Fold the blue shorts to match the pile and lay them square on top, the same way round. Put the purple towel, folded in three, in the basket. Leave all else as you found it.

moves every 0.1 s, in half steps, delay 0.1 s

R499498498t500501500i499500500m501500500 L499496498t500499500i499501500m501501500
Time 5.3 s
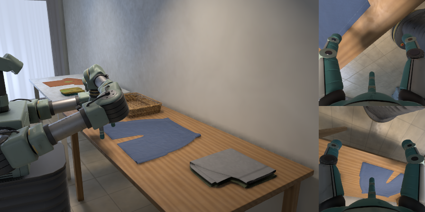C516 R434607534499600501463499593142t500418647i571541647m429541647e461562471 L403632635500600500537500407142t500582647i571459647m429459647e427581569

R513496491500498500500t500509500i492496500m508496500 Lt500491500i492505500m508505500
R535494481501494498500t500512500i490494500m510494500 Lt500488500i490506500m510506500
R554492470501490498500t500511500i491494500m509494500 Lt500489500i490506500m510505500
R564492464501490498500t500508499i491495499m509495499 Lt500492500i491505500m510505500
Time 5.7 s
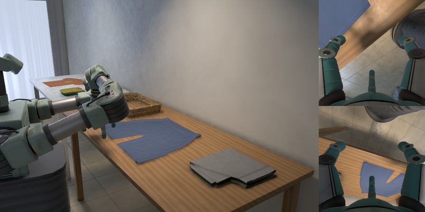C516 R437607533500600501461499592128t500428647i562536647m438536647e461561469 L403632635500600500537500407128t500572647i562464647m438464647e427581569

R569492463501488498500t500506500i491495500m509495500 Lt500494500i490505500m510505500
R568490465501488498500t500505500i491495500m509495500 Lt500495500i490505500m510506500
R568490465499488498500t500506500i490494500m510494500 Lt500495500i490505500m509506500
R566490465499490498500t500507500i490494500m510494500 Lt500493500i490506500m510506500
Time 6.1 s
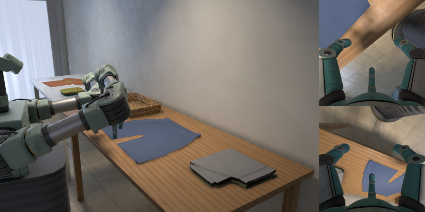C516 R449606527501600501455499589107t500436647i552530647m448530647e463560461 L403632635500600500537500407106t500564647i551470647m449470647e427581569

R566492465499490498500t500508500i490494500m510494500 Lt500492500i490506500m510506500
R566490466501488498500t500508500i490494500m510494500 Lt500492500i490506500m510506500
R566492465501488496500t500508500i490494500m510494500 Lt500492500i490506500m510506500
R566490465501488496500t500508500i490494500m510494500 Lt500491500i490506500m510506500
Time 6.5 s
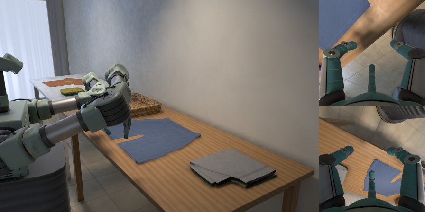C516 R461605522502600501449500586082t500445647i540523647m460523647e464558453 L403632635500600500537500407082t500555647i540477647m460477647e427581569

R566492465499490496500t500508500i491495500m509495500 Lt500491500i491505500m505503500
R566490466499488498500t500511500i495497500m505497500 Lt500489500i495503500m505503500
R566492466499488498500t500512500i496498500m504498500 Lt500488500i497502500m504502500
R566490466501488498500t500508500i499499500m501499500 Lt500498499i498502499m502501499
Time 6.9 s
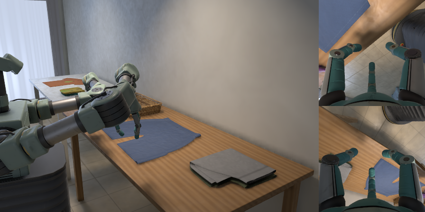C516 R473604516503600500443502582060t500457647i531518647m469518647e464557447 L403632634500600500537500407061t500543647i531482647m468482647e427581569

R566492465501490498500t500506499i489494497m511494497 Lt500493498i489507496m512507496
R566490465501490496500t500504500i499500500m501500500 Lt500495500i499500500m501501500
R566490465499488496500t500508498i492495497m508495497 Lt500490498i491505497m509505497
R568490465499488496500t500502500i504502501m495502501 Lt500483495i484509493m517510493
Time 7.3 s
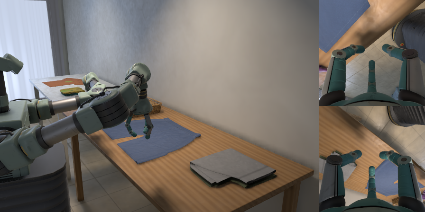C516 R484603510504600501438502578047t500465646i526515646m474515646e464556443 L403632634500600500537500407047t500535646i525485645m474485645e427581569

R567492467499488498500i504502501m496502501 Lt500500501i504498501m496498501
R566492466501490498500 Lt500505502
R566490466501490498500
R566490466501488496500
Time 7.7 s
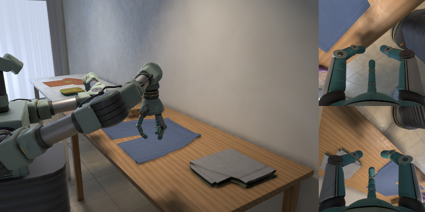C516 R496602505505600501433503574050t500467646i529517647m471516647e464555442 L403632634500600500537500407045t500532646i525485646m474485646e427581569

R551492473
R530494483
R508496492
hold
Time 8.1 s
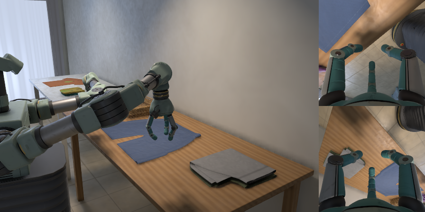C516 R505601501507600502429503571051t500466646i529517647m471517647e464555441 L403632634500600500537500407051t500534646i529483646m471483646e427581569

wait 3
R496496499
L497496497
hold
hold
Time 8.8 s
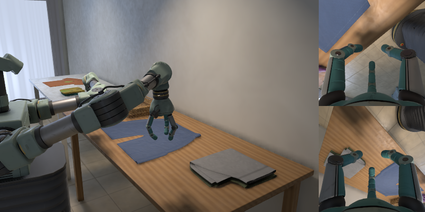C516 R505600501507600502430504571051t500466646i529517647m471517647e464555441 L403632634500600500537500407051t500534646i529483646m471483646e427581569

hold
R499498498498496499500
R506500493499484498500
R516502488497470495500
R523502484498460493500
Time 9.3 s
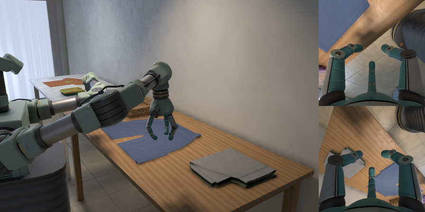C516 R505601501507600501428505569051t500466646i529517647m471517647e463555441 L403632634500600500537500407051t500534646i529483646m471483646e427581569

R528504483496454493500
R528504483496454491500
R527504485496454491500
R527504485496454491500
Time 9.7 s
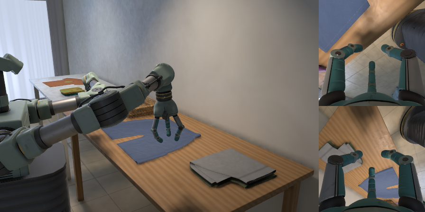C516 R510601498511599502413509549051t500466646i529517647m471517647e464555440 L403632634500600500537500407051t500534646i529483646m471483646e427581569

R527506485494454492500
R528506483494454492500
R528506483494454492500
R527506485494454490500
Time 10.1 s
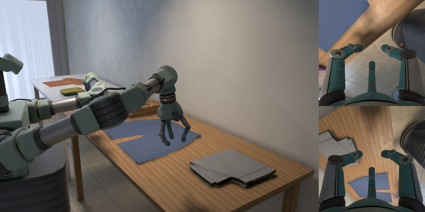C516 R515603496516599502404515523051t500466646i529517647m471517647e464556439 L403632634500600500537500407051t500534646i529483646m471483646e427581569

R527506485493456490500
R527506485493456490500
R527508485490456491500
R527508485490454491500
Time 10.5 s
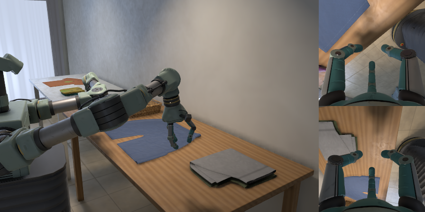C516 R520604493520598503402520496051t500466646i529517647m471517647e464557437 L403632634500600500537500407051t500534646i529483646m471483646e427581569

R527508485490454491500
R528508483490456491500
R526508482490456491500
R525508484490456491500
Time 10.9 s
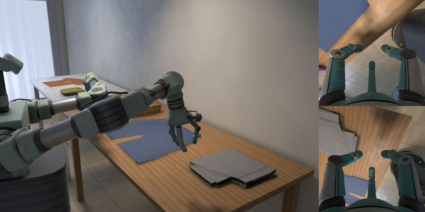C516 R526606491525597504408524469051t500466646i529517647m471517647e465558436 L403632634500600500537500407051t500534646i529483646m471483646e427581569

R527508485488456490500
R527510485488456490500
R527510485488456490500
R527510485488456490500
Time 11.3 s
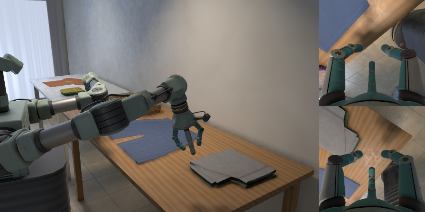C516 R531608489529596504421526445051t500466646i529517647m471517647e465559435 L403632634500600500537500407051t500534646i529483646m471483646e427581569

R527510485486456490500
R527510485486456490500
R525510484484458489500
R527510485484458489500
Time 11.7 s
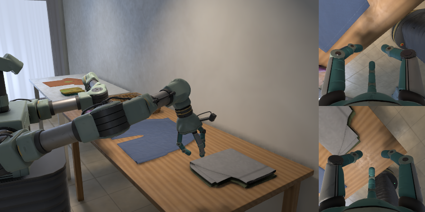C516 R536610486533594505440525424051t500466646i529517647m471517647e466561434 L403632634500600500537500407051t500534646i529483646m471483646e427581569

R527510485484458489500
R527510485484456489500
R527510485484456489500
R526512482484458489500
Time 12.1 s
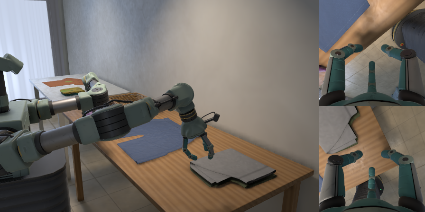C516 R541612484537593505462520410051t500466646i529517647m471517647e466563434 L403632634500600500537500407051t500534646i529483646m471483646e427581569

R526512482482458489500
R525512484482458489500
R527510485482458489500
R527510485482460491500
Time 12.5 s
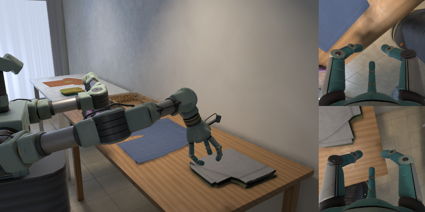C516 R546615481542591506488512402051t500466646i529517647m471517647e467565433 L403632634500600500537500407051t500534646i529483646m471483646e427581569

R527512485480460490500
R527512485480460490500
R527512485480458488500
R527512485480458488500
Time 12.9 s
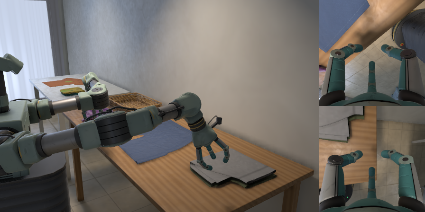C516 R552617479545589506512501401051t500466646i529517647m471517647e468567433 L403632634500600500537500407051t500534646i529483646m471483646e427581569

R525512484479460488500
R525512486479460488500
R525512486479460488500
R527512485478460490500
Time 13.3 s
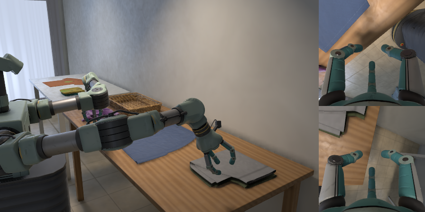C516 R557620476550586507535488407051t500466646i529517647m471517647e468570433 L403632634500600500537500407051t500534646i529483646m471483646e427581569

R525512486478464490500
R517508490484474491500
hold
hold
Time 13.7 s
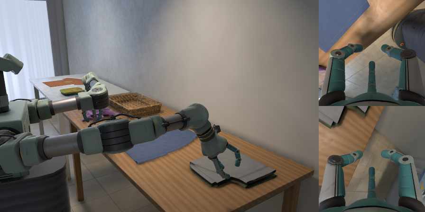C516 R562622474553584508553474419051t500466646i529517647m471517647e469573434 L403632634500600500537500407051t500534646i529483646m471483646e427581569

hold
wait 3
R494496500
hold
hold
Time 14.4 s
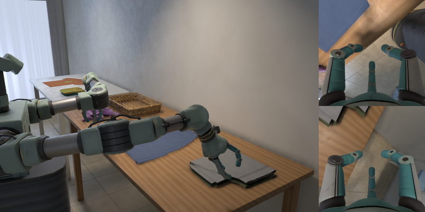C516 R562622474554584508554473420051t500466646i529517647m471517647e469573433 L403632634500600500537500407051t500534646i529483646m471483646e427581569

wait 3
L498496499500502500500
L498494499502506501500
L500492500501510502500
L502490501503516505500
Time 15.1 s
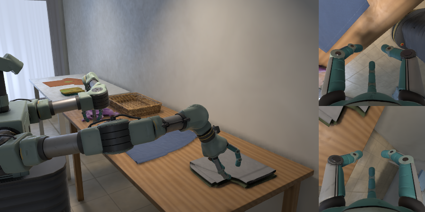C516 R562622474554584508554473420051t500466646i529517647m471517647e469573433 L403632634500600500536500407051t500534646i529483646m471483646e427581569

L502488501502522507500
L504484501504528509500
L504482499506532510500
L506478500505538512500e506522485
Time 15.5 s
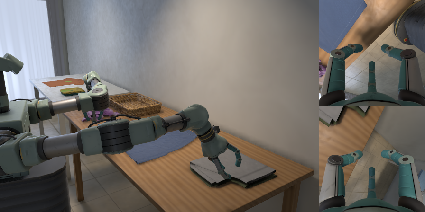C516 R562622474554584508554473420051t500466646i529517647m471517647e469573433 L404630634496600502525503403051t500534646i529483646m471483646e427582568

L509476498504542514500e506524485
L511474497503548518500e506528487
L514472496503552519500
L516470494502556521500
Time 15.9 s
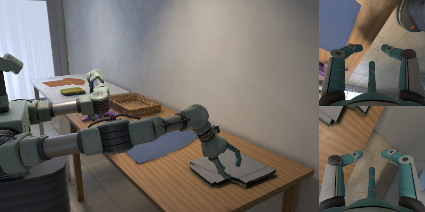C516 R562622474554584508554473420051t500466646i529517647m471517647e469573433 L405626634489599506500506400051t500534646i529483646m471483646e428586565

L517466490501560525500
L520464487501566527500
Re501506511 L526464482500570531500e506536471
L528462481497572534500e506538473
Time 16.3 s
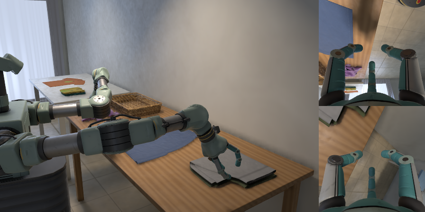C516 R562622474554584508554473420051t500466646i529517647m471517647e469573433 L408621633478597513465505406051t500534646i529483646m471483646e430590561

L532462476495576538500e505540468
L535462470492578543500e504538464
L541460466491582547500e503542461
L546466461490582551500e500550463
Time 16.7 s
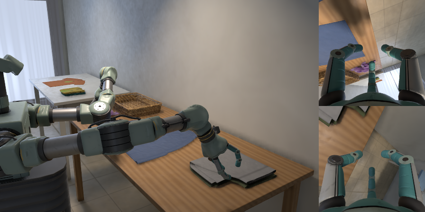C516 R562622474554584508554473420051t500466646i529517647m471517647e469573433 L414615630466591523429491431051t500534646i529483646m471483646e431596555

L550478464495574548500e497564468
L555496474502558538500e491574481
L557522489513536520500e484586498
L558546502522518504500e478594512
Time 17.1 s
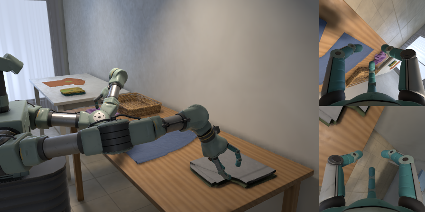C516 R562622474554584508554473420051t500466646i529517647m471517647e469573433 L422610624455581538412466468051t500534646i529483646m471483646e430606550

L556564509526508489500e469602520
L553576511528504483500e464604525
L555582505524504480500e458600525
L555588497521506477500e454596524
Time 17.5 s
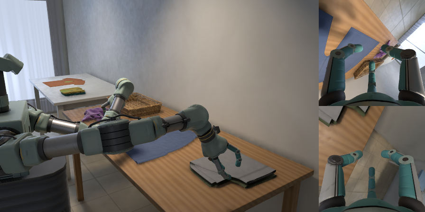C516 R562622474554584508554473420051t500466646i529517647m471517647e469573433 L433620625460574553409471471051t500534646i529483646m471483646e426623552

L560584488514512473500e455582521
L566574479505518466500e460566518
L575554471497526460500e471546515
L583530463488530453500e480530513
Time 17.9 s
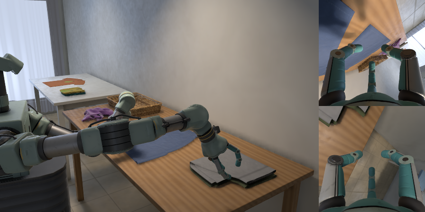C516 R562622474554584508554473420051t500466646i529517647m471517647e469573433 L444634624474573563404488474051t500534646i529483646m471483646e418638555

L591506451484536448500e489516511
L596486440480540445500e495506511
L600474426478542446500e499498510
L602466412474544451500e504490509
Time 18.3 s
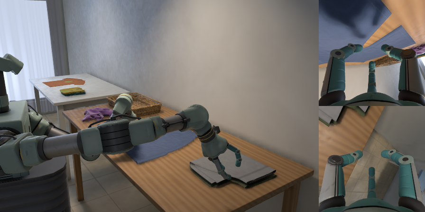C516 R562622474554584508554473420051t500466646i529517647m471517647e469573433 L460638616508580559401515493051t500534646i529483646m471483646e415642557

L601460400468544458500e512478510
L600456387464542465500e519466507
L597452376460542474500e525456507
L592446364460542480500e529446508
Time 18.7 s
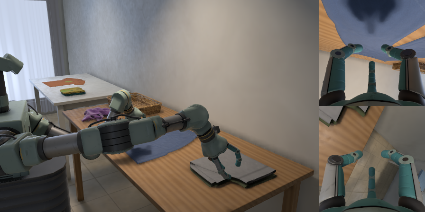C516 R562622474554584508554473420051t500466646i529517647m471517647e469573433 L479632600542582539409540512051t500534646i529483646m471483646e417639557

L582436355461546485500e530440511
L572416341468552487500e531430517
L555396333483558487500e528422527
L536390334501562488500e524420534
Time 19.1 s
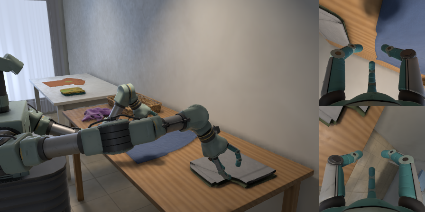C516 R562622474554584508554473420051t500466646i529517647m471517647e469573433 L495622575556582508419553524051t500534646i529483646m471483646e422630557

L516404347513560489500e518422538
L500426361521558493500e513430537
L487450376521554498500e511428536
L478470388522548502500e508432531
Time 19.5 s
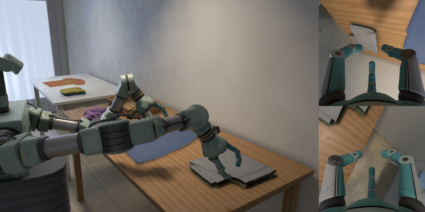C516 R562622474554584508554473420051t500466646i529517647m471517647e469573433 L501606547561579491435556552051t500534646i529483646m471483646e426616563

L471488403521544506500e505438528
L465504417520540510500e504440524
L463518433521536514500e502440523
L461528447520530518500e500440521
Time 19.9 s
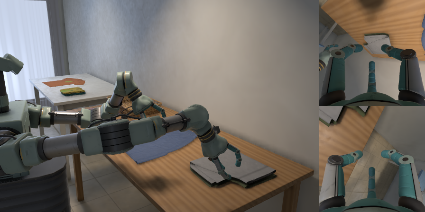C516 R562622474554584508554473420051t500466646i529517647m471517647e469573433 L497603529555582486451546574051t500534646i529483646m471483646e427605568

L459536461517526521500e498442522
R496496501 L458538474514520523500e497450518
Re503506513 L458542486514516525500e495452519
L459542497514512525500e493454517
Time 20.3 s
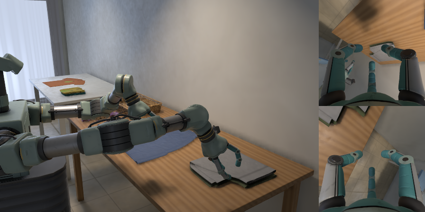C516 R562622474554584508554473420051t500466646i529517647m471517647e469573433 L490609521543589487459532586051t500534646i529483646m471483646e426595573

L460542508512508524500e493456517
L461540514510504524500e491458518
L464536519508502523500e492458514
L466534524508500523500e489466516
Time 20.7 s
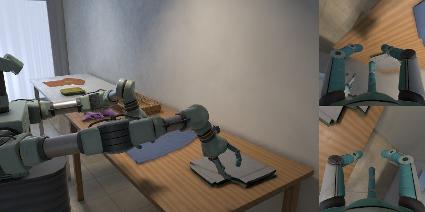C516 R562622474554584508554473420051t500466646i529517647m471517647e469572433 L483617521529595492460519590051t500534646i529483646m471483646e425587576

L468532526506498523500e490468514
L469528529505496520500e490468514
L471524529503494518500e490472514
L473520530503492518500e491476510
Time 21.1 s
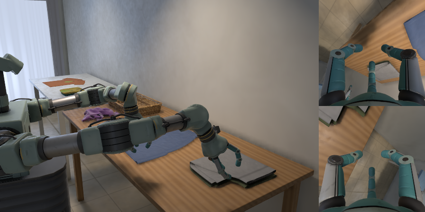C516 R562622474554584508554473420051t500466646i529517647m471517647e469572433 L478624525516599497458510590051t500534646i529483646m471483646e423580579

L477518529504492516500e492478508
L479514529503492513500e494482507
L480512526501492511500e494482507
L481510524501492511500e494486507
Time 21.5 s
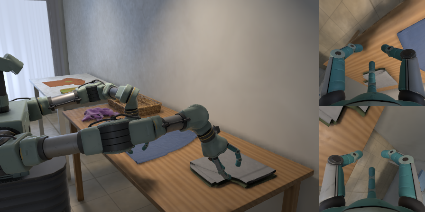C516 R562622474554584508554473420051t500466646i529517647m471517647e469572433 L474627530507600499453504588051t500534646i529483646m471483646e421575581

L484508520502494509500e495488505
L487506517500494506500e498490501
L490504514501496504500
L491502510
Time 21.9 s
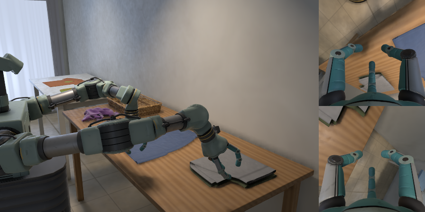C516 R562622474554584508554473420051t500466646i529517647m471517647e469572433 L471629533502600500449501586051t500534646i529483646m471483646e419572583

L494500507501498502500
hold
hold
hold
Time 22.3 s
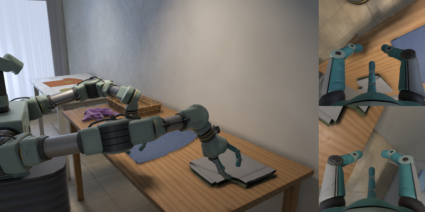C516 R562622474554584508554473420051t500466646i529517647m471517647e469573433 L471630535500600500448500585051t500534646i529483646m471483646e419571583

hold
hold
L495496503
hold
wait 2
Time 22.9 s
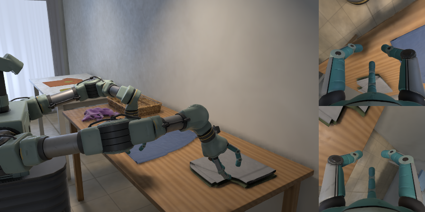C516 R562622474554584508554473420051t500466646i529517647m471517647e469572433 L470630535500600500448500585051t500534646i529483646m471483646e419571583

L498498501
B504503507
B511510520
B519518536
B527525550
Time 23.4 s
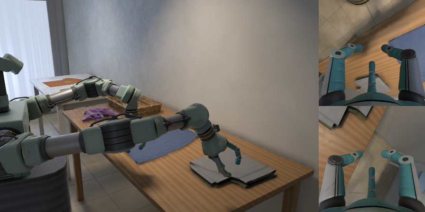C516 R563622479554584510556473422051t500466646i529517647m471517647e471573438 L470629539500600501446499584051t500534646i529483646m471483646e418571587

B533530561
L496498505498500499500 B537534569
B538537573
L493494494 B538538574
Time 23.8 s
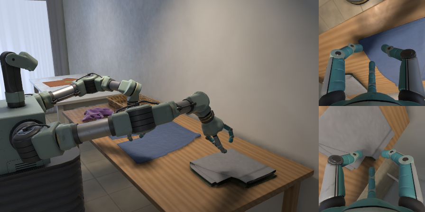C516 R569623534551584518569473432051t500466646i529517647m471517647e485573476 L467630576500600500432500574051t500534646i529483646m471483646e407572613

B537536571
B533532565
B528527555
B522521542
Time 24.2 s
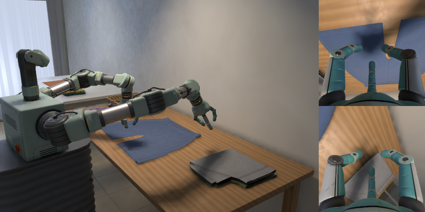C516 R563622598547584528581473448051t500466646i529517647m471517647e493572523 L454630618500600500419500558051t500534646i529483646m471483646e388571642

L498494493 B515513527
hold
hold
hold
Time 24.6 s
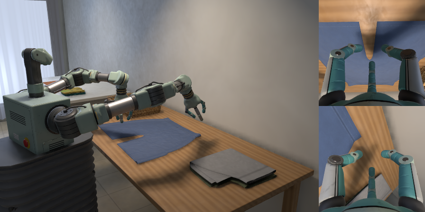C516 R556622625544584532585472455051t500466646i529517647m471517647e493572543 L446630635500600500414501551051t500534646i529483646m471483646e378571653

hold
hold
hold
hold
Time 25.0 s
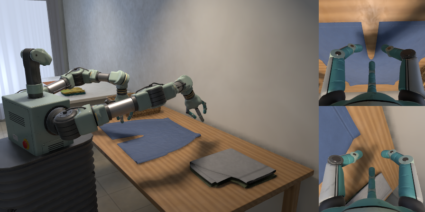C516 R557622622544584532585473455051t500466646i529517647m471517647e493573543 L447630633500600500414500551051t500534646i529483646m471483646e378571652

hold
hold
hold
hold
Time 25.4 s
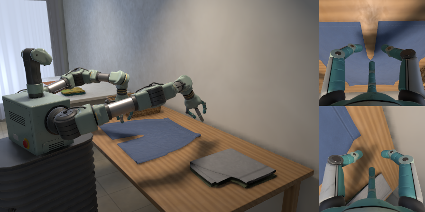C516 R556622623544584532585473455051t500466646i529517647m471517647e493572543 L447630634500600500414500551051t500534646i529483646m471483646e378571653

hold
hold
B502502504
B509508517
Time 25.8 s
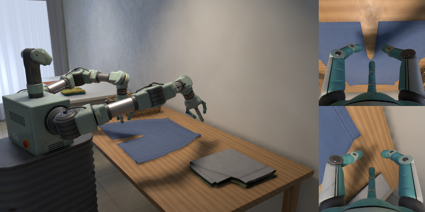C516 R557622623544584532585473455051t500466646i529517647m471517647e493573543 L447630634500600500414500551051t500534646i529483646m471483646e378571653

B518517535
B526526551
B531532562
B534534567
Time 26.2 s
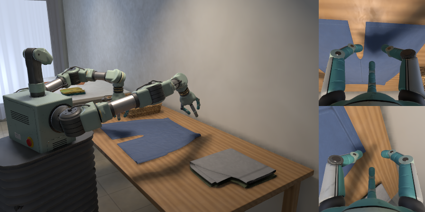C516 R548622647541584537589473463051t500466646i529517647m471517647e491573565 L437630649500600501410499543051t500534646i529483646m471483646e367572663

B533533565
B529529557
B522522544
B513513527
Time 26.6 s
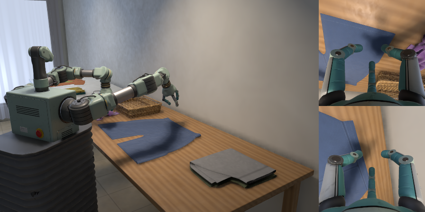C516 R521623701534584543594473480051t500466646i529517647m471517647e482572606 L412630682500600500403500526051t500534646i529483646m471483646e341571680

hold
hold
hold
R499500498
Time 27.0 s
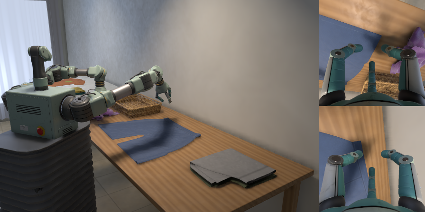C516 R512622712532584544595472484051t500466646i529517647m471517647e478572616 L404630687500600500402500521051t500534646i529483646m471483646e334571684

hold
hold
hold
hold
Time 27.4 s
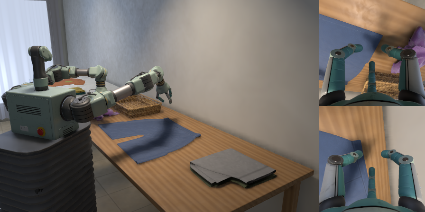C516 R513622712531584544595473484051t500466646i529517647m471517647e478573616 L405630688500600500402500521051t500534646i529483646m471483646e334571684

hold
hold
hold
hold
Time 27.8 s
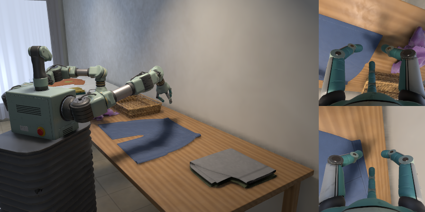C516 R513622711531584545595473484051t500466646i529517647m471517647e478572616 L405630687500600500402500521051t500534646i529483646m471483646e334571684

R499526504 L498526499500502500500
R501556511 L499552502500506500500
R502580515 L501572502500508500500
R501582517 L501572504500508500500
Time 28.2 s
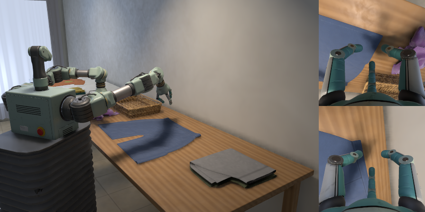C516 R513626712531584545595473484051t500466646i529517647m471517647e478575617 L405633688500600500403500522051t500534646i529483646m471483646e335574684

R500574515 L501566502501506498500
R499564512 L500558500501506498500
R499554510501498498500 L500550500
R498546508 L498544501500504500500
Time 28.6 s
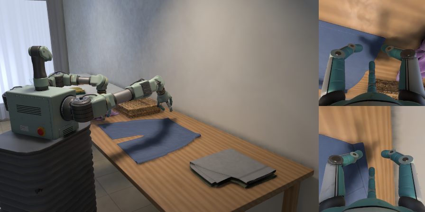C516 R514640716531584544595473484051t500466646i529517647m471517647e475584621 L406646688500600500404500526051t500534646i529483646m471483646e335583685

R498536508 L498534501500504500500
R497528503 L498526499
R496514501
L499504498
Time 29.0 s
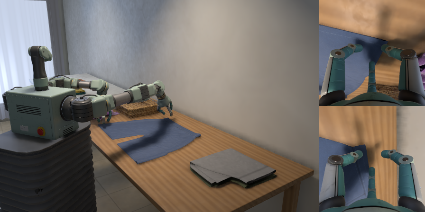C516 R515647718531584545595472485051t500466646i529517647m471517647e472589625 L406653689500600500404500529051t500534646i529483646m471483646e335588686

hold
R495496495
L498498499
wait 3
R493494494
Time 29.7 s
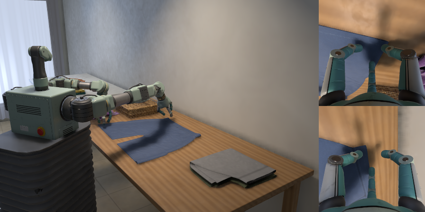C516 R515648718532584545595472485051t500466646i529517647m471517647e472590625 L406653689500600500404500529051t500534646i529483646m471483646e336589686

hold
hold
hold
R495504495 L496502499
R493512494 L496506499
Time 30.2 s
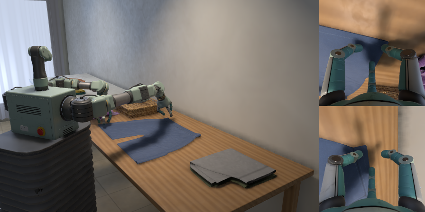C516 R514648718531584545595472485051t500466646i529517647m471517647e472590625 L406653689500600500404500529051t500534646i529483646m471483646e336589686

R491518493 L496510499
R491518495 L496510499
R491516495 L496508499
R491516495 L496508499
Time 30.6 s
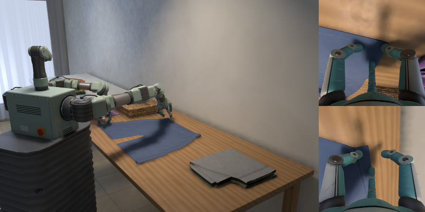C516 R514651718532584545595472485051t500466646i529517647m471517647e473591624 L406655689500600500404500529051t500534646i529483646m471483646e336590686

R491512495 L496506499
R493510494 L496506499
R493506494
R495504495 L496502499
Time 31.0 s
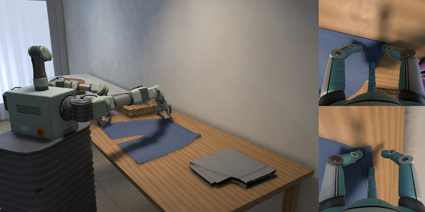C516 R513654718532584545595472485051t500466646i529517647m471517647e473593624 L406657689500600500404500529051t500534646i529483646m471483646e335591686

hold
R495498496
hold
hold
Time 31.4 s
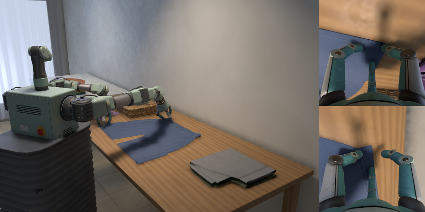C516 R513655717532584545595472485051t500466646i529517647m471517647e473593624 L406657689500600500404500529051t500534646i529483646m471483646e335592686

hold
R495498496 L498500499
R495500495 L498502499
R495502495
R497502495 L499502498
hold
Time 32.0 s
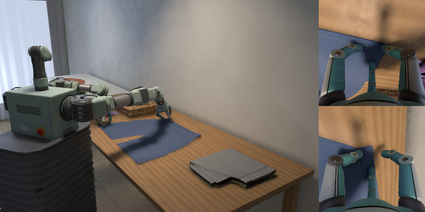C516 R513656717532584545595472485051t500466646i529517647m471517647e473594624 L406658689500600500404500529051t500534646i529483646m471483646e335592686

hold
Li501499500m500499500
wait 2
R495498496 L498500499i501499501
R495500496t500502500i498499500m502499500 Lt500498501i498500501m502500501
R495500495t500507498i490494497m510495497 L499500498t500492498i490506497m511506497
R496500491t500515495i480489492m520489492 L501500496t500482494i478512491m522513491
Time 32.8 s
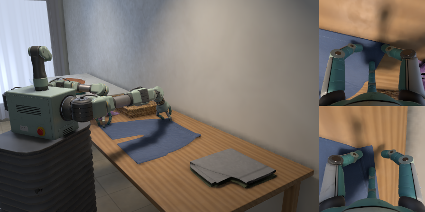C516 R513656717532584545595472485051t500467646i529517647m471517647e472594625 L406658689500600500404500529051t500534647i529484646m471483646e335592686

R499500489t500523490i471483484m529483484 L503502497t500473488i467519481m532519481
R499498489t500523490i473484483m527484483 L505498497t500477490i473515484m526515484
R496496491t500516494i483490490m517490490 Lt500487495i486508493m513508493
R496496491t500487509i515511511m486510511 L503496497t500516509i515490511m485489511
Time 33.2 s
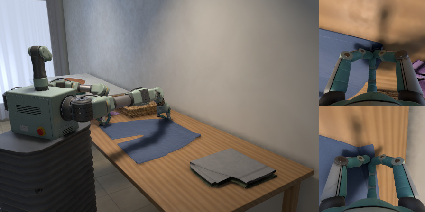C516 R513657717532584545595472485000t500489638i506501636m494502636e474594624 L407659689500600500404500529000t500510638i505499636m494499635e336593686

R499498489t500487508i511509510m489508510 Lt500514508
R499498489t500490506i512509508m488508508 L503498497t500509506i511492508m489492508
Ri505503503m495503503 L502498499i504497503m496497503
R496498491t500480504i500500501m500500501 L503500497t500499500i501499501
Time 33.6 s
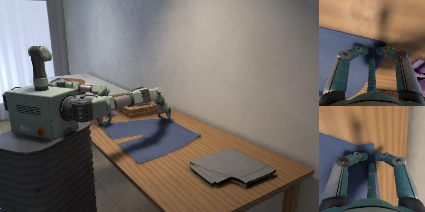C516 R514657716532584545595472485022t500479646i516509645m484509645e475594622 L407658688500600500404500529024t500521646i517491645m483490645e337592685

R496500491t500461501 L503500497m499499501
R496500491t500471500i496498500m504498500 L503500497t500496500i498501501m502501501
R494508492t500488499 L505500497i497501501m503502501
R496512493t500506499i496498500m504498500 L505500497i496502501
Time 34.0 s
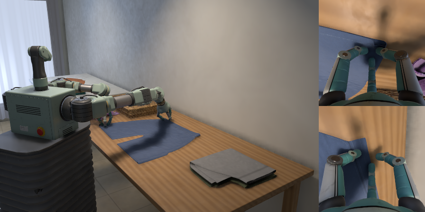C516 R514656715532583545595472484036t500459647i516509646m484509646e476593621 L408658688500600500404500529023t500519646i517491646m483490646e338592685

R496512491t500511500i496498500 L505502497t500496500i496502500m505502500
R501510488498500499500t500510500i496498500m504498500 L505502497t500496498i493503497m507503497
R501508488t500510501i496498500m504498500 L505502497t500486493i482510489m519510489
R501508490t500503501i496498500m504498500 L505500497t500478487i472515479m528516479
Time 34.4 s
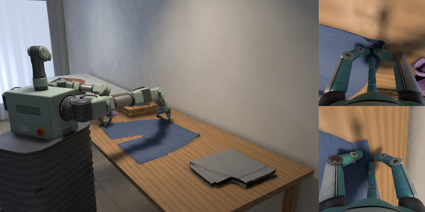C516 R513657714531584545595473485023t500468646i512507646m488507646e477593620 L409658688500600500404500529013t500514646i512494646m487493646e339592685

R501506490t500502501i496498500m504498500 L503498497t500479487i475514479m526515479
R501506490t500503501i496497500m504498500 L502498499i480512483m524515480
Ri496497500m504497500 Li480512483
Rt500503501i496497500m504497500
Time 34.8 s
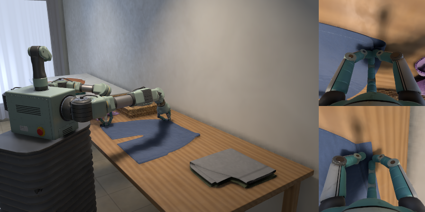C516 R514657713531584545595473485012t500476646i508505647m492505647e478593619 L410658688500600500404500529000t500509644i503498641m494495643e340593684

Rt500503501i495497500m505497500
Rt500503501i494497499m506497499
Rt500503501i493497499m507497499
Rt500504501 L499498498
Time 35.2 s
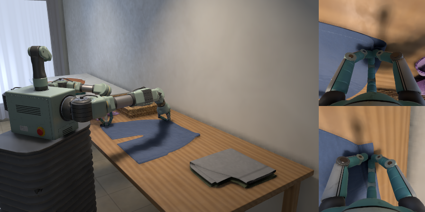C516 R514658713531584545595473485005t500481646i506502649m494502648e478593619 L410658688500600500404500529000t500509644i503498641m494495643e340593684

Rt500504501m506498498
Rt500505500
Rt500505500
Rt500506500
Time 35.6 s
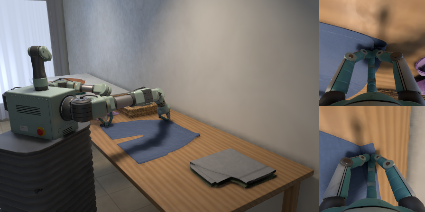C516 R514658713531584545595473485001t500486647i506501650m494502649e478593619 L410658688500600500404500529000t500509644i503498641m494495643e340593684

Rt500505500
Rt500506500
Rt500507499
R499494496t500498499i504505497m494505497
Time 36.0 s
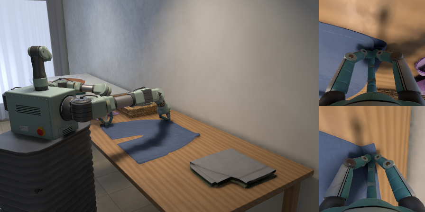C516 R514658713531584545595473485000t500490648i507501650m495502649e478593619 L410658688500600500404500529000t500509644i503498641m494495643e340593684

R499482496t500486498i512509496m483511496
R500474500500504500500t500473498i520513499m474516495
R493470509500510500500t500476497i517510499m481511498
R487476515500518500500t500490500m491505501
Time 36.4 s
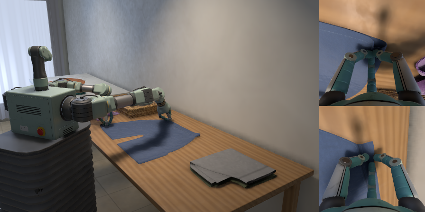C516 R514656713531584545595473484024t500478647i515509647m482510645e478592619 L411658688500600500404500529000t500510644i503498641m494495643e340593684

R484480518501522498500t500501501
R486482519501522498500
R488482520501522498500
R488482520500522500500t500501500m501499500
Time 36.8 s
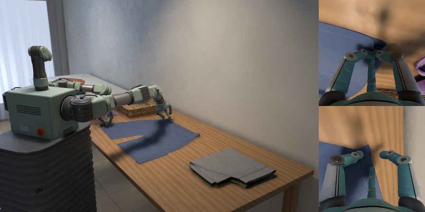C516 R513653716536584541593473474045t500469647i526515646m473516646e473591624 L410658688500600500404500529000t500509644i503498641m494495643e340592684

R486482519500522500500
R486482515500520500500
R487486509501516498500
R489490501e428528542
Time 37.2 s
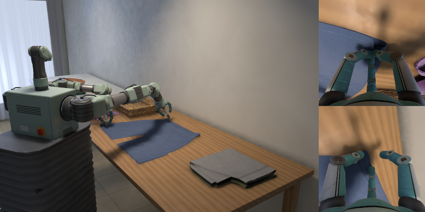C516 R512651720541584536589473463044t500470647i526515646m474515646e462593633 L410658688500600500404500529000t500509644i503498641m494495643e340592684

R491494495501506498500
hold
hold
hold
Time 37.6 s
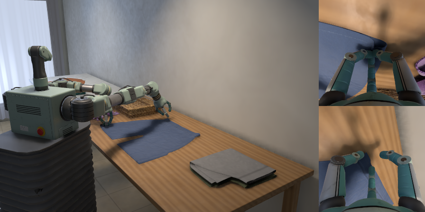C516 R511650721543584534587473458044t500470647i526515646m474515646e453596638 L410658688500600500404500529000t500509644i503498641m494495643e340592684

hold
hold
R496500493503496497500e541494478
R493510490504492495500e574482458
R492516485505490495500
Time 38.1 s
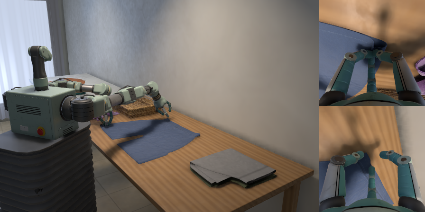C516 R511651721543584534587472459044t500470647i526515646m474515646e454596638 L410658688500600500404500529000t500509644i503498641m494495643e340592684

R490520483505490495500
R489520489505492495500
R488514492504492495500
R489514495504492495500
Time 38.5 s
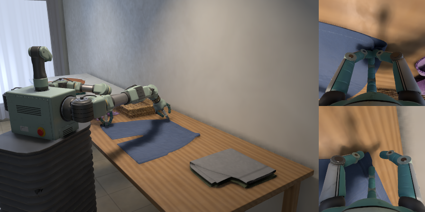C516 R511654720544581539588471462044t500470647i526515646m474515646e467592629 L410658688500600500404500529000t500510644i503498641m494495643e340593684

R491510493
R493508494503494497500
R495504495
hold
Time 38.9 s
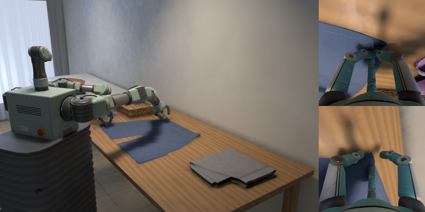C516 R510656720544579542588469465044t500470647i526515646m474515646e470592627 L410658688500600500404500529000t500510644i503498641m494495643e340593684

hold
R495498496
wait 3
Rm499500501
hold
R499496498
hold
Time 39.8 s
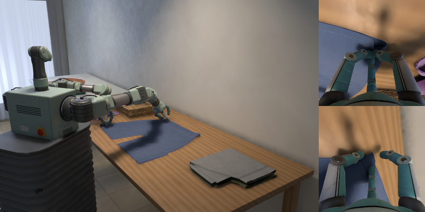C516 R510657720544579543589469466044t500470647i526515646m474515647e470593626 L410658688500600500404500529000t500510644i503498641m494495643e340593684

hold
R497498497
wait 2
R497496495t500503499i498499499m503498499
R498496493t500508497i491495496m510494496
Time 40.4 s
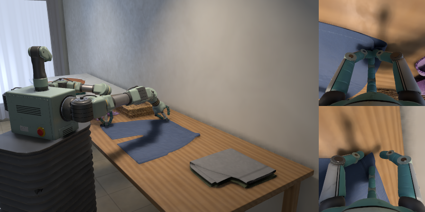C516 R510657720544579543589469466044t500470647i526515646m474515647e470593627 L410658688500600500404500529000t500510644i503498641m494495643e340593684

R500496492t500502500i498499500m502498500
R499498489t500508498i490494497m510494496
Rt500500502i502501503m499500502
R496498491t500502501i499499502m502499502
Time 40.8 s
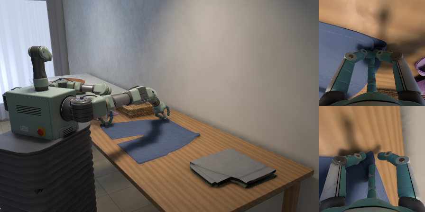C516 R510657719544579543589469466028t500477645i519511644m482510644e471592626 L410658688500600500404500529000t500510644i503498641m494495643e340593684

R498498491t500502501i500500502
R498498491t500505498i493496497m506497497
R499498489t500516493i480488489m519489489
R498498491t500524488i471483480m529483480
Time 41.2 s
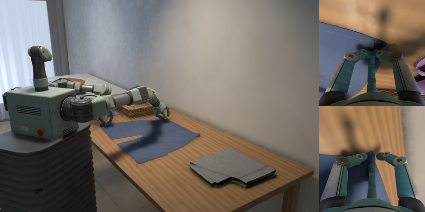C516 R510657718544579543589469466022t500480645i516509645m485509645e472592625 L410658688500600500404500529000t500510644i503498641m494495643e340593684

R498498491t500521489i475486482m525485482
R498498491t500512494i484492490m516492490
R498498491t500492506i508507508m492506508
R498498491t500494505i506506507m494505507
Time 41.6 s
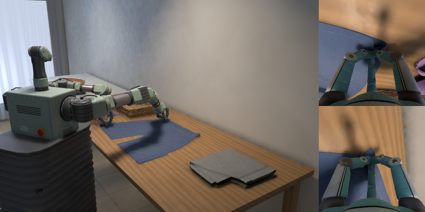C516 R511658717544579543589469466000t500491641i506501640m495502640e473592624 L410658688500600500404500529000t500510644i503498641m494495643e340593684

R496498491t500497505i504504506m496503506
R496498491t500502502i500500502m501500502
R498498491t500504501i497498501m503498501
R500498492t500505500i496498500m504497500
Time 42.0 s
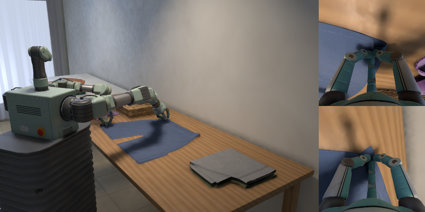C516 R511658716544579543589469466007t500489647i511506647m491505647e474591623 L410658688500600500404500529000t500510644i503498641m494495643e340593684

R500498494t500505500i495498500m504497500
Rt500505500i495497500m505497500
Rt500506500i495497500m505497500
Rt500506499i494496499m506496499
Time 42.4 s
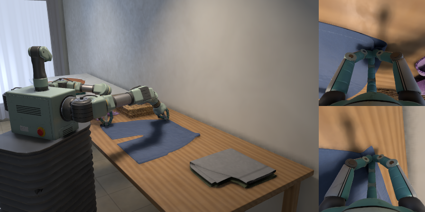C516 R511658715544579543589469466000t500493648i507504648m494504648e475591622 L410658688500600500404500529000t500510644i503498641m494495643e340593684

Rt500506498i493496497m506497497
R497498497t500514492i481489488m519489488
Rt500524485i470483476m530483476
Rt500529479i465479467m536479466
R494486490t500524483i469482472m531481471 L499494498
R487466480t500502495i490494489m510493489 L501488496
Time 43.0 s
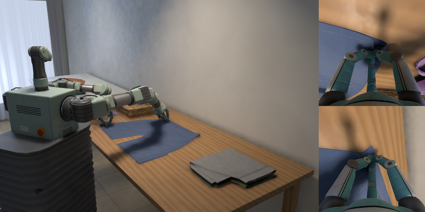C516 R511658715544579543589469466000t500495647i506504648m495504649e475591622 L410658688500600500404500529000t500510644i503498641m494495643e340593684

R488454468499506504500t500483499i515508498m485507497 L502480492
R495462457499518510500t500473501i524514499m479512499 L503476490
R505476452500530516500t500479501m477514501 L503474490
R510488451499536518500t500484500 L502474492
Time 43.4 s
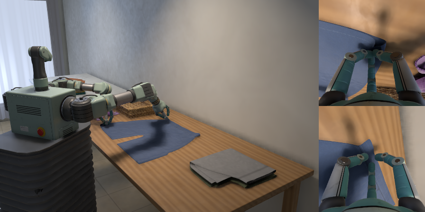C516 R510652710544580541588472461029t500476647i520511646m482510646e478586618 L411656687500600500404500529000t500510644i503499641m494495643e341591684

R512492451498540520500 L502474492
R511490453498540520500t500496500 L503474490
R512488451498540520500 L500478492
R512488449498538520500
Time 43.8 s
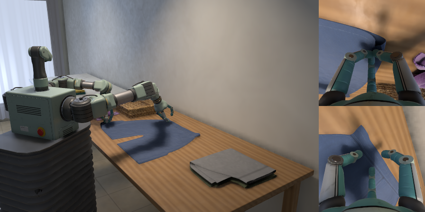C516 R513652702542586530579481442052t500466647i530517647m471517647e480583616 L412652685500600500404500529000t500510644i503499641m494495643e341588684

R512490449499538518500
R512490451499538518500
R514490452498538520500 L498498499
R514490450498538520500
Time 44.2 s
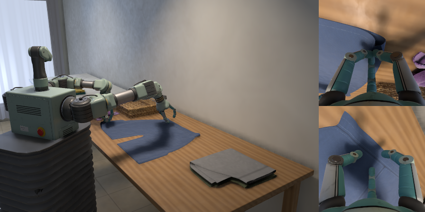C516 R515651693538590520566489426052t500466647i530517647m471517647e482582613 L412651685500600500404500529000t500510644i503499641m494495643e341587684

R514490450498538520500
R512492449498538520500
R514490450498538520500
R512492449498538520500
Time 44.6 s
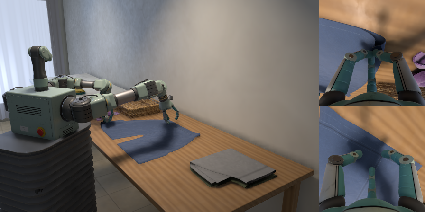C516 R518650685530595512549496413052t500466647i530517647m471517647e484581610 L412651685500600500404500529000t500510644i503499641m494495643e342587684

R512490451499538518500
R514490450499538518500
R514490452498538520500
R514490450498538520500
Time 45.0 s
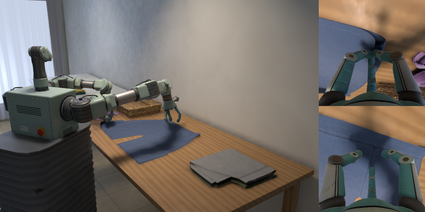C516 R520649677520598505528500404052t500466647i530517647m471517647e487580607 L412651685500600500404500529000t500510644i503499641m494495643e341587684

R512490449498538520500
R512492449498538520500
R512490449498538520500
R514492450498538520500
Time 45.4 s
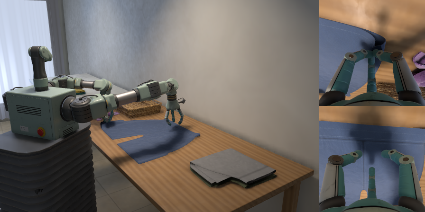C516 R523648669509600501506501400052t500466647i530517647m471517647e489581604 L412651685500600500404500529000t500510644i503499641m494495643e341587684

R510492457500532516500
hold
hold
hold
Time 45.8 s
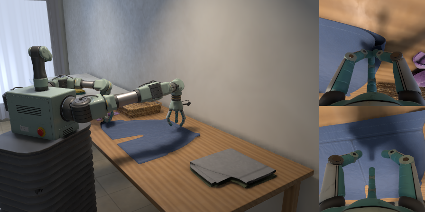C516 R525647662500600500489500401052t500466647i530517647m471517647e491581600 L412651685500600500404500529000t500510644i503499641m494495643e341587684

hold
L499498498
L502496494500502500500 B500500503
L507496491500504500500 B501500506
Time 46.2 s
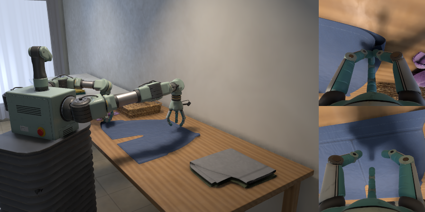C516 R525647662500600500489500401052t500466647i530517647m471517647e491581600 L412651685500600500404500529000t500510644i503499641m494495643e341587684

L511496489 B502500509
L516498486500506500500 B502500511
L522498481500506500500 B502500514
L527498477500508500500 B503499517
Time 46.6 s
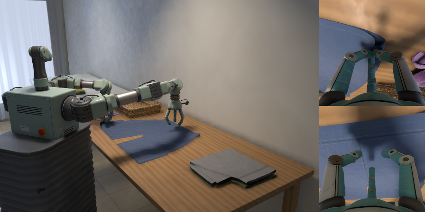C516 R523647668500600500492500400052t500466647i530517647m471517647e490581604 L412651686500600500404500529000t500510644i503499641m494495643e341587683

L530496473501508498500 B503499519
L535498472501510498500 B503499521
L536498469501512498500 B503500522
L536496469500512500500 B504500523
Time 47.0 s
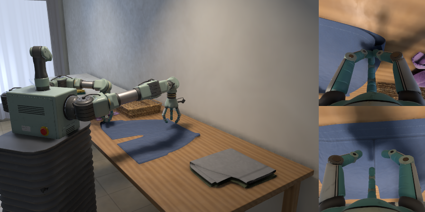C516 R517647678500600500498500400052t500466647i530517647m471517647e489581612 L412651686500600500404500528000t500510644i503499641m494495643e341587681

L538496467500512500500 B504500523
L540496468500512500500 B504499524
L540498468500512500500 B504499524
L538498467500510500500 B504499523
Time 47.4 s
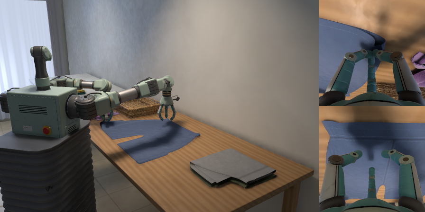C516 R510647691500600500505500400052t500466647i530517647m471517647e486581623 L411651686500600500404500529000t500510644i503499641m494495643e341588679

L536498469500510500500 B503500521
L533496472501510498500 B503500520
L528496473501510498500 B503500518
L525496476501508498500 B503500516
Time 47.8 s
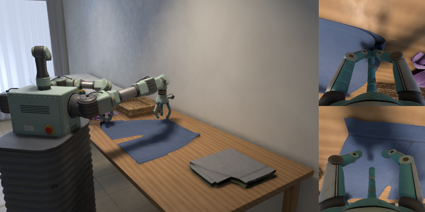C516 R503647701500600500511500401052t500466647i530517647m471517647e483581632 L411651686500600500404500528000t500510644i503499641m494495643e341588677

L522498479500506500500 B502500513
L519498485500506500500 B502499511
L514496487 B501499508
L509496490 B501500505
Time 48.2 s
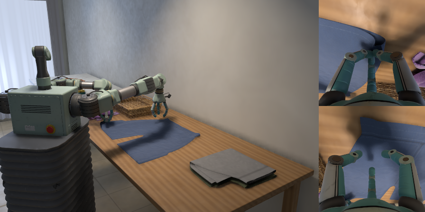C516 R498647707500600500514500401052t500466647i530517647m471517647e481581638 L412651686500600500404500529000t500510644i503499641m494495643e342588675

hold
hold
hold
hold
R496510501
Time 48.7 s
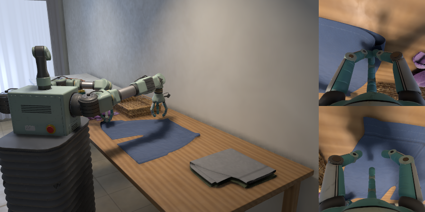C516 R497647708500600500515500401052t500466647i530517647m471517647e480581639 L412651685500600500404500529000t500510644i503499641m494495643e342588675

R495522505
R494532507
R494532507
R495530505
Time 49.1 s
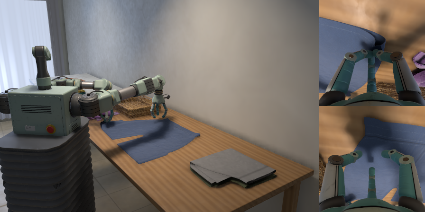C516 R497651709500600500515500401052t500466647i530517647m471517647e479583641 L412651685500600500404500529000t500510644i503499641m494495643e342588675

R495526505
R495522505
R495518503
R496514501500502500500
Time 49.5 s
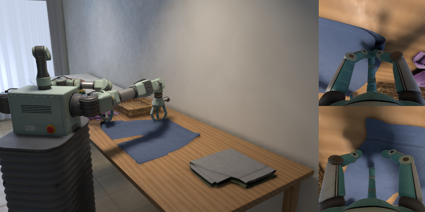C516 R497656711500600500515500401052t500466647i530517647m471517647e477587643 L412651685500600500404500529000t500510644i503499641m494495643e342588675

R496510499
hold
hold
hold
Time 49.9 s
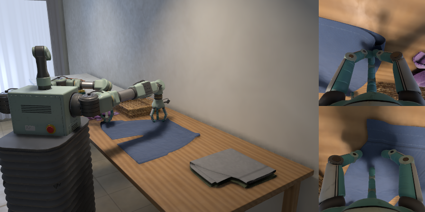C516 R497659711500600500514500401052t500466647i530517647m471517647e476589644 L412651685500600500404500529000t500510644i503499641m494495643e342588675

R497498497
R497502497
hold
Rm499499500
Ri500499500
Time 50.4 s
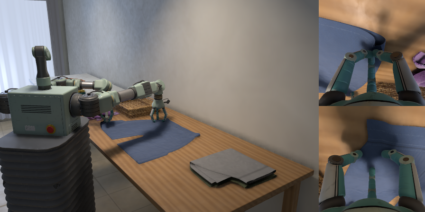C516 R497659711500600500514500401052t500466647i530517647m471518647e476589644 L412651685500600500404500529000t500510644i503499641m494495643e342588675

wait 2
R495500495t500504499i496497499m504497499
R496500493t500513496i485491495m515491495
Rt500522492i473485488m526484488
R498498491t500526488i469482482m531482482
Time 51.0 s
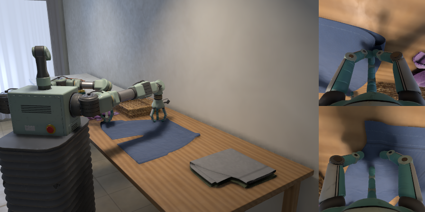C516 R497659711500600499514500401035t500474645i522513644m478513644e476589644 L412651685500600500404500529000t500510644i503499641m494495643e342588675

Rt500520491i477487486m523486486
R498494491t500512496i488493495m512493495
R496494491t500508498i492496498m508496498
R498496491t500511496i490495496m511495496
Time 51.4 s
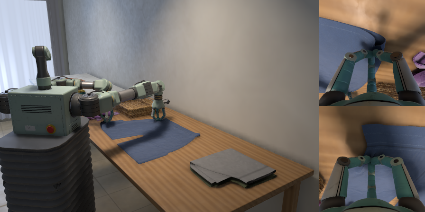C516 R497659711500600500514500401000t500488641i505503638m494502638e477589643 L412651685500600500404500529000t500510644i503499641m494495643e342588675

R498496491t500511496i491495497m510496497
Rt500510497i493497499m508497499
R496496491t500507498i497499500m504499500
Rt500499501i503502503m497502503
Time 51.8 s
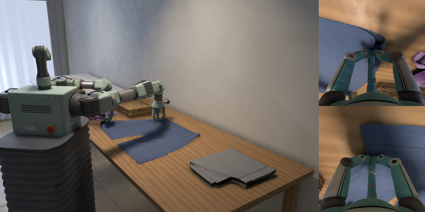C516 R497659710500600500514500401000t500490643i505503641m495504641e478588642 L412651685500600500404500529000t500510644i503499641m494495643e342588675

R496496491t500495503i507504505m492504505
R498498491t500496503i505503504m495503504
Rt500502500i500501500m500500501
R498498491t500509496i490495494m510494494
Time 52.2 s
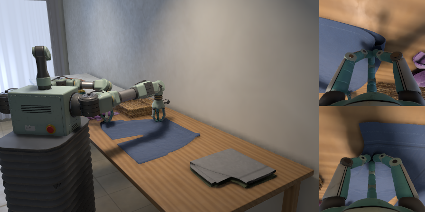C516 R497659709500600500514500401008t500488645i510506645m489506645e479588641 L412651685500600500404500529000t500510644i503499641m494495643e342588675

Rt500517491i480489486m520489486
R498498491t500521487i475485480m525485479
hold
R496496491t500519488
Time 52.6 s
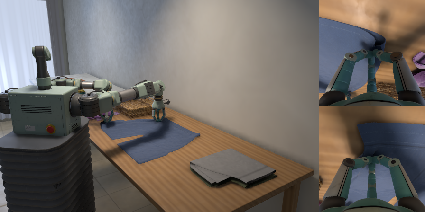C516 R497659708500600500514500401000t500494643i505503642m495503642e480588640 L412651685500600500404500529000t500510644i503499641m494495643e342588675

hold
hold
Rm523487481
Rt500519487
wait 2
R500490494505500497500 L500488492499500498500
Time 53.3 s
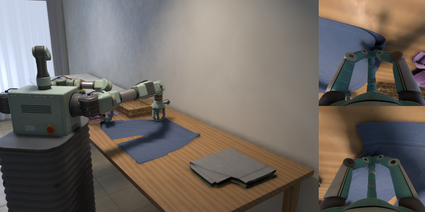C516 R497659708500600500514500401000t500494643i505503642m495503642e481588640 L412651685500600500404500529000t500510644i503499641m494495643e342588675

R500484492509500496500 L504480485495500496500
R501478488514500494500 L508470477491500493500
R500474485516500494500 L510466472490500493500
R500472484521500493500 L513462470488500492500
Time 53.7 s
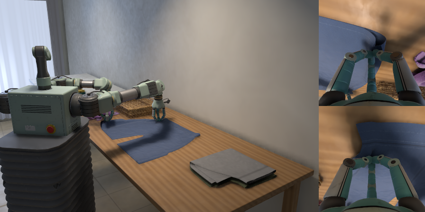C516 R498657707502600505514505401000t500494643i505503642m495503642e484586636 L414648683503600497404504529000t500510644i503499641m494495643e342587675

R500470485523500494500t500498503i503501504m498502504 L513462468488500492500
R500470484523500492500 L516458467486500492500
R502468484523500492500t500500502i502501503m499501503 L517458463486500490500
R503468480525500492500t500504500i498499501m503498501 L517456463484500489500
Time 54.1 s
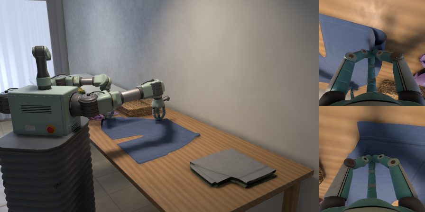C516 R498652705506598518514517403001t500491646i508504646m492505646e491584626 L416642678507599489405510528000t500510644i503499641m494495643e342585675

R503470480526500491500i497498501 L515458461484500489500
R502478484519500493500t500504500i496498500m504497500 L510468472488500492500
Rt500504498i496498498m505497497 L505482483
Rt500506497i494497496m507496496
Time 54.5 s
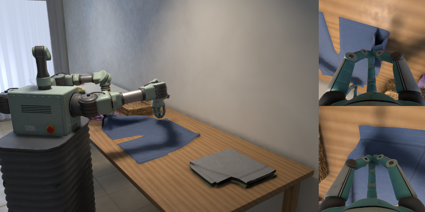C516 R499648703511595531516529406000t500493648i507504648m493504648e497583615 L419635672512597481405517527000t500510644i503499641m494495643e342583674

Ri494496497
hold
hold
L497496497
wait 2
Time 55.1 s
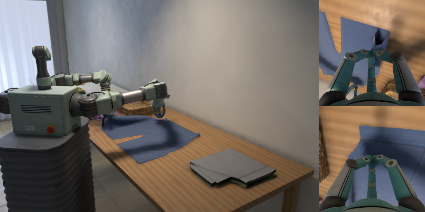C516 R500648703511594531516529406000t500493647i506504647m494504647e497583614 L420635672513597481405518527000t500510644i503499641m494495643e342583674

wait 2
Ri495497497
R496496501498494499500t500500499i499499498m502499498
R493496502496486499500t500484501i513508501m487507501
R490496506494480498500t500471500i527516500m473516500
R490496506492476498500t500469500i529517500m471517500
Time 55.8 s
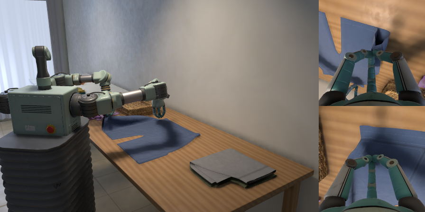C516 R499648703510595530518528406003t500490647i508505647m492505647e497583615 L420635672513597481405518527000t500510644i503499641m494495643e342583674

R490496507490474497500t500477499
R487498509490470499500t500489499m489506499
R487498511490468499500
R487498511488466499500
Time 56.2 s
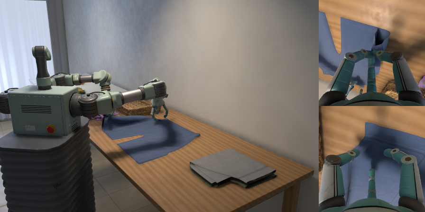C516 R498648704507596527533523408067t500458647i536521647m465521647e495583618 L419635672513597481405518527000t500510644i503499641m494495643e342583674

R487498511488464497500
R486498513488462497500
R484500512486462498500
R484502512486462498500
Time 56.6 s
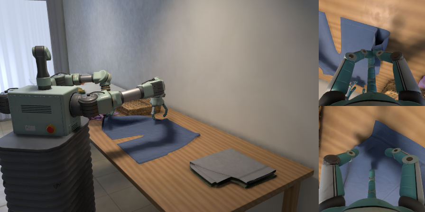C516 R496649707503598521551517416070t500457647i537522647m463522647e492582624 L419635672513597481405518527000t500510644i503499641m494495643e342583674

R484504512486462498500
R486504513488462497500
R486504513488464497500
R487504511488466497500
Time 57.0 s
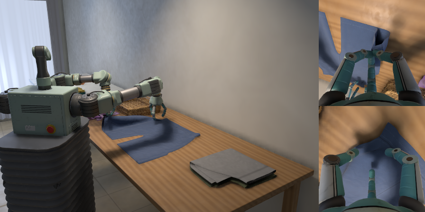C516 R493650709500599513569510429070t500457647i537522647m463522647e487582631 L419635672513597481405518527000t500510644i503499641m494495643e342583674

R487504511488466499500
R487504509488468499500
R487504509490470499500
R488504507492472498500
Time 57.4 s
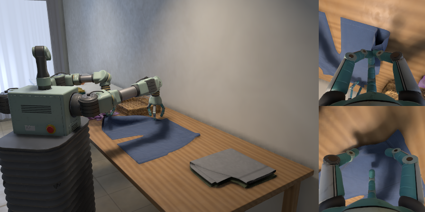C516 R492651711499600506583504444070t500457647i537522647m463522647e482582638 L419635672513597481405518527000t500510644i503499641m494495643e342583674

R488502505492476498500
R488500505494480498500
R491498502496486499500
R494498500
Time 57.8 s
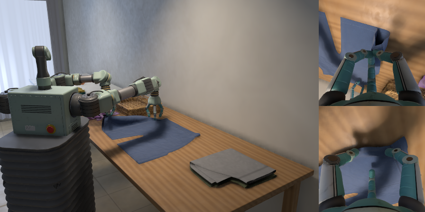C516 R490653713500600501590501457070t500457647i537522647m463522647e477583643 L420635672513597481405518527000t500510644i503499641m494495643e342583674

hold
hold
hold
R495488496500508500500t500497500i503501500m497501500
R495480496500516500500
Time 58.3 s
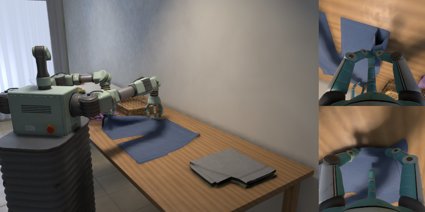C516 R490653713500600500591501460070t500457647i537522647m463522647e476583643 L420635672513597481405518527000t500510644i503499641m494495643e342583674

R495474496500524500500
R493474496500528500500
R493480496501532498500
R491488495501536498500
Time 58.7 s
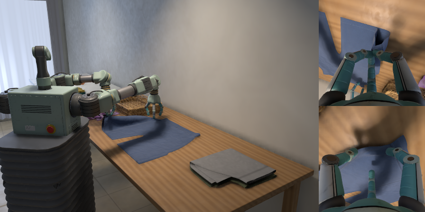C516 R489650713499600500586501449075t500454647i540523647m460522647e476582643 L420635672513597481405518527000t500510644i503499641m494495643e342583674

R491494495500538500500
R491496495500540500500
R490498497500542500500
R490498497500542500500
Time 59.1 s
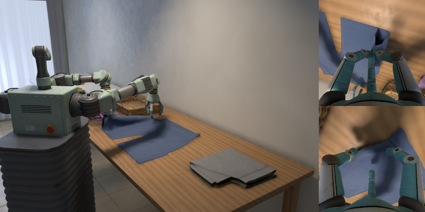C516 R488649713500600500573500432075t500454647i540523647m460523647e477581643 L419635672513597481405518527000t500510644i503499641m494495643e342583674

R490496497500544500500
R490496497500544500500
R491496495500542500500
R491496495500542500500
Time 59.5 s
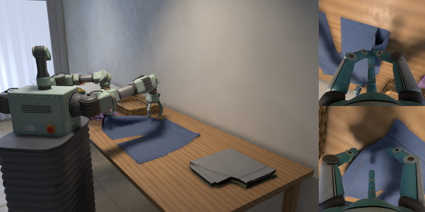C516 R487649713500600500553500415075t500454647i540523647m460522647e476581643 L420635672513597481405518527000t500510644i503499641m494495643e342583674

R491496495500540500500
R491496495500538500500
R493498496501536498500
R493498496501532498500
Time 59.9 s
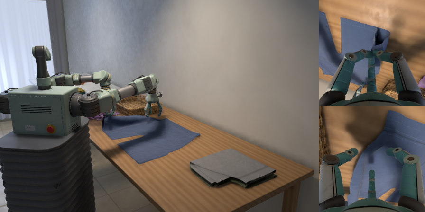C516 R486649713500600500532500405075t500454647i540523647m460522647e477581643 L420635672513597481405518527000t500510644i503499641m494495643e342583674

R492496498500528500500
R492496498500524500500
R495496496500516500500
hold
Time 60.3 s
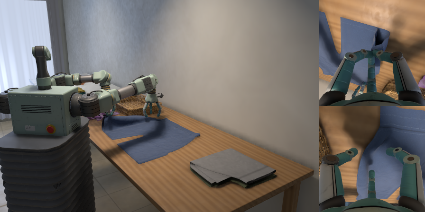C516 R485649713500600500514500401075t500454647i540523647m460522647e477581643 L420635672513597481405518527000t500510644i503499641m494495643e342583674

hold
R497496497
hold
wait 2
R497508497
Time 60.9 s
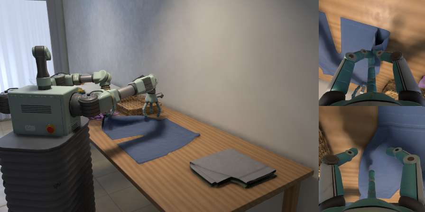C516 R485649713500600500511500401075t500454647i540523647m460522647e477581643 L420635672513597481405518527000t500510644i503499641m494495643e342583674

R497520495
R497528495
R499528496
R499526498
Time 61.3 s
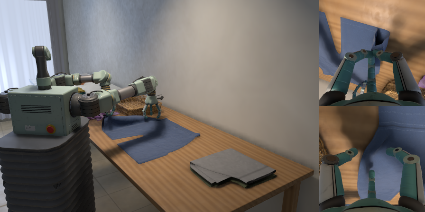C516 R485653713500600500511500401075t500454647i540523647m460523647e477583643 L420635672513597481405518527000t500510644i503499641m494495643e342583674

R497524497
R497520497
R497516497
R497512495
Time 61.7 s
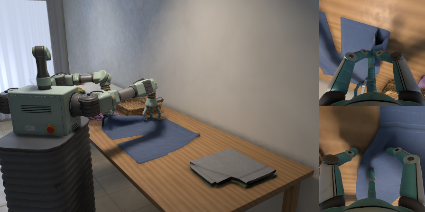C516 R485657713500600500511500401075t500454647i540523647m460522647e477586643 L420635672513597481405518527000t500510644i503499641m494495643e342583674

R499508496
hold
Rm500501500
R497500497
hold
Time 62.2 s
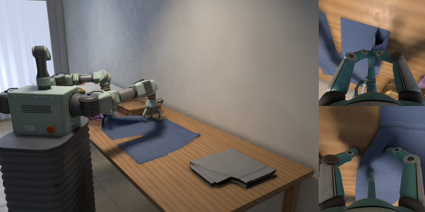C516 R485659713500600500511500401075t500454647i540523647m460522647e477587643 L419635672513597481405518527000t500510644i503499641m494495643e342583674

hold
Rt500501500i499500500m501500500
Rt500505499i494497499m506497499
R499500496t500503500i497499500m503499500
Rt500506499i493496499m508496499
Rt500512498i484491497m517491497
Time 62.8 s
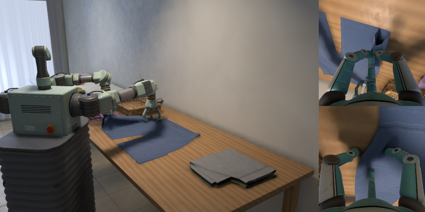C516 R485659713500600500511500401070t500458647i538522646m462522646e477587643 L419635672513597481405518527000t500510644i503499641m494495643e342583674

Rt500502500i497498500m503499500
Rt500508499i490494498m510495498
Rt500496501i505503502m495503502
R497498495t500499500i502501501m498501501
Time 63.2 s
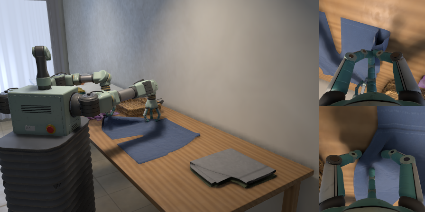C516 R485659713500600500511500401051t500466646i529517645m471517645e477587643 L420635672513597481405518527000t500510644i503499641m494495643e342583674

Rt500498501i504502502m496502502
hold
Ri503502501
Ri501501500m499501501
Rt500506498i492496498m507496498
R497500495t500511497i485492496m514492496
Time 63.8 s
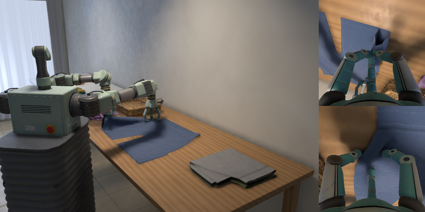C516 R485659712500600500511500401055t500464647i531518646m469518646e477587643 L419635672513597481405518527000t500510644i503499641m494495643e342583674

Rt500513496i483490494m517490494
Rt500508499i489494497m511494497
Ri497498500m504498500
Rt500500502i502501503m498501503
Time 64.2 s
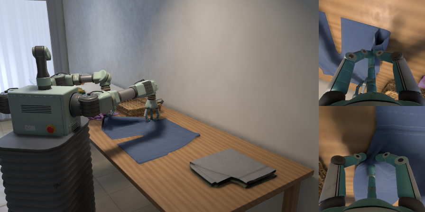C516 R485659712500600500511500401024t500477644i516509642m484509642e477587643 L420635672513597481405518527000t500510644i503499641m494495643e342583674

Rt500498501i503502502m497502502
Rt500495501i506503502m494503502
Rt500493501i509505502m491505502
Rt500493501i510506502m490505502
R497496495t500495501i509505502m491505502
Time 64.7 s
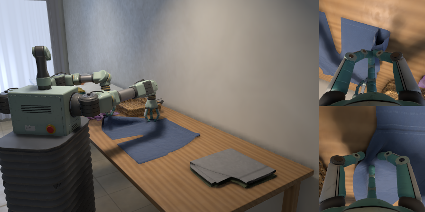C516 R485659712500600500511500401037t500471645i522513645m478513645e478587643 L419635672513597481405518527000t500510644i503499641m494495643e342583674

Ri508504502m492505502
Ri502501501m497501501
Rt500505499i493496499m507496499
Rt500512497i485491495m515491495
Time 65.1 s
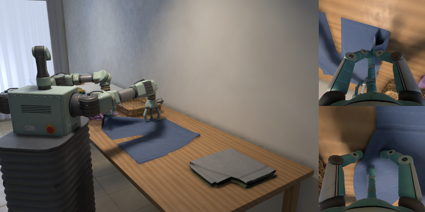C516 R485659712500600500511500401047t500468646i527516646m473515646e478587643 L419635672513597481405518527000t500510644i503499641m494495643e342583674

Rt500517494i478488490m522488490
Rt500518493i478487488m522487488
Rt500509498i490494496m510494496
Rt500502501i498499501m502499501
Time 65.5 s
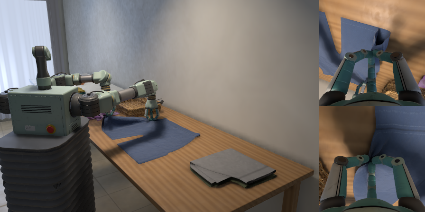C516 R485659712500600500511500401003t500486640i506503638m493503637e478587643 L420635672513597481405518527000t500510644i503499641m494495643e342583674

Rt500494504i506504505m494505505
Rt500489505i514508507m486509507
Rt500488505i516509507m484510507
Rt500493502
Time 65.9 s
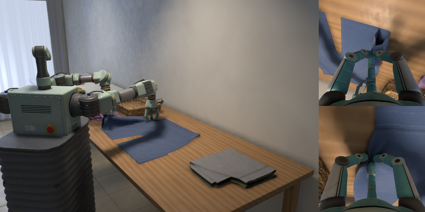C516 R485659712500600500511500401020t500479645i514508644m485508644e478587642 L419635672513597481405518527000t500510644i503499641m494495643e342583674

R497496495t500496501i507504502
Ri505503501m495503501
Ri505503501m495502501
hold
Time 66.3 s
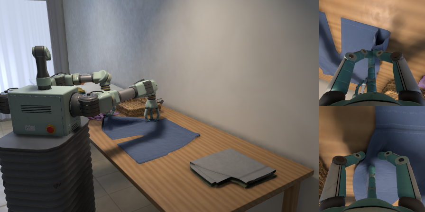C516 R485659712500600500511500401035t500473647i522513646m478513646e478587642 L419635672513597481405518527000t500510644i503499641m494495643e342583674

Rt500504499i498499500m502499500
Rt500509497i490494497m509495497
Rt500514495i483490493m516491493
Rt500513495i484490492m516491493
Rt500511496i487492493m513492494
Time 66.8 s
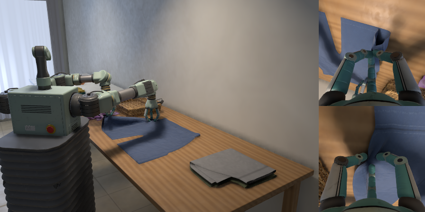C516 R486659712500600500511500401020t500481644i515509644m485509643e478587642 L419635672513597481405518527000t500510644i503499641m494495643e342583674

Rt500504499i496498499m504497499
R497496495t500500501i500500502m499500502
Rt500499501i503502503m496502503
Rt500501501i501500502m499501502
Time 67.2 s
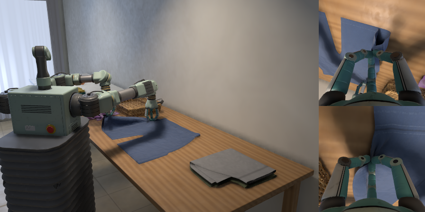C516 R486659712500600500511500401003t500488643i507504641m493504640e478587642 L420635672513597481405518527000t500510644i503499641m494495643e342583674

Rt500500501i501501502m499501502
Rt500501501i500500501m501500501
Rt500504499i496497498m505497498
Rt500506498i494496497m506496497
R497498495t500509496i490494494m510494494
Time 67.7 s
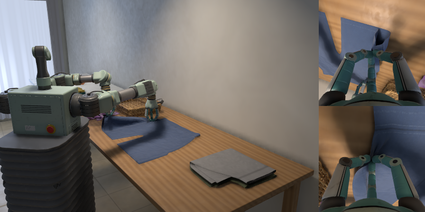C516 R486659712500600500511500401004t500488644i508505643m492505643e478587642 L419635672513597481405518527000t500510644i503499641m494495643e342583674

Rt500511495i488493493m511493493
Rt500515492i484490489m516490489
hold
Rt500517490i482488486m518488486
R497498495t500520488i479486482m521487482
Rt500520487i478486481m522486481
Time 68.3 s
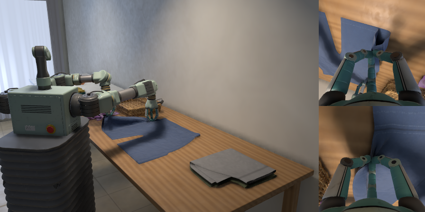C516 R485659711500600500511500401000t500490644i505505642m495504642e478586642 L419635672513597481405518527000t500510644i503499641m494495643e342583674

Rt500520487
R499498496
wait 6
R497492495 L499496496
R498488493 L502496494
R496482491 L504494495499500498500
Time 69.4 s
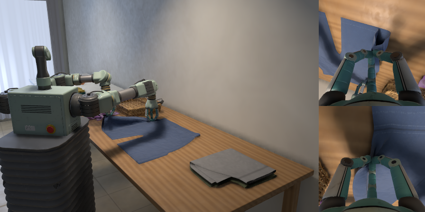C516 R486659711500600500511500401000t500490644i505505642m495504642e479586642 L420635672513597481405518527000t500510644i503499641m494495643e342583674

R496478491 L504494493
R497472489 L504494493497500497500
R497470489 L505494491
R497470489504500499500 L507494491497500497500
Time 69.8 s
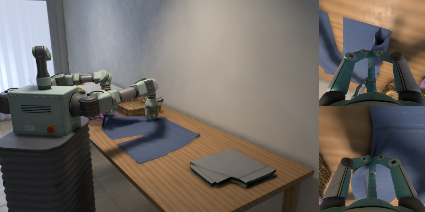C516 R486655710500600500511500401000t500490644i505504642m495504642e480584640 L421635671514597479406519527000t500510644i503499641m494495643e343583674

R497470489507500498500 L507492491497500497500
R499470487510500494500 L507492491497500497500
R497468487512500495500 L507490490497500497500
R498470485512500495500 L507490490497500497500
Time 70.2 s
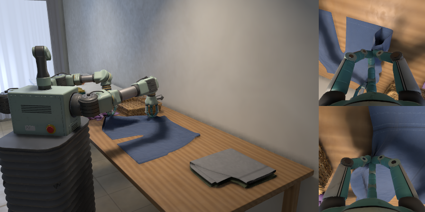C516 R486651708502600504511504401000t500490644i505504642m495504642e483581636 L422634670515596477406521526000t500510644i503499641m494495643e343583674

R498468485512500495500 L507490490495500496500
R500470485512500495500 L505490489
R499470487512500495500 L505490489497500497500
R500472485511500497500 L505490489497500497500
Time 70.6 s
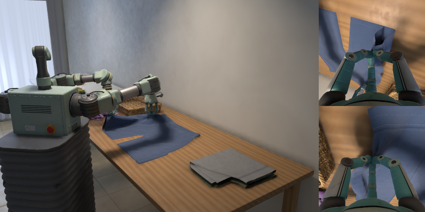C516 R486646707505599511511511401000t500490644i505504642m495505642e487579630 L424633668517595475406523526000t500510644i503499641m494495643e344583673

R502472486511500497500 L505488489497500497500
R502474484511500497500 L505488489494500498500
R502476484512500495500 L505488489
R502476484512500495500 L503488488497500497500
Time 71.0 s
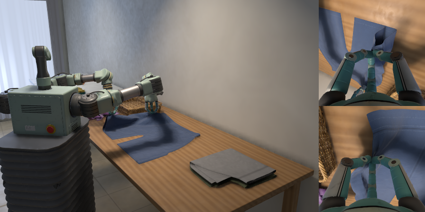C516 R487642705507598518511517402000t500490644i505504642m495505642e491577625 L425631666518594472407525525000t500510644i503499641m494495643e345583673

R504478487512500495500 L503488488497500497500
R504480487512500495500 L503488488497500497500
R503480488512500495500 L503488488497500497500
R501482488510500494500 L503488490
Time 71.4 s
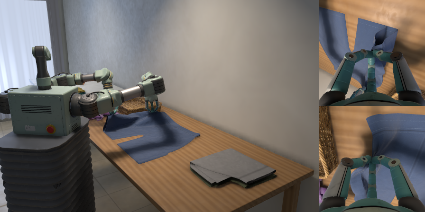C516 R488639703510596525512524404000t500490644i505504642m495505642e494577619 L427630665519594471407527525000t500510644i503499641m494495643e345583673

R501484488510500494500 L501490490497500497500
R501486488512500495500 L500490492
R503488490512500495500 L500492492
R502490492
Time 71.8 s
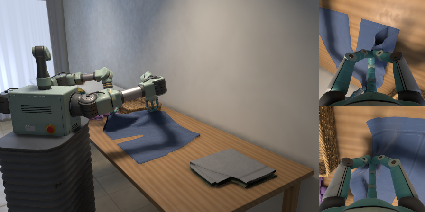C516 R489637701512594531513529405000t500490644i505504642m495505642e496577615 L427628663520593469407529524000t500510644i503499641m494495643e346583673

hold
hold
R496496499
hold
hold
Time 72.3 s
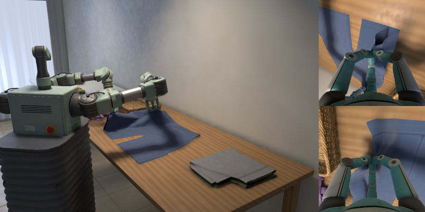C516 R489636701513593533513532406000t500490644i505504642m495505642e497577613 L428628663520593469407529524000t500510644i503499641m494495643e346582673

hold
hold
R498496499
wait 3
L496496499
R495496503 L494496500 B499499499
R490496507e492492514 L490496506 B498498498
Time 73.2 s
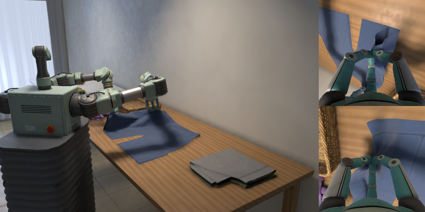C516 R489636701513593533513531406000t500490644i505504642m495505642e497577613 L428628663520593469407529524000t500510644i503499641m494495643e346582673

R486496515500498500500 L487498511500498500500 B497497496
R479496521 L483498516 B495496494
R473496530500496500500 L478498521500496500500 B493495492
R467496534502496501500 L472496525500496500500 B492494491
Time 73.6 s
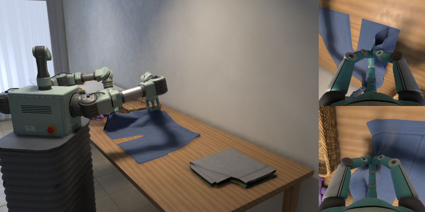C516 R489636701513593533512531406000t500490644i505504642m495505642e497576613 L428628663520593469407529525000t500510644i503499641m494495643e346582672

R461496541502494499500 L467496530500494500500 B491494490
R457496548502494499500 L463498537500494500500 B490493489
R451496555501494498500 L460498541500494500500 B489492487
R448496558500494500500 L458496544500494500500 B489491486
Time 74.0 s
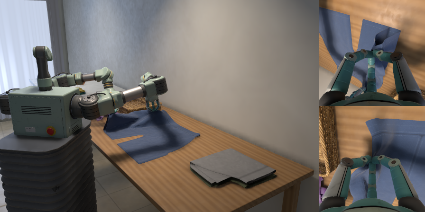C516 R490636700514593533513532406000t500490644i505504642m495505642e497575612 L428628662520593469407529524000t500510644i503499641m494495643e346583671

R448496560500492500500 L458496546500494500500 B488490486
R445496563500492500500 L455496548500494500500 B487490485
R442496565502492501500 L450498550500492500500 B487490485
R440494566502492501500 L451496549500492500500 B487490484
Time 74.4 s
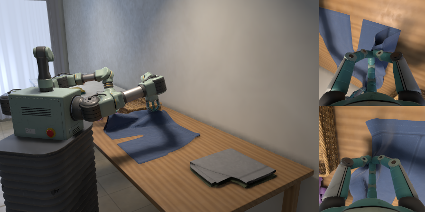C516 R490636700514593533513531406000t500490644i505504642m495505642e495575611 L428628662520593468407529525000t500510644i503499641m494495643e347583668

R439494568502492499500 L450498552500492500500 B487489485
R442496567501492498500 L452498551500492500500 B487490485
R444496565500494500500 L453498549500492500500 B487490485
R445496562500494500500 L454496547 B487491485
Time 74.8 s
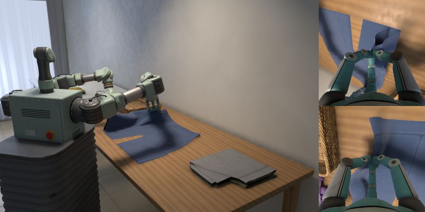C516 R490636700514593533513532406000t500490644i505504642m495505642e492575611 L428628662520593468407529525000t500510644i503499641m494495643e348584666

R448496558502494501500 L457496544500494500500 B488491487
R451496555502492499500 L460496541500494500500 B489492488
R455496550 L463498537502494501500 B491492489
R460496545501494498500 L467498534502494501500 B492493490
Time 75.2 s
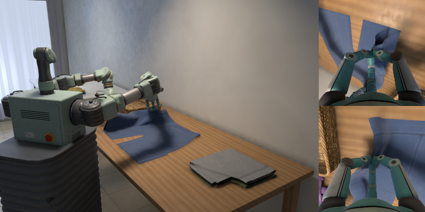C516 R489636700513593533512532406000t500490644i505504642m495505642e487576610 L428628662520593468407529525000t500510644i503499641m494495643e348584663

R466496538 L471498529 B493494491
R470496531500496500500 L475498524501496498500 B494495493
R475494522 L479496517 B495497495
R481496515 L484496512 B497498496
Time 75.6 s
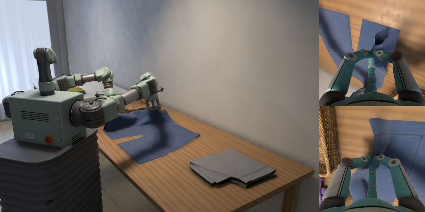C516 R489636701514593533513532406000t500490644i505504642m495505642e483578610 L428628663520593469407528525000t500510644i503499641m494495643e349584661

R487496509 L490498506500498500500 B498499498
hold
hold
L496496499
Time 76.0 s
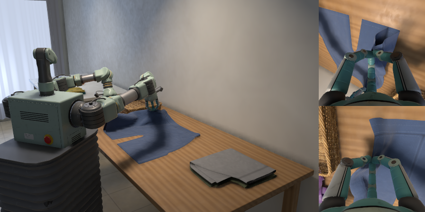C516 R489636701513593533513532406000t500490644i505504642m495505642e480578611 L427628663521593469407529524000t500510644i503499641m494495643e348584660

hold
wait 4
R500490494 L499490496
R502484492502500499500 L500482492502500501500
R505476489 L503472488504500501500
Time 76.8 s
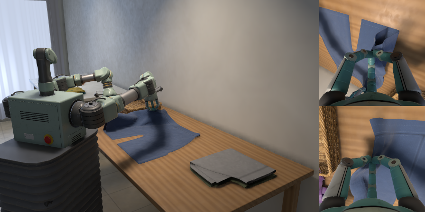C516 R488636701513593533513532406000t500490644i505504642m495505642e481578611 L427628663521593469407529524000t500510644i503499641m494495643e348584660

R508472488504500499500 L504466487505500504500
R510466486504500499500 L506462487
R511464484505500497500 L506460485505500504500
R511464482505500497500 L509458484
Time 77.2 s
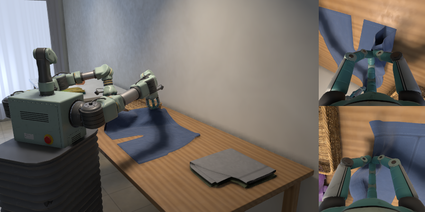C516 R490632700514593535513534407000t500490644i505504642m495505642e483576608 L428623662519594471407527525000t500510644i503499641m494495643e349580660

R512466480505500497500 L510458480505500504500
R514466479 L510458478505500504500
R517466478505500497500 L511458476505500504500
R517468478505500497500 L511460476505500504500
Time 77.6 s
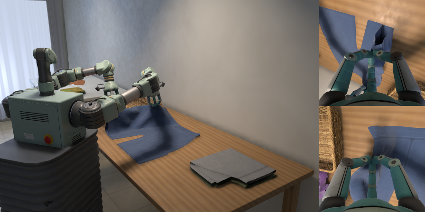C516 R493626698515591538513536408000t500490644i505504642m495505642e487572604 L430616659517595474406524525000t500510644i503499641m494495643e352574658

R517468478505500497500 L511462476505500504500
R515472477504500499500 L511466476
R515476477504500499500 L510468478504502501500
R512478480 L510472480504502501500
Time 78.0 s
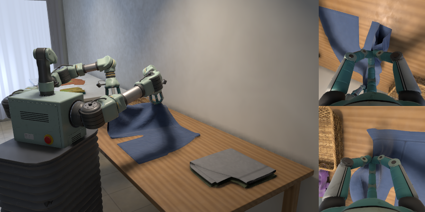C516 R496622694516590540514538409000t500490644i505504642m495505642e491570600 L432610655515596477406521526000t500510644i503499641m494495643e355568655

R511482482502500499500 L507476483504500501500
R505486489 L504482487
hold
hold
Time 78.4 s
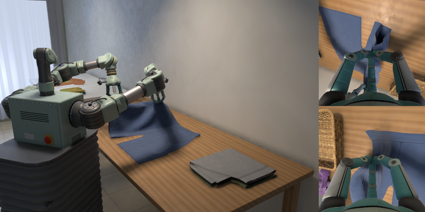C516 R498619691517589542514540409000t500490644i505504642m495505642e493568596 L434606653514597478406520527000t500510644i503499641m494495643e358565653

L496498499
hold
R497496497
hold
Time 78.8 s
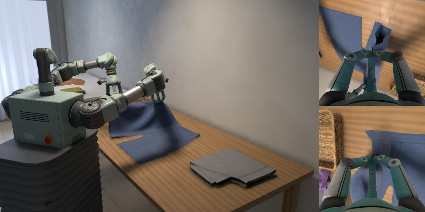C516 R498619691517589542514540409000t500490644i505504642m495505642e493568596 L434606652514597478406520527000t500510644i503499641m494495643e358565653

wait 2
B497496500
B490487500
B481476500
B472465500
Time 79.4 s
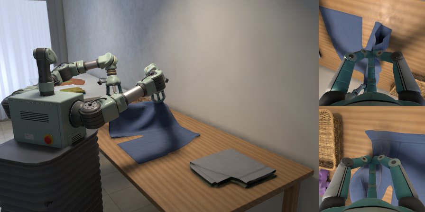C516 R499619690517590541514539409000t500490644i505504642m495505642e495568594 L435607652515596478406521526000t500510644i503499641m494495643e359565651

B465457500
L505496491501500502500 B462453500
B462452500
B464454501
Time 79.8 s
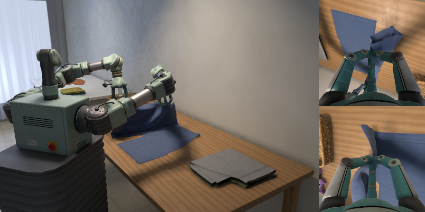C516 R512618670517589542514540409000t500490644i505504642m495505642e507568575 L447606631514597479406520527000t500510644i503499641m494495643e371564633

B467459501
B474468500
R494496500501500498500 B482478500
B492490500
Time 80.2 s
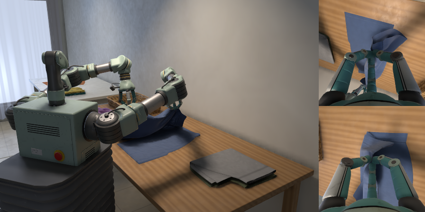C516 R524619652516589542514540409000t500490644i505504642m495505642e518568558 L460606613514597479405519526000t500510644i503499641m494495643e383565614

hold
hold
B500500500
hold
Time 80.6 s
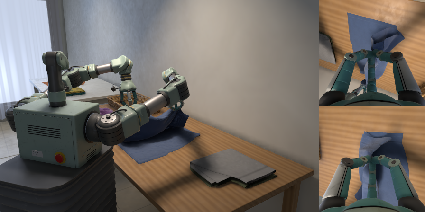C516 R524619651517589542514540409000t500490644i505504642m495505642e519568555 L460606612514597478406520526000t500510644i503499641m494495643e384565611

hold
hold
hold
hold
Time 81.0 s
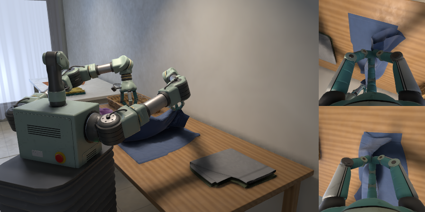C516 R526618649517589542514540410000t500490644i505504642m495505642e521568554 L461606610514597479406519527000t500510644i503499641m494495643e385564611

hold
hold
hold
hold
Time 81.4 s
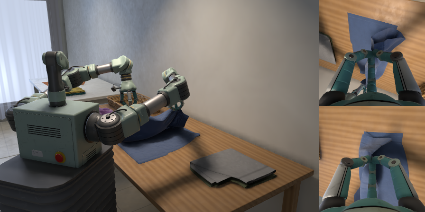C516 R525619650517589542514540409000t500490644i505504642m495505642e520568554 L461606611514597478406519526000t500510644i503499641m494495643e385564611

hold
hold
hold
hold
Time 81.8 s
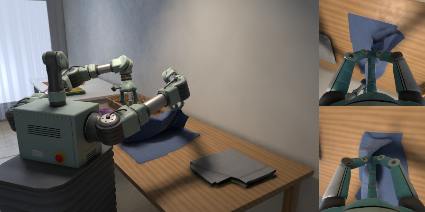C516 R525619650517589542514540409000t500490644i505504642m495505642e520568554 L461606611514597478406519526000t500510644i503499641m494495643e385564611

hold
hold
hold
hold
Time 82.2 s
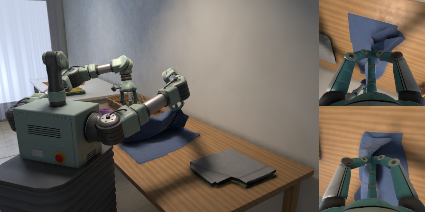C516 R525619650517589542514540409000t500490644i505504642m495505642e520568554 L461606611514597478406519526000t500510644i503499641m494495643e385564611

hold
hold
hold
hold
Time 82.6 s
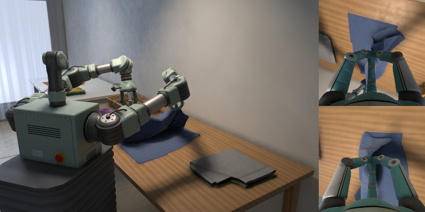C516 R525619650517589542514540409000t500490644i505504642m495505642e520568554 L461606611514597478406519526000t500510644i503499641m494495643e385564611

hold
hold
hold
hold
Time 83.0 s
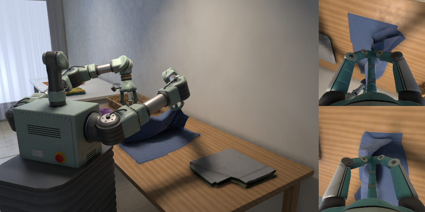C516 R525619650517589542514540409000t500490644i505504642m495505642e520568554 L461606611514597478406519526000t500510644i503499641m494495643e385564611

hold
hold
hold
hold
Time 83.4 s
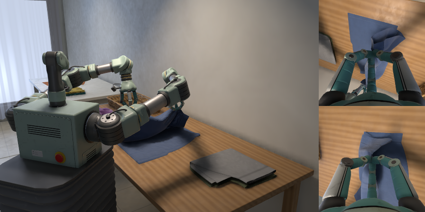C516 R525619650517589542514540409000t500490644i505504642m495505642e520568554 L461606611514597478406519526000t500510644i503499641m494495643e385564611

hold
hold
hold
hold
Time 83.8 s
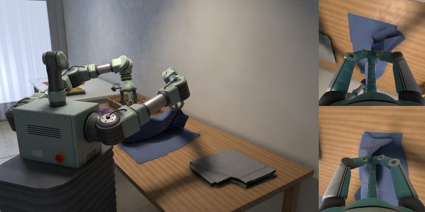C516 R525619650517589542514540409000t500490644i505504642m495505642e520568554 L461606611514597478406519526000t500510644i503499641m494495643e385564611

R500500494 L501502490
R503504488498500499500 L503508482
R508508486 L506514473
R509510484496500501500 L506516471499500498500
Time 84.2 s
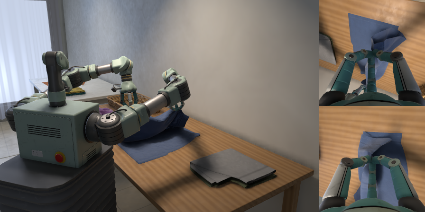C516 R526619649517589542514539409000t500490644i505504642m495505642e521568554 L461607609514597478406519526000t500510644i503499641m494495643e385565611

R509512482 L509520467
R510514480496500501500 L510522465497500497500
R512516479 L510524463
R512518479496500499500 L511524461
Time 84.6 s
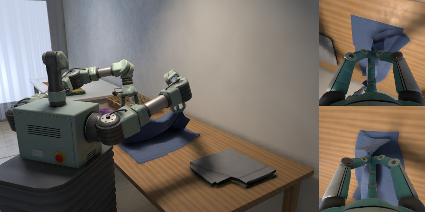C516 R528622646517590540514538408000t500490644i505504642m495505642e522569552 L464611604515596477406521526000t500510644i503499641m494495643e385567611

R512518479494500500500 L514528458498500499500t500480487
R512520479 L514530458496500499500
R513522477494502500500 L514532458497500497500
R513524477 L511534460
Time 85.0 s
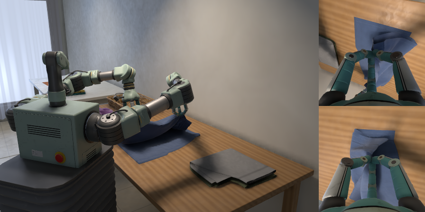C516 R531626643516591537514535407000t500490644i505504642m495505642e524571550 L466616597515596476406521526000t500510644i503499641m494495643e387570612

R512524479494500500500 L511536460499500498500
R512524479494500500500 L511536460497500497500
R512526480 L513538462
R510528480496500499500 L512540464
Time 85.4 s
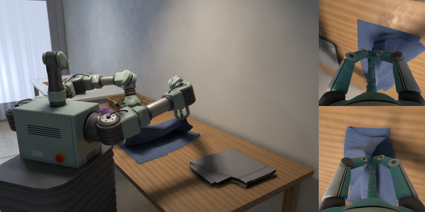C516 R533631639516593534513532406000t500490644i505504642m495505642e526573549 L469623591517595475406523526000t500510644i503499641m494495643e389574612

R507528481494500498500 L512540466499500498500
R507528481494500500500 L511540468497500497500
R507528483 L511538470
R506528485496500501500 L510538472
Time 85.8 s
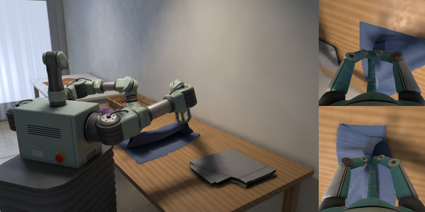C516 R535636636516594531513529405000t500490644i505504642m495505642e527575548 L472630585518595473406525525000t500510644i503499641m494495643e391580612

R506526485496500499500 L509538474498500499500
R506526485496500499500 L509536474
R504524487496502499500 L506534477499500498500
R503522488496502501500 L506530479499500498500
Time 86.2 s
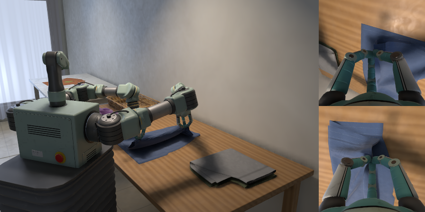C516 R537641634517594528513526404000t500490644i505504642m495505642e529577547 L474637581518594472406525525000t500510644i503499641m494495643e394585611

R501518490496500501500 L505528481
R500514492 L504522485
R500508494498500499500 L503514488
hold
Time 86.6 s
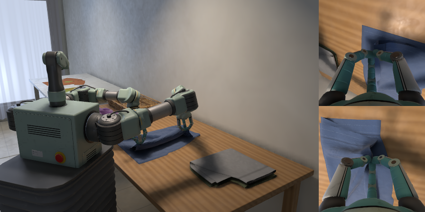C516 R537645633516595526513524404000t500490644i505504642m495505642e529579547 L475642578519594471407526525000t500510644i503499641m494495643e395589611

hold
hold
R499498498 L498502493
L501508488
R501500496 L503514482502500501500
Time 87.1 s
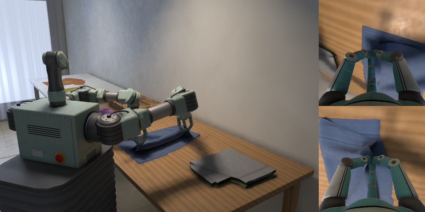C516 R538646632516595526513524404000t500490644i505504642m495505642e529579547 L475643577519594472407526525000t500510644i503499641m494495643e396590610

R501500496 L503518480503500503500
R501500496 L503522480505500504500
R501500496 L502526480505500504500
R503500497 L501530482506500502500
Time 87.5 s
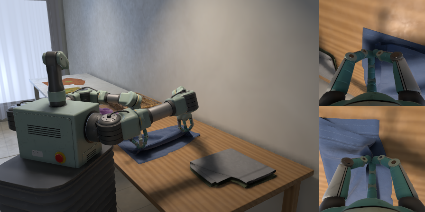C516 R538646632516595526513524404000t500490644i505504642m495505642e529580547 L477647574517595473406524525000t500510644i503500641m494495643e398591609

R503500497 L498530485506500502500
L497528487
R501498498 L498522491503500503500
R501498498 L498512493
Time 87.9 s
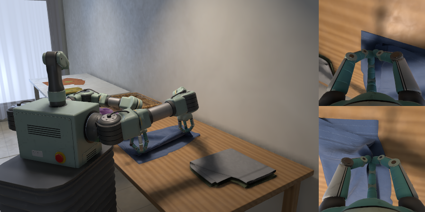C516 R539647632516595526513524404000t500490644i505504642m495505642e529580546 L477652572516596476406522526000t500510644i503500640m494495643e400593608

hold
L497500497
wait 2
L498496499
L500494500502500501500t500486491i486506489m517512486
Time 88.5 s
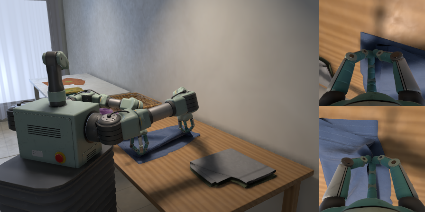C516 R539647632516595526513524404000t500490644i505504642m495505642e529580546 L477654572515596477406521526000t500510644i503500640m495495643e401594607

L500492500t500505499i506495501m497501498
L500492500t500519502i525484506m478489503
L500492500502500501500t500525503i527482506m473486504
L499492502t500523503i524485505
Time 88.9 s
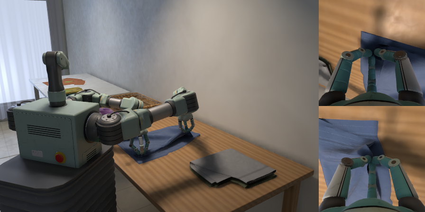C516 R539647632516595526513524404000t500490644i505504642m495505642e529580546 L477653572515596477406521526020t500520644i514493644m485491644e402593607

L500492500504500501500
L500492500
L502492501
L502490501502502501500
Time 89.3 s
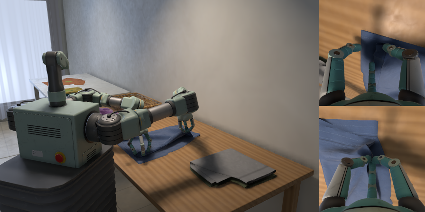C516 R539647632516595526513524404000t500490644i505504642m495505642e529580546 L478652572514597479406520527058t500538646i532482647m468482647e402592606

L501484502502506501500
L501474504502512499500
L502466509505518497500
L504460514505522497500
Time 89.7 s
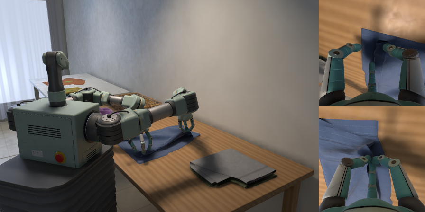C516 R539647632516595526513524404000t500490644i505504642m495505642e529580546 L478649573513597479407519531059t500538646i532482647m467481647e403590606

L510458517505526495500
L515460521505528495500
L519464522505528495500
L523468523507526498500
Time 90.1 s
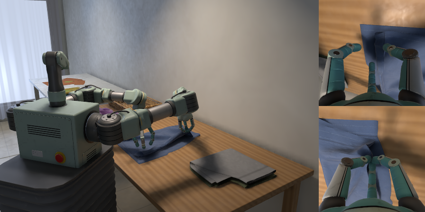C516 R539647632516595526513524404000t500490644i505504642m495505642e529580546 L480643576513597481413520545059t500538646i532482647m467481647e404587605

L521476522505522497500
L519480520505518497500
L511488513503512497500
hold
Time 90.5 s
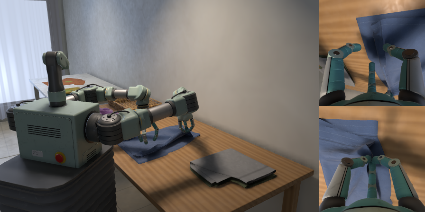C516 R539647632516595526513524404000t500490644i505504642m495505642e529580546 L484639580512598482420520557059t500538646i532482647m467481647e408586602

hold
hold
L499502504500504500500m501500500
L500506508501508498500t500496499i495503499m506503499
L500512515501510498500t500498500i499500500m501501500
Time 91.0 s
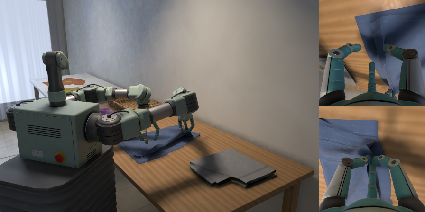C516 R539647632516595526513524404000t500490644i505504642m495505642e529580546 L485639581512598482421520558059t500538646i532482647m467481647e408586602

L499514518501512496500t500495499i493504498m506504498
L498518520501514496500t500500501i501499500m498499500
L500522521501516496500
L501526519504518495500m497498501
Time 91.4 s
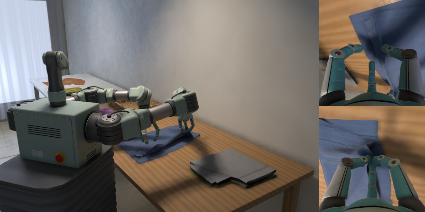C516 R539647632516595526513524404000t500490644i505504642m495505642e529580546 L485642584512598481426521564050t500534646i528484645m472484645e408589602

L501528517504518495500t500501500i502499501
L503532513504518495500
L503532513501518496500
L502534509501518496500
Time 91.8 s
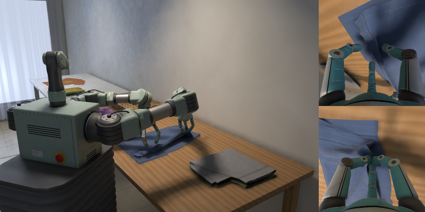C516 R539647632516595526513524404000t500490644i505504642m495505642e529580546 L486647587513597482434522571056t500536647i531482647m469482646e408594602

L502530507501516496500
L501528502501514496500
L501522502503510497500
L499514502
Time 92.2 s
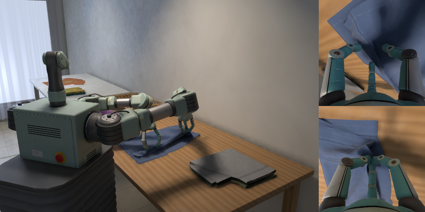C516 R539647632516595526513524404000t500490644i505504642m495505642e529580546 L487653589513597481441523578056t500536647i531482647m469482646e409599601

hold
L496500499500502500500
L497498497
hold
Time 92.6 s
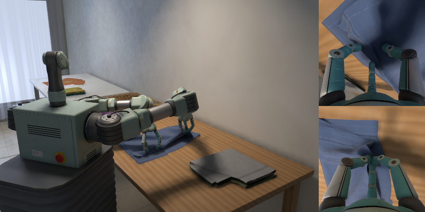C516 R539647632516595526513524404000t500490644i505504642m495505642e529580546 L487655589513597481444523579056t500536647i531482647m469482646e409601601

hold
Lt500497499i496503499m504502499
Lt500490497i488507496m512507496
Lt500484495i481511493m519511493
Lt500486496i483509494
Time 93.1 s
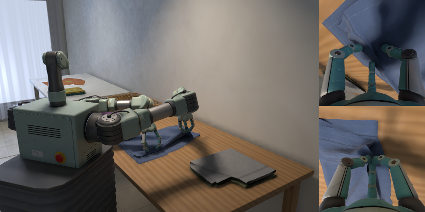C516 R539647632516595526513524404000t500490644i505504642m495505642e529580546 L487655589513597481444523580048t500533646i528484646m473484645e409601601

Lt500505502i506496503m494496503
L499498498t500510504
Li513493505
Lm494497502
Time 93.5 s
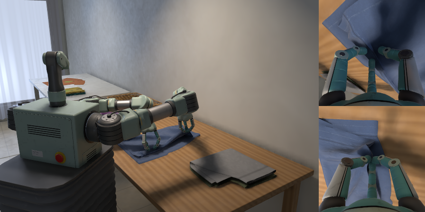C516 R539647632516595526513524404000t500490644i505504642m495505642e529580546 L487655589513597481444523580037t500528645i522487645m478487645e409601601

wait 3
Li499500500m501500500
L497498497t500493498i490506497m510505497
Lt500483494i479512491m521512491
Lt500475489i470518482m530518482
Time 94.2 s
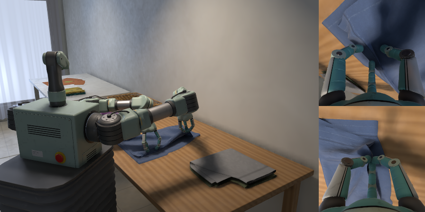C516 R539647632516595526513524404000t500490644i505504642m495505642e529580546 L487655589513597481444523580044t500530646i526485646m474485646e409601601

Lt500480492i477513487m523514487
Lt500511506i514492508m486492508
L497498497
hold
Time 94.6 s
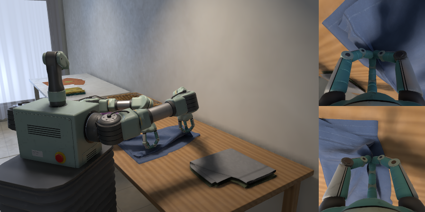C516 R539647632516595526513524404000t500490644i505504642m495505642e529580546 L487655589513597481444523580002t500512640i507498638m493498638e409601601

hold
Lt500516502i497501499m503502499
Lt500528501i482510492m517510492
Lt500504498i467519487m533519487
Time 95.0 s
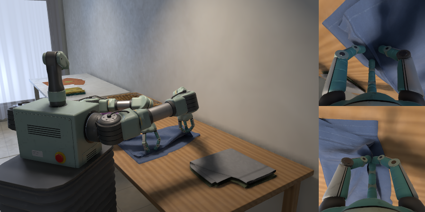C516 R539647632516595526513524404000t500490644i505504642m495505642e529580546 L487655589513597481444523580037t500529648i522487647m478487647e409601601

Lt500491498i487507497m512507497
Lt500486499i514492505m486492505
Lt500494500i509491504m491492504
Lt500499499i497500501m503500501
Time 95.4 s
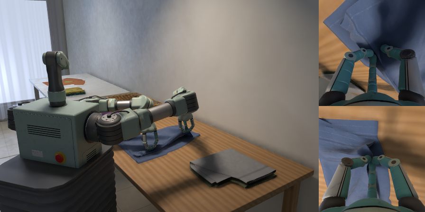C516 R539647632516595526513524404000t500490644i505504642m495505642e529580546 L487655589513597481444523580016t500530646i508497643m492497643e409601601

L497498497t500499499i494503500m506503500
Lt500496500i505497501m495497501
L499498498t500497501
L499498498t500497501
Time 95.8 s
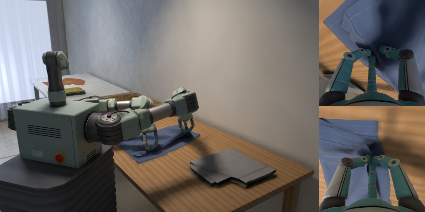C516 R539647632516595526513524404000t500490644i505504642m495505642e529580546 L487656589513597481444523580018t500528646i510494645m490494645e409601601

Lt500496500
Lt500497499i495503498m505503498
Lt500491496i486509493m514508493
Lt500486493i479513488m521512488
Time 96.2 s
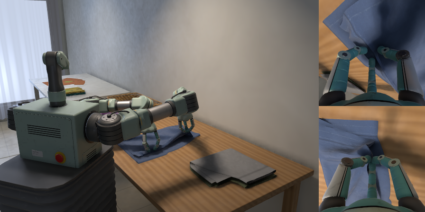C516 R539647632516595526513524404000t500490644i505504642m495505642e529580546 L487656589513597481444523580027t500523646i517490646m482490646e409602601

Lt500484493i479512487m521512487
Lt500492497i489506494m511506494
L497498497t500490496i485507491m515507491
Lt500488494i482508488m518509488
Lt500487493i481509487m519509487
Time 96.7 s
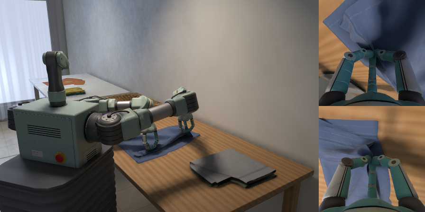C516 R539647632516595526513524404000t500490644i505504642m495505642e529580546 L487656588513597481444523580000t500513642i505499641m495499641e409602601

L498500499t500488494i483508488m517508488
Lt500484491i479510484m521510484
Li478510483m522510484
L497498497i479510484m521510484
Lt500484491i478510483m522511483
Lt500483490i477511482m523511482
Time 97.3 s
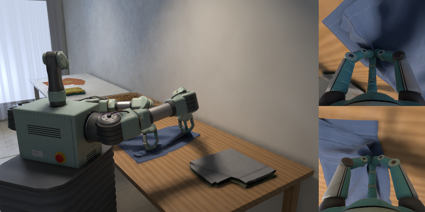C516 R539647632516595526513524404000t500490644i505504642m495505642e529580546 L487656588513597481444523580000t500513643i505500642m495499642e409602601

hold
Lt500482490i477511481
Li476511481
L499498498m524512481
Lt500482489
Li476512480
L497498497
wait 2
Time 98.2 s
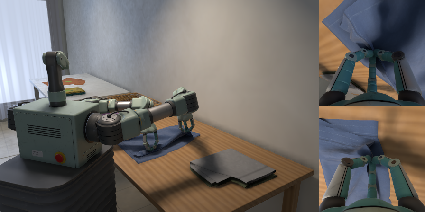C516 R539647632516595526513524404000t500490644i505504642m495505642e529580546 L488656588513597481444523580000t500512643i505499642m495499642e409602600

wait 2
L499490498499500498500
L499482496497500497500
L500474492495500495500
L501472490493500494500
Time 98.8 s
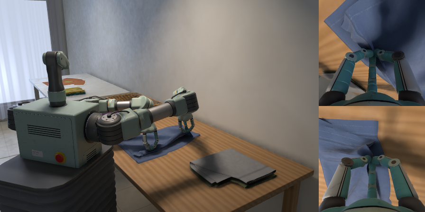C516 R539647632516595526513524404000t500490644i505504642m495505642e529580546 L488655588514597480444524579000t500512643i505499642m495499642e409602601

L502472486491500493500
L505474483491500493500
L505478481491500493500
L507482481493500496500
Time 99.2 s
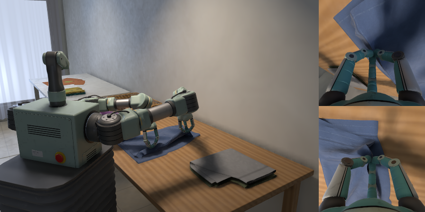C516 R539647632516595526513524404000t500490644i505504642m495505642e529580546 L489651585517595476445530578000t500512643i505499642m495499642e408601602

L505488483493500496500
L505492483493500496500
L505496481491500493500
L506498479490498493500
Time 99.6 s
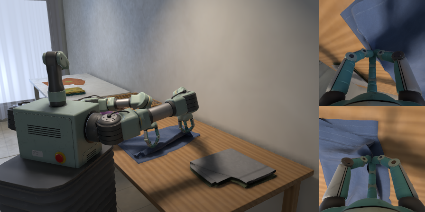C516 R539647632516595526513524404000t500490644i505504642m495505642e529580546 L490649583519594472446535577000t500512643i505499642m495499642e409601601

L506500477488498490500
L506502477490500491500
L506504479490500491500
L505504481491500493500
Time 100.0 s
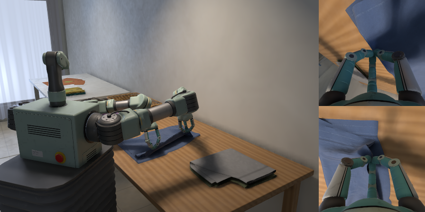C516 R539647632516595526513524404000t500490644i505504642m495505642e529580546 L492650579524591466448542574000t500512643i505499642m495499642e408604601

hold
L500498492
hold
hold
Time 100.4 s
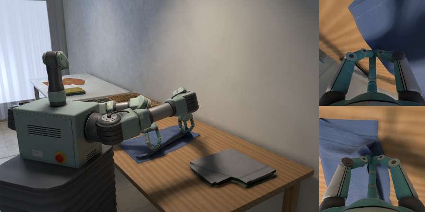C516 R539647632516595526513524404000t500490644i505504642m495505642e529580546 L493650577526589463448545573000t500512643i505499642m495499642e408607601

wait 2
R499500496 L497500497
R500504492498500501500 L499502498
R503510488 L501506496
R504512487495500503500 L501506496
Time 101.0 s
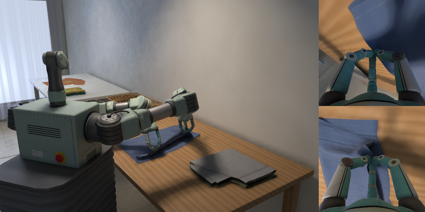C516 R539648631516595525513523404000t500490644i505504642m495505642e530581546 L493651577526589463448545573000t500512643i505499642m495499642e408607601

R504516485 L501508496502500501500
R504516487495500503500 L501508496
R501518488495500503500 L501508496
R501518490495500503500 L501508496
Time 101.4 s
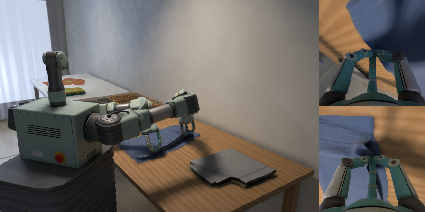C516 R541651629515596523512521403000t500490644i505504642m495505642e530582546 L494653576526589464448545573000t500512643i505499642m495499642e408608600

R498518491 L501506496502500501500
R500514494498500501500 L501504496
R499508496498500501500
L499500498
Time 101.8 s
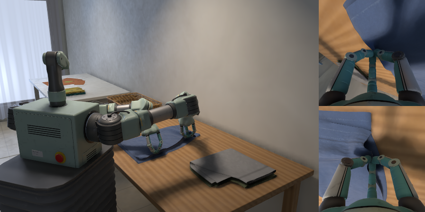C516 R541654628513597521512519403000t500490644i505504642m495505642e530584546 L495654576525590464448544573000t500512643i505499642m495499642e409608599

hold
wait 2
R497494497t500519488i479486482m521486482 L498494499i476512481m524512481
R497492497t500507495i490493492m510493492 L498490499t500493495i488505491m512505491
R499488498t500483502i515507503m486507502 L496488499t500516502i514490503m486490503
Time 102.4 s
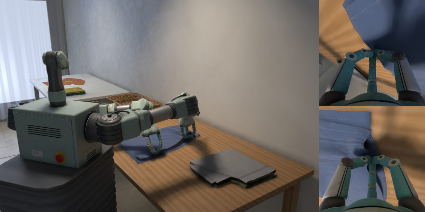C516 R541655628513597520512519402000t500490644i505504642m495505642e530584546 L495654576525590464448544573000t500512643i505499642m495499642e409609599

R499488498t500471503i529515504m471515504 L496488499t500528503i532479504m468479504
R499488496t500464503i532518505m468518505 L496488499t500531504m468479505
R497490495t500476501i526515502m474514502 L498488499t500522502i525484502m475485502
R497490495t500489500i513508500m487508500 L498488499t500510500
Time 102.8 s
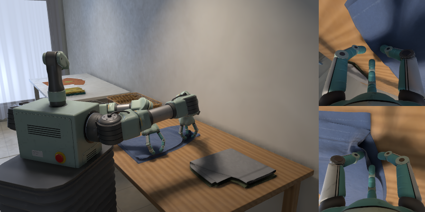C516 R541654628513597520512519402049t500465647i527515646m473516646e530583546 L495653576525590464448544573051t500536646i527484647m472484647e409608599

R499486498 L496486499i506497500
R499474498m498501500 L496474499
R498458499 L496458499
R496446499 L497448497
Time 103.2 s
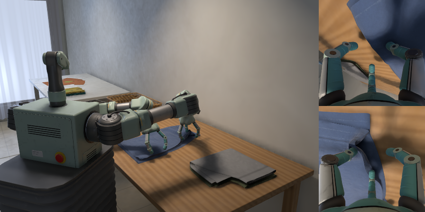C516 R541652627513597520512519402076t500454647i540523646m461523646e530582546 L495651576525590464448544573075t500546646i539477647m460477647e410606600

R497442497 L497444497
R497442497 L497444497
R497446497 L498446499
R496462499 L499460498
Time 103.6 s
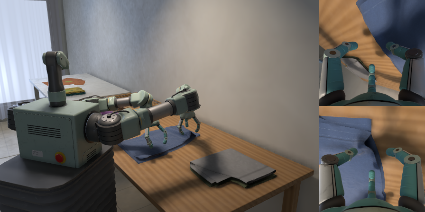C516 R541643627513597520512519403076t500454647i540523646m461523646e530578545 L495642576525590464448544573076t500546646i540477647m460477647e410600600

hold
hold
hold
hold
R496494501 L496498501 B500500499
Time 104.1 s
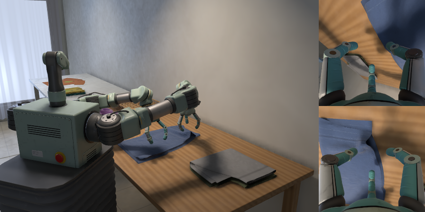C516 R541639627513597520512519402076t500454647i540523646m461523646e529575545 L495638576525590464448544573076t500546646i540477647m460477647e410597600

R493494502 L493498502 B500501497
R490496507500498500500 L493498504500498500500 B501502495
R485496510500496500500 L490496506500496500500 B501502493
R481498515 L489496509 B502502490
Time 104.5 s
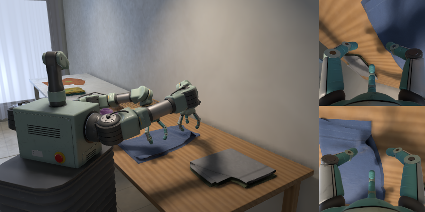C516 R541638627513597520512519402076t500454647i540523646m461523646e529575545 L495638576525590464448544574076t500546646i540477647m460477647e410597601

R480496519500494500500 L489498511500494500500 B502503488
R477496523500494500500 L489498511500494500500 B502504486
R472496525500492500500 L486498515500492500500 B502504485
R469496529501492498500 L483496516500492500500 B502504483
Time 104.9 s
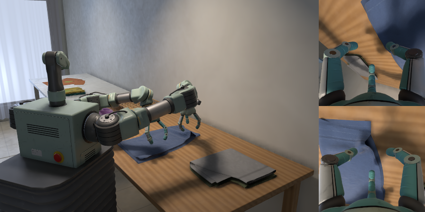C516 R542639627513597520511518402076t500454647i540523646m461523646e527576545 L495638576525590464449544574076t500546646i540477647m460477647e411597603

R469496531501492498500 L484496518500490500500 B503505482
R465498536500490500500 L484496518500490500500 B503505480
R463496537502490501500 L481496522500490500500 B503505479
R460498541500488500500 L479498523500490500500 B503506478
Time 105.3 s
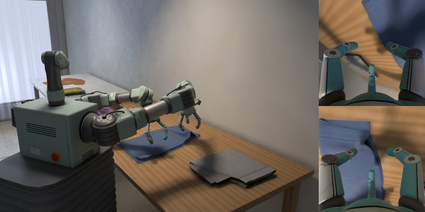C516 R542639627513597520511518402076t500454647i540523646m460523646e525576545 L495638576525590464448544574076t500546646i540477647m460477647e412597607

R460496539500488500500 L479498521500490500500 B504506477
R457496542500488500500 L478498525500488500500 B504506476
R457496544500488500500 L478498525500488500500 B503506476
R458498544500488500500 L478496525500488500500 B503507476
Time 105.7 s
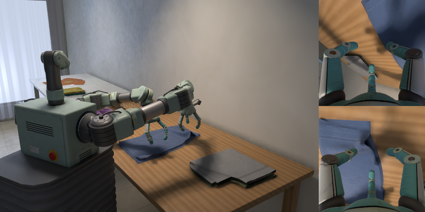C516 R542639627513597520511518402076t500454647i540523646m461523646e521576546 L495638576525590464449544574076t500546646i540477647m460477647e413597612

R457496544501488498500 L477496523501488498500 B504507475
R455496543502488499500 L476496526501488498500 B504507475
R457496544502488499500 L478498527500488500500 B504506475
R457496542500488500500 L478498525500488500500 B503506476
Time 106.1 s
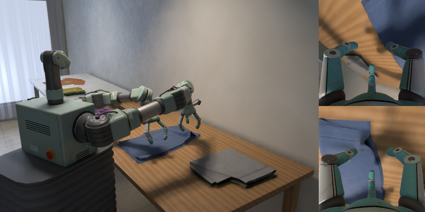C516 R542639627513597520511519402076t500454647i540523646m460523646e517577546 L495638576525590464449544574076t500546646i540477647m460477647e414598617

R460496541500488500500 L481496524500488500500 B503506477
R460496541500488500500 L479496521500488500500 B503506478
R460496539500490500500 L479496523500490500500 B504505479
R463498537500490500500 L481498522500490500500 B503505480
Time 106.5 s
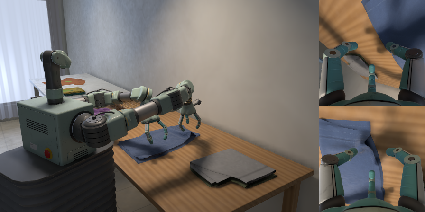C516 R542638627513597520511519402076t500454647i540523646m460523646e512578547 L495637576525590464449544574076t500546646i540477647m460477647e416597622

R466498534500490500500 L484498520500492500500 B503505481
R467496530500492500500 L485498517500492500500 B502505482
R467494528501492498500 L483496516500492500500 B502504484
R473496523501494498500 L486498515500492500500 B502504486
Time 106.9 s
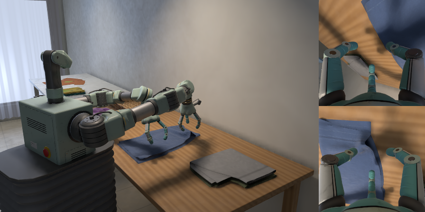C516 R542639627513597520511518402076t500454647i540523646m460523646e508579549 L495638576525590464449544574076t500546646i540477647m460477647e417597626

R476496520501494498500 L488496513500494500500 B502503488
R481498517500496500500 L490498512500496500500 B502503490
R482498514500496500500 L492498508500496500500 B501502492
R485498508500496500500 L492498506 B501501494
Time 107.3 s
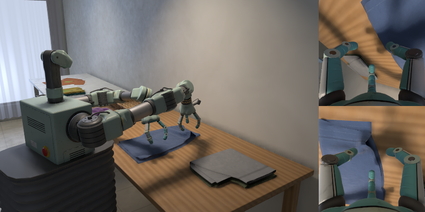C516 R542638627513597520511518402076t500454647i540523646m460523646e505580551 L495638576525590464449544574076t500546646i540477647m460477647e418597628

hold
R492496500 B500501499
hold
hold
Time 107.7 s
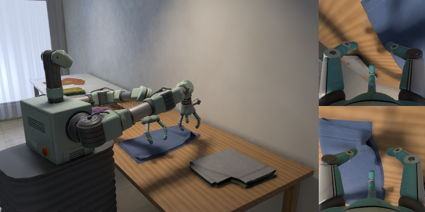C516 R542639628513597520512518402076t500454647i540523646m460523646e504580551 L495638576525590464448544574076t500546646i540477647m460477647e419597629

hold
hold
hold
R491498487499504502500 L487496517504500501500
R483498479498508501500 L477496539507502504500
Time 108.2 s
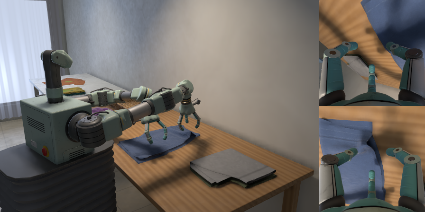C516 R541638628513597520512518402076t500454647i540523646m460523646e504580552 L495638576525590464448544574076t500546646i540477647m460477647e419597629

R478496469497512503500 L466496563510502507500
R473498463497514503500 L460496574512502508500
R472498459496516505500 L458498584512502508500
R470500458495518505500 L456498589514502508500
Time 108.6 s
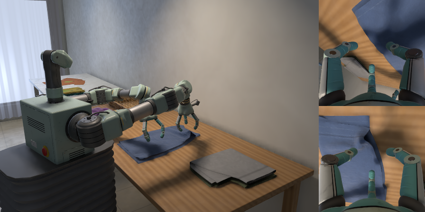C516 R539638624513598518506517402076t500454647i540523646m460523646e508578547 L490638585522592468448539576076t500546646i540477647m460477647e414595633

R469500456494520507500 L458502596516502511500
R465502455494522507500 L462504599518504511500
R463502454494522507500 L469508603518504511500
R461506456494522507500 L475512605518504511500
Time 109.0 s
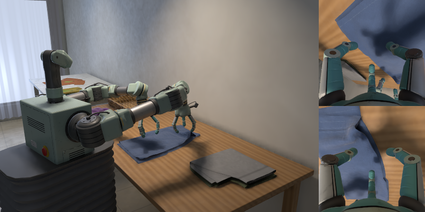C516 R534639617511598514494514401076t500454647i540523646m460523646e512575540 L483638601516596476447529580076t500546646i540477647m460477647e408591638

R460508458494522507500 L483516603518502511500
R458510459493524509500 L490520601518502511500
R455510460493524509500 L500522598518502511500
R455512462495522509500 L505524593518502511500
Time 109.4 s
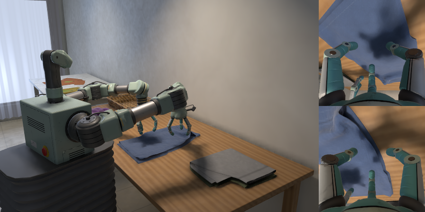C516 R527641610509599509481511402076t500454647i540523646m460523646e515574534 L480641619509598486447517583076t500546646i540477647m460477647e405590640

R454514464496522507500 L510524584516502511500
R455516469494522507500 L509524577516502509500
R456518471494520507500 L510520567514502508500
R457518475494520507500 L509518557513502506500
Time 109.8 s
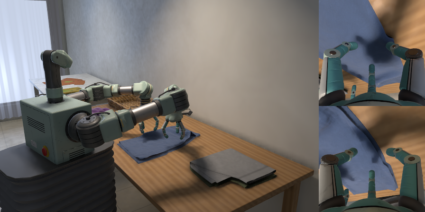C516 R520643604505600505467507406076t500454647i540523646m460523646e517574531 L481646635503600494447506585076t500546646i540477647m460477647e409591637

R461516477496518505500 L504510537
R462514479496516505500
R466514482496514505500
R471512486496512505500 L498496499500500500500
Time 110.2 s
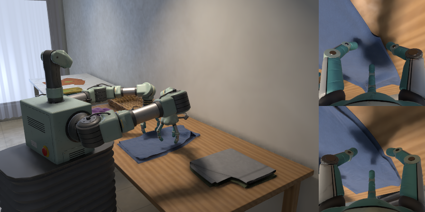C516 R513646600502600502457503410076t500454647i540523646m460523646e518575529 L482649643500600500448500586076t500546646i540477647m460477647e412593635

R480508490497508503500
hold
R495498496
hold
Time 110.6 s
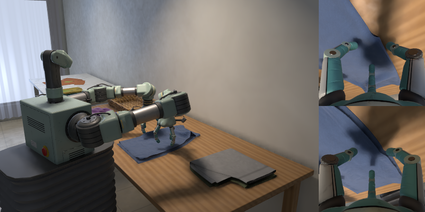C516 R509649598500600500452500412076t500454647i540523646m460523646e519577529 L482648643500600500448500586076t500546646i540477647m460477647e412593635

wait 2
R501508498t500501500i499499500m501499500 L498508499t500497500i497502500m503502500
R502520499502500501500t500508499i490494499m510494499 L498520501499500498500t500488498i485508497m515508497
R504530499t500503500i497498500m503499500 L499528504t500497500i496502500m504502500
R504530499504500501500t500508499i491495499m509495499 L498528506t500487498i484509496m516509496
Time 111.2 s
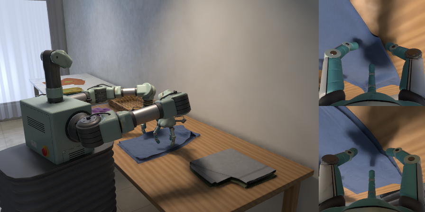C516 R510650598500600500452500412072t500455646i538522646m462521646e519578529 L483650643500600500448500586068t500542646i536479646m464479646e412594635

R502526499t500500501i502501501m498501501 L498526506498500499500t500504501i505497501m495497501
R503522497504500501500 L497522503496500499500
R501520498 L498518501t500507501m491495502
R501518498t500499500 L498516501499500498500
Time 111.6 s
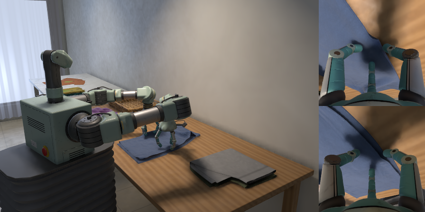C516 R511655598499600502452501412064t500459647i534520647m466520647e520581528 L483655644501600498448502586059t500539646i532482646m468481646e412597635

R501514498502500501500m499501500 L498512501i502499500
R501508498 L496508501
R501504498
hold
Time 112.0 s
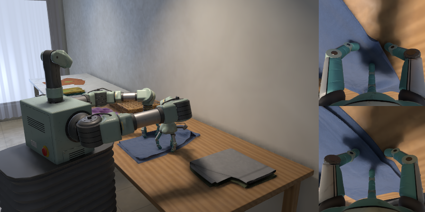C516 R511658598499600503452502412067t500459647i536521647m464521647e520583527 L483658645502600497448503586067t500542646i536479646m464479646e412599635

Rt500499500 L498500499
hold
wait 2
R499500498502500501500 L498500499498500499500
R499500498503500503500t500500499i499499500 L498500499496500499500
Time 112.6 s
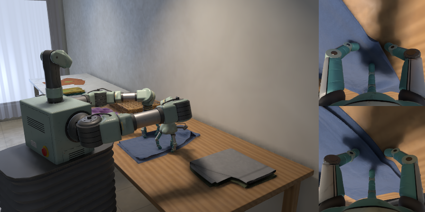C516 R511658598498600504452502412067t500458647i536521647m464521647e520584527 L483658645502600497448503586067t500542646i536479646m464479646e412599635

Rt500505499i494496499m506496499 Lt500496499i495503499m505504499
Rt500510498i488493497m512493497 Lt500498500i499501500m501501500
Rt500514497i484491495m517490495 Lt500494499i493504499m507505499
Rt500511498i487493496m514492496 Lt500499501i499501501m501501501
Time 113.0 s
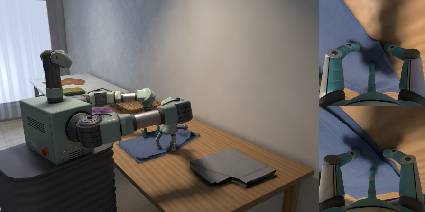C516 R511658598497600505452503412058t500462646i531518646m467519646e521584526 L483658645502600495448505586063t500540646i534480646m466480646e412600635

R496498499i494497499m507496499 Lt500496499i493504499m507505499
R496498501t500502501i499499501m501500501 L497498497t500499501i499500501m500501501
Rt500498501i503502502m497502502 Lt500495499i493504498m507505498
Rt500494502i508504503m492505503 Lt500490498i487507496m513508496
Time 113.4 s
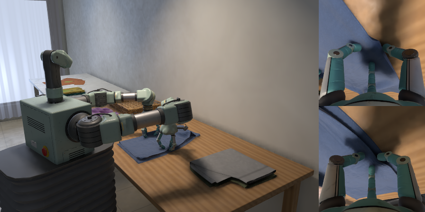C516 R511658597497600505452503412033t500473644i520512643m479512643e521584526 L483658645502600495448505585056t500536646i531482646m469482646e412599635

Rt500491502i511506503m490506503 Lt500489497i487508496m514508496
Rt500491502m490505502 Lt500494499i493504499m508504499
Rt500492502i506504501m491505502 Lt500498501i499501501m501501501
Rt500494501i505503500 Li502499502m498499502
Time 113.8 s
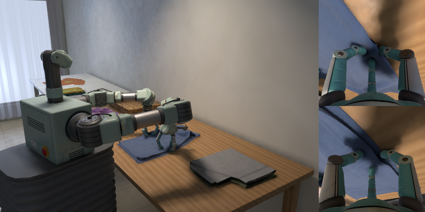C516 R511658598497600505452503412050t500466646i529516646m472516646e521584526 L483658644502600496448505585032t500526644i520489643m481489643e412600635

Ri502501500m494504501 Lt500500501i502499502
Rt500499500i499499500m498501501
Rt500507498i491495498m507496498 Lt500502500i503498501m497498501
Rt500515496i482490494m518490494 Lt500505501i506496502m493496502
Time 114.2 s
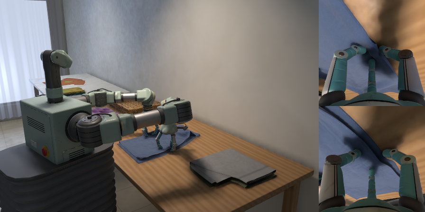C516 R511658598497600505452503412058t500462647i532519646m468518646e521584526 L483658644502600496448505586034t500527645i521488645m479488645e412599635

Rt500522493i475485489m526485489 Lt500507501i509495502m491495502
R498498499t500515496i483490493m518490493 Lt500506501m491495502
Rt500506499i494496499m506497499 Li508496501m492496501
Rt500499503i502501504m498502504 Li507496501m494496501
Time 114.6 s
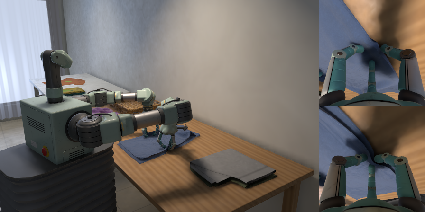C516 R511658598497600505452503412013t500482641i511506639m489506639e521584526 L483658644502600495448505586047t500533646i526485646m473484646e412599635

Rt500497503i505503505m495503505 Lm495497501
Ri504503504m495503504 Lt500499500i501499500m499499500
Rt500496502i506504503m494503503 Lt500495499i494504499m506504499
R498498501t500491502i510506502m490506503 Lt500498500i498501500m501501500
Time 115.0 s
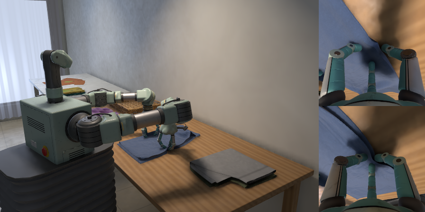C516 R511658598497600505452503412020t500480644i515508644m486508643e521584526 L483658644502600495448505586054t500535647i530482646m470482646e412599635

Rt500488502i512507502m487507502 Lt500494498i492504498m507505498
Rt500489502i510506502m488507502 Lt500492498i490505497m509505497
Rt500491502m490506502 Lt500495499i493504498m507504498
Rt500494501m492505501 Li498501500m502501500
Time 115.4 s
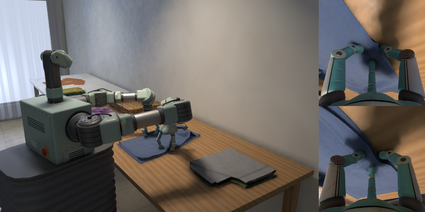C516 R511658598497600505452503412043t500470646i526515646m475514645e521584527 L483658644502600495448505586040t500528645i524486645m476486645e412599635

Rt500494501m494504501 Lt500500501
Rt500499500i499499499m498501500 Lt500500501
Rt500506499i492495498m507496499 Lt500501500i502499501m498499501
Rt500514496i484491494m517490495 L499498498t500503501i504498502m496498502
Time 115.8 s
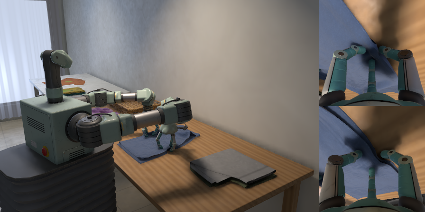C516 R511658598497600505452503412051t500466647i528516647m470517646e521584527 L483658644502600496448505586035t500527646i521487645m478487645e412600635

Rt500521493i476486489m525486490 Lt500504501i505497502m495497502
Rt500518493i480488490m522487490 Lt500502501i504498502m497498502
Rt500508498i491495497m509495497 L497498497m497498501
Rt500501501i499500501m501500501 Lm499499501
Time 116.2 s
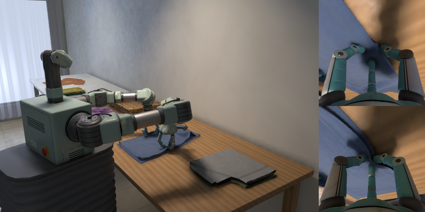C516 R511658598497600505452503412008t500485641i508505639m490505639e521584527 L483658644502600495448505585041t500530647i524486646m476486646e412599635

Rt500497503i503503503m497503503 Lt500493498i493505498m507504498
R496498501t500492504i510506505m491506505 Lt500487496i485509494m515509494
Rt500488504i514508506m487508506 Lt500484494i481511491m519511491
Rt500489503i513507504m488507504 L499498498t500491497i488506495m511506495
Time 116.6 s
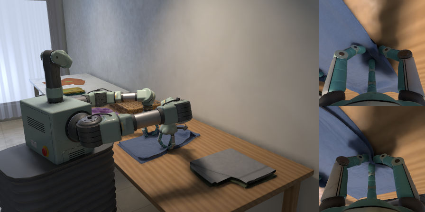C516 R511658598497600505452503412014t500482644i511507642m488507642e521584527 L483658644502600495448505586030t500524645i519489645m481489645e412599635

R498498499t500491502 Lt500497500i498501500m502501500
Rt500493502i504502501m493504502 Lt500502502i503498503m497498503
Rt500494502m494504502 Lt500503503i504498504m496497504
Rt500497501m497502501 Li504498503m496498503
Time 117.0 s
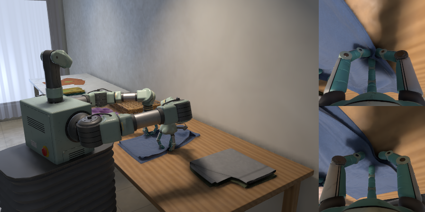C516 R511658598497600505452503412038t500472646i524514646m477513646e521584527 L483658644502600496448505586013t500517644i511493642m488493642e412599635

Rt500506498i492495497m507496498 Lt500503501i505498502m495497502
Rt500514495i483490492m516491493 Lt500505501i507496502m493496502
Rt500518493i478488489m522488489 Lt500506501i508495502m492495502
Rt500513495i486492493m515491492 L497498497t500505501i507496502m493496502
Rt500504500i497498500m504498500 Li506496502m494497502
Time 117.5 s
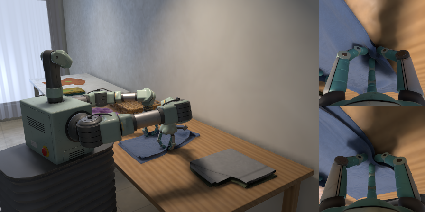C516 R511658598497600505452503412011t500484642i511506641m489506641e521584527 L483658644502600495448505586027t500523646i518490645m482489645e412599635

Rt500499502i501501503m500501502 Li505497502m495497502
Rt500497502i503502503m498502503 Li505497502m495498502
Rt500497502i503502503 Li502499501m498499501
R498498499t500496502i504503502m496503502 Lt500496499i496503499m504502499
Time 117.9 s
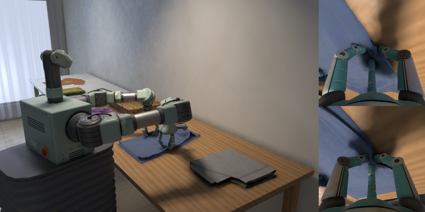C516 R511658598497600505452503412011t500484643i511506643m490506643e521584527 L483658644502600496448505586035t500526646i522487647m478487646e412599635

Rt500494502i506504503m493505503 Lt500499500i500501500m501500500
Rt500493502i508505502m490506503 Lt500495498i493504497m507504497
Rt500493502i507504502m491505503 Lt500492497i489506495m511506495
Rt500494502m492504502 Lm510506496
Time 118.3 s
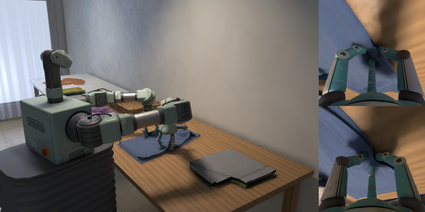C516 R511658598497600505452503412024t500480645i518510646m483510645e521584527 L483658644502600495448505586027t500522645i518490645m481489645e412599635

Rt500497501i500500501m497502501 Lt500493498i491505497m508505497
Rt500503499i493496498m505497499 Lt500490496i489506494m511507494
Rt500510497i486492494m513493495 Lt500493498i492504497m508504497
R496500501t500515494i480489489m519489490 Lt500497500i497502500m503502500
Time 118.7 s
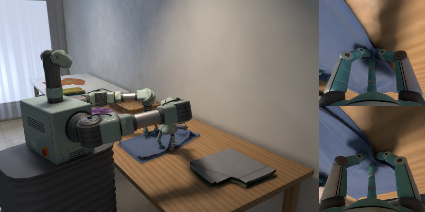C516 R511658598497600505452503412024t500479645i517510646m483510645e521584527 L483658644502600495448505586007t500514643i509495641m491495641e412600635

Rt500515493i482490489m518490489 Lt500499501i499500501m500500501
Rt500509497i490494495m510494495 Lt500500501i500500501m499500501
Rt500503500i496498499m505498499 L497498497t500500501i501499502m498499502
Rt500506498i492496496m508496496 Li502499502
R498498499t500506498i493496497m508496497 Lt500501501i503498502m497498502
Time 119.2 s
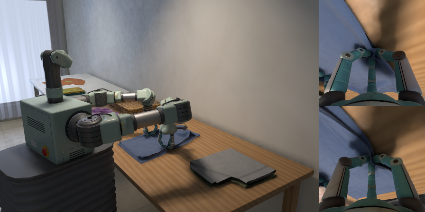C516 R510658599497600505452503412006t500488643i509505642m491505643e520584527 L483658644502600496448505586010t500515645i510494644m490494643e412599635

Rt500503499i496498498m505498498 Lt500503501i505497502m495497502
Rt500506498i493496497m508496497 Lt500502501i504498502m496497503
L499498498i504498502m496498503
Rt500511495i486492492m514492492 Lt500497499i498502499m502501500
Rt500513493i483490489m517491489 Lt500487494i485509492m514508492
R498500501t500512494i485491491m515491490 Lt500479488i476514483m523514483
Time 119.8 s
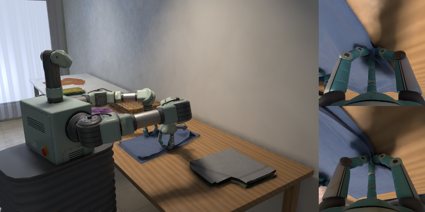C516 R510658599497600505452503412005t500488644i509505643m491505643e520584527 L483658644502600496448505585016t500517646i513492646m487492646e412599635

Rt500511495i487493492m514493492 Lt500480489i478513484m522513484
Rt500516491i480489486m520489485 Lt500480488i476514482m523513482
Rt500517490i479488485m522488484 Lt500479488i475514482m523513482
Rt500520488i476486481m525486481 Li475514481
Rt500520487i475486480m525486479 L497498497t500480487
R498500499 Lt500479487m524513481
Rt500520487i475485480
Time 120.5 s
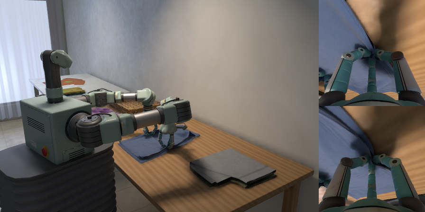C516 R510658599497600505452503412004t500489644i508505643m492505644e520584528 L483658643502600496448505586004t500511644i509495643m492496643e412599635

L499500498
hold
hold
R498500501
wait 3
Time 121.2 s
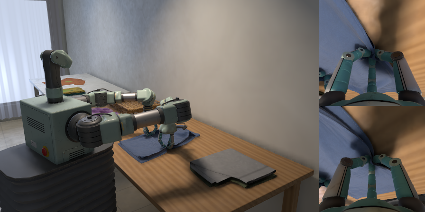C516 R510658599497600505452503412004t500489644i508505643m492505644e520584528 L484658643502600496448505586004t500511644i509495643m492496643e412599635

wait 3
R497494497 L496494499
R497488497 L496488499
R497482497 L496480499
R499476498 L496474499
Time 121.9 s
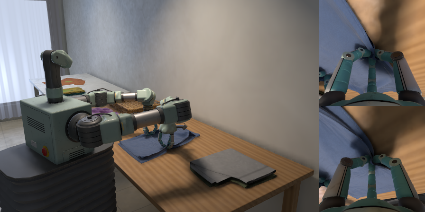C516 R510657599497600505452503412004t500489644i508505643m492505644e520584528 L483657643502600495448505586004t500511644i509495643m492496643e412599635

R497470497 L496468499
R497466497499500498500 L496466499502500501500
R497462497 L496464499
R497462497 L496462499502500501500
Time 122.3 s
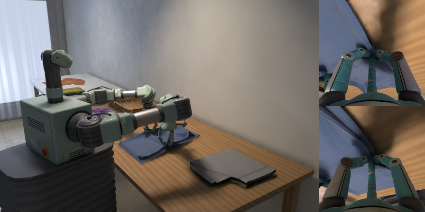C516 R510653599497600505452503412004t500489644i508505643m492505644e520581527 L483652643502600496448505586004t500511644i509495643m492496643e412597635

R497460497498502499500 L496460499502500501500
R499458498498502499500 L496458499
R499456498496500499500 L494456498502500501500
R497454495 L494456498502500501500
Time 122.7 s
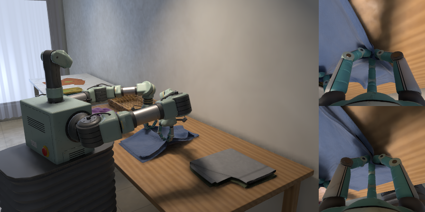C516 R510647599498600504451502413004t500489644i508505643m492505644e520577527 L483646643501600497448504586004t500511644i509495643m492496643e412593635

R497452497 L494452500
R497452495498500499500 L494452500502500501500
R499450498499500498500 L494450498502500501500
R497450495497500497500 L494450498
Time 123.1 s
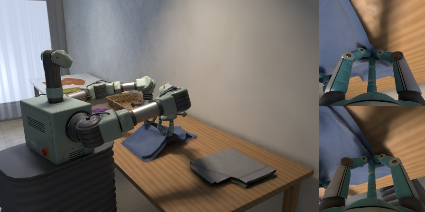C516 R510639598498600502452501412004t500489644i508505643m492505644e519572527 L483639644501600498448503586004t500511644i509495643m492496643e412588635

R497446495 L494448498502500501500
R497446495 L494446500504500501500
R497444495496500499500 L494446500
R497448495 L494446500503500503500
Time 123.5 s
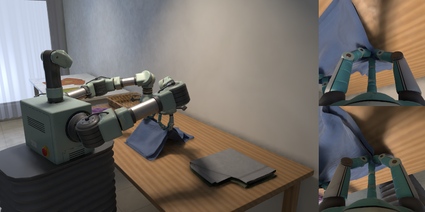C516 R510631598499600501452501412004t500489644i508505643m491505644e517567527 L482631643501600499449501586004t500511644i509495643m492496643e412583634

R497462495 L496462501
L496478501
R499492498
hold
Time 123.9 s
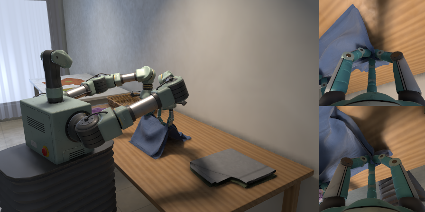C516 R510625598500600500452500412004t500489644i508505643m491505644e515563527 L482625643500600500449500586004t500511644i509495643m492496643e413578633

hold
hold
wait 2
R499490498 L496488501
R499480498 L496480499
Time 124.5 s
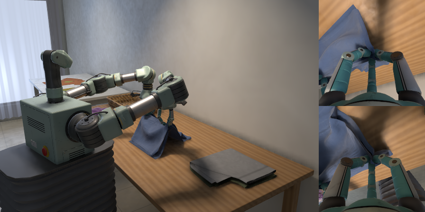C516 R510625598500600500452500412004t500489644i508505643m491505644e515563527 L482625643500600500449500586004t500511644i509495643m492496643e413578632

R496474499 L495472496
R496472499 L495474495
L495480496
R498488499
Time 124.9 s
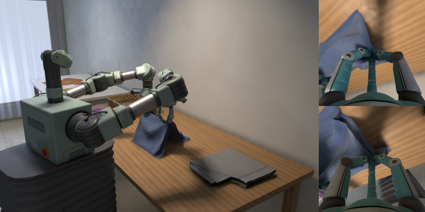C516 R510621598500600500452500412004t500489644i508505643m492505644e515561527 L482621643500600500449500586004t500511644i509495643m492496643e414576632

hold
hold
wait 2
R497494497 L496494499
R497486497e498492506 L496486499e507492496
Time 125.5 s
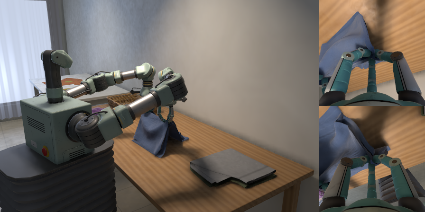C516 R510620598500600500452500412004t500489644i508505643m492505644e514560527 L482620643499600500449500586004t500511644i509495643m492496643e414575632

R499472498e498478506 L496472499e507478496
R499456498e498462506 L496456499e505462495
R499442498e498452506 L496442499e508452494
R497432497e496444505 L496432499e508444492
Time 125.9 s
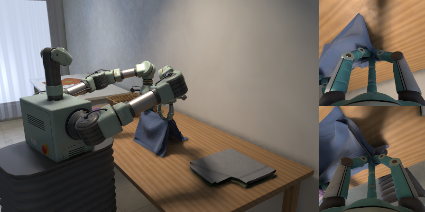C516 R510617598500600500452500412004t500489644i508505643m492505644e514556527 L482617643500600500449500586004t500511644i509495643m492496643e414571632

R497430497e496442507 L496430499e508442492
R498436499e496444507 L496436499e508446494
R498440499e498446508 L496440499e508448494
R498440499e498446508 L496440499e508446494
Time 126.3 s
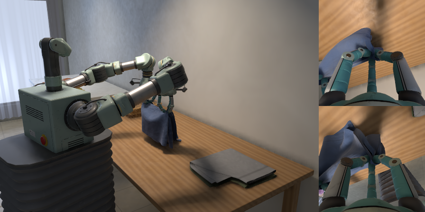C516 R510606598500600500452500412004t500489644i508505643m492505644e514546527 L482606643500600500449500586004t500511644i509495643m492496643e414561631

R497442497e498446506 L496442499e507446496
R497442497e498446506 L496440499e505446495
R497440497e498446506 L496440499e507448496
R499438498e498446508 L496440499e507448496
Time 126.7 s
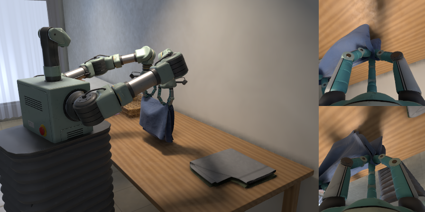C516 R510596598500600500452500412004t500489644i508505643m492505644e514536527 L482596643500600500449500586004t500511644i509495643m492496643e414551631

R499438498e498446508 L496440499e507446496
R499444498e500448508 L497444497e505450497
R496456499e500456508 L494454498e505458497
R496472499 L494470498e505474497
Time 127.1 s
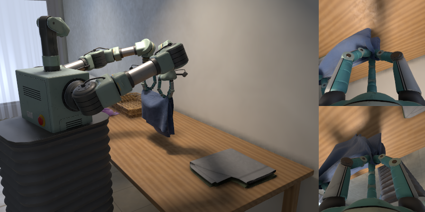C516 R510586598500600500452500412004t500489644i508505643m491505644e514526527 L482586643500600500449500586004t500511644i509495643m492496643e414541631

hold
L496494499
hold
hold
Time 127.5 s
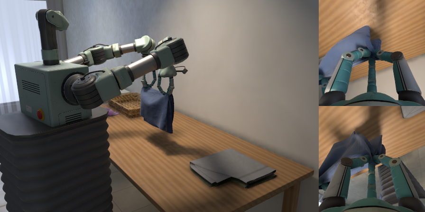C516 R510583598500600500452500412004t500489644i508505643m491505644e514523527 L482583643500600500449500586004t500511644i509495643m492496643e414538632

hold
hold
hold
hold
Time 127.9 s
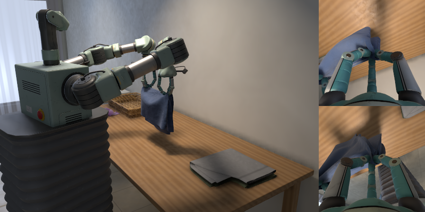C516 R510583598500600500452500412004t500489644i508505643m491505644e514523527 L482583643499600500449500586004t500511644i509495643m492496643e414538632

hold
hold
hold
hold
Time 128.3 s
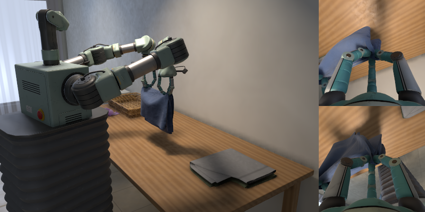C516 R510583598500600500452500412004t500489644i508505643m491505644e514523527 L482583643499600500449500586004t500511644i509495643m492496643e414538632

hold
hold
hold
hold
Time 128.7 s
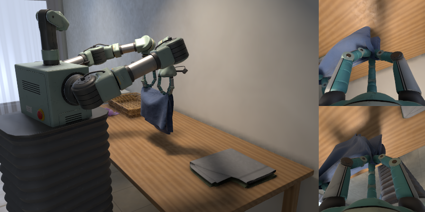C516 R510583598500600500452500412004t500489644i508505643m491505644e514523527 L482583643499600500449500586004t500511644i509495643m492496643e414538632

hold
hold
hold
hold
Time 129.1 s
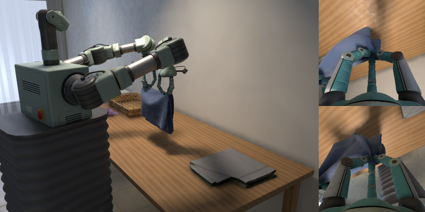C516 R510583598500600500452500412004t500489644i508505643m491505644e514523527 L482583643499600500449500586004t500511644i509495643m492496643e414538632

hold
hold
hold
hold
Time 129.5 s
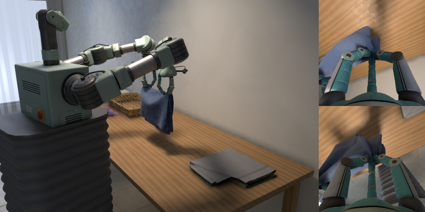C516 R510583598500600500452500412004t500489644i508505643m491505644e514523527 L482583643499600500449500586004t500511644i509495643m492496643e414538632

hold
hold
hold
R496496501500504500500 L500496506503502497500
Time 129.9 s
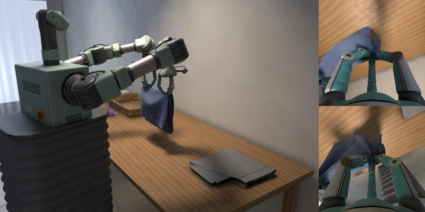C516 R510583598500600500452500412004t500489644i508505643m491505644e514523527 L482583643499600500449500586004t500511644i509495643m492496643e414538632

R493496504502508501500 L504496514507506496500
R491496510501514502500 L509496521510512494500
R488496513503516503500 L510496524512516495500
R487494515503518503500 L513494529514518494500
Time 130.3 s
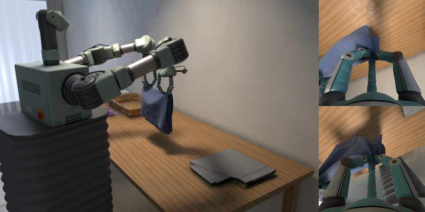C516 R509583599499600501449500414004t500489644i508505643m492505644e514523528 L484583645501600503451498587004t500511644i509495643m492496643e414538631

R487494517503520503500 L516494532516518494500
R486494519503522505500 L517494534519520493500
R483494522503524505500 L521496537519522491500
R483496524505526505500 L522496539521524491500
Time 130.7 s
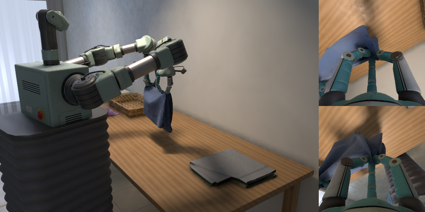C516 R507583602497600503439500421004t500489644i508505643m492505644e513524530 L487583651505599511461492592004t500511644i509495643m492496643e416539630

R480496528505526505500 L524496542521524491500
R479496529505528505500 L524494540524526490500
R479494529504528507500 L524494540524526490500
R479494531504528507500 L526494541524528488500
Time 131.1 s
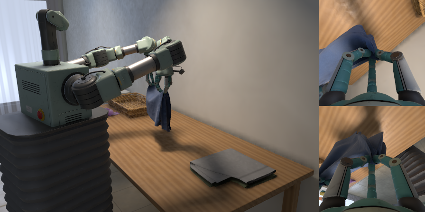C516 R505583607494600506428500431003t500489644i508504643m492505644e512525533 L492583658512597521474483595004t500511644i508495643m492496643e417541630

R478494533506530508500 L525494542524528490500
R478494535507530506500 L526496541526528491500
R477496537505530505500 L527494539526528489500
R479494538505530505500 L527494537524528488500
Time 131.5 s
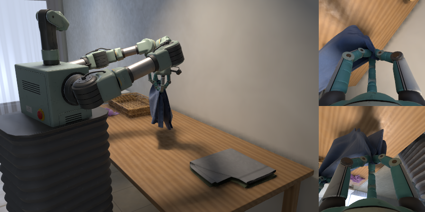C516 R502582613491599510417498444003t500489644i508504643m492504643e511527537 L497582666522592531489471595004t500511644i508495643m491496643e417543630

R479494538504530507500 L527494537524528488500
R479494538504528507500 L525496536524526490500
R477496537504528507500 L526496534524526490500
R480496536505526505500 L525496530522526489500
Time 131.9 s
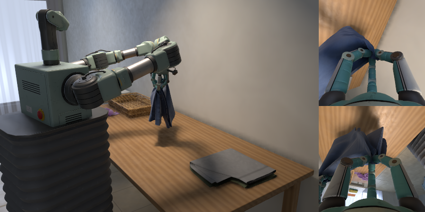C516 R498582620489598514409496459003t500489644i508504643m492504643e508529541 L503582673533586539502458591004t500511644i508495643m491496643e416546631

R480496536505526505500 L523496527522524489500
R483494532505524505500m525486480 L520496524519522491500
R481494532505522505500 L518496524519520491500
R484494529503520505500 L517496521517518492500
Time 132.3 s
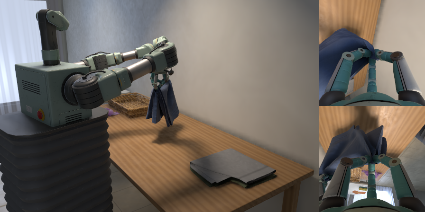C516 R496581627488598518404493474003t500489644i508504643m492504643e505530546 L508582678543579544512447584004t500511644i508495642m491496643e416548632

R484496527503518505500 L514496518515518492500
R486496521503516505500 L510496515512514493500
R487496517501514502500 L509496513510512494500
L505496505507508496500
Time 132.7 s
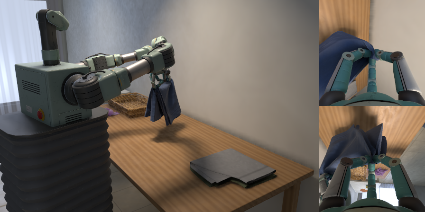C516 R494581633488597522402491484003t500489644i508504643m492504643e502531550 L511581682551573545519439577004t500511644i508495642m491496643e415550633

L502496501
hold
hold
hold
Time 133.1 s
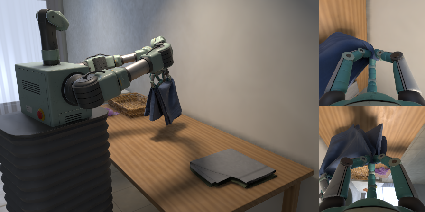C516 R493581635488597522401491488003t500489644i508504643m492504643e501531551 L513581684554571545521437574004t500511644i508495642m491496643e415551633

hold
hold
hold
B499494493
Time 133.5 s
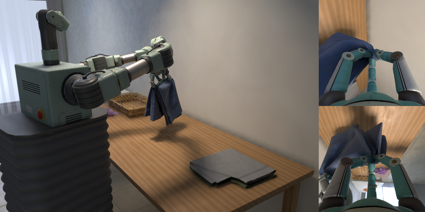C516 R493581635488597523401491488003t500489644i508504643m492504643e501531551 L513581684554571545521436574004t500511644i508495642m491496643e415551633

B497482479
R499496489 B494467462
R508496479501500502500 B492455448
B490447439
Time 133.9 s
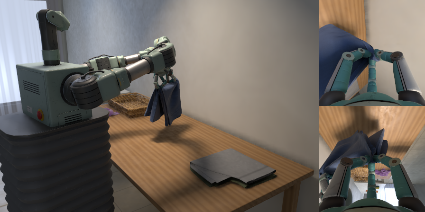C516 R502581626491597522401492494003t500489644i508504643m492504643e507531539 L524582674557571542525437574004t500511644i508495642m491496643e425551626

B489444436
B489447440
B491456449
R481494509 L480496511 B494469463
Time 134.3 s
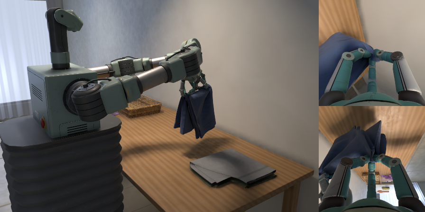C516 R536581581493596525401490512003t500489644i508504643m492504643e523531499 L566581624563571532538436567004t500511644i508494642m491496643e457550599

L481498515 B497484480
B500491489
B504486483
B508472467
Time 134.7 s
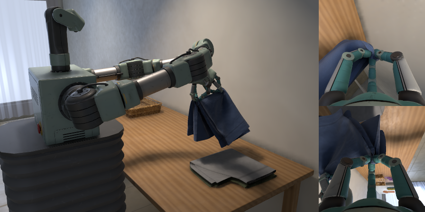C516 R544581564496597525402491519003t500489644i508504643m492504643e526531483 L577581604565571527543436564004t500511644i507494642m491496643e468551587

B510458452
B511448442
L511492468 B511443437
B511445439
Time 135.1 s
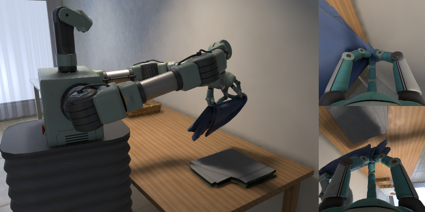C516 R564582536499597525406491531003t500489644i508504643m492504643e536531455 L602582572568571518551437559004t500511644i507494642m491496643e492551565

B509453447
B507466460
B504480476
hold
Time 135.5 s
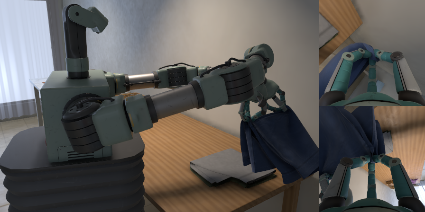C516 R584581492503596526412490546003t500489644i509504643m492504643e542531421 L627581522570571508559436549004t500511644i507494642m491496643e516551538

L490500514
hold
hold
hold
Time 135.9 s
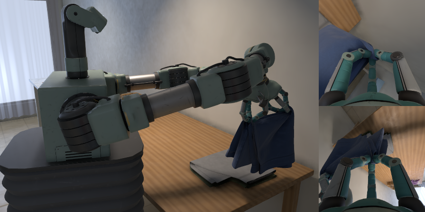C516 R583581493503597525412491547003t500489644i509504643m492504643e542531418 L627581521570571506560436549004t500511644i507494642m491496643e518551535

hold
hold
hold
hold
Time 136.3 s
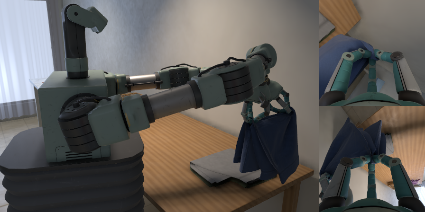C516 R584581490503597525412490547003t500489644i509504643m492504643e543531417 L628581519570571507560436549004t500511644i507494642m491496643e519551534

R495498503 L493496502500500500500
R496498499500500500500
hold
R495496496
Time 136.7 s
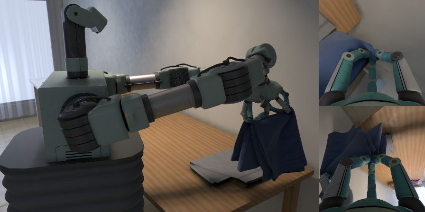C516 R584581491503597525412491547003t500489644i509504643m492504643e543531418 L628581520570571507560436548004t500511644i507494642m491496643e519551534

L493496496
hold
hold
hold
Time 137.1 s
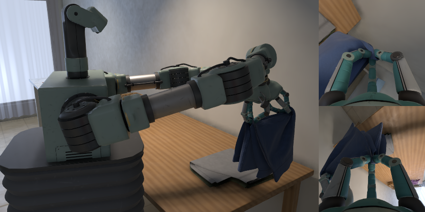C516 R584581491503597525412491547003t500489644i509504643m492504643e543531418 L628581520570571507560436548004t500511644i507494642m491496643e519551534

hold
hold
hold
hold
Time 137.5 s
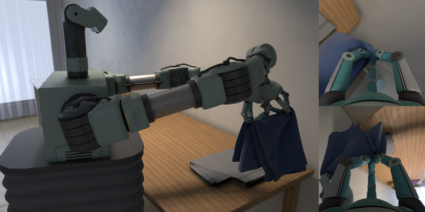C516 R584581491503597525412491547003t500489644i509504643m492504643e543531418 L628581520570571507560436548004t500511644i507494642m491496643e519551535

hold
hold
hold
hold
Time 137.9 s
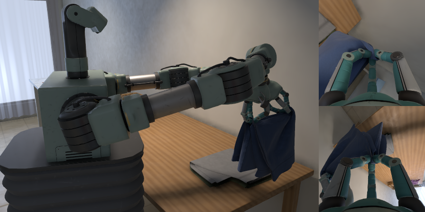C516 R584581491503597525412491547003t500489644i509504643m492504643e543531418 L628581520570571507560436548004t500511644i507494642m491496643e519551535

hold
hold
hold
hold
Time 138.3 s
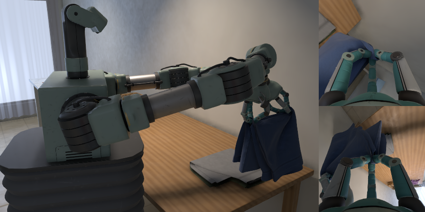C516 R584581491503597525412491547003t500489644i509504643m492504643e543531418 L628581520570571507560436548004t500511644i507494642m491496643e519551535

hold
hold
hold
hold
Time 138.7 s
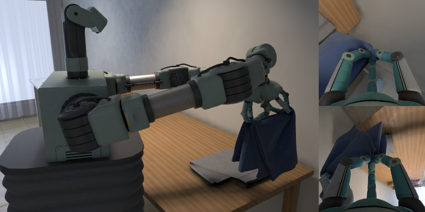C516 R584581491503597525412491547003t500489644i509504643m492504643e543531418 L628581520570571507560436548004t500511644i507494642m491496643e519551535

hold
hold
hold
hold
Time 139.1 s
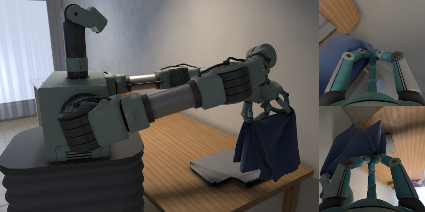C516 R584581491503597525412491547003t500489644i509504643m492504643e543531418 L628581520570571507560436548004t500511644i507494642m491496643e519551535

hold
hold
hold
hold
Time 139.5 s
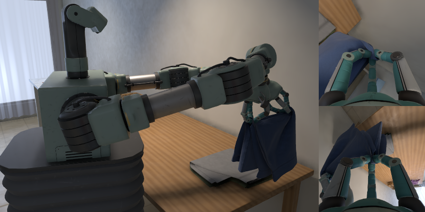C516 R584581491503597525412491547003t500489644i509504643m492504643e543531418 L628581520570571507560436548004t500511644i507494642m491496643e519551535

hold
hold
hold
hold
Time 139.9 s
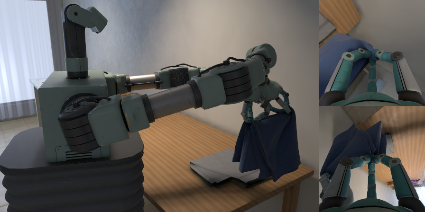C516 R584581491503597525412491547003t500489644i509504643m492504643e543531418 L628581520570571507560436548004t500511644i507494642m491496643e519551535

hold
hold
hold
hold
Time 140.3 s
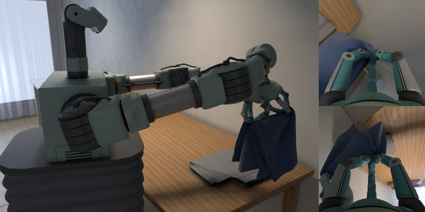C516 R584581491503597525412491547003t500489644i509504643m492504643e543531418 L628581520570571507560436548004t500511644i507494642m491496643e519551535

hold
hold
hold
hold
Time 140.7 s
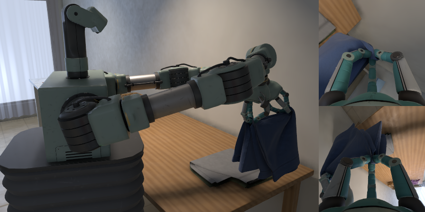C516 R584581491503597525412491547003t500489644i509504643m492504643e543531418 L628581520570571507560436548004t500511644i507494642m491496643e519551535

hold
hold
hold
hold
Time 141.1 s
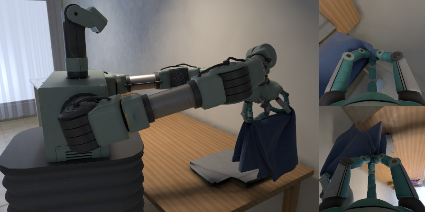C516 R584581491503597525412491547003t500489644i509504643m492504643e543531418 L628581520570571507560436548004t500511644i507494642m491496643e519551535

hold
hold
hold
hold
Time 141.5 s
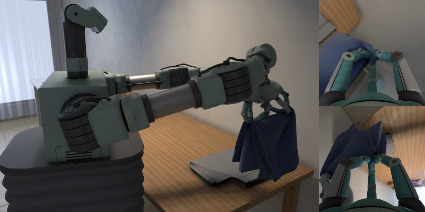C516 R584581491503597525412491547003t500489644i509504643m492504643e543531418 L628581520570571507560436548004t500511644i507494642m491496643e519551535

hold
hold
hold
hold
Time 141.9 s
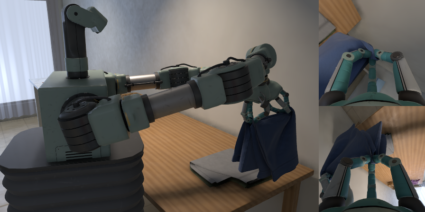C516 R584581491503597525412491547003t500489644i509504643m492504643e543531418 L628581520570571507560436548004t500511644i507494642m491496643e519551535

hold
hold
hold
hold
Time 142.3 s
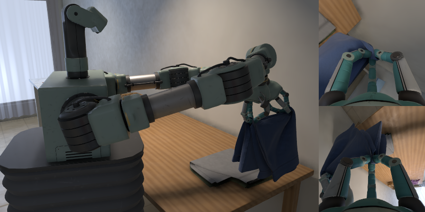C516 R584581491503597525412491547003t500489644i509504643m492504643e543531418 L628581520570571507560436548004t500511644i507494642m491496643e519551535

hold
R491504504 L491504502
R487514509 L490512506
R484522512 L487522509499498502500
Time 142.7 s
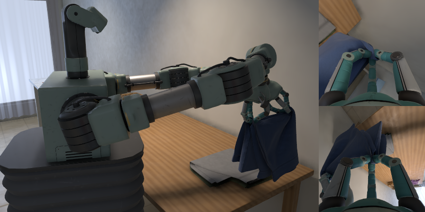C516 R584581491503597525412491547003t500489644i509504643m492504643e543531418 L628581520570571507560436548004t500511644i507494642m491496643e519551535

R484526512 L487524511
R484528512502500501500 L486528513
R484530512502500499500 L484530512499500502500
R484532514 L484532512499500504500
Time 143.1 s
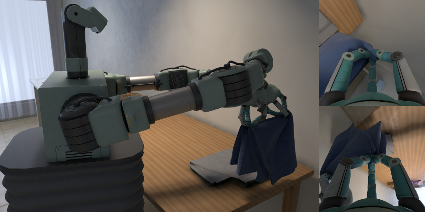C516 R583586493503597526413491547003t500489644i509504643m492504643e543534418 L627586522569572507560437549004t500511644i507494642m491496643e518553537

R481536515 L484534514
R481536517502498501500 L483536516499498504500
R480536519 L482538520501498504500
R479536521502498499500 L479536521501498504500
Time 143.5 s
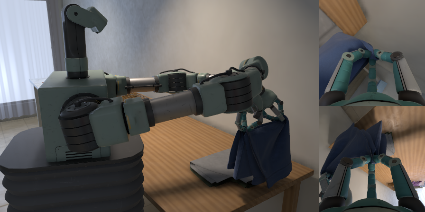C516 R581592496504596527412491547003t500489644i509504643m492504643e544538419 L625592525568573507562438548004t500511644i507494642m491496643e517557541

R477538523502500499500 L478536525501498504500
R476538526504500499500 L476536526498498506500
R473538528 L476536525498500506500
R473538528 L475538528500500506500
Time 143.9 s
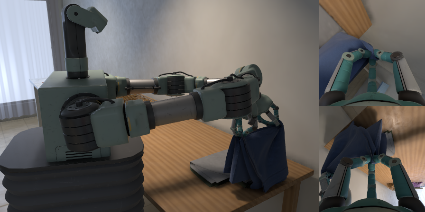C516 R578599500505596528412490547003t500489644i509504643m492504643e545543420 L622599529566575508563439548004t500511644i507494642m491496643e515561545

R473540528502498499500 L476540526500500506500
R472540532 L473538530500498506500
R472538534504500499500 L472536532500498506500
R469536535504500499500 L469534535500498508500
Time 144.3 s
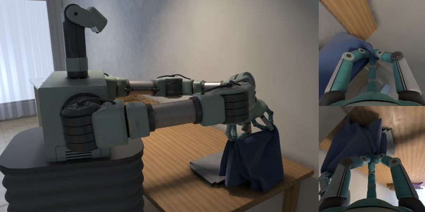C516 R575606506505595530412490547003t500489644i509504643m492504643e545547423 L618606534563577509565441548004t500511644i507494642m491497643e513564549

R469534537505500497500 L471534537500498508500
R466534538505498497500 L469534537500498508500
R468534539 L469534537502498509500
R468536539504500499500 L469532537502498509500
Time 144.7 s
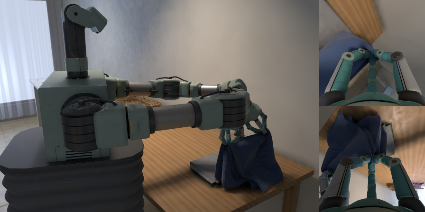C516 R570612512506595532412490547003t500489644i509504643m492504643e544552427 L614612541559580510567444548004t500511644i507494642m491497643e510567553

R468536539504500499500 L470532539502498509500
R468534539506500500500 L470532539502498509500
R468534539 L470534539
R469532537504500499500 L470532539502500507500
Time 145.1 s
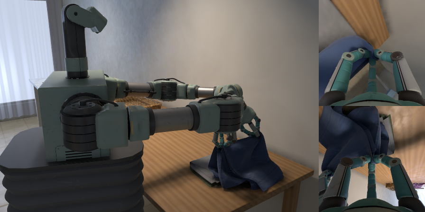C516 R565619520506594534412489546003t500489644i509504643m492504643e543557432 L609619548555583511570447549004t500511644i507494642m491497643e507570557

R469532537505500497500 L471532537502500507500
R469532537505500497500 L471530537502500509500
R469532537505500497500 L471532537502498509500
R471532537504500499500 L471530537502498509500e492506508
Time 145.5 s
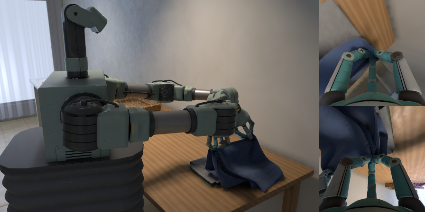C516 R560625527507593537412488546003t500489644i509504643m492504643e541562437 L604625555551585512572450548004t500511644i507494642m491497643e504572561

R473530536504500499500 L473528536502498507500
R481520524 L481518524501500504500
R487508511502500499500 L489508511
hold
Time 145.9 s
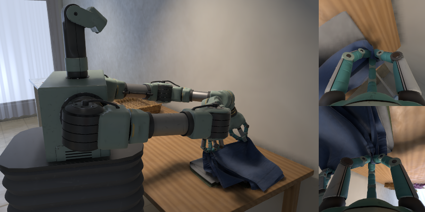C516 R556631533507592539412488546003t500489644i509504643m492504643e538566442 L600630562548587513573453549004t500511644i507494642m491497643e502573564

hold
hold
hold
hold
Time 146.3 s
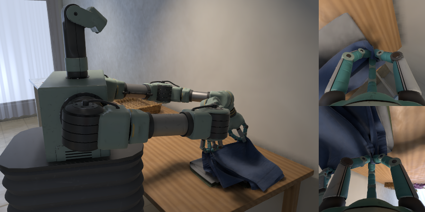C516 R556631534508592539412488546003t500489644i509504643m492504643e538567442 L600631562547587512574453549004t500511644i507494642m491497643e502574564

hold
R498496493
R498496491 L497494497
hold
hold
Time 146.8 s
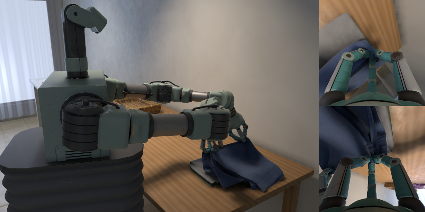C516 R556631533508592539412488546003t500489644i509504643m492504643e538567441 L600631562547587512574453549004t500511644i507494642m491497643e502574564

hold
hold
hold
L497496497
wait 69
R496498499 L496498499
R487508509 L489506509501500502500
R478518521502500499500 L479518521501498504500
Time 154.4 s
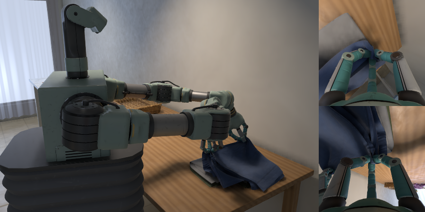C516 R556631533508592539412488546003t500489644i509504643m492504643e538567441 L600631562547587512574453548004t500511644i507494642m491497643e502574564

R473526530504500499500 L472524532502498507500
R472528534504500499500 L471528536502498507500
R472526534504500499500 L474526534502500507500
R472526532504500499500 L474526532502500507500
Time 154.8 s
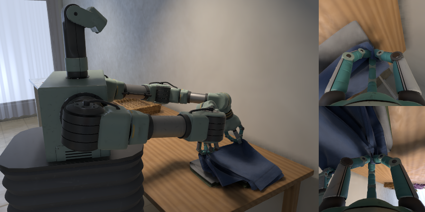C516 R552636539508591541412487545003t500489644i509504643m492504643e536570445 L596636568544589514575456549004t500511644i507494642m491497643e500575566

R475524530 L475524530502500507500
R475524530504500499500 L475524530502498507500
R475524528 L477522529500498506500
R478522527505500497500 L477520529500498506500
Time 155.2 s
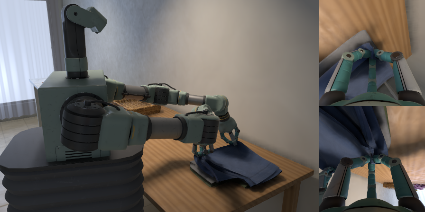C516 R548641544508590543412487545003t500489644i509504643m492504643e532574450 L592641573540590515577458549004t500511644i507494642m491497643e498577567

R478520525 L478518527
R479520523 L478518525503500505500
R479518523502500499500 L479518523503500505500
R479518521504500499500 L481516522503500505500
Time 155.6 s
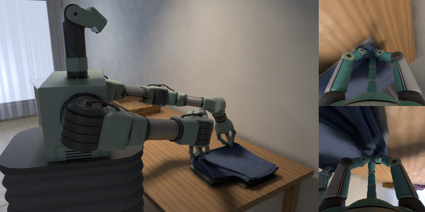C516 R545645549509589544412487545003t500489644i509504643m492504643e529577454 L589645578537592515578460549004t500511644i507494642m491497643e497579568

R482514518 L482514520501498504500
R486512515 L485512517501498504500
R487508511 L489508511
hold
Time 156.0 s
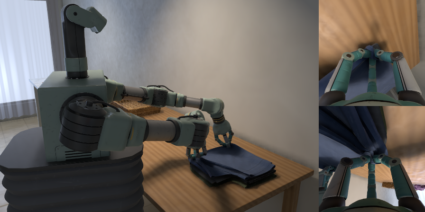C516 R543648553510589546412487545003t500489644i509504643m492504643e525580458 L586648582535593515578462549004t500511644i507494642m491497643e496580569

hold
hold
R497498497
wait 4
R497496495 L499498496
R498494491 L502496492
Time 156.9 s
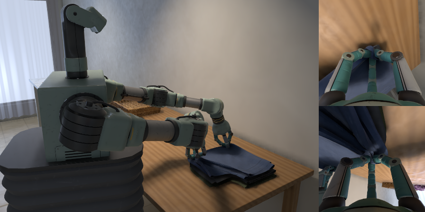C516 R542648553510589546412487545003t500489644i509504643m492504643e524580459 L586648582534593515579463549004t500511644i507494642m491497643e496580569

R501494488 L503494490
R501494488 L505492491
R502494486 L505490489
R502492486 L505490489
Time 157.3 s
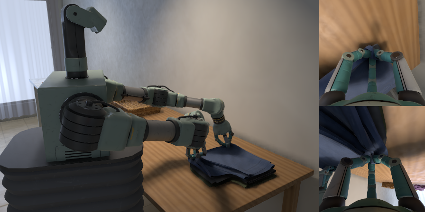C516 R543648553510589546412487545003t500489644i509504643m492504643e525580458 L587648582534593516579463549004t500511644i507494642m491497643e497580568

hold
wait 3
R497496495t500517489i478489483m521488483 L499494496t500483489i480513485m522511484
R497494495t500501497i495498495m505498495 L501492496t500499497i496504496m505501495
R497492495t500482502i515510502m484510502 Lt500518501i516492503m485490502
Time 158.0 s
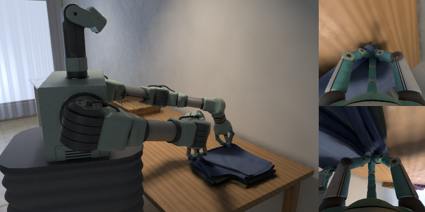C516 R543647551509588546412486545003t500489644i509504643m492504643e527580456 L587647581534593516579463549004t500511644i507494642m491497643e498579567

R497492495t500475503i522514504m477514504 L501492496t500524502i524487504m478485504
R497492495t500474503i525516504m474516504 L499492496t500525503i527486505m475484505
R497492495i514509502m485509502 L499490496t500513501i515492502m479486503
R497492495t500492500i505503500m495503500 Lt500503500i505497500m484489501
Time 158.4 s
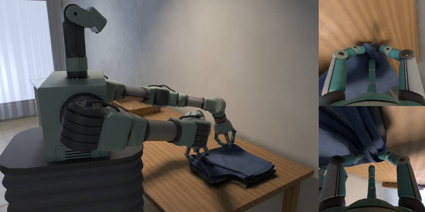C516 R543646551509589546412486545046t500467646i526515647m473515646e527579456 L588646581534593516579463549045t500533646i526485646m475486645e498579567

R497492495 L499492496t500499500m488492501
R497492495t500503500i494496499m506497499 Li499500500
R497490497t500513497i485491495m515492495 L499492498
R497490497t500520494i477486490m523487491 L497492497m499499500
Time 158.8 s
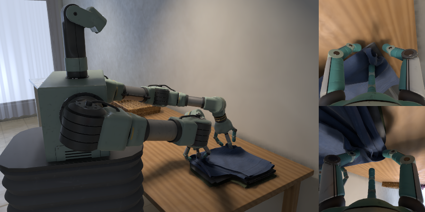C516 R543646551509589546412486545058t500461646i531518647m469518646e527579456 L588645581534593516579463549063t500536647i531482646m461477647e498579567

R497488497t500499501i505503501m496502501 L497490497m501501500
R497480495t500492503 L497480497m503502500
R497468495498500499500 L497468497m504503501
R495454495m493504502 L495452496m505503501
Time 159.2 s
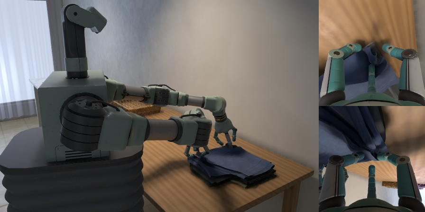C516 R543644551509589546412486545043t500468646i524514645m476514645e528578455 L588644581534593516579463549062t500536647i531482646m462478647e498578567

R495446495496500501500 L494444498m505503500
R496438493494500500500 L492436498
R494436490493500502500 L490434497
R493432490493500502500 L488432497m501501500
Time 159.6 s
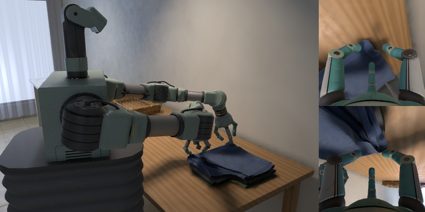C516 R543636550509590543412487545056t500464647i531518647m469518647e529572455 L588636581534593516578463549058t500536647i531482646m467481647e497574569

R492432485493500502500 L484430498e496464515
R491432481493500502500 L480432497e491462518
R489436478493500502500 L476434497
R488440476493500502500 L474438497
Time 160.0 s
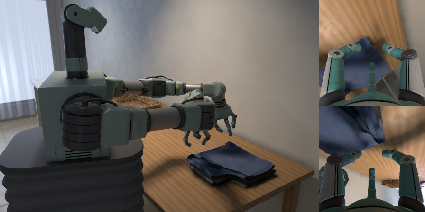C516 R542625549508591540412488546056t500464647i531518647m469518647e531563455 L586625581534593516578462549057t500536647i531482646m468482647e495568573

R487444473494500500500 L472442496
R487448473494500500500 L472446496
R487452473494500500500 L472452496
R488458476 L474458497
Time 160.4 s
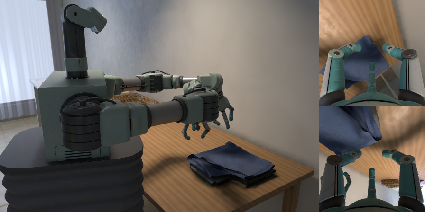C516 R540616545508593536412489546056t500464647i531518647m469518647e533556453 L582616581534593516578462549057t500536647i531482646m468482647e491564578

R489466478496500501500 L478466498
R492478483 L484478498
hold
hold
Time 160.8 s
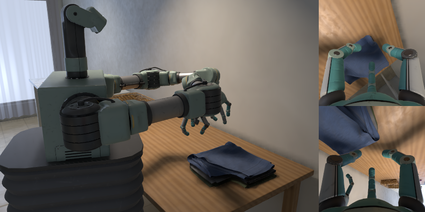C516 R538610541507594534412490546056t500464647i531518647m469518647e534551451 L578610581534593516578462549057t500536647i531482646m468482647e488561581

hold
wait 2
L497494495
L498494493
L498494491
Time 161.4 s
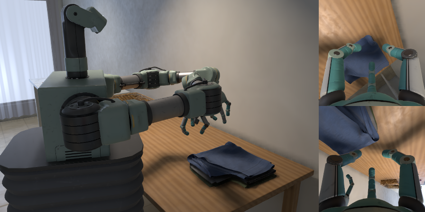C516 R538610541507594534412490546056t500464647i531518647m469518647e534551451 L578610581534593516579463549057t500536647i531482646m468482647e488561581

hold
hold
hold
R504496472498498499500 L494494486499498502500
R509494446496494501500 L487494471497494503500
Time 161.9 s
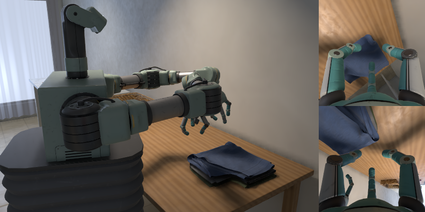C516 R538610541507594534412490546056t500464647i531518647m469518647e534551451 L578610580534593516579463549057t500536647i531482646m468482647e488560581

R516492419494492500500 L483492458497490503500
R520492406494490500500 L481492451495488505500
R522492394494490500500 L478490446495486505500
R523492388492488500500 L477490442494484507500
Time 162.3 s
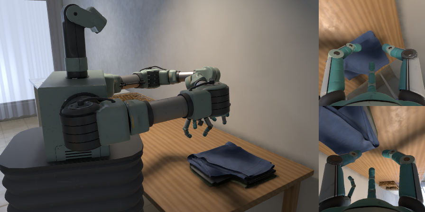C516 R541609530506595531410492543056t500464647i531518647m469518647e539549442 L576609575532594516577465554057t500536647i531482646m468482647e488559580

R523492382492488500500 L476490437494482507500
R524490376492486500500 L476490431494482507500
R526490370491486502500 L475490426492482506500
R525490366489484501500 L474488422492480508500
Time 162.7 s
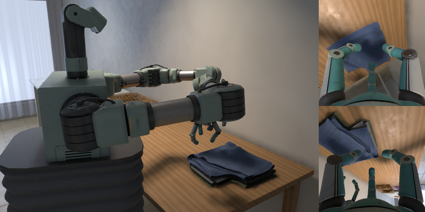C516 R545608511505596528407494537056t500464647i531518647m469518647e544546425 L573608565527595515572470562057t500536647i531482646m468482647e490557579

R525490366489484501500 L473488418492480508500
R525490366488484499500 L475488412492480508500
R525490368488484499500 L478488409492480508500
R522488369488484499500 L478490407492478508500
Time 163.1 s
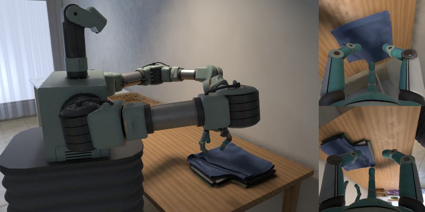C516 R550607488502597522404496528056t500464647i531518647m469518647e546543405 L568607551521597513565476572057t500536647i531482646m468482647e493554576

R521488373489484501500 L480490403491478510500
R520490377489484501500 L480490401491478510500
R520490383489484501500 L483488398492478508500
R517490388490484499500 L486488396492478508500
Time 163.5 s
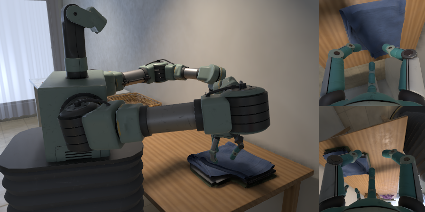C516 R554606467501599516402498519056t500464647i531518647m469518647e544540388 L565606535515598510557483581057t500536647i531482646m468482647e499550570

R515488396490484499500 L487488397492480508500
R513490402490484499500 L489490397492480508500
R513490408490484499500 L489490399492480508500
R512492414490484499500 L490490402492480506500
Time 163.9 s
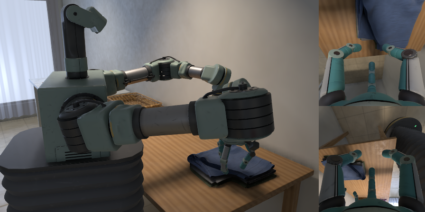C516 R557604448500599511400499510056t500464647i531518647m469518647e540537374 L563604518509599507547489588057t500536647i531482646m468482647e506545561

R510490422490486499500 L493490407494482507500
R508490427490488499500 L494492411494484507500
R506490433492488500500 L494492417494484507500
R505492439492490500500 L494492426495486505500
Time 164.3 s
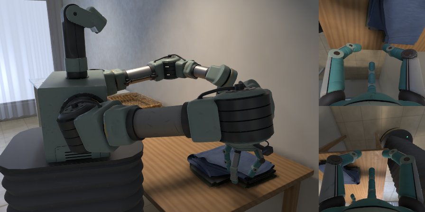C516 R560603434500600505400500501056t500464647i531518647m469518647e536535365 L562603501504600504537495593057t500536647i531482646m468482647e512542550

R504494447492490500500 L494492432495486505500
R504494455494492498500 L495494443495488503500
R502494471496494499500 L494494461495492503500
L497496482
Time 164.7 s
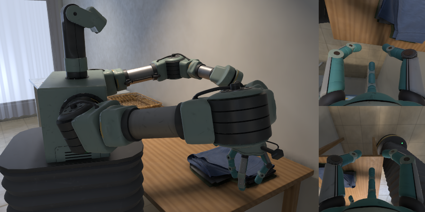C516 R561603424500600501400500495056t500464647i531518647m469518647e533534360 L562602488501600501529498596057t500536647i531482646m468482647e515540541

hold
hold
hold
hold
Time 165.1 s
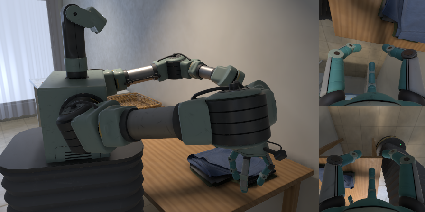C516 R561602422500600500400500493056t500464647i531518647m469518647e532533359 L562602486500600500528500596057t500536647i531482646m468482647e516540540

hold
R497498503 L495498505
hold
hold
hold
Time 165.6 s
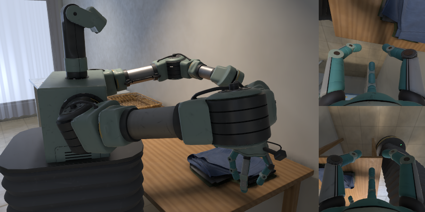C516 R561602422500600500400500494056t500464647i531518647m469518647e532533359 L561602486500600500528500596057t500536647i531482646m468482647e516540540

hold
L498498501
hold
B499502502
B496510511
B491523526
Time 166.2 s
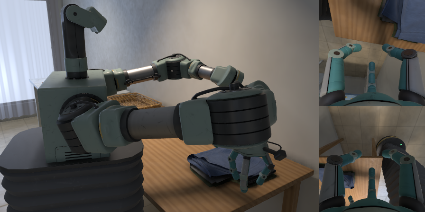C516 R561603423500600501400500493056t500464647i531518647m469518647e532533359 L561602487500600500527500596057t500536647i531482646m468482647e515540541

B485537542
B480548554
B477554561
B476556563
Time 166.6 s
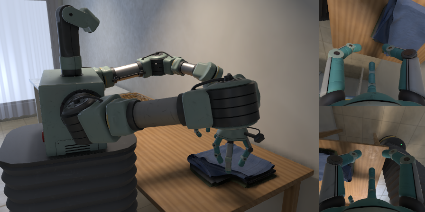C516 R554603454500600500402500480056t500464647i531518647m469518647e533533383 L545602518500600500515500599057t500536647i531482646m468482647e496540562

B477554561
B480548554
B484538543
B489525529
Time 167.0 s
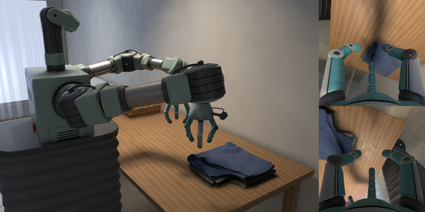C516 R536602494501600500407500464056t500464647i531518647m469518647e529533420 L517602555501600500498500600057t500536647i531482646m468482647e462540590

B495511514
B499504503
B501506499
B501512499
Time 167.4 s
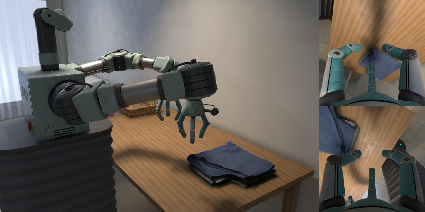C516 R533603501500600500408500461056t500464647i531518647m469518647e526534431 L512602562500600500494500600057t500536647i531482646m468482647e451540596

B501519500
B500525500
B500531500
B500535500
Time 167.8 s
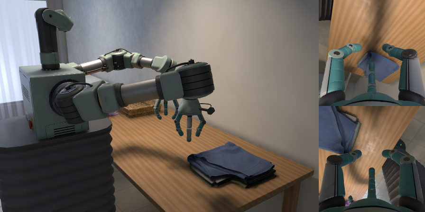C516 R528602509500600500408500461056t500464647i531518647m469518647e523533438 L507602569500600500494500600057t500536647i531482646m468482647e446540604

B500540500
B500544499
R498498499 B501549499
B501553500
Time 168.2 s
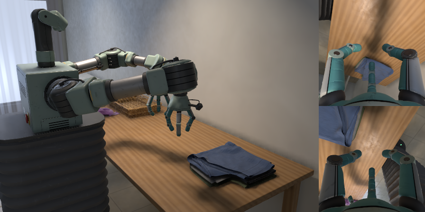C516 R519603522500600501408500461056t500464647i531518647m469518647e514533451 L498602583500600500494500600057t500536647i531482646m468482647e438540617

B501557500
B500561500
B500564500
B500567500
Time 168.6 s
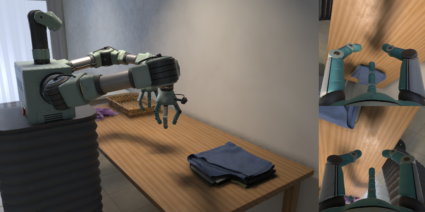C516 R506602544500600500408500461056t500464647i531518647m469518647e501533472 L485602605500600500494500600057t500536647i531482646m468482647e425540637

B501569500
B501572500
B501573500
B501575500
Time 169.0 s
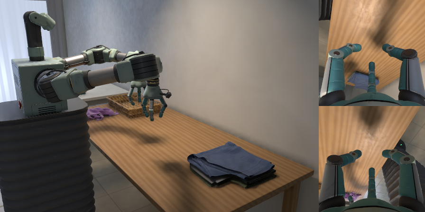C516 R490602569500600500408500461056t500464647i531518647m469518647e486533496 L469602629500600500494500600057t500536647i531482646m468482647e410540662

B501576500
B501576500
B500576500
B500575500
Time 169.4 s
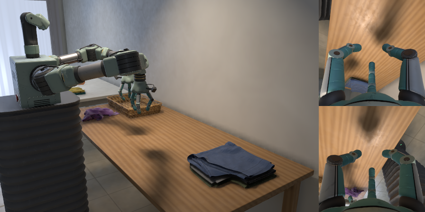C516 R473602596500600500408500461056t500464647i531518647m469518647e469533523 L452602657500600500494500600057t500536647i531482646m468482647e393540689

B501575500
B501573500
B501572500
B501569500
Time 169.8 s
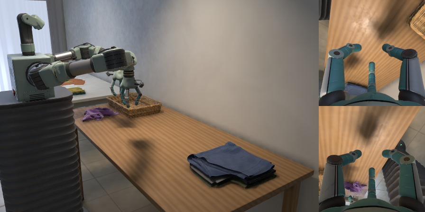C516 R457602622500600500408500461056t500464647i531518647m469518647e452533550 L436602683500600500494500600057t500536647i531482646m468482647e377540715

B501567500
B500564500
B500561499
B500557499
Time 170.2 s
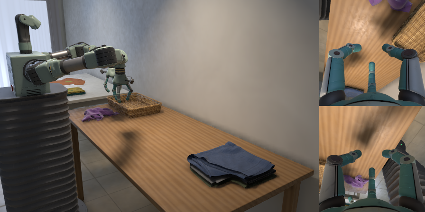C516 R442602646500600500408500461056t500464647i531518647m469518647e437533574 L421602707500600500494500600057t500536647i531482646m468482647e361540740

B501553500
B501549501
B501544500
B500539500
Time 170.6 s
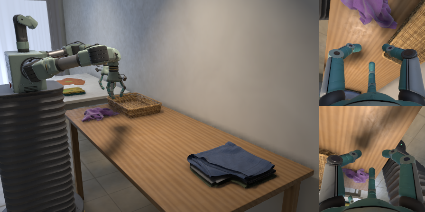C516 R430602665500600500408500461056t500464647i531518647m469518647e425533593 L409602726500600500494500600057t500536647i531482646m468482647e349540759

B500534500
B500530500
B500524499
B500518500
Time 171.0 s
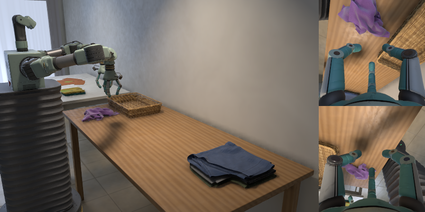C516 R423602677500600500408500461056t500464647i531518647m469518647e417533606 L402602737500600500495500600057t500536647i531482646m468482647e341540772

B500513500
B500507500
hold
hold
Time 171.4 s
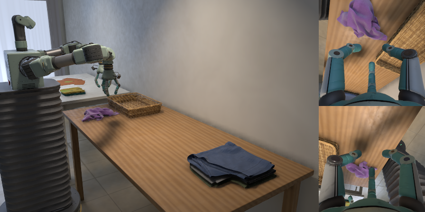C516 R420602681500600500408500461056t500464647i531518647m469518647e414533611 L399602742500600500495500600057t500536647i531482646m468482647e338540777

R494504500506496502500t500504500i497498500m503498500
R485510508512492503500t500505500i491495500m505498500
R477518514518488503500t500505500i494497500m505498500
R472522517520486503500t500505500i496498500m505498500
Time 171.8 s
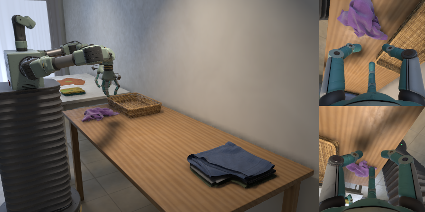C516 R420604681499600504409501459048t500468647i527515647m472516647e414535610 L400602740500600500495500600057t500536647i531482646m468482647e338540776

R472526519524486505500t500505500i497498500m504497500
R469528520525484507500t500504499i495497499m504497499
R469532522527482508500t500511496i484491494m514491494
R464534525529480506500t500504499i495497498m505497498
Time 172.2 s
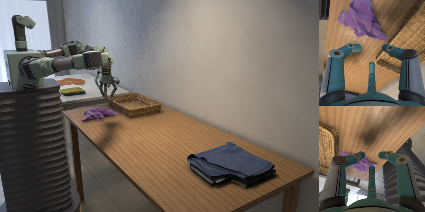C516 R415608685495598517413504451036t500473646i522513646m477513646e414541605 L400602741500600500495500600057t500536647i531482646m468482647e338540777

R463540529531480507500t500510497i490494495m511494495
R458542532531478507500t500495502i508504503m494504503
R457546536533478507500t500495502
R454548539533478507500
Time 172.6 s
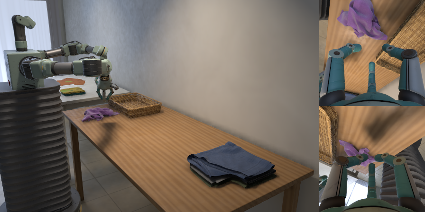C516 R409615690488594533419510442023t500479645i516509644m483510644e414549601 L400602741500600500495500600057t500536647i531482646m468482647e338540777

R453550541533478507500
R453552543533478507500
R450556544533478507500
R449556548533478507500
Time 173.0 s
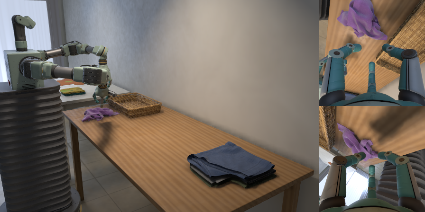C516 R401624697478585548427519434035t500474646i522512646m478513646e414560600 L400602741500600500495500600057t500536647i531482646m468482647e338540777

R449556548533478507500
R451556549531480507500e496566522
R451556549529480506500
R454554547527482506500
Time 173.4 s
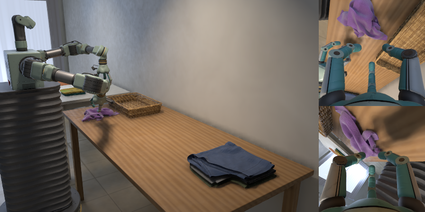C516 R393634706468573560434529430035t500474646i522512646m478513646e413572602 L400602741500600500495500600057t500536647i531482646m468482647e338540777

R455550543526482505500
R458546540525484507500
R463540537521486506500
R468534533517490505500
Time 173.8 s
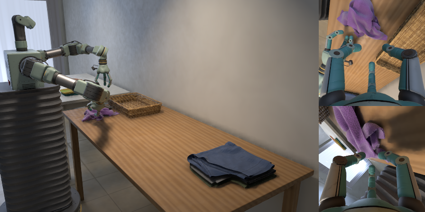C516 R385642713459562566441537428035t500474646i522512646m478513646e411583607 L400602741500600500495500600057t500536647i531482646m468482647e338540776

R478520521512494501500
hold
hold
R496498501
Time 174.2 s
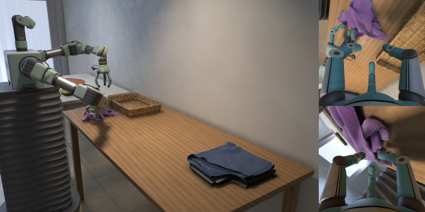C516 R382646717455557569443541429035t500474646i522512646m478513646e409590610 L400602741500600500495500600057t500536647i531482646m468482647e338540776

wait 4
R495498503
hold
hold
hold
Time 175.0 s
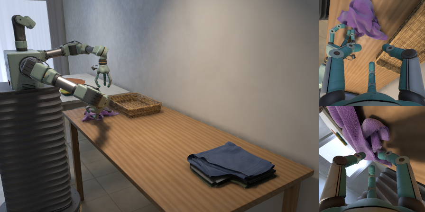C516 R382646717455557569443541429035t500474646i522512646m478513646e409591610 L400602741500600500495500600057t500536647i531482646m468482647e338540776

R493496509
R489498516
R487498523
R487498523
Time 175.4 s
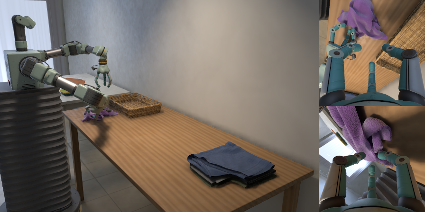C516 R381646719455557569443541429035t500474646i522512646m478513646e409591611 L400602741500600500495500600057t500536647i531482646m468482647e338540776

R488498520
R487496517
R487496515
R488494513
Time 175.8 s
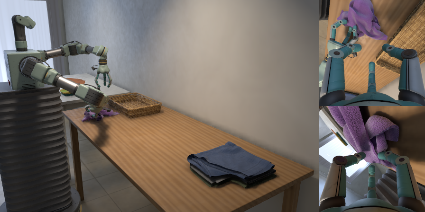C516 R380646722455557569443541429035t500474646i522512646m478513646e410591614 L400602741500600500495500600057t500536647i531482646m468482647e338540776

R488494513
R489494511
R491494510
R495496505
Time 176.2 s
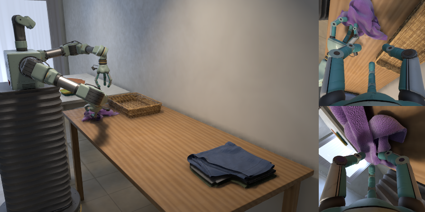C516 R378646724455557569443541429035t500474646i522512646m478513646e410591617 L400602741500600500495500600057t500536647i531482646m468482647e338540776

hold
hold
R495498503491500493500t500497500i503502500m497502500
R493496504484500489500
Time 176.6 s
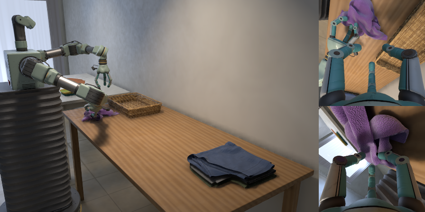C516 R378646724455557569443541429035t500474646i522513646m478513646e410591617 L400602741500600500495500600057t500536647i531482646m468482647e338540776

R492494508477500485500
R492496508475500485500e522448556
R491498510474500482500e519452559
R492498508474500482500e515456558
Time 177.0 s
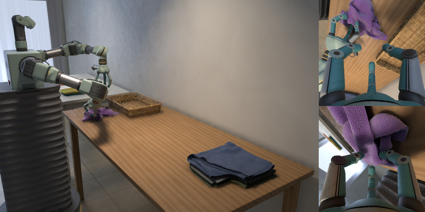C516 R377646725460569561446536424041t500471647i525514646m475515646e413585623 L400602741500600500495500600057t500536647i531482646m468482647e338540776

R492498508476500483500e510462561
R494500507476500483500e507466556
R495500505476500483500e504466559
R495500505475500485500
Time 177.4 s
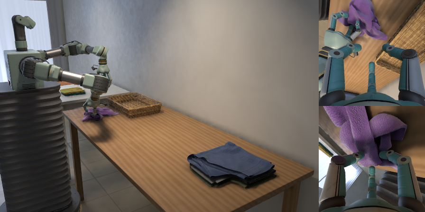C516 R376647726468580550449530419042t500471647i525514646m475515646e415578633 L400602741500600500495500600057t500536647i531482646m468482647e338540776

R495500505482500489500
R495498503
hold
hold
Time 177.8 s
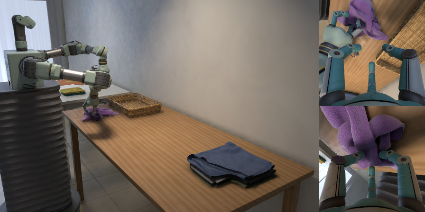C516 R376647727473586542451525417042t500471647i525514646m475515646e415573640 L399602741500600500495500600057t500536647i531482646m468482647e338540776

hold
hold
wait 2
Rt500507498i491495497m509495497
R499500498t500514495i483490493m517490493
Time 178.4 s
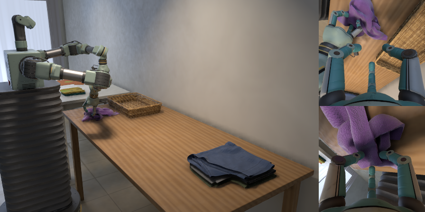C516 R376647727473586542451525417041t500471646i525514646m475515646e415573640 L400602741500600500495500600057t500536647i531482646m468482647e338540776

Rt500518492i478488489m522487489
Rt500515494i482490491m517490491
Rt500506499i493496498m507496498
Rt500503501i498499501m501500502
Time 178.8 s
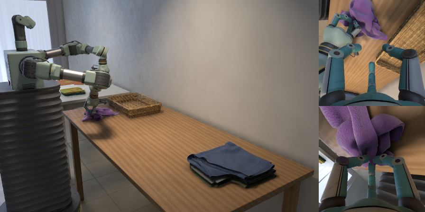C516 R376648727472586542451525417007t500485642i509506640m492505640e415573640 L400602741500600500495500600057t500536647i531482646m468482647e338540777

Rt500501501i500500502m499501502
R499498498i500500502m499501502
Rt500500501i501500502m498501502
Ri502500502m498501502
R497498497t500499501m498501501
Rt500501500i499499500m501500500
R499500498t500504499i496498498m504498499
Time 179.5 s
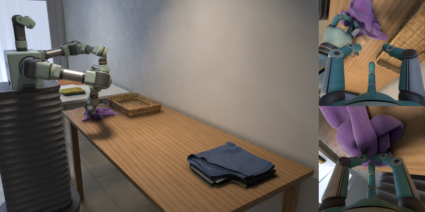C516 R376648726473586542451525417012t500485645i512507644m488507644e415573640 L400602741500600500495500600057t500536647i531482646m468482647e338540777

hold
R499500498t500508497i490494495m510495495
R499498498t500511495i487492492m512493492
Rt500513494i484490490m514492491
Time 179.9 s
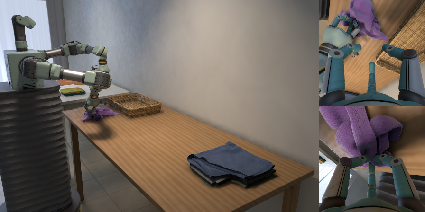C516 R377648726472586542451525417006t500488644i510507644m492505643e415574639 L400602741500600500495500600057t500536647i531482646m468482647e338540776

R499498498t500515492i482489488m517491489
Rt500518490i479487485m520490486
Rt500520487i477485481m522489483
R499498498i476484481m523489483
Rt500520487
R499500498
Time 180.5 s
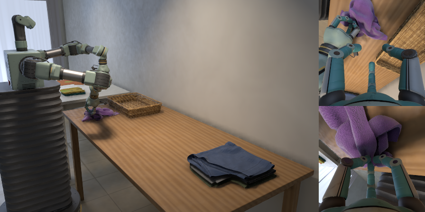C516 R377648726473586542451525417002t500490644i508506643m493501642e416574639 L400602741500600500495500600057t500536647i531482646m468482647e338540776

Rm523490483
R499500498
hold
R499498498
hold
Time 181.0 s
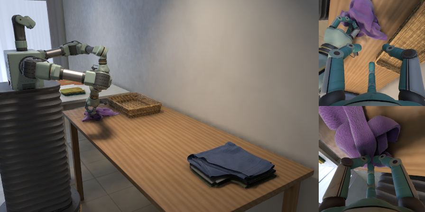C516 R377648725473586542451525417002t500490644i508506643m493501642e416574639 L400602741500600500495500600057t500536647i531482646m468482647e338540776

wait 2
R500490492499494498500
R502480486499488496500
R505470481498480493500
R506466477498476491500
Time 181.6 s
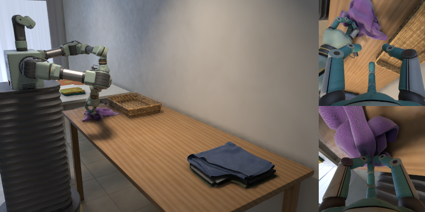C516 R378647724472587541454525415002t500490644i508506643m493501642e416572638 L400602741500600500495500600057t500536647i531482646m468482647e338540776

R507464475498474491500
R508462471497472489500
R509460469497470489500
R512458466497468489500
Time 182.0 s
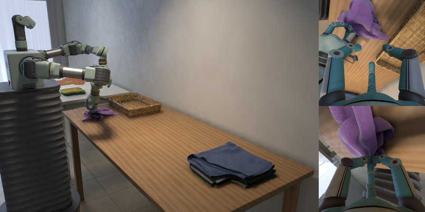C516 R379642720471589536468527409002t500490644i507506643m493501642e417566636 L400602741500600500495500600057t500536647i531482646m468482647e338540776

R512458464497468489500
R513456462497466489500t500519488i477483481
R513456460496464486500
R514458458496462486500
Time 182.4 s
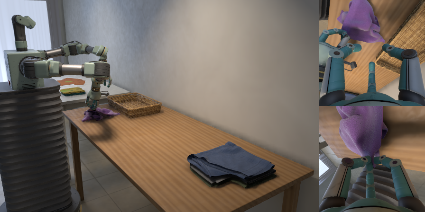C516 R382635714471591529488527404001t500491643i506508643m493497641e418558634 L400602741500600500495500600057t500536647i531482646m468482647e338540777

R517460455496462486500m523493483
R517464453496462486500
R518466449496460486500
R521470448496460486500i478482480
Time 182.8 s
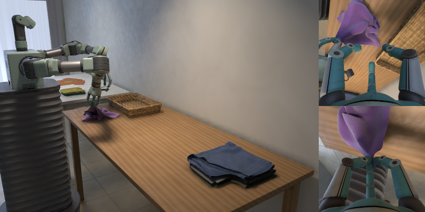C516 R385629706474594521511525404001t500491644i505508643m493497641e418549630 L400602741500600500495500600057t500536647i531482646m468482647e338540777

R521472446498460485500
R522476444496460484500e494462476
R522482444496460484500e494460471
R524484442496460486500
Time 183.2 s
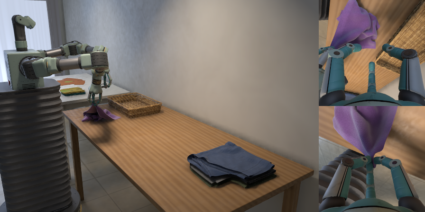C516 R389625697478596514536522409001t500491644i505508643m493497641e417543625 L400602741500600500495500600057t500536647i531482646m468482647e338540777

R525490441496462486500i478482480
R525490441496462486500
R525494441496462486500
R525496441496464486500
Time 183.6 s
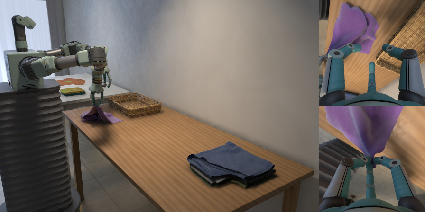C516 R394623687484598508557516419001t500491644i505508643m493498641e416537619 L400602741500600500495500600057t500536647i531482646m468482647e338540776

R524500442496466486500
R524502444497466487500m524493483
R523502446497468489500
R521502448497470489500e493510457
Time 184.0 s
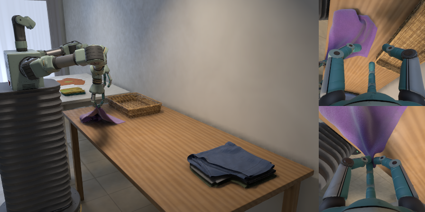C516 R399623677491600503574509433001t500491644i505508643m493498641e414535612 L400602741500600500495500600057t500536647i531482646m468482647e338540776

R520502452496472491500e494514461
R516504457496474491500e495518457
R515504461498476491500e494520463
R512504466498480491500e494518469
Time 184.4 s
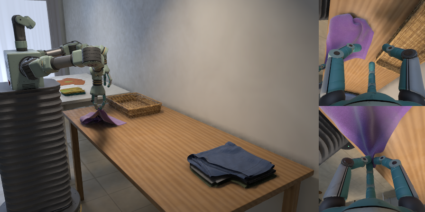C516 R403624668496600501585504447001t500491644i505508643m493498641e413536604 L400602741500600500495500600057t500536647i531482646m468482647e338540776

R508500477
hold
hold
hold
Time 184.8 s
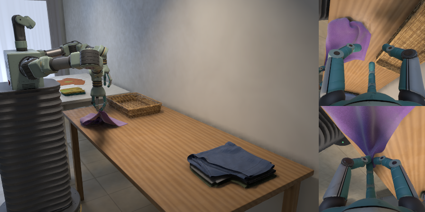C516 R405625664500600500589500454001t500491644i505508643m493498641e412538599 L400602741500600500495500600057t500536647i531482646m468482647e338540777

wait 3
L496498501
R495496503 L495498503
L495498505 B500499500
R494496507 L494496507 B500497500
R494498507 L492496506 B500496500
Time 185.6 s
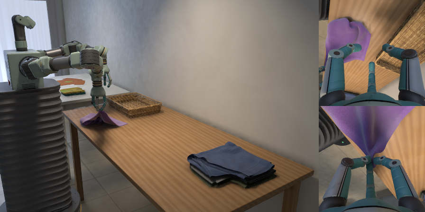C516 R405625664500600500589500454001t500491644i505508643m493498641e412538599 L399602741500600500495500600057t500536647i531482646m468482647e338540777

R492498506 L492496506 B500496500
R492498508 L492498508 B500496500
R489496511 L490498512 B500495500
R488496513 L488498513 B500494500
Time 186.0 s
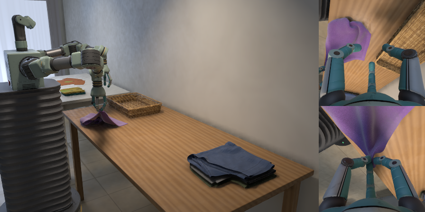C516 R405625663500600500589500454001t500491644i505508643m493498641e413538599 L400602741500600500495500600057t500536647i531482646m468482647e338540776

R488498513 L488498513 B500493500
R487498515 L487498515 B500492500
R487498515 L487496515 B500492500
R487496517 L484496518 B500491500
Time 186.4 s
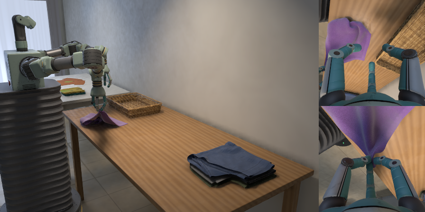C516 R405625663500600500589500454001t500491644i505508643m493498641e416538600 L400602741500600500495500600057t500536647i531482646m468482647e338540776

R486496519 L484496518 B500491500
R483496522 L483498522 B501490500
R483498522 L483498522 B501489500
R483498524 L483498524 B500488500
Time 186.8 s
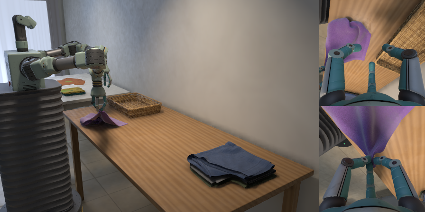C516 R405625663500600500589500454001t500491644i505508643m493498641e419538600 L400602740500600500495500600057t500536647i531482646m468482647e338540775

R483498522 L483498522 B500488501
R479498523 L479496523 B500488500
R478496525 L478496525 B500487500
R480498528 L479498529 B500487500
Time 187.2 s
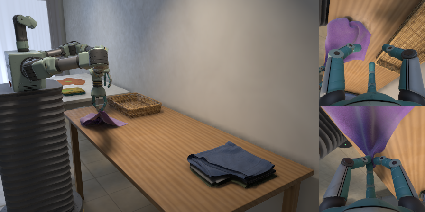C516 R406625663500600500589500454001t500491644i505508643m493498641e423538601 L400602740500600500494500600057t500536647i531482646m468482647e338541774

R479496529 L479498529 B500486501
R479498529 L479498529 B500486500
R477498529 L477498529 B500485500
R477498529 L477496529 B501485500
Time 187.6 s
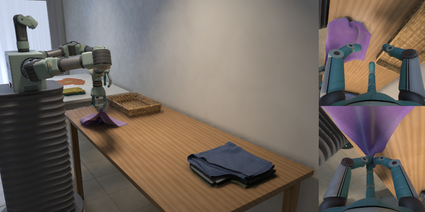C516 R406625663500600500589500455001t500491644i505508643m493498641e427538602 L400602741500600500494500600057t500536647i531482646m468482647e337541773

R477498531 L477496531 B500484500
R476498533 L477498531 B500484500
R476498533 L474498532 B500483500
R474496532 L474498532 B501483500
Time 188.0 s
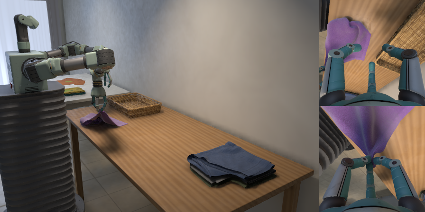C516 R406625663500600500589500454001t500491644i505508643m493498641e431539604 L400602741500600500494500600057t500536647i531482646m468482647e336541771

R476498533 L476498535 B500483500
R476498535 L476498533 B500483500
R474498534 L474498534 B500483500
R473496536 L474496534 B500483500
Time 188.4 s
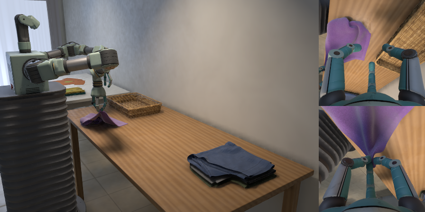C516 R406625663500600500589500454001t500491644i505508643m493498641e435539605 L400602740500600500494500600057t500536647i531482646m468482647e335542768

R473498536 L473496536 B500482501
R473498536 L473498536 B500482501
R474498534 L474498534 B501482500
R476498535 L476498535 B501482500
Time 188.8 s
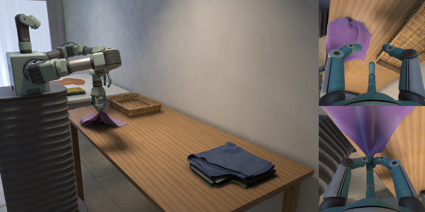C516 R405625663500600500589500455001t500491644i505508643m493498641e438540607 L400602741500600500494500600057t500536647i531482646m468482647e333542765

R476498535 L476498535 B500481500
R476498535e489498547 L476498535 B500482500
R472496534 L474496532500502500500 B500482500
R473496536 L474496534 B500482500
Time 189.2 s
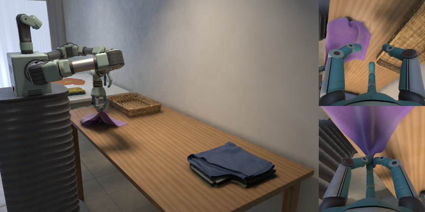C516 R406625663499600499589500455001t500491644i505508643m493498641e441540608 L400602740500600500494500600057t500536647i531482646m468482647e332543762

R473496536 L473496536 B500482500
R476498535 L474496534 B501482500
R476498535 L476498535 B501482500
R476498533 L476498535 B500482501
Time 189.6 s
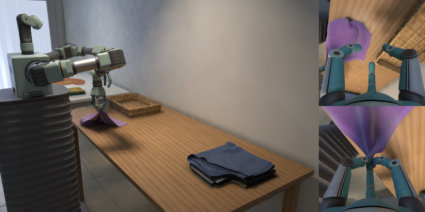C516 R405625663500600500589500455001t500491644i505508643m493498641e443540610 L400602740500600500495500600057t500536647i531482646m468482647e331544758

R476498533 L476498533 B500483501
R474498532 L474496532 B500483500
R474498532 L477496531 B500483500
R477498531 L479496531 B500483500
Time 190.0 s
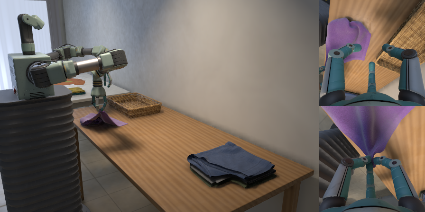C516 R406625663499600500589500455001t500491644i505508643m493498641e445541611 L400602741500600500495500600057t500536647i531482646m468482647e330545753

R477498529 L479496529 B500484500
R479498529 L477496529 B500484500
R477498529 L477498529 B500484500
R477496529 L477496529 B501484500
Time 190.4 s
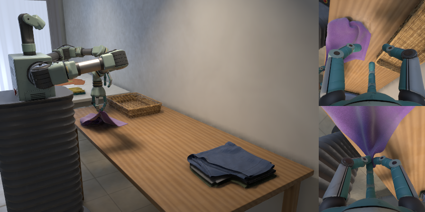C516 R405625663499600499589500455001t500491644i505508643m493498641e445541611 L400602741500600500495500600057t500536647i531482646m468482647e329546749

R478496527 L480496528 B501485500
R480496528 L480496528 B500486500
R480498526 L480498526 B500486500
R480498526 L478498525 B500487500
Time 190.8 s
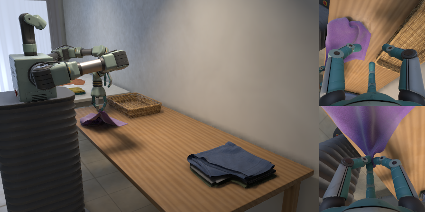C516 R406625663499600499589500455001t500491644i505508643m493498641e446542611 L400602741500600500495500600057t500536647i531482646m468482647e329546744

R481498524501500498500 L481496522 B500487501
R483498522 L484496520 B500488500
R484498520 L484496520 B500488500
R486498519 L486496521 B500489500
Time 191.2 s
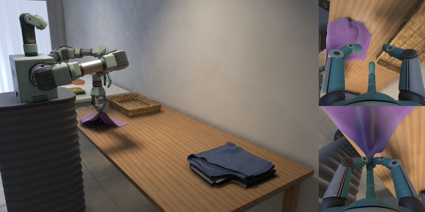C516 R405625663500600499589500455001t500491644i505508643m493498641e446542612 L400602741500600500495500600057t500536647i531482646m468482647e329547741

R484498518 L486498519 B500489500
R484496518 L485496517 B500490500
R485496517 L485498517 B500491500
R486496515 L487496515 B500491500
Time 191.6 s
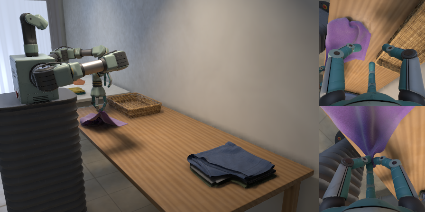C516 R405625663500600499589500455001t500491644i505508643m493498641e446543611 L400602741500600500495500600057t500536647i531482646m468482647e329547737

R488498513 L487498515 B501492500
R490498512 L490496512 B501492501
R490498512 L490496512 B500493500
R491498510 L491496510 B500494500
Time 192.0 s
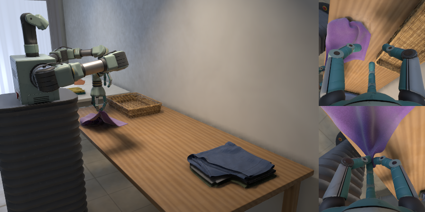C516 R405625663500600499589500455001t500491644i505508643m493498641e446543611 L400602741500600500495500600057t500536647i531482646m468482647e329548735

R492496508 L490496506 B500495500
R492496508 L492496506 B500495500
R494498507 L494498507 B500496500
R495498503 L495496503 B500497500
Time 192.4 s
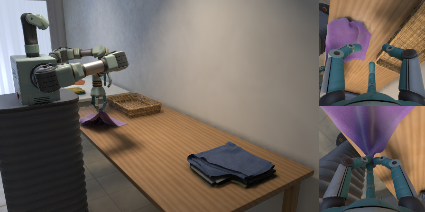C516 R405625664500600499589500455001t500491644i505508643m493498641e446543611 L400602741500600500495500600057t500536647i531482646m468482647e329548733

R498498501 L495498503
R498498501 B500498500
hold
L499496498
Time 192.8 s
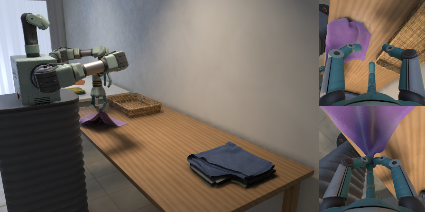C516 R405625664500600499589500455001t500491644i505508643m493498641e446543611 L400602741500600500495500600057t500536647i531482646m468482647e329548732

hold
R499496498
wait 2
R499498496 L513502485t500503500i503499500m498499500
L526508474500498500500
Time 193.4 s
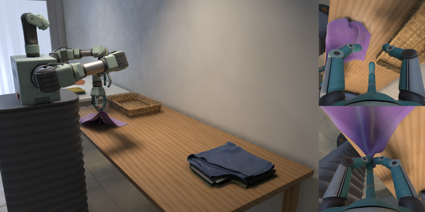C516 R405625664500600499589500455001t500491644i505508643m493498641e446543611 L400602741500600500495500600057t500536647i531482646m468482647e329548732

L539514463
L547516457500496500500
L553520453
L556524447500496500500
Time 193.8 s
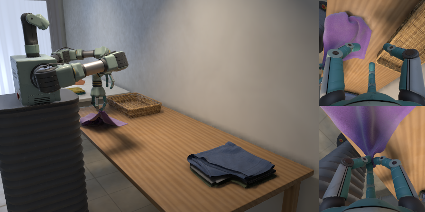C516 R405625664500600500589500455001t500491644i505508643m493498641e446543611 L405605737500600500494500600062t500539647i534481646m467481647e335549731

L557530443500496500500
L559534440500496500500
L559540440502496501500
L557546439500496500500
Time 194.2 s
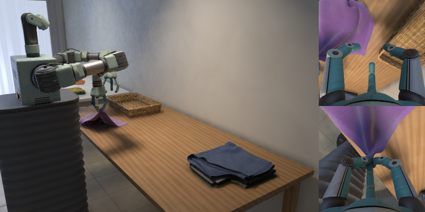C516 R405625664500600499589500455001t500491644i505508643m493498641e446543611 L415610728500600500491500600062t500539647i534481646m467481647e345551729

L551552437501496498500
L547558436501496498500
L541566437501494498500
L536570439
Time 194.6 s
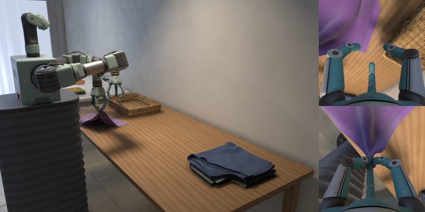C516 R405625664500600499589500455001t500491644i505508643m493498641e446543611 L425619718500600500489500599062t500539647i534481646m467481647e354556726

L529576442500494500500
L524578442
L518578445500496500500
L515576448500496500500
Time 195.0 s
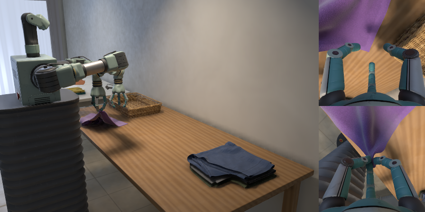C516 R405625664500600499589500455001t500491644i505508643m493498641e445543611 L430632708500600500486500599062t500539647i534481646m467481647e362563722

L512572451
L511568455500496500500
L507562460
L505552466
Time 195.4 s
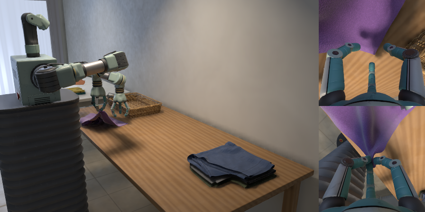C516 R405625664500600499589500455001t500491644i505508643m493498641e445543611 L433645700499600500484500599062t500539647i534481646m467481647e367571718

L502534478501498498500
hold
L499502496
hold
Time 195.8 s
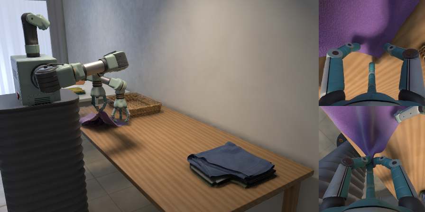C516 R405625664500600499589500455001t500491644i505508643m493498641e445543611 L434653696500600500482500598062t500539647i534481646m467481647e368576716

hold
hold
hold
L501496496
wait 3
L501504496
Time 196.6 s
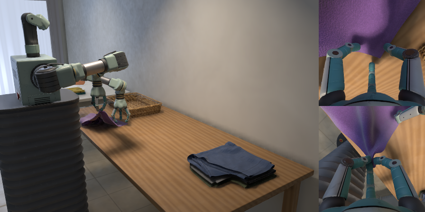C516 R405625664500600499589500455001t500491644i505508643m493498641e445543611 L434653696500600500482500598062t500539647i534481646m467481647e368576716

L503512497
L503516497
L503516497
L503514497
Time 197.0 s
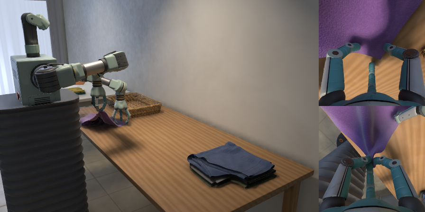C516 R405625664500600499589500455001t500491644i505508643m493498641e445543611 L435655696500600499482501598062t500539647i534481646m467481647e369578715

L503512497
L503508497
L501506496
hold
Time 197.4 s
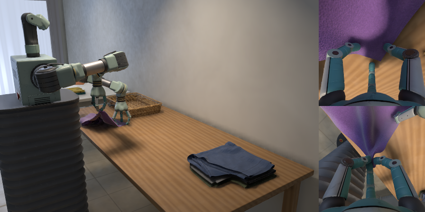C516 R405625664500600499589500455001t500491644i505508643m493498641e445543611 L435658696500600500482500598062t500539647i534481646m467481647e370579714

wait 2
Lt500497500i496502500m505503499
Lt500491498i489506497m512507496
Lt500485496i481510494m519511493
Li484509495m515509495
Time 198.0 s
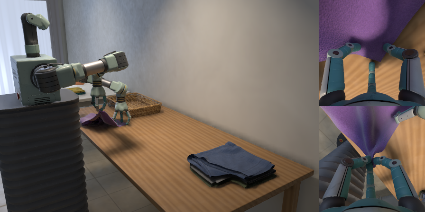C516 R405625664500600499589500455001t500491644i505508643m493498641e445543611 L435658696500600500482500598055t500537646i531482646m471483646e370580714

Lt500493499i492504499m507504499
Lt500498501i500500502m500500502
Lt500500502m497498503
Lt500504502i506497503m494496503
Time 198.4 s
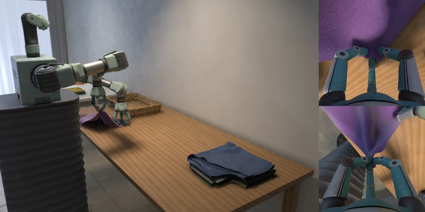C516 R405625664500600499589500455001t500491644i505508643m493498641e445543611 L435658696500600500482500598027t500525644i518490643m484491642e370580714

Lt500508502i509495503m490494503
Lt500508502i510494503m489494503
L498498499t500507501i508495501
Lt500506501i507496501
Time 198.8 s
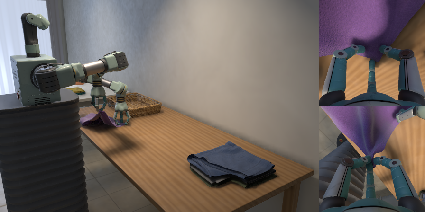C516 R405625664500600500589500455001t500491644i505508643m493498641e445543611 L435658696500600500482500598043t500530646i525486646m475485646e370580714

hold
Li505497501
Lt500498500i498501500m505502499
Lt500492498i490505497m512507496
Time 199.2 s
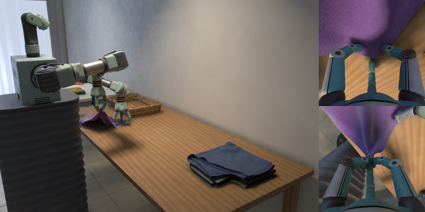C516 R405625664500600500589500455001t500491644i505508643m493498641e445543611 L435658696500600500482500598051t500534646i529484646m471483647e370580714

Lt500486496i483510494m519511493
Lt500486496i483510494m517510493
Li489506496m510506496
Lt500497501i497501501m502501501
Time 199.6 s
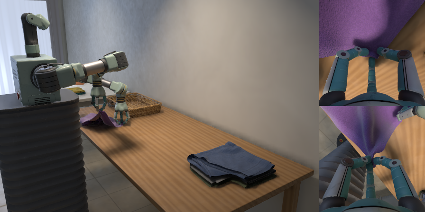C516 R405625664500600499589500455001t500491644i505508643m493498641e445543611 L435658696500600500482500598016t500520643i513493641m489493641e370580714

L497496497t500501501i502499502m498499502
Lt500505503i507496504m493496504
Lt500508503i511494504m488493504
Lt500509503i511494504m488493504
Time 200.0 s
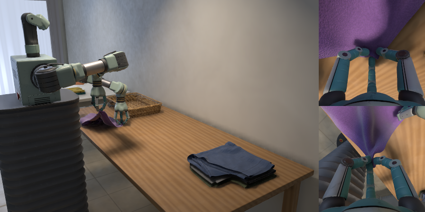C516 R405625664500600499589500455001t500491644i505508643m493498641e445543611 L435658696500600500482500598020t500521644i515491643m486492643e369580714

Lt500508502
Lt500507502i506497502
Lt500503501i503498501m499500500
Li501499501m501500500
Lt500496499i495502499m505503498
Lt500492498i491505497m510506497
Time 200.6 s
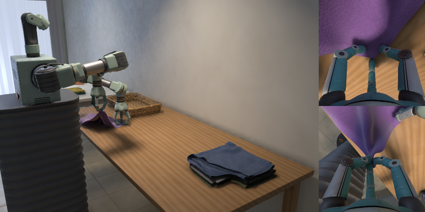C516 R405625664500600500589500455001t500491644i505508643m493498641e445543611 L435658696500600500482500598038t500528646i523487646m476486646e369580714

Lt500486494i483509492m517510492
Lt500483493i480511489m520511490
Lt500486494i483510491m517510491
Lt500494499i492504497m508504497
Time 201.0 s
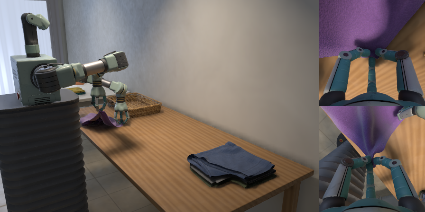C516 R405625664500600499589500455001t500491644i505508643m493498641e445543611 L435658696500600500482500598007t500515641i509495640m491495640e369580714

Lt500497500i494502498m506502498
L497496497t500498501i497501500m503500500
hold
Lt500500501i499500501m501500501
Lt500501501i500499501m500499501
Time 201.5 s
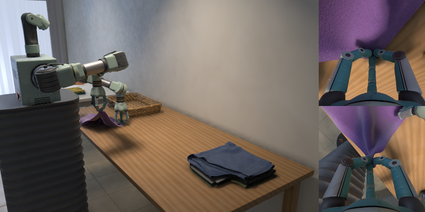C516 R405625664500600499589500455001t500491644i505508643m493498641e445543611 L435658696500600500482500598006t500513643i509496642m491496642e369580714

Li501499501m499499501
L499498498t500502502i502498502m499498502
Lt500501501i500499501m500499501
Lt500496499i495502498m505503498
Lt500490495i488507493m512507493
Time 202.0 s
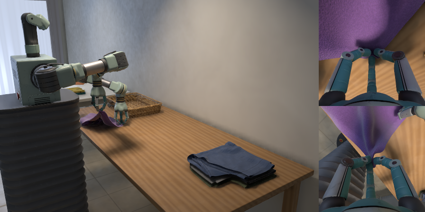C516 R405625664500600499589500455001t500491644i505508643m493498641e445543611 L435658696500600500482500598008t500514645i510495644m490494644e369580714

Lt500486493i483509489m517510489
L498498499t500485492i481510487m519511487
Lt500481489i476513482m524513482
Lt500480488i476513481m524514481
L497498497i475514480m525514480
hold
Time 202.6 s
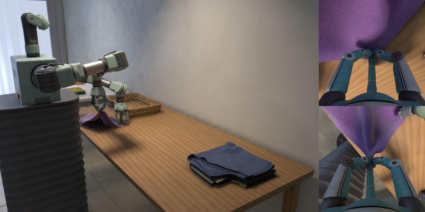C516 R405625664500600499589500455001t500491644i505508643m493498641e445543611 L435658696500600500482500598003t500510644i508496643m492495643e369580714

hold
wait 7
R501496488 L497490497502496501500
R504492478 L495484495502494501500
R509490467 L494474492500490500500
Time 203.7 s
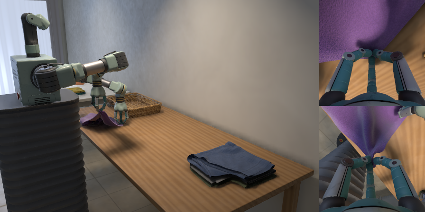C516 R405625663500600499589500455001t500491644i505508643m493498641e446543611 L434658696500600500481500598003t500510644i508496643m492495644e369580714

R511488461 L494470490500486500500
R514488456 L494464490500484500500
R520486452 L494462490500482500500
R525486449 L495458488500482500500
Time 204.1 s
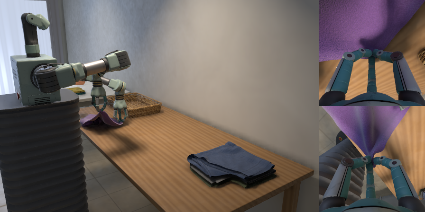C516 R408623657500600500589500455001t500491644i505508643m493498641e449542607 L433653695500600500474500596003t500510644i508496643m492495644e368577716

R532484447 L493456488500480500500
R536484446 L493452488500478500500
R542482447 L491450487499476502500
R546482448 L492448485499476502500
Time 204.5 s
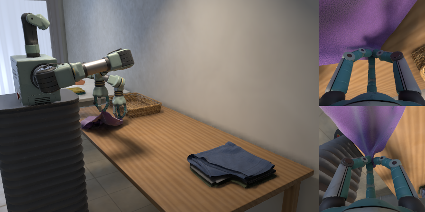C516 R413621649500600500589500455001t500491644i505508643m493498641e454539599 L432646693500600500462500593003t500510644i508496643m492495644e368572717

R551482452 L492446485500476500500
R554482455 L492446485500474500500
R558482458 L492444485500474500500
R558482464 L492444485500474500500
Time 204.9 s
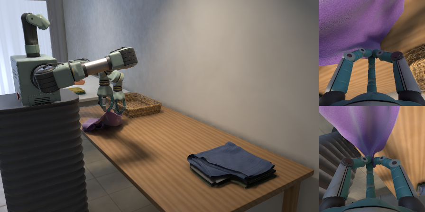C516 R422618641500600500589500455001t500491644i505508643m493498641e459536588 L431637691500600500449500586003t500510644i508496643m492495643e368565718

R559482469 L492444485500474500500
R557482474 L491446487500474500500
R554480478 L491446487499474502500
R550480483 L491448487499476502500
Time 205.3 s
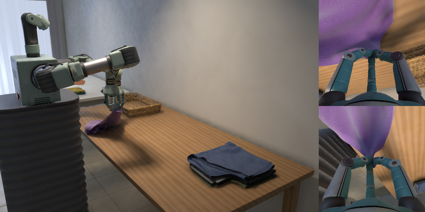C516 R432616636500600500589500455001t500491644i505508643m493498641e463534578 L430628689500600500436500577003t500510644i508497643m493495643e367558719

R547482488 L491448487500476500500
R544484492 L492450485500478500500
R539484494 L491452487500478500500
R535484495 L493454488500480500500
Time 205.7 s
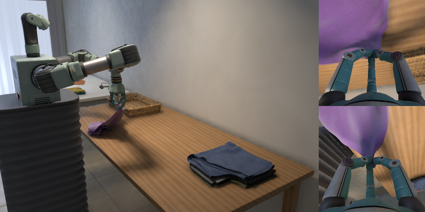C516 R441613634500600500589500455001t500491644i505508643m493498641e464532573 L429620687500600500426500567003t500510644i508497643m493495643e367551719

R530484496 L493458490500480500500
R525486499 L494462490500482500500
R521488500 L494466490500484500500
R517490499 L494470492502486501500
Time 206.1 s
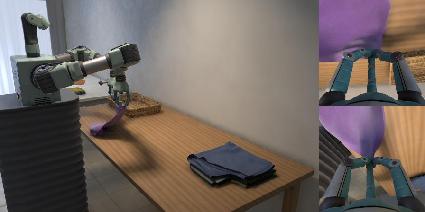C516 R446611634500600500589500455001t500491644i505508643m493498641e464531570 L428613686500600500419500558003t500510644i508497643m493495643e366545719

R513490499 L494474492500488500500
R507492498 L495482495
L497490497500496500500m524515480
hold
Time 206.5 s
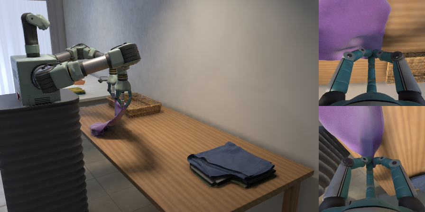C516 R448610634500600500589500455001t500491644i505508643m493498641e464530569 L427610685500600500415500553003t500510644i508497643m493495643e366541719

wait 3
L499496498
R499498496
hold
R501498496
hold
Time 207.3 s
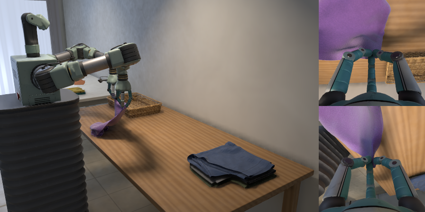C516 R448610634500600500589500455001t500491644i505508643m493498641e464530569 L427610685500600500415500553003t500510644i508497643m493495643e366541718

hold
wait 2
R497486495502500499500 L495486495501500498500
R496474491 L494476492503500497500
R496462486504500495500 L491462487504498495500
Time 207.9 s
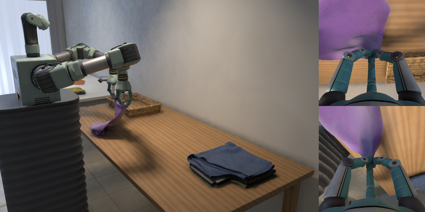C516 R449610634500600500589500455001t500491644i505508643m493498641e464530568 L427609685500600500415500553003t500510644i508497643m493495643e366540718

R495456482504500495500 L490454485504498495500
R495448480504500493500 L488448482504498493500
R495442480506500493500 L486442482505498491500
R496438478507500491500 L485438481505498491500
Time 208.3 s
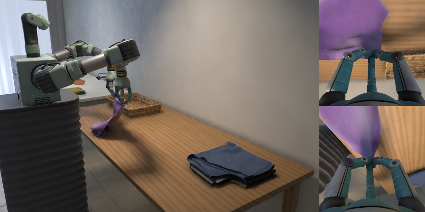C516 R448603631503600502589498455001t500491644i505508643m493498641e464526565 L426603683503600502415502552003t500510644i508497643m493495643e365535718

R494434477507500491500 L485434479505498491500
R494430476505500489500 L484430477507498491500
R495426474505500489500 L484426477507498490500
R493422473505500489500 L482422474507498490500t500480487
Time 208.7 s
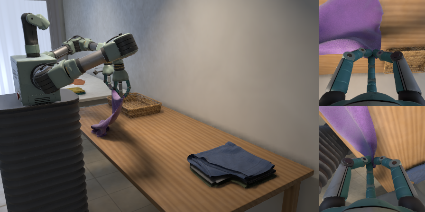C516 R448592628509599506589495455001t500491644i505508643m493498641e462519558 L424592679509599505414505551003t500510644i508497643m493495643e362527717

R495420472507500490500 L480420474507498490500
R494418471507500490500 L480418474507498490500
R495418472507500490500 L480416474505496489500
R494418471507500490500 L483416472505498489500
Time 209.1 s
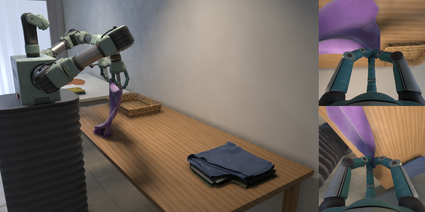C516 R448579624515598510589491454001t500491644i505508643m493498641e458511551 L421579676515598510414508550003t500510644i508497643m493495644e358516714

R493418473507500490500 L481418472507498490500
R493418473507500490500 L481418472507498490500
R495418474505500489500 L480418474508496488500
R495420474505500489500 L482420474508496488500
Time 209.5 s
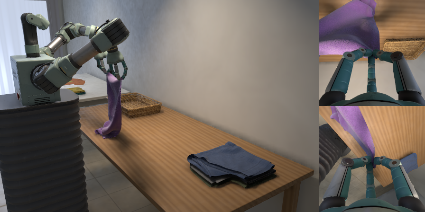C516 R447565619521597514588488454001t500491644i505508643m493498641e454504544 L419565671521597513414512549003t500510644i508497643m493495644e354506710

R494422476507500490500 L482424476507498490500
R494426476507500490500 L482426476505498489500
R494430476507500490500 L482430476505498491500
R496432478505500489500 L483432479505498491500
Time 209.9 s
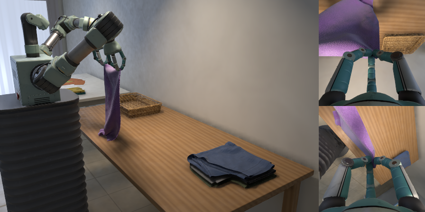C516 R447552615527595518587484454001t500491644i505508643m493498641e449498537 L416552667527595518414516549003t500510644i508497643m493495644e349497705

R495436480505500491500 L485438479507498491500
R495442482505500491500 L486442482505498491500
R494448484504502493500 L488448484504498493500
R496456486504500493500 L489454487504498493500m524515479
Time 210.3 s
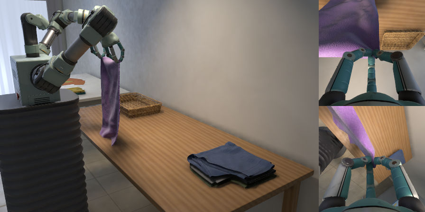C516 R447542612532592521586481453001t500491644i505508643m493498641e444495532 L414542664532592521414519548003t500510644i508497643m493495644e345490700

R497462489504500495500 L491462489
R496476491 L492474492i474513480
L495488495501500498500
hold
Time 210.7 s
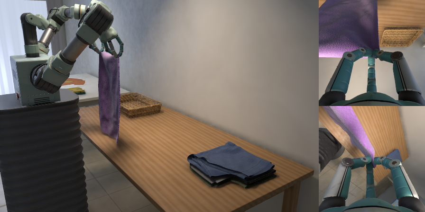C516 R447535610535591523586479453001t500491644i505508643m493498641e442493529 L413535662535591523415521548003t500510644i508497643m493495644e342486697

hold
L496498501
hold
hold
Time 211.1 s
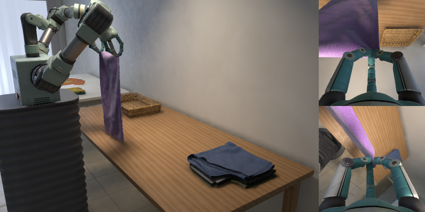C516 R447535609535591523585479453001t500491644i505508643m493498641e441492529 L413535662535591523415521548003t500510644i508497643m493495644e342486697

hold
L496496501
R498496501 L495498503
hold
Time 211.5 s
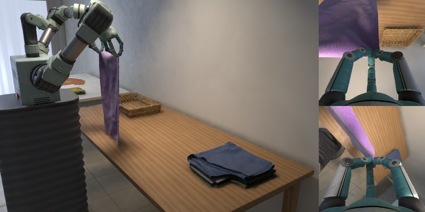C516 R447535609535591523585479453001t500491644i505508643m493498641e441492529 L413535661535591523415521548003t500510644i508497643m493495644e342486697

L496498501
R496498499
hold
hold
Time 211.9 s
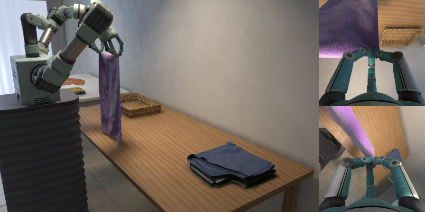C516 R447535610535591523585479453001t500491644i505508643m493498641e441492529 L412535662535591523415521548003t500510644i508497643m493495644e341486697

hold
hold
hold
hold
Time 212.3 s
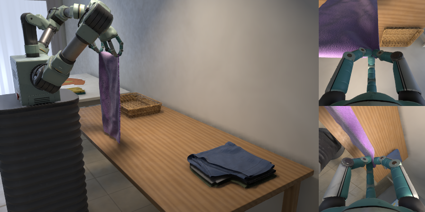C516 R447535610535591523585479453001t500491644i505508643m493498641e441492529 L412535662535591523415521548003t500510644i508497643m493495644e341486697

hold
hold
hold
hold
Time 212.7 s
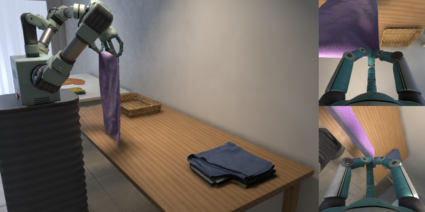C516 R447535610535591523585479453001t500491644i505508643m493498641e441492529 L412535662535591523415521548003t500510644i508497643m493495644e341486697

hold
hold
hold
hold
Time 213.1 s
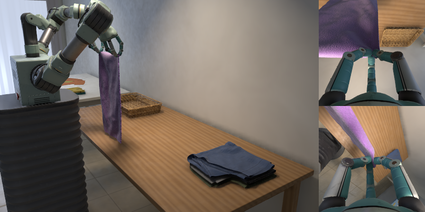C516 R447535610535591523585479453001t500491644i505508643m493498641e441492529 L412535662535591523415521548003t500510644i508497643m493495644e341486697

hold
hold
hold
hold
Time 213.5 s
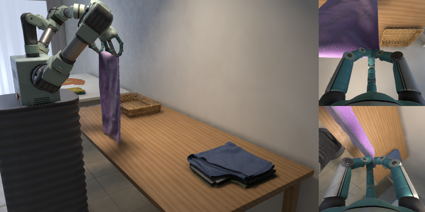C516 R447535610535591523585479453001t500491644i505508643m493498641e441492529 L412535662535591523415521548003t500510644i508497643m493495644e341486697

hold
R500496500 L500498500
R509496507 L509496507
R519496514501500498500 L519496514502500499500
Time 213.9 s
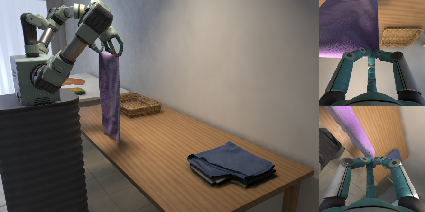C516 R447535610535591523585479453001t500491644i505508643m493498641e441492529 L413535662535591523415521548003t500510644i508497643m493495644e341486697

R531494521503500497500 L531494521
R540494526 L538494527503500497500
R546492529504500495500 L545494531
R549494532 L549494534504500495500
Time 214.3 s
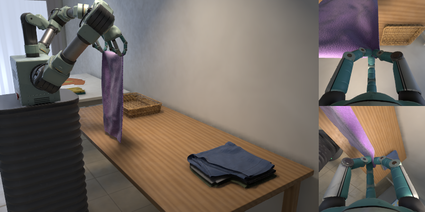C516 R453534613536590524585479452001t500491644i505508643m493498641e442493531 L418534666536590524415521548003t500510644i508497643m493495644e344488698

R554494536502500494500 L554494536504500495500
R558494539504500495500 L558494539504500495500e540530511
R561494542504500495500 L561494542504500495500
R565496543504500495500 L565496543504500493500
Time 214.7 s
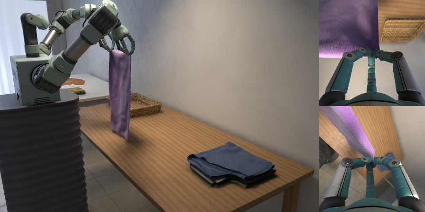C516 R462534620538589525585477452001t500491644i505508643m493498641e444494536 L428533672538589525415523548003t500510644i508497643m493495644e349491699

R567496544504500493500 L567496544
R569496544504500493500 L566498546504500493500
R569496544504500493500 L566498546
R569498544504500493500 L566498546504500493500
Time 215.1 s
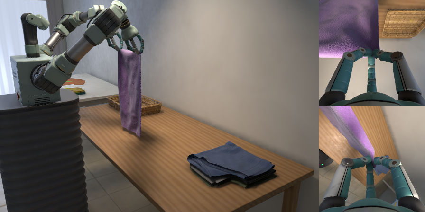C516 R474533628541587527584476452001t500491644i505508643m493498641e447495542 L440533680541587527416524549003t500510644i508497643m493495644e356496700

R567500544504500493500 L567500544504500493500
R565502543 L567502544504500493500
R563502543504500495500 L565504541504500493500
R561502540504500495500 L561504540
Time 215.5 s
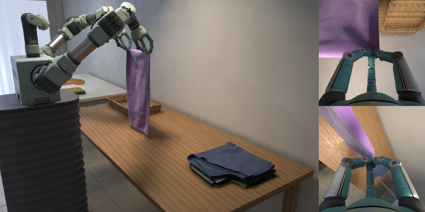C516 R486534636543585529583474451001t500491644i505508643m493498641e449498550 L452534688544585528417526549003t500510644i508497643m493495644e364501700

R558504539504500493500 L558504539504500495500
R554504536504500493500 L554504536504500495500
R549504532 L549504534504500495500
R546504529504500495500 L544506529504500495500
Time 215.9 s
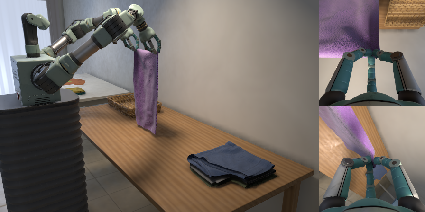C516 R497535643546583530582472450001t500491644i505508643m493498641e451501557 L463535695546584530418527550003t500510644i508497643m493495644e371506699

R539504525 L538504527
R531504521503500497500 L531504521503500497500
R519500514 L519500514
hold
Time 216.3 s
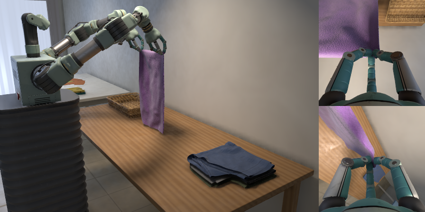C516 R504536647547582531582472450001t500491644i505508643m493498641e453503563 L470536699547583531418528550003t500510644i508497643m493495644e376509697

hold
L496496499
hold
hold
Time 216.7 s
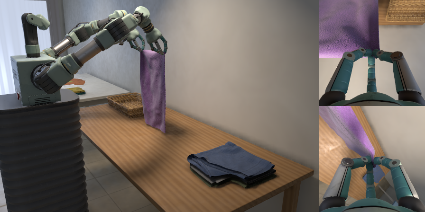C516 R505536648548582532582472450001t500491644i505508643m493498641e453504564 L471536700548582531418528550003t500510644i508497643m493495644e377510696

R490510493 L490510493
R480522488498500501500 L479522488
R469532479497500503500 L468532481497500503500
R461534477496500505500 L459534476496500505500
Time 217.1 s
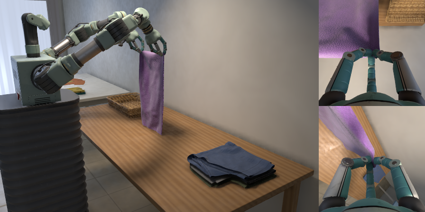C516 R503539647547582531582472450001t500491644i505508643m493498641e453504563 L469539699548582531418528550003t500510644i508497643m493495644e376510698

R454536471495500509500 L454534472493500509500
R451538468493500510500 L448536469492500512500
R446540464490500514500 L445538466492500514500
R442542463489500516500 L440542462489500516500
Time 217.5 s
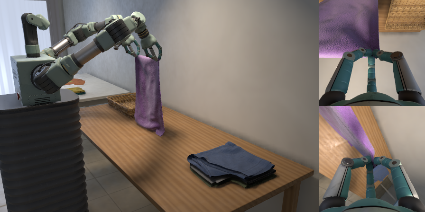C516 R496545642543585529583474451001t500491644i505508643m493498641e454505557 L462545694543586528417526549003t500510644i508497643m493495644e372511701

R439544460489502518500 L436546461489500518500
R435548459489502518500 L435550459489500518500
R433552458489500518500 L435552459488500520500
R433558456488500520500 L433556458488500520500
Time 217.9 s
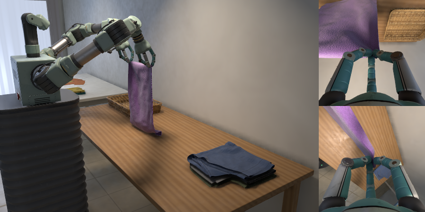C516 R485554635535591523585479452001t500491644i505508643m493498641e455506552 L451554687535591523415521548003t500510644i508497643m493495644e368510704

R433562456488500520500 L433560458488500520500
R433564456486500519500e510516486 L433562458486500519500
R433564458486500519500e511518491 L433564458486498519500
R431566458486500521500e511520489 L431566458486498519500
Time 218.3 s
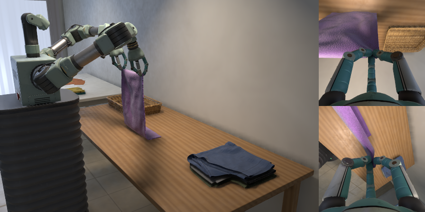C516 R474565627525595516587485454001t500491644i505508643m493498641e457508548 L440564680525596516413515547003t500510644i508497643m493495644e366511707

R431568458488500520500 L431568458488500520500
R433568456488500520500t500520487 L431570456488500520500
R435568457489500518500 L433570456488500520500
R435568457489500518500 L435568457488500520500
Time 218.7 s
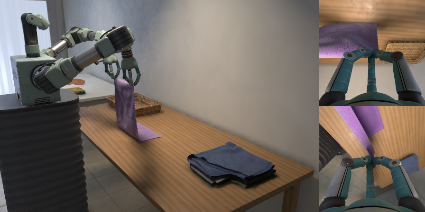C516 R463577620514599509589492455001t500491644i505508643m493498641e459512545 L428577672514599509411508545003t500510644i508497643m493495643e364514709

R435570459489500518500 L437568459489500518500
R436568461489500518500 L436568461489500518500
R440568462489500518500 L437568464489500518500
R443564465489500518500 L441566465489500518500
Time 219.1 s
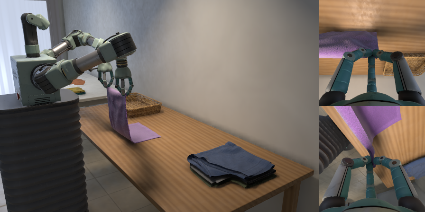C516 R452589613504600503589498455001t500491644i505508643m493498641e462518543 L418589665503600503411502545003t500510644i508497643m493495643e365519711

R447564466489500516500 L445564466489500516500
R449562467489500516500 L451562468490500514500
R454562471490500514500 L454560471490500512500
R458558474492500512500 L458558474490500512500
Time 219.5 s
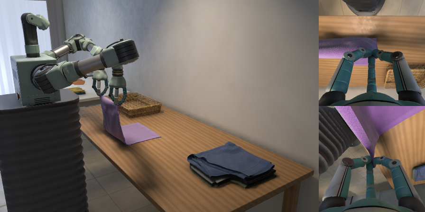C516 R443600607494600496589503455001t500491644i504508643m493498641e464525544 L409600659494600497411496545003t500510644i508497643m493495643e367525713

R465556478493500510500 L465556478492500512500i474513479m524515480
R470552481493500510500 L471554484493500510500e515554506
R479550486493500510500 L479550488493500510500e512556508
R484544491495500509500 L484544491493500509500
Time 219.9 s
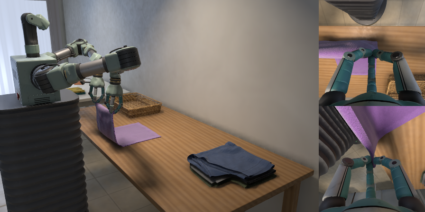C516 R437610603488599492589507455001t500491644i504508643m493498641e467532545 L403610656488599492411492545002t500510644i508497644m493495643e369533714

R491530495496500507500 L489528495
hold
hold
hold
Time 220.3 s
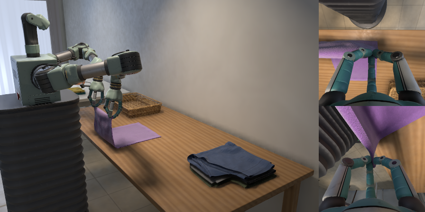C516 R436615603484598490589510455001t500491644i504508643m493498641e468536546 L401615655484598490411491545002t500510644i508497644m493495643e370539715

hold
L498498499
hold
hold
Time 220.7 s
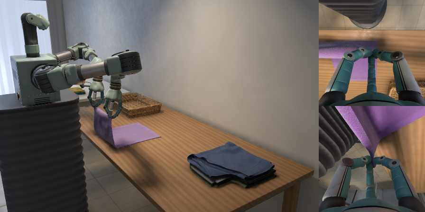C516 R436615602484598490589510455001t500491644i504508643m493498641e468536546 L401615655484598490411491545002t500510644i508497644m493495643e370539715

L500500500
hold
hold
hold
hold
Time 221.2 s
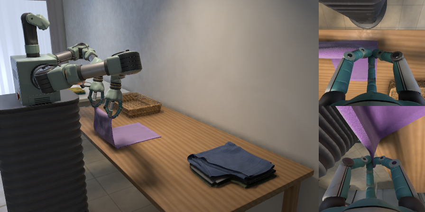C516 R436615603484598490589510455001t500491644i504508643m493498641e468536546 L402615655484598490411491545002t500510644i508497644m493495643e371539715

R504508501 L499508504499500502500
R507518504498500501500 L501518511499500504500
R510530507497500503500 L506530514496500505500
R514536510496500505500 L513534514496500507500
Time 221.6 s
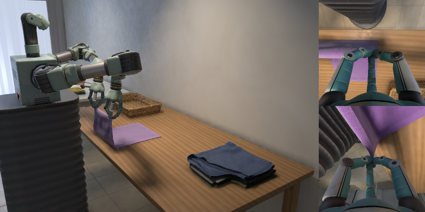C516 R436617603483598489589510455001t500491644i504508643m493498641e468537546 L402617655483598489412490546002t500510644i508497644m493495643e371540716

R518540511496500507500 L515540513496500507500
R521544514496500507500 L519544514496500507500
R525546515495500509500 L522548517496500507500
R526548518493500509500 L528548520493500509500
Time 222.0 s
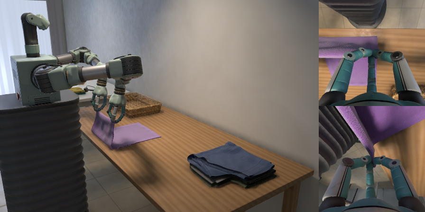C516 R439624605480597487588512454001t500491644i504508643m493498641e469542549 L405623658479597487412488546003t500510644i508497644m493495643e372546716

R531548521493502509500 L531548523493500509500
R533548522493500509500 L535550524493500509500
R537550525493500509500 L535550524493500510500
R537548525493500510500 L537550525493500510500
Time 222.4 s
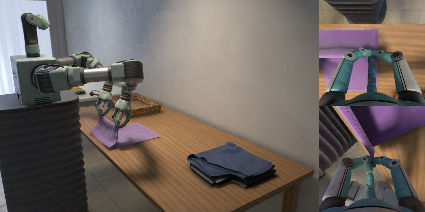C516 R444632608474595483587515453001t500491644i505508643m493498641e469548554 L410632661474595483413485546002t500510644i508497644m493495643e374554715

R539548525493500510500 L537548525493500510500
R537548523495500511500 L537548525493500510500
R537546523495500511500 L537546523495500511500
R535546522495500511500 L535546524495500509500
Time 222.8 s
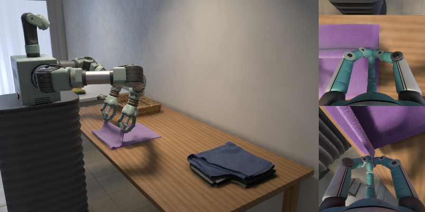C516 R451641613468592479586519453001t500491644i504508643m493498641e469554562 L416641666468592479414481547002t500510644i508497644m493495643e378562711

R533542524493500510500 L533544522495500509500
R531540521493500509500 L531542521493500509500
R528536520493500509500 L528538520493500509500
R524534517496500507500 L524534517494500507500
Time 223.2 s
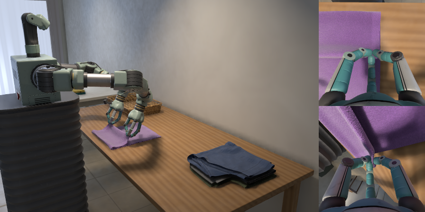C516 R457649617462589475585523452001t500491644i504508643m493498641e467561571 L423649669462589475415477548002t500510644i508497644m493495643e383570706

R519530514496500505500 L520530512496500505500
R514526510 L514526510499500504500
R507516504 L507518506
hold
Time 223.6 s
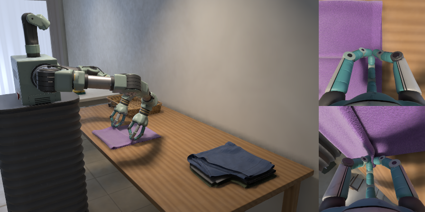C516 R461655619458587473584525451001t500491644i504508643m493497641e465567578 L427655672458587472416475549002t500510644i508497644m493495643e387575700

hold
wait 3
Rt500516490i482484484m519493487 Lt500484490i478511483m520513484
Rt500499498i500494496m502503498 Lt500501498i495500495m503503496
Rt500479502i521507503m480515505 Lt500521502i517488502m481490503
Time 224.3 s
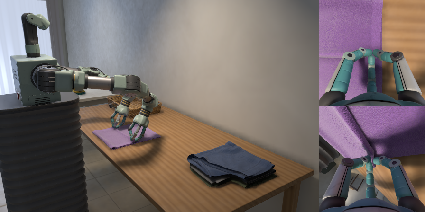C516 R462656620458587473584525451001t500491644i505508643m493497641e464568578 L427656673458587473416475549003t500511644i508497644m493495643e387577699

Rt500472503i529512504m474519506 Lt500526502i525483503m473485503
Rt500472502i530514503m471524505 Lt500527503i529481504m472484504
Rt500486501i517509501m485513502 Lt500513501i516490502
Ri515508501m495506500 Li506496501m483490503
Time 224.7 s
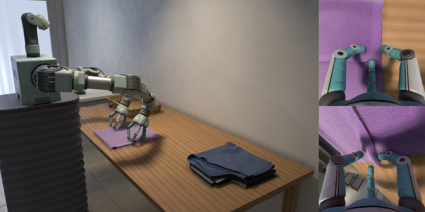C516 R462656619458587473584525451047t500465647i524514645m471514647e464568578 L427656673458587473416475549046t500535646i529484646m478487644e387576699

R500502500i513507502 Lm483490503
Rt500501500i514507502 Lt500499500i499501500m482490503
R500502500i514507503 L500502500m481489503
R500502500i515508503 Lm479488503
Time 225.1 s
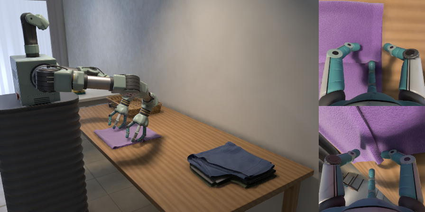C516 R461655619458587473584525451059t500460647i529517644m466520647e464568579 L427655672459587473416475549058t500540647i535480647m474485644e387576699

R500502500i516508503 L499502502m479487503
R502500501i516509503 L499500502m478487503
R502500501i517509503 L499500502m478487503
R502498501 L499500502m478487503
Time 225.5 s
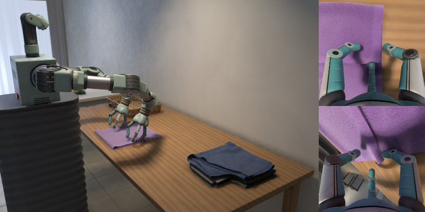C516 R462655620459587473584525451060t500461647i531518645m466520647e464568579 L427655673459587473416475549059t500539647i534481647m470483645e388576699

R502498501i516509502 L501498502m478487502
R503494503i516509502 L503496503
R505492504 L505492505
R509486507 L509488507m481489502
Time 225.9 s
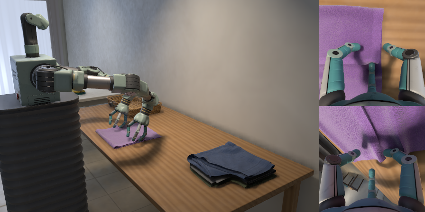C516 R462654620459587473584525451063t500461647i535520647m466520647e464567579 L428654673459587473416475549063t500539647i534481647m465480646e388575699

R512480508i510506501 L512482510
R514478510i507505501 L514480510498504499500m487492501
R512480510501502498500i502502500 L514482508497510497500m491495500
R510482509501504496500i498500500 L513482506497518495500m497498500
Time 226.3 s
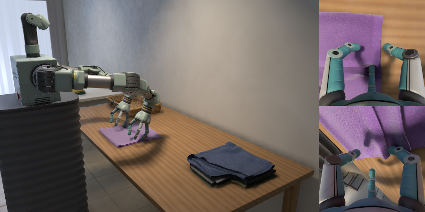C516 R465651622458587473584525451071t500461647i545526648m466520647e464566581 L430651675458587473416475549071t500539647i534481647m454474648e389574698

R508482508502506492500i491495499 L513482506498524493500m502501500
R510482509502506492500i490494498 L512482508498526491500m508505500
R512482510505506491500i491495498 L514482508496528491500m513508499
R515482513505508491500i495497499 L516482509497530489500m512507498
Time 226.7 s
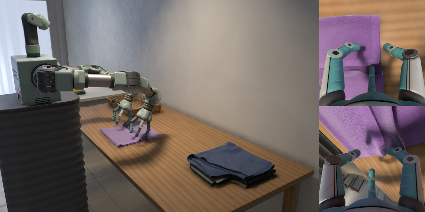C516 R467649623460588475583523449066t500461647i539523648m466520647e464564581 L433649676458588477422479559072t500539647i534481647m454473648e391573696

R515482514505508489500 L520480510497534489500
R516482517503508488500 L520480510497536487500m504502499
R516482517503508488500 L520482512497538487500m502501500
R518482518505508489500 L521482512497538487500
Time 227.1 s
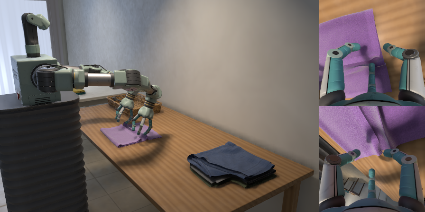C516 R470646626465591479582519446063t500461647i534520646m466520647e465561580 L437646678460590483434485573063t500539647i534481647m465480646e392572694

R518484518505508489500 L521484514496540486500
R518486516505510489500 L523486513496540486500
R520488516506510487500 L523488513496542486500
R520490518506510487500 L523490513496542484500
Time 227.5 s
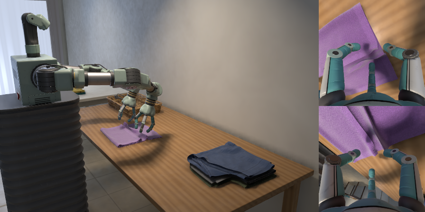C516 R474644629469594483580516442062t500461647i534520646m466520647e465560580 L441644681464593489451491587062t500539647i534481647m466480647e393571693

R520492518506510487500 L523492515496544484500
R519496520506510487500 L523496515496544484500
R519498520506510487500 L523498515496544484500
R519502520504510487500 L523502515496542484500
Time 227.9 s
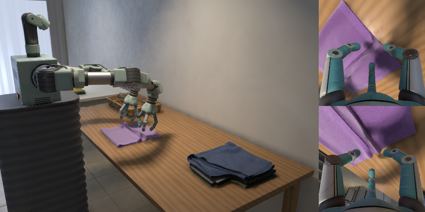C516 R478643633476596488578512438062t500461647i534520646m466520647e465559581 L446643684471595495475497597062t500539647i534481647m466480647e394571692

R520506518504508487500 L523504515496542484500
R520508518504508487500 L523508515496542484500
R520510518506510487500 L523510515496542484500
R518512518506510487500 L521512514496540484500
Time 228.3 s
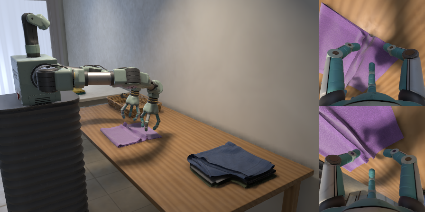C516 R482644637483598491575508434062t500461647i534520646m466520647e464560582 L451644686479598499500501600062t500539647i534481647m466480647e393573692

R518514518506508487500 L521512514497540487500e501510490
R518514518506508487500 L519514514497538487500
R517516515505508489500 L519514514497538487500
R517516515505508489500 L518516511497536487500
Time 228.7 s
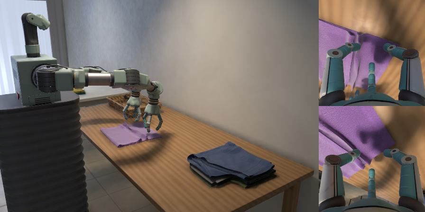C516 R486647640489599495572504430062t500461647i534520646m466520647e463561584 L455647689487599501524502597062t500539647i534481647m466480647e393575692

R515516514503508488500 L518516511497534487500
R513514514503506488500 L516514511497530489500
R511514511503506490500 L514514510497528489500
R512514510504506493500 L512512508496526491500
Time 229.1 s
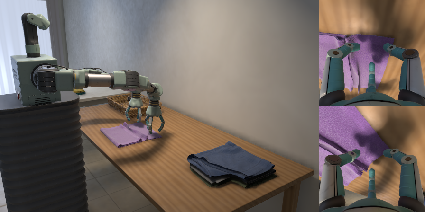C516 R490650643495600498569502427062t500461647i534520646m466520647e462564586 L459650691494600501543501590062t500539647i534481647m466480647e392578692

R510512509504506493500 L510510507498524491500
R507508506 L507508506498518493500
hold
L498500501501504498500
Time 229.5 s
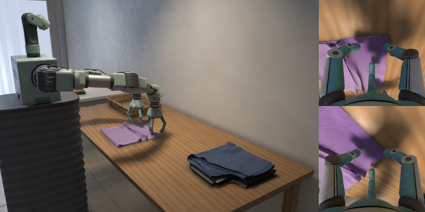C516 R492653645499600500566500425062t500461647i534520646m466520647e461566587 L462653693499600500556500583062t500539647i534481647m466480647e392580691

hold
R496496499
L497496497
hold
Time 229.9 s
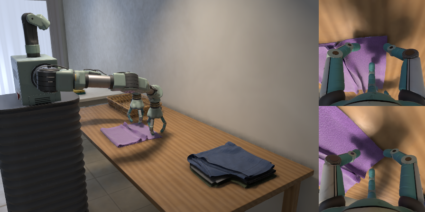C516 R492653645500600500566500425062t500461647i534520646m466520647e461566587 L462653693500600500557500582062t500539647i534481647m466480647e392580691

hold
Le504518485
Le503528480
L495496496498500499500e502534478
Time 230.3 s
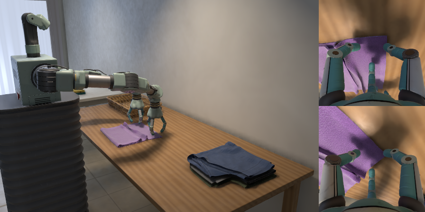C516 R492653645500600500566500425062t500461647i534520646m466520647e461566587 L462653693500600501557500582062t500539647i534481647m466480647e392580691

Le502530478
Le505528476
Le508528473
Le508524473
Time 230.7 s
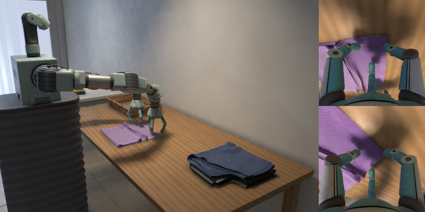C516 R492653645500600500566500425062t500461647i534520646m466520647e461566587 L462653693500600500557500582062t500539647i534481647m466480647e391586689

R496498499 L498498499
R497500503 L503500503
R498504506 L509504505
R498508508 L512508508
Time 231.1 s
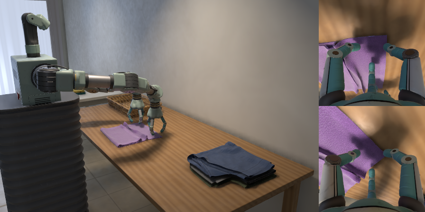C516 R492654645500600500566500425062t500461647i534520646m466520647e461567588 L463653693500600500557500582062t500539647i534481647m466480647e392589686

R498512506 L515510504
R498512506 L515512506
R498512506 L507512504e547448428
R497512503 L497510503502500499500e534466447
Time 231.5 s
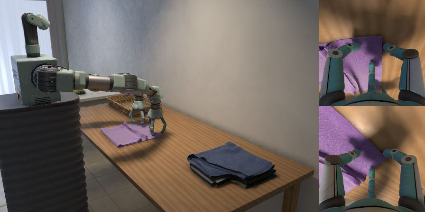C516 R493656647499600500566500425062t500461647i534520646m466520647e459569590 L466656695500600499557501582062t500539647i534481647m466480647e398585679

R496512499 L489508501e513490477
R496508499 L486506498e496508499
L487502496e492516508
R496500499 Le492512508
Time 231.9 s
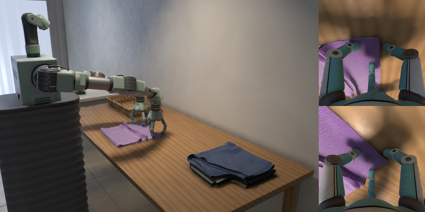C516 R493658647499600500566500425062t500461646i534520646m466520647e458571592 L467658695500600500557500582062t500539647i534481647m466480647e402580672

hold
Li500499500
hold
hold
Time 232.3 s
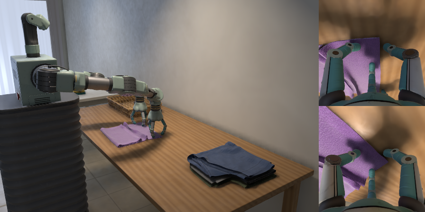C516 R493658648499600500566500425062t500461646i534520646m466520647e458572592 L467658695500600500557500582062t500539647i534481646m466481647e401582674

Rt500503499i496497499m504497499 Lt500497500i497501500m503501500
R494500498t500510498i487492497m513492497 Lt500493498i491504498m509505498
Rt500517496i479488493m521488493 Lt500497500i497501500m504502500
Rt500516496i482490494m519489494 Lt500501500i501499501m500499500
Rt500511498i490494497m511494497 Lt500502501i502499502m500499501
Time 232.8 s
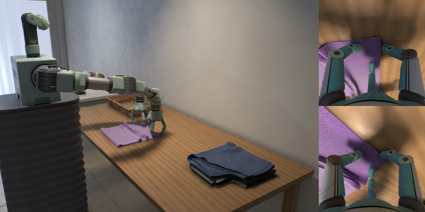C516 R493659648499600500566501425041t500469645i523513644m476514644e458572592 L467658695500600500557500582052t500534646i529483645m470483646e401582673

Rt500504500i499499501m502499501 L488500499e503494490
Rt500500502i502501503m498501503 Lt500498500i500500501m501501501e506494487
Rt500497502i505503503m495503503 Lt500495499i495503499m506504499
R495496496t500491503i510506504m490506504 L487502496t500498500i500501500m501501500
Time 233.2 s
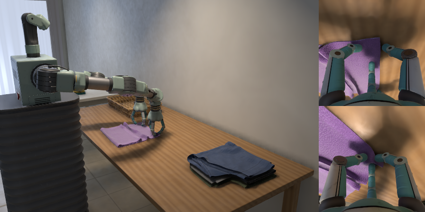C516 R493659648500600500566500425021t500479643i515508642m485508642e458572592 L467658695500600500557500582054t500536647i530482646m470482647e402580672

Rt500488502i513508503m487508503 L488502497t500495499i492504498m508504498
Rt500489502m488507503 Lt500501501i502499501m499499501
Rt500491501i506504501m489506502 L488500497m499499501
Rt500494501m492505502 Lm496498501
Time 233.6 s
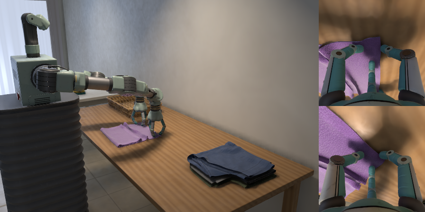C516 R493659647500600500566500425044t500469646i527515646m475514645e458572592 L467658695500600500557500582045t500532646i526485645m474485646e402580672

Rt500495501m493505502 Lt500501500i505497502
Rt500497501m496503501 Lt500498500i501499501m500500501
Rt500507498i491495497m509495497 Lt500498500i502499501m499500501
R494500498t500516495i481489492m520488492 L486500498e490514512
Rt500523491i473484486m528484486 Li502499501e490516514
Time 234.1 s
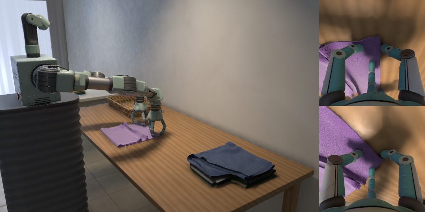C516 R493658647500600500566500425050t500466646i527516646m472516646e458571592 L467658695500600500557500582048t500532647i527484646m473484646e402580672

Rt500516495i482489492m519489492
Rt500506500i495497500m505497500
Rt500500503i501502504m499502504
Rt500499503i502503504m498503504
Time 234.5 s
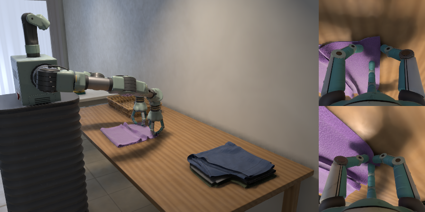C516 R492659648499600500566500425010t500483642i510504639m490504639e458572592 L467658695500600500557500582048t500532647i527484646m472484647e401582673

Rt500498502i503503503m497503503 Lt500497499i498501500m504502499
Rt500494502i507505503m493504503 Lt500492498i492505498m509505497
Rt500490502i512507503m488507503 L487500496t500489496i487507495m514508495
Rt500490502i512507503m487507503 Lt500491497i488507496
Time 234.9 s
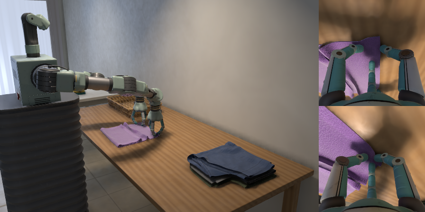C516 R493659648500600500566500425018t500480645i514508644m486508644e458572592 L467658695500600500557500582043t500529646i526485646m473485646e401582674

Rt500491501i509505502m489506502 Lt500496499i495503499m507504498
Rt500493501m492505502 Lt500500501i501500501m502501500
Rm493505502 Lt500502502i503498502m499499501
Li504498502m499499502
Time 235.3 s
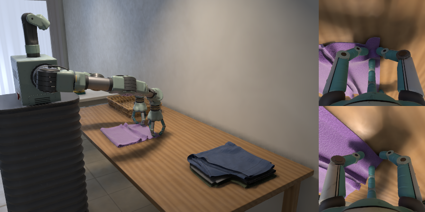C516 R493659648500600500566500425042t500470646i526515647m475514646e458571592 L467658695500600500557500582025t500521644i516491643m482490644e400583674

Rt500501500i496498499m502500500 Lt500502501i503498502m498499502
Rt500509498i488493496m511495497 L490498497t500503501i504497502m497498502e510488486
R493500496t500515495i481489491m518490492 Lt500505501i506496502m495497502e511484482
Rt500516494i482489491m518489491 Lt500505501i507496502m494497502
Rt500509498i492495497m509495497 Lt500505501i507496502m494497502
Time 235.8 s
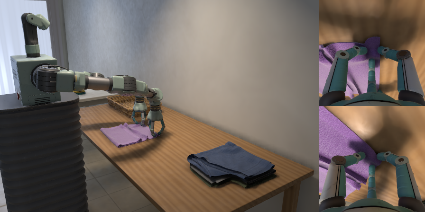C516 R492659648499600500566500425025t500476645i516509643m483510643e458571592 L467658695500600500557500582031t500525646i519489645m480488645e401581673

R496498499t500501501i501501502m499500502 Lt500503501i506497502m494497502
Rt500497503i503503504m497503504 Lt500501500i506497502m494497502
Rt500497502i503503503m497503503 Li503498501m497498501
Rt500496502i505503503m495503503 Lt500494498i495503498m505503498
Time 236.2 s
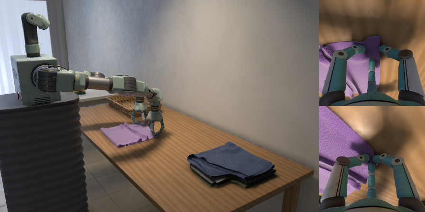C516 R492659647500600500566500425011t500484643i511506642m489506642e458572592 L467658695500600500557500582039t500529647i523486646m478487646e402580672

Rt500493502i508505503m492505503 Lt500489496i487507495m513508495
Rt500491503i510506503m490506503 Lt500484494i480511491m520512491
Rt500491502m491506502 L489498495t500487495
Rt500492502i505503501m491506502 Lt500495499i493504498m508504497
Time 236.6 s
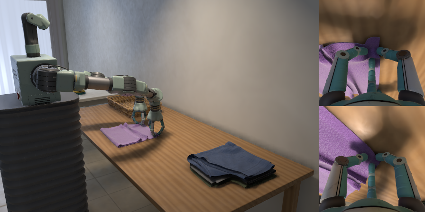C516 R492659648500600500566500425025t500479645i518511645m483509645e458571592 L467659695500600500557500582017t500519643i514492642m487492642e402581672

Rt500494502m493505502 Lt500500502i500500502m502500501
Rm494505502 Lt500502502i502498503m499499502
Rt500497501m497503501 Lt500502502i503498503m498499502
R495500496t500506498i492495497m507496498 Lt500504502i504497503m496498502
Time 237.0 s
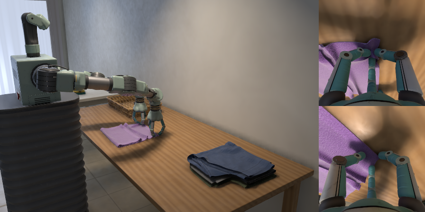C516 R492659648500600500566500425037t500474646i523513646m477513646e458571592 L467659695500600500557500582011t500516643i511494642m490494642e402581672

Rt500513495i483490493m516491493 Lt500506502i507496503m492496503e507494490
R495500496t500517493i479488489m521488490 L489498495t500508502i509495503m490494503
Rt500512495i486492493m515492493 Li509495503m491494503
Rt500504500i497498500m504498500 L489498495t500504501i509495503m492495503
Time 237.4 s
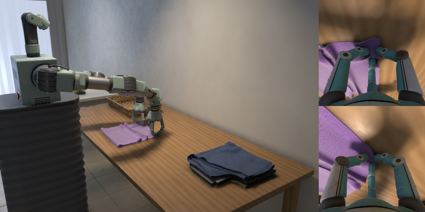C516 R492659648499600500566500425010t500484642i510506641m489506641e458571592 L467658695500600500557500582022t500522645i515491644m484491644e402580671

Rt500499502i501502502m499501502 Li508495503m493496503
Rt500497502i502503503m497502503 Li508495503m493496503
Rt500497502i503503502m497502502 Lt500498499i499500500m501500500
R494498498t500495502i506504503m495504503 Lt500492497i490506496m509505496e496514507
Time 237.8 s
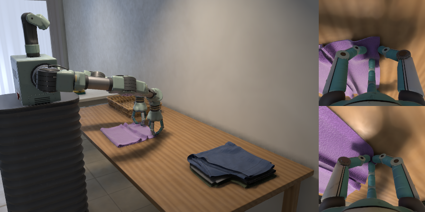C516 R492659647500600500566500425008t500486643i510505642m490505642e458571592 L467658695500600500557500582032t500525646i520488646m480488646e403579671

R494498498t500493502i509505503m492505503 Lt500486495i483510492m516509492
Rt500492502i509505503m492505503 L489500495t500486494i482510490m517510491
Rt500493503i507504503m492505503 Lt500492497i489506495m511506495
Rt500494502i506503502m494504502 Lt500498500i496501500m504502500
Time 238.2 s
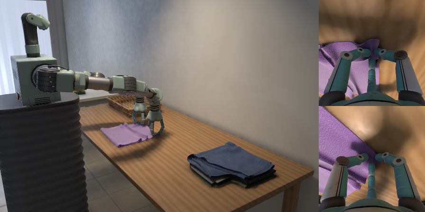C516 R492659648500600500566500425022t500480645i517510645m484509645e458571592 L467659695500600500557500582009t500514642i509495641m489494641e402581672

Rt500495502m494504502 Lt500501502i500499502m501500502
Rt500495502i504502501m495504502 Lt500502502i501498502m499499502
Rt500501500i496498499m501500500 Li502498501
Rt500507497i488493495m510495496 Lt500503501i504497502m496497502
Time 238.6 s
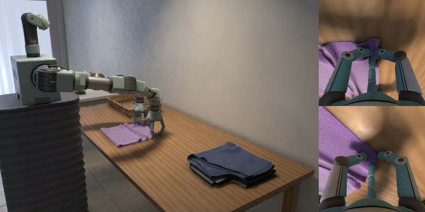C516 R492659647500600500566500425031t500478646i522512647m480511646e458571592 L467659695500600500557500582011t500516644i510495643m489494643e401582673

Rt500514494i481489490m518490491 Lt500505502i507495503m493496503
Rt500514494i482490490m517490491 Lt500505502i508495503m493495503
Rt500514494i484491491m516491491 Lt500502501i506496503m495497503
Rt500509496i489495495m510495495 L487498494i506496503m496497503e495512509
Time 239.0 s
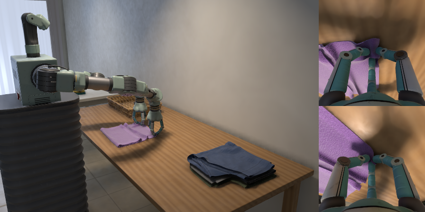C516 R492659648499600500566500425006t500486643i509504641m492504641e458571592 L467658695500600500557500582020t500520646i514492644m485491645e401581673

R495498496t500511495i486494493m513494493 Lt500496499i499500500m501501500e493516510
Ri487494493m512494493 L487500494t500488495i488507494m512507494
Rt500508497i489496495m510496495 Lt500481491i479512487m521512487
Rt500505498i492497497m508497497 Lt500484492i480511488m521511488
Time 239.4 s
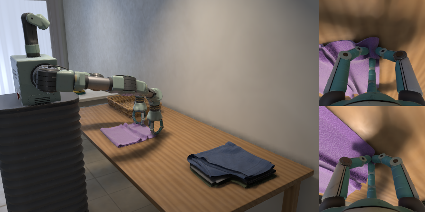C516 R492659648500600500566500425003t500489643i509503641m492503641e458571592 L467658695500600500557500582017t500516645i514492644m485492645e400583674

Rt500503499i494499498m505499499 Lt500491496i487507493m514507492
Rt500502500i497500500m502500500 Lt500494498i491505496m510505495
Rm503500500 Lt500493497i490506495m511506494
Rt500503499i495499498m504499499 Lt500492496i489507494m513507494
Rt500506498i492497497m507497497 Lt500489494i486508491m516508491
R495502495t500511495i487494492m512494493 L488496497t500484491i480512486m522512486
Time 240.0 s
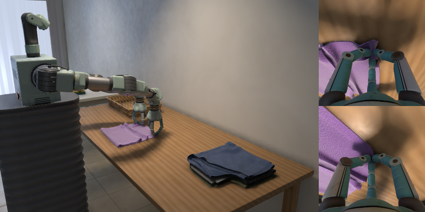C516 R492658648500600500566501425005t500488644i510504643m492504643e458571591 L467659694500600500557500582007t500512644i509495643m489494644e400584675

Rt500513493i483492489m515492490 Lt500482489i477513483m524513483
Rt500518489i478489483m521489484 L488498497t500481488i476514481m525514481
Ri478490485 Lt500480488i476514481m526514481
Rt500517490m520491486
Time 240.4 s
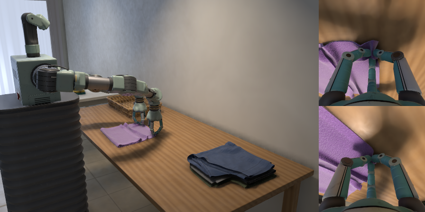C516 R491659648500600500566501425001t500490643i509502642m493502642e458571591 L467659694500600500557500582006t500511644i509495643m490495643e399585676

hold
Rt500517489i476490482m522490483 Li475514481m525514480
R496502493t500518489i475489482m523489483
Rm523489482
L488498497m526514480
Rt500518488i475490481
Rm524490482
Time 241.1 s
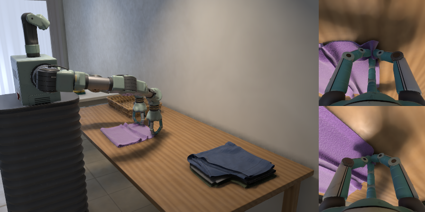C516 R491658648500600501566501425000t500492643i508501642m493501642e459571591 L467659694500600500557500582005t500511644i509495643m490495644e399586676

hold
hold
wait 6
R497494495 L490490497
R499484496 L490480497
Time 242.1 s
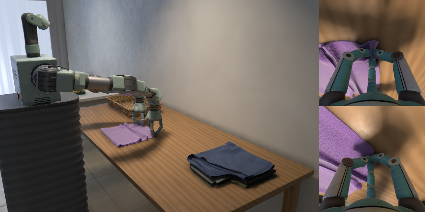C516 R491658648500600501566501425000t500492643i508501642m493501642e459571591 L466659694500600500557500582005t500511644i509495643m490495644e398586676

R502472494 L488472497500502500500
R502464494501498498500 L488466497500504500500
R500458494501496498500 L487462496500506500500
R500456494501494498500 L487458496
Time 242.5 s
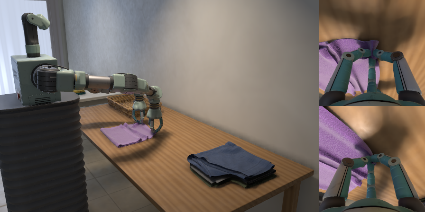C516 R492655648500600500566501425000t500492643i508500642m493501642e460568590 L466655693500600500558500581005t500510644i509495643m490495644e397588679

R500452492498494499500 L486456498500506500500e495492519
R499450489498492499500 L485456496500506500500e494492521
R496448486500492500500 L483454495500508500500
R494446484500492500500 L479452494500508500500
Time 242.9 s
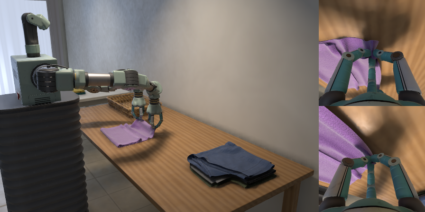C516 R492647647500600500569500428000t500492643i509500642m493501642e461563588 L465648693500600500561500579005t500510644i509495643m490495644e394588682

R493444481500492500500 L476450491499508502500
R491442479498492499500 L474450491501508502500
R486442475498492499500 L470450489501510502500
R483442472498492499500 L468452489502510501500
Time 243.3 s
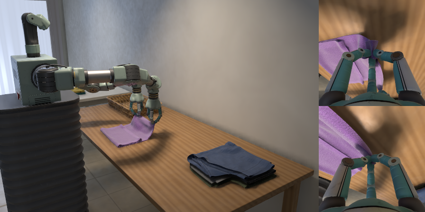C516 R490638645500600501573501432000t500492643i509500642m493500642e464556583 L462640691500600500565500576005t500511644i508495643m490495644e392589687

R477444471498492499500 L464452488502508501500
R472446467500492500500 L461454485502508501500
R469448464501492498500m524490481 L459456484502508501500
R465450461501494496500 L455458483502508501500
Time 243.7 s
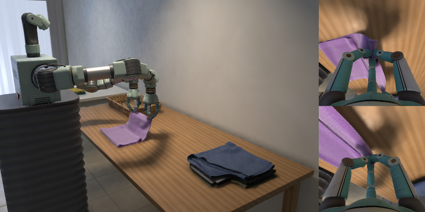C516 R486629641500600501576501436000t500492643i509499642m493500642e465548577 L457633687501600500569499573006t500511644i508495643m489495644e388590691

R460454458502494494500 L453460481502506499500
R454462456502496492500 L450464480505506495500
R445472460504494493500i476491482 L448472469504506493500
R442486461505496491500t500518489e502476457 L447482466506504493500e466490540
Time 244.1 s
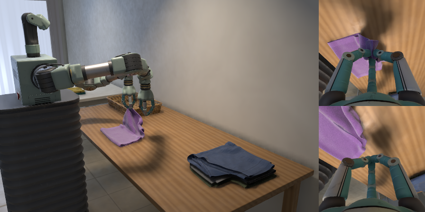C516 R480623634503600502579499438000t500493643i507500642m496502642e467541568 L450627684503600502571496570005t500511644i508495643m490495644e383589698

R442496461505496491500t500497504i501505505m497502505 L445492466504504493500e467494536
R442502461505498491500 L445498466505502491500
R444512463505498491500t500499503i500504504m498501504 L447508466505502491500
R447522466507500490500t500504501i497500501m503499501 L450516469507500491500
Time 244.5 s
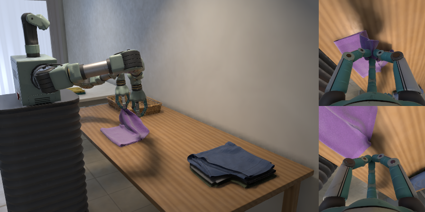C516 R470622628509599506580496440002t500490646i508504646m493504646e467537560 L441626679508600505572490568005t500511644i508495643m490495644e377587705

R453532468507500491500t500505500i496498500m504498500 L456524473507500491500
R469524479t500504498i495498498m505498498 L470518481
R482512489t500505498i494497497m506496497 L484510489
R494502498501500498500t500505497m507496496 L495500496
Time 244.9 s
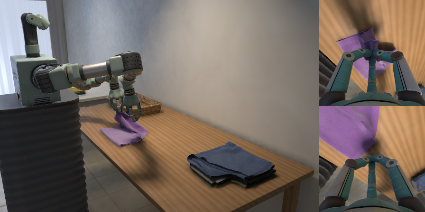C516 R464626623513599509580495440000t500492647i507504647m494504647e468539555 L435630675513599509572485568005t500511644i508495643m490495644e372591707

Ri494497497
hold
Rt500505498
hold
R499496502500504500500t500500499i499499498m502499498 L496498499
R503496505500510500500t500486500i511506500m489506500 L494498498
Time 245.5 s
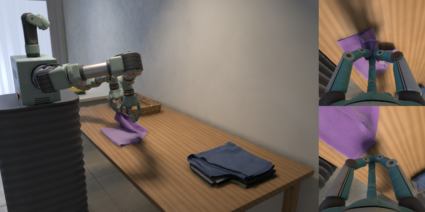C516 R463627623514599509580494440000t500493647i507504647m494504647e468539555 L435630674513599509572485568005t500511644i508495643m490495644e372591707

R508496508501516502500t500474501i522513500m478513500 L492500498
R509496511501522502500t500479500i523514500m476514500 L490500497501500498500
R511496513501524502500t500483499 L489502495
R510496515499526502500 L487502494
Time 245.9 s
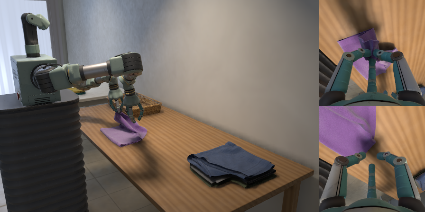C516 R465627624513599508575496434038t500472648i523513647m478513647e468539556 L434630674513599509572485568005t500511644i508495643m490495644e371591708

R512496516501528502500 L487502494
R512496518501530502500 L487502496501500498500
R514498518501532502500 L487502496
R513498520501532504500 L487502494
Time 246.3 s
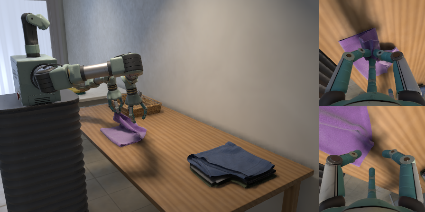C516 R467626627513599506563497422056t500464647i531518646m469518647e468540559 L432631673514599509572484568005t500511644i508495643m490495644e370592708

R512500522501534504500 L485502494501500498500
R512500522501536504500 L485504494
R511502526501536502500 L485504494502500499500
R509504527501536502500 L485504494t500480487
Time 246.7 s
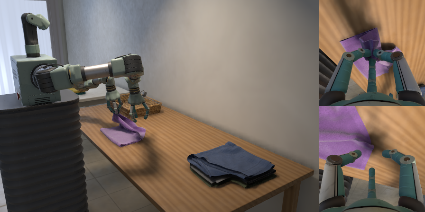C516 R470627631511599504546499411056t500464646i531518646m469518647e468542563 L430632673515598509572483568005t500511644i508495643m490495644e369593709

R509506527501538504500 L485506494
R506508529501538504500 L483506493501500498500
R506510531501538504500 L483506493
R503514532501538502500 L483506493501500498500
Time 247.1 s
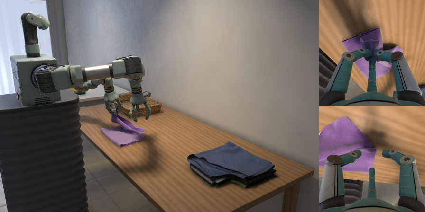C516 R472628636509600502526500403056t500464646i531518646m469518647e467545568 L428633672515598510571482568005t500511644i508495643m490495644e367594709

R501514534501538502500 L485508494501500498500
R499516533501538502500 L485508494
R497518534501538504500 L485508494501500498500
R496520536501538504500 L485506494501500498500
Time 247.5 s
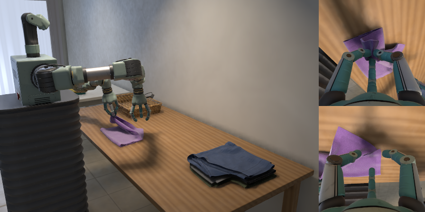C516 R472631641507600501503500400056t500464646i531518646m469518647e466549574 L426635671516598511571481567005t500511644i508495643m490495644e366595709

R494522536501536504500 L486508492
R494522536501536502500 L485508494502500499500
R495522534501534502500 L485508494
R493522533503532503500 L487506494502500499500
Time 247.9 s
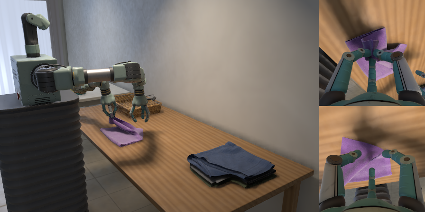C516 R472635648504600499481500402056t500464646i531518646m469518647e464553581 L424637670517598511571480567005t500511644i508495643m490495644e364597709

R493520531503530503500 L487506494501500498500e490520493
R491520531501530502500 L489506495e490522493
R492518529501528502500 L489506495501500498500e489520495
R491520526501526502500 L489506495e492512498
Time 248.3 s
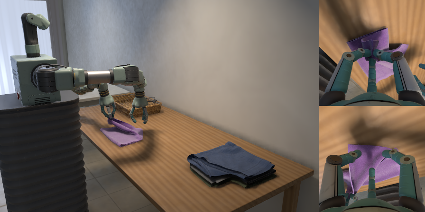C516 R471639653502600500463501407056t500464646i531518646m469518647e462558587 L422639669518598512571479567005t500511644i508495643m490495644e363599709

R493516525501522502500 L489506495
R494514521501520502500 L491504495501500498500
R494510515499514502500 L493502496
R496504507500508500500
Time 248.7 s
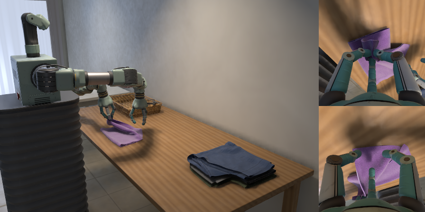C516 R470643658500600500450500413056t500464646i531518646m469518647e460561592 L420640669519598512571478567005t500511644i508495643m490495644e361601709

hold
hold
hold
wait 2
R497496495 L499496496
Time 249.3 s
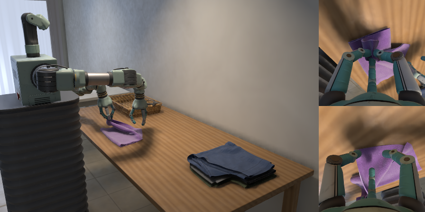C516 R469644659500600500447500415056t500464646i531518646m469518647e459562593 L420640669519597512571478567005t500511644i508495643m490495644e361601709

hold
hold
hold
hold
R493500504500494500500t500496500i503502500m497502500
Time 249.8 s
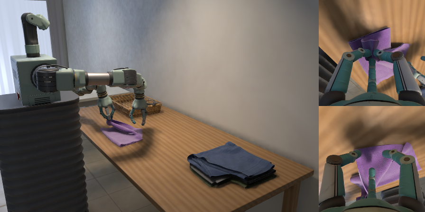C516 R469643659500600500447500415056t500464646i531518646m469518647e459562593 L420640668519597512571478567005t500511644i508495643m490495644e361601709

R484504512500488500500
R478510521500484500500t500497500
R475514522500482500500
R477520523500482500500i501500500
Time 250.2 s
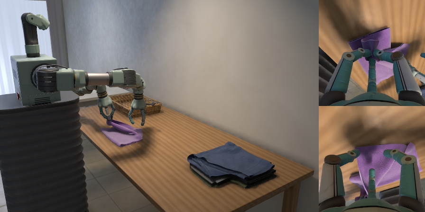C516 R467645662500600500453500412063t500460647i534520646m466520647e458563595 L420640668519597512571478567005t500511644i508495643m490495644e361601709

R477522523500482500500
R477526523500484500500 L501498498
R478528521502484501500 L503498497
R478530519502484501500 L503500497
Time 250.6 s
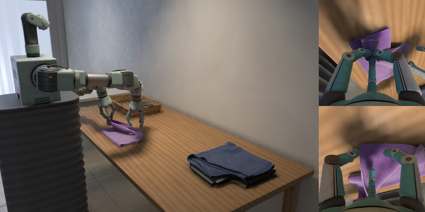C516 R463649666500600499462499407063t500460647i534520646m466520647e455566600 L420640668519597512571478567005t500511644i508495643m490495644e361601709

R481530515500486500500 L505500497
R487528509
R493528502501496498500 L505498497
R496524499 L505498497
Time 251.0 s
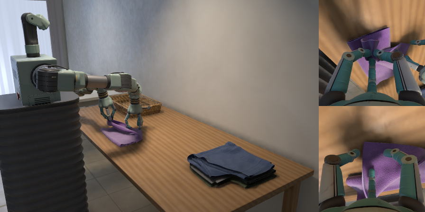C516 R461655669500600499469499405063t500460647i534520646m466520647e451570603 L421641668519597512571478567005t500511644i508495643m490495644e361601708

R499520498 L505498495
R499514498 L505500495
R499508496
R499504496
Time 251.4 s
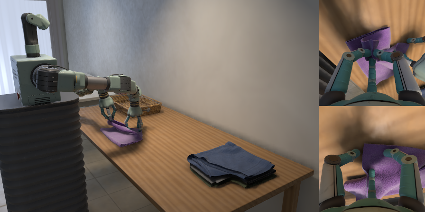C516 R461658669500600500469500405064t500460647i534520646m466520647e450573604 L422641668519597512571478567005t500511644i508495643m490495644e362602708

R499504496500500500500 L501498498
hold
hold
hold
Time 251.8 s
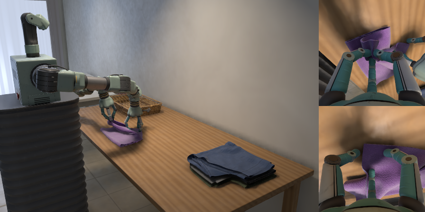C516 R461658669500600500469500405064t500460647i534520646m465520646e450573604 L422641668519597512571478567005t500511644i508495643m490495644e362602707

hold
Rt500501500i499499500m501499500
Rt500506499i493496499m507496499 L501496498
Rt500503500i497499500m503498500
Rt500507498i491495498m509495498 L502498499
R497502495t500500501i501500501m500500501
Rt500504499i494497499m506497499
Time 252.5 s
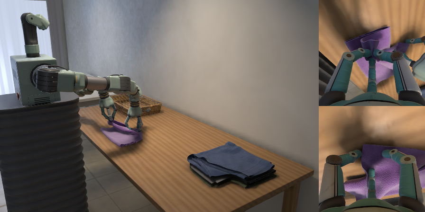C516 R461659669500600500469500405055t500464646i531518646m469518646e450573604 L423641668519597512571478567005t500511644i508495643m490495644e362602707

R497500495t500513497i485491495m516491495 L501496496
Rt500519494i477487491m522487491
Rt500514496i484491494m516491494
Rt500505500i495497500m505497500
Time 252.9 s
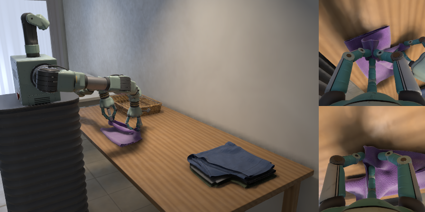C516 R460659669500600500469500405026t500477643i517510642m482510642e450573604 L423641668519597512571478567005t500511644i508495643m490495644e363602707

Rt500499503i502501504m498502504
Rt500497503i504503504m496503504
Rt500492503i509505504m491505504 L501498498
Rt500488503i513508504m487507504
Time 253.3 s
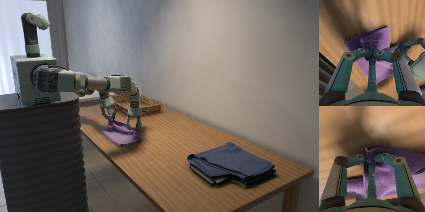C516 R460659668500600500469500405018t500481644i514508643m486508643e450573604 L423641668519597512571478567005t500511644i508495643m490495644e363602707

R497498495t500488502i514508503m487507503 L501498498
Ri513507503m488507503
Ri510506502m490506502
Ri508505502m491506502
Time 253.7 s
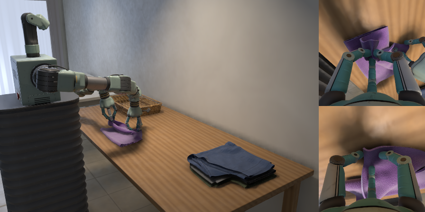C516 R460659668500600500469500405044t500468647i525515646m475514645e450573604 L423641668519597512571478567005t500511644i508495643m490495644e363602707

Rt500502500i504503501m495503502
Rt500504499i498498500m502499500
Rt500501500i501500501m499500501
Rt500503499i497498499m502498499 L501498498
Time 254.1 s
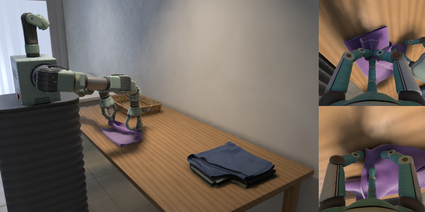C516 R460658668500600500469500405046t500470646i527516646m474516646e450573604 L423641668519597512571478567005t500511644i508495643m490495644e363602707

R497502495t500510497i488493496m511493496
Rt500500501i500499500m499500501 L502498499
Rt500505499i493496498m506496499
Rt500509497i489493496m511494496
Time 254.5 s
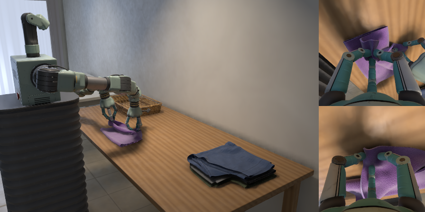C516 R460659668500600500469500405034t500474646i521512644m479512644e451573603 L424641668519597512571478567005t500511644i508495643m490495644e363602707

Rt500510497i490494497m510494497
Rm507496498
R497498497t500501501i499499501m501500501 L499496496
Rt500499501i502501502m498501502 L501496496
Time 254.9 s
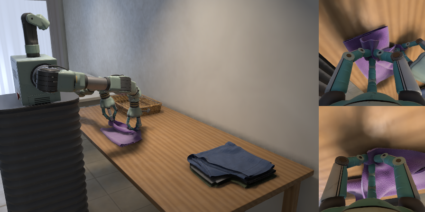C516 R460659668500600500469500405014t500483643i512507642m487507642e451573603 L424641668519597512571478567005t500511644i508495643m490495644e363602707

R497496495t500495502i506503503m495503503
R497496495t500493503i509505504m492505504
Rt500493503i509505504m491505504
Rt500496501i508505503m492505503
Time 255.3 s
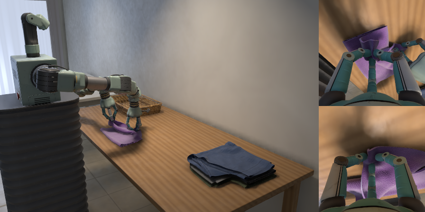C516 R460659668500600500469500405025t500477646i517509645m483510645e451573603 L424641668519597512571478567005t500511644i508495643m490495644e363602707

Rt500500501
Rt500501500i504503502m495503502 L501498498
R497502495t500502500i502502502m497502502
Rt500506497i494497498m505497498
Rt500514494i484491492m516491493 L501498498
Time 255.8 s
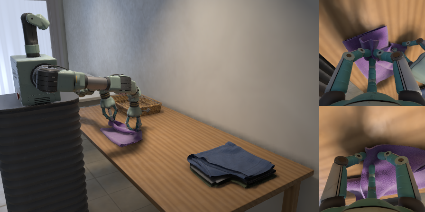C516 R460658668500600500469500405031t500476647i521512646m480512646e451573603 L424641668519597512571478567005t500511644i508495643m490495644e363602707

Rt500519491i477487487m523487487
Rt500513495i483490491m517490491
Rt500505498i493495497m507496497
R497496497t500503500i495497499m504498499 L499496498
Rt500502500i497498499m503499499 L501496496
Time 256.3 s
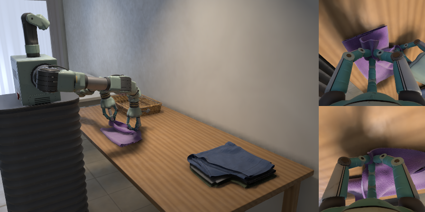C516 R460659668500600500469500405007t500487643i510506642m491505642e451573603 L424642668519597512571478567005t500511644i508495643m490495644e363602706

Rt500501501i499499501m500500501
R497498495t500499501i501500501m499501501
Rt500499501i502501502m497502502
hold
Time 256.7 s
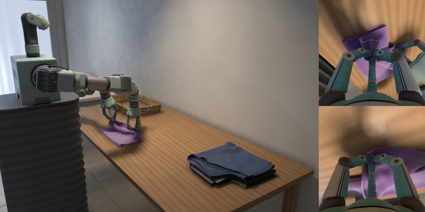C516 R460659668500600500469500405009t500486644i510506643m490506643e451573603 L425641668519597512571478567005t500511644i508495643m490495644e364602706

Rt500498501i503502502m497502502
Rt500497501i504502502m496502502 L501498498
Rt500503499i497498499m503498499
Rt500509496i491495495m509495495
R497500495t500512495i487492493m513492493 L501496498
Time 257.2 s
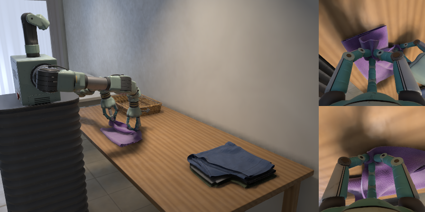C516 R460659667500600500469500405011t500485645i511506644m489506644e451573603 L425642668519597512571478567005t500511644i508495643m490495644e364602706

Rt500514493i483490490m516491490
R497498497t500516492i481489487m519489487 L501496498
Rt500515492m518490488
R497498497
Rt500519488i476486481m524487482 L501498498
Ri475486480m524486481
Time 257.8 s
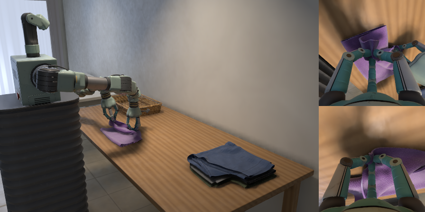C516 R459659667500600500469500405005t500489644i509505643m491505643e451573602 L425641668519597512571478567005t500511644i508495643m490495644e364602706

Rt500520488 L501498496
Ri475486480m524486481
R497498497
hold
R497498495 L501496498
R497498495
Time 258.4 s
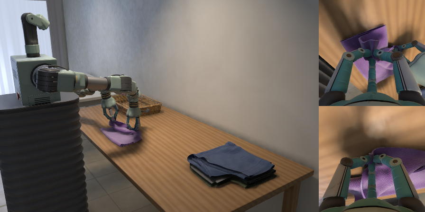C516 R459659667500600500469500405004t500490644i509505643m491505643e451573602 L426642668519597512571478567005t500511644i508495643m490495644e364602706

hold
R497498495 L501498498
L501498496
hold
hold
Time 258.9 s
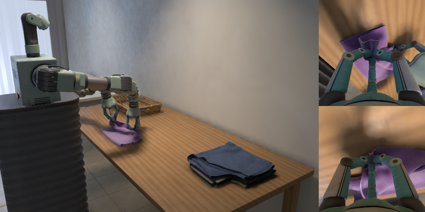C516 R459659667500600500469500405004t500490644i509505643m491505643e452573602 L426642668519597512571478567005t500511644i508495643m490495644e364602706

hold
R504492493500504500500 L503492503
R511486491500510500500 L509486507499500502500
R518480486500514500500 L515480513
R521476485500516500500 L517478513499498504500
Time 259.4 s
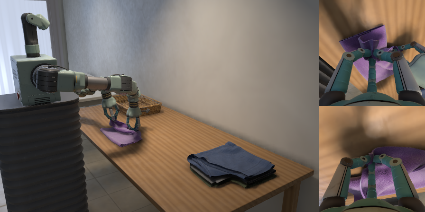C516 R460658666500600500467500405004t500490644i509505643m491505643e452572601 L427641668519597512571478567005t500511644i508495643m490495644e365602706

R523474484500518500500 L518476516497498503500
R526472482500520500500 L520476516496498505500
R528470481500522500500 L522474519497498503500e515486498
R529468479500524500500 L524476519496498505500e518486497
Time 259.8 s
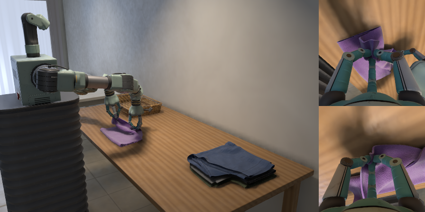C516 R464655664500600499458500409004t500490644i509505643m491505643e454570599 L430638671516598511571481568005t500511644i508495643m490495644e367598707

R529468479500524500500 L525474522497498503500e518486495
R531468478500526500500 L527476522496498505500
R532466476501526498500 L527478522496498505500
R532468476501528498500m524486481 L529480523496496505500
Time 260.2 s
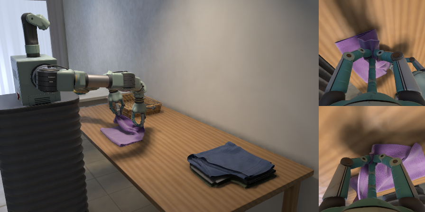C516 R469650661500600499445499416004t500490644i509505643m492505643e457567596 L434634675513599509570484569005t500511644i508495643m490495644e370595707

R530468473500528500500 L529482521
R530470473500528500500 L529486521497498503500
R529470471500528500500 L531488521496498505500
R529472471500528500500 L531492521496498505500
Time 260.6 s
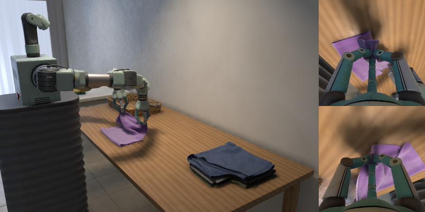C516 R475645657500600500432500426004t500490644i509505643m492505643e459564592 L440631679511599507570488571005t500511644i508495643m490495644e373592706

R527474470500528500500 L532496519496496505500
R527476470500528500500 L530500519498498506500
R525478470501528498500 L530502519498498506500
R526480468501526498500 L530504519498498506500e527502470
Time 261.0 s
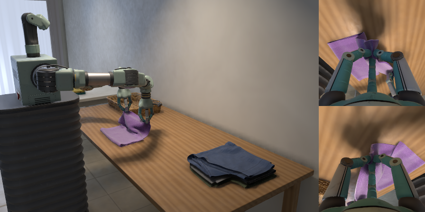C516 R480641653499600500421499438004t500490644i509505643m492505643e462561587 L446631682507600504569492572005t500511644i508495643m490495644e377590703

R526480468501526498500 L530506519497496503500e528506468
R524482467498524499500 L526510520499498504500
R524484467498524499500 L524512519499498504500
R521486469498522499500t500519488 L521512521501498504500
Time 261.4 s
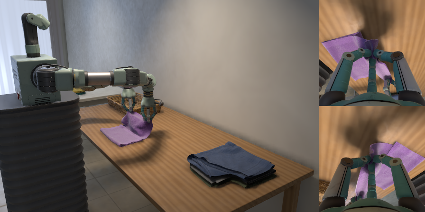C516 R483637649499600500413500451004t500490644i509505643m491505643e464559583 L452633685504600502568496573006t500511644i508495643m489495644e382590698

R521486469499522498500 L521510521499498504500
R521488471499520498500i474485480m527487480 L517510519501498504500
R520490472499518498500 L513510520501498504500m527514479
R518492474499516498500 L509510519
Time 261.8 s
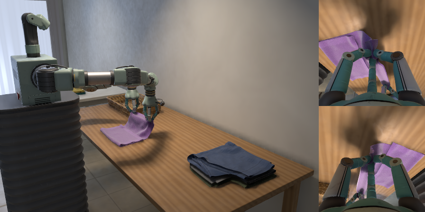C516 R486635645499600501408499462005t500490644i509505644m489504644e465558580 L456635686502600499568499574006t500511644i508495643m488495644e386589694

R515494477 L503508519503498503500
hold
R509496484497504497500t500520487m528486479
R508498486i474485479
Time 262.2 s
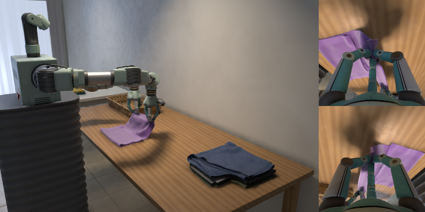C516 R487634643499600501405499468006t500490644i509505644m488504644e466557578 L459636686501600498567501574006t500511644i508495643m487496644e389589691

hold
Rm529487479 Li476515480
hold
R508498488 L487498517
R503492488 L486492513
R497484487 L483486510
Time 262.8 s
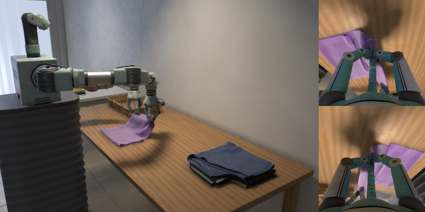C516 R487634643499600501405499468006t500490644i509505644m488504644e466557578 L459636686501600498567501574007t500511644i508495643m487496644e389589691

R491476489 L482478503
R484472489 L480474497
R482468489 L479472492
R479468488499502496500 L476470489504498499500
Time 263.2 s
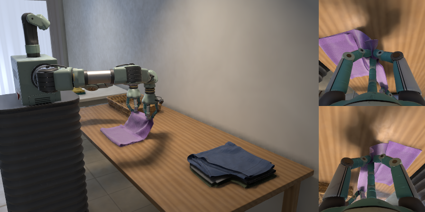C516 R485630643500600500405500468005t500490644i509505644m489504644e466555577 L458633685501600499567500574006t500510644i508495643m487496644e388588693

R476470483 L472470490
R471470479501500496500 L468472489505500497500
R468472474501500496500 L464472486505500497500
R463474471502500494500 L461474483505500495500
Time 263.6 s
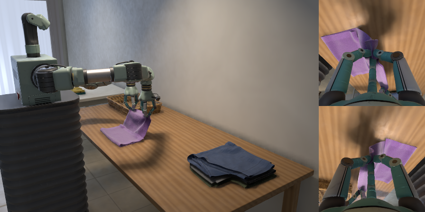C516 R481626641501600501405502469005t500490644i509505644m489503644e467551573 L454628682503600500567498574006t500510644i508495643m488496644e386586696

R459478470502500492500 L456478479506500493500
R457484467504500493500 L452484478508500494500
R453494466505500491500 L448492477509500490500e470512525
R452502464505500489500 L447500475510500488500e469520520
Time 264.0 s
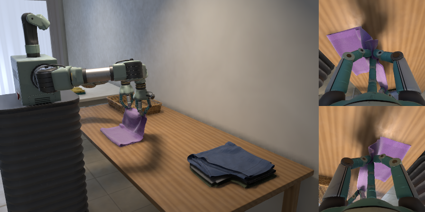C516 R474622636505600503405506469005t500490644i509505644m489503644e468548567 L448625678507600503567493574006t500510644i508495643m488496644e382585701

R452510464505500489500 L447508475510498486500e466528517
R453516466507500490500 L449514475510498486500
R457524467507500490500 L450522478510498488500
R459534470505502489500 L454530479510500488500
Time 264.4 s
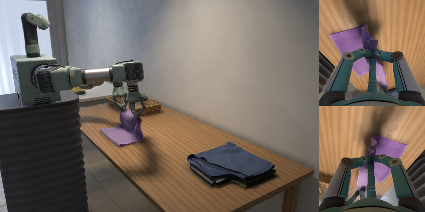C516 R466624631511599508406513469005t500490644i509505644m489503644e469549560 L440626673515599508565484574006t500511644i508495643m488496644e376589705

R461540470505502489500 L456536479510500488500
R461542470505500489500 L458540480510500488500
R463542471505500489500 L457540482509500490500
R464542471505500491500 L459540482509500490500
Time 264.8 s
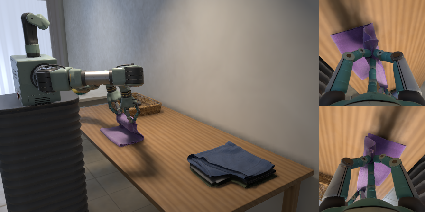C516 R460631627517598512407520470005t500490644i509505644m489503644e470553556 L434632669522597513564476573006t500511644i508495643m488496644e371594706

R466542474505500491500 L461538483509500490500
R468544474505500491500 L461538483509498490500e470550489
R470542475505500491500 L463538483507498490500
R470542475505502491500 L465538484507498490500
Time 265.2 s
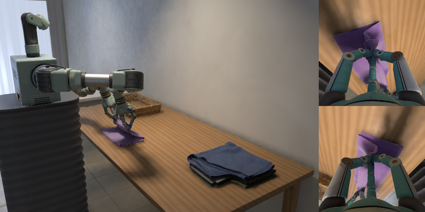C516 R454638624522596515408526470005t500490644i509505644m489503644e470558555 L429639666528595517562469572006t500511644i508495643m488496644e367601705

R471538477503502490500 L466534486507500490500
R473538478502502492500 L468534487508500492500
R476536481502500492500 L470532489508500492500
R476534481502500492500 L472532490506500493500
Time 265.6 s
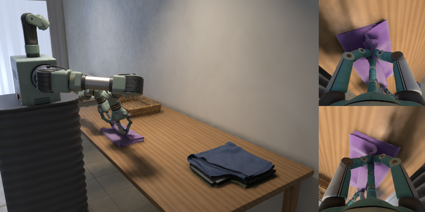C516 R450644621526595518409531472005t500490644i509505644m489503644e469563555 L424645663533592520561463570006t500511644i508495643m488496644e362609702

R480532482 L476528491506498493500
R482530482502500494500e497522503 L477526492
R485528486e498504516 L479524494505500497500
R487524486501502496500e501482525 L483522495503500497500
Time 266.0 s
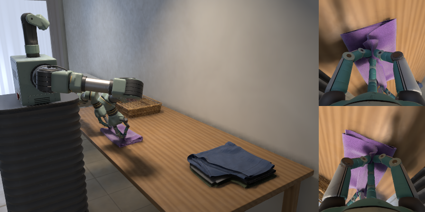C516 R447650619529594520410534472005t500490644i509505644m489503644e469568556 L421650661536591523559459570006t500511644i508495643m488496644e358614700

R493516490e501476527 L486516498
Re501480517
hold
hold
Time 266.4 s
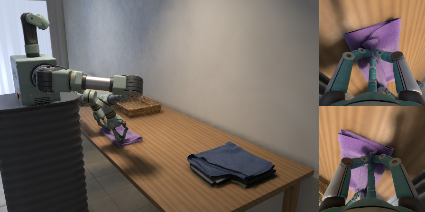C516 R445652618530593520410535473005t500490644i509505644m489503644e469565560 L420652660537590523559458569006t500511644i508495643m488496644e355617699

hold
R501500496 L496498505502498499500
R505500497 L500500506
R506502500499500498500 L504500507505500497500
R508502500 L506500508505500497500
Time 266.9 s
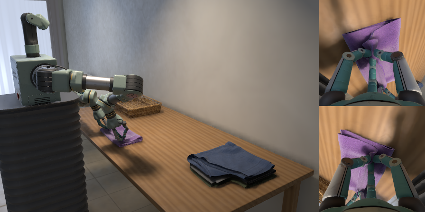C516 R446652618530593520410535473005t500490644i509505644m489503644e469565560 L420653660538590524558457569006t500511644i508495643m488496644e355617699

R508502502501500498500e498498506 L508500508505500495500
R510500503501500498500e500490506 L510500509
R510500503501500496500 L510500509504500495500
R510500503 L510500509504500495500
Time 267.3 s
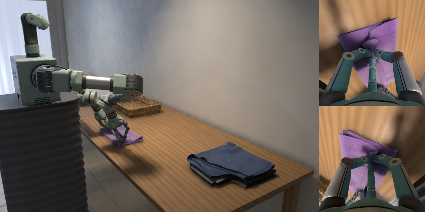C516 R447653619531593521411536473005t500490644i509505644m489503644e469564561 L422653661540588525557455568006t500511644i508495643m488496644e356617698

R508500502 L508498508
R506500502 L505500505503498497500i476514481
L503498505
hold
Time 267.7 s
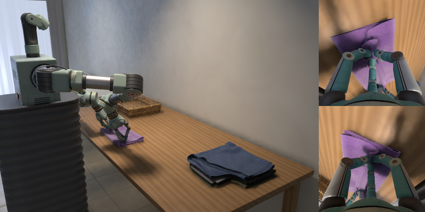C516 R448653620532592521411537473005t500490644i509505644m489503644e469564561 L424653662542587526556453568006t500511644i507495643m488496644e356617698

R501498498 L497498503502500499500
hold
hold
hold
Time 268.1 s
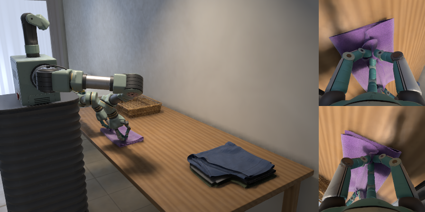C516 R449653620532592521411537473005t500490644i509505644m489503644e469564561 L425653662542587527556452567006t500511644i507495643m488496644e356617698

hold
Ri475485480
Rt500509493i485491488m517493488 L495496503t500491494i486509490m518508488
R499498496t500486501i508504500m494507500 Lt500514501i510495501m495494499
Rt500468503i528516503m474518503 L495496503499498502500t500529503i529484504m475483502
R497498495495502505500t500468503i533519503m470521503 L496494501496500507500t500530503i534481504m472480503
R495496496493500510500t500474501i526515502m474516502 L495494496490500514500t500525501m475485502
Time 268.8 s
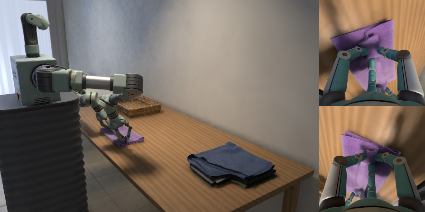C516 R449653620532592521411537473038t500470646i522513645m477513646e469564561 L425653662542587527556452568038t500529646i521488645m477487645e356617698

R494496498490500514500t500489500i512507500m488507500e501484502 L495494496488500520500t500512500i519489500m488493500
R494498498489500516500t500497500m497502500 L497496497485500523500t500505500i509495500m496498500
R492498498489500518500 L495496496485500523500i501499500e518484503
R488500497489500518500 L491498493486500521500i497502500
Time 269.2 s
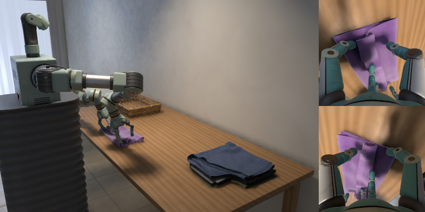C516 R448653619525596515409528471077t500453647i540523646m460523647e469562561 L424653662532593521561464571080t500547647i544475646m460477646e358614700

R487498494489500516500 L488498490486500521500t500499500
R485498494489500516500 L486498490488500520500
R483498493491500516500 L484498491488500520500
R483498493491500516500 L482498491488500520500i499500500
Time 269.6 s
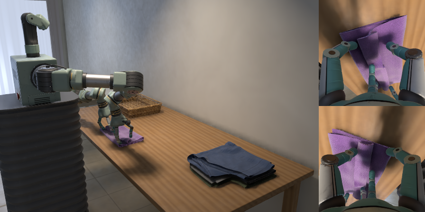C516 R446653618515598509406517470076t500454647i540523646m460523647e469561561 L422653660520597513564477573077t500546647i541477646m460477647e361612700

R484500491492500514500 L482498491486500519500
R484498491490500514500 L482498489487500517500
R482498491490500514500 L482496489489500518500
R479496492492500514500 L480496488489500518500
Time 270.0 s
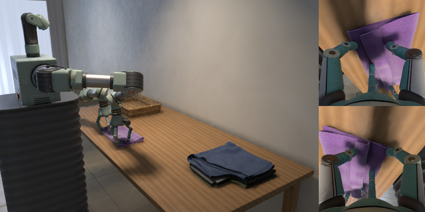C516 R443654617506600504405507469076t500454647i540523646m460523647e469561561 L419653659509599506566490574076t500546647i540477646m460477647e363609702

R480496490492500512500 L480494488489500516500
R480496490493500510500 L480494488490500514500
R480496488493500510500 L479494488492500512500
R480496490493500509500 L478496490493500510500
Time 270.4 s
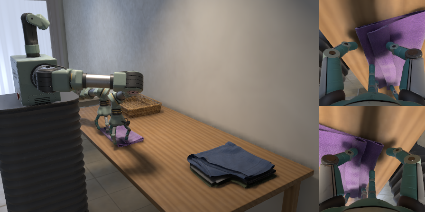C516 R440653615499600499405499469076t500454647i540523646m460523647e469561561 L416653657500600500567500574076t500546647i540477646m460477647e364606703

R480496488 L476496489496500507500
R479496488 L477496487
R479496488 L477496487499500502500e496504499
R479498488 L479496488
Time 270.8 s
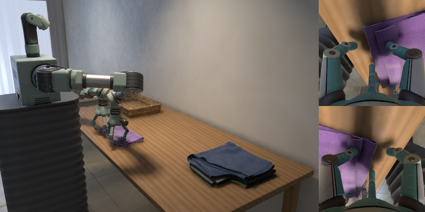C516 R437653614496600497405495469076t500454647i540523646m460523647e469561561 L412652655496600497567505574076t500546647i540477646m460477647e364605704

R479498488 L479498488
R480498490 L479498488
R480498490 L479498488
R480496490 L479496488
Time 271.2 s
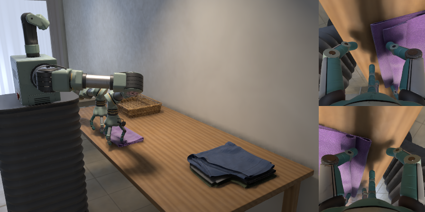C516 R434653612496600497405495469076t500454647i540523646m460523647e469562561 L409652653496600497567505574076t500546647i540477646m460477647e363606704

R480494490 L479494488
R482490491e499496504 L480490488
R484490491e501490502 L482490489
R488488492 L486488492
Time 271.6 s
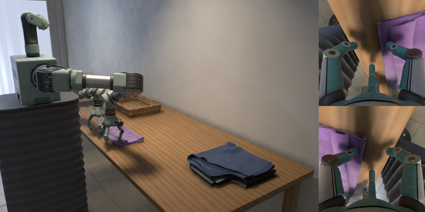C516 R431652610496600497405495469076t500454647i540523646m460523647e469562561 L405652651496600497567505574076t500546647i540477646m460477647e363605704

R490490493 L489490495
R491490495 L490488497
R495492496
hold
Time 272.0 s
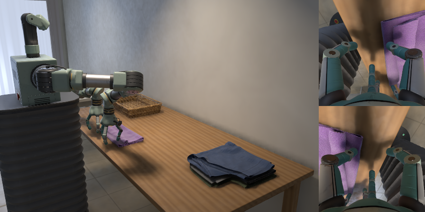C516 R429651609496600497405495469076t500454647i540523646m460523647e469561561 L404650650496600497567505574076t500546647i540477646m460477647e363604705

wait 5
R498498501
hold
hold
hold
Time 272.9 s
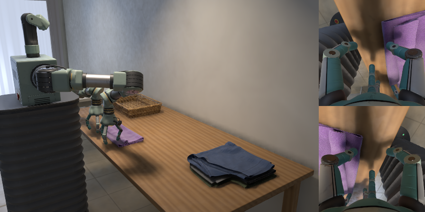C516 R429651609496600497405495469076t500454647i540523646m460523647e469560561 L403650650496600497567505574076t500546647i540477646m460477647e363604705

R509492507t500501500i499500500m501499500 L509492507500502500500t500499500i499501500m501500500
R519488514500498500500 L519488514
R533482524500496500500 L531482521500504500500
R540480528500494500500 L537480525500506500500m501501500e509492498
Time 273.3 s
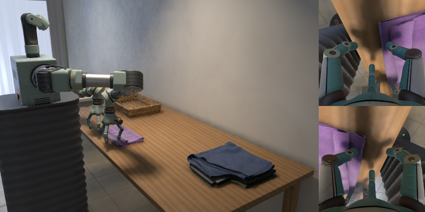C516 R431650611496600497405495468075t500455647i540523646m461523647e469560561 L405649651495600497567505574075t500545647i539477646m460477647e364603706

R547480534502492501500 L541480530500508500500
R552480537502492501500 L545482531500508500500
R556484538500492500500 L549484534501508498500
R558488539500492500500 L552488535501508498500
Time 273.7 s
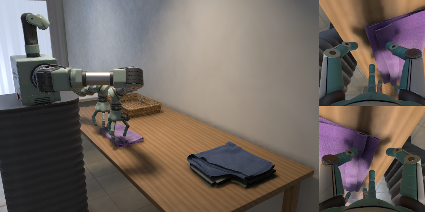C516 R439647617496600497407495464075t500455647i539523646m461523647e469556562 L413646656495600497570506571074t500545647i539478646m461477647e366601706

R557492541500492500500 L554492538501508498500
R557498541502492501500 L554498538500508500500
R557502541502492501500 L552504537500508500500e514512479
R556508538500492500500 L550508535501508498500
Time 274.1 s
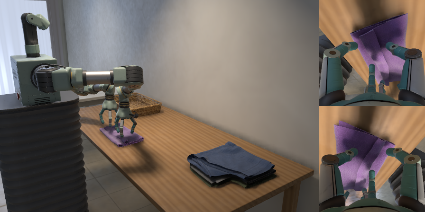C516 R450646624495600497409494460075t500455647i539523646m461523647e469555565 L422646663495600497574506567074t500545647i539478646m461477647e368600705

R550510537 L545512531499506498500
R545512533501494498500 L543514531501506498500
R540512528502494499500 L536514527500504500500
R535512524 L531512521500504500500
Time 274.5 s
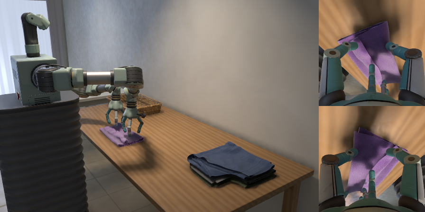C516 R459649630495600497410494456075t500455647i539523646m461523647e468556570 L431648669495600497576506564074t500545647i539478646m461478647e371602701

R523516515 L520516512
R510522507500498500500 L509520507501502498500
R500524500 L499524502
R496524499 L498522499
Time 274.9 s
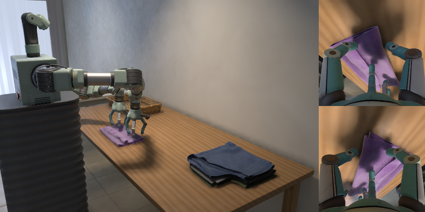C516 R463652633495600497411494454075t500455647i539523646m461523647e467559572 L434652671495600497577506563074t500545647i539478646m461478647e372604698

R498520499 L497522497
R498520499 L499518498
R498518499 L498516499
R498514499 L498514499
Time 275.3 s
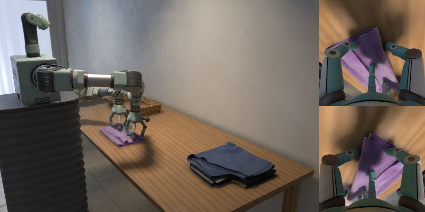C516 R463656633495600497411494454074t500455647i539523646m461523647e467562573 L434656671496600497577505563074t500545647i539478646m461478647e371607696

R499510498i500499500 L498512499
R499510498 L498510499
hold
Ri499499501 Li499499501
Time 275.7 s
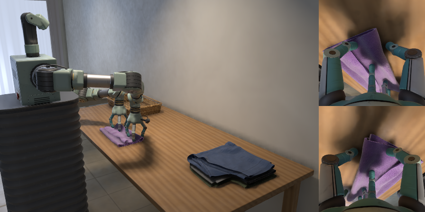C516 R463657633495600497411494454074t500455647i539523646m461523646e466563573 L434657671496600497577505563074t500545647i540478646m461478646e371608695

Rm499500501
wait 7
Ri499498500 Li498499501
hold
Rm499499501
Li498499500
hold
R499506498498500499500 L496506499499500502500m500501501
R499506498495500505500 L498504499496500505500e507504490
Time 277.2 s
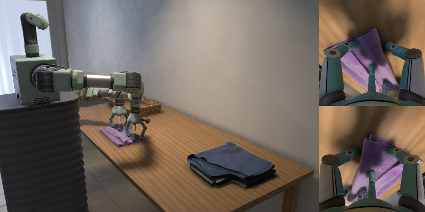C516 R463657633495600497411494454074t500455647i539523647m461523646e466564573 L434657671495600497578506563075t500545647i539477647m461477646e371608695

R498504499493500509500t500502500i498498500m502499500 L498504499495500509500t500498500i497501500m502501500
Rt500507499i491495499m509495499 Lt500493499i491505499m509505499
R496504499497500503500t500501500i499499500m501500500 L497502497t500499500i499500500m501500500
Rt500508499i489494498m511493498 L495502496499500502500t500492498i489506498m511506498
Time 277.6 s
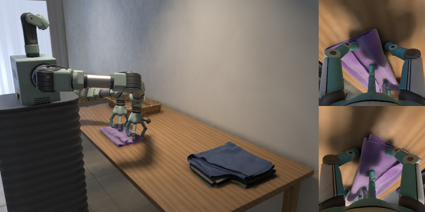C516 R462657633490599494412489455068t500459646i536521646m463522646e466564575 L434657671491599494577511563069t500541646i537479646m463478646e373607694

R497502497t500501500i499499500m501499500 Lt500499500i499501500m501501500
R495502496498500499500t500504499i494497499m506497499 Lt500496500i495503500m506503500
Rt500514497i483490495m519489495 L496502499t500487497i484509495m519510495
R495502496t500524492i471484488m531482488 L496502499499500502500t500476493i472516489m531517489
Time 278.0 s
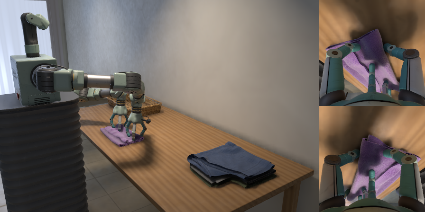C516 R462657633490599494412488455062t500462646i532518645m464520646e466564575 L434657671490599493577512562062t500538646i533481646m464480646e373607694

R497502497498500499500t500526491i469482485m535481485 L496502499t500474490i469518485m535519484
Rt500516495i481489492m522488491 L496500499t500484495i481511492m523513490
R496498499t500506499i493496498m508496498 L496498499t500494499i492504498m510505496
R495498496499500502500t500498502i503501503m499501503 Lt500502502i501499503m502499501
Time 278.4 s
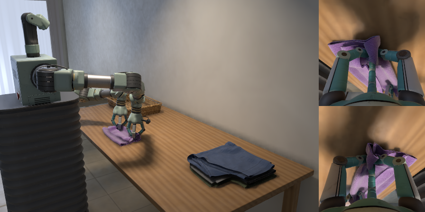C516 R462658633490599493412488455010t500483640i509505638m489506638e466564576 L434657670490599493577513562014t500517640i511494638m486493639e373607694

Rt500489504i513507507m489507506 L494500498499500502500t500510504i511493506m492494505
Rt500486504i518511508m484510507 Lt500514505i516490507m487491506
R496500499t500458504i515509507m487508507 L495500496t500510504i515491507m487492506
R494500500498500501500t500469502m491505504 Li512493505m489493505
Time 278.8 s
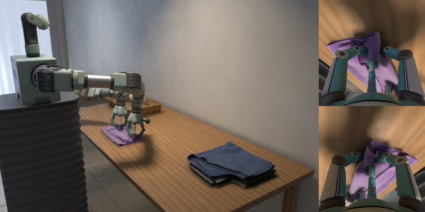C516 R461658633489599493412487455033t500471646i519512644m481511643e466564575 L434657670489599493577513562034t500528646i521488644m479488644e373607694

Rt500481500i504502502m495502503 L495500496499498502500t500500501i507496503m493496503
Rt500497499 L497502497t500494498i497502499m503502499
R496504499t500506500i500499501m499500502 L497502497t500487496i487508495m513508495
R494504498499500504500t500512500m499500501 L497502495499500502500t500480491i476514488m523514488
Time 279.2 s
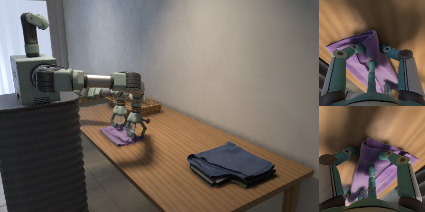C516 R461657633489599492412487455053t500449646i523514646m478513645e466564576 L434657670488599492577514563039t500527646i524486646m477486646e374607694

Rt500512500i499498501m500499501 Lt500477489i471517483m528517483
R492504498t500512500 L497500497499500502500t500483492i479512487m521512487
R492502498498500501500t500512500i497498500m501499501 L497498497t500487495i484510491m517509491
R492502498498500501500t500512500 L497498497498500501500i486509492m515508492
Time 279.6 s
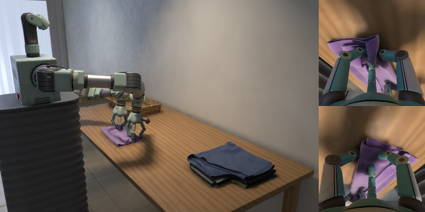C516 R461657633487599492412485455042t500462647i523512647m479512646e466564576 L434657669487599492576515563011t500515642i511493641m489494641e374607694

Rt500512500i496499500m502499501 Lt500485493i481511488m519511488
R494504498499500502500t500503499i496499499m503499499 L497500497498500501500i482511489m519510488
R494504498499500502500t500512495i482490492m517491492 L495500495t500483491i479512486m521512485
Rt500521490i471484482m528485483 L495498495499500502500t500482490i478513485m522512484
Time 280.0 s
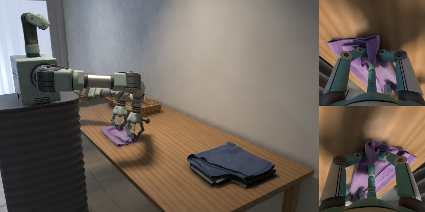C516 R460657633486599491412484455031t500473646i520511646m481510646e465564577 L433657669487599491576516563011t500515643i511493642m489494642e374606694

R496502499498500501500t500524488i469482478m531483479
R496500501t500518491i477487484m523488484 L497498497499500504500t500481490
L497500497i478513484m523512484
R494498500499500502500
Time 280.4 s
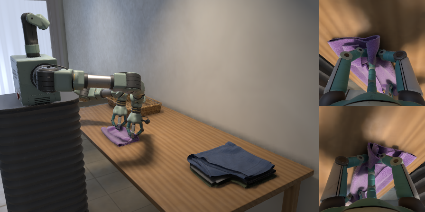C516 R460658633485598490412482456008t500483643i509504642m491503641e465565577 L433657668485598490576517563010t500514643i510493642m489494642e374606694

Rt500517491i477488483m523488483 L497500495498500501500
R494498500499500502500 Lm523513483
Rm524488483 L495498495
R494500500498500501500 L495498495499500502500
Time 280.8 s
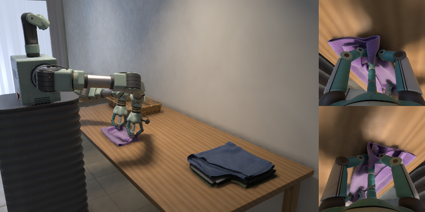C516 R459657633484598490412481456008t500483643i509503642m491503641e465565577 L433657668484598490576519562010t500514643i510493642m489494642e375606694

Ri476488483
R494500498499500504500 L497500497499500504500
R494498498t500518491 L497500497
L497498495
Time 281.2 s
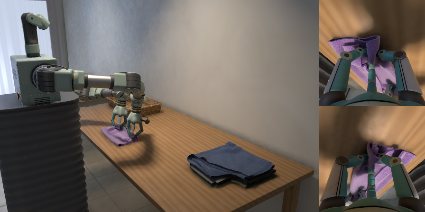C516 R459658633483598489413480456008t500483643i509503642m491503642e465565578 L433657668483598489576520562010t500514643i510493642m489494642e375605694

R494498500499498502500i476488482
Rt500519490m525488482
Ri475488482
R496500499
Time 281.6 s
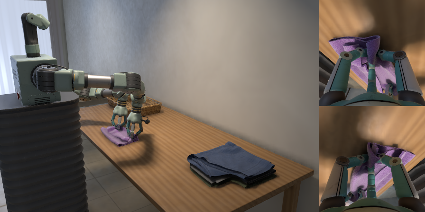C516 R459657633482598488413479455008t500483643i509503643m491503642e465565578 L433657667483598489576520562010t500514643i510493642m489494642e376605694

hold
Ri475487481
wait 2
R492488498501500498500 L495488496
R491476495501500496500 L491478495501500496500
R490464493504500495500 L489466495504500495500
R490458493504500493500 L489458495504500493500
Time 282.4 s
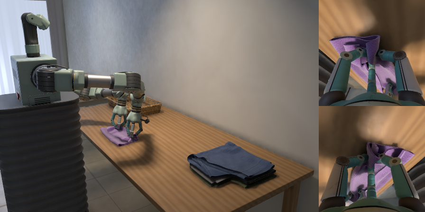C516 R458656633483598489413480455008t500483644i509503643m491503643e465564578 L433656667483598489576520562010t500514643i510493642m489494643e375605694

R488450492504500493500 L489450495504500493500i478514484
R488446492504500493500m526488481 L491446495504500495500
R488440492504500493500t500520489 L491444495504500495500t500481489
R488438492504500493500e504452485 L491440495504500493500e505468520
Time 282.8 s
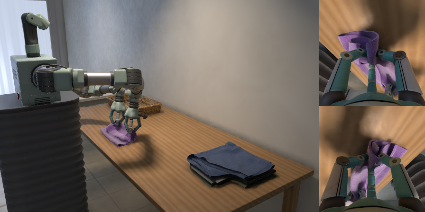C516 R457649632487599491412484455008t500483644i509503643m491502643e467558574 L431649666487599491576515563010t500514643i510493642m489494643e375600699

R488432492506500493500 L490436493505500491500m524513483
R486430492507500491500 L489432495505500491500
R486426492507500491500 L491430495507500491500i477514483
R486424492505500491500 L491428495507500491500t500480489m524513482
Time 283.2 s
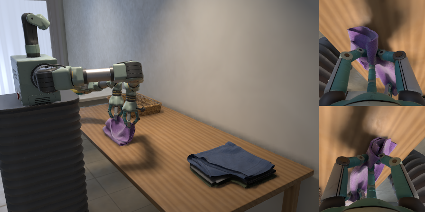C516 R455638631491599494412490454008t500483644i509503643m491502643e467549570 L430639665492599494577510563010t500514643i510493642m489494643e375594703

R488422492505500491500 L495426496507500491500
R491422495505500491500i474487481 L494424498504500493500
R492420500505500491500 L498424501504500493500e511446513
R493420504504500493500 L496422505504500493500
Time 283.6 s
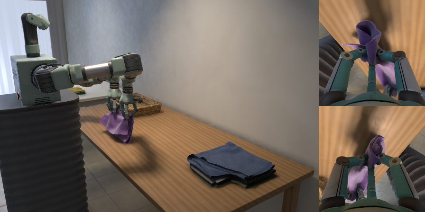C516 R453625630497600498411496454008t500483644i509503643m491502643e467540567 L429627665497600498578504563009t500514644i510493642m489494643e376584707

R493418509504500493500 L497422510504500493500
R495420511504500493500i474488480 L498420514504500493500
R494420513504500493500 L498422516504500493500
R496422515504500493500 L498422516506500493500
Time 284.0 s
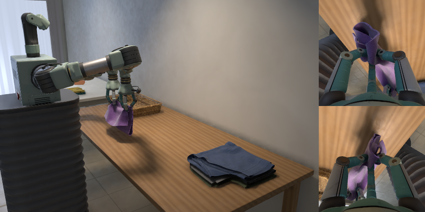C516 R453612631501600500411501454008t500482644i509503643m491502643e465531565 L429614667501600500578499563009t500514644i510493642m489494643e377573710

R496422515504500493500 L496424515506500493500i477514483
R498424516504500493500 L496424515504500495500e495446511
R496426515504500495500 L496426515504500495500t500479488e496452507
R498428516505500495500 L498428514504500495500e496450507
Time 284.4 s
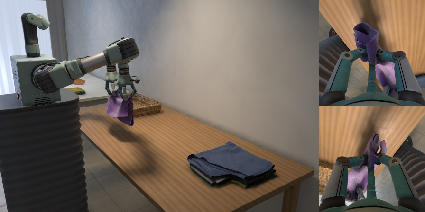C516 R453599634505600503411506454008t500482644i509503643m491502643e463523565 L429601670505600503577494563009t500514644i510494642m489494643e376562713

R498432514504500495500 L500430515504500495500e495442505
R499436512504500495500 L501434513504500495500m525514482e493438504
R499438510504500495500 L501438511504500495500e491442504
R502442509 L502444509e494452500
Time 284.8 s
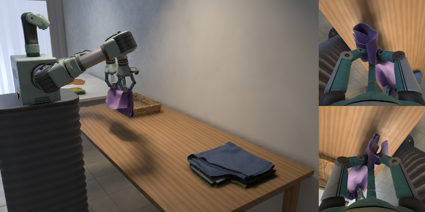C516 R453587637508600505412510454008t500482644i509503643m491502643e460516565 L430589672508600505577490563009t500514644i510493642m489494643e375552714

R502446507503500497500 L502446509503500497500t500479487i476514482m525514481e499462496
R502450507503500497500 L502448507501500496500e502468494
R503458505503500497500 L503456505501500496500e502474494
R503462505501500496500 L503462503501500496500
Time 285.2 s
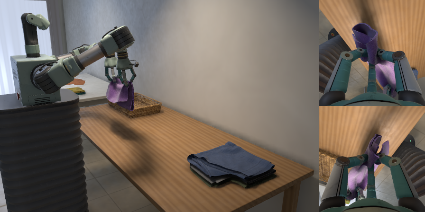C516 R453579638510599507412512455008t500482644i509503643m491502643e457512565 L430580674510599507577488563009t500514645i510494642m489495643e374544714

R501474502
R498486499501500498500 L498486499
hold
hold
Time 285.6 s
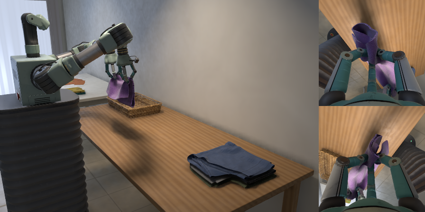C516 R454574639512599507412514455008t500482644i509503643m491502643e456509565 L431576675512599507577486563009t500514645i510494642m489495643e374540713

hold
hold
hold
hold
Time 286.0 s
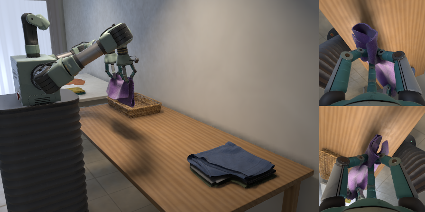C516 R454574639512599507412514455008t500482644i509503643m491502643e456509565 L431576675512599507577486563009t500514645i510494642m489495643e373540714

hold
hold
hold
hold
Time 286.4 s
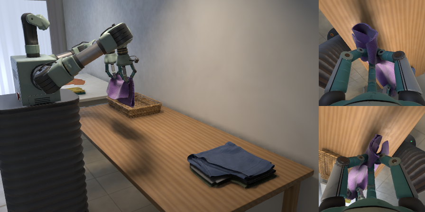C516 R454574639512599507412514455008t500482644i509503643m491502643e456509565 L431576675512599507577486563009t500514645i510494642m489495643e373540714

hold
B500502500
B500508500
B501517500
R495496505 B501526500
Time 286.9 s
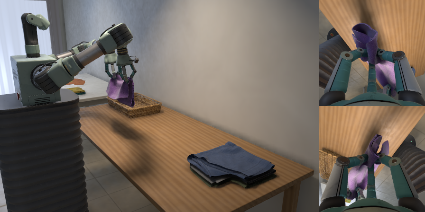C516 R454574640512599508412514455008t500482644i509503643m491502643e455509566 L430576675511599508577486562009t500514645i510494642m489495643e373540715

B501535500
B502543501
B502550501
B502555500
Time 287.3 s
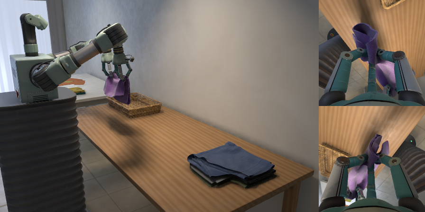C516 R445574654512599507412514455008t500482644i509503643m491502643e448509579 L422576690512599507577486563009t500514645i510494642m489495643e365540727

B502560500
B503563500
B503566501
B503568501
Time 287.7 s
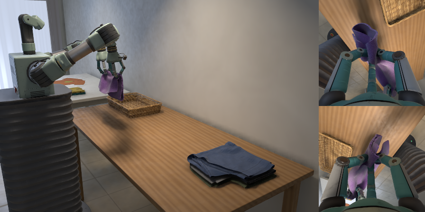C516 R432574676512599507412514455008t500482644i509503643m491502643e436509599 L409576712512599507577486563009t500514645i510494642m489495643e353540748

B502568501
B502566500
B503564501
L500496494 B503561501
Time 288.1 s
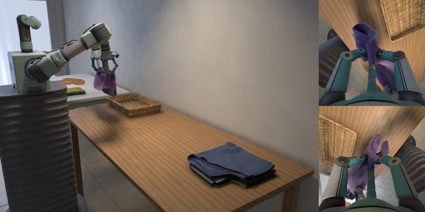C516 R417574701512599507412514455008t500482644i509503643m491502643e421509624 L394576737512599507577486563009t500514645i510494642m489495643e338540772

B502555500
B502549500
B502543500
B501535500
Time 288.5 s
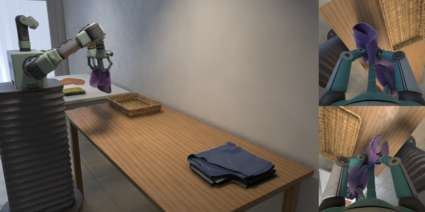C516 R406574721512599507412514454008t500482644i509503643m491502643e409509644 L382576757512599507577486563009t500514645i510494642m489495643e326540793

B501526500
B501518501
B500509500
hold
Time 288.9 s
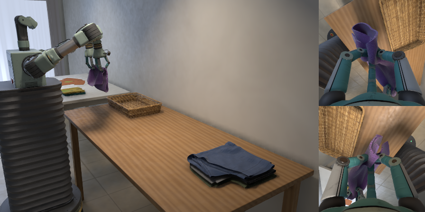C516 R400574730512599507412514454008t500482644i509503643m491502643e403509655 L377576766512599507576486563009t500514645i510494642m489495643e320540803

hold
hold
hold
hold
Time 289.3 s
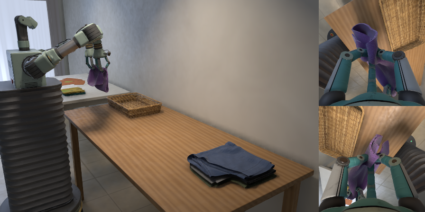C516 R401574729512599508412514455008t500482644i509503643m491502643e403509655 L377576764512599507577486563009t500514645i510494642m489495643e320540803

hold
hold
hold
hold
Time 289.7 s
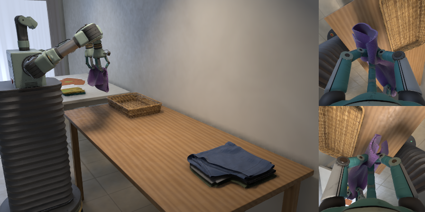C516 R400574730512599507412514454008t500482644i509503643m491502643e403509655 L377576765512599507577486563009t500514645i510494642m490495643e320540803

hold
R499502498 L498502499
R498514499e501520504 L498514499e502520499
R498532499e501538504 L498532499e502538499
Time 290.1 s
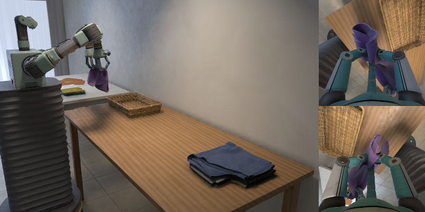C516 R401574729512599507412514454008t500482644i509503643m491502643e403509655 L377576765512599507577486563009t500514645i510494642m490495643e320540803

R498550499e501556504 L496550499e502556499
R498562499e503564505 L499560498e504568499
R499562498e505564505 L499562498e504568499
R497556497e503558505 L499554498e504562499
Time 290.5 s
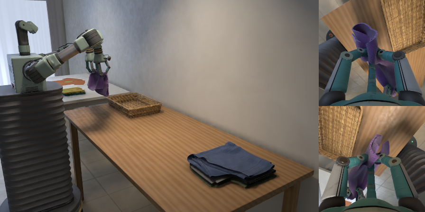C516 R401583729512599507412514454008t500482644i509503643m491502643e403517656 L377585765512599507577486563009t500514645i510494642m490495643e320548804

R497548497e501554502 L496548499e502556499
R496546499e501554504 L496546499e502554499
R498544499e501554504 L496544499e502552499
R498534499e497548503 L499536498e503544497
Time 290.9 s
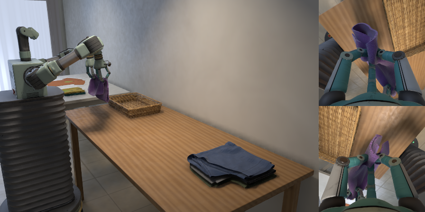C516 R400593729512599507412514454008t500482644i509503643m491502643e403526656 L377594765512599507577486563009t500514645i510494642m490495643e320557804

R499520498 L499520498e503530497
hold
hold
hold
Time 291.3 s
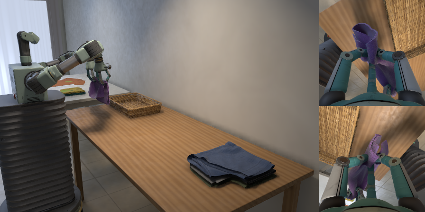C516 R401596729512599507412514454008t500482644i509503643m491502643e402532655 L377598765512599507577486563009t500514645i510494642m490495643e320562803

hold
R498500499
hold
R498498499 L498498499
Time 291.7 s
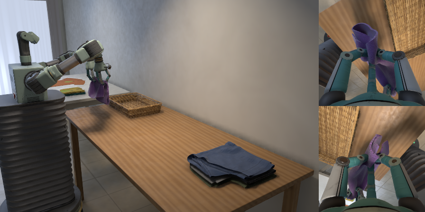C516 R401596729512599507412514454008t500482644i509503643m491502643e403532655 L377598765512599507577486563009t500514645i510494642m490495643e320562803

hold
hold
hold
hold
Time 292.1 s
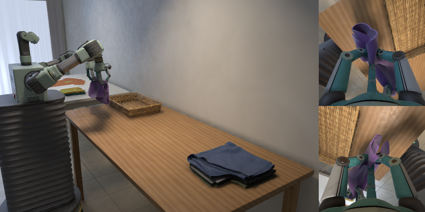C516 R401596729512599507412514454008t500482644i509503643m491502643e403532655 L377598765512599507577486563009t500514645i510494642m490495643e320563803

hold
hold
R505498504 L505498504
R512498508502502499500 L514498508502500499500
R520498512 L521498514
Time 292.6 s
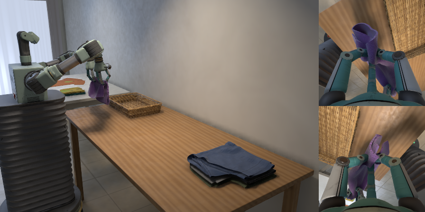C516 R401596729512599507412514454008t500482644i509503643m491502643e403532656 L377598765512599507577486563009t500514645i510494642m490495643e320563803

R525498515503500497500 L524498517503500497500e510502493
R526498518503500497500 L526498518e505500495
R529498521504500495500 L528498518504500495500
R531498523 L531496521
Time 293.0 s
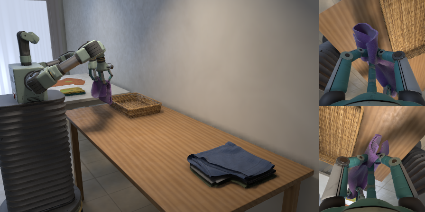C516 R405596732513599509412515455008t500482644i509503643m491502643e403532657 L381598768513599508576485563009t500514645i510494642m490495643e321563803

R533498524504500495500 L533498524504500495500
R534498526504500495500 L534498526504500495500
R536498527504500495500 L536498529504500495500
R536498527504500495500 L536498529504500495500
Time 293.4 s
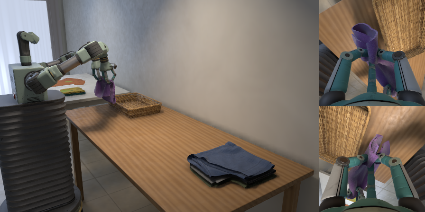C516 R411596737515598510412518456008t500482644i509503643m491502643e403534660 L387598772515598510576482562009t500514645i510494642m490495643e323564801

R537498529504500493500 L537498529504500493500
R539498530504500493500 L539498530504500493500
R541498532504500493500 L541498530504500493500
R543500533504500493500 L543500533504500493500
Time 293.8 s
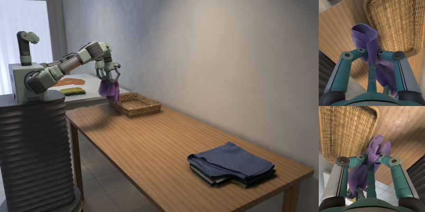C516 R418597742518598512413522456008t500482644i509502643m491502643e402535664 L394598778518598512575478562009t500514645i510494642m490495643e325567800

R545502533507500491500 L545504533507500491500
R549508534507500491500 L548508536507500490500e529544477
R550512535507500490500t500521488 L549514534507500490500
R549518534507500490500 L549518534507500490500
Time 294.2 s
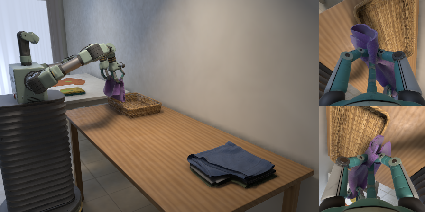C516 R426597748522596515414526457008t500482644i509502643m491502643e402538669 L402599784522596515574473561009t500514645i510494642m490495643e329571797

R547522532507500490500 L545522531507500491500
R538528527507498491500 L540528528507500491500
R533532522505500491500 L533532522507500491500
R526542518505500491500 L527542516505500491500
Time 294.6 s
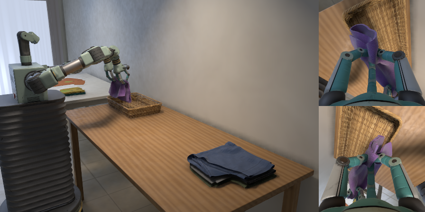C516 R434601754527595518415532458008t500482644i509502643m491502643e402543674 L411603790527595518573468560009t500514645i510494642m490495643e333578793

R523550515505500491500 L521550512505500491500
R518558511507500491500m526488481 L516558511505500491500
R512562508 L512562508504500493500e503562488
R507564504504500495500 L507564504504500493500e499566489
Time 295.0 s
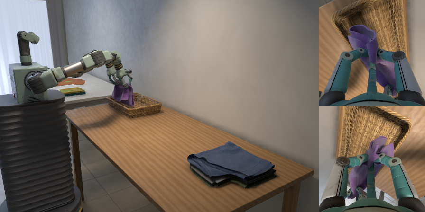C516 R439610757531593520417537458008t500482645i509502643m491502643e404549676 L416612793531593520571463559009t500514645i510494642m490495643e334586792

R504566501504500495500 L504564501504500495500
R504564501 L502562501504500495500
R504562501504500495500 L501560502504500495500
R509558505504500493500 L505558504504500493500
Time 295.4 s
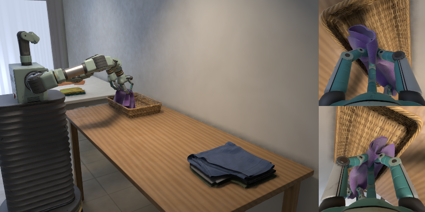C516 R441621758534591522418540459008t500482645i509502643m491502643e406555677 L417623794534591522570460559009t500514645i510494642m490495643e333596791

R514556508504500493500 L510554507506500493500
R521554514507500491500 L518550511507500491500
R526550518507500491500 L523546515507500491500t500478487
R530546519507500491500 L527540516505500491500
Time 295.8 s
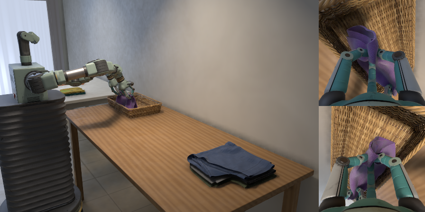C516 R443632760537590524420544460008t500482645i509502643m491502643e407562678 L419633796537589525569456557009t500514645i510494642m489495643e331603790

R530542519504498493500 L528538518504500493500
R532536519504498493500 L528534518504500493500i476514483
R531534521504500493500 L528532520504500493500
R531532521504500493500 L528528518504500493500
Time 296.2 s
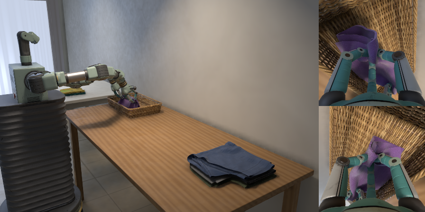C516 R449640764541587527422549461008t500482645i509502643m491501643e406570681 L425641799541587527567451556009t500514645i510495642m489495643e332606788

R531528521504500493500 L528526518504500495500
R530526519504500495500 L528524518504500495500
R530524519504500495500 L528522518504500495500
R526522518504500495500 L527518516504500493500
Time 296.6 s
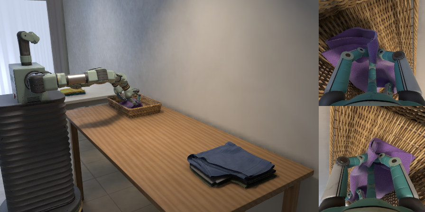C516 R455645768544585529423552462008t500482645i509502643m491501643e404577687 L430646803543586528565448555009t500515645i509495642m489495643e334606785

R525520515504500493500 L525516515504500493500
R523516515506500493500 L521516514504500493500
R521516514506500493500 L520514512504500493500
R520514512504500493500 L518514511504500493500
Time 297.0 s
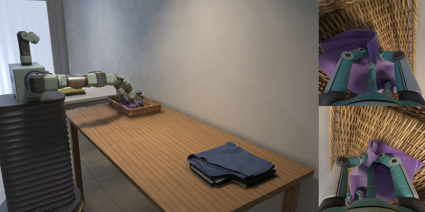C516 R460649771546583530425555463008t500482645i509502643m491501642e400583692 L435650806546583530564445554009t500515645i509495642m489495643e337605782

R514512508504500493500 L514510508506500493500t500477486
R507506504 L509506507
hold
hold
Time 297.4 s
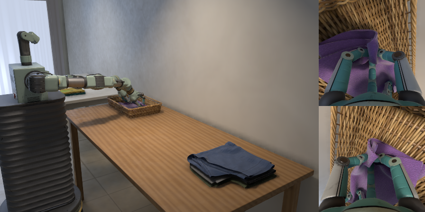C516 R464652773549581532427558465008t500482645i509502643m491501642e396588697 L439652808549581532562442553009t500515645i509495642m489496643e339604779

hold
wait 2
L495498496
L493498496
L493498494
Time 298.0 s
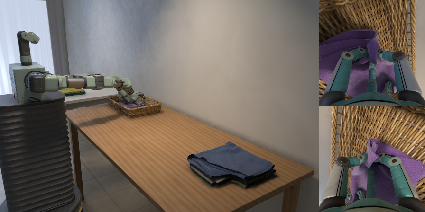C516 R464652774549581532427558465008t500482645i509502643m491501642e396589697 L439652808549581533562441553009t500515645i509495642m489496643e340604779

L493496496
hold
hold
L495496496498500499500
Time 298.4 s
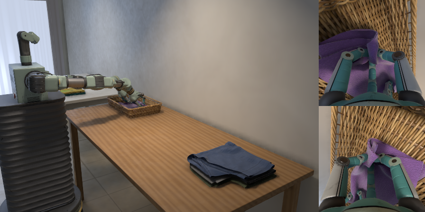C516 R464652774549581532427558465008t500482645i509502643m491501642e396589697 L439652808549581533562441552009t500515645i509495642m489496643e339605779

hold
hold
Rt500514492i483494489m517494489 Lt500486492i485508490m517508489
Rt500496499i504506500m495506500 Lt500506499i505497501m496496500
Rt500482502i522516504m478517504 Lt500522501i522487504m480487503
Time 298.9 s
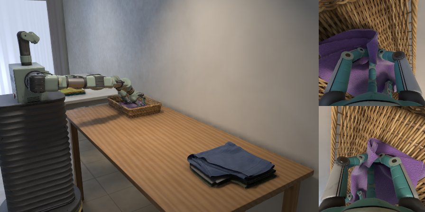C516 R464652774549581532427558465009t500481645i509502643m491502643e396589697 L438652808549581532562442553009t500515645i510495642m489495643e339605779

Rt500479502i526518504m474518504 Lt500524501i525485504m476484503
Rt500482502i523514503m477515503 Lt500521501i523486503m478486503
Rt500493500m489506501 Lt500508501i516490501m489493501
Ri508505500 Lt500501501i513492501
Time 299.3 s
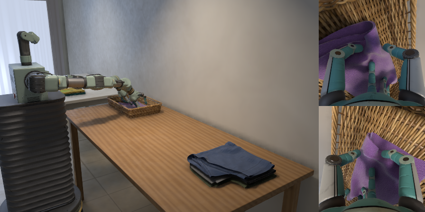C516 R464652774549581532427559465059t500461647i531518646m467519646e396588697 L439652808549581532561441553059t500540646i530483646m467481646e339605779

Rt500501500 Lt500498500m497498500
R496498493m499501500 Li509493501
Ri505504501 L494500500
R496496493 L493500502
R496494493m499501501 L493498502
R496492491i506504502 L493498502
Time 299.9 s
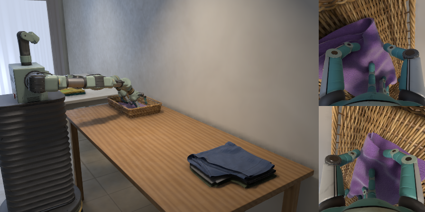C516 R464652774549581532427559465062t500461647i533519646m466520646e396588697 L439652807550581532561441553064t500539646i535481646m465480646e339604779

R496492491 L491496502i507494502m500500501
R496492491 L491496502
R496490493i504502501 L491494502i505495502
R498490493m501499499 L493494502i504496501m501501500
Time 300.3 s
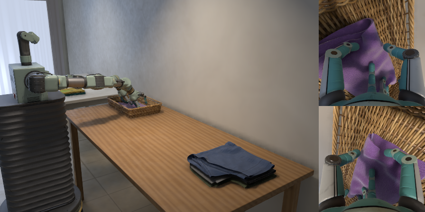C516 R464651773549581532427558465064t500461647i535521647m465520647e397588696 L438651808549581532561441553065t500539646i536479647m465479647e339604780

R496490493i503501500 L493494502i504497501
R496490493i502501500 L493492502i504498501
R496488493i501500500 L493490502i503499500
R495486495i500500499 L494488500i502499500
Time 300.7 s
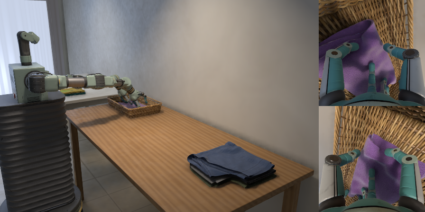C516 R465651773549581532427558465064t500461647i537521647m466519646e398587695 L438650809549581532562442553065t500539646i537478647m465480647e339604780

R495486495i498499499 L494488500i501500500m501500500
R495486495i497498499 L494486498i500501500
R496486493 L494484498
R496482493i498499500 L494480498i497502499
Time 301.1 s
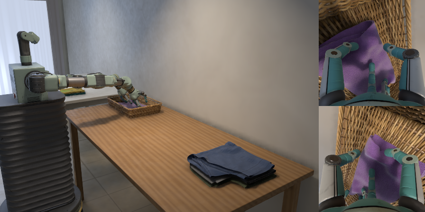C516 R465649772549581532427559465063t500461647i536521646m466519646e398586695 L438649809549581532562442553066t500539646i537478647m466480647e338604781

R496478491 L496478499i497502499
R496474493 L496474499
R495470495 L496470499i498501500
R493466496 L495464496
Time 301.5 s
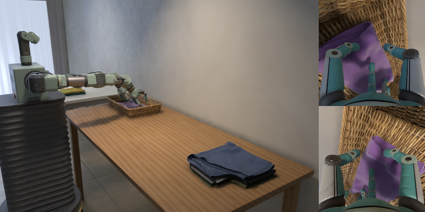C516 R465646772549581532427559465062t500461647i534520646m466519646e399584694 L437646809549581532562442553063t500539646i535480646m466480647e338603782

R495462496 L494462498
R495460495 L495460496
R495460495 L497462497
R495464495 L497464497
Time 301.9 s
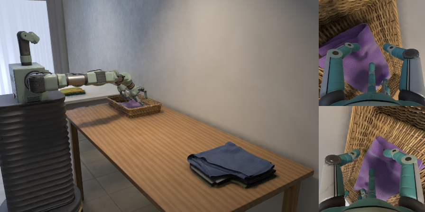C516 R465641772549581532427559465062t500461647i534520646m466519646e400580693 L437641809549581532562442553062t500539646i534480647m466480647e338600783

R495468495 L496470499
L497478497
R495488496
hold
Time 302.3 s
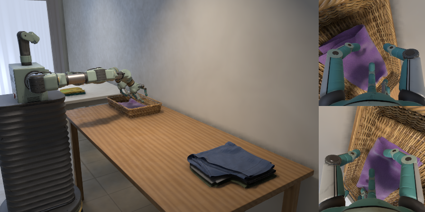C516 R465636772549581532427559465062t500461647i534520646m466519646e401576692 L437636809549581532561442553062t500539646i534480647m466480647e338598783

hold
hold
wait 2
R493496494
R492496492
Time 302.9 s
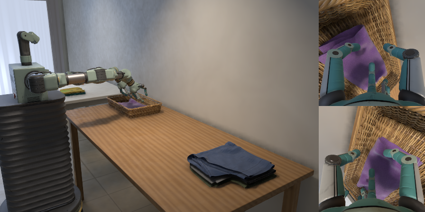C516 R465635772549581532427559465062t500461647i534520646m466519646e401576692 L438635809549581532561442553062t500539646i534480647m466480647e338598783

hold
hold
hold
hold
R491484489498500501500 L488484497499500502500
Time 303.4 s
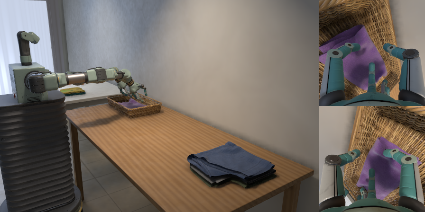C516 R465635771549581532427559465062t500461647i534520646m466519646e401576691 L438635809549581532562442553062t500539646i534480647m466480647e338598783

R485472481497500503500 L479470494499502504500
R478456473497498503500 L471456492499502504500
R475452470496498505500t500496500i504502500m496503500 L466450488498502506500t500504500i504498500m496498500
R472446467495498505500t500487500i511506500m489507500 L463444485498502506500t500513500i511494500m489494500
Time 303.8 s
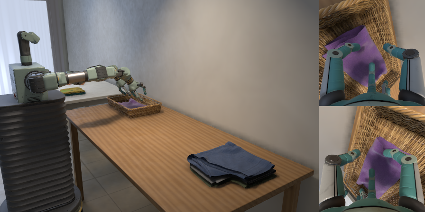C516 R463631769548582532426557463062t500461647i534520646m466519646e403572688 L435631809548582531563443553063t500539646i534480647m466480647e337597785

R470444465494498507500t500479500i518510500m482511500 L460440487498502508500t500521500i518490500m482490500
R468440460494498507500t500476500i522513500m478513500 L456438486496502507500t500525500i522487500m478487500
R466438459494498507500t500475500i524514500m476514500 L452438485495504509500t500526500i524486500m476486499
R463438454494498507500t500478500i519511500m481511500 L447440481495504509500t500522500i520489500m480488499
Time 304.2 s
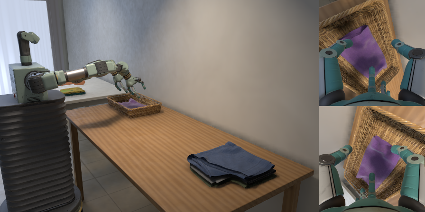C516 R458622763545584530425553461108t500437647i554531647m447531647e406563681 L428622807545584529566446553109t500563647i553469647m446469648e335595789

R457440453494496507500t500487500i514508499m486508499 L444440478495504509500i514492499m486492499
R454444450493496509500t500494500 L438442476497502510500t500506500
R451448447493496509500t500495499m497501500 L437446474497502510500t500503500m498499500
R447452446493498509500t500497499 L433452473497502510500
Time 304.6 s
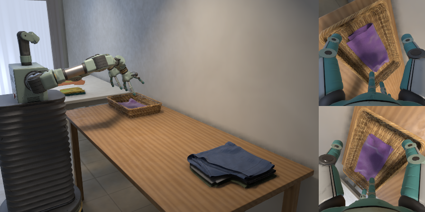C516 R451612755541587527424549457142t500420647i571541646m429541646e407554672 L419612803541587527569451553142t500581647i571459646m429459646e332592793

R445456443492498508500t500499500 L429456472495504509500
R442462442492498508500 L425462471495504509500t500499500
R440468441492496508500 L423466470495504511500t500499500
R438474441494496507500 L424472466495504511500
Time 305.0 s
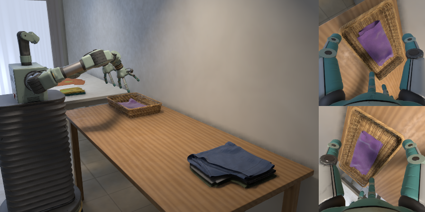C516 R442605746537590524423544454142t500418647i572541646m429541647e408546663 L407605798537590524573456552142t500582647i571459646m429459647e326588799

R440478441494498507500 L426476467495502509500
R442482442494498507500e495472457 L428482467495502509500
R443484444494498507500 L430484468495502509500
R446488449494498507500 L431488470
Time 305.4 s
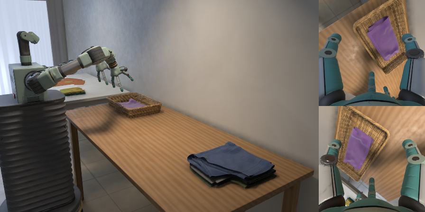C516 R432602736533592522422539452142t500418647i572541646m429541647e407540654 L394602793533592521576461552142t500582647i571459646m429459647e319581805

R449490452494498507500 L437488472498502508500
R454492458 L445490474498502508500
R460492464496498505500 L453492476
R474494476 L469494485497502503500
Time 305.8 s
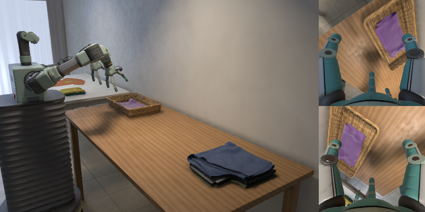C516 R423600728530593520421536449142t500418647i572541646m429541647e406536647 L384600788530593520578464552142t500582647i571459646m429459647e313575809

R485496486
hold
hold
hold
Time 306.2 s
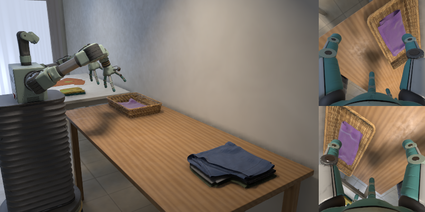C516 R421600726529594519421534449142t500418647i572541646m429541647e406536645 L381600787529594519579466551142t500582647i571459646m429459647e311573811

hold
L497496497
hold
R499498502
R501498502
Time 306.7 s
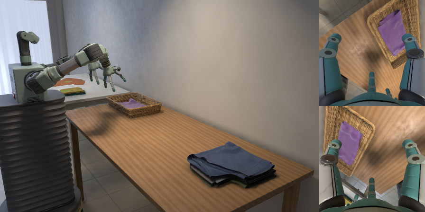C516 R421600726528594519421534449142t500418647i572541646m429541647e406536645 L381600787529594518579466551142t500582647i571459646m429459647e311573811

hold
hold
hold
hold
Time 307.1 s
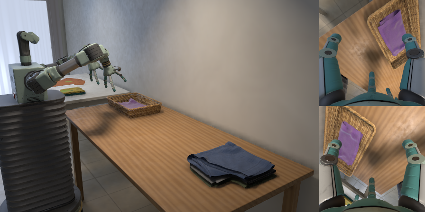C516 R421600726528594519421534449142t500418647i572541646m429541647e406536645 L381600787529594518579466551142t500582647i571459646m429459647e311573811

hold
hold
hold
hold
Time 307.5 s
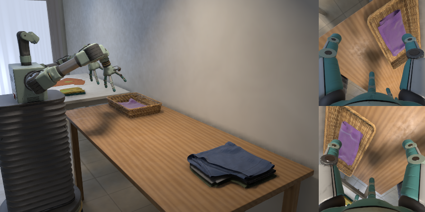C516 R421600726528594519421534449142t500418647i572541646m429541647e406536645 L381600787529594518579466551142t500582647i571459646m429459647e311573811

hold
hold
hold
hold
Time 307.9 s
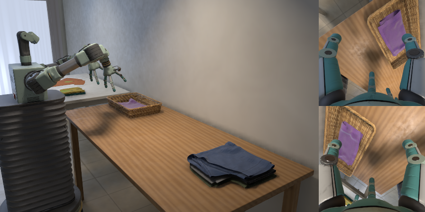C516 R421600726528594519421534449142t500418647i572541646m429541647e406536645 L381600787529594518579466551142t500582647i571459646m429459647e311573811

done
